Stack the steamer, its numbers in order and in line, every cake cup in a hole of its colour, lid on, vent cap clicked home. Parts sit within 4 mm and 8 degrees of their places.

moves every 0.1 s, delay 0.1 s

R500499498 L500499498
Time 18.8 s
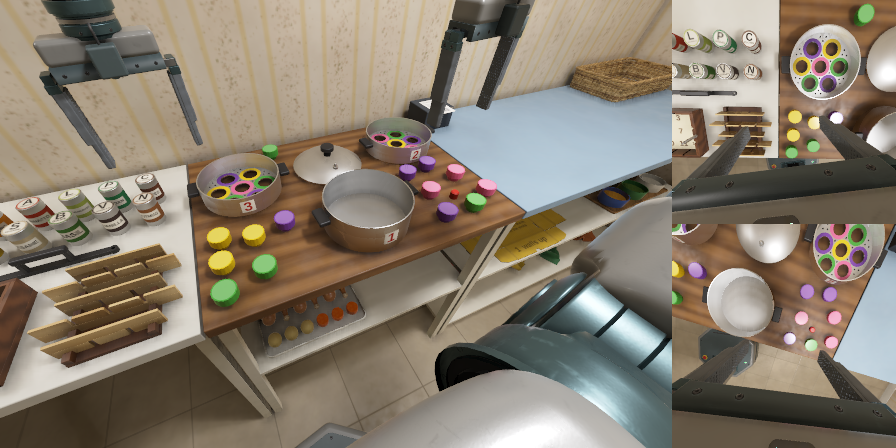C546 R558558378500600500584500554128e621498320 L421565357500600500584500554128e388512280 E467545

B501497499
B502490498
B504479495
B506468493
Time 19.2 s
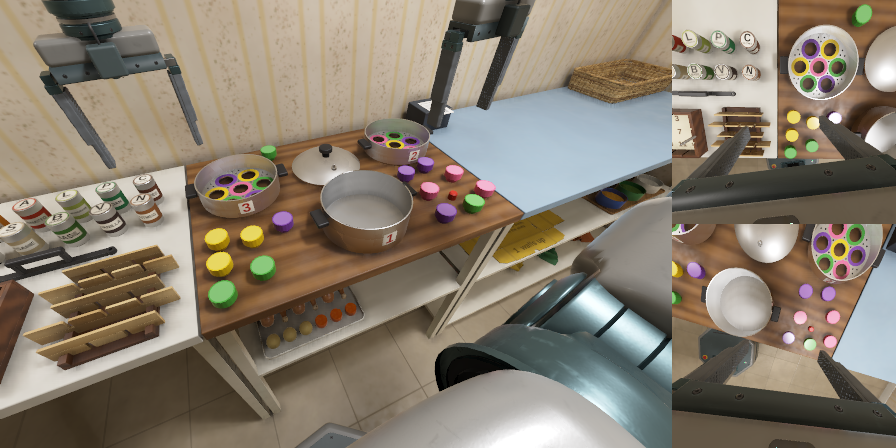C546 R558557378500600500584500554128e621498321 L422565357500600500584500554128e388512280 E467545

B509457490
B510449489
B511443487
B512438486
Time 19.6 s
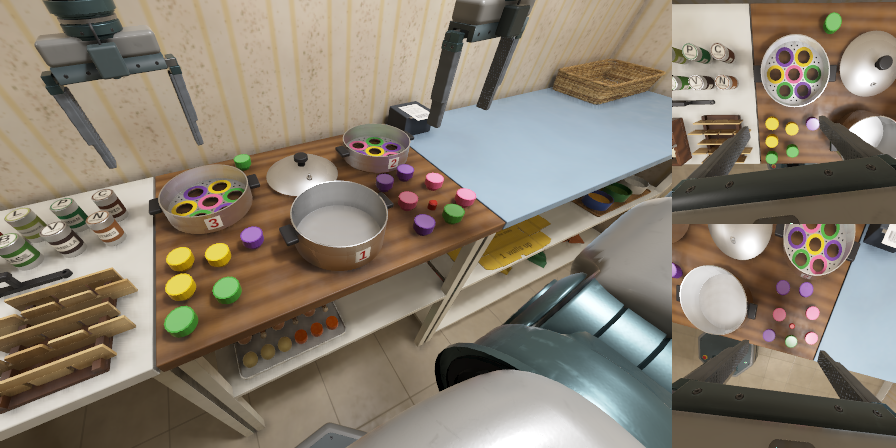C546 R558558378500600500584500554128e619498319 L422566357500600500584500554128e386512278 E467545

B513435485
B513434485
B512435486
R499498498 B512437486
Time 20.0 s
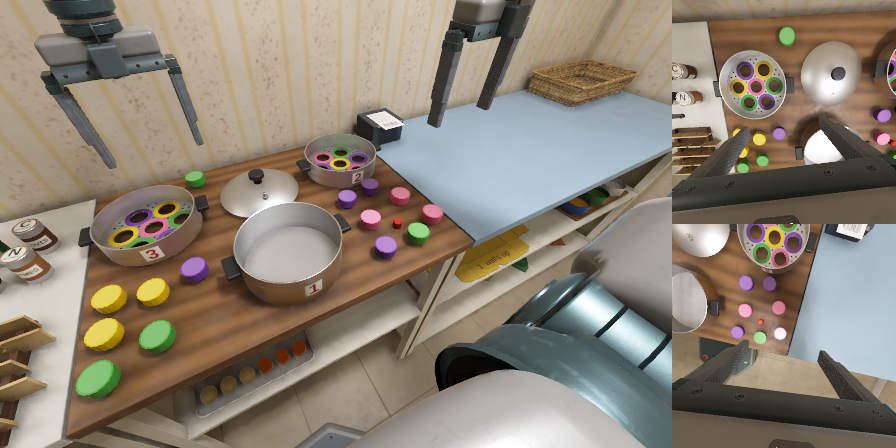C546 R558558378500600500584500554128e618498318 L422565357500600500584500554128e385512277 E467545

B511442487
B510449488
B508457490
B507465492
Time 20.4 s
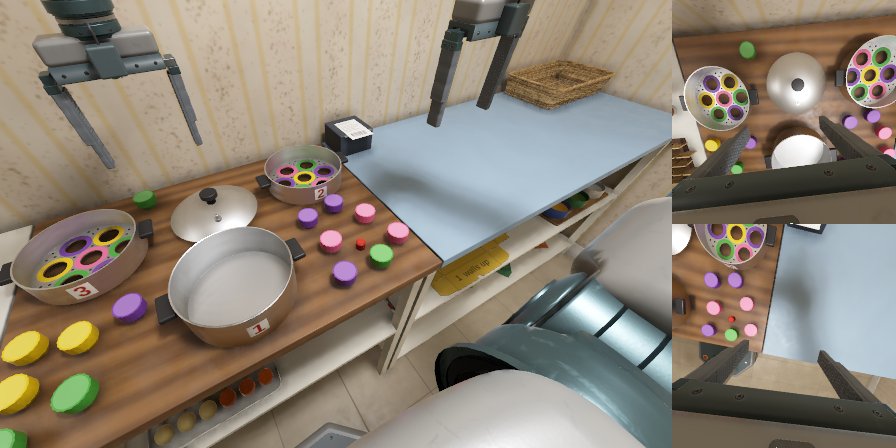C546 R558558378500600500584500554128e618498319 L421565357500600500584501554128e385511277 E467545

B505476494
B503487497
hold
hold
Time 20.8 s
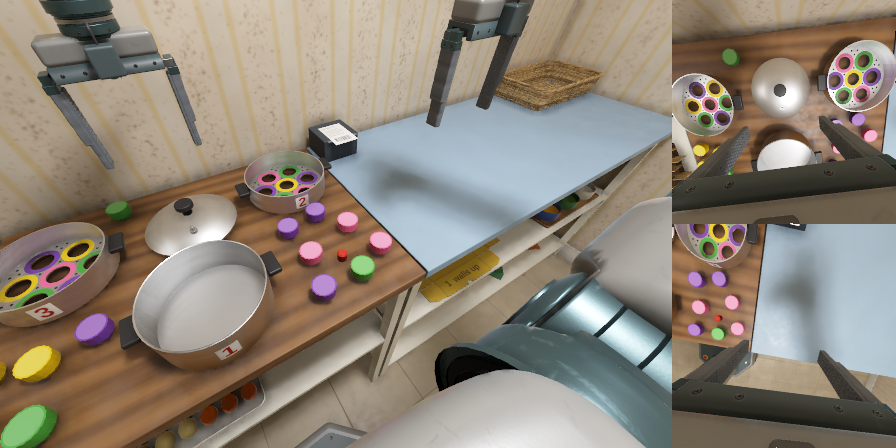C546 R557558377500600500584500554128e619498319 L421565357500600499584501554128e386511278 E467545

L499499498
hold
hold
hold
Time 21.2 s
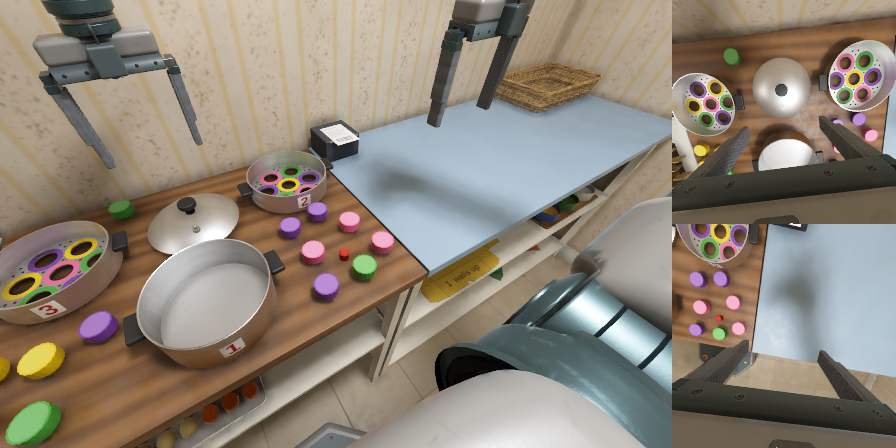C546 R558558378500600500584500554128e621498321 L421565357500600500584500554128e388512280 E467545

hold
hold
E502500
E519502
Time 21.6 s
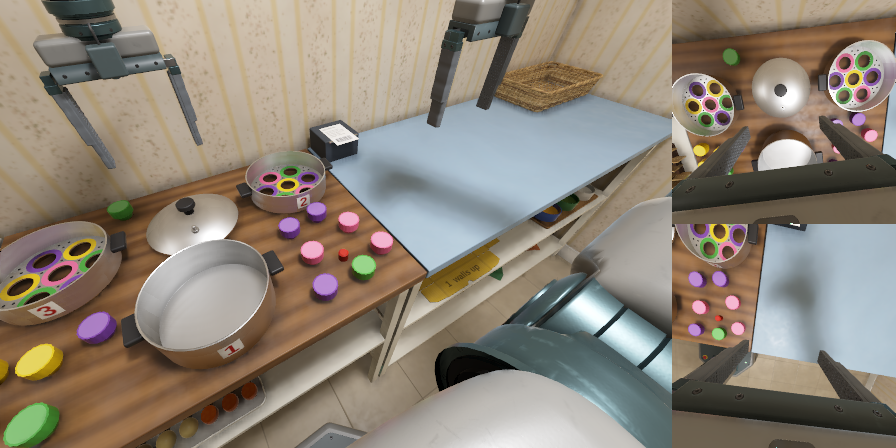C546 R558558378500600500584500554128e621498321 L421565357500600500584500554128e388512280 E467545

E549504
E582507
E604508
E607509
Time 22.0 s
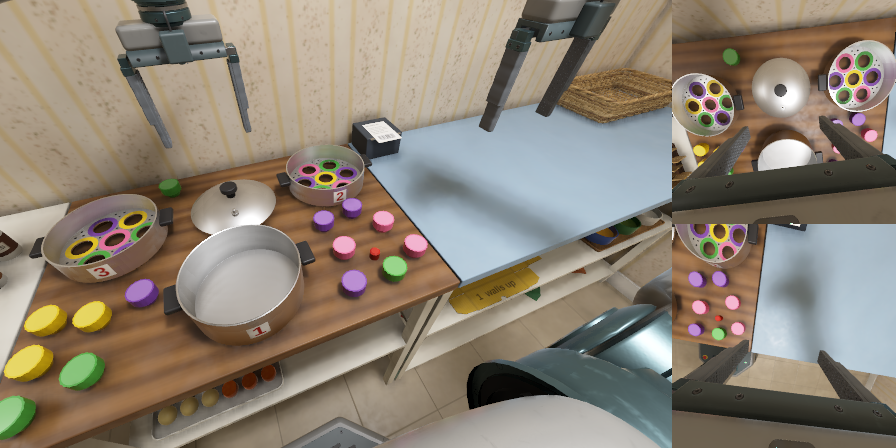C547 R587558363500600500593500536128e636498294 L449565371500600500593500536128e400511302 E479546

E588507
hold
hold
hold
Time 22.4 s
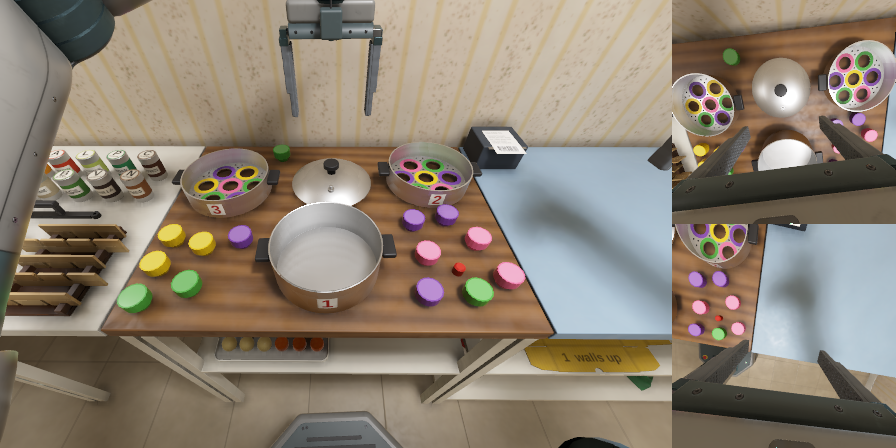C549 R627557326500600500600500502128e650497244 L500565380500600500600500502128e431511332 E499548

hold
R499499499
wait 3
R499499498
R500499497
R501500496500501501500
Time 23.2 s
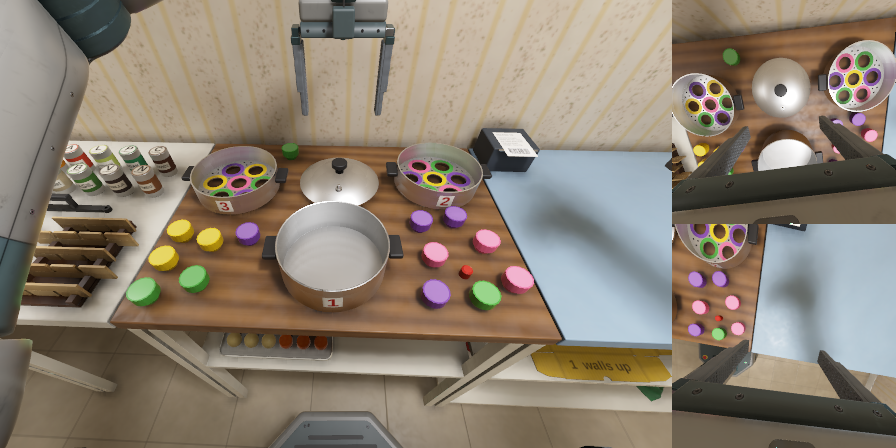C549 R629557324500600500600500500128e650497241 L502565380500600500600500500128e432511333 E500548

R502501494
R503502492500502501500
R504503491501502501500e504507493
R505504489501502502500e505508491
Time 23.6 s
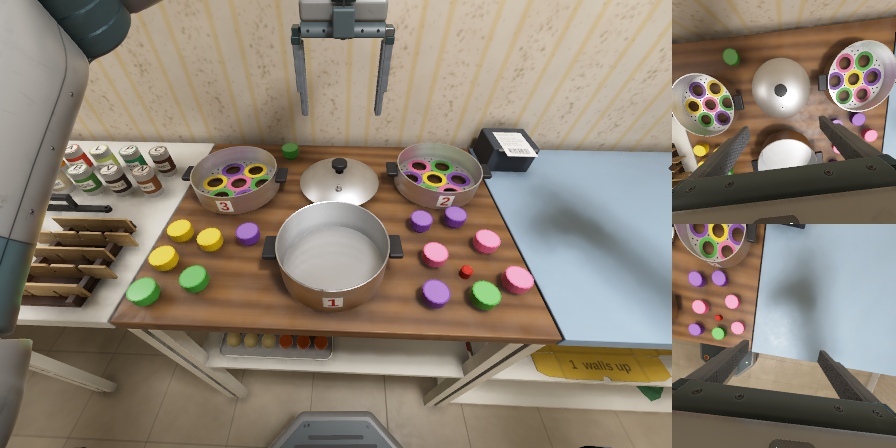C549 R630558322499600500600501499128e651499240 L502565380500600500600500500128e432511333 E500548

R505505488501502503500
R505506487500503503500
R505508486500503503500
R505509486500503504500e508516488
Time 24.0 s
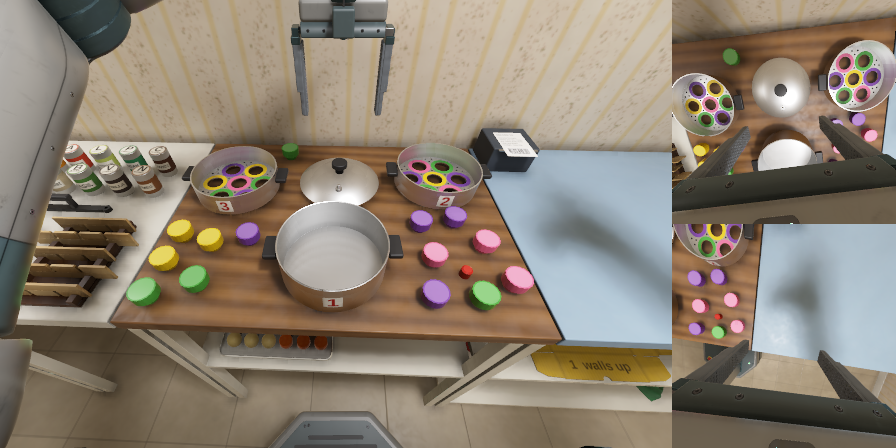C549 R632560319496600501600504496128e653502236 L502565380500600500600500500128e432511333 E500548

R504511485501502504500
R503512485501502505500
R501514485500502505500
R500515486500502505500
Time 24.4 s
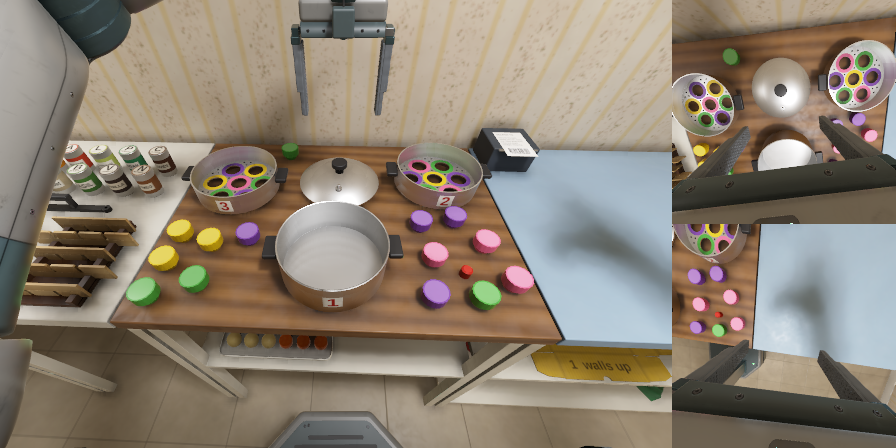C549 R633563315491600502599509494128e656509231 L502564380500600500600500500128e432511333 E500548

R498517487500501505500
R495518487500501506500e510529492
R493518489500500506500e511532495
R490519490500499506500e511535498
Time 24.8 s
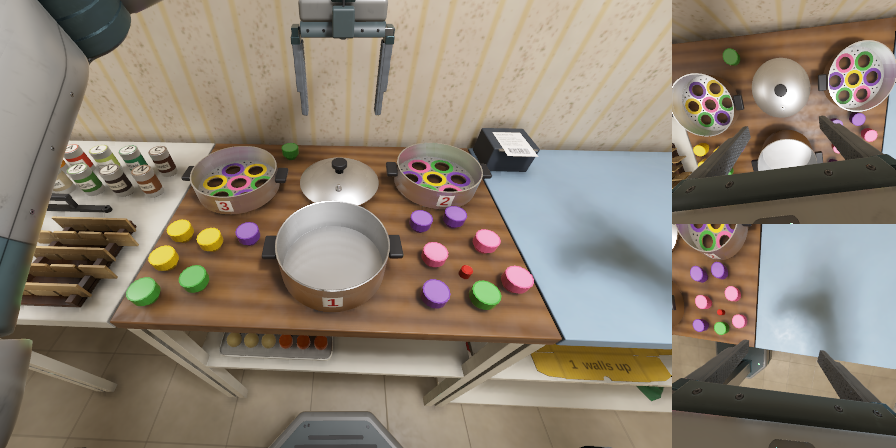C549 R633569311485599502598515492128e660517227 L502564380500600500600500500128e432511333 E500548

R488519492500498506500e510535501
R484520494500497506500e510537503
R482519496500497506500e509537507
R479518498500496506500e508536512
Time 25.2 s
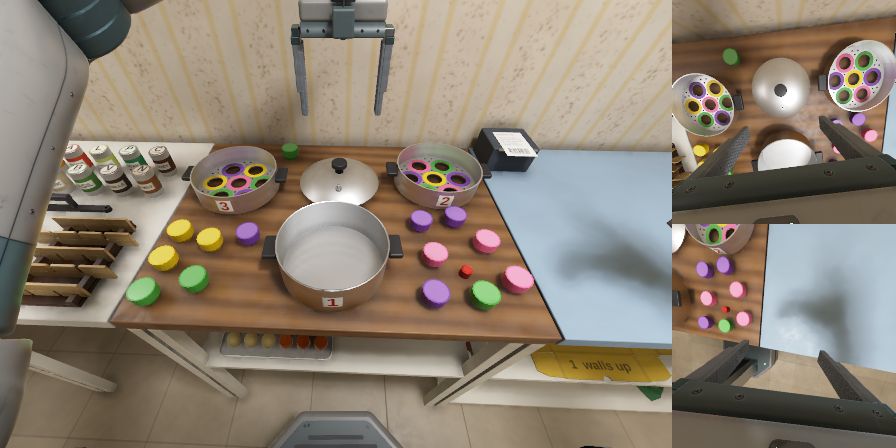C549 R629576309478598502597522494128e663527226 L502565380500600500600500500128e432511333 E500548

R477517500500495506500e507536516
R475516502500494505500e506534519
R473514503500493504500e505532522
R472512505500492504500e504530526
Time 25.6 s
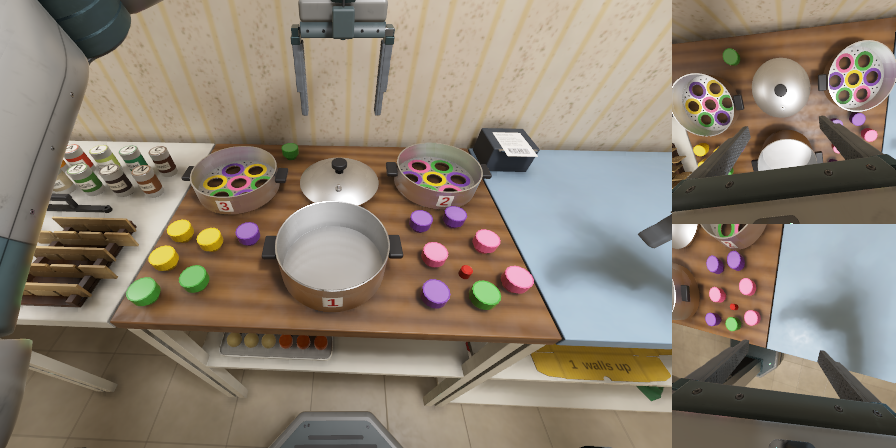C549 R622581309472596501596528499128e665538229 L502565380500600500600500500128e432511333 E500548

R470510505500491503500e503527527
R470508506501491502500e502525530
R469506506501490501500e500522531
R469504507501490500500e499519533
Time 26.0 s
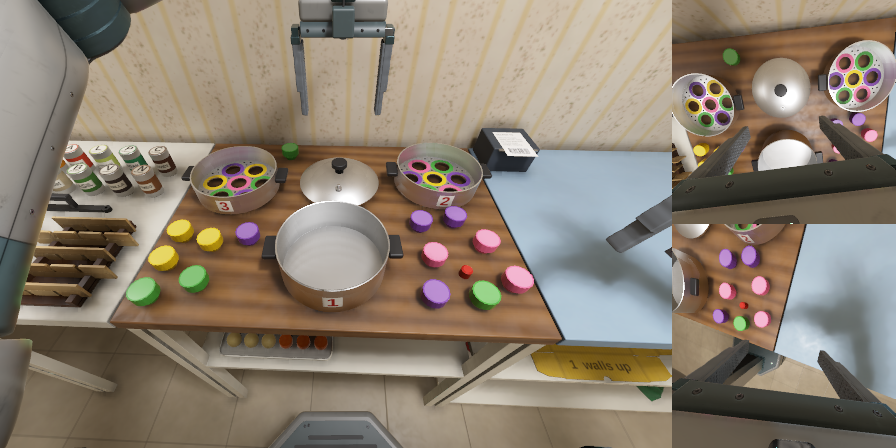C549 R613585311469595498595531508128e666546237 L502564380500600500600500500128e432511333 E500548

R469502507501490500500e498514534 Le502499500
R470501507502490499500e496510534
R471499506502490497500e496506534 Le503502500
R471496506502489496500e493502537
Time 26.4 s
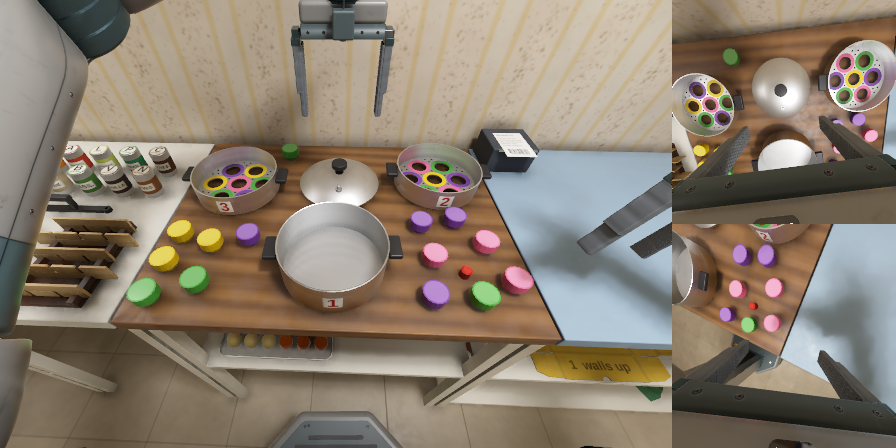C549 R604587313469595496593531518128e666552246 L502565380500600500600500500128e432511333 E500548

R473495505502489495500e493498535
R475494505502490495500e493494533 Le502500500
R477494504502491495500e492492531
R480493503502491494500e492489529
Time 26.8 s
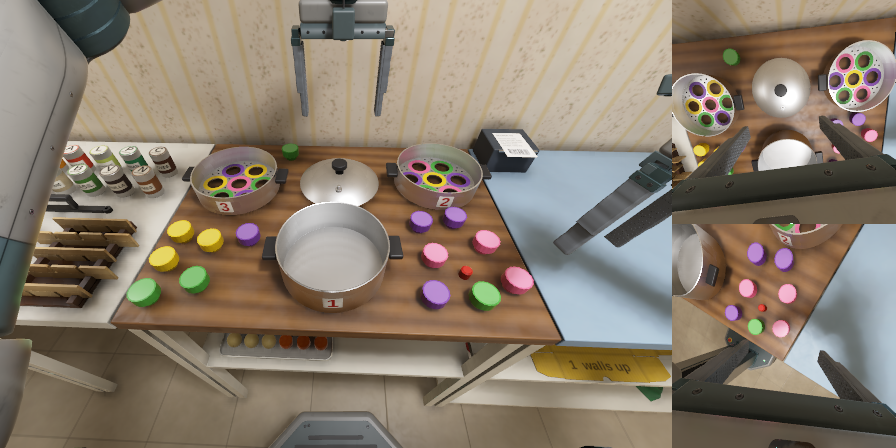C549 R596586315475597495592525530128e664552257 L502565380500600500600500500128e432511333 E500548

R482492503502492494500e491486528
R484491502502492493500e492484525
R485491502503493493500e492485523
R487491501503493493500e492485521
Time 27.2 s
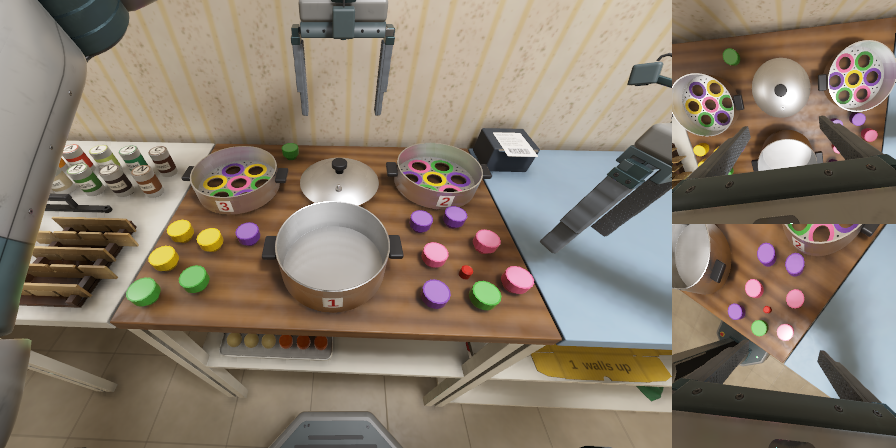C549 R591583316482598495590518538128e662547266 L502565380500600500600500500128e432510332 E500548

R489492501503494493500e492485519
R490492500502494493500e492484518
R492492500502495494500e492484515
R493492500502496494500e493485513
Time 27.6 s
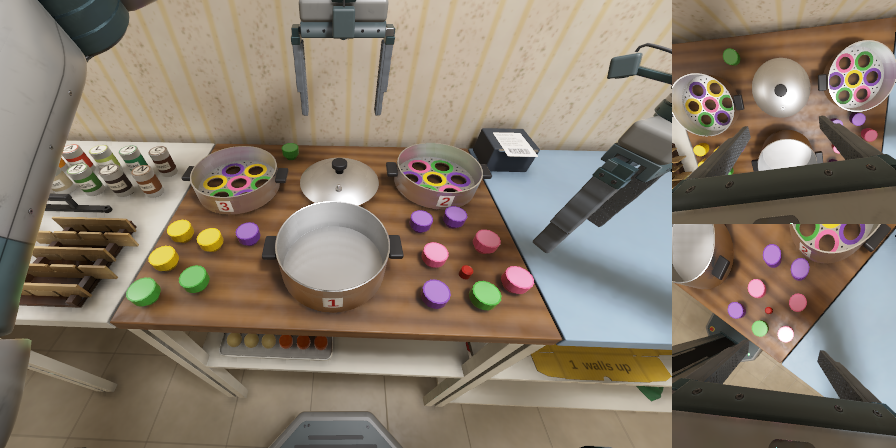C549 R588581317490599497589510545128e659542272 L502565380500600500600500500128e432510332 E500548

R494493500502497495500e494486510
R495493499502497495500e494488510
R496494499501497495500e495489509
R497494499501498496500e495489507
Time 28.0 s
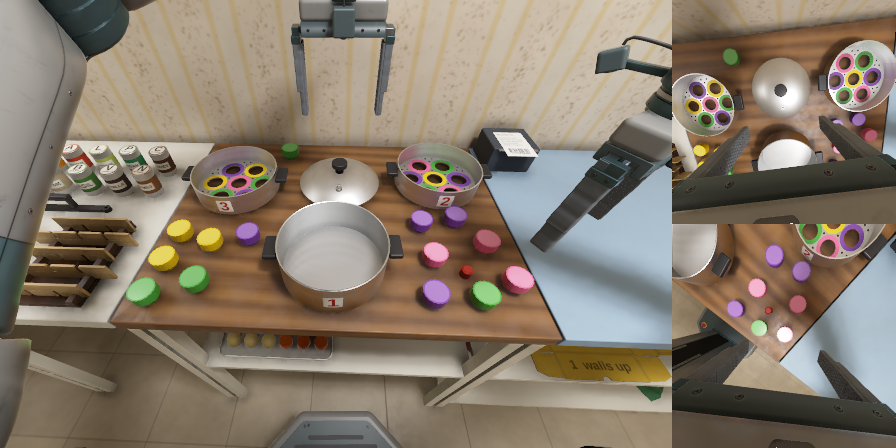C549 R586579317496600499587504549128e657538275 L502564380500600500600500500128e432510332 E500548

R497496499501498497500
R498496499501499498500
R498498499
hold
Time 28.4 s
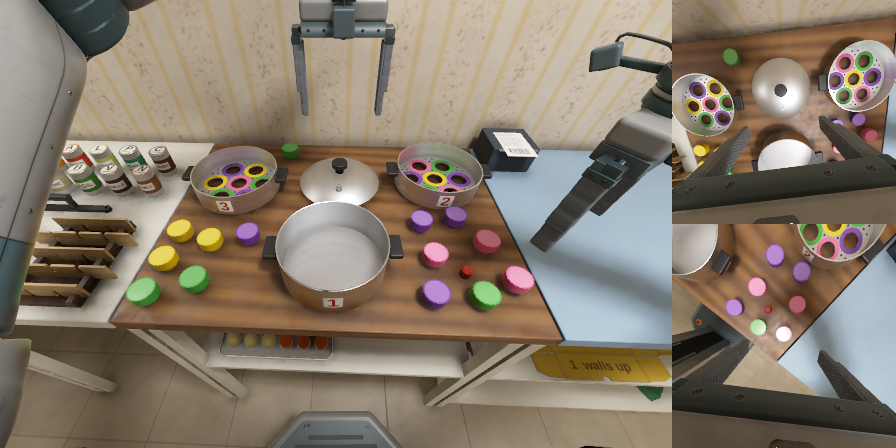C549 R586578317499600500586501550128e656535277 L502565380500600500600500500128e433510332 E500548

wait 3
R498498498
R498497498
hold
hold
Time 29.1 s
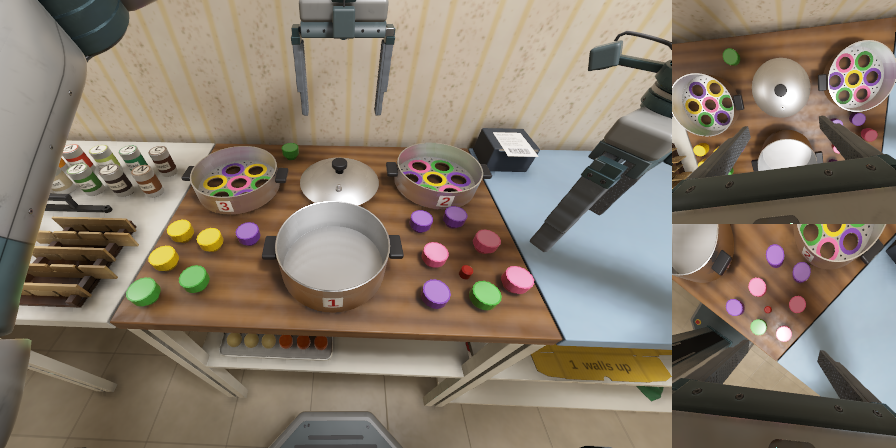C549 R585578317500600500586500550128e656534277 L502565380500600500600500500128e432510332 E500548

hold
hold
R499507499500500499479 L506504499500498500469
R499516498500500499460 L514510500500495500460
R499534498500500499469 L528522501500491500460
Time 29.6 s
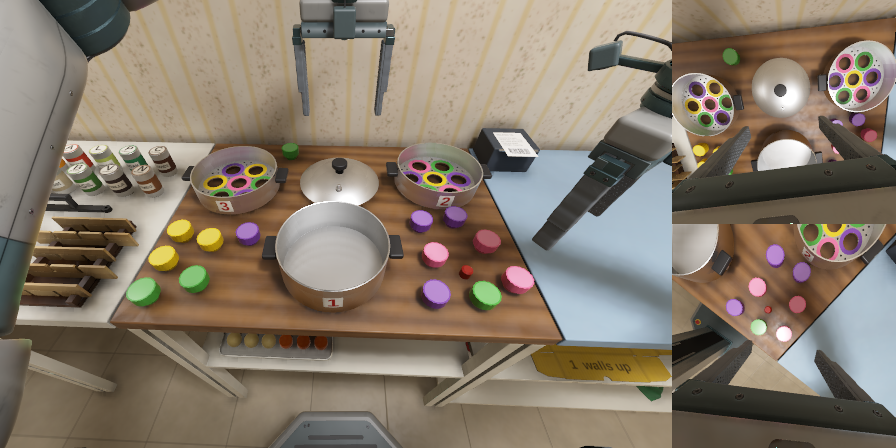C549 R585578317500600500586500550101e656534277 L503565380500600500600500501110e433510333 E500548

R499548499501500500476 L540533503500487500460
R499558499 L549541504500485500460
R499560499 L554545504501483499479
R499549499 L554548504501483499500
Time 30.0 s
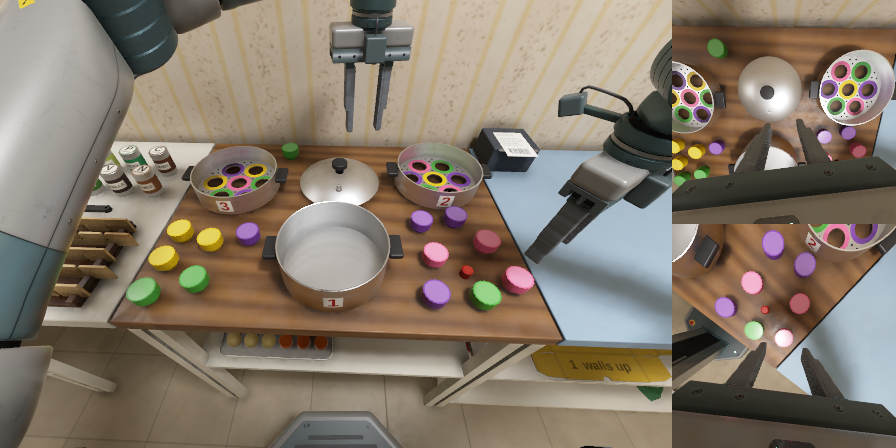C549 R585593317500600500586500550064e657540276 L516575381500600499599501515036e443515335 E500548

R499536498500500500500e503513497 L553548504501483499500
R498520498e502506498 L550548503501484500500
L547546503501485500500
L538538502501488500500
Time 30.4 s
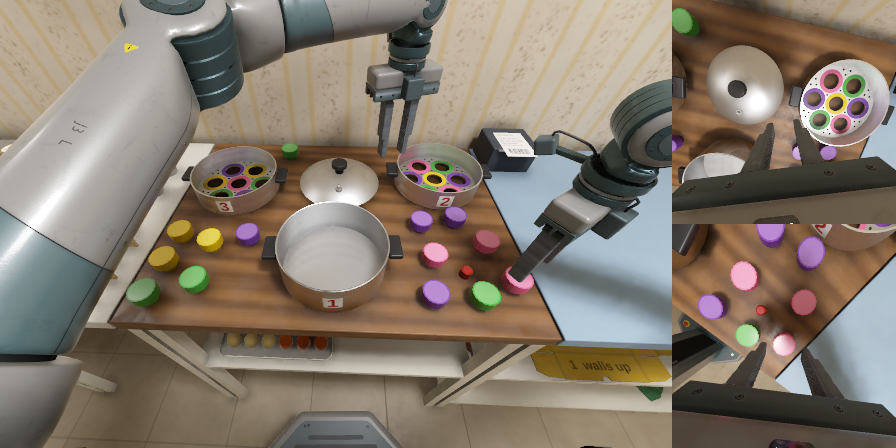C549 R585605317500600500586500550064e658545275 L532591383500600499595500532036e459525336 E500548

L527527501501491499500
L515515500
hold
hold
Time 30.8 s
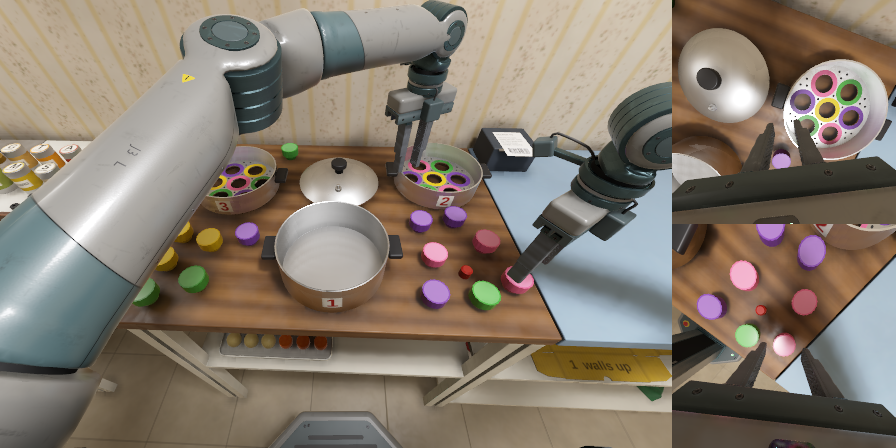C549 R585605317500600500586500550064e657545275 L541600383500600500591500542036e470532335 E500548

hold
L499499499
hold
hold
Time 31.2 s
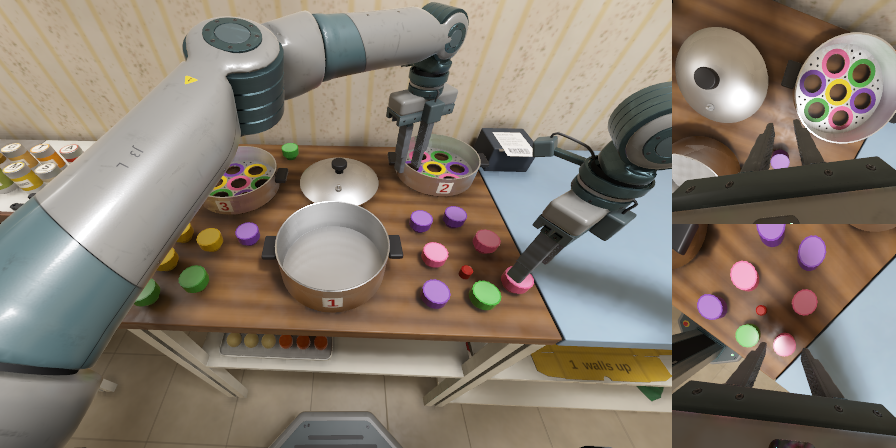C549 R585605317500600500586500550064e658545276 L542600383500600500591500542036e471532335 E500548

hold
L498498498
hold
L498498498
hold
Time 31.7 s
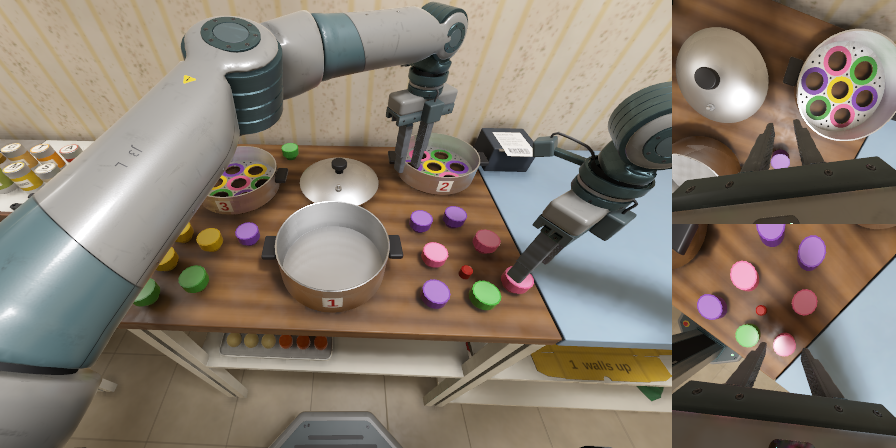C549 R585605317500600500586500550064e658545275 L541600383500600500591500542036e470532335 E500548

hold
R498498505500498500490 L492498502500500500510
R495496511500495500481 L483498507500501501519e495499501
R491493524500491500500 L467497516501502501500e482496504
R486491535500486500491 L453496525502503501509
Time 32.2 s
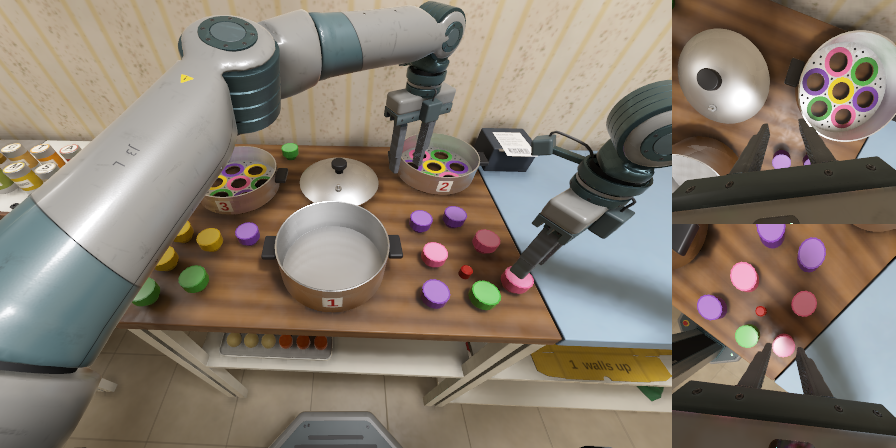C549 R584605318500600500586500552045e657545277 L540600384500600500591500542055e469532335 E500548

R483489546500483500500 L442495531503503501500
R480489552500480500500 L436495533504504501500
R480489555501479500500e474492542 L434496534504504502500
R480491556501479500500 L434497534504504502500
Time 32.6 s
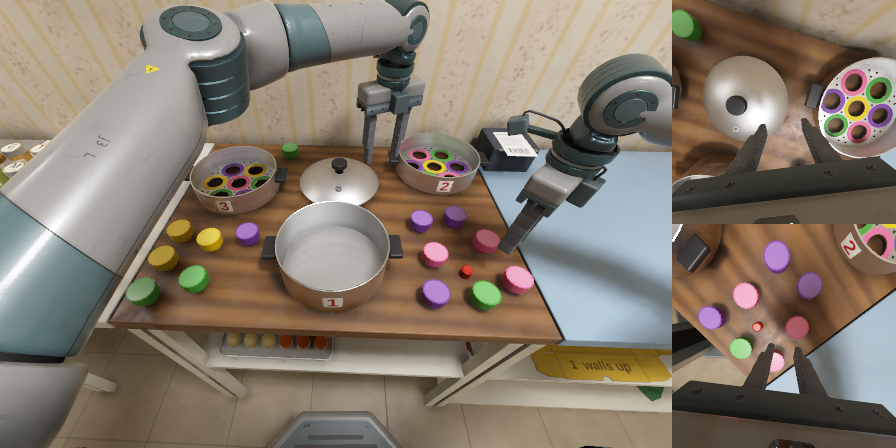C549 R580602331500600499576500565036e652543287 L524599393499600503592500539064e458530337 E500548

R480492556501479500500 L435499534504504502500
R480493556501479500500 L435501534503504502500e467505502
R479495556501478500500 L435505534503504501500e469505502
R479496556501478500500 L435507535504504501500
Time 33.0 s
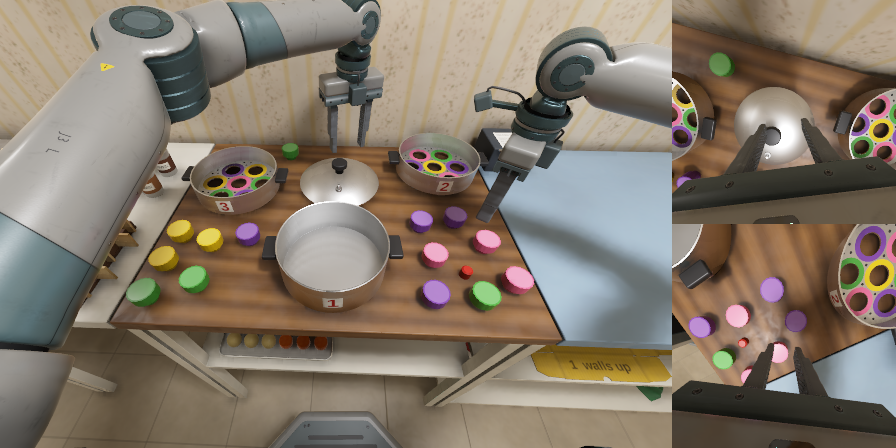C549 R574600349500600499559501581036e643541300 L504598404497600507594500534064e445531339 E500548

R479497556501478500500 L435509535504504501500
R480498555501479500500 L435511534504504502500
R481499552501480500500e463498533 L437511533504504502500
R484501547501482500500 L442510531504503501500
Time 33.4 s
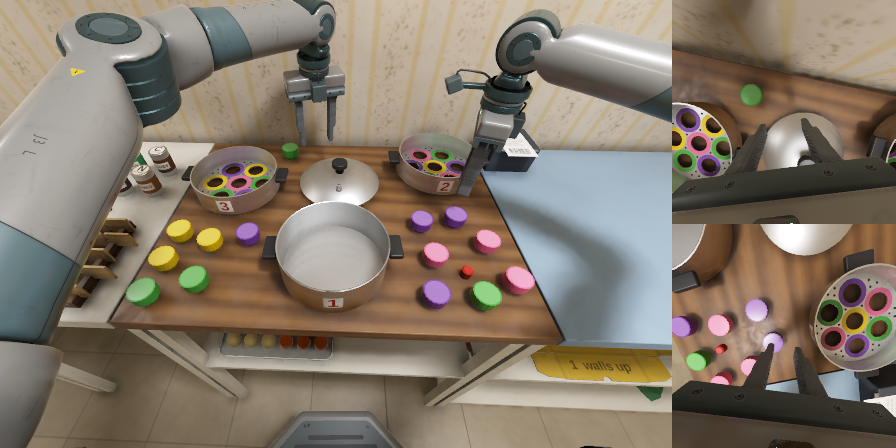C549 R568599367500600499538501593036e632541312 L484601415497599511595500530064e435533339 E500548

R487500537502486500500 L453508524503503501500
R491500526502490500500 L465506516
R494500514 L480503509
R497499506
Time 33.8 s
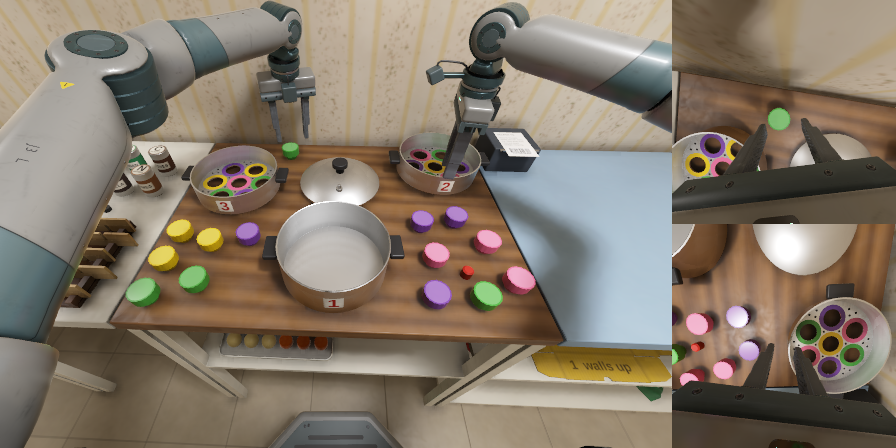C549 R564600380500600499521501598036e624540319 L468605424496599514596500527064e429536339 E500548

hold
L499499499501500500500
hold
L499499498
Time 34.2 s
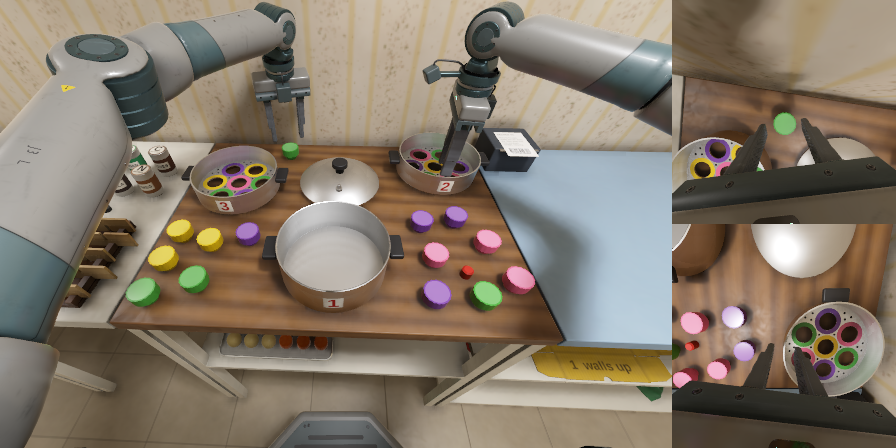C549 R563600382500600500519500598036e622540320 L466605425496599514596500526064e429537340 E500548

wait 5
L500499498
hold
hold
R500505499
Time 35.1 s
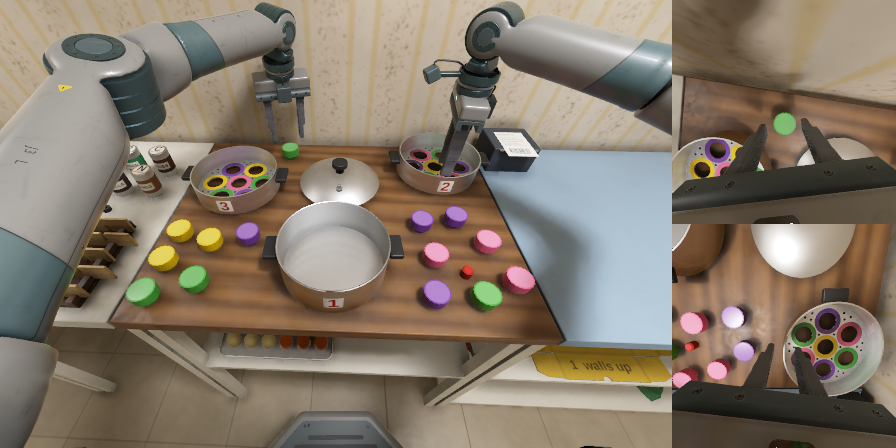C549 R563600382500600500519500598036e622540320 L466605425496599515596500526064e428537339 E500548

R500512499
R501522499
R501527499
R500528499
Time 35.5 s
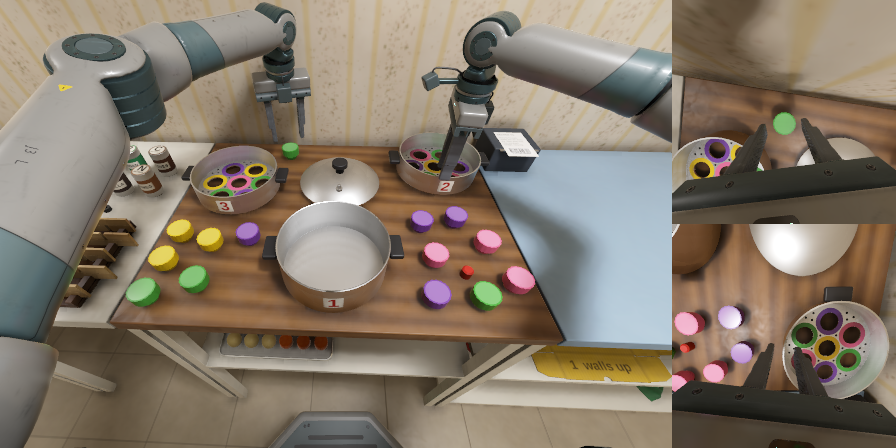C549 R564604382500600500519500598036e623542320 L466605425496599515596500526064e428537340 E500548

R499524499
R499517499
R499511499 L499499498
R499505499
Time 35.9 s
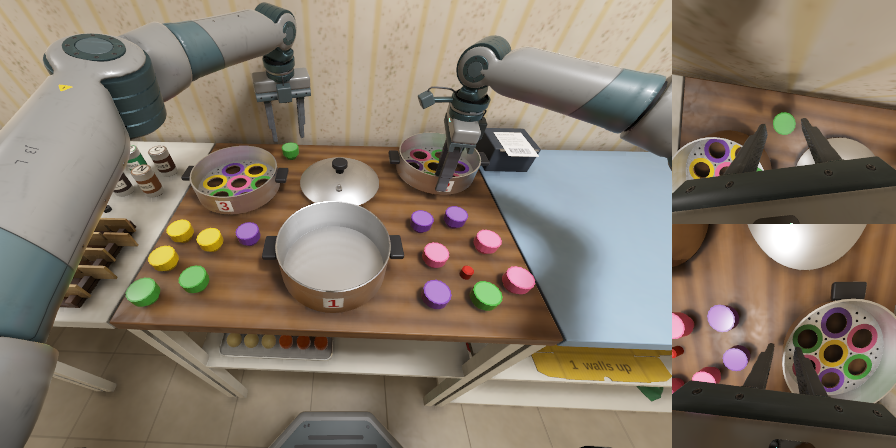C549 R564612382500600500519500598036e623547320 L466605425496599515596500526064e428537339 E500548

hold
hold
R500500499500500499464
hold
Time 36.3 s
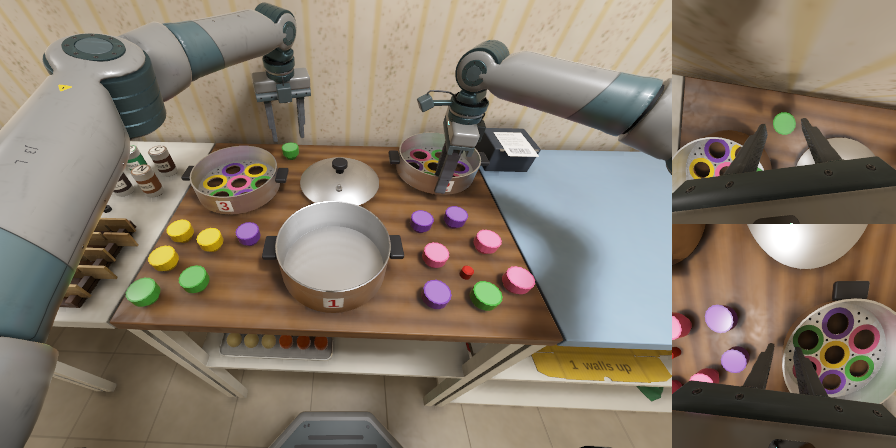C549 R564613382500600500519500598036e623547320 L466605425496599515596500526064e428537339 E500548

hold
R499499499500500500500
R499497499
R499491499
R497483497
R489472488e498485500
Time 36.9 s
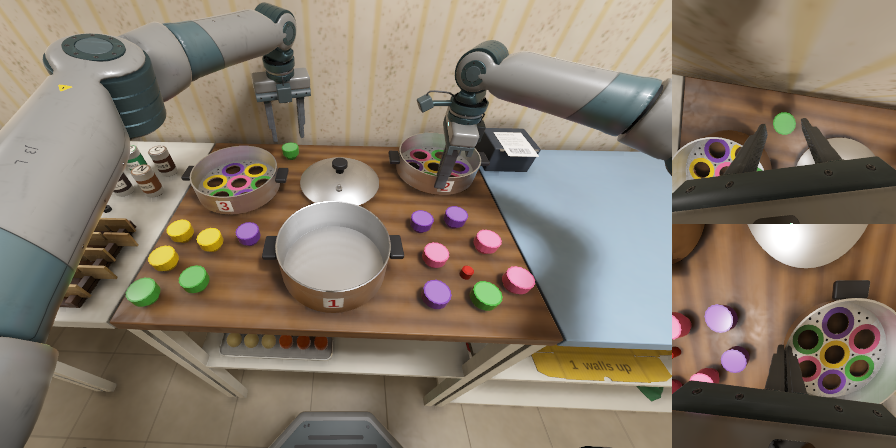C549 R564613382500600500519500598001e623547320 L466605425496599515596500526064e428537339 E500548

R479464477
R469461464501499500500
R462465456
R458469452
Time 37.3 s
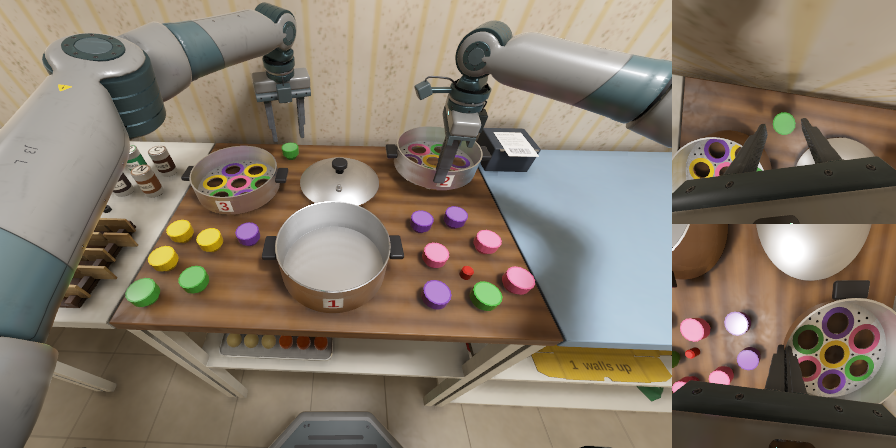C549 R559604376500600499519501598001e622542320 L466605425496599515596500526064e428537339 E500548

R456471450501499500500
R455472449e485481507
R455472449500498500500e482478508
R455473448
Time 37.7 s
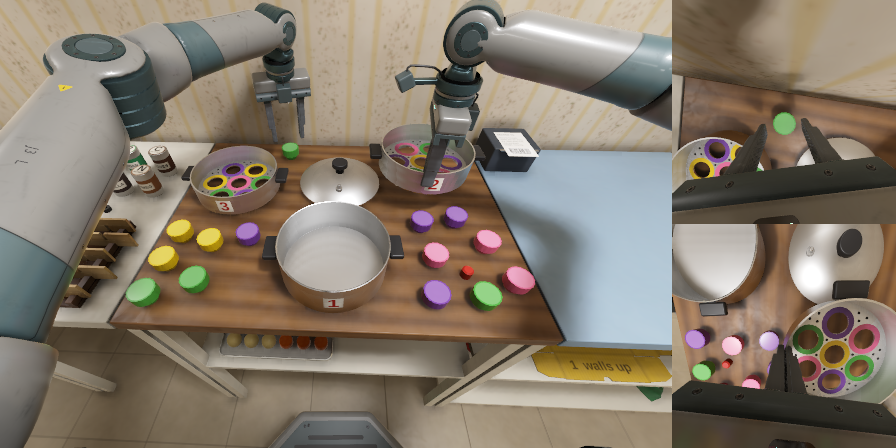C549 R546595361500600500518500598001e620537321 L466605425496599515596500526064e428537339 E500548

R455476448
R454481447
R453487446501499500500
R452492446
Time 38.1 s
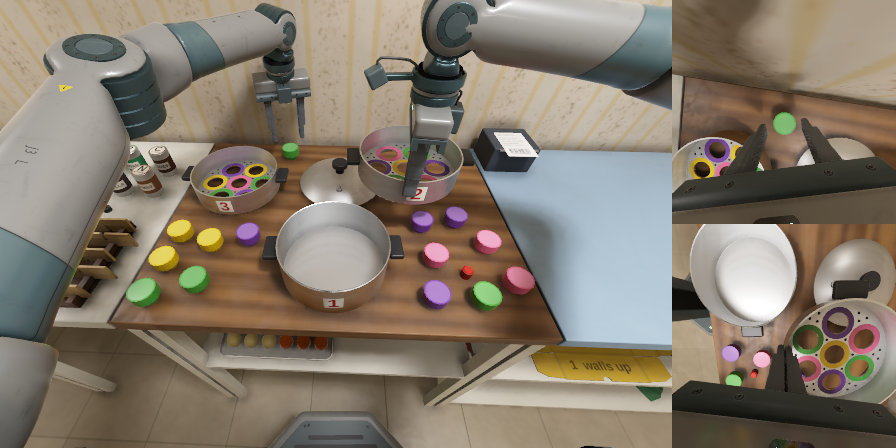C549 R532588346500600499517501598001e613530324 L466605425496599515596500526064e428537339 E500548

R452494445501498500500
R452495445e456483515
R453495445e452481514
R454496447e450480512
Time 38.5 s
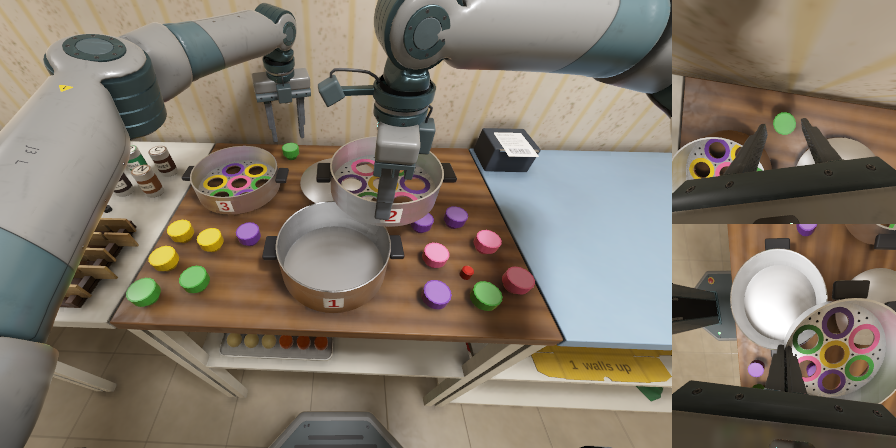C549 R518586329501600500516500599001e601525329 L466605425496599515596500526064e428537339 E500548

R457496450500499500500
R465497460
R475497471
R486498483
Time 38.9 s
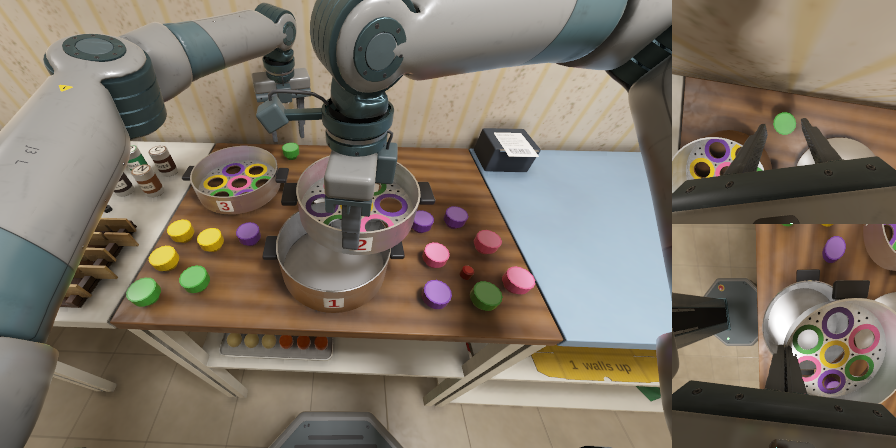C549 R504585313501600500515500599001e585518332 L466605425496599515596500526064e429537340 E500548

hold
hold
hold
hold
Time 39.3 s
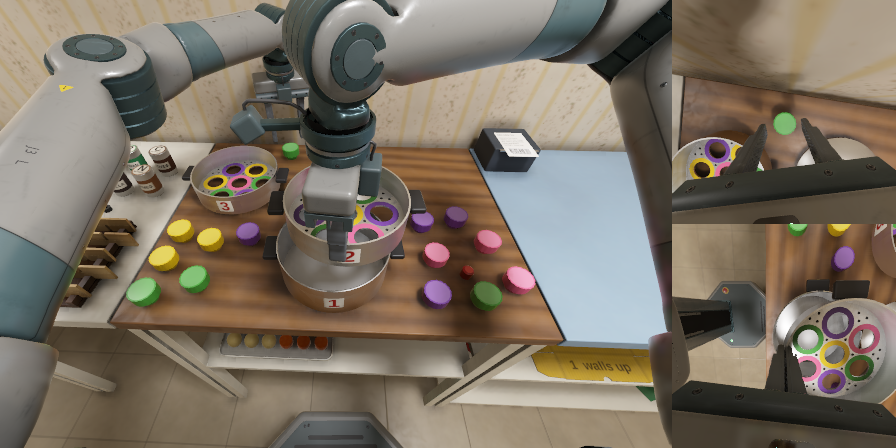C549 R501585309501600499515501599001e581517333 L466605425496599515596500526064e429537340 E500548

hold
hold
R501498499502500500500
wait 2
R501499500
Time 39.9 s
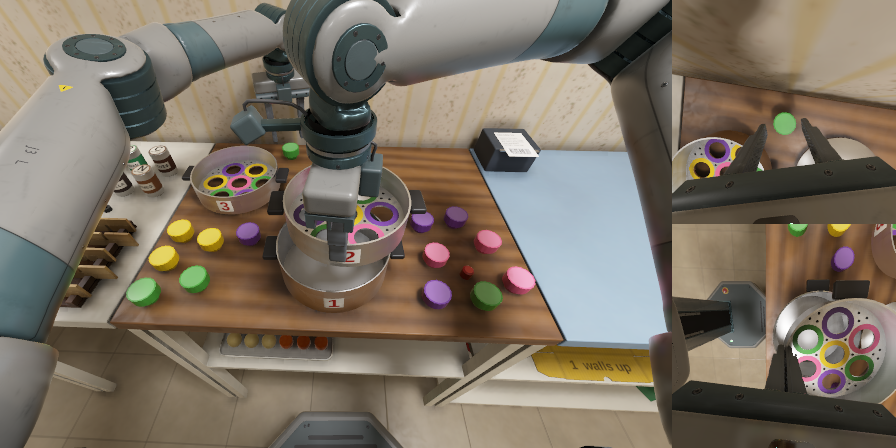C549 R501585309500600500515500599001e581517333 L466605425496599515596500526064e429537340 E500548

hold
hold
hold
R496500494 L500504498
R491502489 L500510499
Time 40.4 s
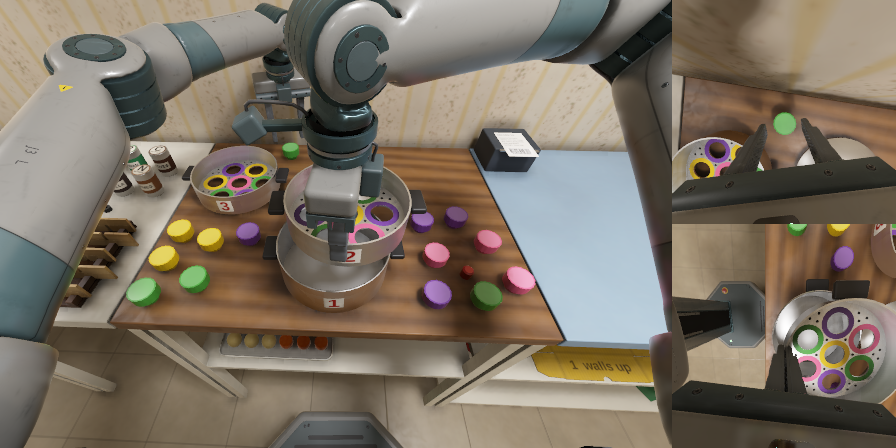C549 R501585310500600500515500599001e581517333 L466605425496599515596500526064e429537340 E500548

R485508483 L500518499
R483513481 L500523500e506514502
R486517484 L501524499e506513502
R491518489 L501520499
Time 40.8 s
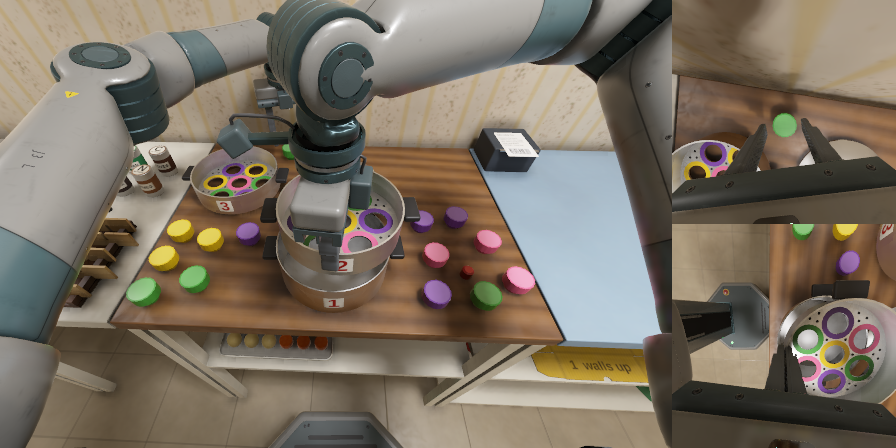C549 R497587306500600500515500599001e576517334 L466610426496599515596500526064e429540340 E500548

R496515494501500501500 L500515498
R499510497 L501509498
R500505498 L500505498
hold
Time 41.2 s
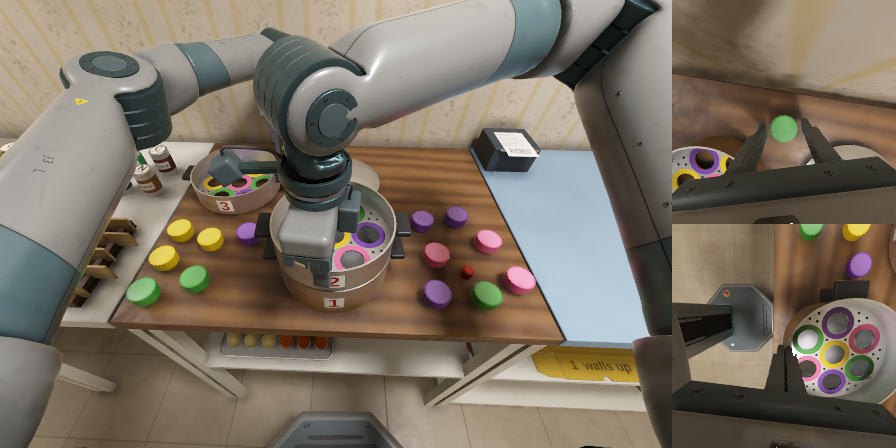C549 R495592303500600500515500599001e572520335 L466616426496599515596500526064e429542340 E500548

hold
R500499499
R500500499500500500529 L500499499500500500480
hold
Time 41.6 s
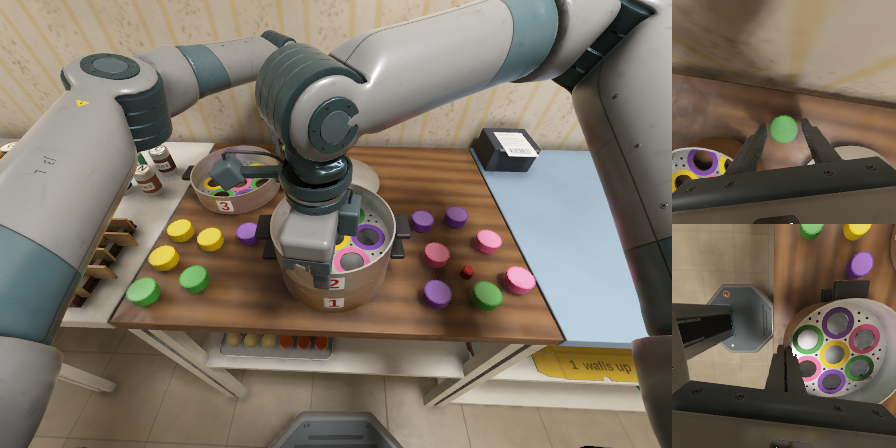C549 R495593303500600500515500599001e572520336 L466616426496599515596500526064e429542340 E500548

hold
hold
R501495499 L500495498
R501488499 L501487498501500500496
R505476502 L504476491501502500500
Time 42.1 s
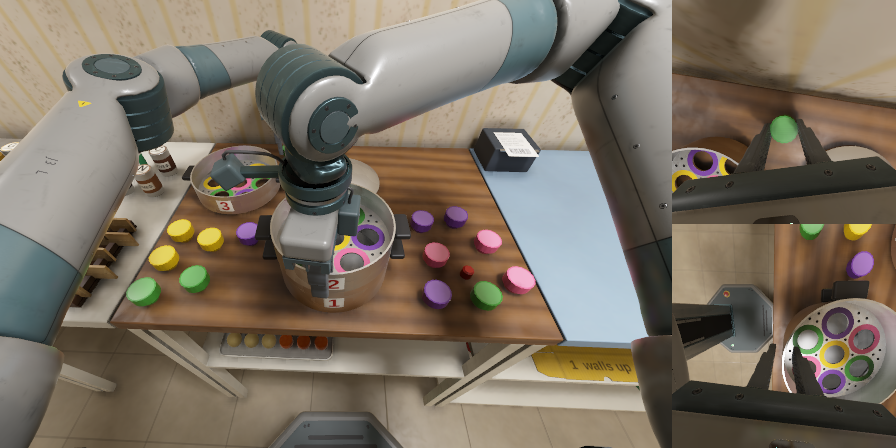C549 R495593303500600500515500599030e572520336 L466616426496599515596500526047e429542340 E500548

R512465507 L510465479500504500500
R524465516500501500500 L516461465500506500500
R538474527 L523461453500508500500e475468491
R549487535500502500511 L526464445499509500500e475468489
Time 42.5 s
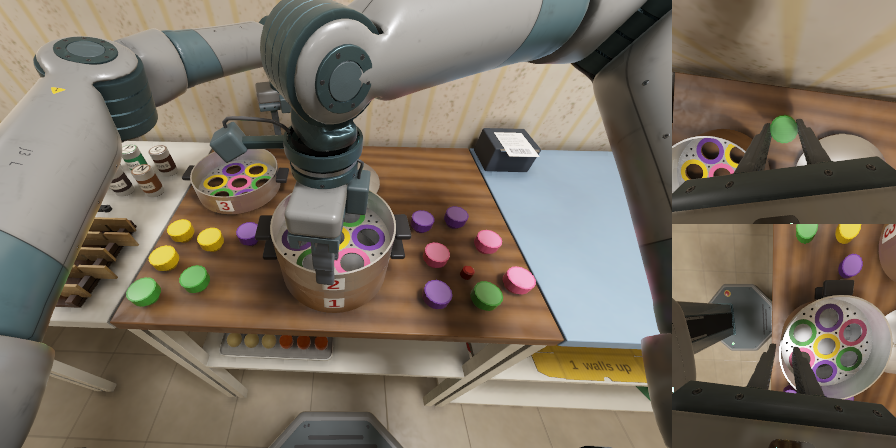C549 R498585305500600500515500599030e577516333 L469608421496599516597500523046e425536339 E500548

R556495540500502500500 L528467441499510500500
R558499542501503499512 L528468439499511500500
R558499542501503499500 L528468439499511500500
R558500542501503499511 L528467439499511500500e491475490
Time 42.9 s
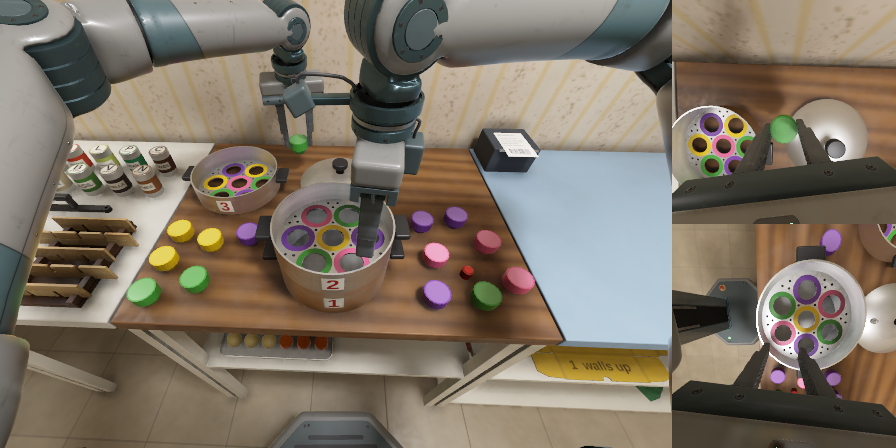C549 R513582317499600499517501598053e597520329 L477597404498599517599500513046e416526335 E500548

R558501542e554518476 L528467439499511500500e496474490
R557505541500502499500 L528467439499510500500e499475491
R556511540500502499500 L528468439499510500500e501476491
R554520539501503500500 L528469439498511500500e503477492
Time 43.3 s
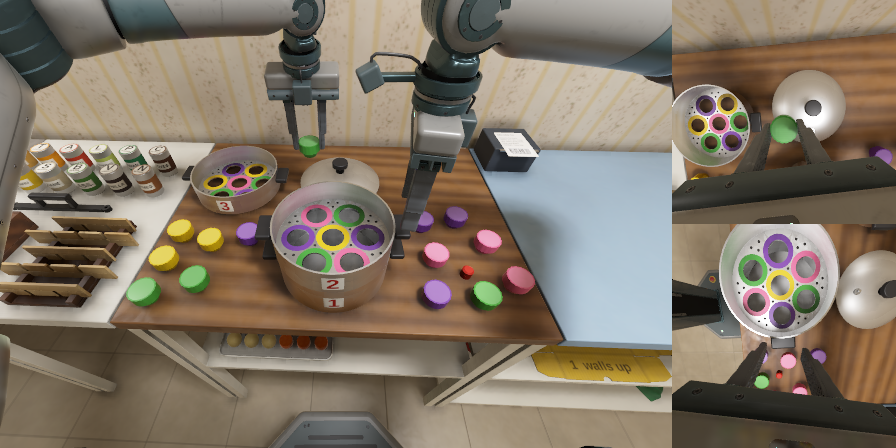C549 R532582331499600500520501598064e615526322 L486587386499599517600500501046e412517332 E500548

R552528538 L528472439498511500500e506478492
R550534537501502500500 L529477437499511500500e509480494
R549537536501502499500 L530485435499511500500e511483495
R547537535501502499500 L530493435499511500500e514486497
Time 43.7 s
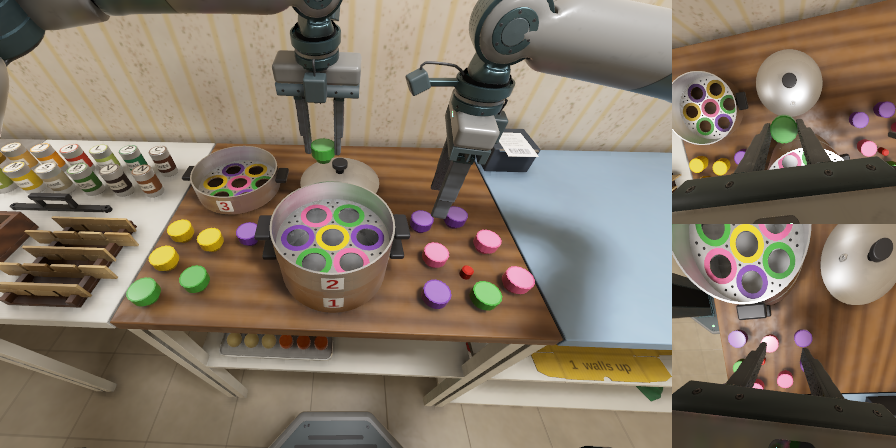C549 R548590343499600500522501597064e628534315 L494578367501599516599500490046e413509329 E500548

R545535534501502499500 L529500437499511500500
R539530529501502499500 L524505447499510500500
R530523522 L517510462
R518514514 L509511477499504499500
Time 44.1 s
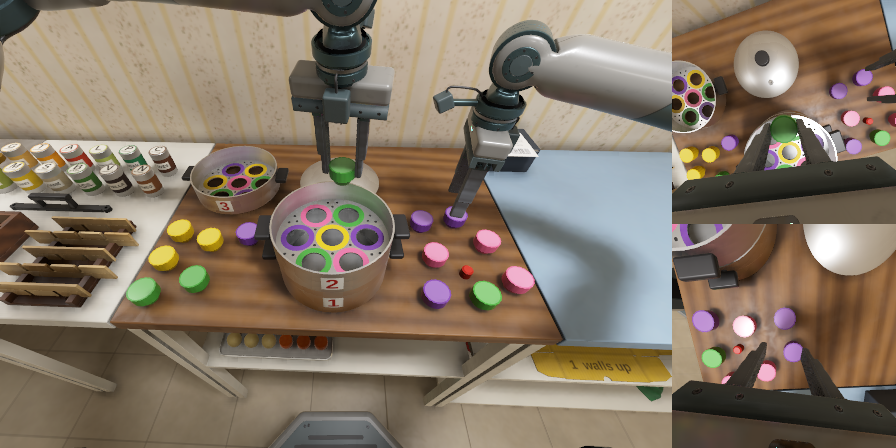C549 R563601354499600499524501597064e635542310 L504577348503599516598501478046e417505328 E500548

R509507507 L503508489
L500504495
R500500500
hold
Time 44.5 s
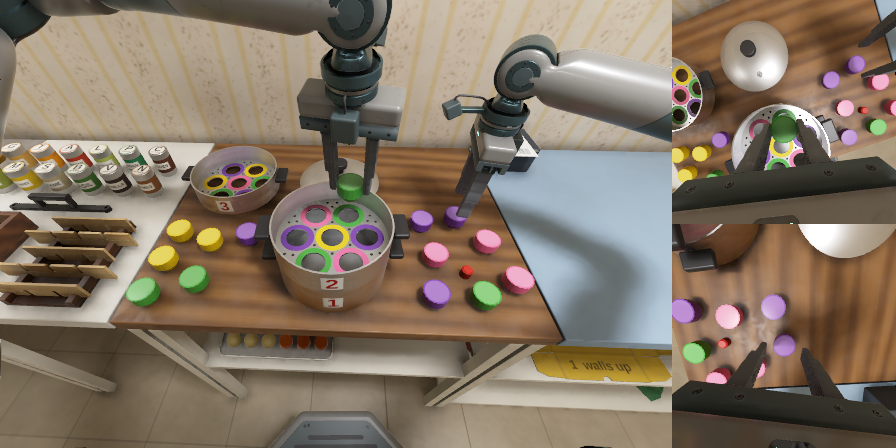C549 R568605358500600500525500597064e636545308 L506580343504599515597500475046e419506328 E500548

hold
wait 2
R498498499 L499499500
hold
R498498499
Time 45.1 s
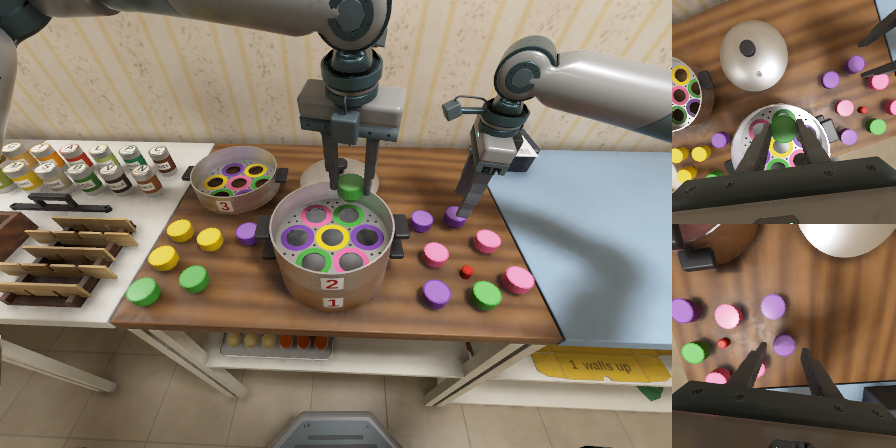C549 R568605358500600500525500597064e636545308 L506580343504599515597500475046e419506328 E500548

hold
hold
R499504499500501500500 L498507499
R499510499 L498515499
R499518499 L498526499
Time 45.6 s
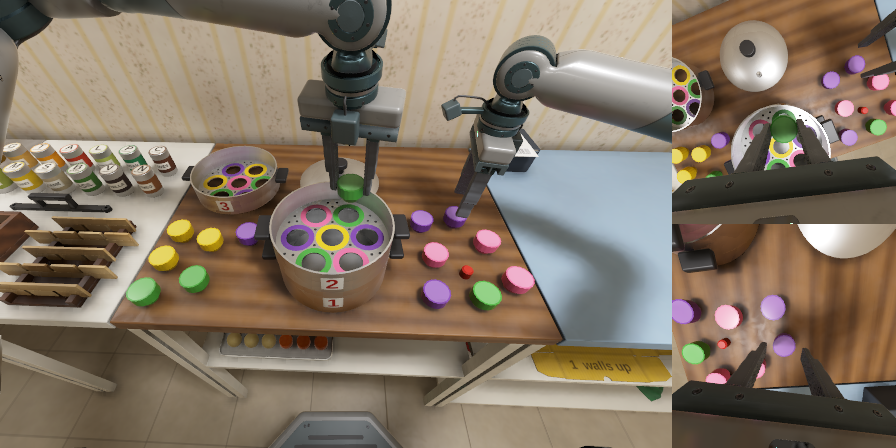C549 R568606358500600500525500597064e636545309 L506581343504599515597500475046e419506329 E500548

R499523499 L498532499
R499524499 L498533498
R499521499 L499529499
R499515498 L499521499
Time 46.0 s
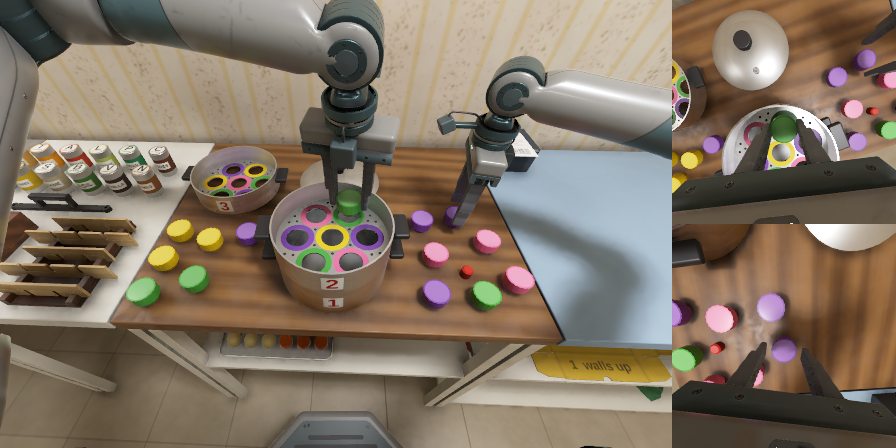C549 R568613358500600500526500597064e636548309 L506591343504599515597500475046e419511331 E500548

R499509499 L499514499e503506503
R499504499 L499507499e503502501
Le502499500
hold
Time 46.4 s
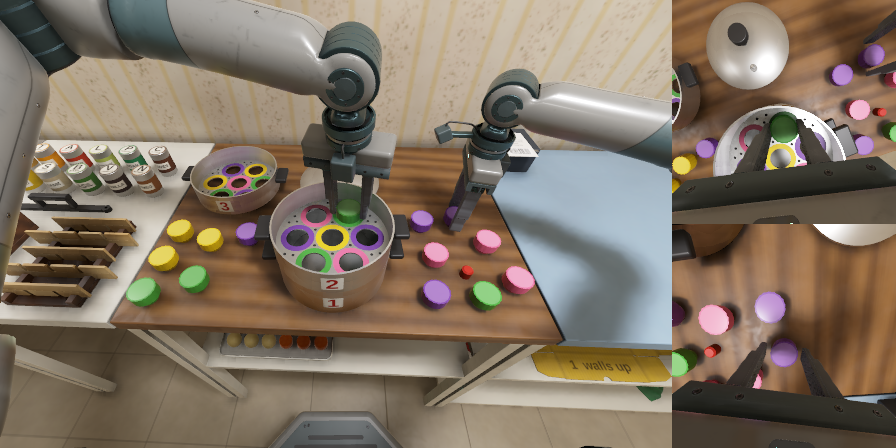C549 R568616358500600500526500597064e637550309 L506596343504599515597500475046e420514332 E500548

R499499499500500500480 L499499499500500500510
L499499499500500500506
hold
hold
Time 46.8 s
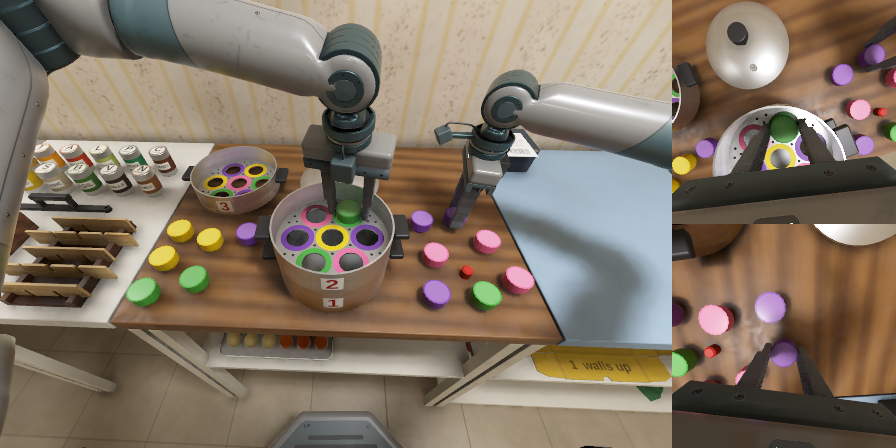C549 R568616358500600500526500597046e637550309 L506596343504599515597500475052e420513332 E500548

R499498499 L499498499
R499493499500500500496 L499491499
R498486498 L498482499
R495472497 L495466499500502500500
R490460494e493478505 L488456498500504501500
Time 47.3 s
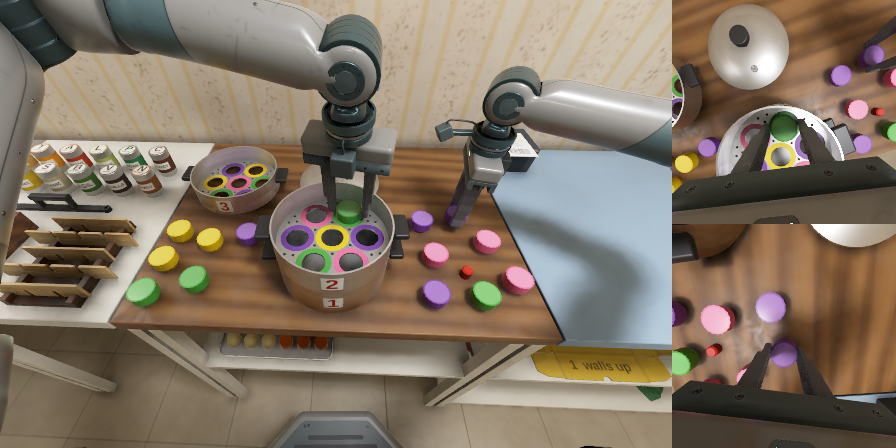C549 R567614358500600500526500597046e637550309 L506593343504599515597500475052e419512331 E500548

R480453489 L470460498499509501500
R471452483 L451472497498514501504
R462455479 L437487497496519501500
R458457477 L430495498496521502504
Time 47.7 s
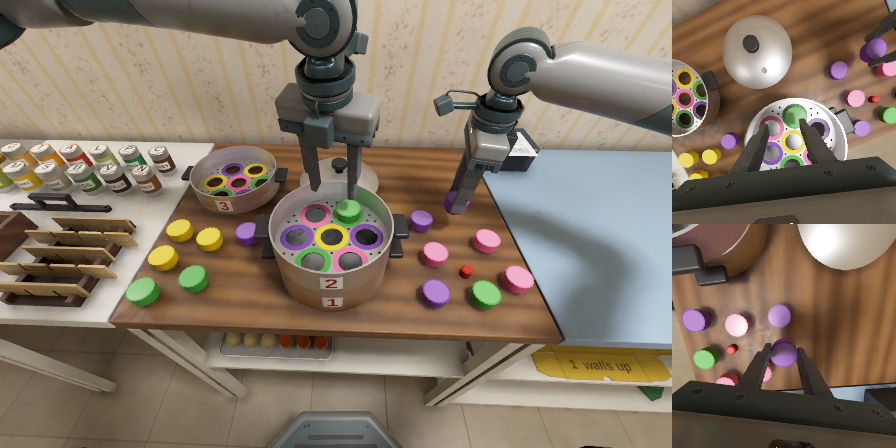C549 R561600355500600500526500597046e634543310 L496582343504599513594501465056e411508328 E500548

R456459477 L428499498495522502500e435519479
R457460476 L429499497496522503504
R456460475 L428500497496522503500
R455461474 L429503497497522503500
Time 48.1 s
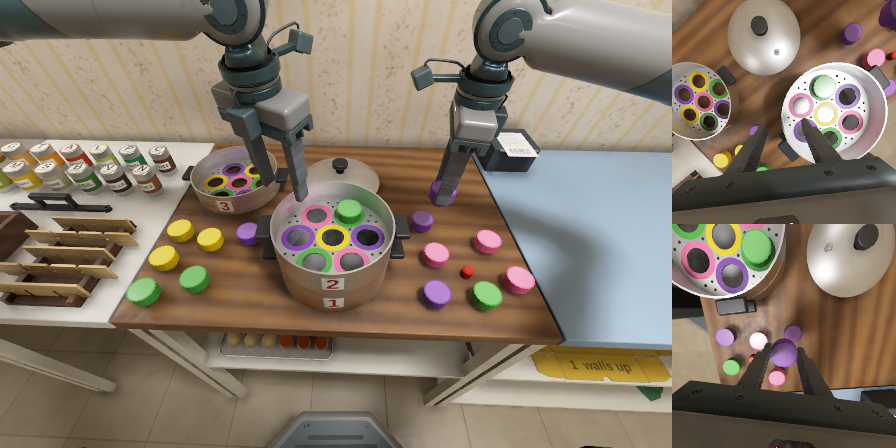C549 R548588348500600500526500597046e627535316 L475581342505600508583500444064e390514321 E500548

R453467473 L430511498497521503500
R450473473e461474518 L433520498497520504500
R448483471 L439532498497518504500
R447491470 L445541498498517504500e464531477
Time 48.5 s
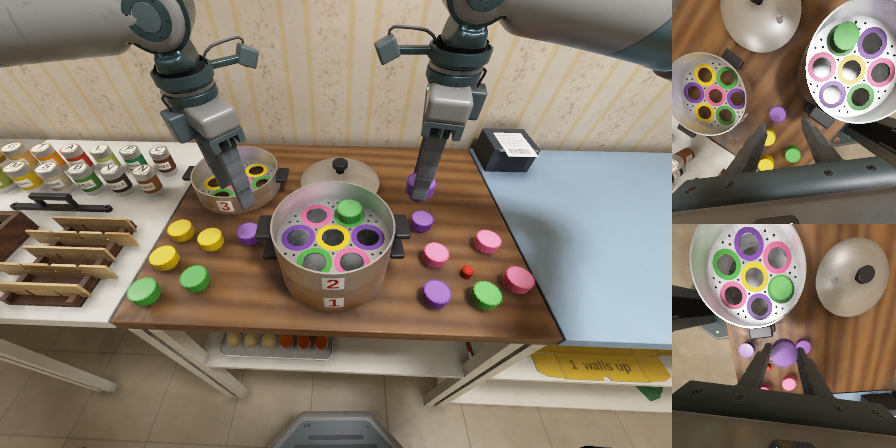C549 R534578340500600500526500597046e617526321 L453585342503600503568500426064e373522312 E500548

R450499471 L451547498498515503500e469531479
R454504474 L457546498499513503500
R466509480 L466538498499510502500
R479511487 L476527499499508502500
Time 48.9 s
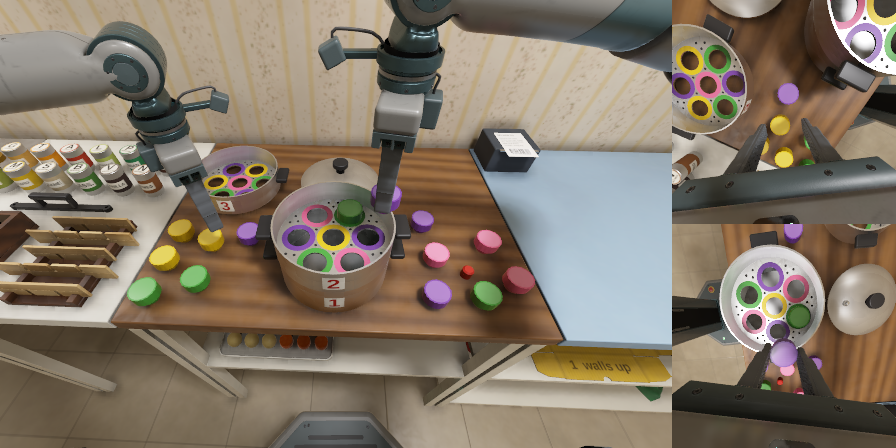C549 R518577331500600500526500597046e603520327 L438599342501600501555500416064e362532305 E500548

R491509493 L487515499
hold
hold
hold
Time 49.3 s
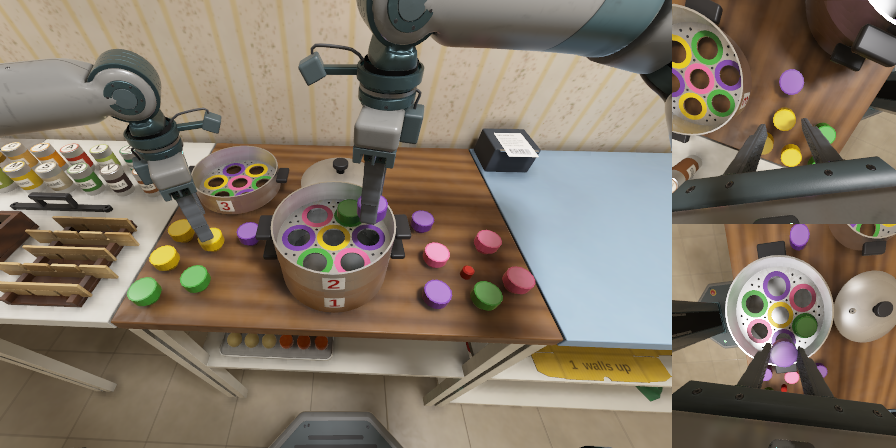C549 R514580329500600500526500597046e598521329 L433605342500600500550500413064e358536302 E500548

hold
hold
hold
R502499499 L502498499
R502500499
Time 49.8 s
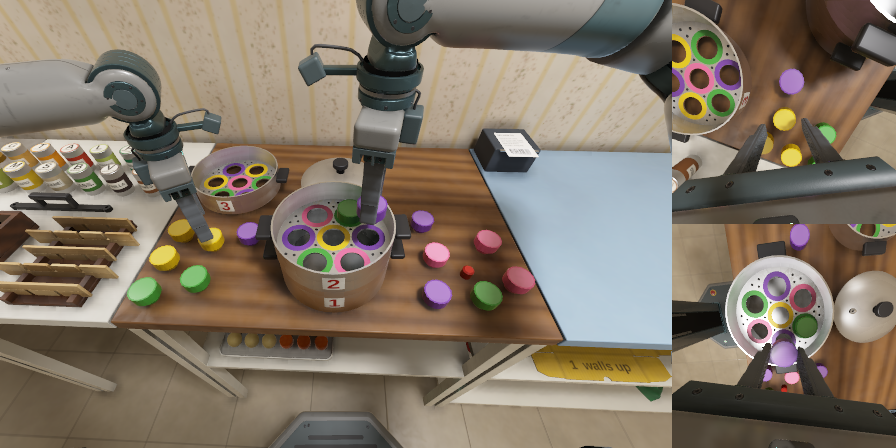C549 R514580329500600500526500597046e598521330 L433605342499600500550500413064e358536302 E500548

L502498499
R502500499 L502499499
hold
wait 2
R501506499 L501504499
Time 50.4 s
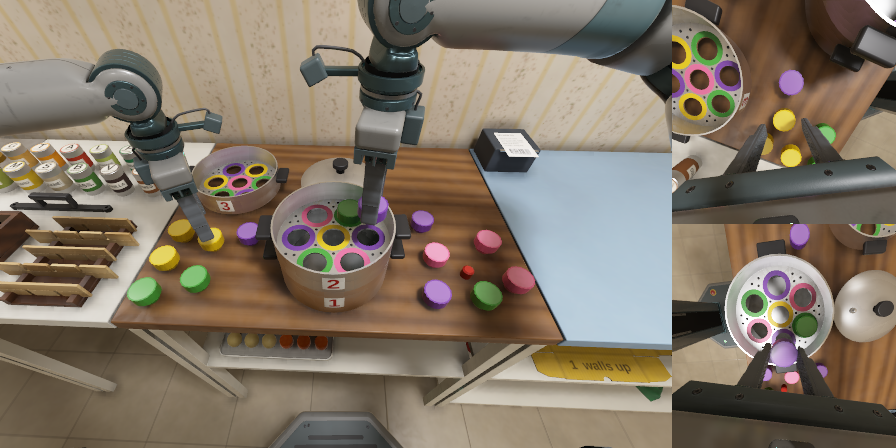C549 R514580329500600500526500597046e599521329 L433605342499600500550500413064e358536302 E500548

R500515499 L502511498
R500526499 L502519498500500499500
R500532499500499500500 L503524499
R501532498 L502523500
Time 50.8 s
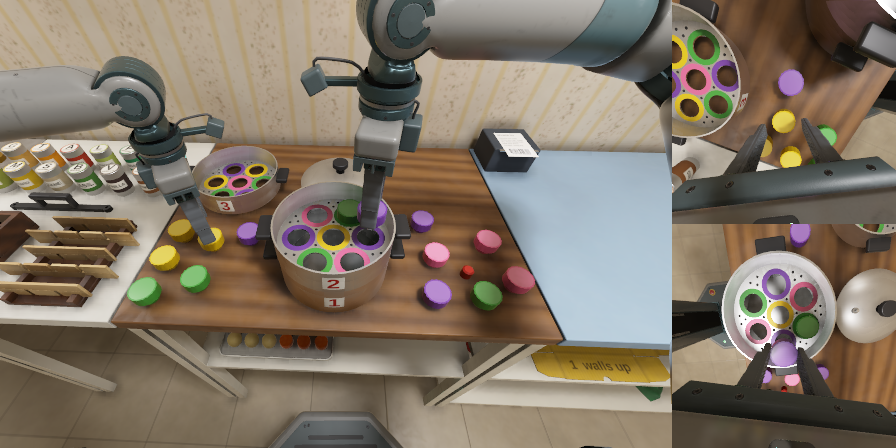C549 R514584329500600500526500597046e599524330 L433608342500600500550500413064e358538303 E500548

R501529498 L502521499
R501521499 L501515499501500500500
R501514499 L501510499
R501507499 L500505499
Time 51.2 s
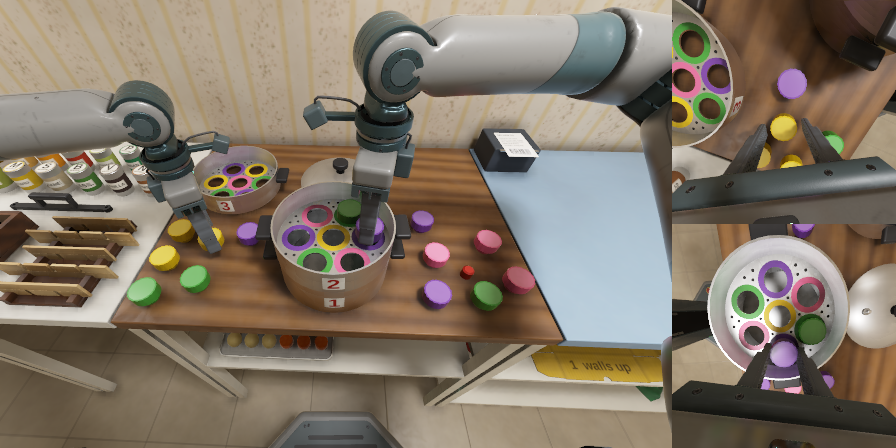C549 R514594329500600500525500597046e599530332 L434615342500600500550500413064e358541303 E500548

hold
hold
R501500499500500500510 L501499499500500500479
R501499499500500500506
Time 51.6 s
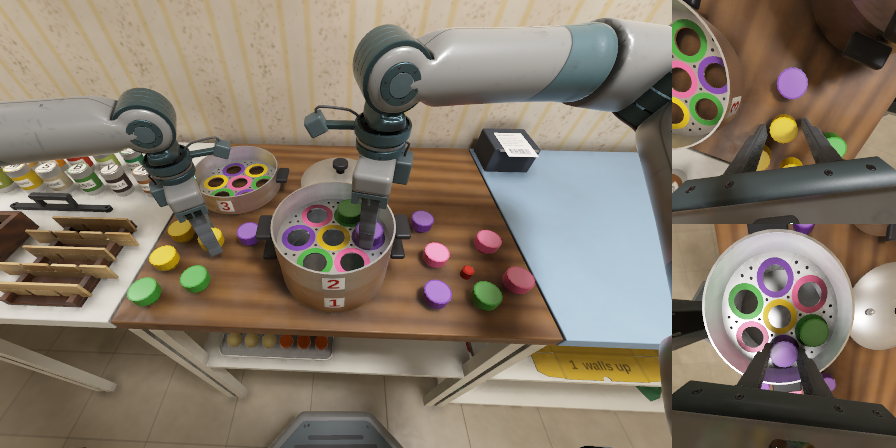C549 R514596329500600500525500597046e599531332 L434616342500600500550500413064e358542303 E500548

hold
hold
L501497499
R501494499 L501490499500500500496
R501487499 L503480499
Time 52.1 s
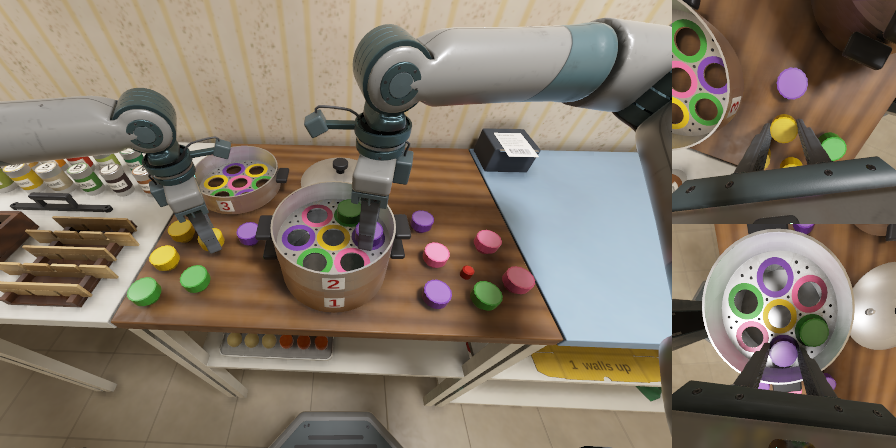C549 R514596329500600500525500597052e599531332 L434616342500600500550500413047e358542303 E500548

R501474499 L509464497e507480504
R503463499501501500500 L517450496e511471507
R513459500501503500500 L528441493
R527462500500506500504e524479483 L537439491
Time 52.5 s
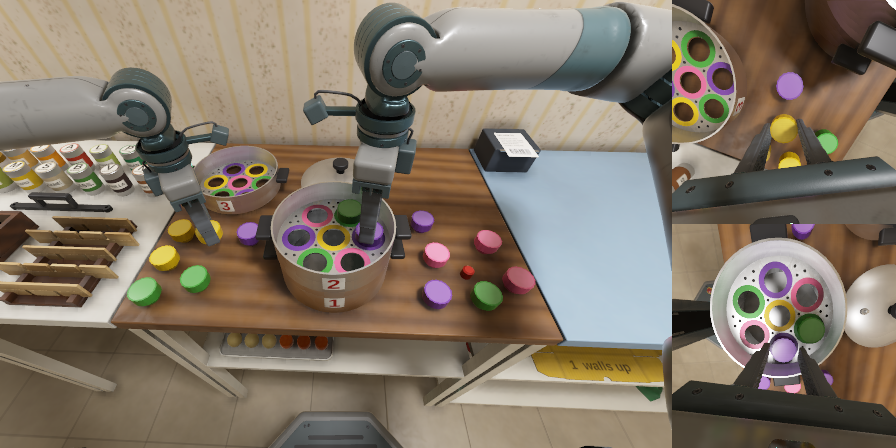C549 R515590329500600500525500597052e599528331 L436608341501600500550500413047e359537303 E500548

R542474501500508500500e539488478 L544440490
R552486502500510500504 L548442490
R558496503500512500500 L553447488
R559502503500512500504 L557454487
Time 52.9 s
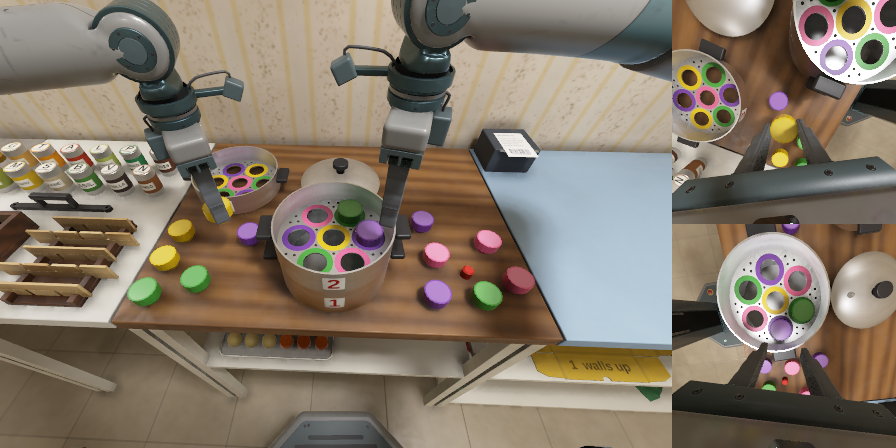C549 R525580330500600500532500595060e609522325 L448589339500600500550500413047e368526309 E500548

R556512502500512500500 L563468486e553468527
R549523502500510500500 L568481485
R538537501500508499500 L572492485
R526547501500505499500 L573499485
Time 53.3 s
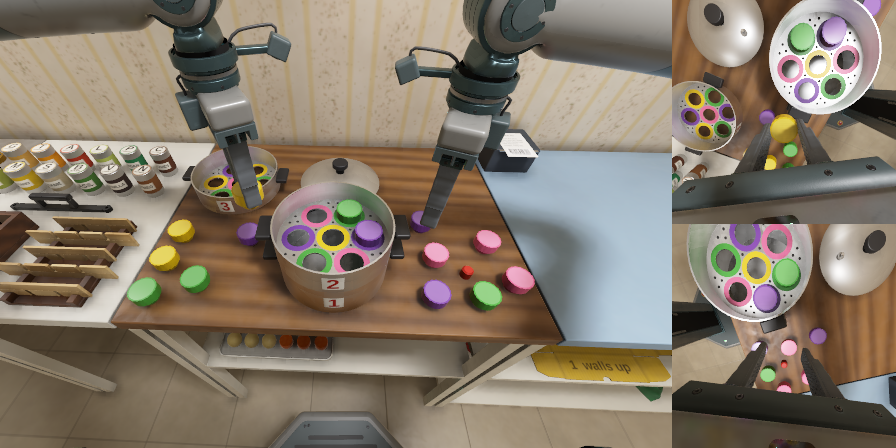C549 R542583331499600500544500590064e625527316 L466577335500600500550500413047e383515317 E500548

R516551500500503499500e516530494 L570505485
R511547500500502500500e510527496 L565509486
R507536499500502500500 L552510488
R505525499 L538508491
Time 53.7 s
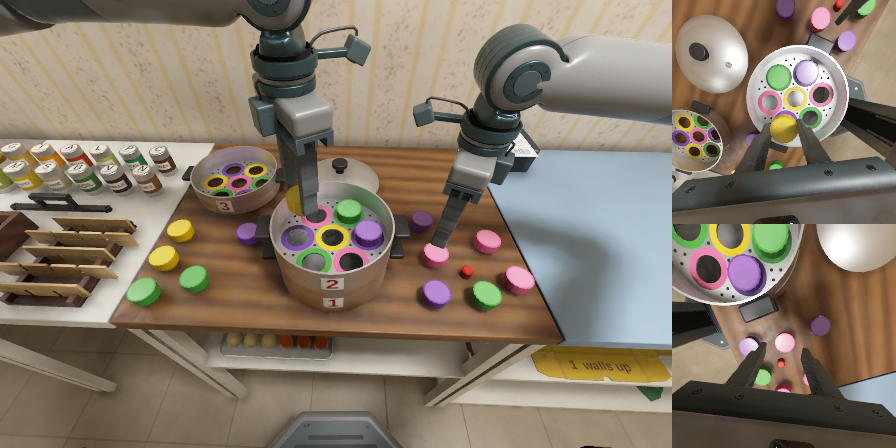C549 R549598331500600500548500587064e631536313 L488578331500600500550500413047e404510326 E500548

R502514499 L522504494
hold
hold
hold
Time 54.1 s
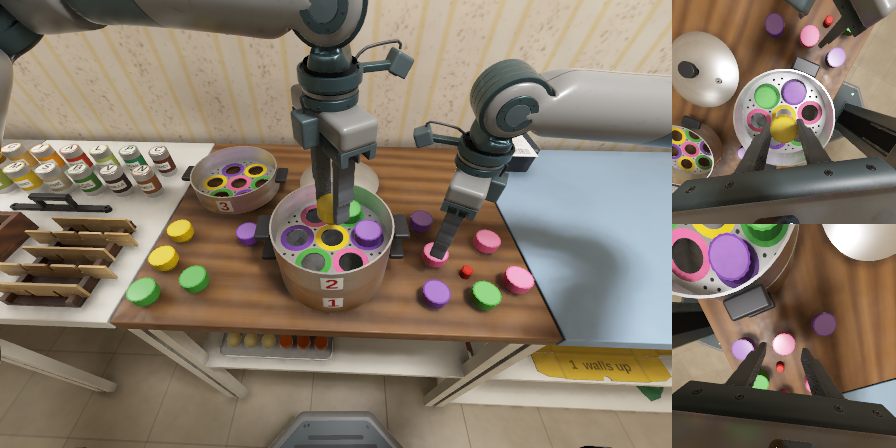C549 R550605331500600500550500587064e632540312 L498580329500600500550500413047e413510329 E500548

hold
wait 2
R498499499 L498500499
L497500499
hold
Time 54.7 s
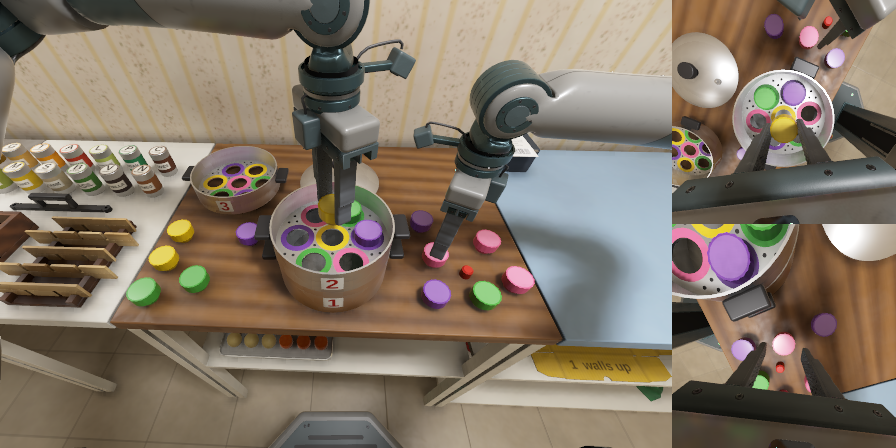C549 R550605332500600500550500587064e632540312 L499580329500600500550500413047e414510329 E500548

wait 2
R499499498
hold
R499500499 L499500499
R499504499 L499507499500499500500
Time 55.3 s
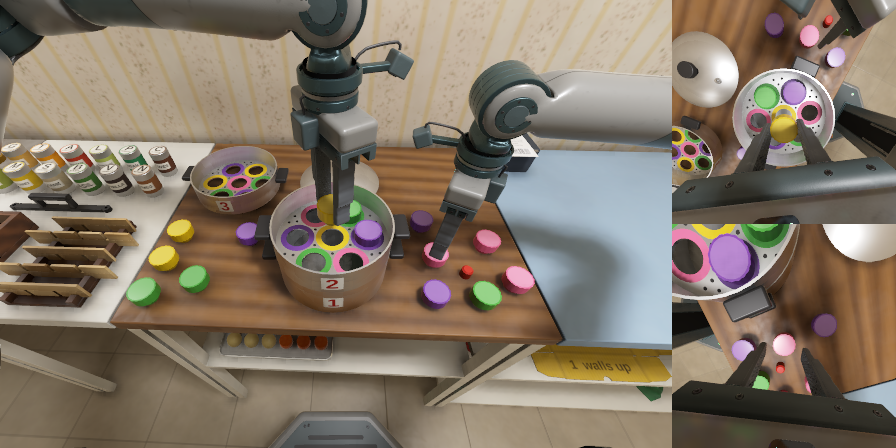C549 R550605331500600500550500587064e632540312 L498580329500600500550500413047e413510329 E500548

R499510499 L499515499e502506503
R499518499 L499525499
R499523499 L499532500
R499524499 L499533500
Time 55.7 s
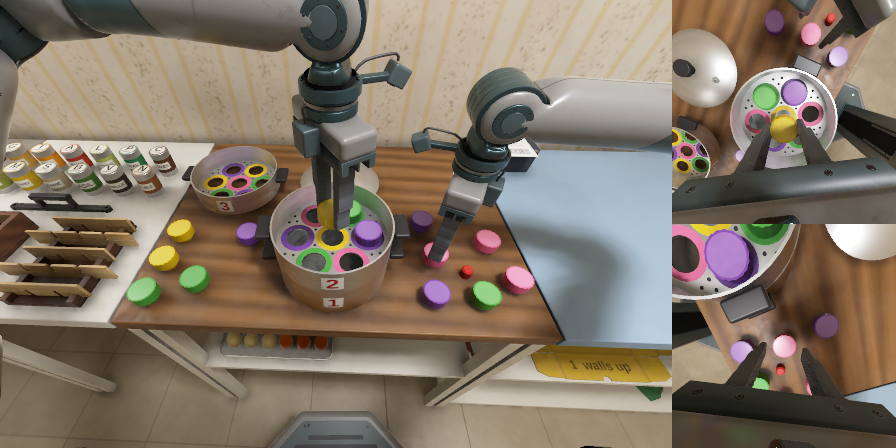C549 R550608331500600500550500587064e632542312 L498584329500600500551500414047e413512330 E500548

R499521499 L499529499
R499515499501500500500 L499521498
R500510499 L500513499
L500507499
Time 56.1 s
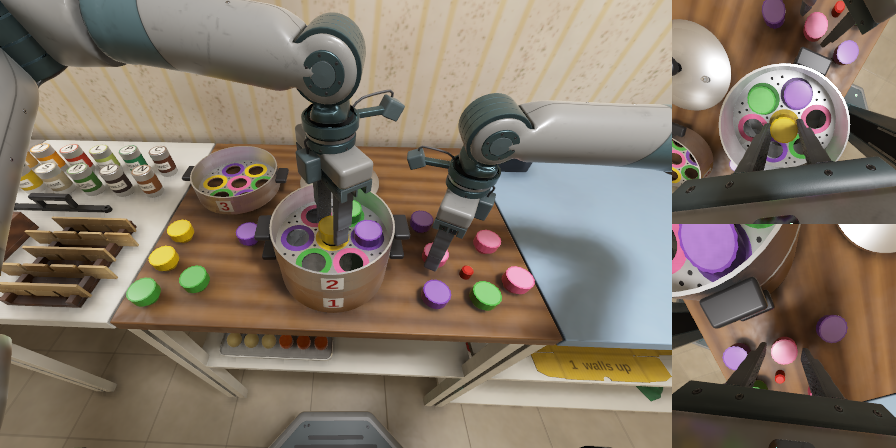C549 R550615331500600500550500587064e632546313 L498594329500600500551500414047e414517332 E500548

L499503499
hold
R499499499500500500480 L499499499500500501510
L499499499500500501506
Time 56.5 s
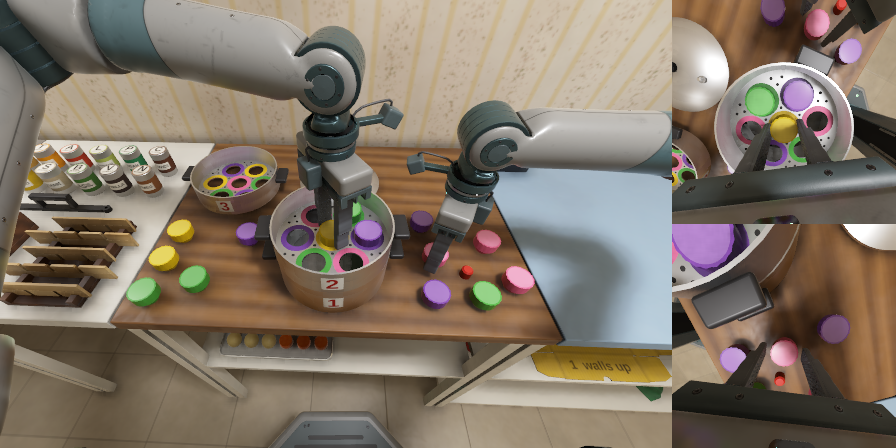C549 R550616331500600500550500587064e632547313 L498596329500600500551500414047e414519333 E500548

hold
R499499499500500500496
hold
hold
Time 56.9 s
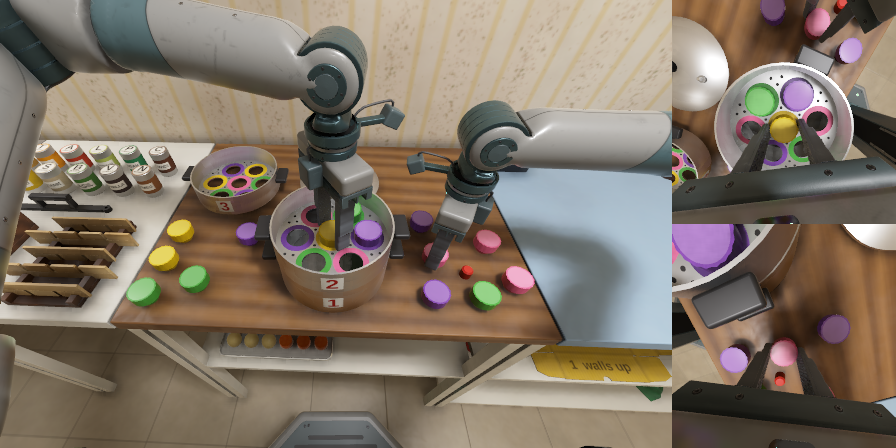C549 R550616331500600500550500587046e633547313 L498596329499600500551500414053e415518333 E500548

R499498499 L499498499
R499492499 L499492499
R499482499 L498483499
R497466498500501500500 L495468500
R495451497e496470500 L488457502500502499500
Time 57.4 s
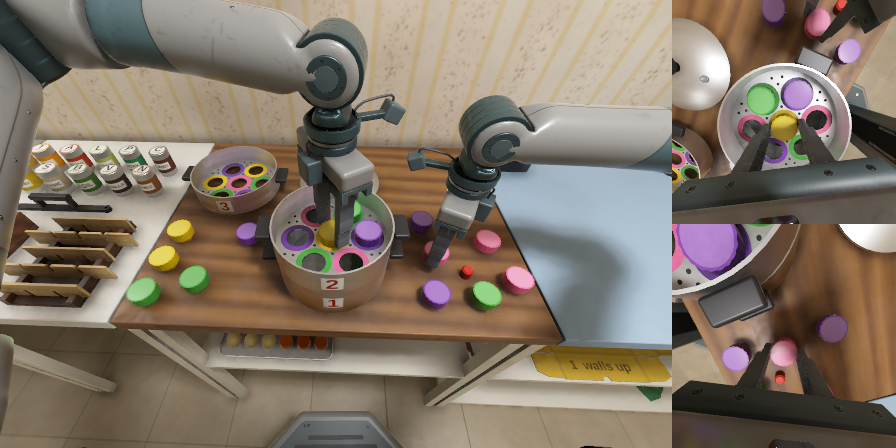C549 R550614331500600500550500587046e632546313 L498593329499600500551500414053e414517332 E500548

R492439496500503499500 L473458508500504499500
R489433495500503499500 L455467514500507500504e456493482
R486430494500504499500 L442481519500509500500e446502480
R482432493500505500500 L436490522500510500506e442510479
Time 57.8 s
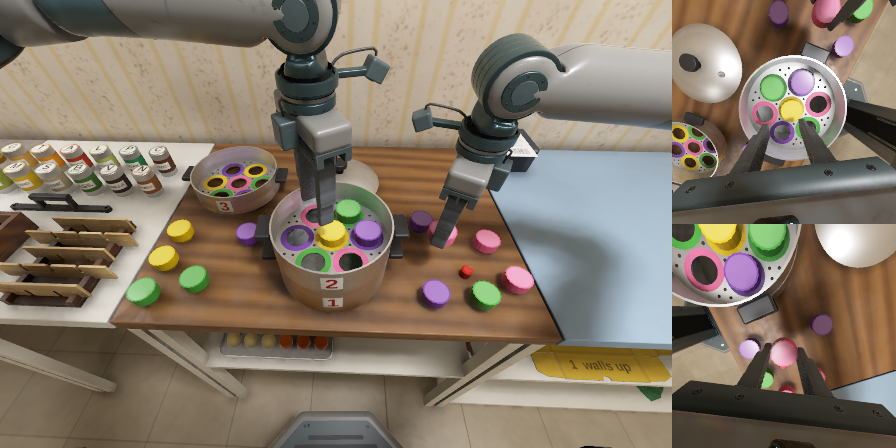C549 R548596331500600500552500585046e630536313 L489581332500600500547500412057e407513328 E500548

R472441489500509500500 L434496522500511500500
R460454484500513500500 L434499521500511500504
R447471479500518500500 L434504521501511501500
R439484476500520500500 L437510521501510501500
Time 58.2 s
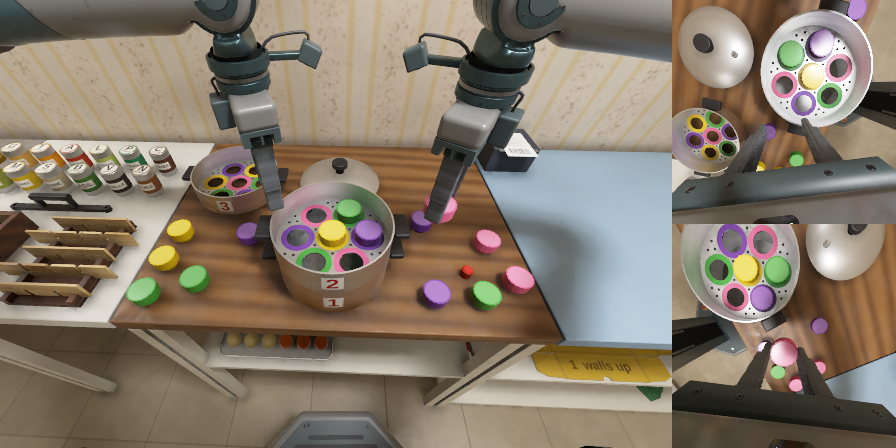C549 R539578327500600501560499580046e623523315 L469580339501600500536500407064e388516321 E500548

R435493475500522500500e441470524 L448526517500508501500
R435498474500522501500e438472521 L462543512500506501500
R438503476500521501500e439476518 L478555506e482532498
R445508478500519501500 L490557502e489530501
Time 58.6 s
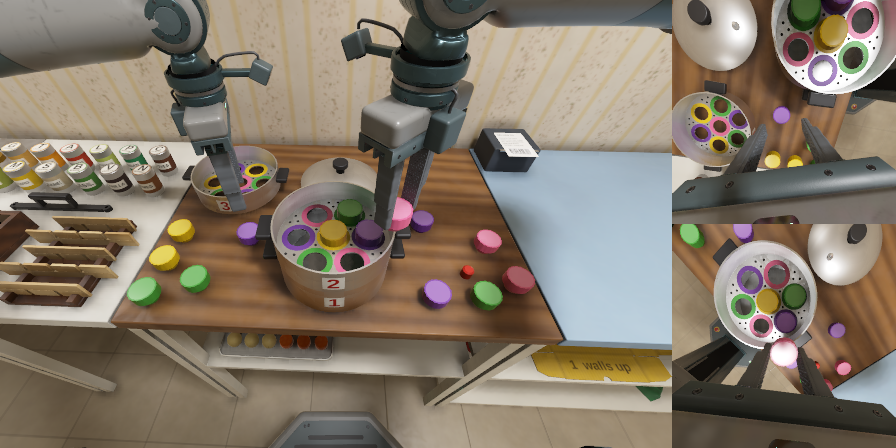C549 R519575320501600501577499563046e606512323 L454589345500600500528500404064e375525315 E500548

R460513484499514501500 L497547500
R477515489500509501500 L500534500
R490512495 L501519499
hold
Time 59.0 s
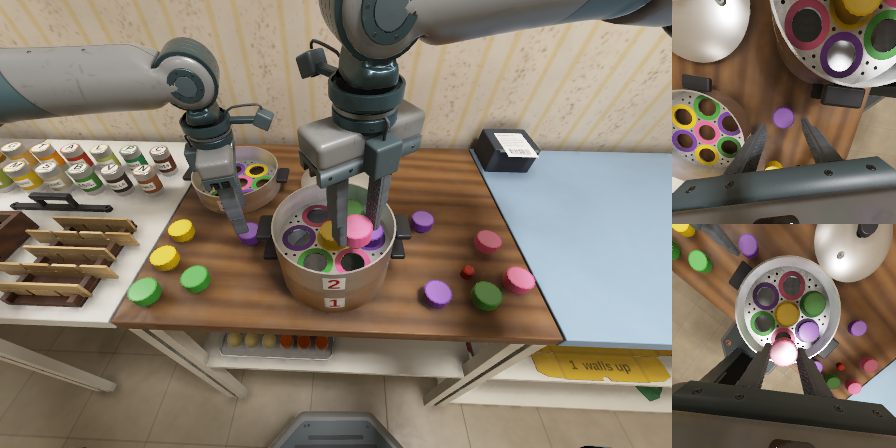C549 R507579315501600500586499551046e590508327 L452604345500600500527500404064e373534316 E500548

hold
hold
hold
hold
hold
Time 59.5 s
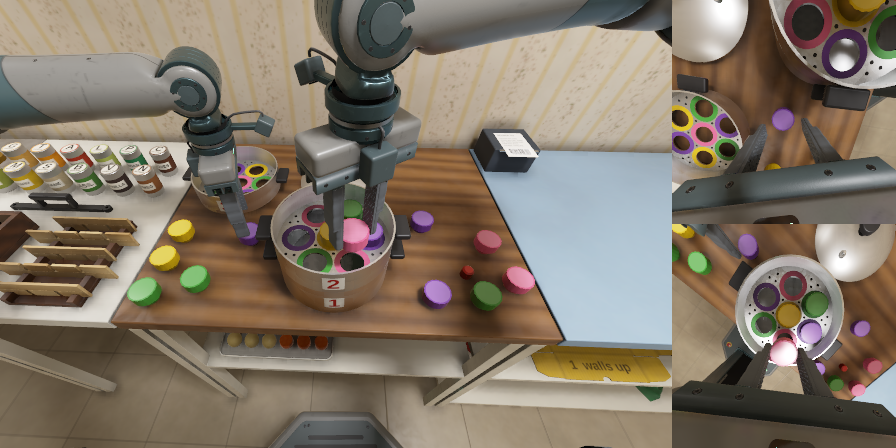C549 R506580315500600501586499550046e589508327 L452605345500600500527500404064e373535316 E500548

R502500499 L502499500
hold
R502500499
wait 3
R502506499 L502504499
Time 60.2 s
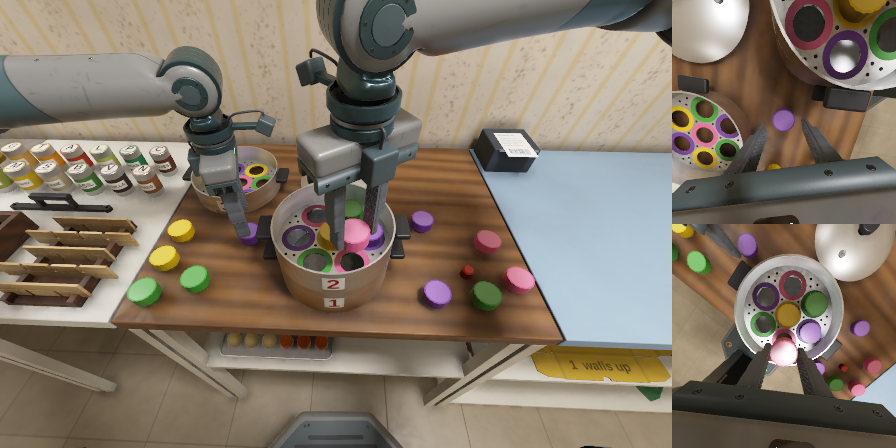C549 R506581315500600501586499550046e590508327 L452605345500600500527500404064e373535316 E500548

R502515499499500501500 L502510499
R502526499 L503518499
R502532499 L503523500500501499500
R502532499500500500500 L502524500
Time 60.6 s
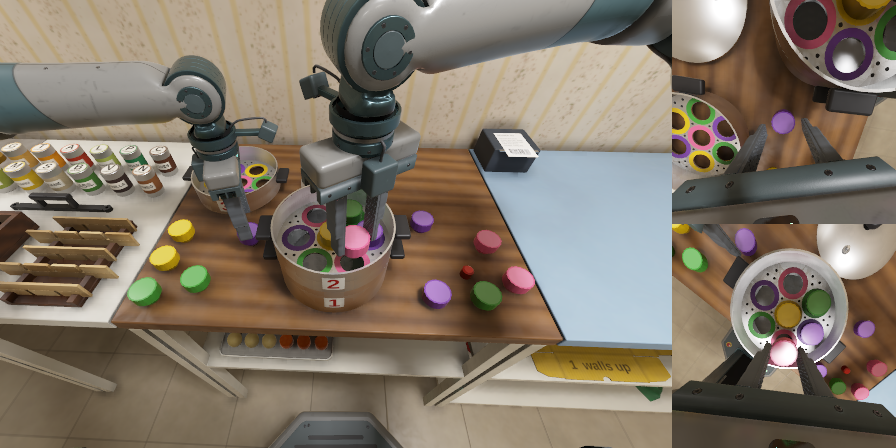C549 R507586315500600500586500550046e590511329 L453609346500600500527500404064e373536317 E500548

R501528499 L501521499
R501521498 L500515499
R501514498 L500510499
R501507499
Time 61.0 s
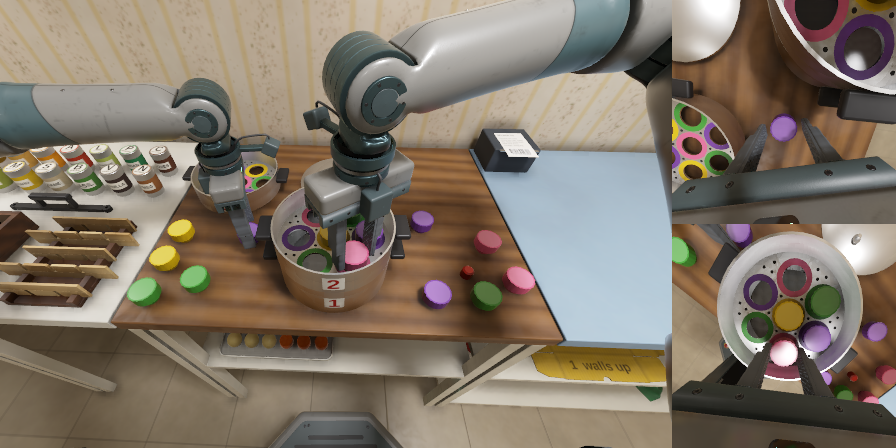C549 R507595315500600500586500550046e590517331 L453615346500600500526500403064e373541317 E500548

hold
hold
R500500499500500500510 L501499499500500500480
R500499499500500500506
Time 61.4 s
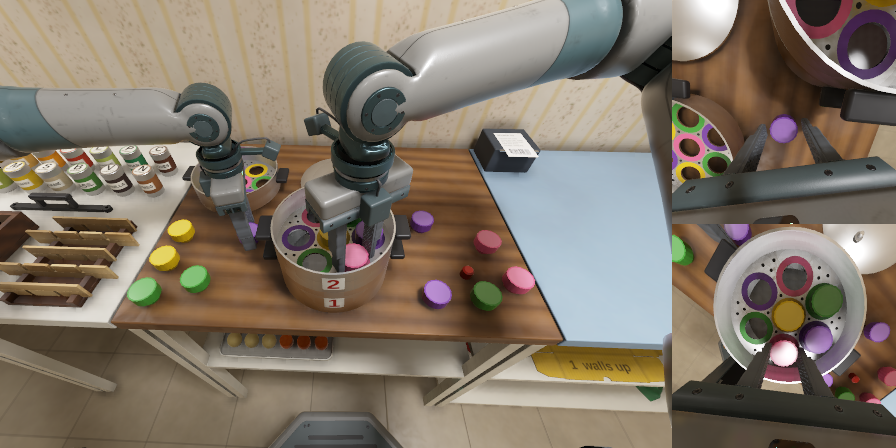C549 R507596315500600500586500550046e589518332 L453616346500600500526500403064e373542317 E500548

hold
R501499499 L501499499501500500495
hold
hold
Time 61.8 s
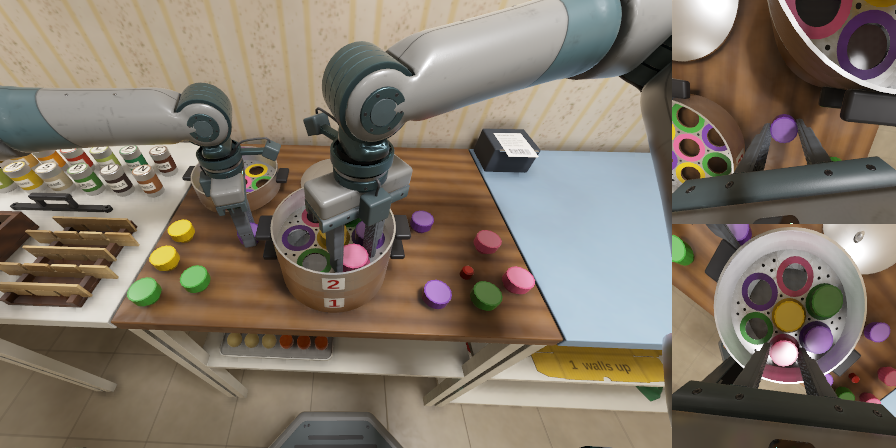C549 R507596315500600500586500550052e589518332 L453616346500600500526500403047e373542317 E500548

R501498499
R501492499 L501495499
R501483499 L501489499
R505467501 L501478499
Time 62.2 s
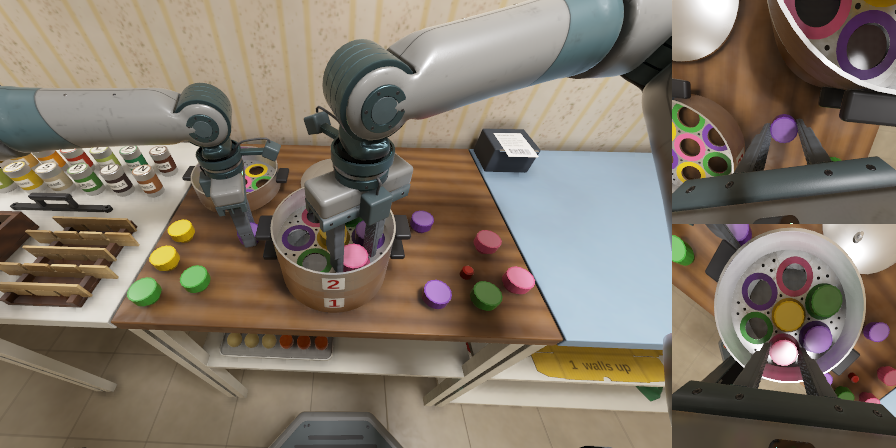C549 R507595315500600500586500550052e589518331 L453616346501600501526500403047e373542317 E500548

R512456503 L502468498e503482499
R529460509 L504458497e505475499
R547474514500500500504 L506451496499501501500
R561488519 L508447495499502501500
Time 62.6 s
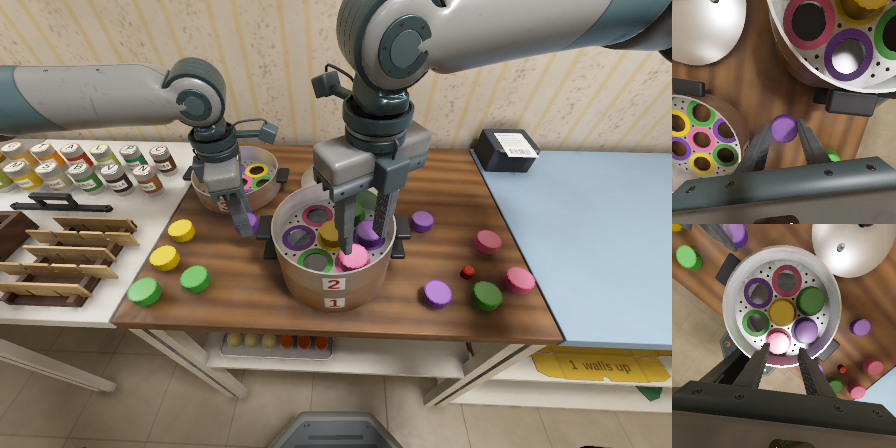C549 R512583317500600500586500550052e594512328 L454606345501600501526501403047e373537317 E500548

R567496521500500500508e566516472 L509446495
R568500521e565519469 L510446494500502500500
R568502521500500499504e561521467 L512447492500503500500
R567508521e557526467 L518452488500505500500
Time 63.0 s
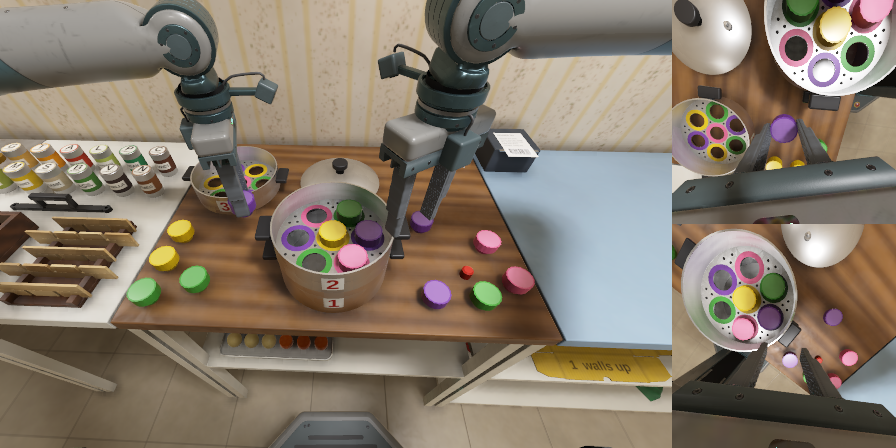C549 R532582324499600500586501550064e614516319 L456590344500600500524500403047e375528316 E500548

R565515521e554529467 L526460484500507500500
R563525520e548531468 L535472479500509500500
R561531519 L541483476500510500500
R559536518 L545492473500511500500
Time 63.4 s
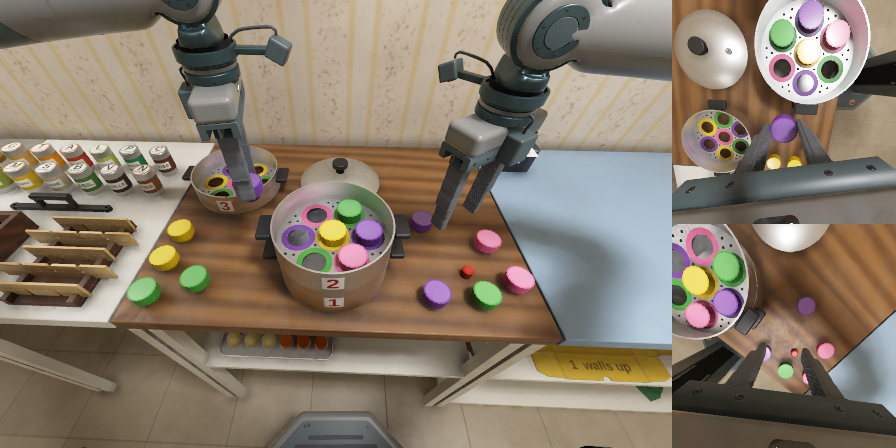C549 R552587331499600499586501550064e632524309 L464578340500600501517501401047e381519318 E500548

R557537518 L545497473500511500500e538489518
R555536517 L541503475500510500500e535491516
R551534516 L534507479500509500500
R541527513 L524510484
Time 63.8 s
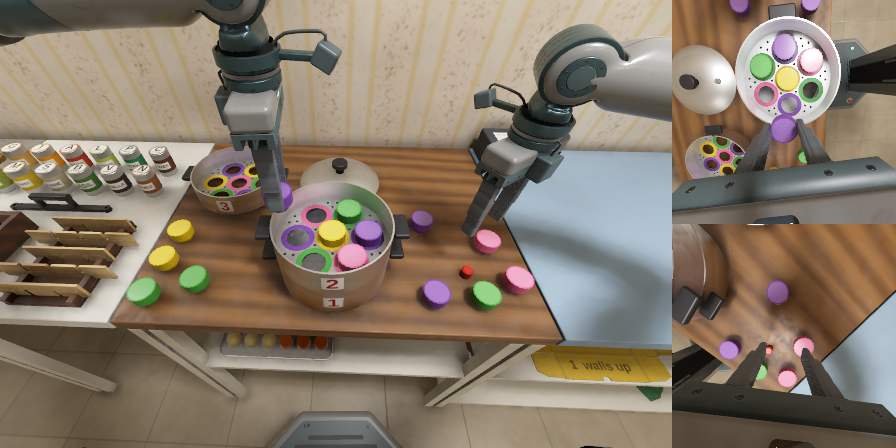C549 R570599337499600499586501550064e643535298 L478577332499600501505501400047e392515323 E500548

R529519509 L514510490499504499500
R516510505
L501504498
hold
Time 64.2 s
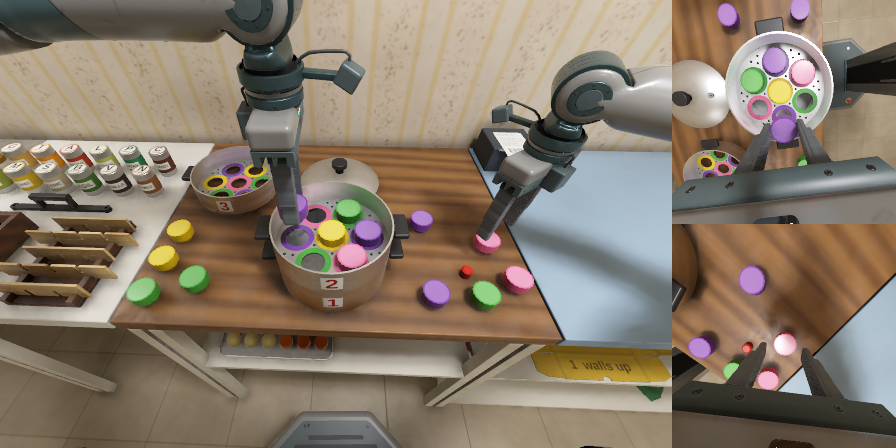C549 R579605340500600499586501550064e649541292 L483580329500600500500500400047e398515326 E500548

hold
hold
hold
hold
R498499499 L498499499
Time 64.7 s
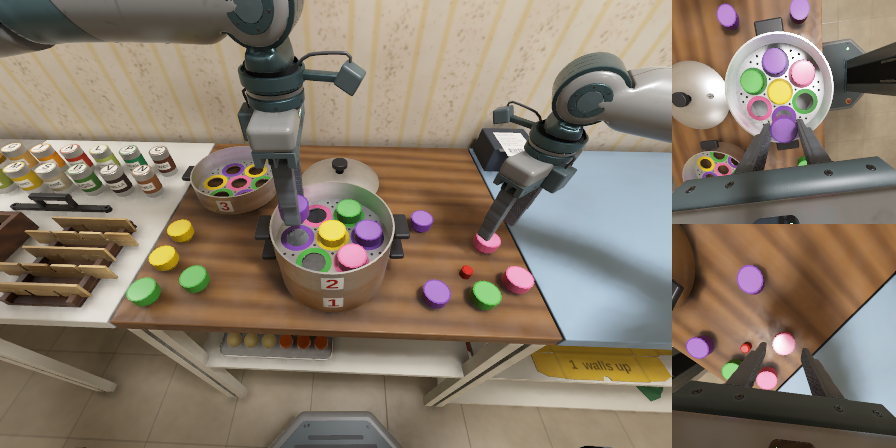C549 R580605340500600499586500550064e649541292 L483580329500600500500500400047e398516326 E500548

R497498499 L497499498
hold
hold
R498499499
hold
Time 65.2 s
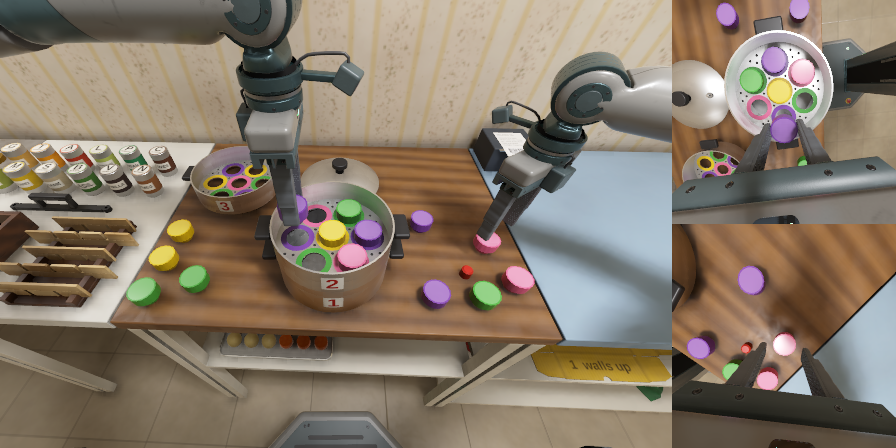C549 R579605340500600500586500550064e649541292 L482580329500600500500500400047e398516326 E500548

hold
R499504499 L499507500501500500500
R499510499 L499516500
R499518500 L499527500
R499523500501500500500 L499533500
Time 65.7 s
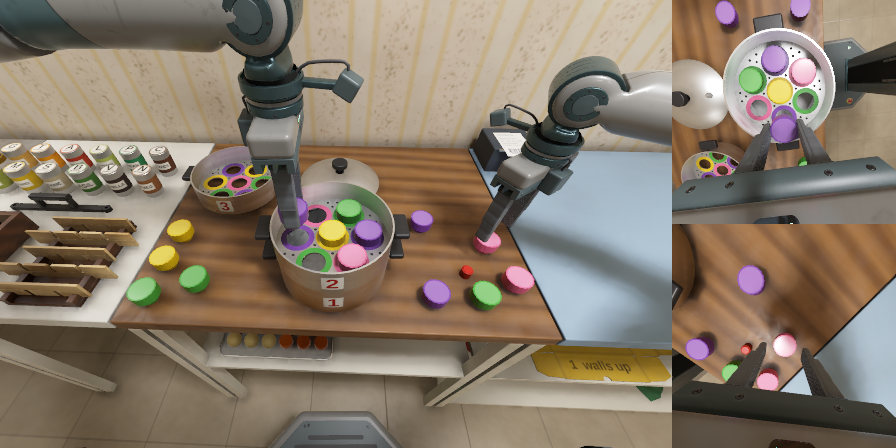C549 R579607340500600500586500550064e649541292 L482583329500600500500500400047e398516326 E500548

R499523500 L499533500
R499520499 L500529499
R499514499 L499521498
R499509499 L499514499
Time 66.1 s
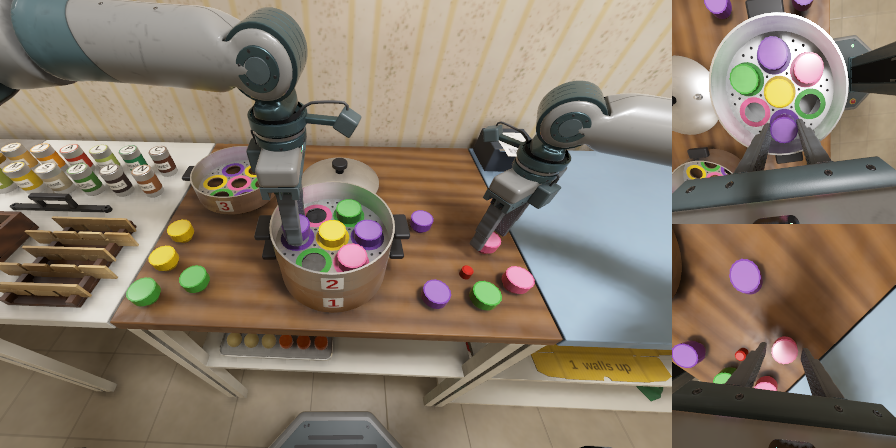C549 R579614340500600500586500550064e649545292 L483593329500600500500500400047e398523328 E500548

R499505499 L499507499
hold
hold
R499499499500500500479 L499500499500499500510
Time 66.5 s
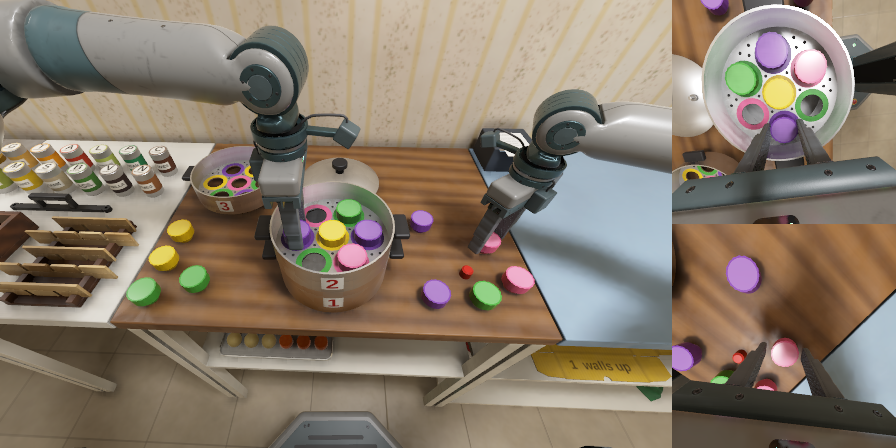C549 R579616340500600500586500550064e649546292 L483596329500600501500501400047e398525329 E500548

L499500499500499500506
hold
L499499499500500500500
R499498499
R499491499500500500496 L499493498
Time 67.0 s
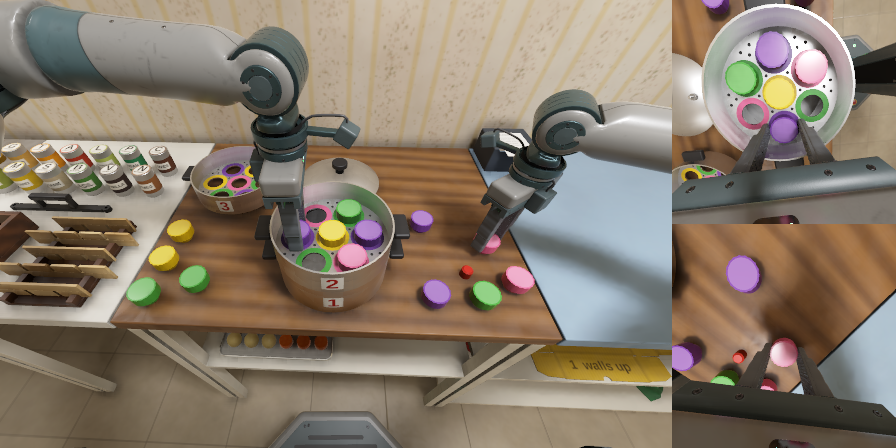C549 R579616340500600500586500550047e649546292 L482596329500600500501500400053e398525329 E500548

R497482499e498490502 L499486498
R487468500e493484509 L499472498
R475458500e485476518 L495462498500499500500
R460453500 L481461495500495500500
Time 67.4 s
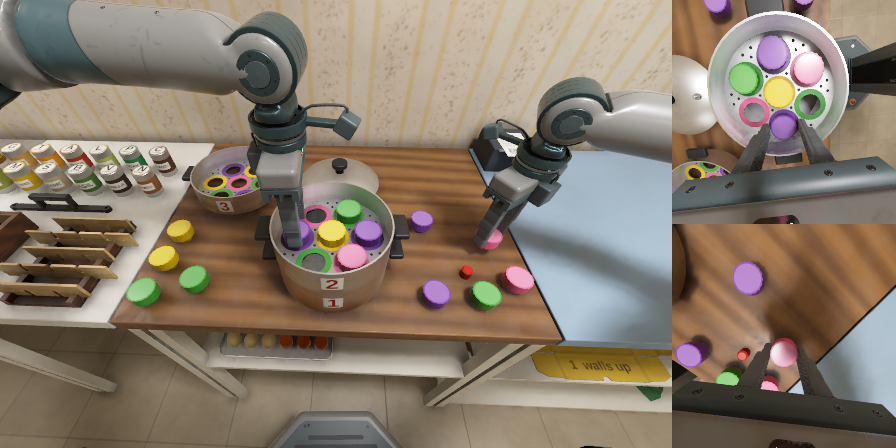C549 R577611340500600500586500550046e649544293 L482592329500600500501500400053e397523329 E500548

R451452500 L465470492500490500504e467483477
R444453500 L450483488500486500500
R442454500 L443494487500483500504
R441455500 L442507485500483500500
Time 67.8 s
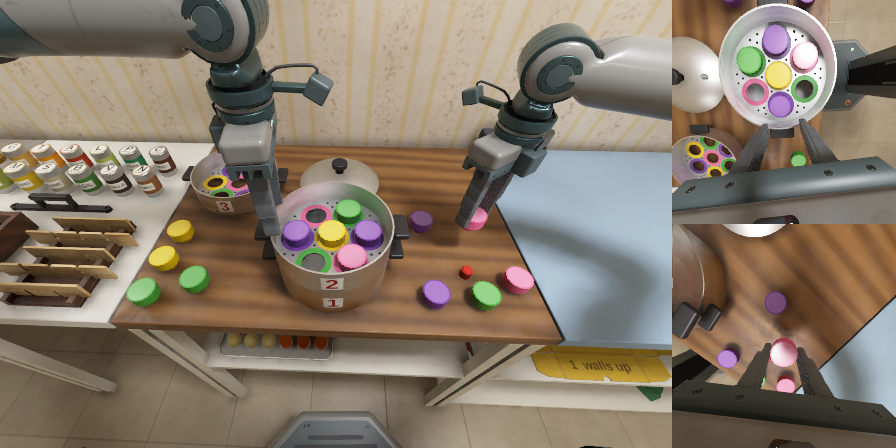C549 R563596341500600500586500550046e640535302 L472583327500600501511501401061e390517322 E500548

R442456500 L444517486500483500503
R441458500e451466531 L447526487500484500500
R439462500 L449532488500485500500
R435471500 L450536488500486500500e456528466
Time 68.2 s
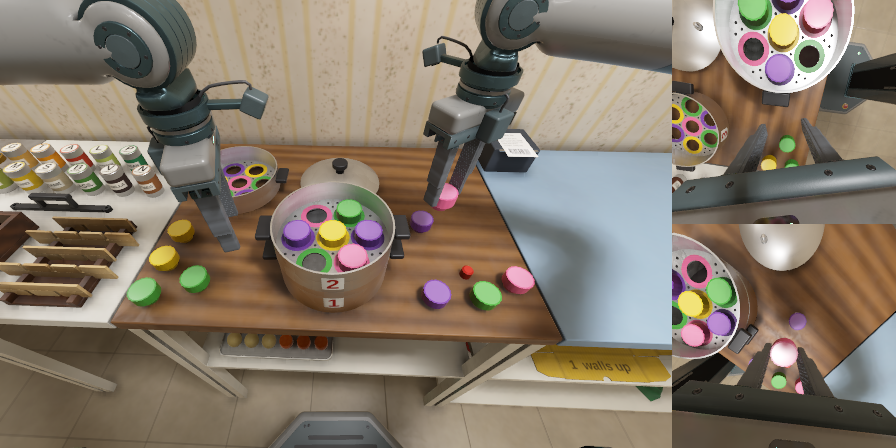C549 R545583341500600500586500550046e627525313 L455588323500600501529501404064e373522312 E500548

R432481500 L452537488500486500500
R429490500 L455535489500487501500
R428495500 L460532490500488501500
R428498501 L469524492500490501500
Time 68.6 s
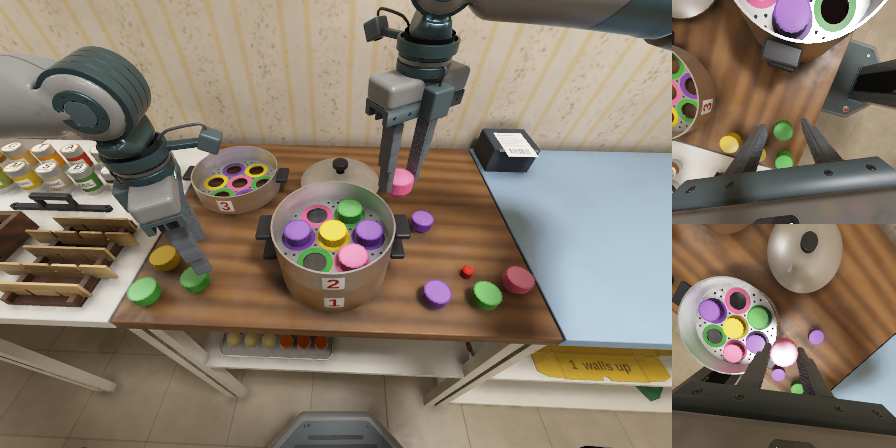C549 R524577342500600500586500550046e609517323 L440599320500600501543501410064e359531301 E500548

R429499501e433492522 L478517494500493500500
R432501501e435494518 L488509496500496500500
R437503500e440496514
R452508499
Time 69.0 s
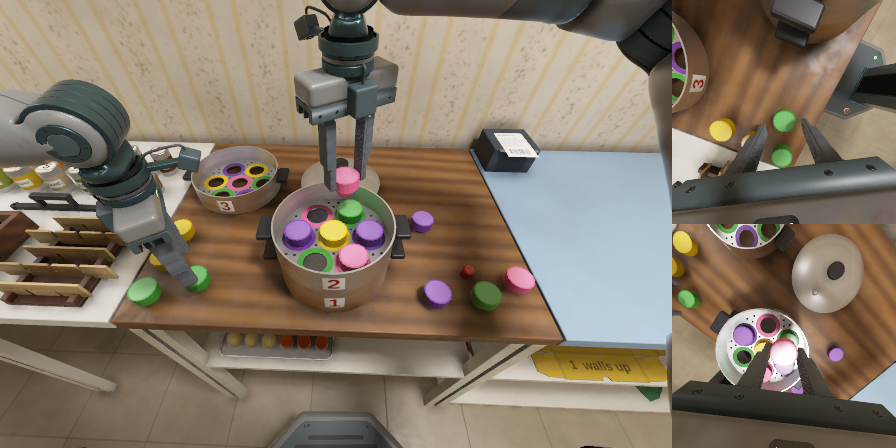C549 R501577342501600500586500550046e587514331 L433605318500600501550500413064e352536293 E500548

R469511499
R485510499
R495506499
hold
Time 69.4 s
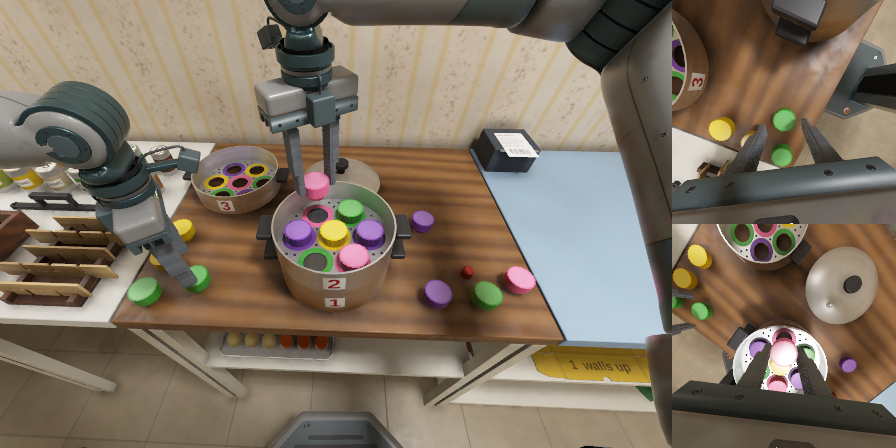C549 R491580342500600500586500550046e575514333 L433605318500600501550500414064e352537293 E500548

hold
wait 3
R502499499 L502499499
R503499499 L503499499
hold
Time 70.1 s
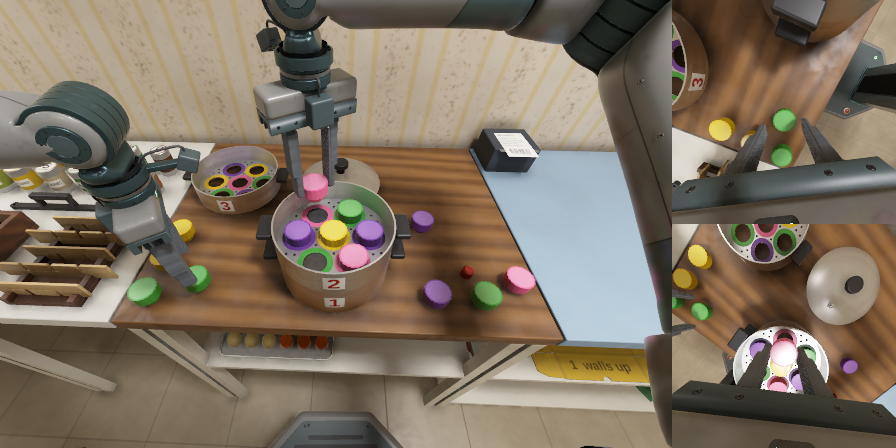C549 R490580342500600500586500550046e575514334 L433605318500600501550500414064e352537293 E500548

R503499499
hold
hold
hold
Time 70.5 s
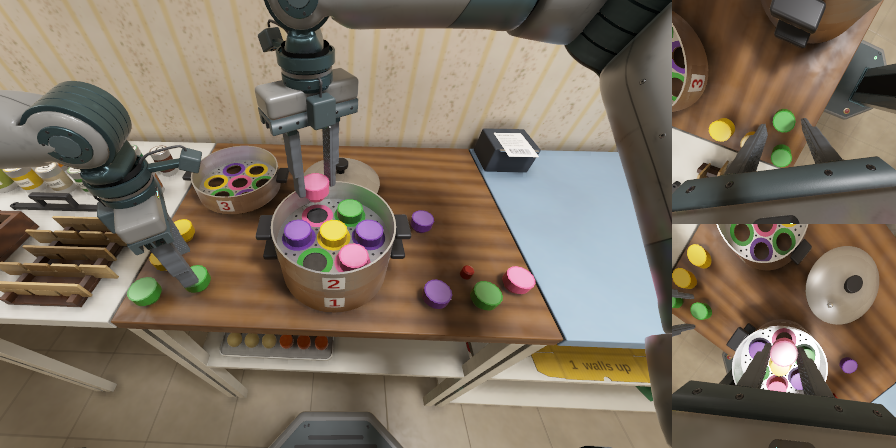C549 R491580342500600500586500550046e575514333 L433605318500600501550500414064e352536294 E500548

R501507499 L501504499
R501515499 L501510499
R501527500 L501518499
R501533500 L501523499
R501533500 L501523499
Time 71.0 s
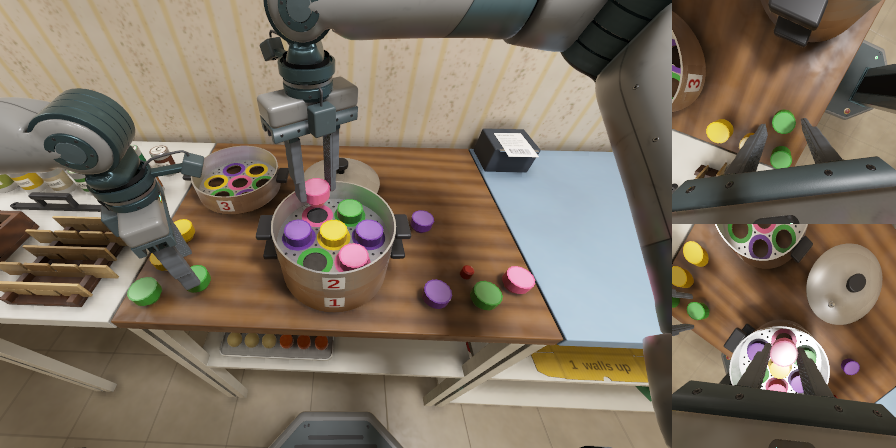C549 R491584342500600500586500550046e575517334 L433608318500600501550500414064e352538294 E500548

R501529499 L501520499
R501521499 L502514499500500500500
R501514499 L502509498
R501507499 L501505499
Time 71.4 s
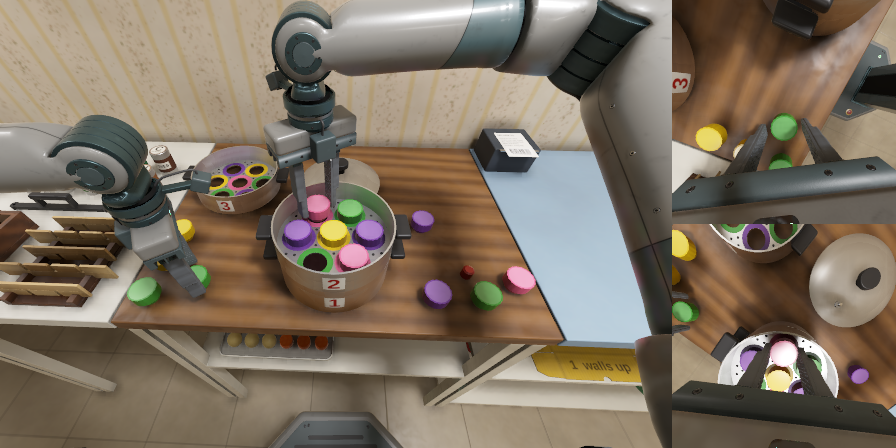C549 R491594342500600500586500550046e576523336 L433615318500600500550500414064e352542295 E500548

hold
hold
R501499499500500500510 L501499499500500500480
R501499499500500500506
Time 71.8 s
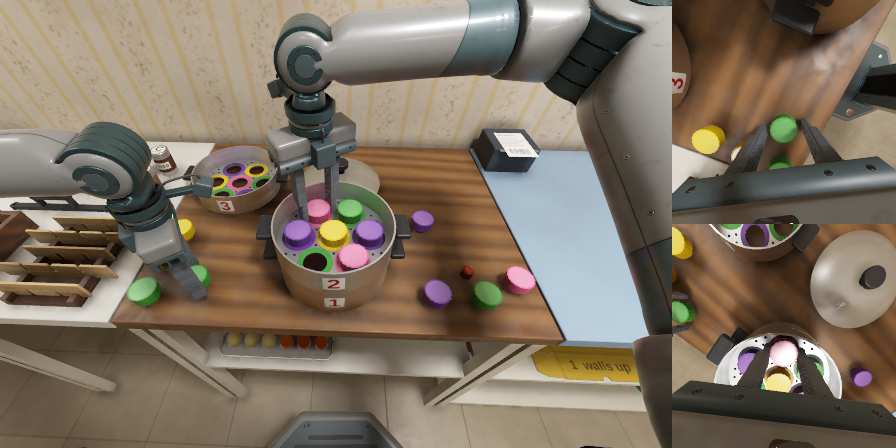C549 R491596343500600500586500550046e576524337 L433616318500600500550500414064e352543295 E500548

hold
hold
R501498499
R501491499e500493498 L501499499500500501496
R500482499 L501497499
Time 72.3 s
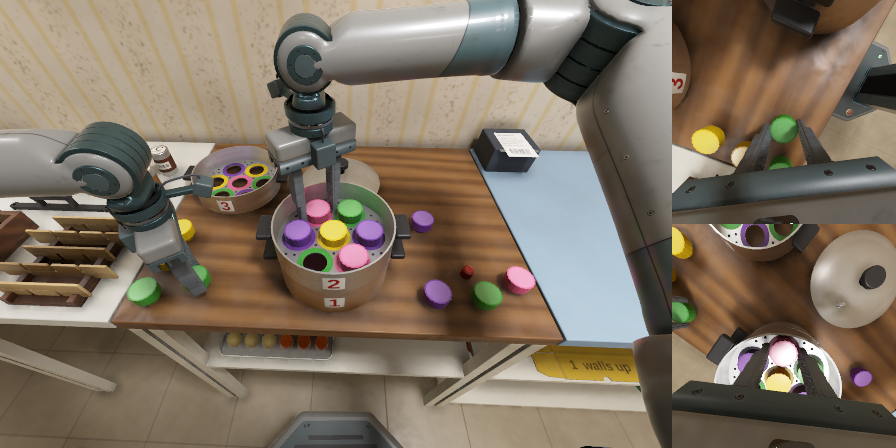C549 R491596343500600500586500550052e576524337 L434616318500600500550500414047e352543295 E500548

R498467502500502500500 L501492499
R495456505500506500500 L502483499e501489500
R488461513500512500500 L509469499500498500500e505479504
R482473519500518500500 L518456498500496500500
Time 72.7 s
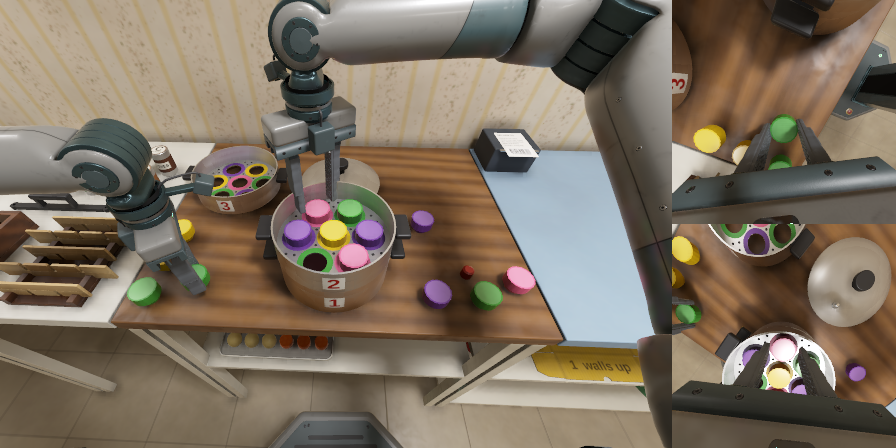C549 R490588343500600500587500549052e575519335 L434615318499600500550500414047e353541295 E500548

R477488525500522500500 L529448498500493500500
R475495528501525500495 L537445498500491500500
R475499529501525500500 L542445497500489500500
R474501528501525501491 L544445497500489500500
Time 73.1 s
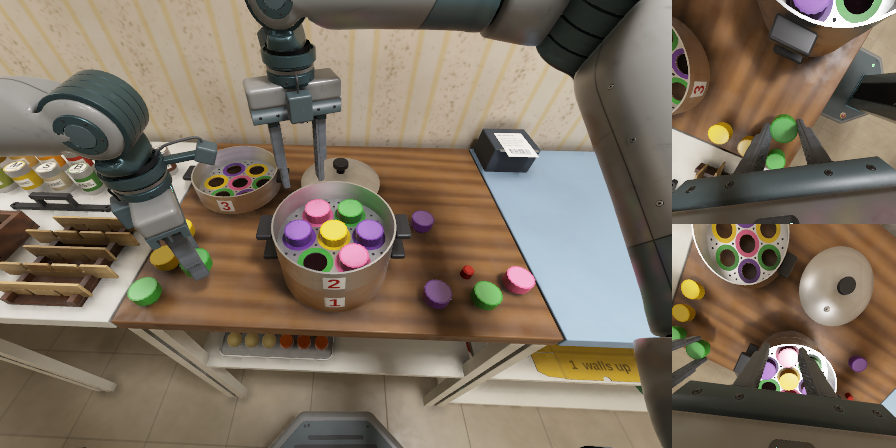C549 R484582351500600499596500529050e567515335 L441601318499600500556501417047e358531300 E500548

R474505528501525501500 L546447496500488500500e540455523
R474511528501525501495 L548450496500488500500e542455521
R474519529501525500500 L554460496500486499500e550459523
R474524529501525500500 L560471496500485499500e556464526
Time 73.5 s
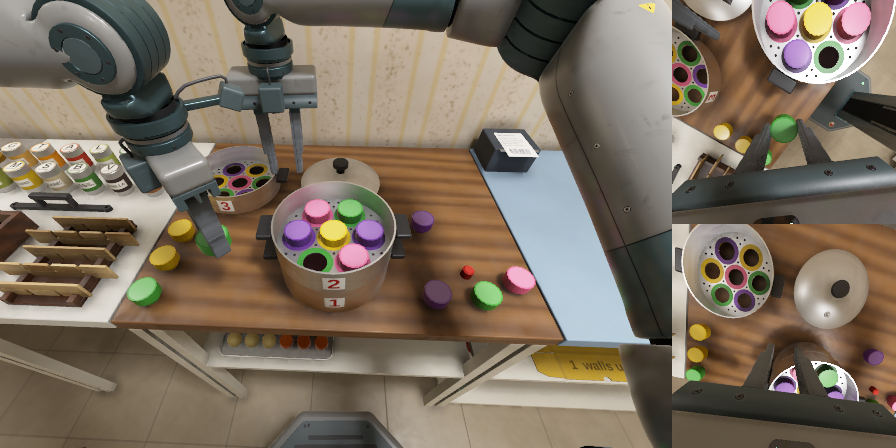C549 R475583360500600499600500502036e557516335 L454584317499600500566501425047e371517308 E500548

R474527529501525500500 L566484496500483499500e562469528
R474528528501525501500 L568492496500483500500e566473528
R475527527501524501500 L567499495500483500500e566479526
R477526525501523501500 L561503495500484500500e561485522
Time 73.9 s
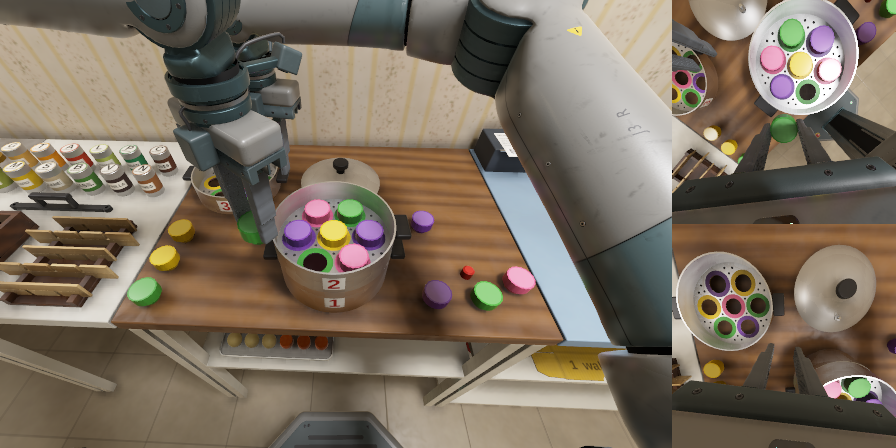C549 R467591369500600499597499475036e545522336 L474577316499600500578501437047e390505316 E500548

R481521520501519500500 L547509496500488499500e545492516
R486515514501513500500 L530512497500492499500e529500512
R492508508501508500500 L515510498
hold
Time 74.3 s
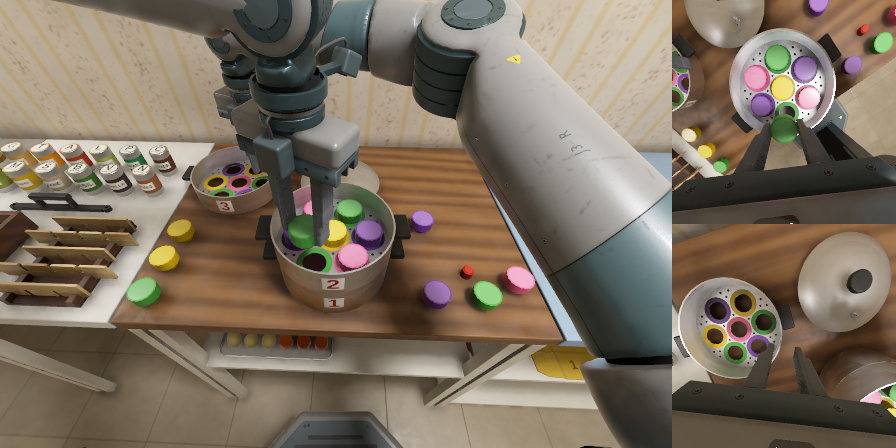C549 R460599376500600499589499454036e534528335 L489579315499600500586501449047e407501322 E500548

hold
hold
hold
R501505499 L502507499
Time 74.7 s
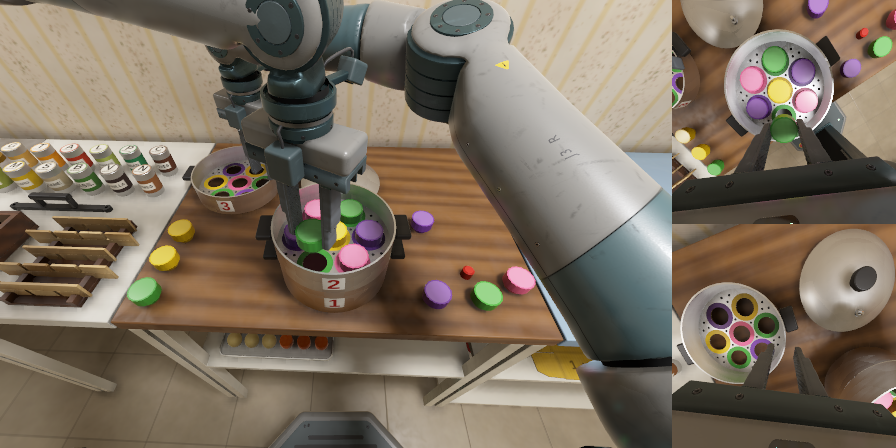C549 R459600377500600500587500451036e533528335 L491580315500600500587500450047e408502323 E500548

R501512500500500501500 L502515499
R501521501500501501500 L502526499
R502527502e500515503 L502532499500499500500
R501527501 L502533499
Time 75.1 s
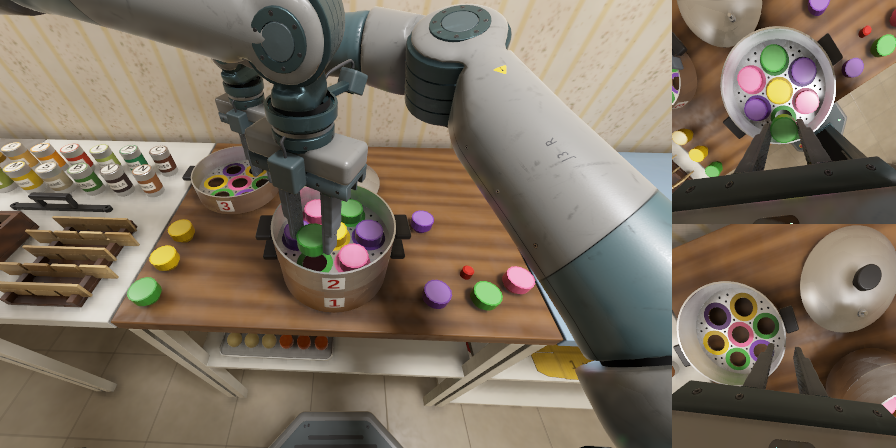C549 R459603378500600500587500451036e534530336 L491584315500600500587500451047e409504324 E500548

R501524499 L501529499
R500517498 L501521499
R501511498 L501514499
R501505499 L501507499
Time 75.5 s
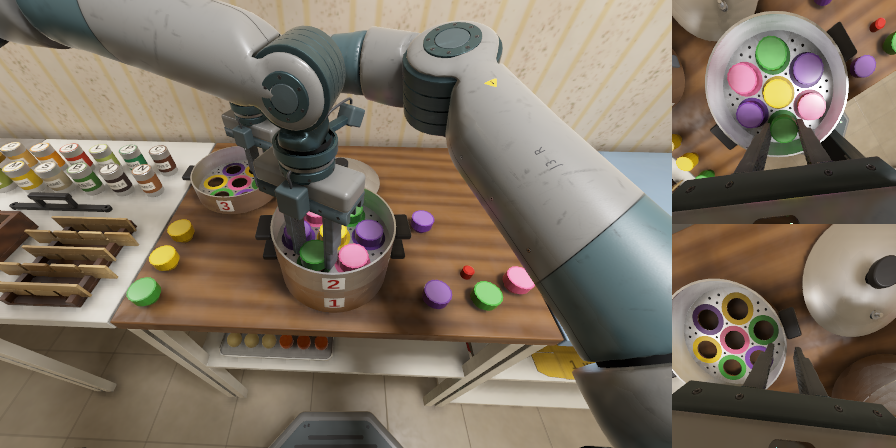C549 R459611378499600500587500450036e534534337 L491594315500600500587500451047e410509327 E500548

R501502499
hold
R501499499500500500464 L501499499501500500510
L501499499501500500506
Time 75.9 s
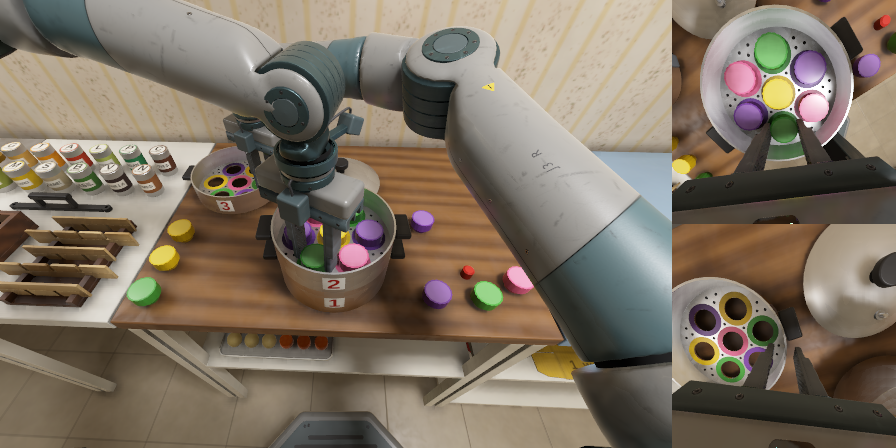C549 R459613378499600500587500450036e534535337 L491596315500600500587500451047e411510328 E500548

hold
hold
R501498499 L501498499
R501491498 L501491499
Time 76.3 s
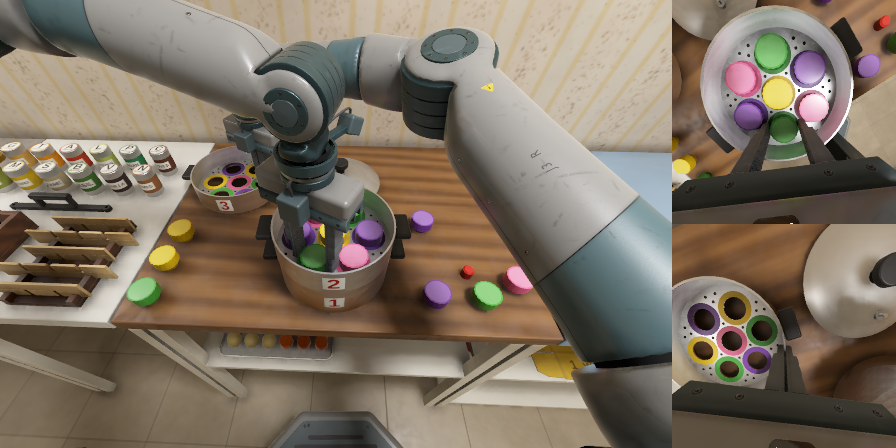C549 R459613378500600500587500450001e533535337 L491596315500600501587501451053e411510328 E500548

R504481497 L501481499
R512466492 L497465499500501500500
R522453486 L490453499e481478482
R534445480 L472457502500502500500e463485478
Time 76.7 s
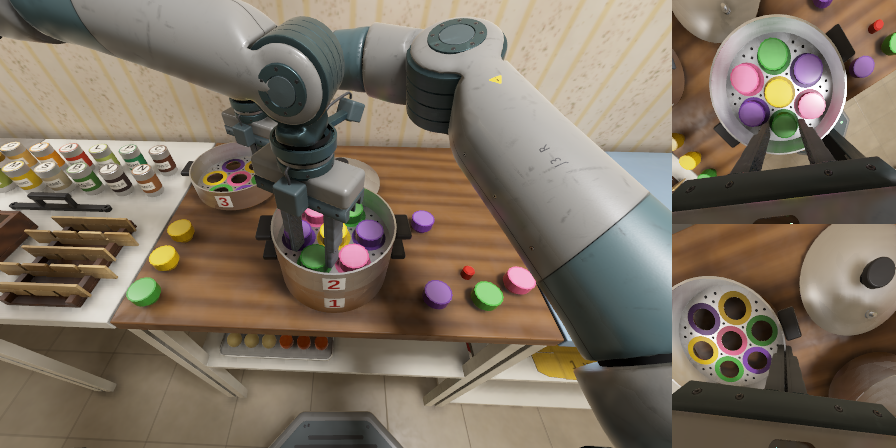C549 R461607377500600499587499450001e535533336 L491590315500600501587500451053e410507326 E500548

R541444475501499501500 L453470504500503500504e445498475
R545445472 L438485507499504500500e432513473
R545446471 L430494509500505500506e428521470
R545446469500499501500 L428500509500506501500e429525467
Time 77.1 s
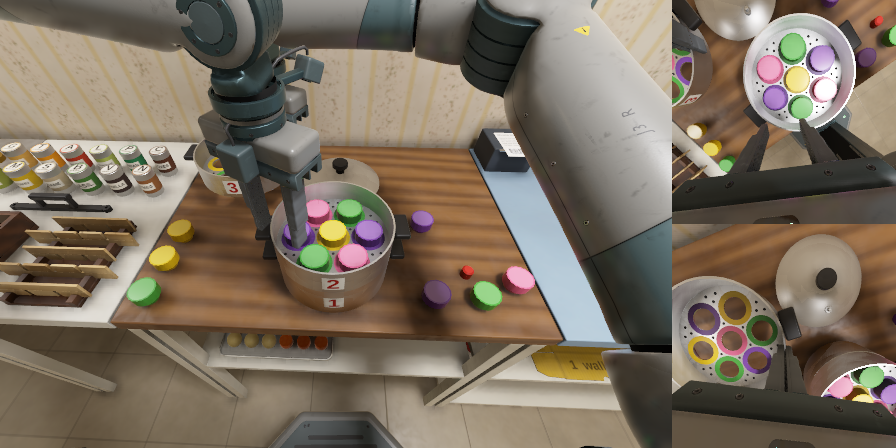C549 R473591370500600500587500451001e549521336 L477580317501600500585500448061e395504319 E500548

R546448468 L428505509500506501504e432530465
R549457463500499501500 L430512509500506501500e436534463
R552469458500499501500e558476484 L431519510500506501500e441538462
R555482453500498500500e560482483 L433526510500506501500e446540462
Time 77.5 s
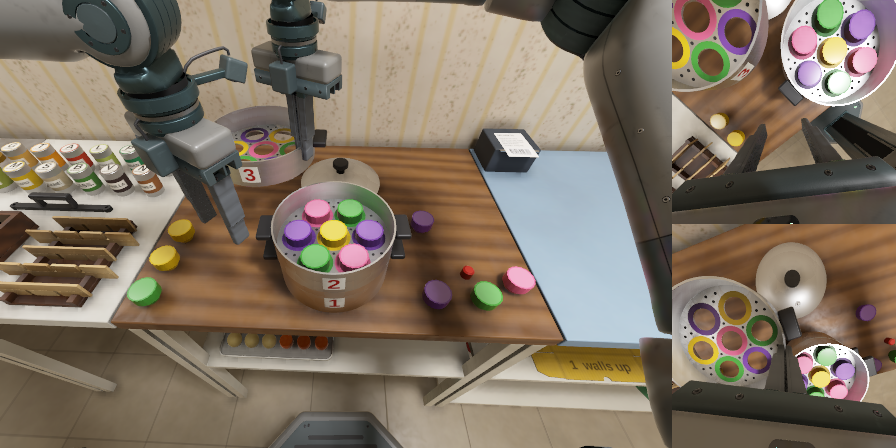C549 R487576360500600501588501452001e566510332 L454582321501600500582499443065e373513308 E500548

R555490449e561487482 L434530511500506501500e451541461
R553494445500498500500e558491481 L436533512500507501500e456540460
R549495443e555493480 L438534513501507501500
R543495441499498501500e549493479 L441536513501508501500
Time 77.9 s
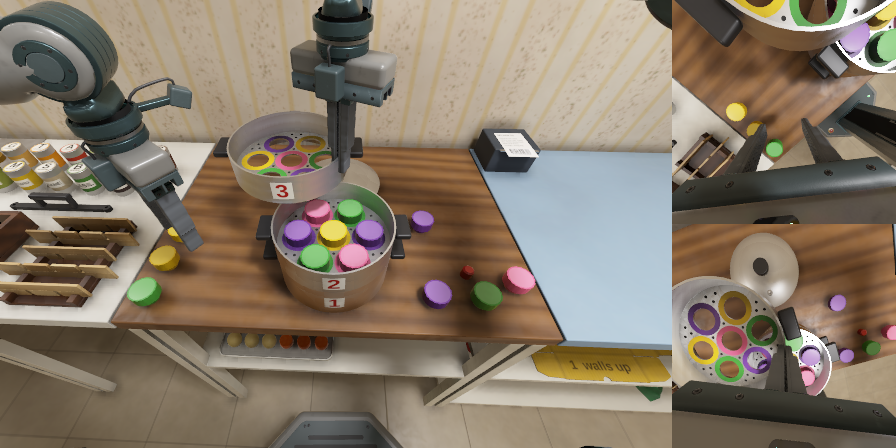C549 R504573344500600501589500453001e585504327 L433592324501600500577499437065e356526295 E500548

R537496442499498501500e542493480 L447535513501508501500
R528497450 L458531511500507501500
R519497462 L471523509
R510498477 L484513505501503501500
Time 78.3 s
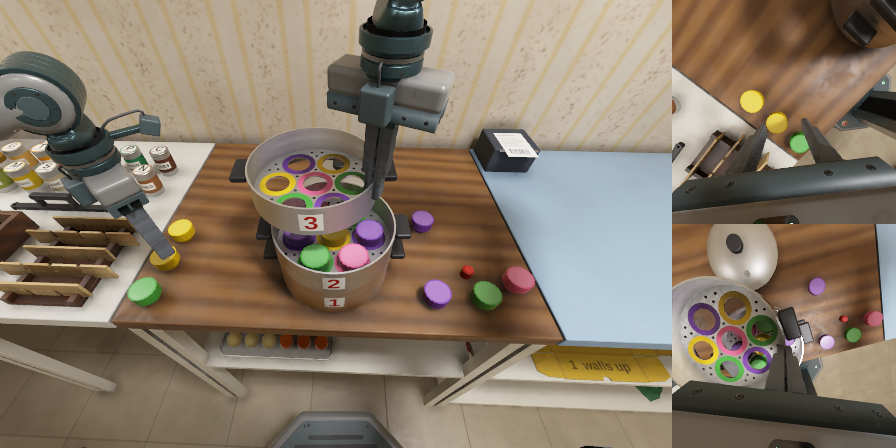C549 R515572328500600501589500455001e599501320 L417603329501600500572499431065e346536283 E500548

L493506502
R502499495
hold
hold
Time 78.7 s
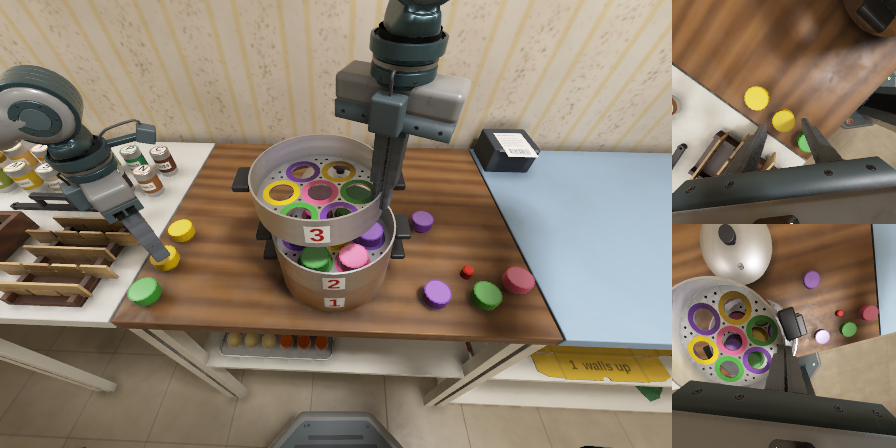C549 R516572324500600500589500455001e601500319 L414605330500600500571500429065e344539281 E500548

hold
R505500495 L501504499
R509503490501500502500 L500510500
R514508485 L500518500499499501500
R516512482 L500522500
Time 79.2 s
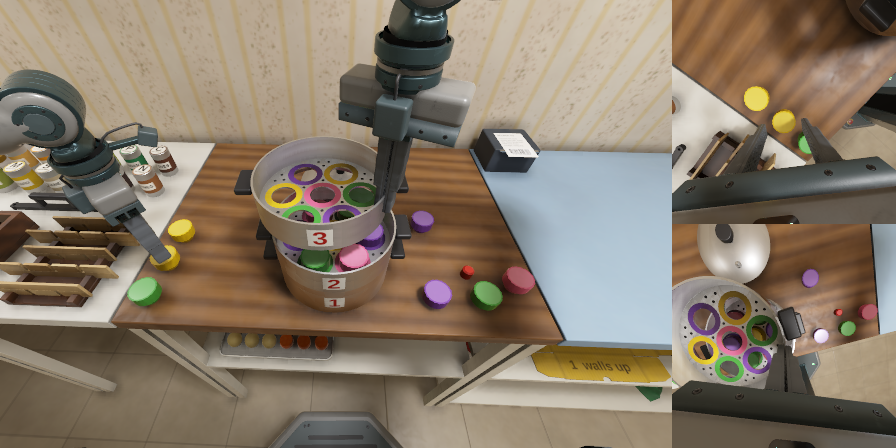C549 R518572322500600500589500455001e602501318 L414607330500600500571500429065e344539281 E500548

R514516485 L501523499
R510517490 L501520499500500500500
R505515495 L501515499
R502510498 L500509499
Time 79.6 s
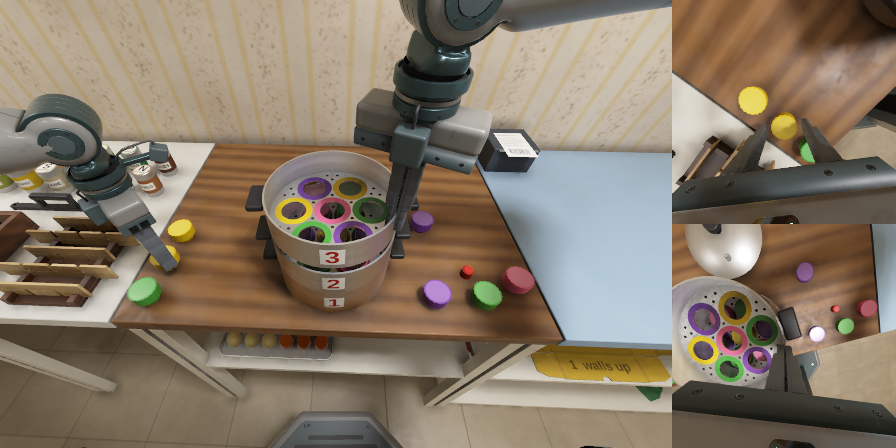C549 R522578318499600500589501455001e606503317 L414614330499600499571500430065e344542282 E500548

R501505499 L500505499
hold
hold
hold
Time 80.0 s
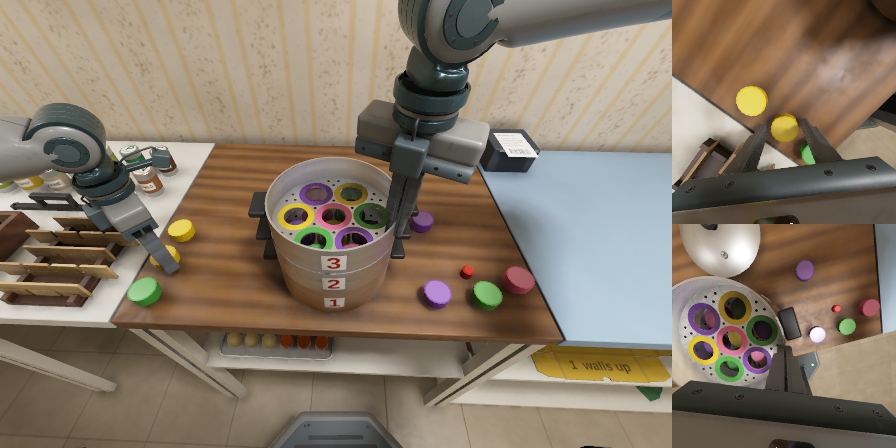C549 R522580318499600500589501455001e607504318 L413617330500600500571500430065e344543282 E500548

R500500499500500500529 L501498499500500500479
hold
hold
hold
R502496499 L501495499
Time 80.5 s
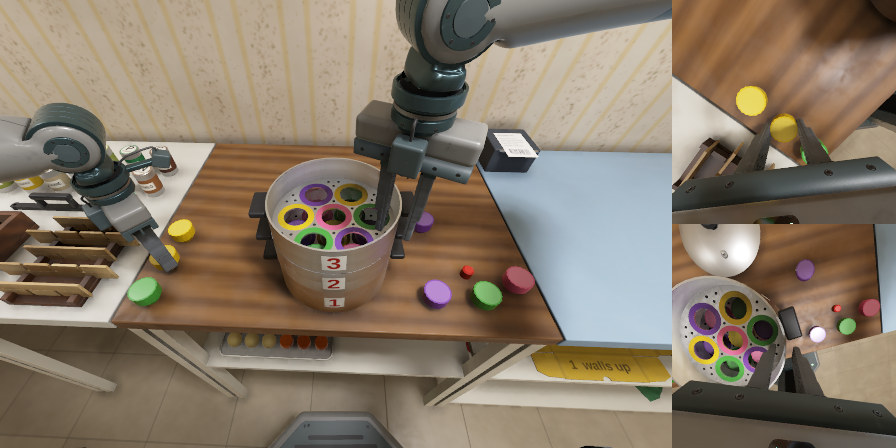C549 R522580318500600500589500455030e606504318 L413616330500600500571500430047e344543282 E500548

R502489498 L502487499500500500496
R504477498 L507474499500502500500
R507463498500499500500 L515460499500504500500
R520460499500498500500 L526450499500508500500e515473520
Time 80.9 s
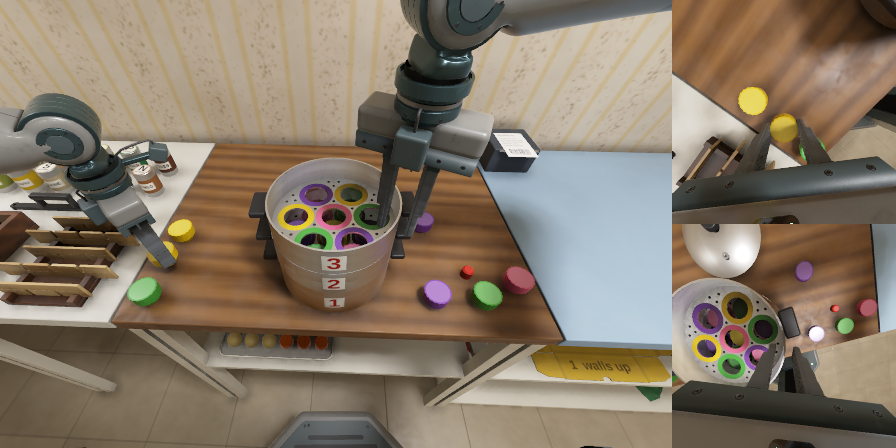C549 R522576318499600500589501455030e607503317 L414612330500600500571500429047e344542282 E500548

R538469499500496500500 L538445499500512500500
R554486499500495500511e550511471 L546445498500515501500
R563502498500494500500 L551446498500516500500
R564515498500494500512 L552446498500516500500
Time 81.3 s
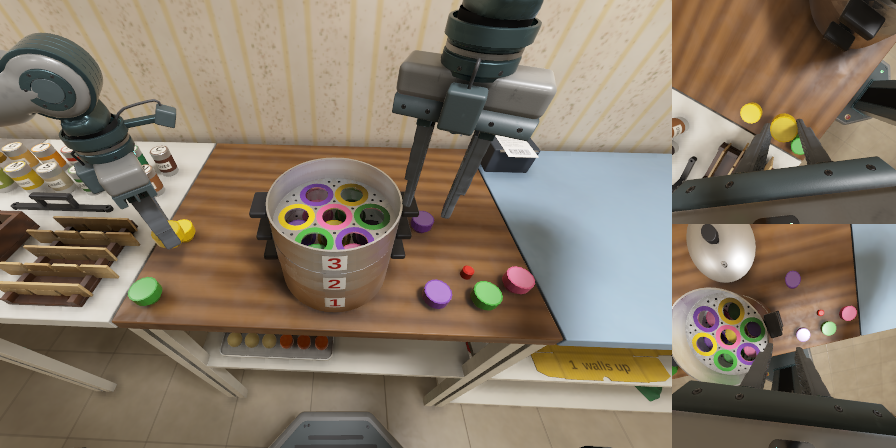C549 R534568318499600500591501459041e616502310 L425596330500600500561500421047e350533289 E500548

R560526498500495500500 L551447498500516500500
R556535498500495500511 L551447498500516500500e540461532
R553541499500495499500 L551447498500516500500e542461530
R551543498500495499500 L553450498500517500500e545461528
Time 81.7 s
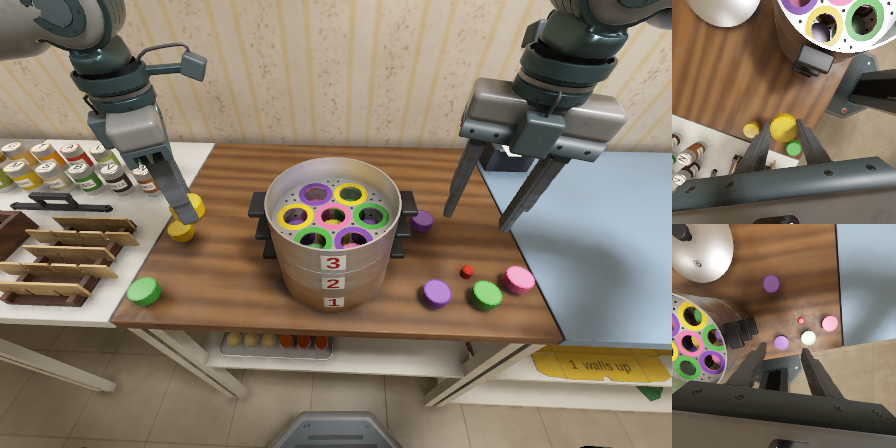C549 R552576318498600500593501464064e634512301 L441579330499600500546500411047e361522300 E500548

R550544498500495499500 L556454498500518500500
R550544498501496500500 L560464498500519500500
R550544499501496500500 L565476498500521499500
R549543499501496500500 L568488498500522499500
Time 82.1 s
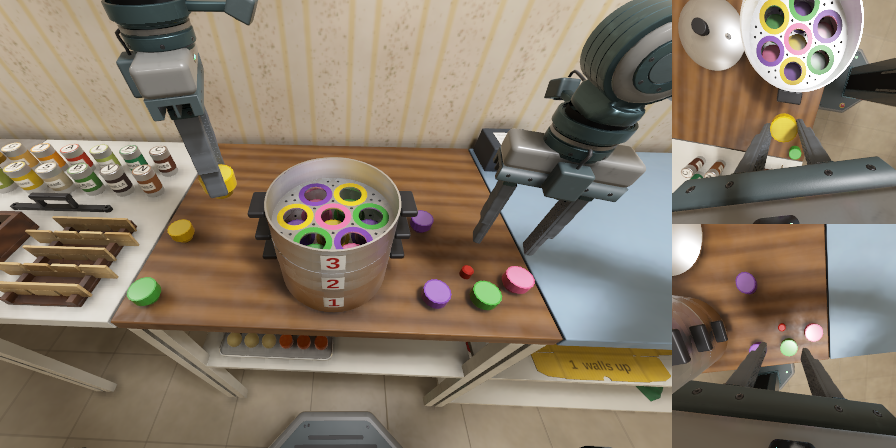C549 R568590318499600500595501469064e647526291 L459565330499600500528500404047e375510309 E500548

R547541498500496499500 L567497498500522499500e560490533
R540535498500496499500 L557504498500518500500e552495528
R530526498500497499500 L540510498500513500500e537500520
R518516499 L523511498500508499500
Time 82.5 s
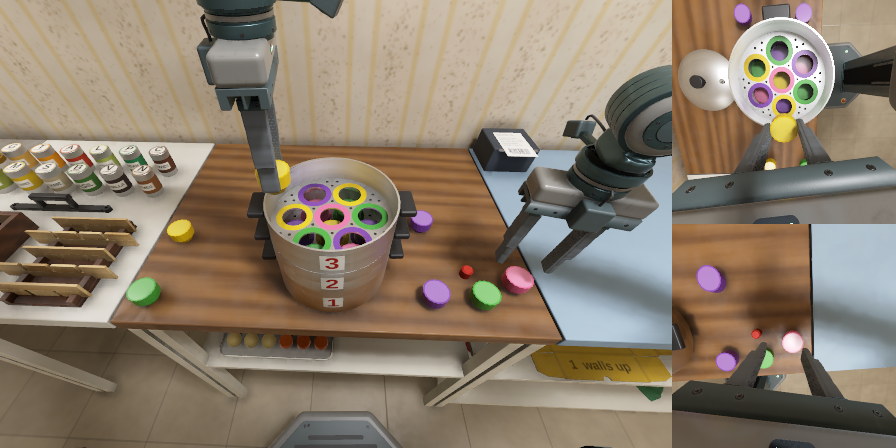C549 R582603317499600500596501474064e656538278 L479564329499600500506500400047e393505319 E500548

R508507499
L502504499
hold
R500499499
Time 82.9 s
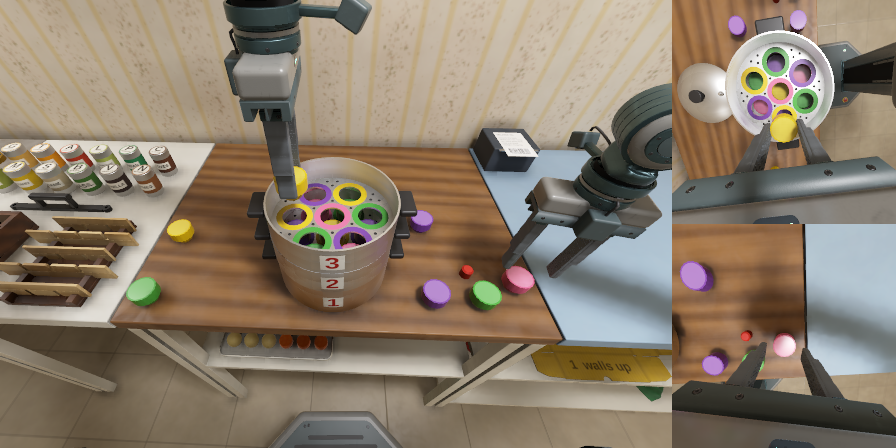C549 R585606317499600500597501475064e659541274 L483567329500600500501500400047e399506322 E500548

hold
hold
hold
R498499499 L498499499
R496498500 L497499498
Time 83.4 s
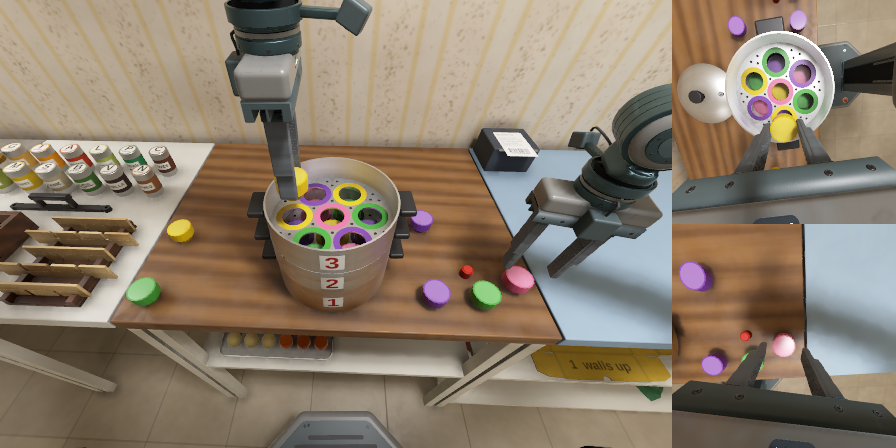C549 R586606317499600500597501475064e659541274 L483567329500600500501500400047e399507322 E500548

L497499498
L497499498
hold
hold
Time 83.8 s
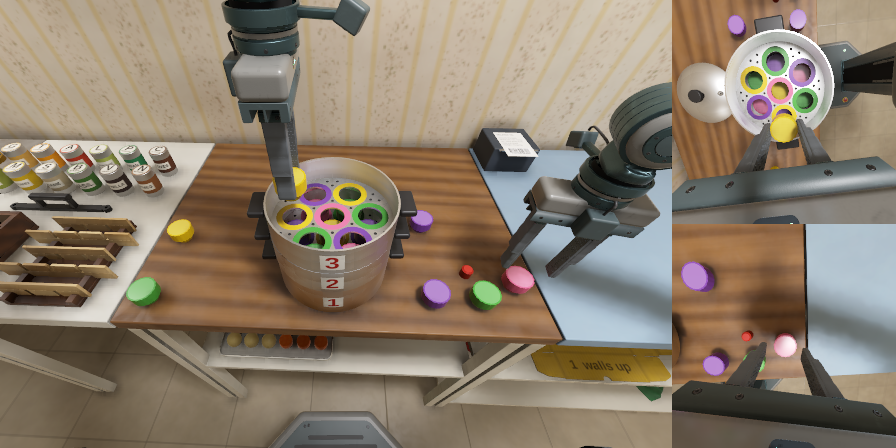C549 R585605318499600500597501475064e658541274 L483567329500600500501500400047e398507322 E500548

hold
R500504498 L499507499
R500510498500500499500 L498515499
R500518498 L498526499
R500522498e500506502 L498532499
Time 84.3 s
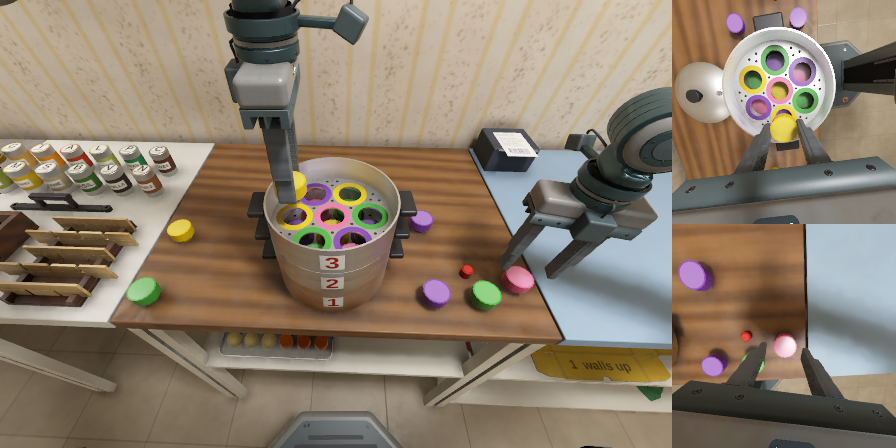C549 R585607317499600500597501475064e658542274 L482570329500600500501500400047e398508323 E500548

R500522498e500505501 L498533499
R500519498 L498529499
R500514499 L499521498
R499510499 L499514499
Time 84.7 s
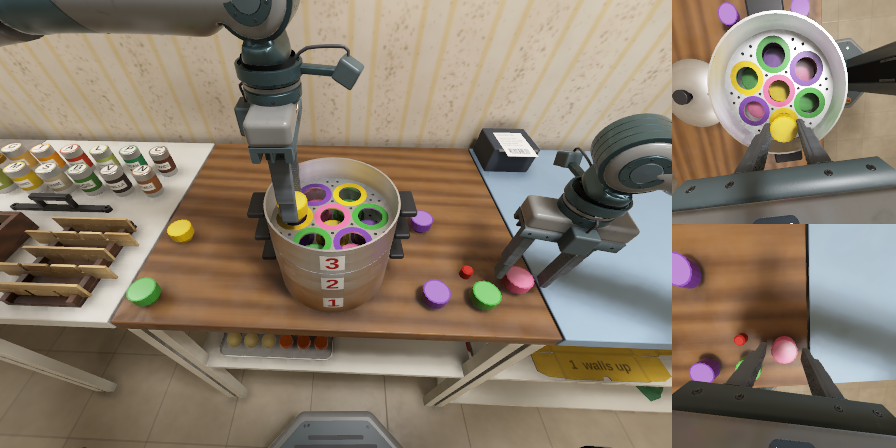C549 R585614317500600500597500475064e658543274 L482580329500600500501500400047e398513325 E500548

hold
hold
hold
R499499499500500500480 L499499499500500500510
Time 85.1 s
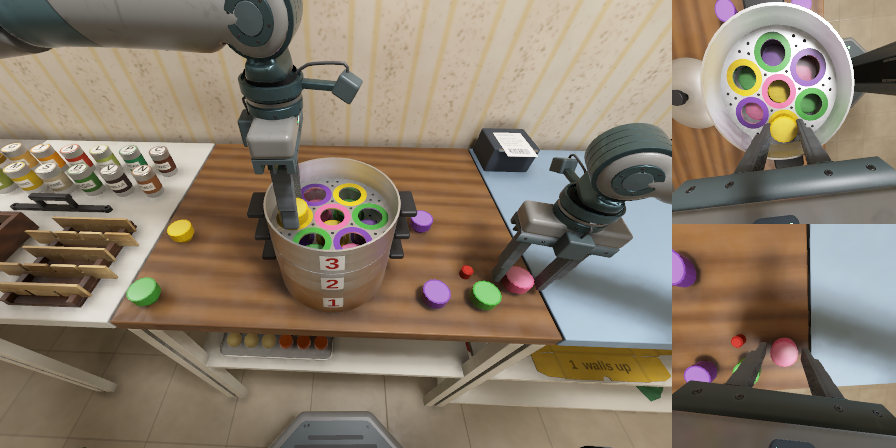C549 R585617317500600500597500475064e658544275 L482583329500600500501500400047e397515326 E500548

L499499499500500500506
hold
R499499499500500500496
R499497499
R499490499 L499493498
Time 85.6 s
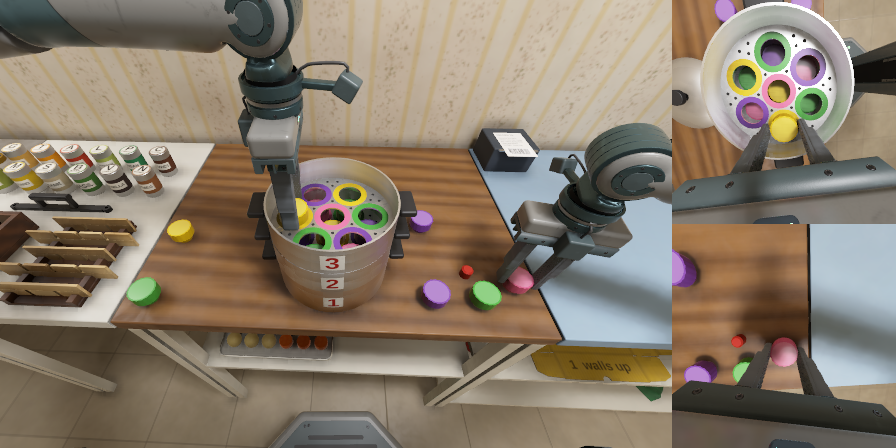C549 R585617317500600500597500475046e658544275 L482583329500600500501500400053e397515326 E500548

R497480499 L499485498
R490464500500497500500 L497470498e499483492
R481451501500493499500 L493459497501499500500
R467444503500489499500 L478461494500495500500
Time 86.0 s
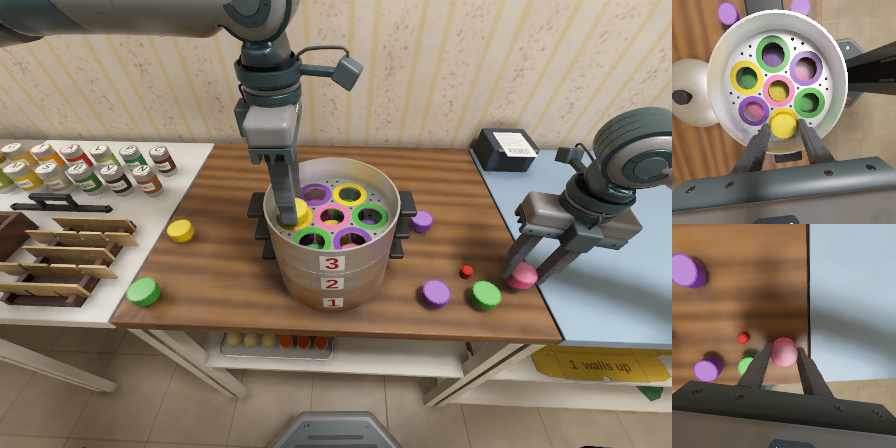C549 R584610317500600500597500476046e658543275 L482577329499600500501500400053e397513325 E500548

R456443504500485499500 L461471489500492500504
R448445505500483500500e465459547 L445487486500489500500
R444447506500481500500e461456546 L438499484500487500504
R444448506500481500500 L438511483500487500500
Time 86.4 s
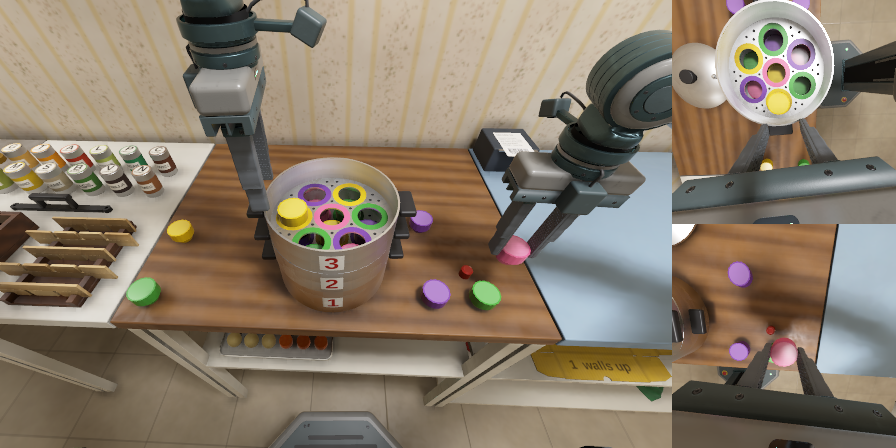C549 R571593319500600500600500491046e651532287 L470569326500600500509500400061e389509318 E500548

R444448506500481500500 L441521483500488500503
R444448506500481501500 L445529484500489500500e448526467
R444449506500481501500 L446534485500489500500e451529466
R441453506500480500500 L447536486500489500500e454530464
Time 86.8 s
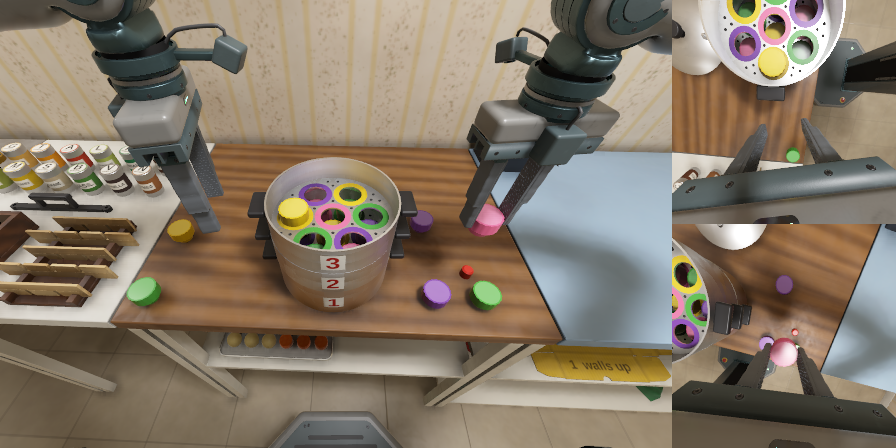C549 R554576321500600500599500512046e637518300 L452575322500600500522500403064e371515307 E500548

R438460506500478500500 L448537485500489500500
R432471507500477500500 L448537485500489500500
R429483508500475500500 L448537485500489501500
R427493508500475501500e431490538 L449537486499489501500
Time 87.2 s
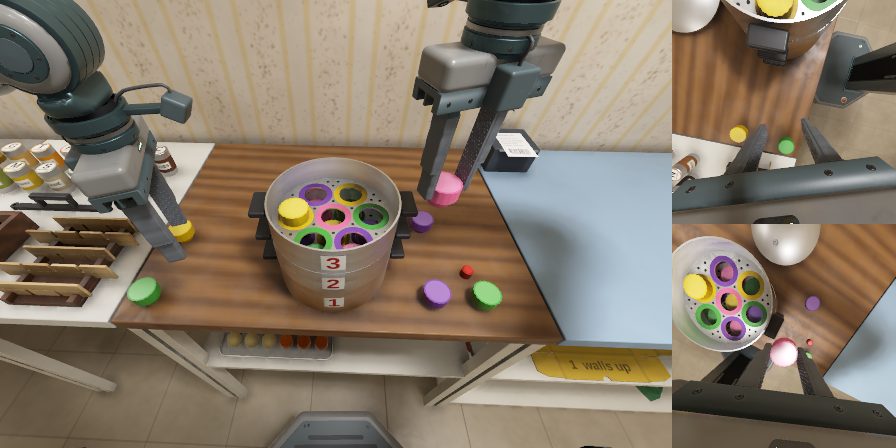C549 R534564324501600500594499535046e620508311 L436587317501600500534500406064e356525295 E500548

R426499508500474501500e430495535 L449537486500489501500
R428505508500475501500e431500532 L452535486500490500500
R433509508500477501500 L456532487500490500500
R446510506501481501500 L465525489500492500500
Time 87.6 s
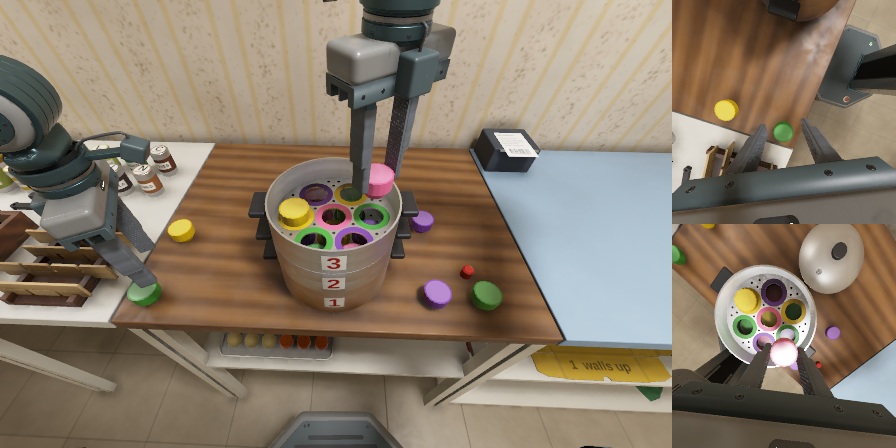C549 R511564327501600500580500560046e598504323 L420599313500600500545500411064e344536280 E500548

R462508504501486501500 L476517492
R479505502 L487509495500497501500
hold
hold
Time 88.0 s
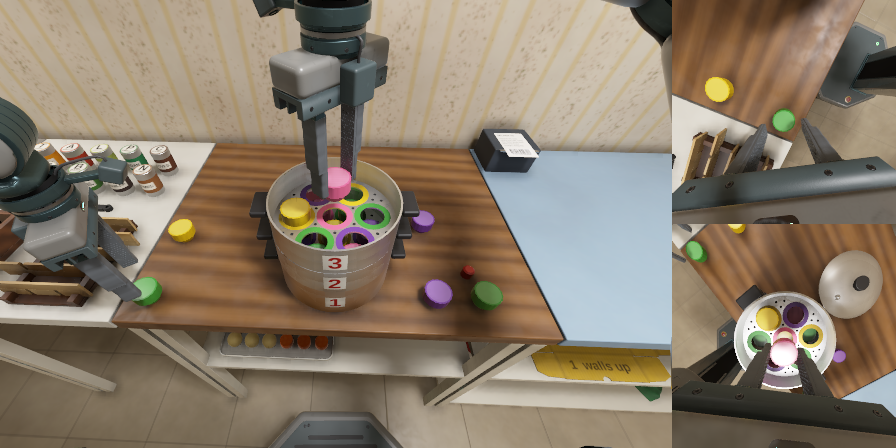C549 R499567329500600500570500571046e584506328 L412605311501600500550500414064e339543269 E500548

hold
hold
hold
hold
R503500499 L503499499
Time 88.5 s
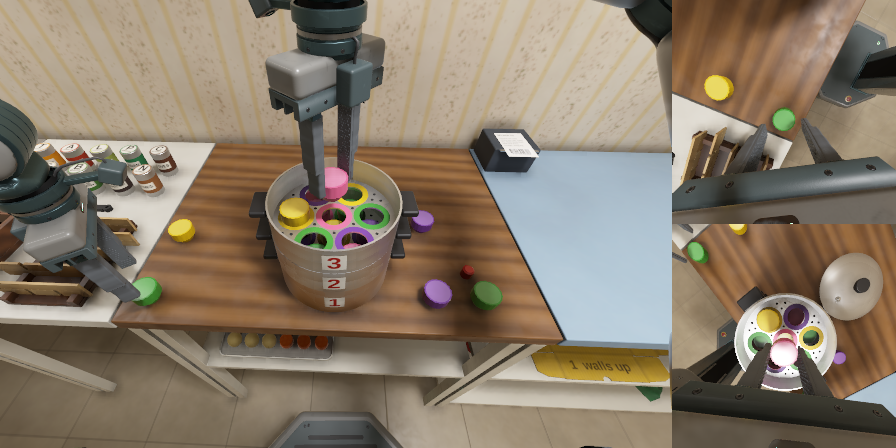C549 R498567329500600500570500571046e583507329 L412605311500600500551500414064e339543268 E500548

R504500498
hold
hold
R501499499
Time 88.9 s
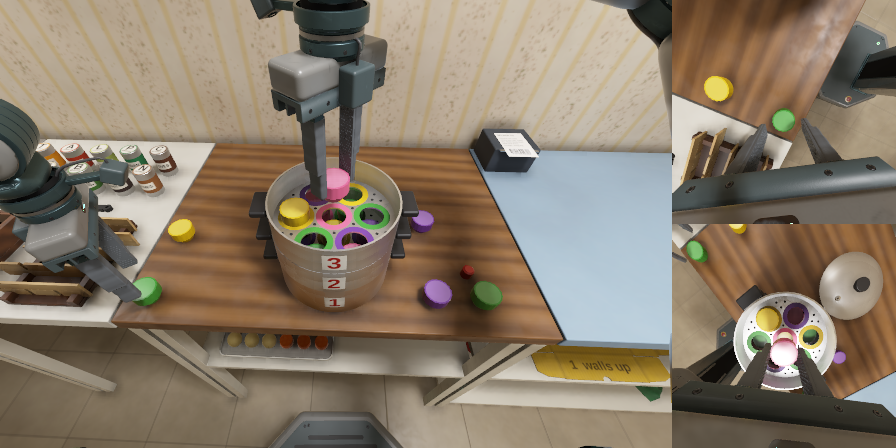C549 R499567329500600500570500571046e583507329 L412605311500600500551500414064e339543269 E500548

L501498499
hold
R501502499 L501501500
R502509500 L502506500
R502519500 L502514500
R502528500 L502520499
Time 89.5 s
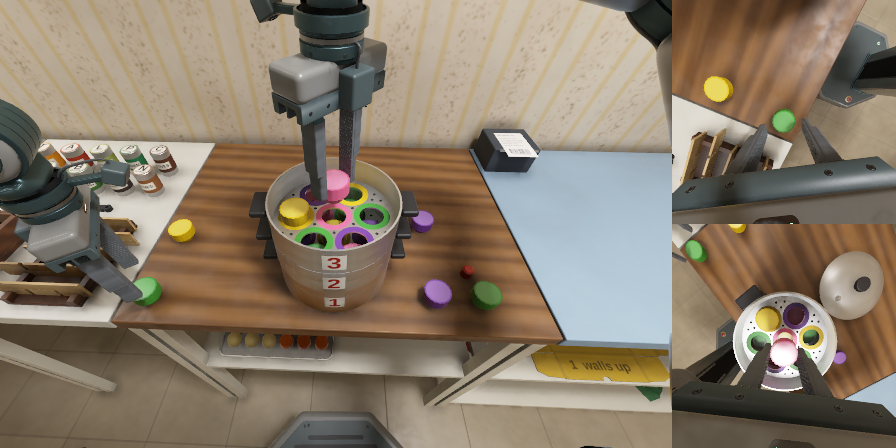C549 R499569329500600500570500571046e583507329 L412606311500600500551500414064e339543269 E500548

R501533500 L502523500
R501531500 L501522499
R501525499 L501518499
R501518499 L501513499
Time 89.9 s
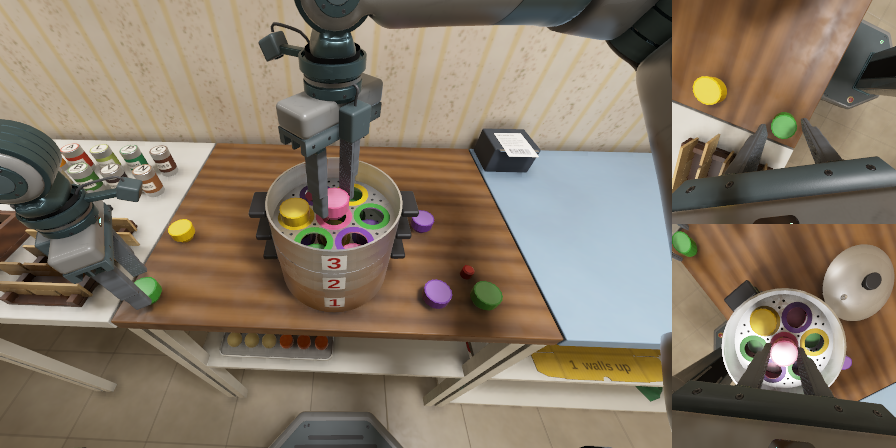C549 R499578329500600500570500571046e584513331 L412613311500600500550500414064e339545269 E500548

R501511499 L501507499
hold
L501501499
hold
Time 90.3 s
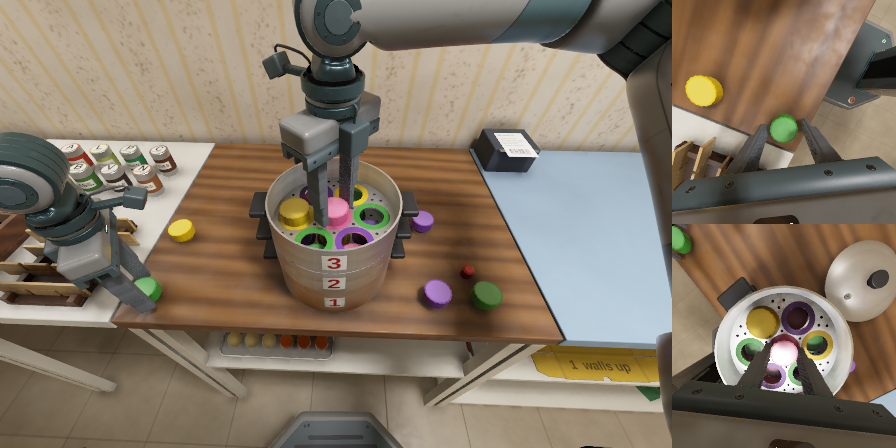C549 R499582329500600500570500571046e584516332 L412616311500600500550500414064e339547270 E500548

R501499499500500500510 L501499499500500500480
R501499499500500500506
hold
hold
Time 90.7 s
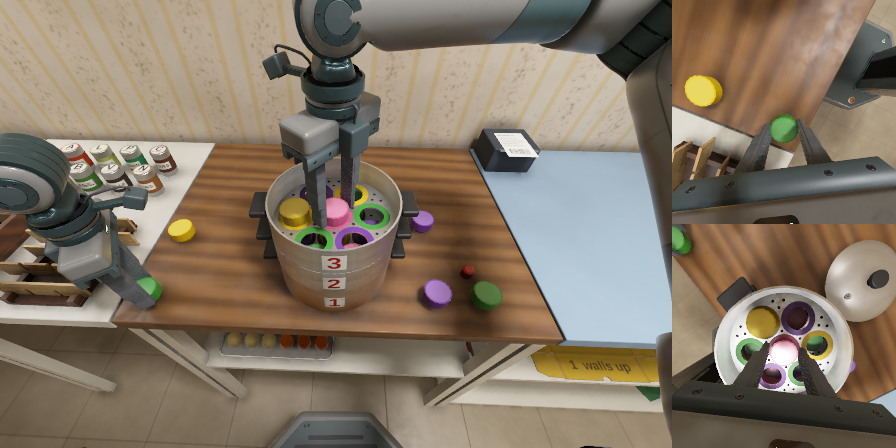C549 R499582329500600500570500571052e584516332 L413616311500600500550500414047e339547270 E500548

R501496499 L501495499
R501490499e500493497 L501489499501500500495
R503480498 L506477500501499500500e504488506
R509467496 L515464502500496500500e508478516
R520461493499500499500 L527454504500493501500e514471531
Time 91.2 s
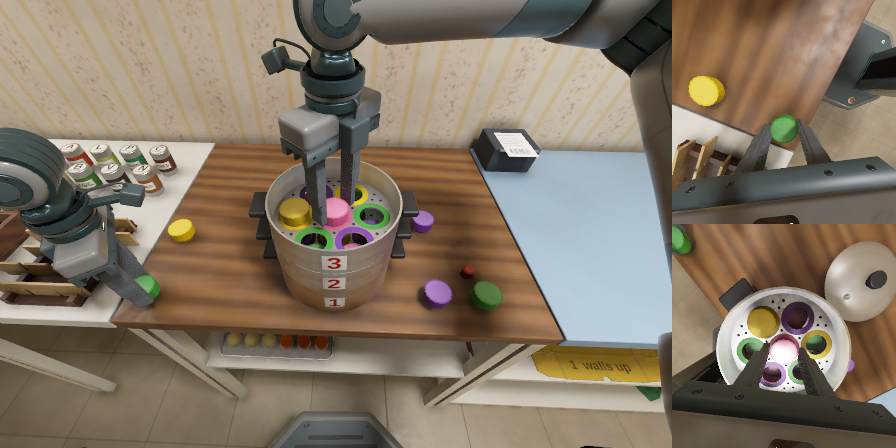C549 R499580329500600500570500571052e584514332 L413614311500600500551500414047e339546269 E500548

R537465489498500499500 L539450506500490501500e523466544
R551476485497500498504 L546449507500487501500e529462549
R560486482497500497500 L550450507500486500500
R564493481497500497504 L552450506499486500500
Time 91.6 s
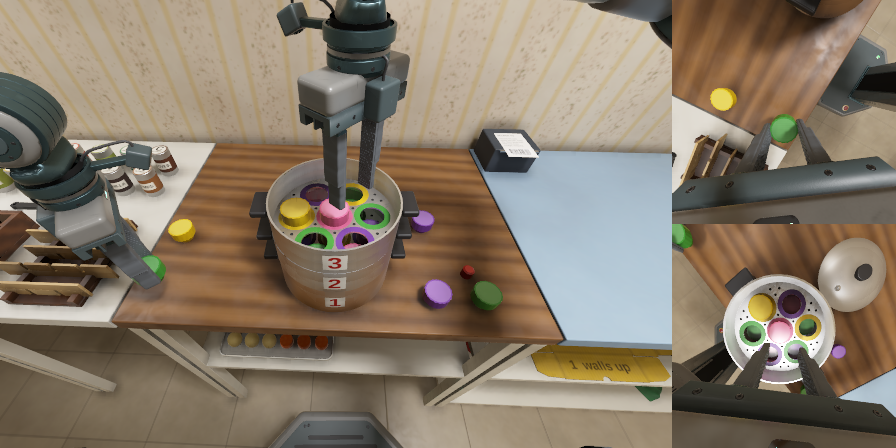C549 R508570327501600499570500571056e592509327 L423599313499600501559501419047e345536281 E500548

R565497480497500496500 L552450504500486499500
R563503480497500497504 L552450504500485499500
R561513481497500497500 L552450503500485499500e544453532
R556525482497500497500 L552451502500485500500
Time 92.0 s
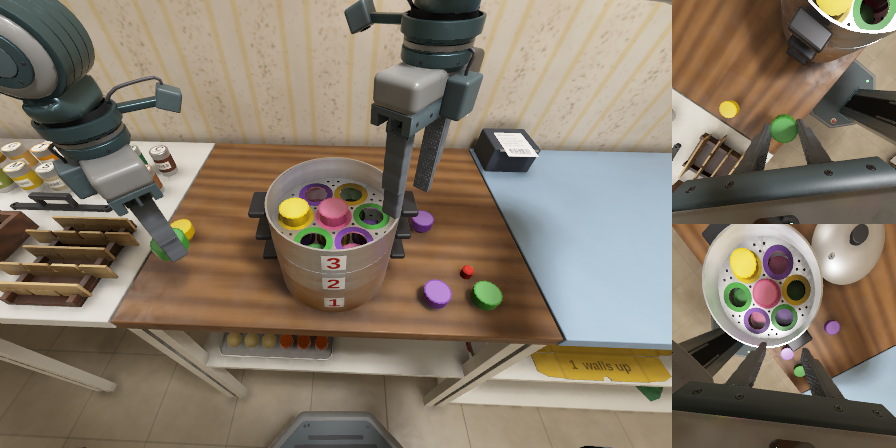C549 R527568321504600496570500571064e609510320 L438584315500600500571501429047e357522294 E500548

R551536484497500497500 L553452502500485500500
R547543485498500497500e540531483 L556457501500485500500
R544546486498500497500e538532482 L560466500500483500500
R543548486498500497500 L564476499500482499500
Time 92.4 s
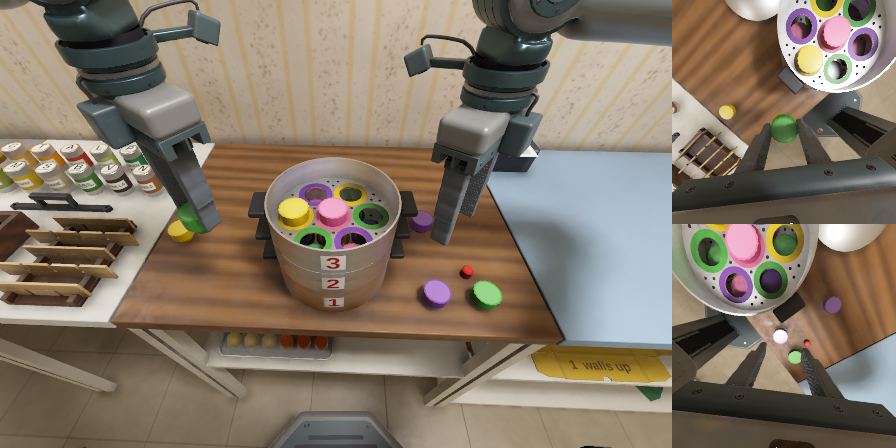C549 R544578316507600493570500571064e623519314 L454569317499600500581501442047e371507303 E500548

R543548486498500498500 L568487498500481499500
R542547487498500498500 L568495497500481499500e565470522
R540545487498500498500 L566501496500481500500e565473519
R534538489 L556505495500484500500
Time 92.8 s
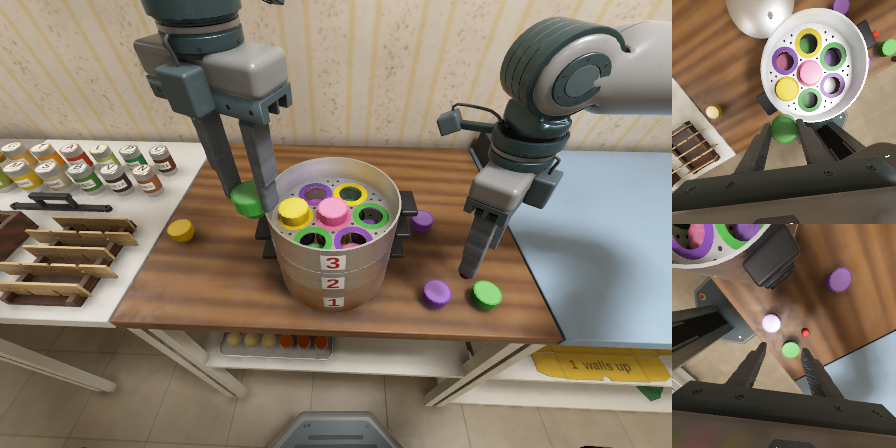C549 R558593312509599491570500571064e635530307 L475563316499600500591501459047e391495311 E500548

R525529491499500498500 L540510495501488499500
R516518494 L523511497
L509509498
R502503498 L502504499500499499500
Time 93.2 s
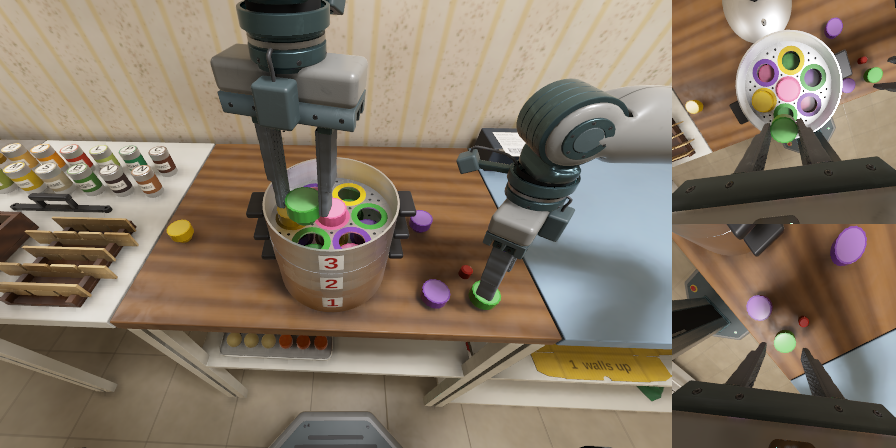C549 R567604309511599489570500571064e642538301 L490566315499600500596501474047e406490315 E500548

hold
hold
hold
hold
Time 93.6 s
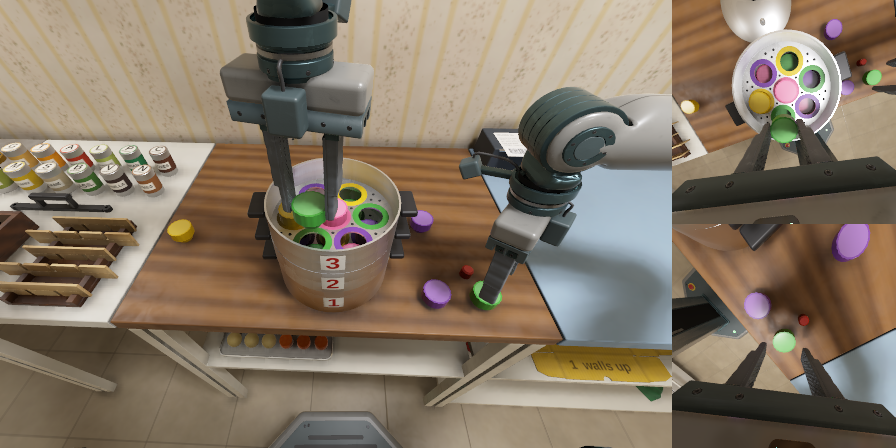C549 R568605309511599489570500571064e643539300 L491567315500600500597500475047e407490315 E500548

hold
R498499499 L498500498
R497499500 L497500498
hold
hold
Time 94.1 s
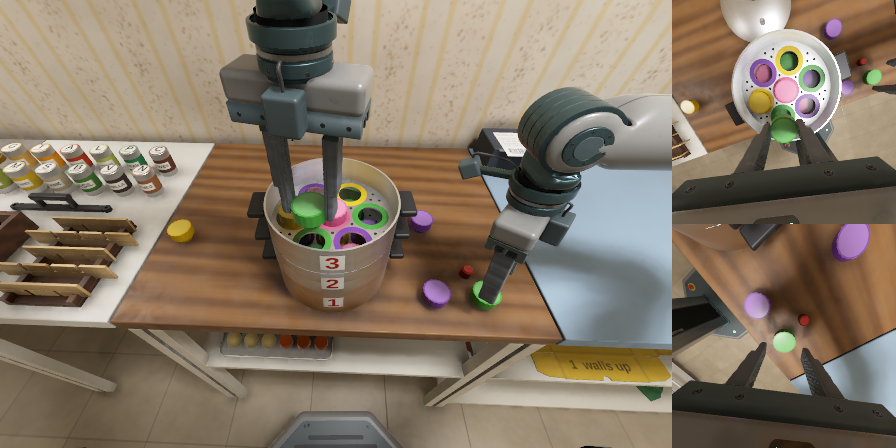C549 R568605309511599489570500571064e643538300 L491567315500600500597500474047e407490315 E500548

L498499499
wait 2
R499504498 L499507499
R499510498 L498515500
R499518498500501500500 L498526500
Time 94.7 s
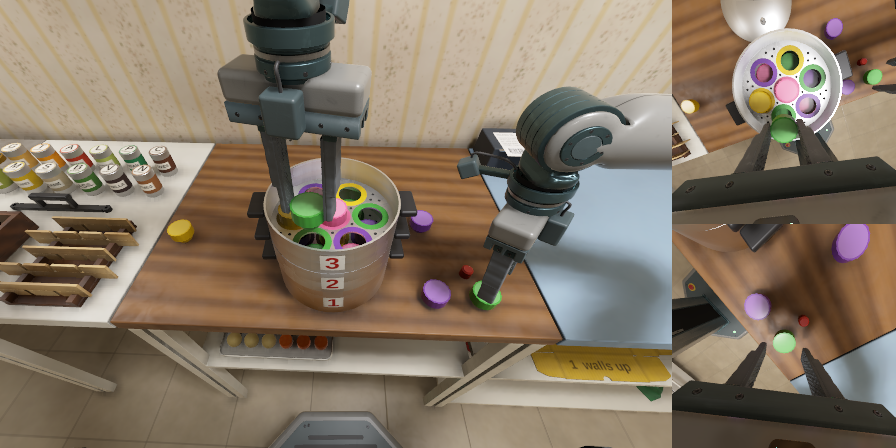C549 R567605309511599489570500571064e643539301 L491567315500600500597500474047e406491315 E500548

R499523499 L498532500
R499523499 L498532500
R499520499 L499529499
R499514499 L499521499
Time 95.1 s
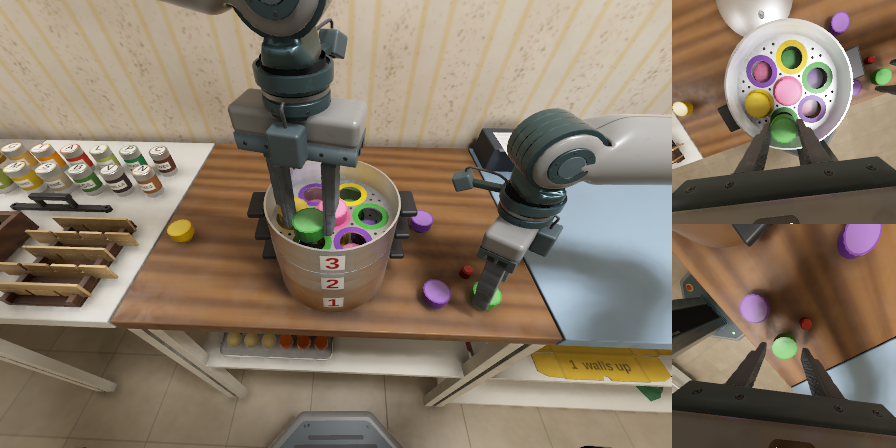C549 R567612309511599489571500571064e643543301 L490576316500600500597500475047e407495318 E500548

R499510499 L499514498
L499507499
hold
hold
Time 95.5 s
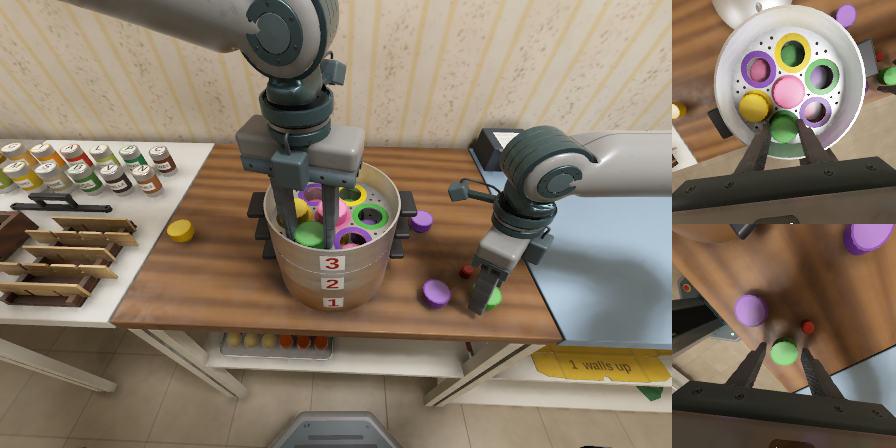C549 R567616309511599489571500571064e643545302 L490582315500600500597500475047e407498321 E500548

R499499499500500500480 L499500499500499500510
L499499499500499500506
hold
R499499499500500500496 L499499499
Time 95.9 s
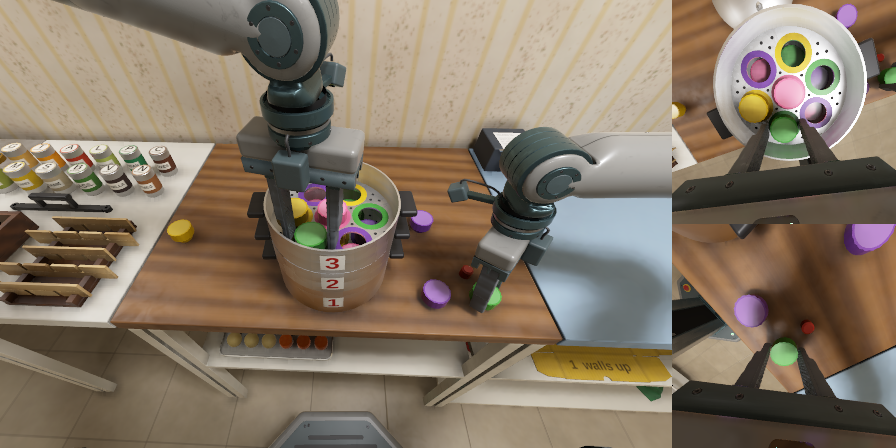C549 R567616309511599489571500571047e643545302 L490583316500600500597500475054e408498321 E500548

Le499499499
hold
R500498499 L499498499
R500493499 L499491498
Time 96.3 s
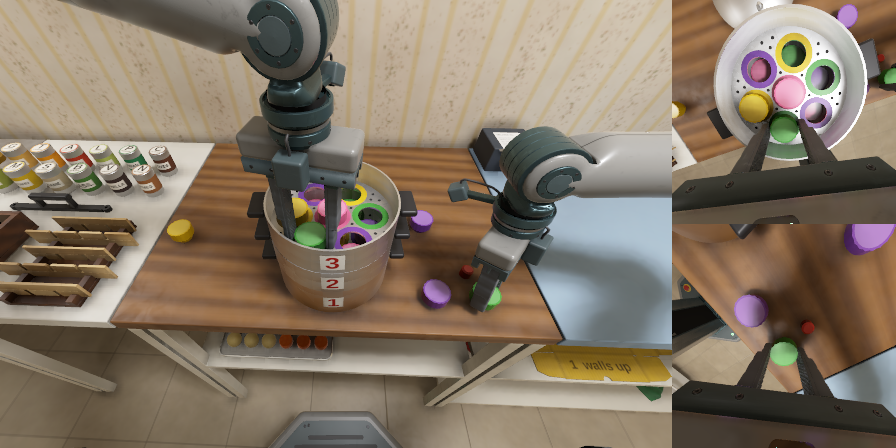C549 R567616309511599489571500571046e643545302 L490582316500600500597500475053e408497320 E500548

R499486499 L499481499
R497473500500499500500e499483500 L496464500
R493461501e494474503 L490452502
R486451504500496500500 L473457510
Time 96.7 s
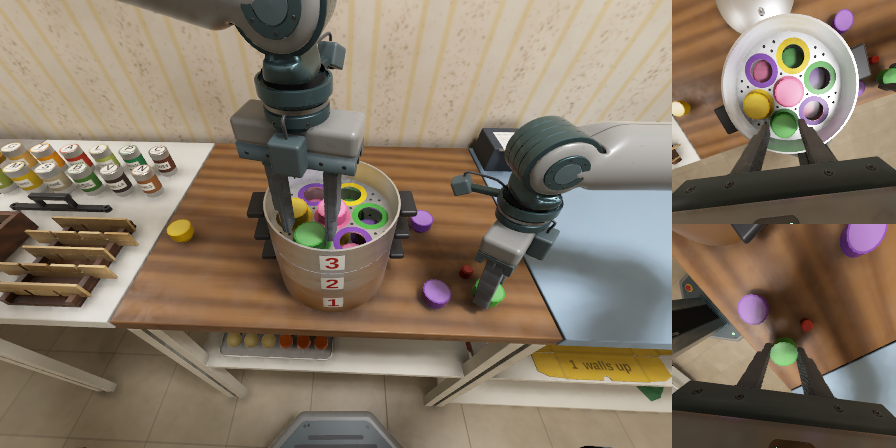C549 R567611309511599489570500571046e643543301 L490576316500600500597500475053e407495319 E500548

R478447507500494500500 L454471517500501500504
R471446509500492500500 L439486524e442517481
R468447511500491499500 L432495527500500500504e439522480
R467448511500491499500 L431499528500500500500e441525478
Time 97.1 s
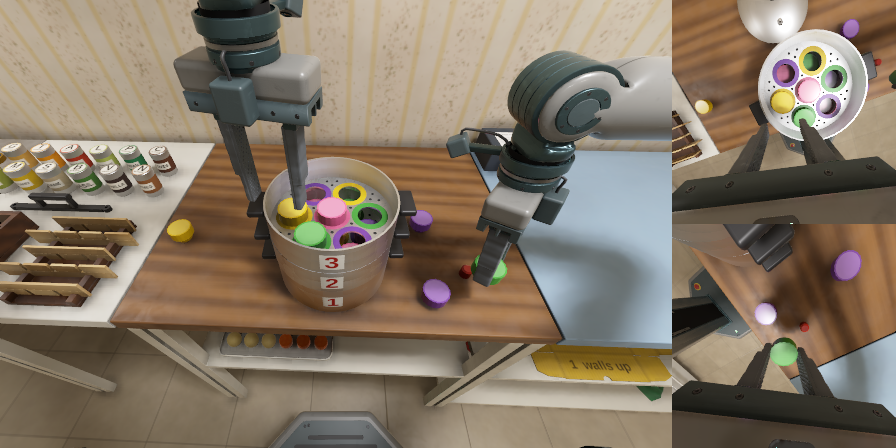C549 R561595312511599490566500575046e638533305 L477566322500600500597500475061e395495313 E500548

R467448511500491500500 L432501527500500500503e445527477
R468448510500491500500 L433507527
R467448511500491500500 L434515526
R466450512500490500500e462466515 L439528524
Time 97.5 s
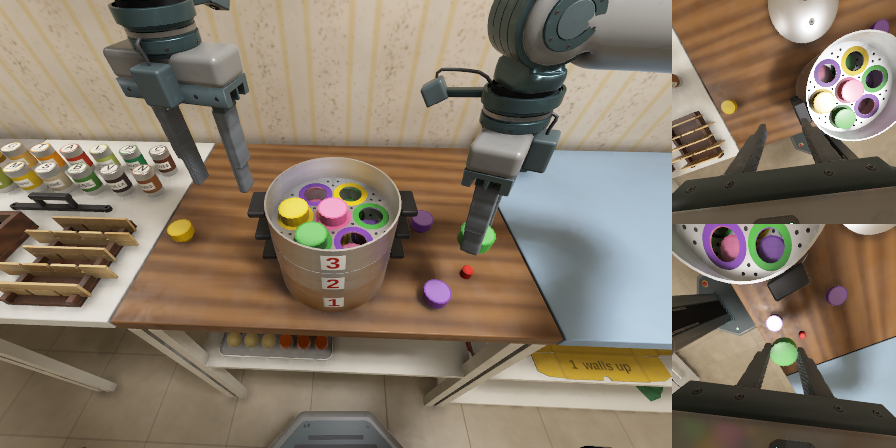C549 R551579315513599491558500581046e627522312 L456567330501600500597499475064e376503305 E500548

R462454513500489500500e460458510 L444538522
R457463515500488500500e455462512 L448547520
R452473517500486500500e450472517 L451550520
R447484519500485500500e445484523 L452551519
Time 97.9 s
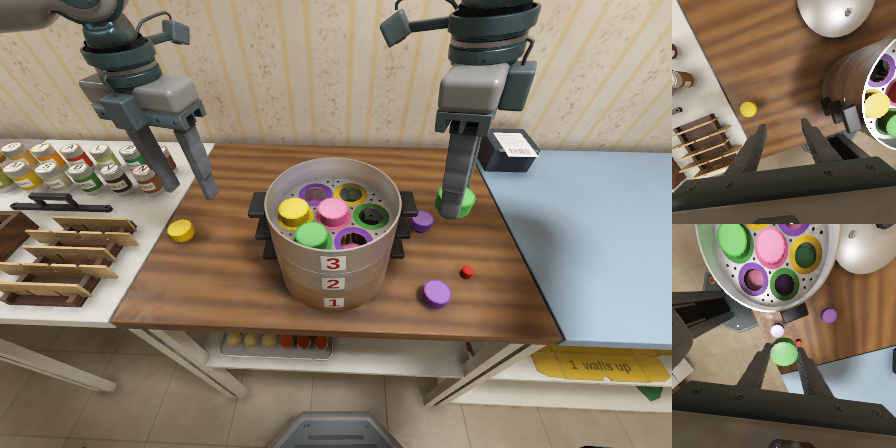C549 R539566320514599492548500588046e615510316 L438580338501600499597499474064e364515300 E500548

R445493520500484500500e444486522 L453551520
R447500519501485501500e447486517 L454550519
R453505517501487501500e454490514 L457547517
R466509512501490501500e467498511 L465538513
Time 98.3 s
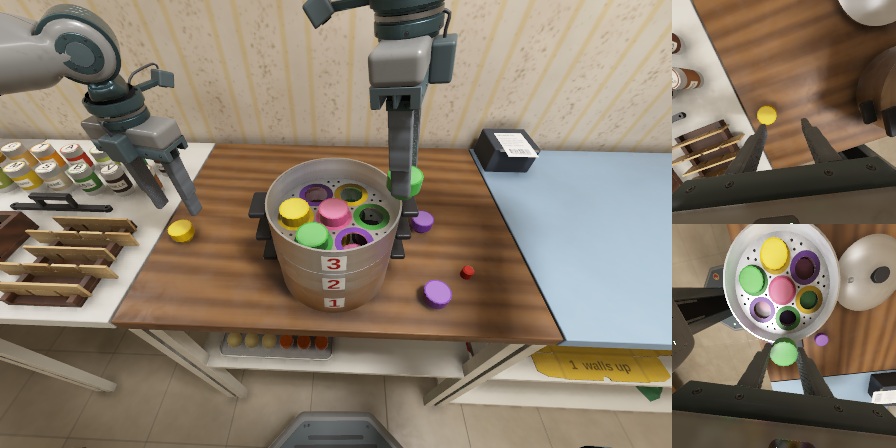C549 R522563326515599494533501595046e598504322 L423596344501600499597499475064e355527295 E500548

R480511507 L475526509
R491509503 L486515505
hold
hold
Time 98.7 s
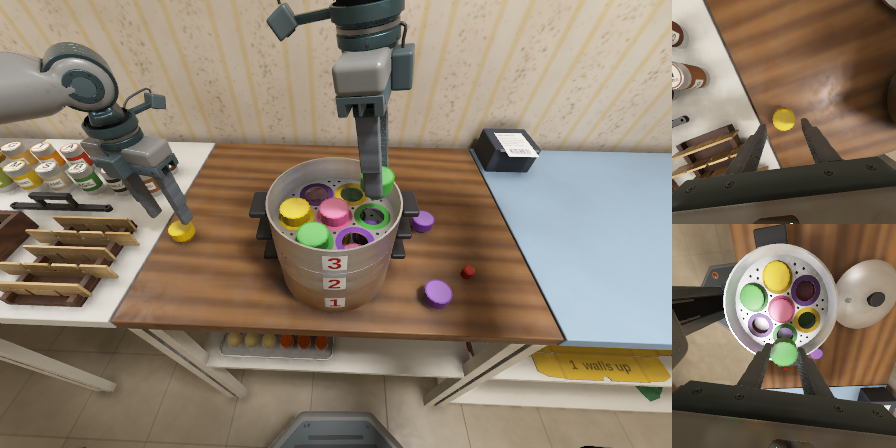C549 R515566329515599496526500597046e589503325 L415605347500600499597499475064e352533291 E500548

hold
hold
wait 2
R503500498 L503498499
R504500498 L504498499
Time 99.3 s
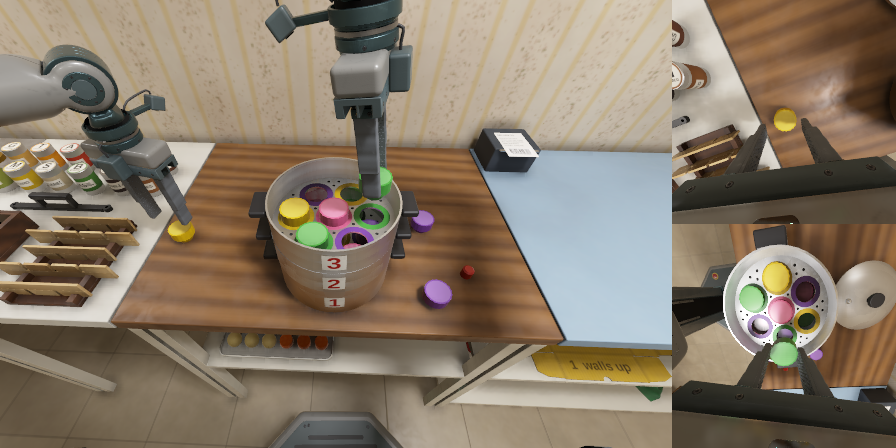C549 R514567329515599496526500597046e589503325 L415605348500600500597500475064e351533291 E500548

hold
hold
hold
hold
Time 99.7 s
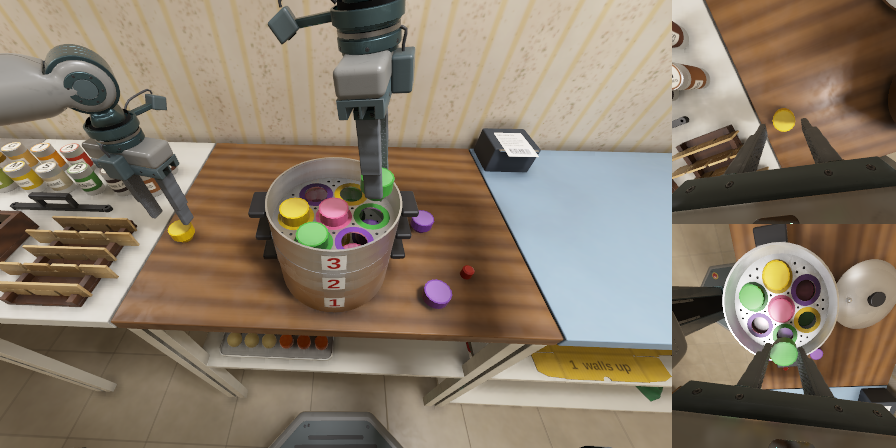C549 R515567329515599496526500597046e589503325 L415605348500600500597500475064e351533291 E500548

R501506499500499500500 L501504500
R501515499 L502510500
R501526499 L502518500
R501532499 L503523500
R501533499 L502523500
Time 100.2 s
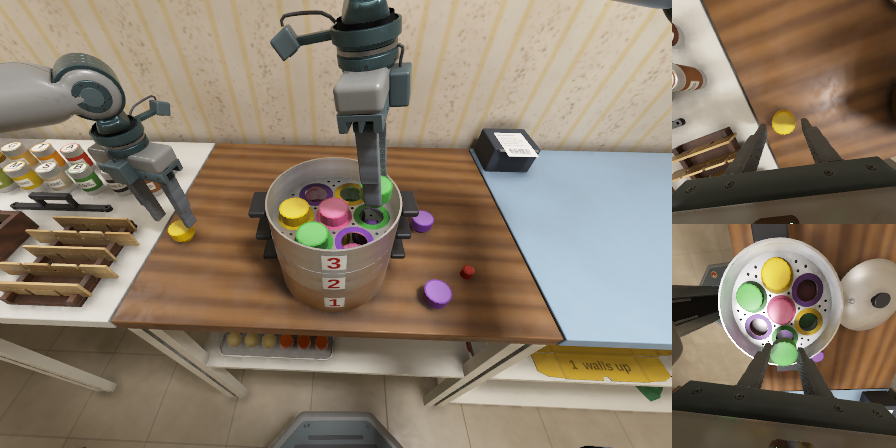C549 R515572329515599496525500597046e589506326 L415609348500600500597500475064e352534292 E500548

R501529499 L502520500
R501521499 L501515499e502504504
R501514499 L501510499501500501500
R501507499 L501505499
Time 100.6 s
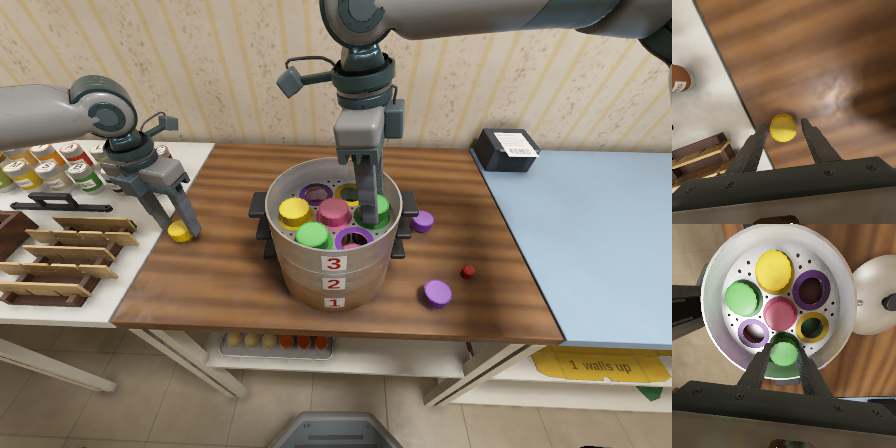C549 R515581329515599496525500597046e589511329 L416615348500600499597500475064e352537293 E500548

hold
hold
R501500499500500500510 L501499499500500500480
R501499499500500500506
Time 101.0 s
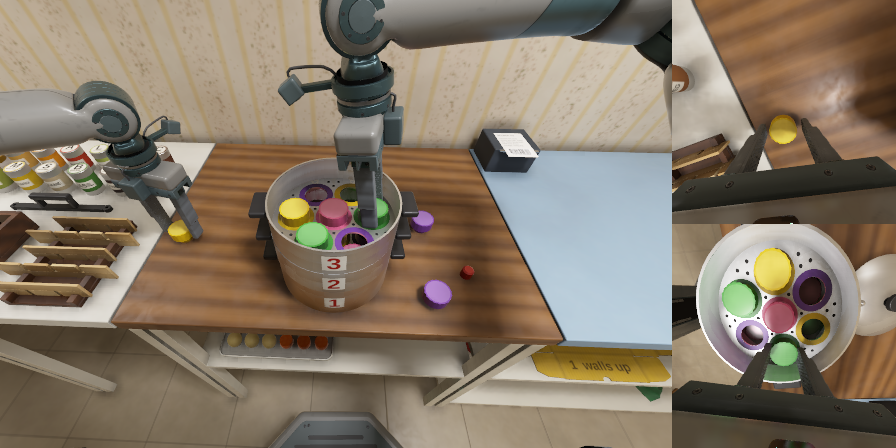C549 R515582329515599496525500597047e590512329 L416617348499600500597501475064e352537293 E500548

hold
hold
L501497499
R501493498 L501491499500500500496
R501485499 L503482499
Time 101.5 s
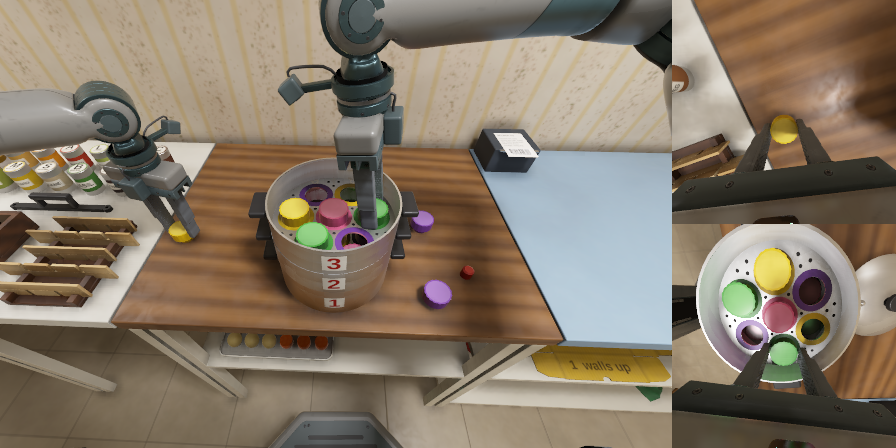C549 R515582329515599496525500597052e590512329 L416616348500600500597500475047e352537293 E500548

R501470499e500483492 L511468498
R504458501501501501500 L523457497
R514457508501506502500 L536450496
R527464518502511504504 L545449496e525470523
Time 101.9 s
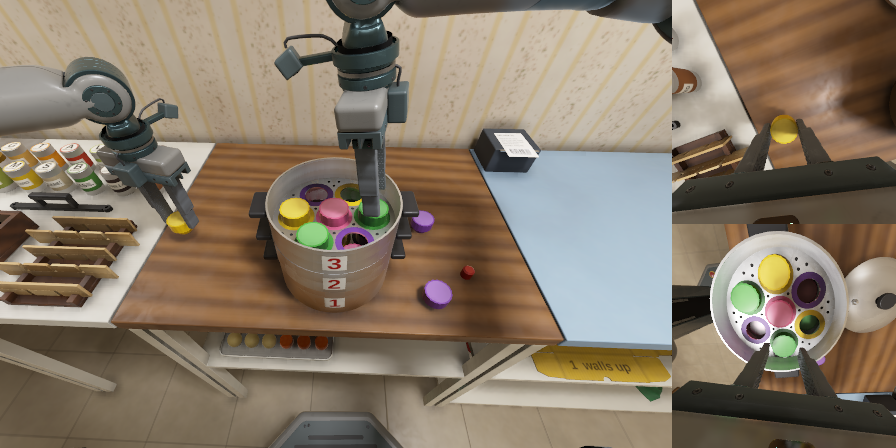C549 R516573329515599496526500597052e590508327 L420607348500600501597500475047e353534294 E500548

R539478527502517505500 L551450496e531466526
R545490533502520506504 L553451496
R548497535502521505500 L553451496
R548503535503521505504 L553451495
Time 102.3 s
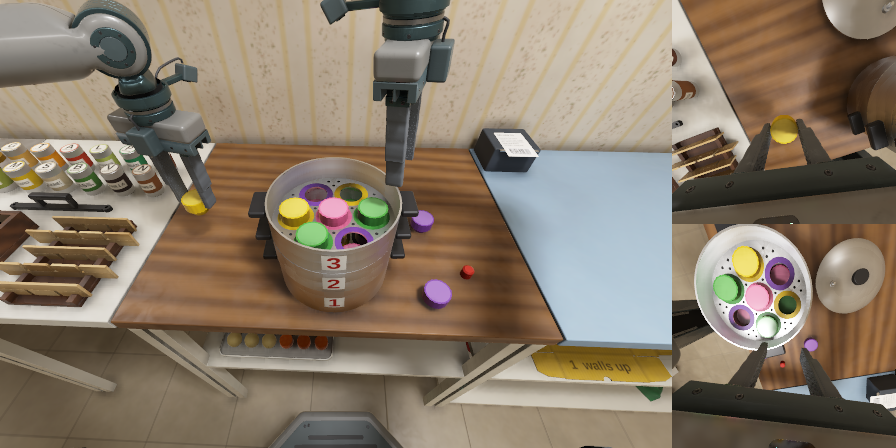C549 R526566338509600496542500591060e601506322 L435591347499600501597501475047e361524301 E500548

R544514532503520504500 L553451495
R539528528504518504500e536523489 L553451495e542465521
R530544522503513503500e528528494 L553451495e544465519
R522554516503510502500e522530498 L554453496e546466517
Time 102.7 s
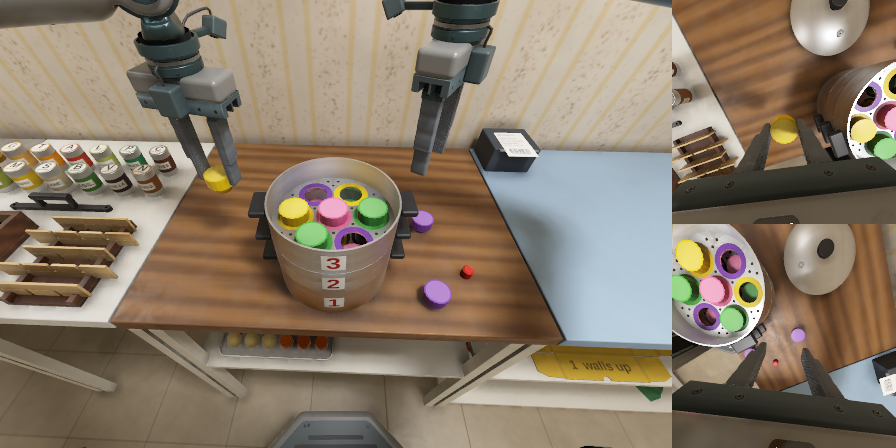C549 R540571348503600497560500580064e614512318 L451576346499600500597501475047e373513308 E500548

R516560511502507502500e517534502 L558461495e549470518
R513561509502506501500e514535503 L561471495e553474520
R512559508501505501500e512534503 L566483495e557480522
R511554508501505501500e510531503 L569491494e560485522
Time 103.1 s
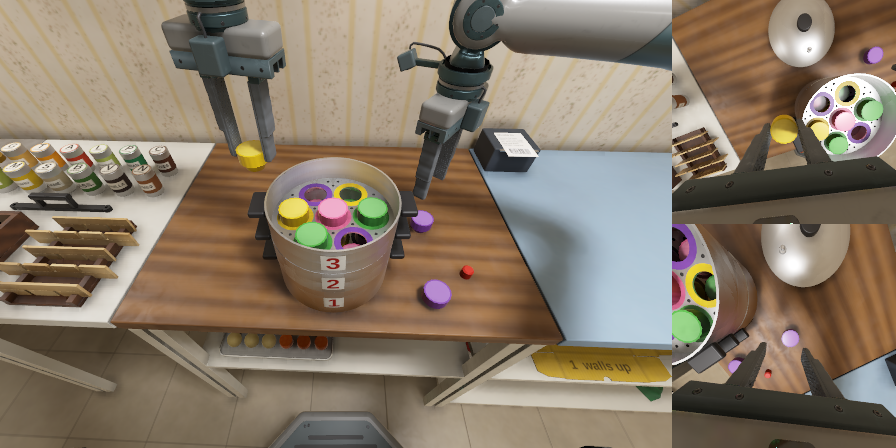C549 R545590352501600499567500574064e621522317 L469564345499600500597501475047e388503314 E500548

R508543506501504501500 L570497494e562488522
R505530504 L570499494e563491520
R503517501 L568501494e562494518
L562504495e557498515
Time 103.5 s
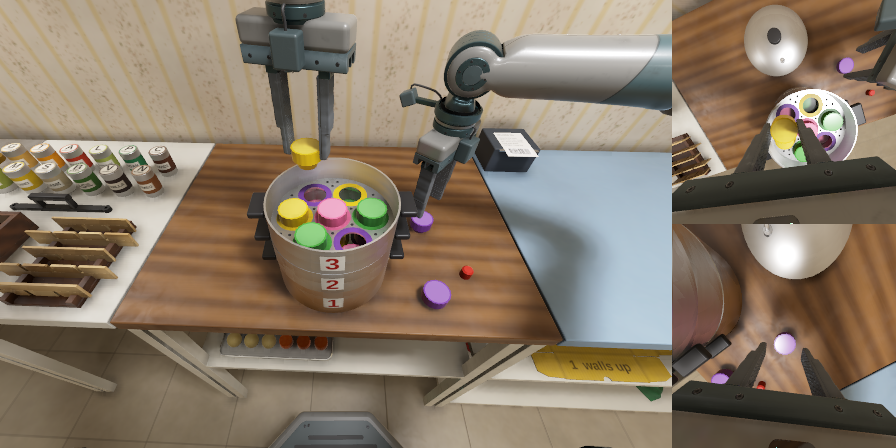C549 R548604354500600500570500572064e623530317 L491563343499600500597501475047e407498320 E500548

L547508496e544502512
L530512497e528505509
L514510498
hold
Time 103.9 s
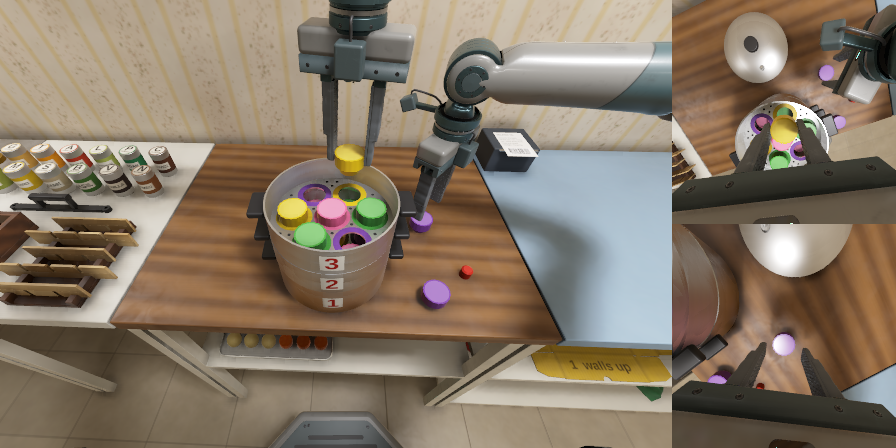C549 R548605355500600500570500572064e623532317 L506566342499600500597501475047e422497324 E500548

hold
hold
hold
L500499499
hold
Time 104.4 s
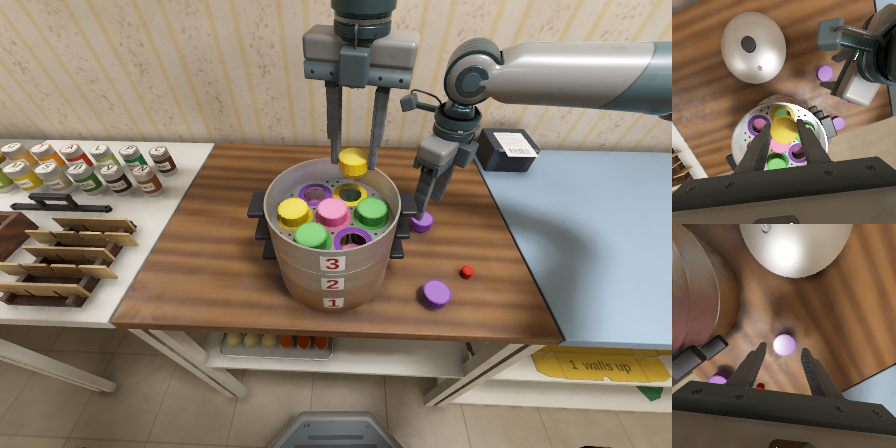C549 R548605355500600500570500572064e624531317 L507567342500600500597501475047e424497325 E500548

R498499499
R497498499
hold
hold
hold
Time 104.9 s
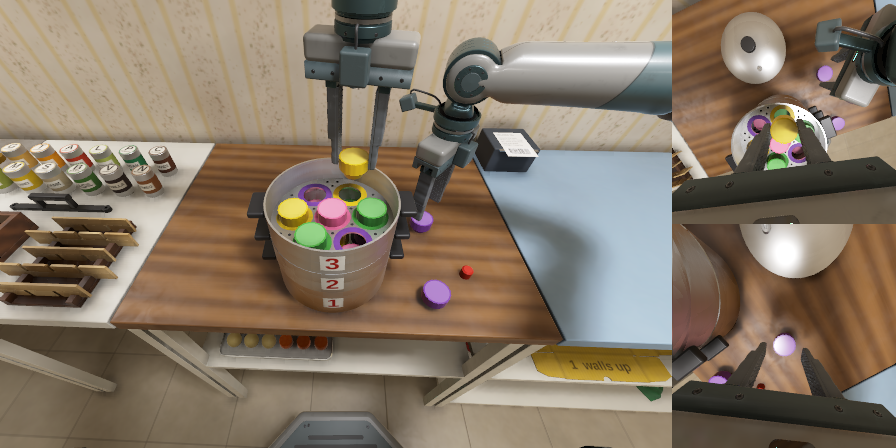C549 R548605355500600500570500572064e623531318 L507567342500600500597501475047e424497325 E500548

hold
L498507499
L497515499
L496526500
L496532500
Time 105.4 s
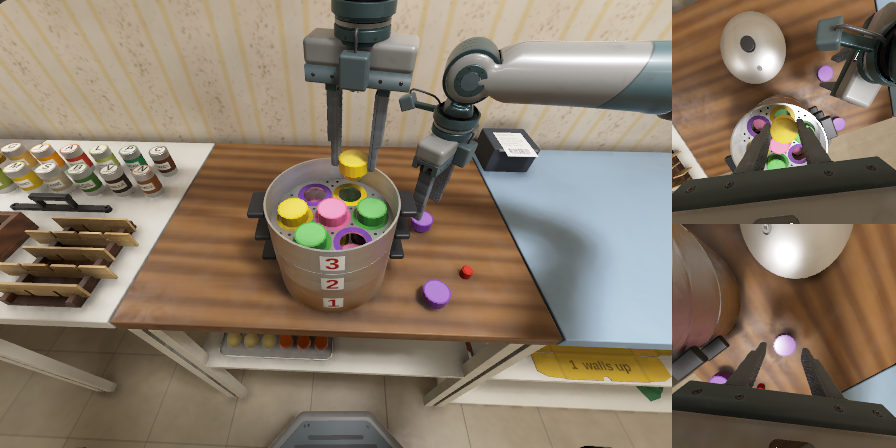C549 R547605355500600500570500572064e623531318 L507569342500600500597501475047e424498325 E500548

L497532500
L498528499500500499500
L499520499
L499514499500500499510
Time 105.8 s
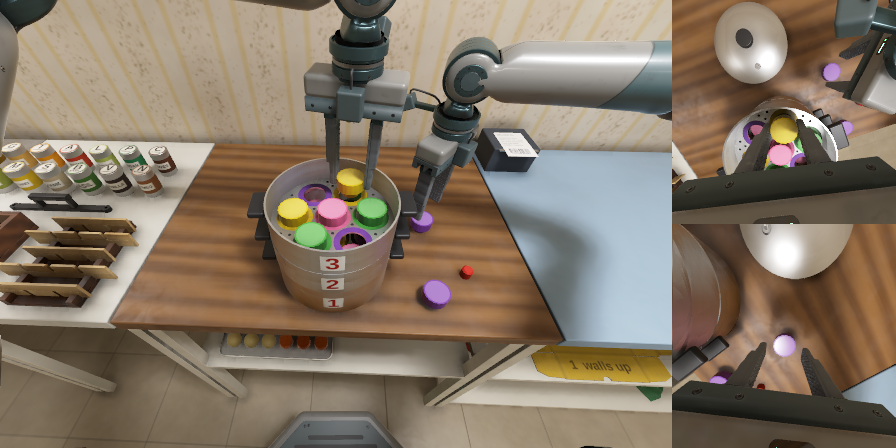C549 R547605355500600500570500572064e623531318 L506579343500600500597501475047e423503328 E500548

R499499499 L499508499500500500506
L499502499
L499493499e501496498
L499482499
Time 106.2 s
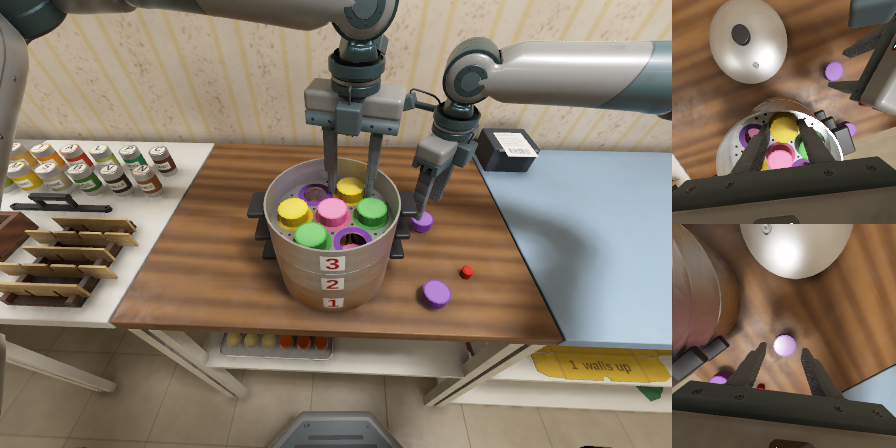C549 R547605355500600500570500572064e623531318 L506583343500600500597500474053e423505329 E500548

L500465497
L505453494500499500500
L518457482500496500500
L533469470500493500504e532476490
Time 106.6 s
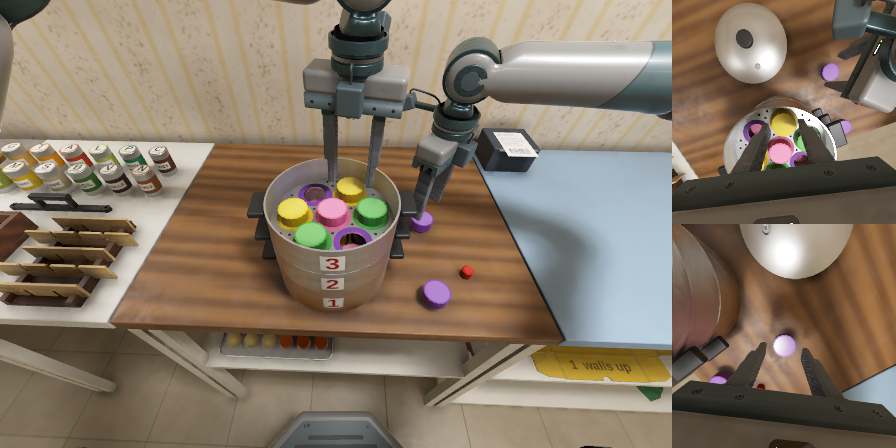C549 R547605355500600500570500572064e623531318 L506574342500600500597500475053e423501326 E500548

L545485459500491500500e543478491
L551493454500490500506e549480491
L553497452500490500500e552483490
L553500452500490500504
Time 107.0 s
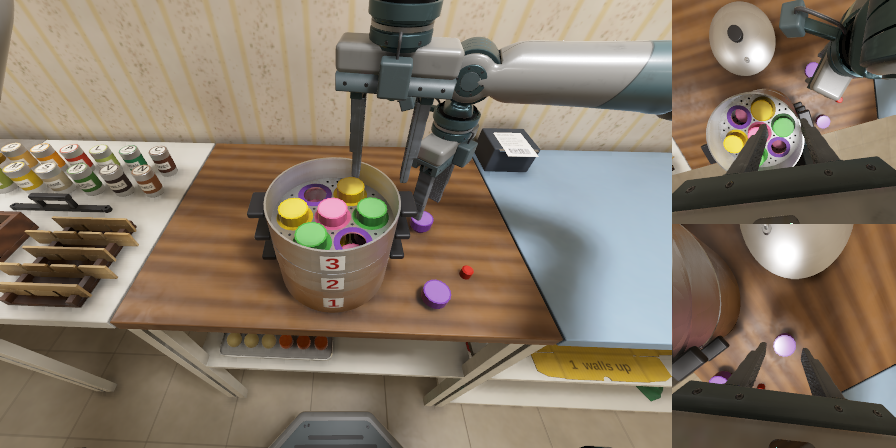C549 R547605355500600500570500572064e623531318 L518567332500600500599500483060e434493323 E500548

L551506453500490499500
L548514456500491499500
L538532465500493499500
L527548475500495499500e536514504
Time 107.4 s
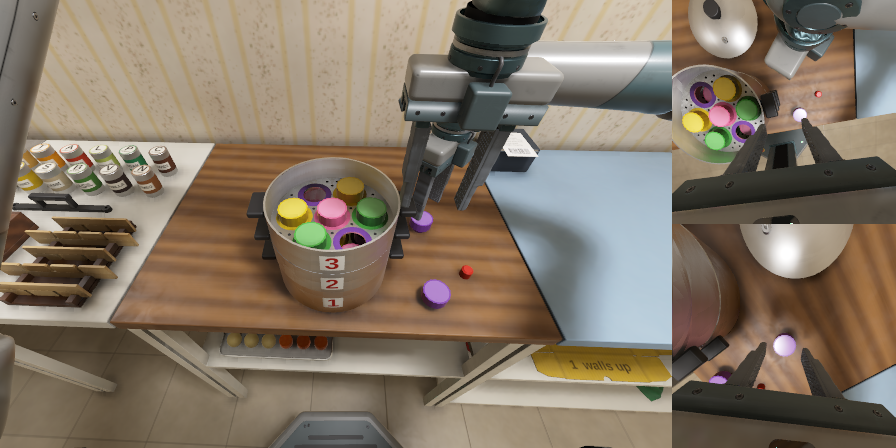C549 R547605355500600500570500572064e623531318 L535568318499600500600501494064e451489320 E500548

L517561484e529522509
L511566489500497499500e526526511
L508566490e524529512
L506562491e523528511
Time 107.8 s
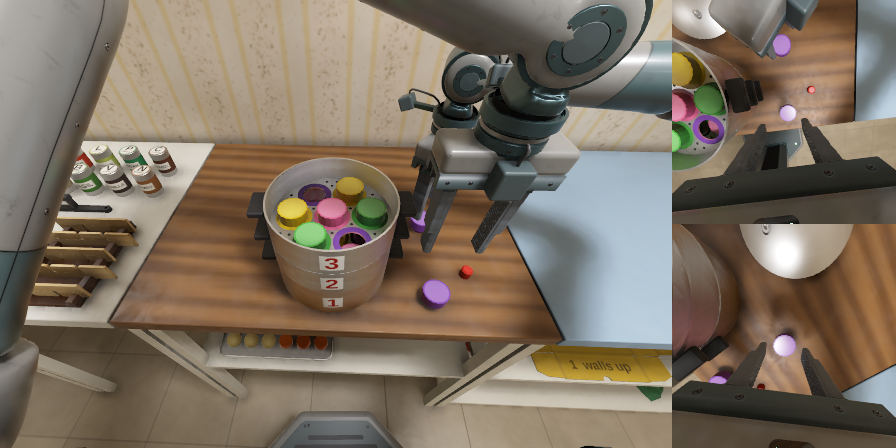C549 R547605355500600500570500572064e623531318 L543585312500600500600500499064e462494321 E500548

L504550494
L502536496
L500521498
L499509499500500500500
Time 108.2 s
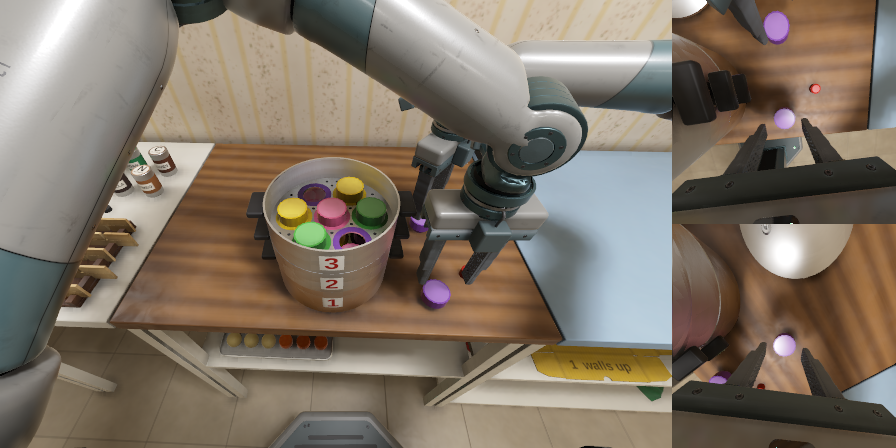C549 R547605355500600500570500572064e623531318 L544603309500600500600500500064e468501324 E500548

hold
hold
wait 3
L498499499
L497499499
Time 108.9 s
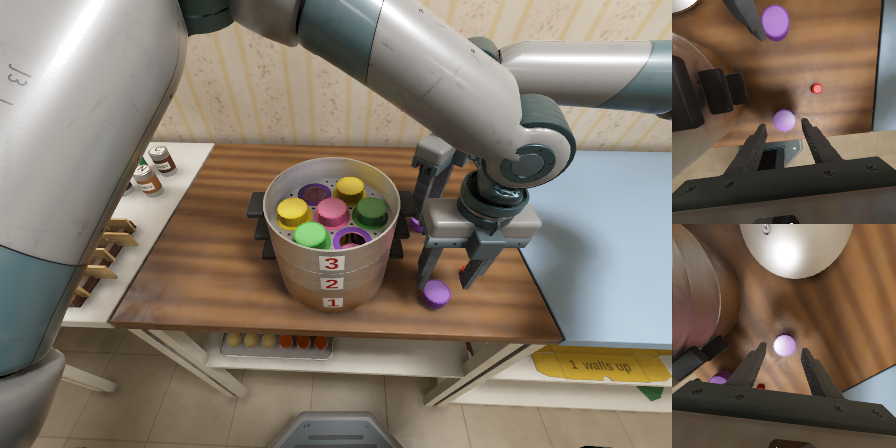C549 R547605355500600500570500572064e623531318 L544605309500600500600500500064e469502324 E500548

hold
hold
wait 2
L500505499
L500511499
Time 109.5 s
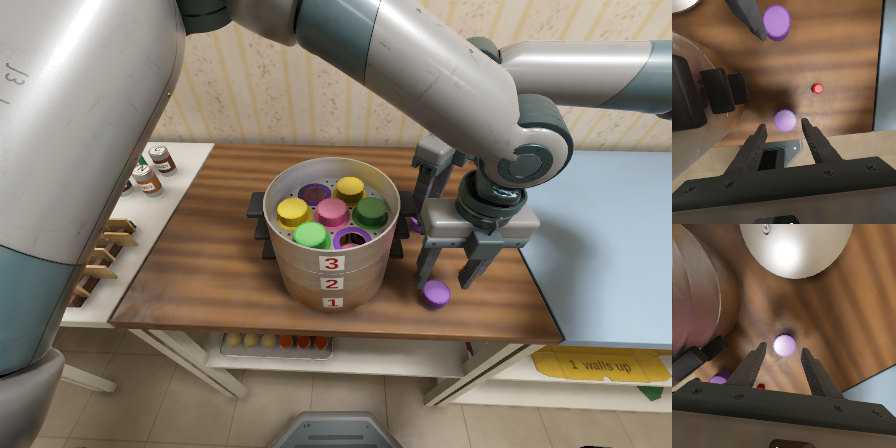C549 R547605355500600500570500572064e623531318 L544605309500600500600500500064e468502324 E500548

L500519500500499500500
L501523500
L500523500
L500521499
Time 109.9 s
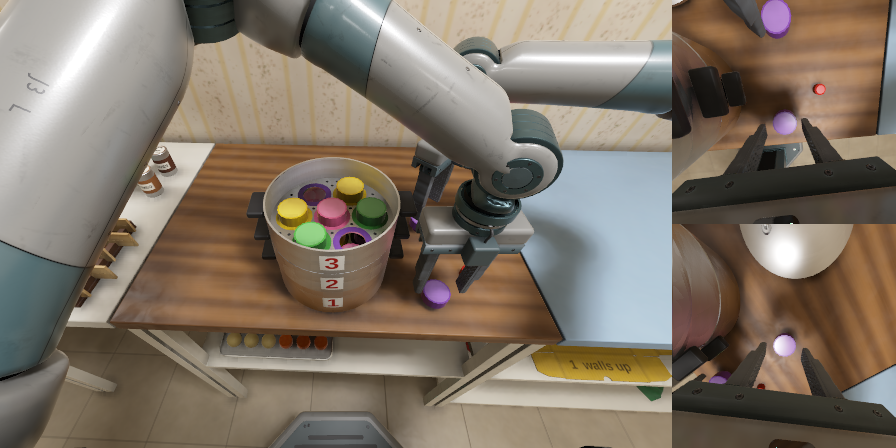C549 R547605355500600500570500572064e623531318 L544610310500600500600500501064e470505325 E500548

L500515499
L499510499
hold
hold
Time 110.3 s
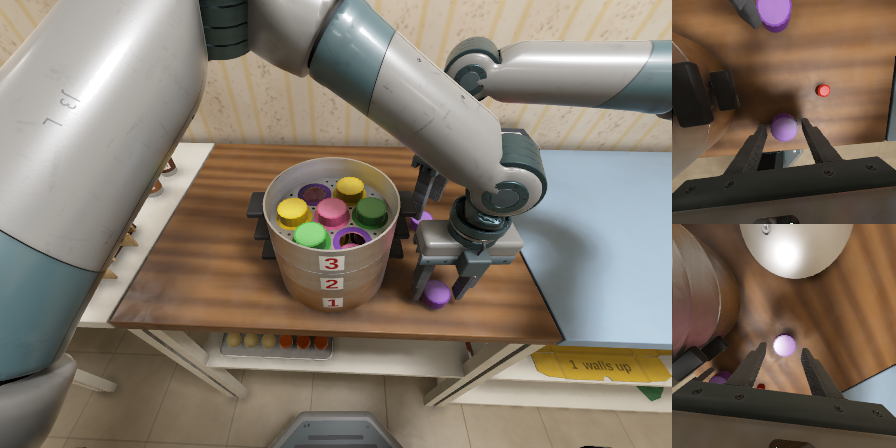C549 R547605355500600500570500572064e623531318 L545616310500600500600500501064e472508326 E500548

hold
L499499499500500499479
hold
hold
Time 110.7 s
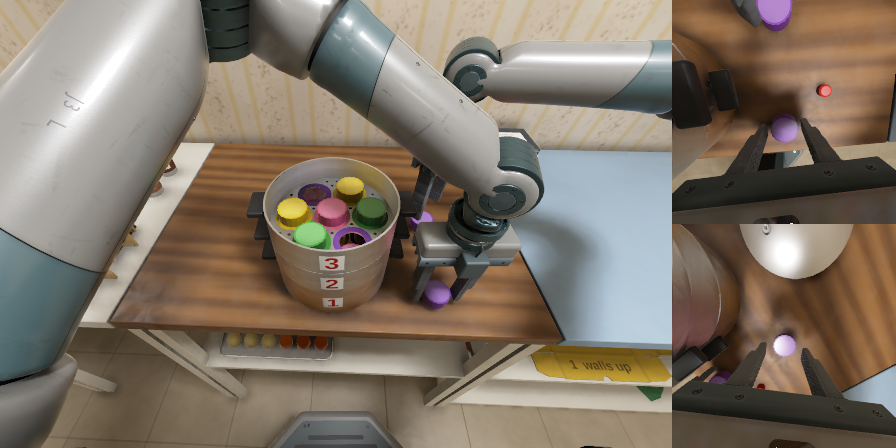C549 R547605355500600500570500572064e623531318 L544616310500600500600500501047e472509327 E500548

L499499500500500500500
L500498500500500500496
L499492499e500496498
L499483499
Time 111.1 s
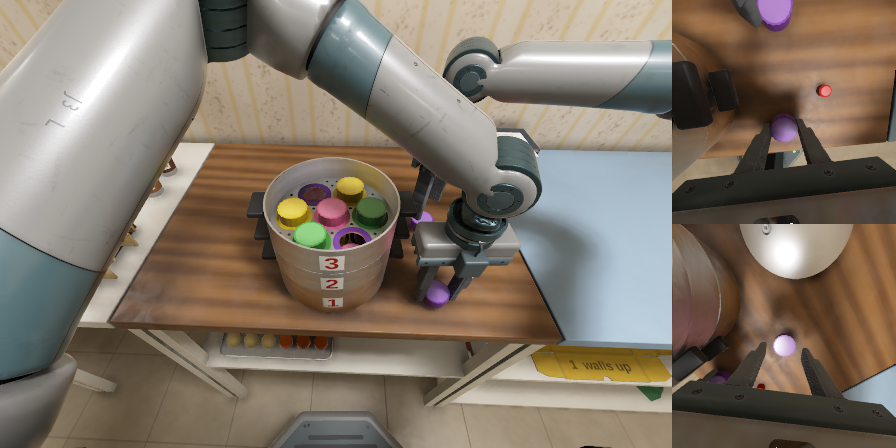C549 R547605355500600500570500572064e623531318 L544616310500600500600500501047e471509327 E500548

L497467499
L494452499
R499499499 L489441500
L486435500e472469490
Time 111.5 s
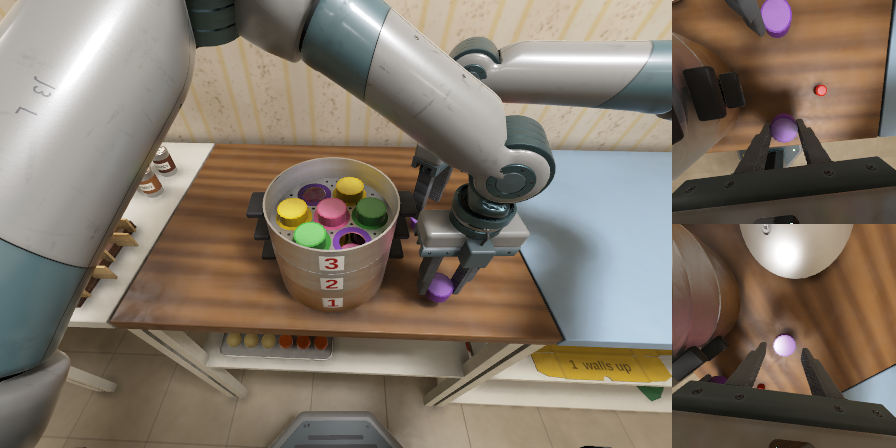C549 R547605355500600500570500572064e623531318 L544609310500600500600500501047e469504325 E500548

L483433501e470469489
L481432501e469470488
L480433501e469473488
L478434502e469474487
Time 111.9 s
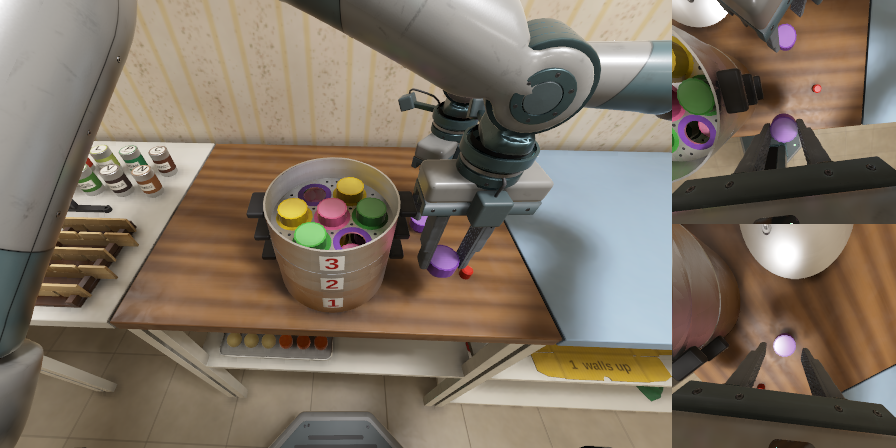C549 R547605355500600500570500572064e623531318 L540588311501600500600499501047e459494322 E500548

L472438503
L464446504
L451462505
L441479506
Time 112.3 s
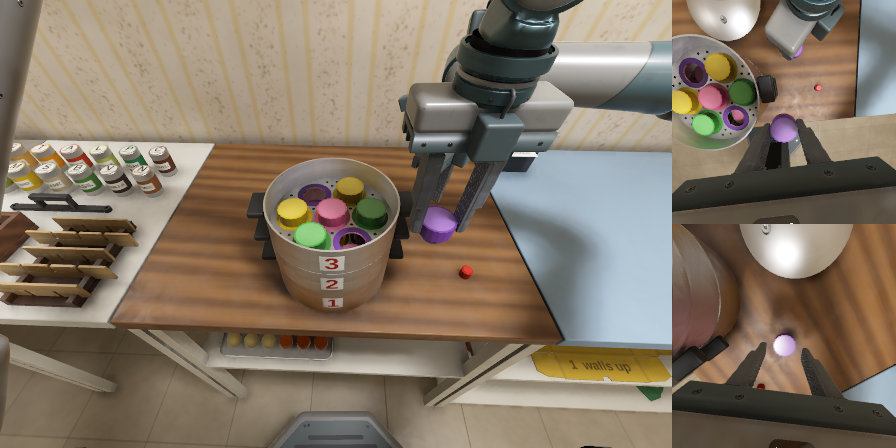C549 R547605355500600500570500572064e623531318 L532569312501600500600499501047e448486318 E500548

L437493507e439502499
L440502507e443505499
L454508505
L470511502
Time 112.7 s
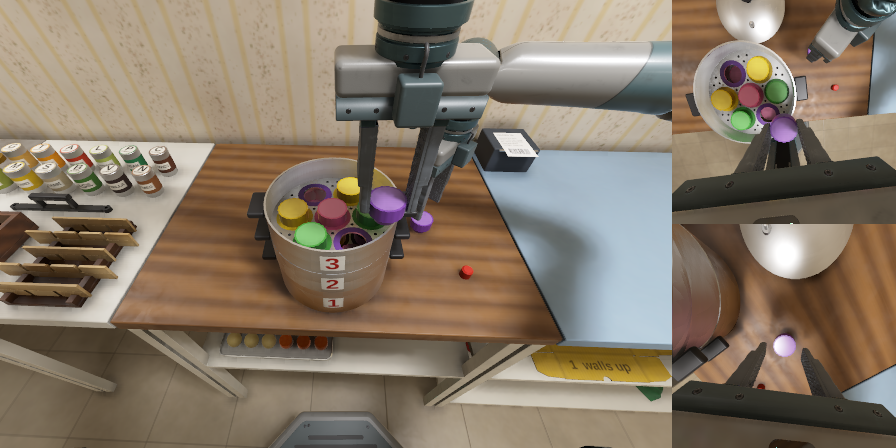C549 R547605355500600500570500572064e623531318 L514564314501600500600499501047e429485316 E500548

L485509500
hold
hold
L498500499
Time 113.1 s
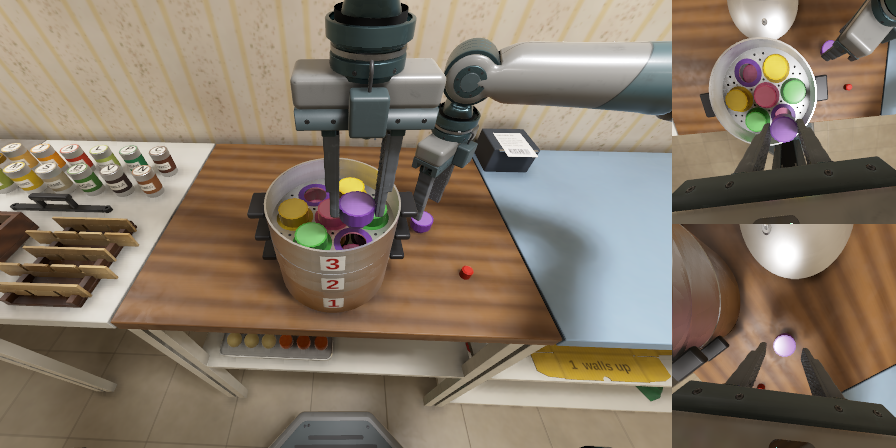C549 R548605355500600500570500572064e623532318 L506567315500600500600500501047e422487317 E500548

hold
hold
hold
R500504499500501500500 L499507499
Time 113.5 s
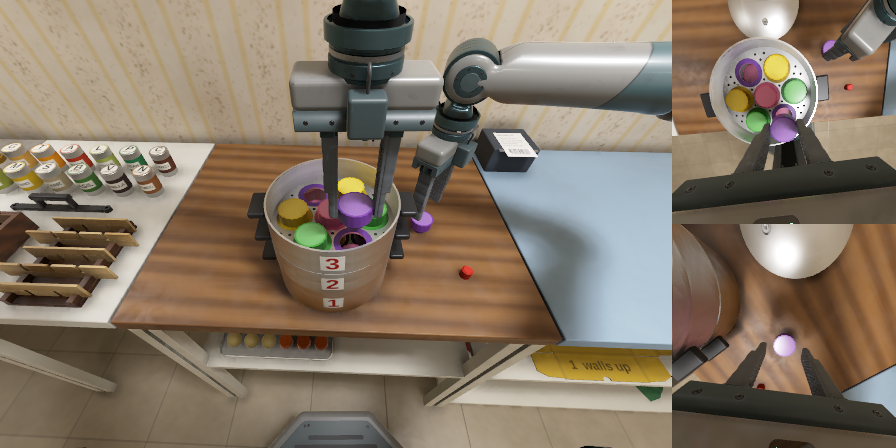C549 R547605355500600500570500572064e623532318 L506567315500600500600500501047e422487317 E500548

R500510499 L499515499
R500519499 L499526499
R500524499 L500532500
R500524499 L499532499
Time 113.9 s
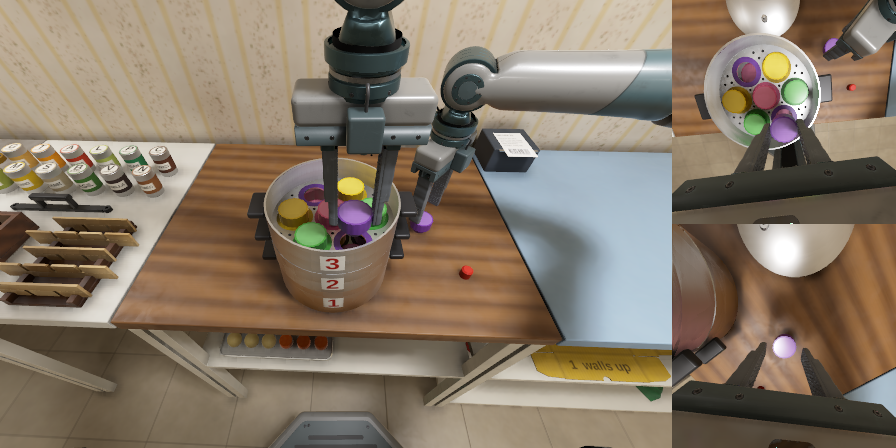C549 R548609355500600500570500571064e624533318 L506572315500600500600500501047e422488318 E500548

R500521499 L500529499
R500514499501500500500 L499521498
R499510498 L499514498
L499507499
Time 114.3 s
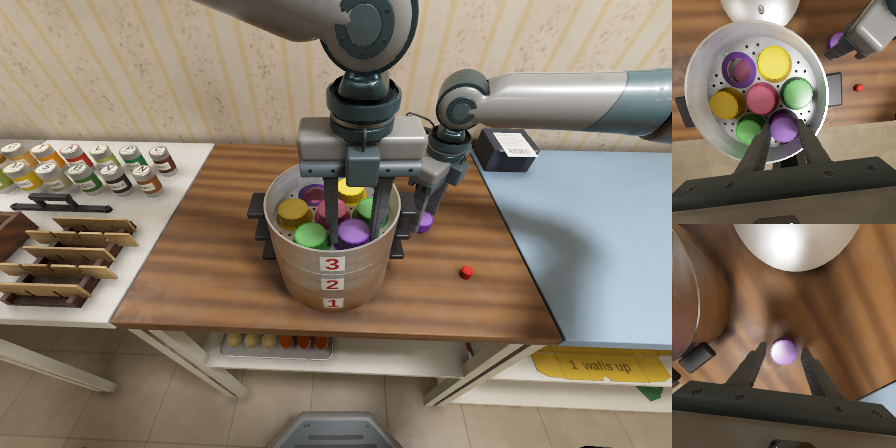C549 R548616355500600500571500571064e624537319 L506581315500600500600500501047e424492321 E500548

hold
hold
R499499499500500500479 L499499499500500500510
L499499499500500500506
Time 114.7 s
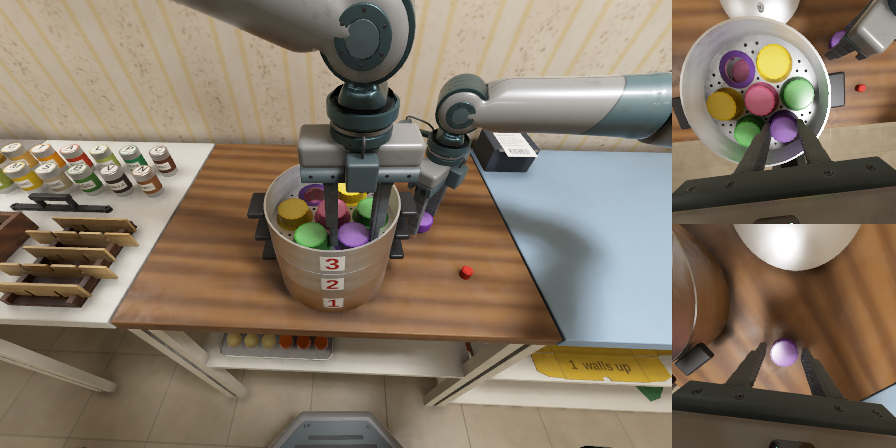C549 R548617355500600500571500571064e624538319 L506583315500600500600500501048e424493322 E500548

hold
hold
L499498499
R499499499500500500496 L499493499
L499485499
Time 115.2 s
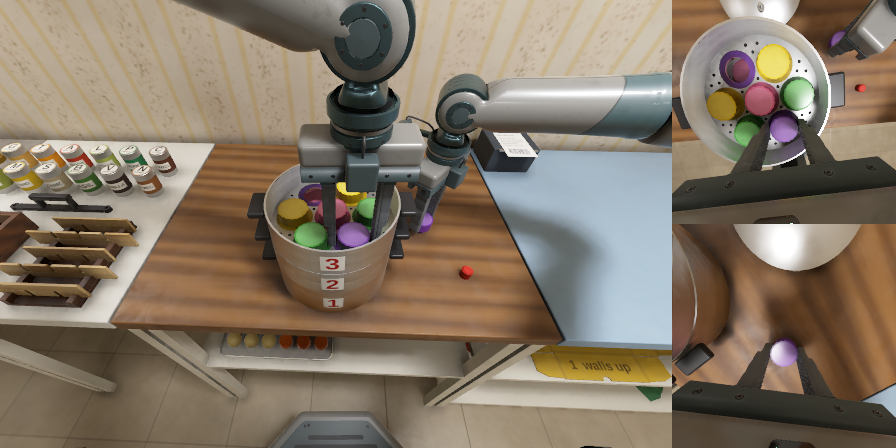C549 R548617355500600500571500571047e624538319 L506583315500600500600500501053e424493322 E500548

L498471500e495488490
R499498499 L496460504501502500500
R499491499 L489461518502506500500
R499481499 L482470534502510500503
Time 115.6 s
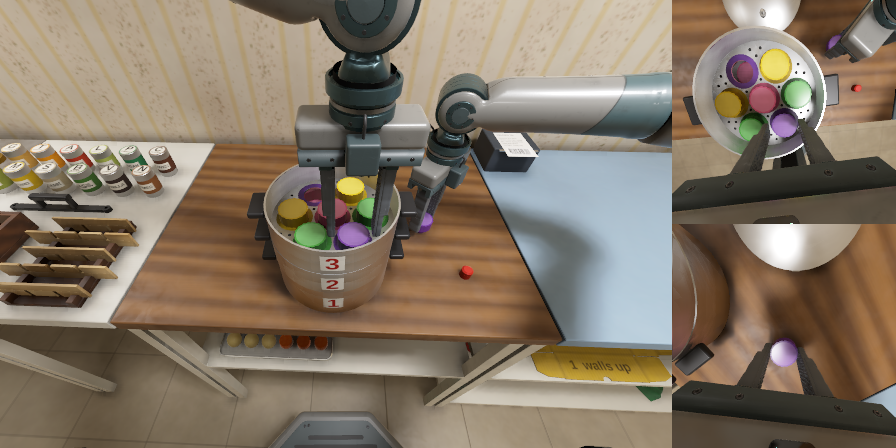C549 R548617355500600500571500571046e624538319 L506576316500600500600500501053e423490320 E500548

R496464498500502500500 L476483549503514500500
R492449496500503500500e495471497 L475492557503516500503
R487437493500504500500 L477497560504517500500
R483431491500504499500 L480498561504518500503e485523510
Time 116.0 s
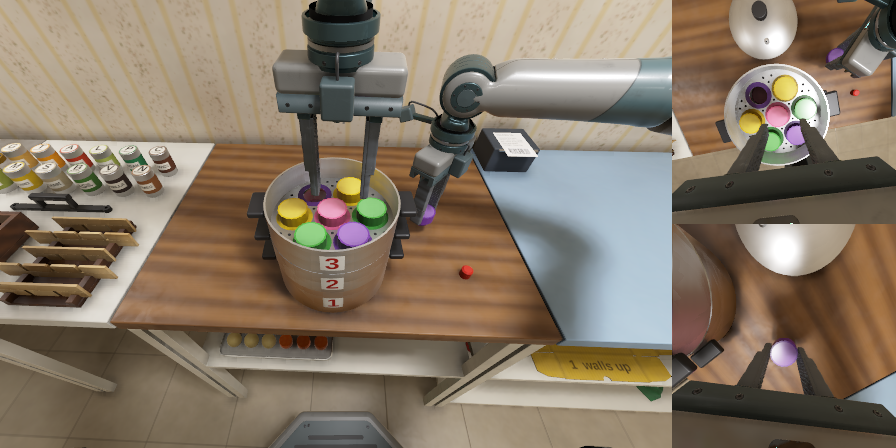C549 R547608354499600500572500570046e624534318 L500568329501600502599500487059e415493320 E500548

R479430490500505499500 L484499562504518499500e490522511
R475431490500505500500 L488499564504518499500
R472432490500505500500 L492501565504518499500
R468435490499505500500 L496503564505518499500
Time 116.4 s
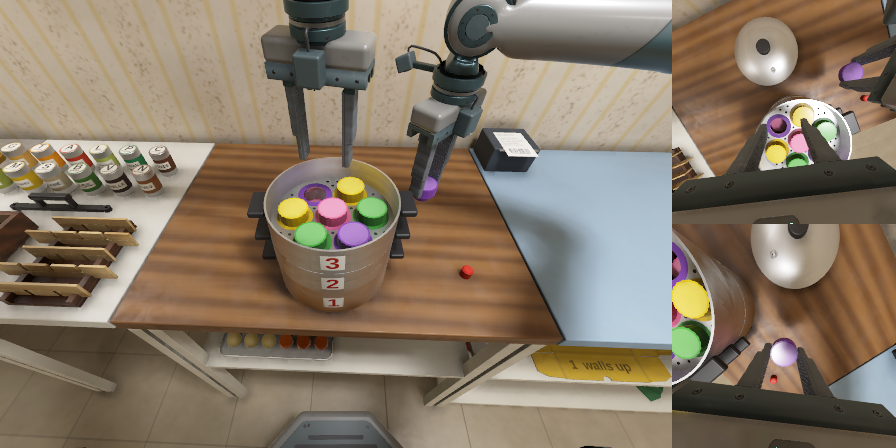C549 R541587352500600501575500566046e619521318 L495568348502600505595500468062e411500323 E500548

R462441489499506500500e464462505 L501512560505518499500
R454450488500506500500 L504523556504516498500
R444466487500507500500 L507534551504515498500e515530518
R435481487500507500500 L509541548503514498500
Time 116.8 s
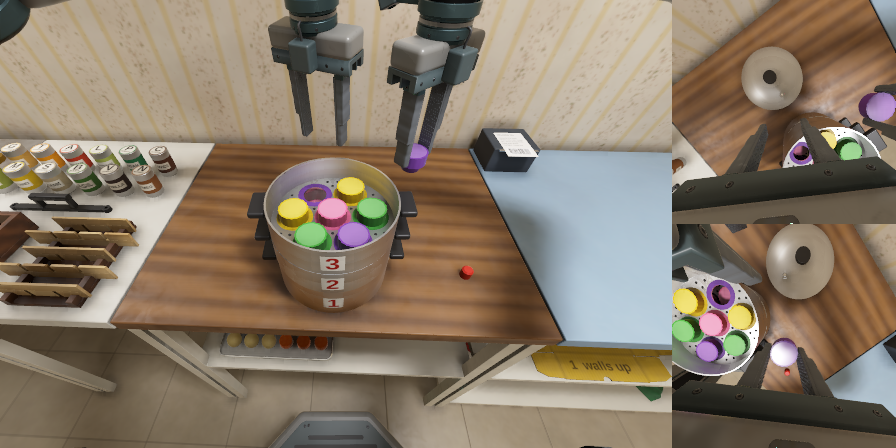C549 R530568349500600500579500561046e609509319 L494571368505600508587500451062e413508328 E500548

R430492487500507500500 L512545545504513498500
R428498487500507500500e438487516 L513546544503512498500
R430501488500506501500e439490514 L515544540503512498500
R435504489500506501500e442493511 L515539536503511499500
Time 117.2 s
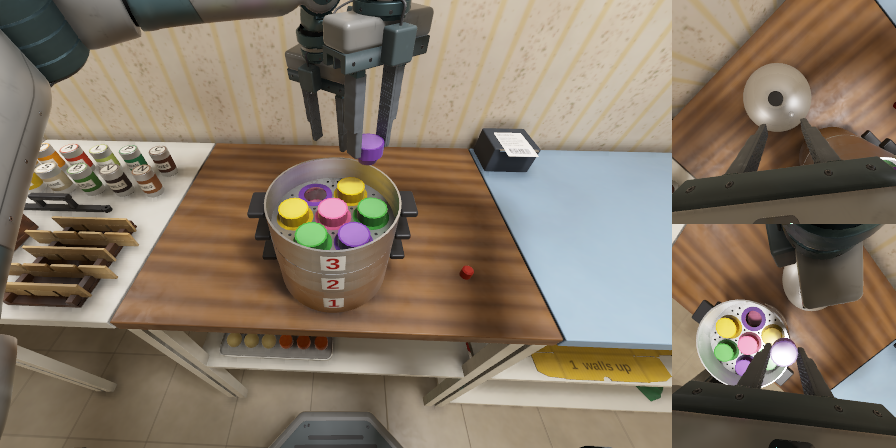C549 R510563345501600500583500555046e591502323 L498584383508599509579499438062e418518333 E500548

R450508492 L513530528503509499500
R466511494 L510521520
R482509496501501501500 L506512511502503499500
hold
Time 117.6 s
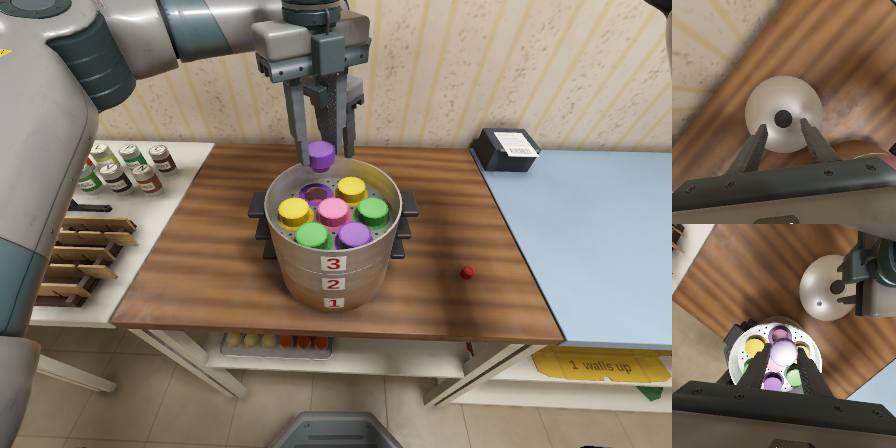C549 R492565343500600500586500551046e575500326 L502595393510599510572500430062e425527337 E500548

hold
R500500499
L501499499
hold
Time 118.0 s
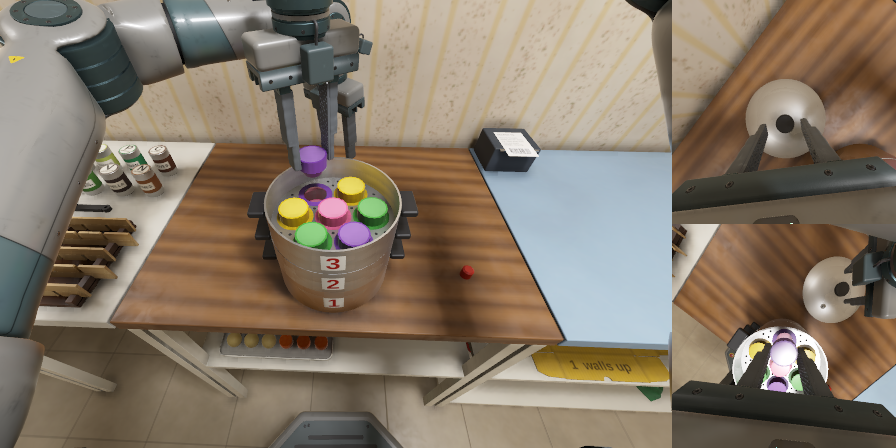C549 R490566342500600500586500551046e574500327 L502596395511599511571500430062e425528338 E500548

hold
hold
R501499499 L502499499
hold
hold
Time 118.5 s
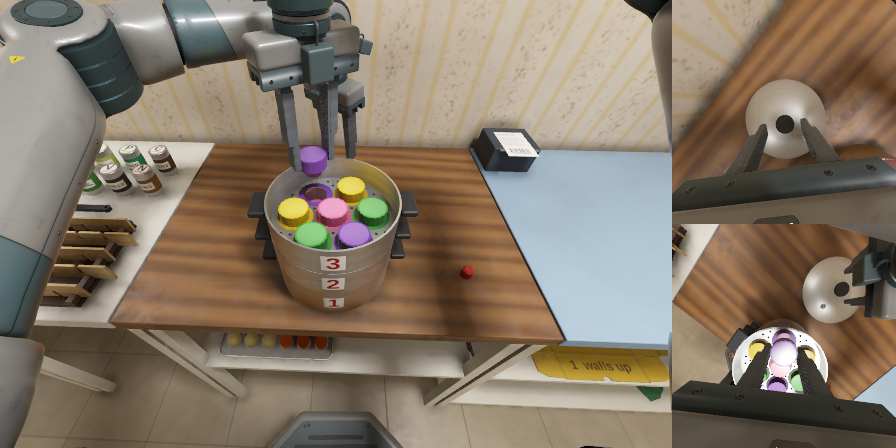C549 R490567343500600500586500550046e574500327 L502596395511599511571500430062e425528337 E500548

hold
hold
R500507498 L500504498
R501515498 L500510498
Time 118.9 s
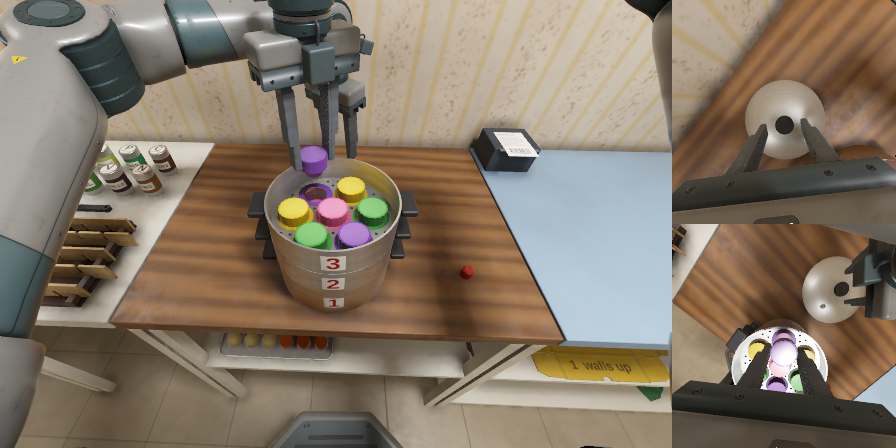C549 R491567343500600500586500550046e574500327 L503596395511599511571500430062e426528338 E500548

R501526498 L500519498
R501533498 L500524499
R501533498 L500524499
R500529498499500500500 L500521498e502511503
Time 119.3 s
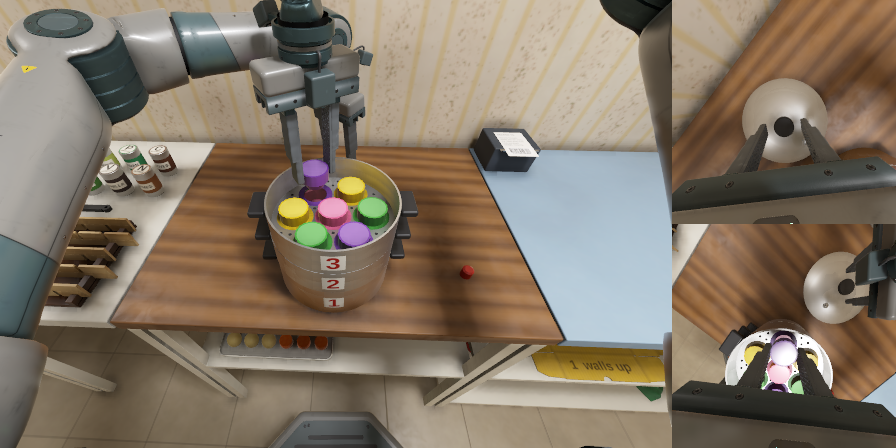C549 R491575342500600500586500550046e574504328 L503602394511599511571500430062e425531338 E500548

R500521498 L500514498500500500500
R500514498 L500509498
L500505499
R500503499
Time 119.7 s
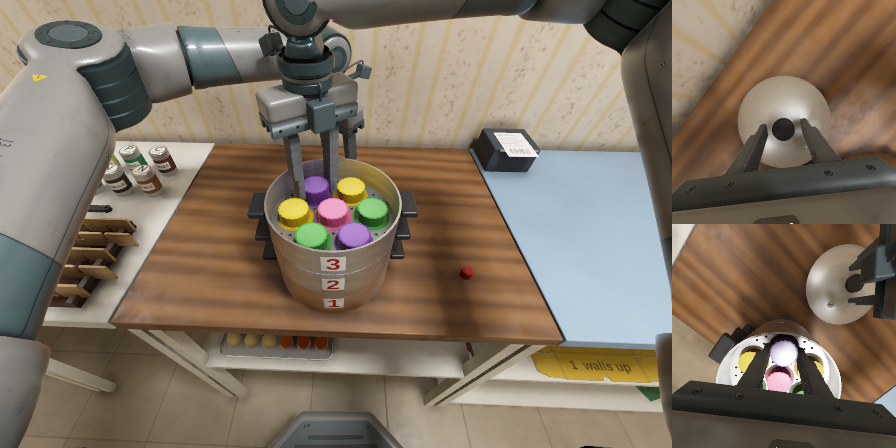C549 R491582342500600499586500550046e574508331 L503608394511599511571500430062e425534339 E500548

hold
R500500499500500500510 L500499499500500500469
R500499499501500500506
hold
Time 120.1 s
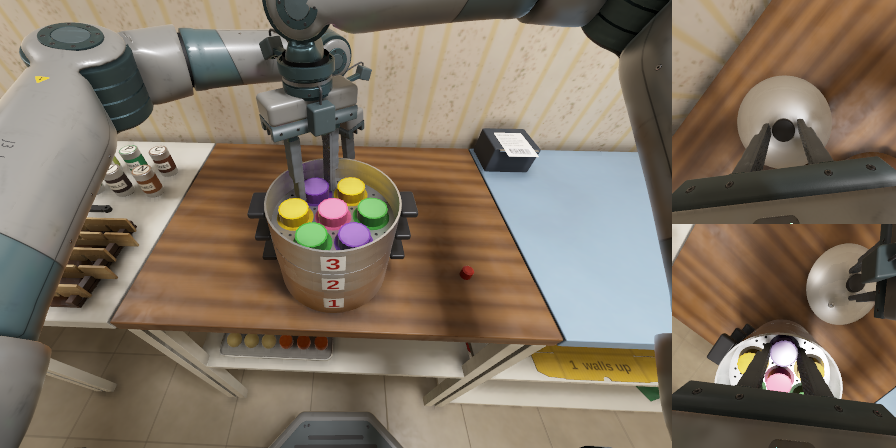C549 R491583342500600499586500550056e574509331 L503608394511599511571500430039e425534339 E500548

hold
R500498499 L500498499
R500491499 L500492499
R501482498e499491496 L500483499
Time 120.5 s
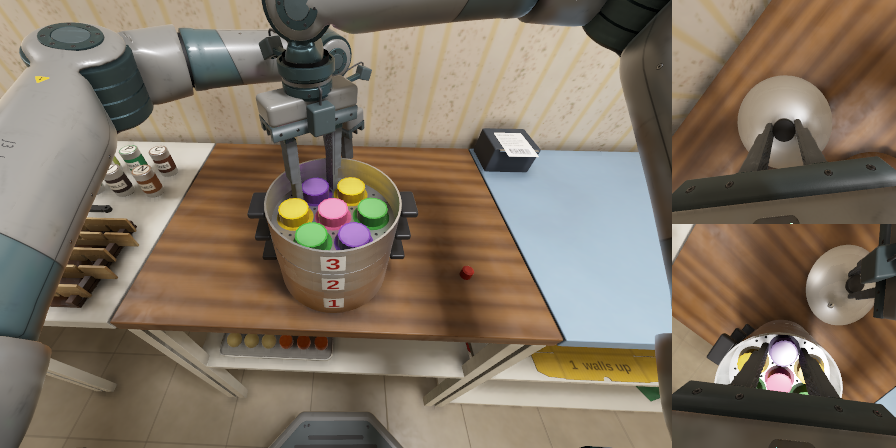C549 R491582342500600500586500550053e574509331 L503608394511599511571500430039e425534339 E500548

R506466497e503483491 L500465498
R513455495e511478487 L500450495
R531460490e529483485 L500436493
R549474486500500500496e546491484 L501431491
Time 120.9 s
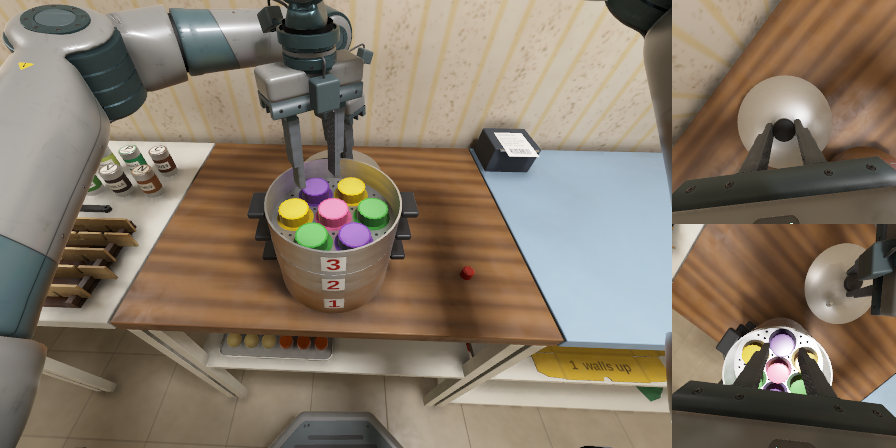C549 R493573341500600500586500550052e576504328 L503598394511599511571500430039e426530338 E500548

R563488482 L501429490
R570495481499500500496 L501429490
R571498480 L500429490e509465489
R571499480499500499496 L499430488e510465488
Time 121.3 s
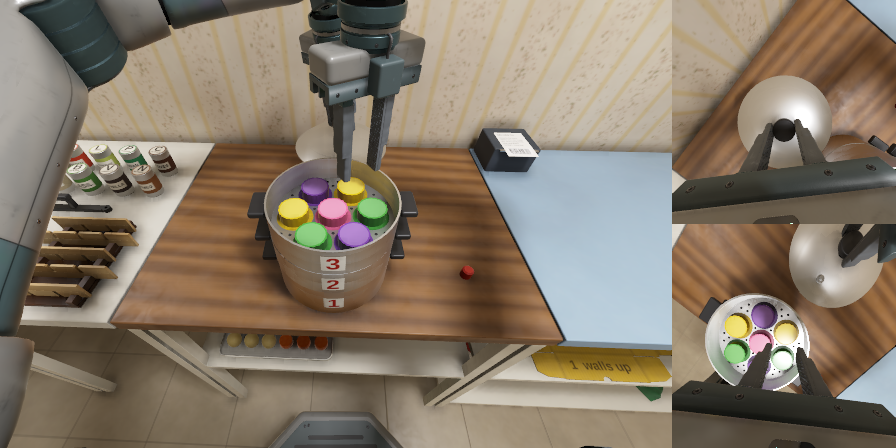C549 R512568337499600500586500550044e592502322 L503576391511599511571500430039e426519335 E500548

R570500480 L499435480500499500500e505466486
R570502480 L498443470e498469486
R567510481 L497460455500498500500e485475486
R562521482 L495477443500498500500e475480486
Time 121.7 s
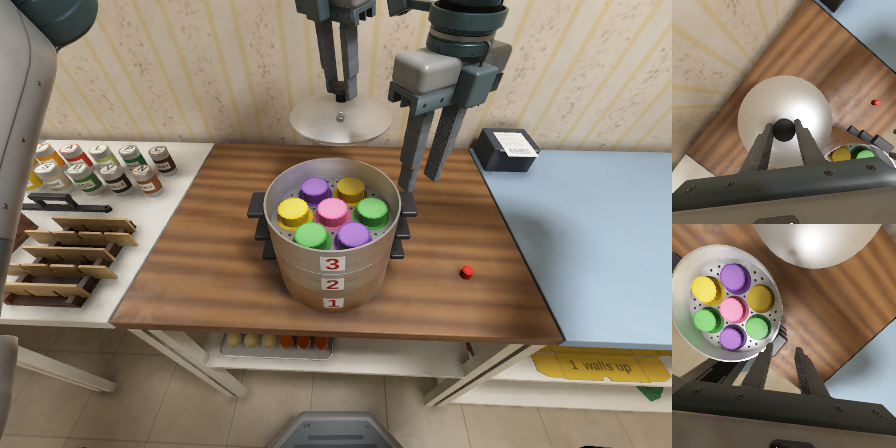C549 R534568331500600500586500550040e614505313 L503557385511599511572500430039e427508330 E500548

R553537484 L494491434500498500500e470484486
R544549486 L494497430500498500500e470486486
R538558488 L494499429499498500500e473486485
R534561490 L494499429499498500500
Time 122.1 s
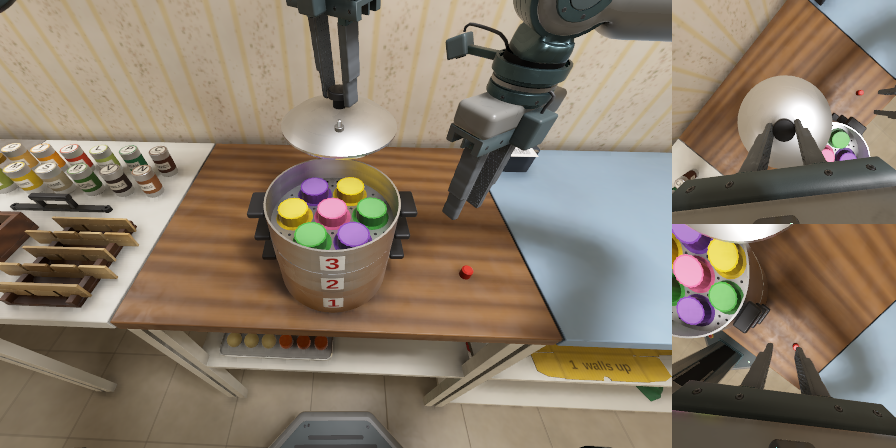C549 R551580327500600500586500551040e631514305 L501553366510599512573501432039e418501326 E500548

R533560490 L494499431499498500500
R530556490e527536483 L494499436499498500500
R524545492 L495499448499498500500
R517533494 L496500462
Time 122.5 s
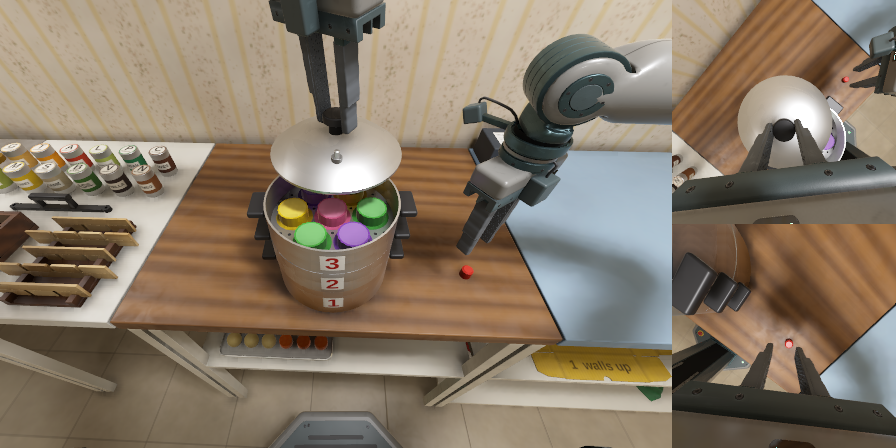C549 R561599324500600499586500550040e641527299 L500553345510599512575501434039e411496321 E500548

R509518496 L497500478
R504509498
R501502499 L499499496
hold
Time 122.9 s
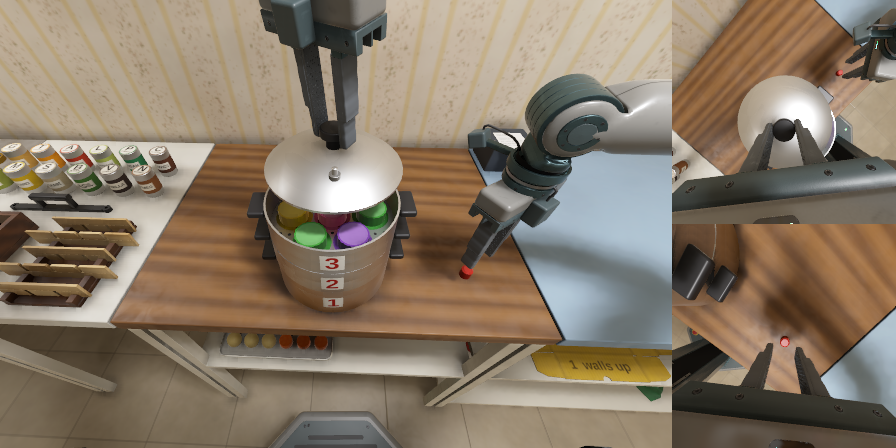C549 R565606323500600500586500551040e644532296 L499553338510599512575500434039e409494319 E500548

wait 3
R498499499 L498498499
R498498499 L497499499
hold
hold
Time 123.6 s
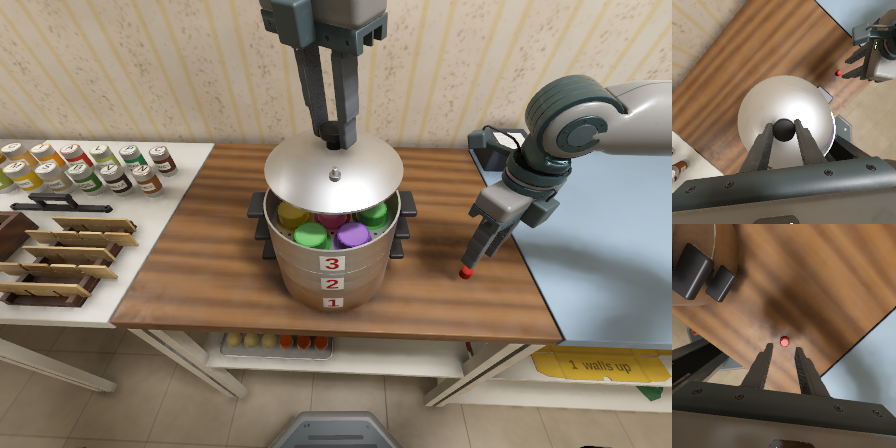C549 R565606323500600500586500550040e644532296 L499553338510599512575500434039e409494319 E500548

hold
R499499499 L499498498
hold
R499500499 L499498497
R499505499501501500500 L498501492
R499512500 L498504486
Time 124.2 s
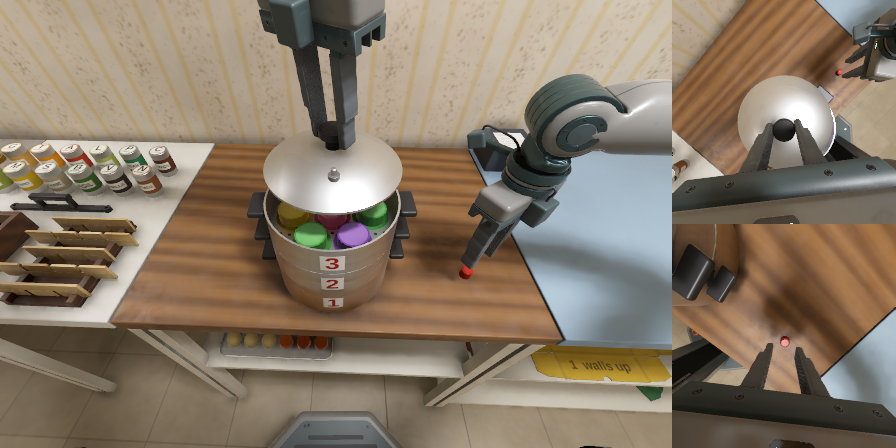C549 R564606323500600500586500550040e644532297 L499553338510599512575500434039e408494319 E500548

R499521500 L498509478500501499500e495499497
R499526501 L498514474500502499500
R499526500 L498517478
R499523500 L498518485
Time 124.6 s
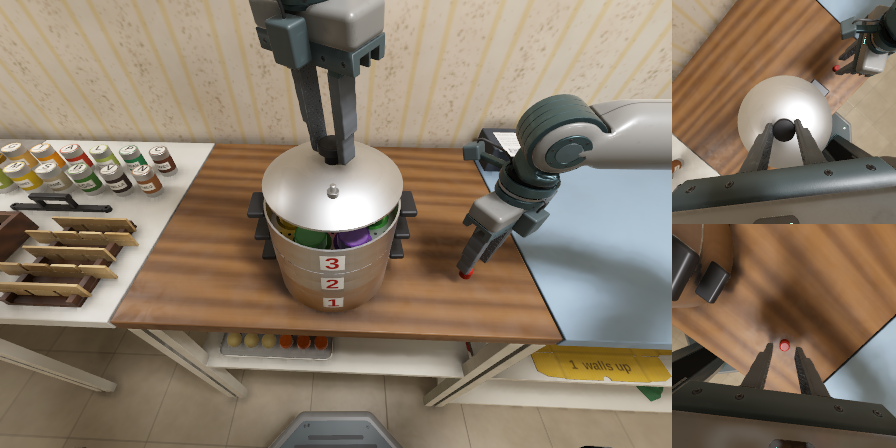C549 R564612323500600500587500550040e644535297 L499557332511599512575500434039e407494318 E500548

R499517500 L498516492
R499512500 L499512496
hold
hold
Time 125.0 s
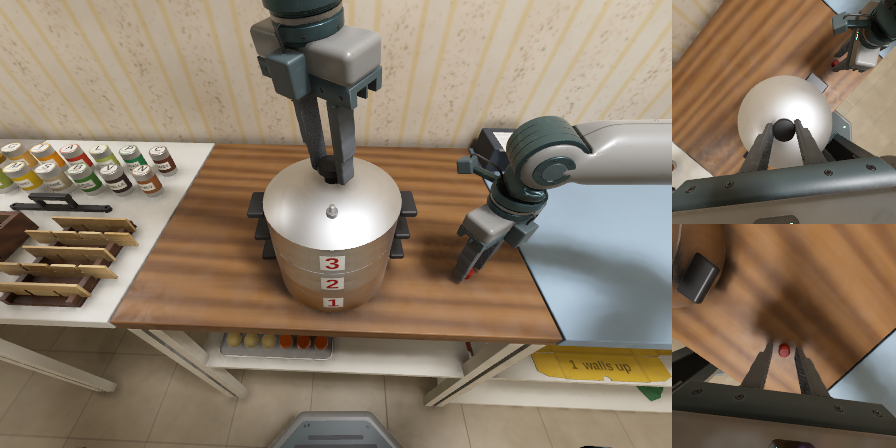C549 R564618323500600500587500550040e644539298 L499562329511599512574500433039e406496319 E500548

hold
hold
R499499499500500500460 L499502499500500500519
hold
hold
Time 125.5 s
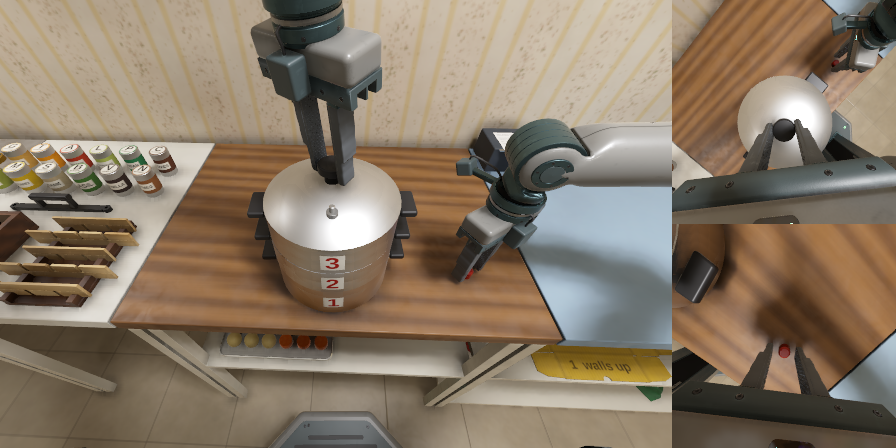C549 R564618324500600500587500550032e644539299 L499562329511599512574500433041e406496319 E500548

hold
R499494499 L499496499
R499486499 L499490499
R494472498e498482500 L497480499
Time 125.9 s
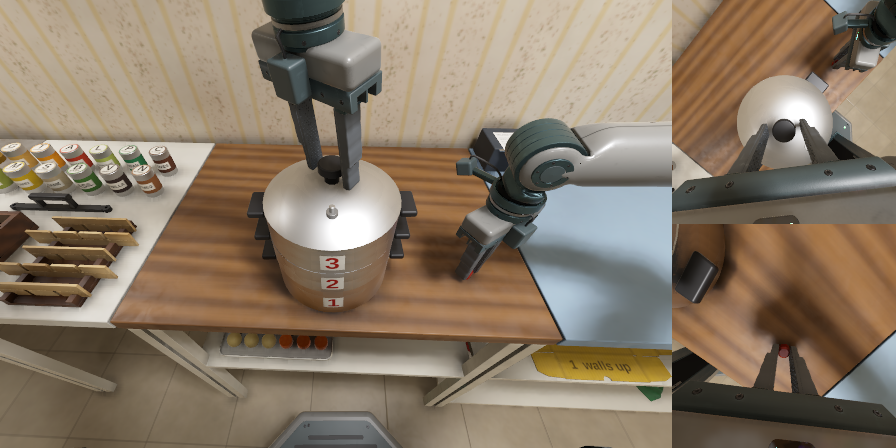C549 R564618323500600500587500550020e644539299 L499562329511599512574500433058e406496319 E500548

R486456497500501500500 L493467499
R476443496500503500500 L482463501499500501500
R467436495500504500500 L465468504498500502500
R462435494500504500500 L451478506497500503504e465503485
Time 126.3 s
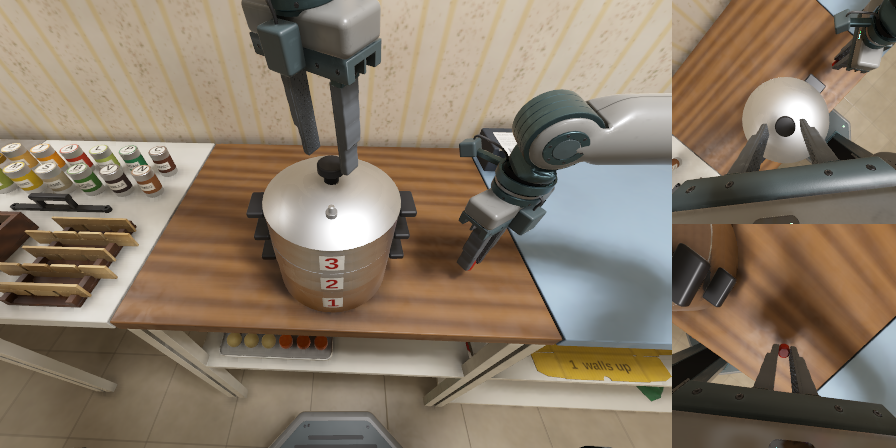C549 R561607323500600501587500549020e642532299 L497555329511599511574500433058e405493317 E500548

R459435494500504500500 L442487508497500503500e458509485
R459435493500504500500 L439491508497500503504e456512484
R459435493499504500500 L438494508497500503500e457515485
R457436493499505500500 L438497507497500503504e458517484
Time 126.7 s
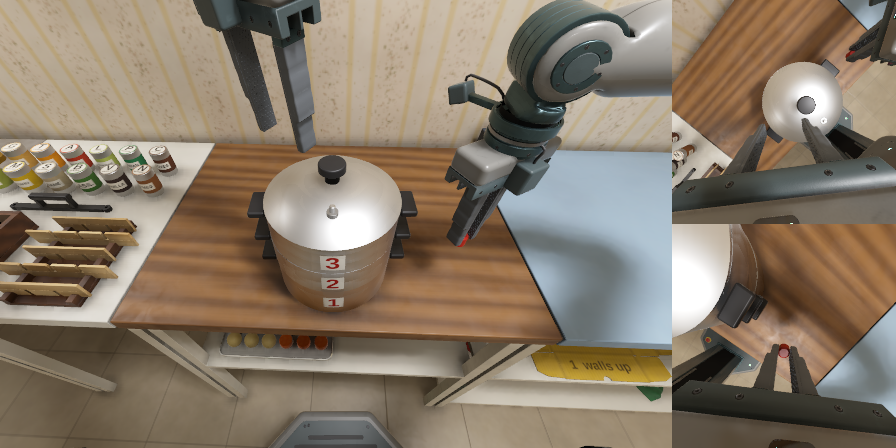C549 R550587322500600501589500545020e633518305 L481549332508599508574500433066e393495312 E500548

R454439493500505500500 L437499508497500504500e460518484
R449444492500506500500 L437500508497500504500e462519483
R443451491500506500500 L437502508497500504500e464519483
R438458490500507500500 L440503508497500504500e467519484
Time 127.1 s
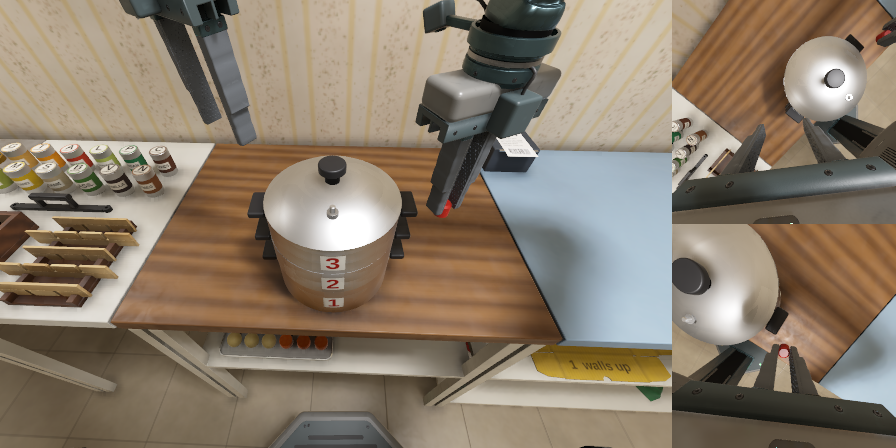C549 R536568320500600501592500540020e619503308 L462548335505600505574500433070e380500306 E500548

R434464490500507501500 L444504507497500503500e471518485
R432469490500507501500 L453503506497500503500
R434472491500507501500e436469505 L466503504
R442477491500507501500 L479501502
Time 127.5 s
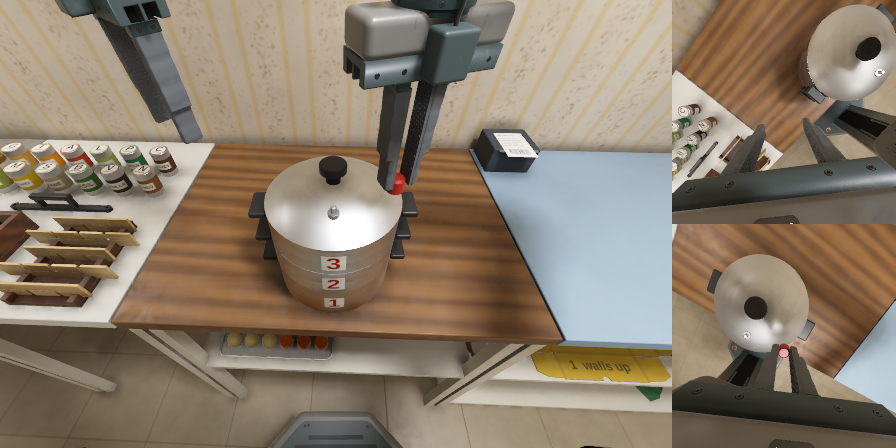C549 R516555317500600500595499533020e600491312 L444550338502600501574500433070e370506301 E500548

R455482493
R471488495500504501500 L497499500500500501500
R486493497 L501499499
hold
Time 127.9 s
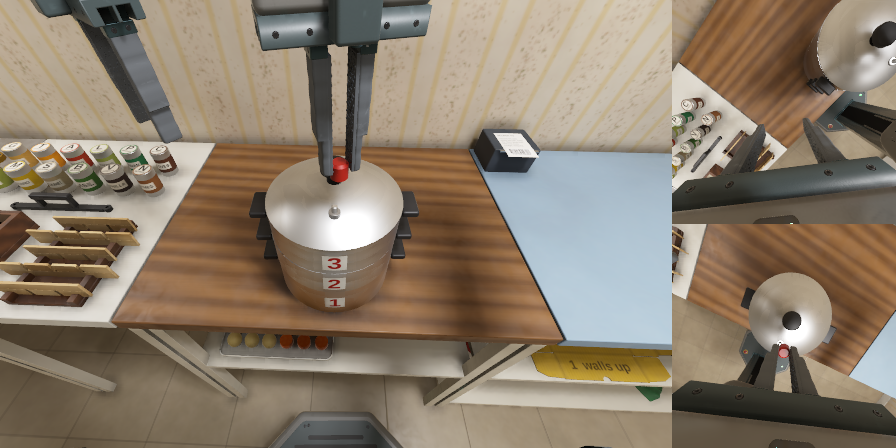C549 R500549315500600500596500527020e585483312 L438550338501600500574500433070e368508299 E500548

hold
hold
hold
hold
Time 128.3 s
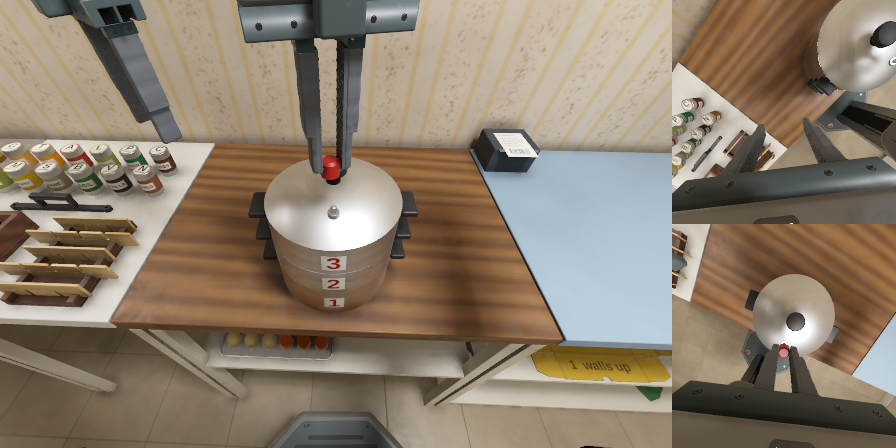C549 R498548315500600500597500526020e583483312 L438550338500600500574500433070e367508299 E500548

L501499499
R502500499 L502499500
R503500499 L503499500
R503500499
hold
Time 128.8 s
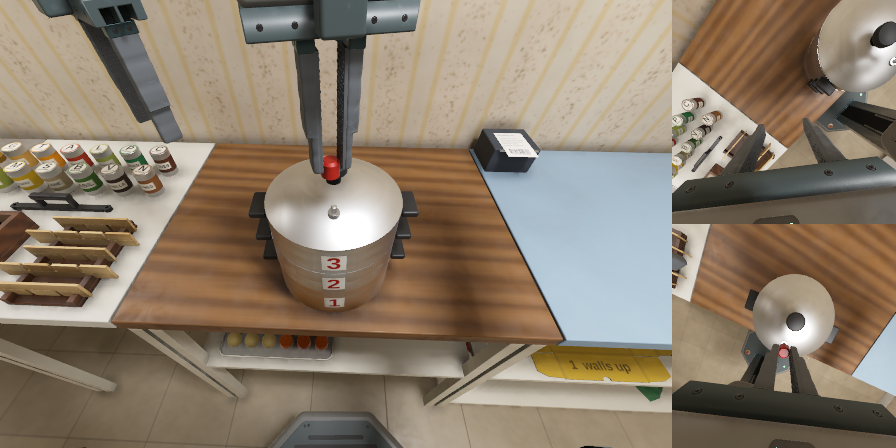C549 R498548315500600500597500526020e583483312 L439550339500600500574500433070e368508299 E500548

hold
hold
R502505497501499500500
R503512495
R504521494
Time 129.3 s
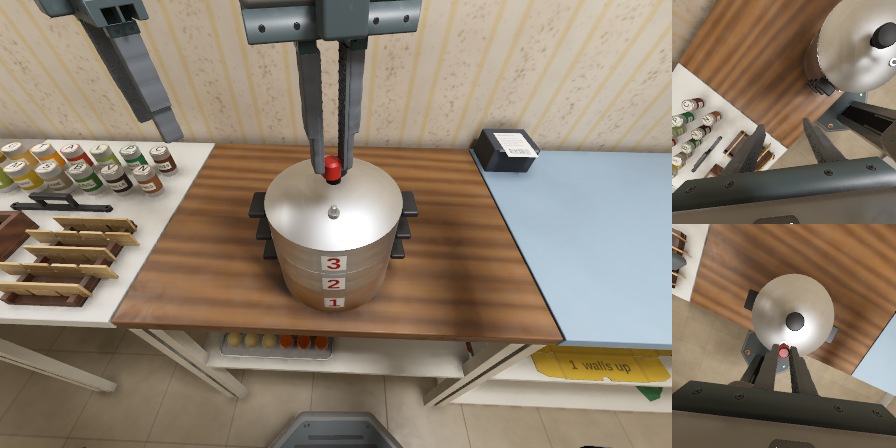C549 R499549315500600500597500526020e583483312 L439550339500600500574500433070e368508300 E500548

R504526493
R503524495
R502519496
R501514498
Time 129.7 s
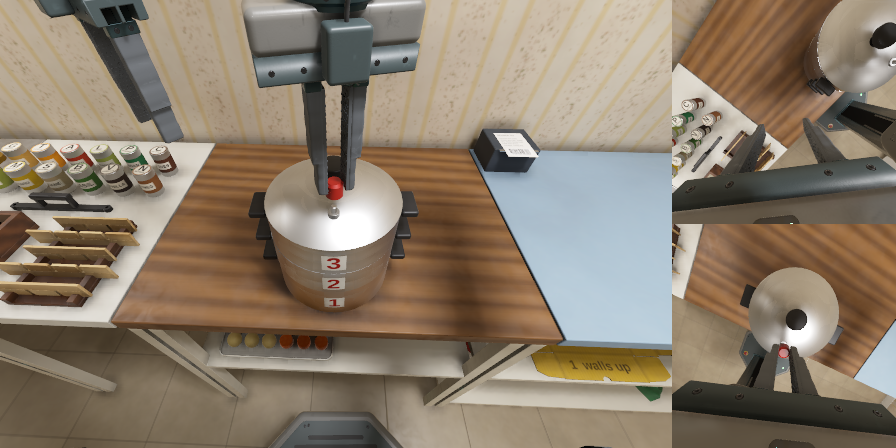C549 R499556314500600501596500527020e584485314 L439550339500600500574500433070e368508300 E500548

R501511498
R501509499
R501509499
R502509499
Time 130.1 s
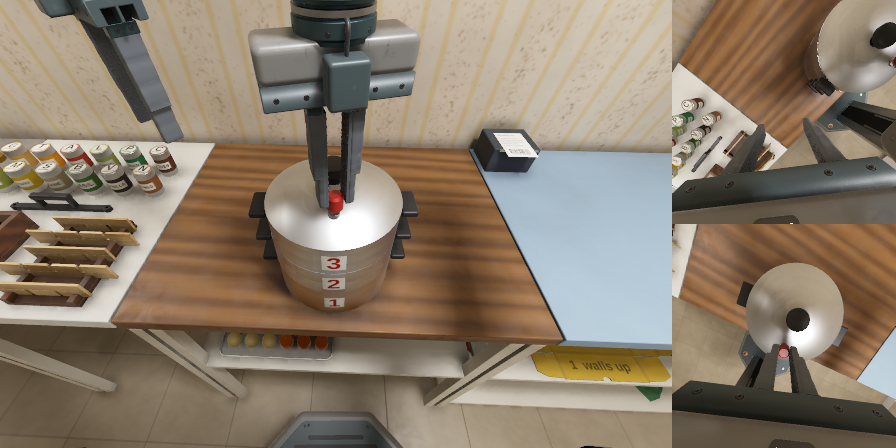C549 R499560313500600501596500527020e584487316 L439550339500600500574500433070e368508300 E500548

R502511499
R502509499
R501511499e499503503
R501513499
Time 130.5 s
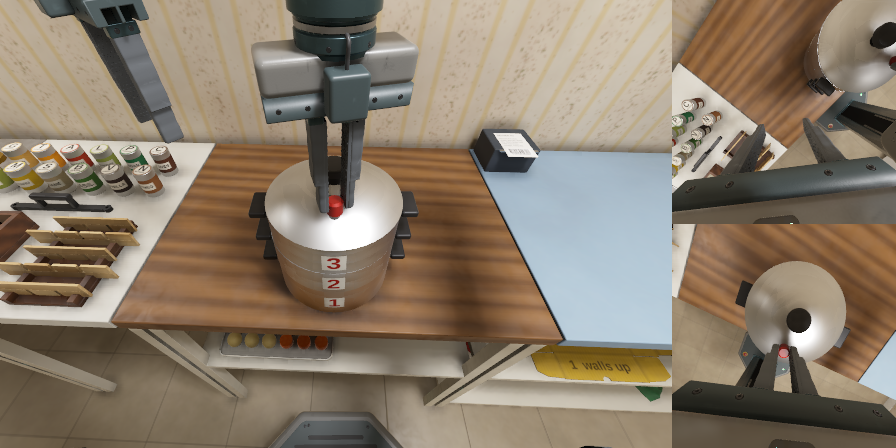C549 R499562314500600501596500527020e584488316 L439550339500600500574500433070e368508300 E500548

R502513499
R502513499
hold
hold
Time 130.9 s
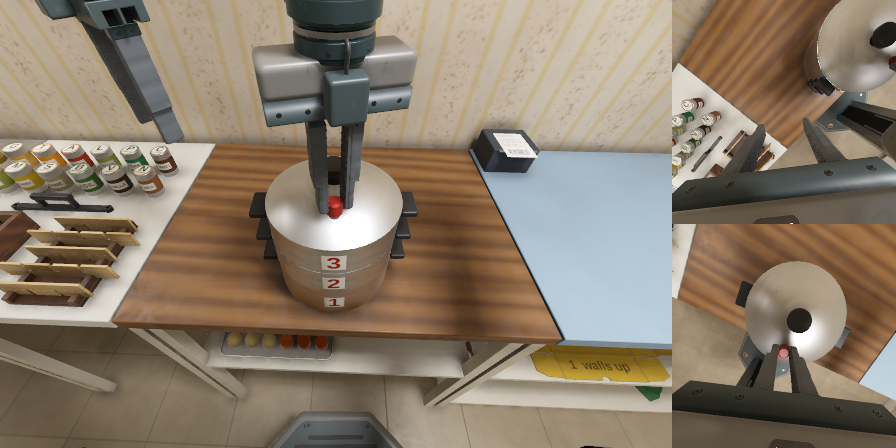C549 R499563314499600501596500526020e584487317 L439550339500600500574500433070e368508300 E500548

R502506499
R502501499499500499516
R502500499
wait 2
R501496498500500500506
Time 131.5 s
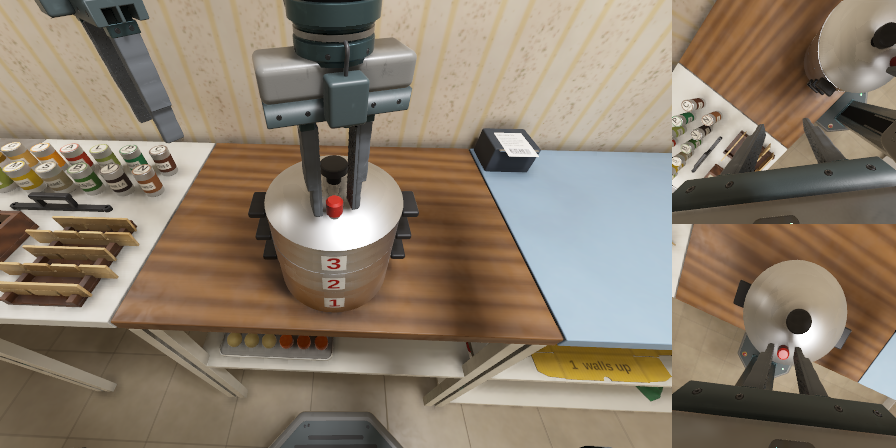C549 R500563313500600500596500527036e584488316 L439550339500600500574500433070e368508299 E500548

R501492499
R501487499500500500504
R501478499
R504471499500499500514
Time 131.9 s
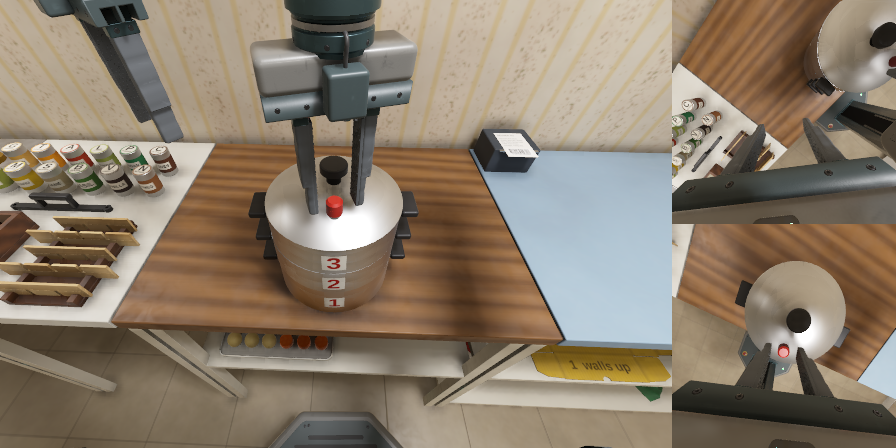C549 R499561314500600500596500526046e584487316 L439550339500600500574500433070e368508300 E500548

R516464499
R532460499
R550464500e547497478
R561471500
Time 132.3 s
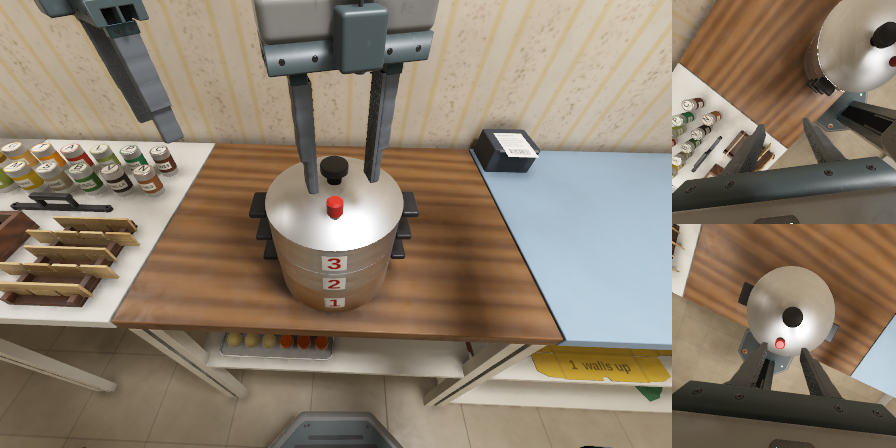C549 R503551314501600500596499527060e588485312 L439550339500600500574500433070e368508300 E500548

R566481500
R564487499
R553492499
R539495499
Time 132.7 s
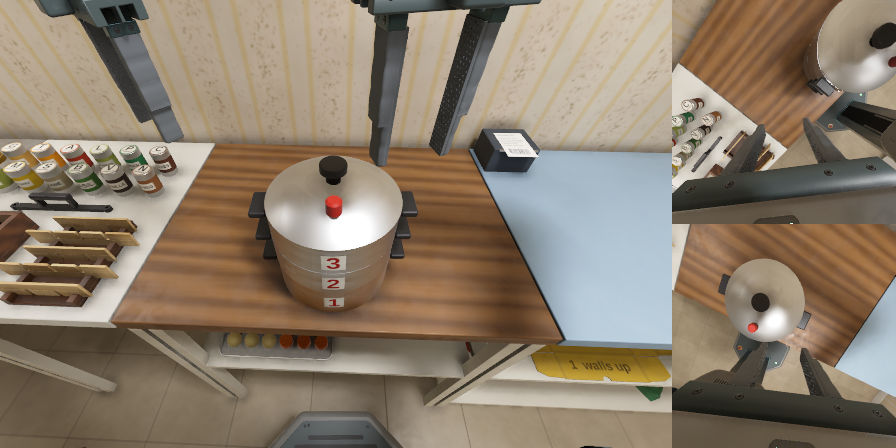C549 R522544314500600500596500527060e605486305 L439550339500600500574500433070e368508300 E500548

R523497499
hold
hold
hold
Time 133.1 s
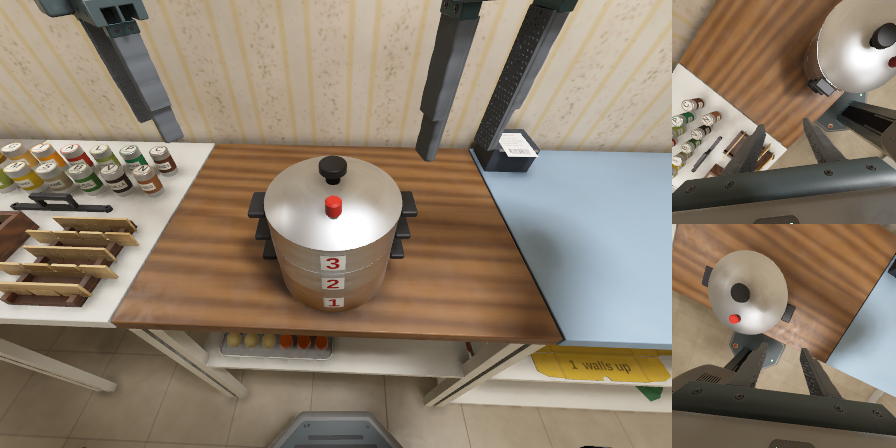C549 R532542314500600500596500527060e614489302 L439550339500600500574500433070e367508300 E500548

hold
hold
hold
hold
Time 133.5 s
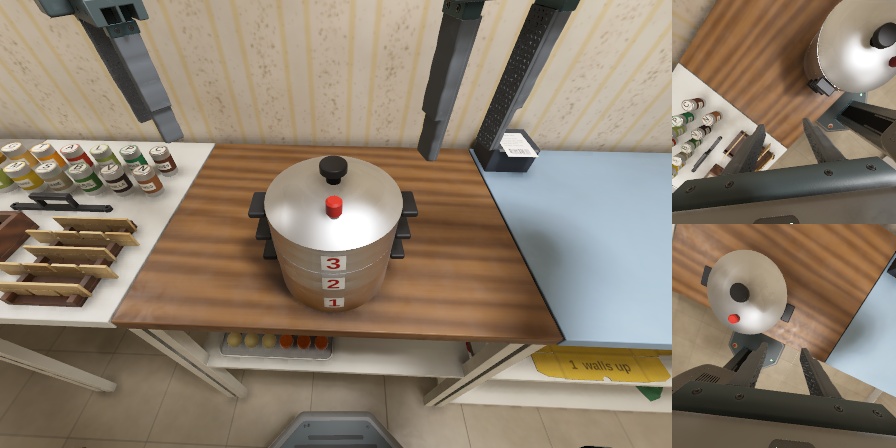C549 R532542314500600500596500527060e614489302 L439550339500600500574500433070e368508300 E500548

hold
hold
hold
hold
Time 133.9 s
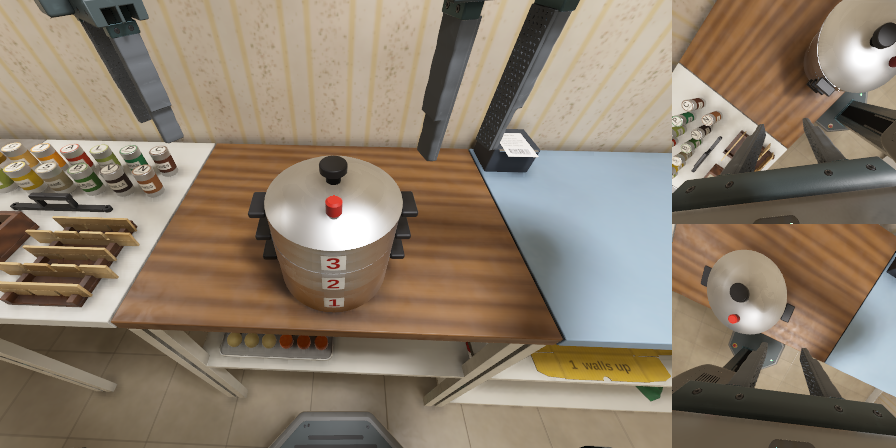C549 R532542314500600500596500527060e614489302 L439550339500600500574500433070e368508300 E500548

done
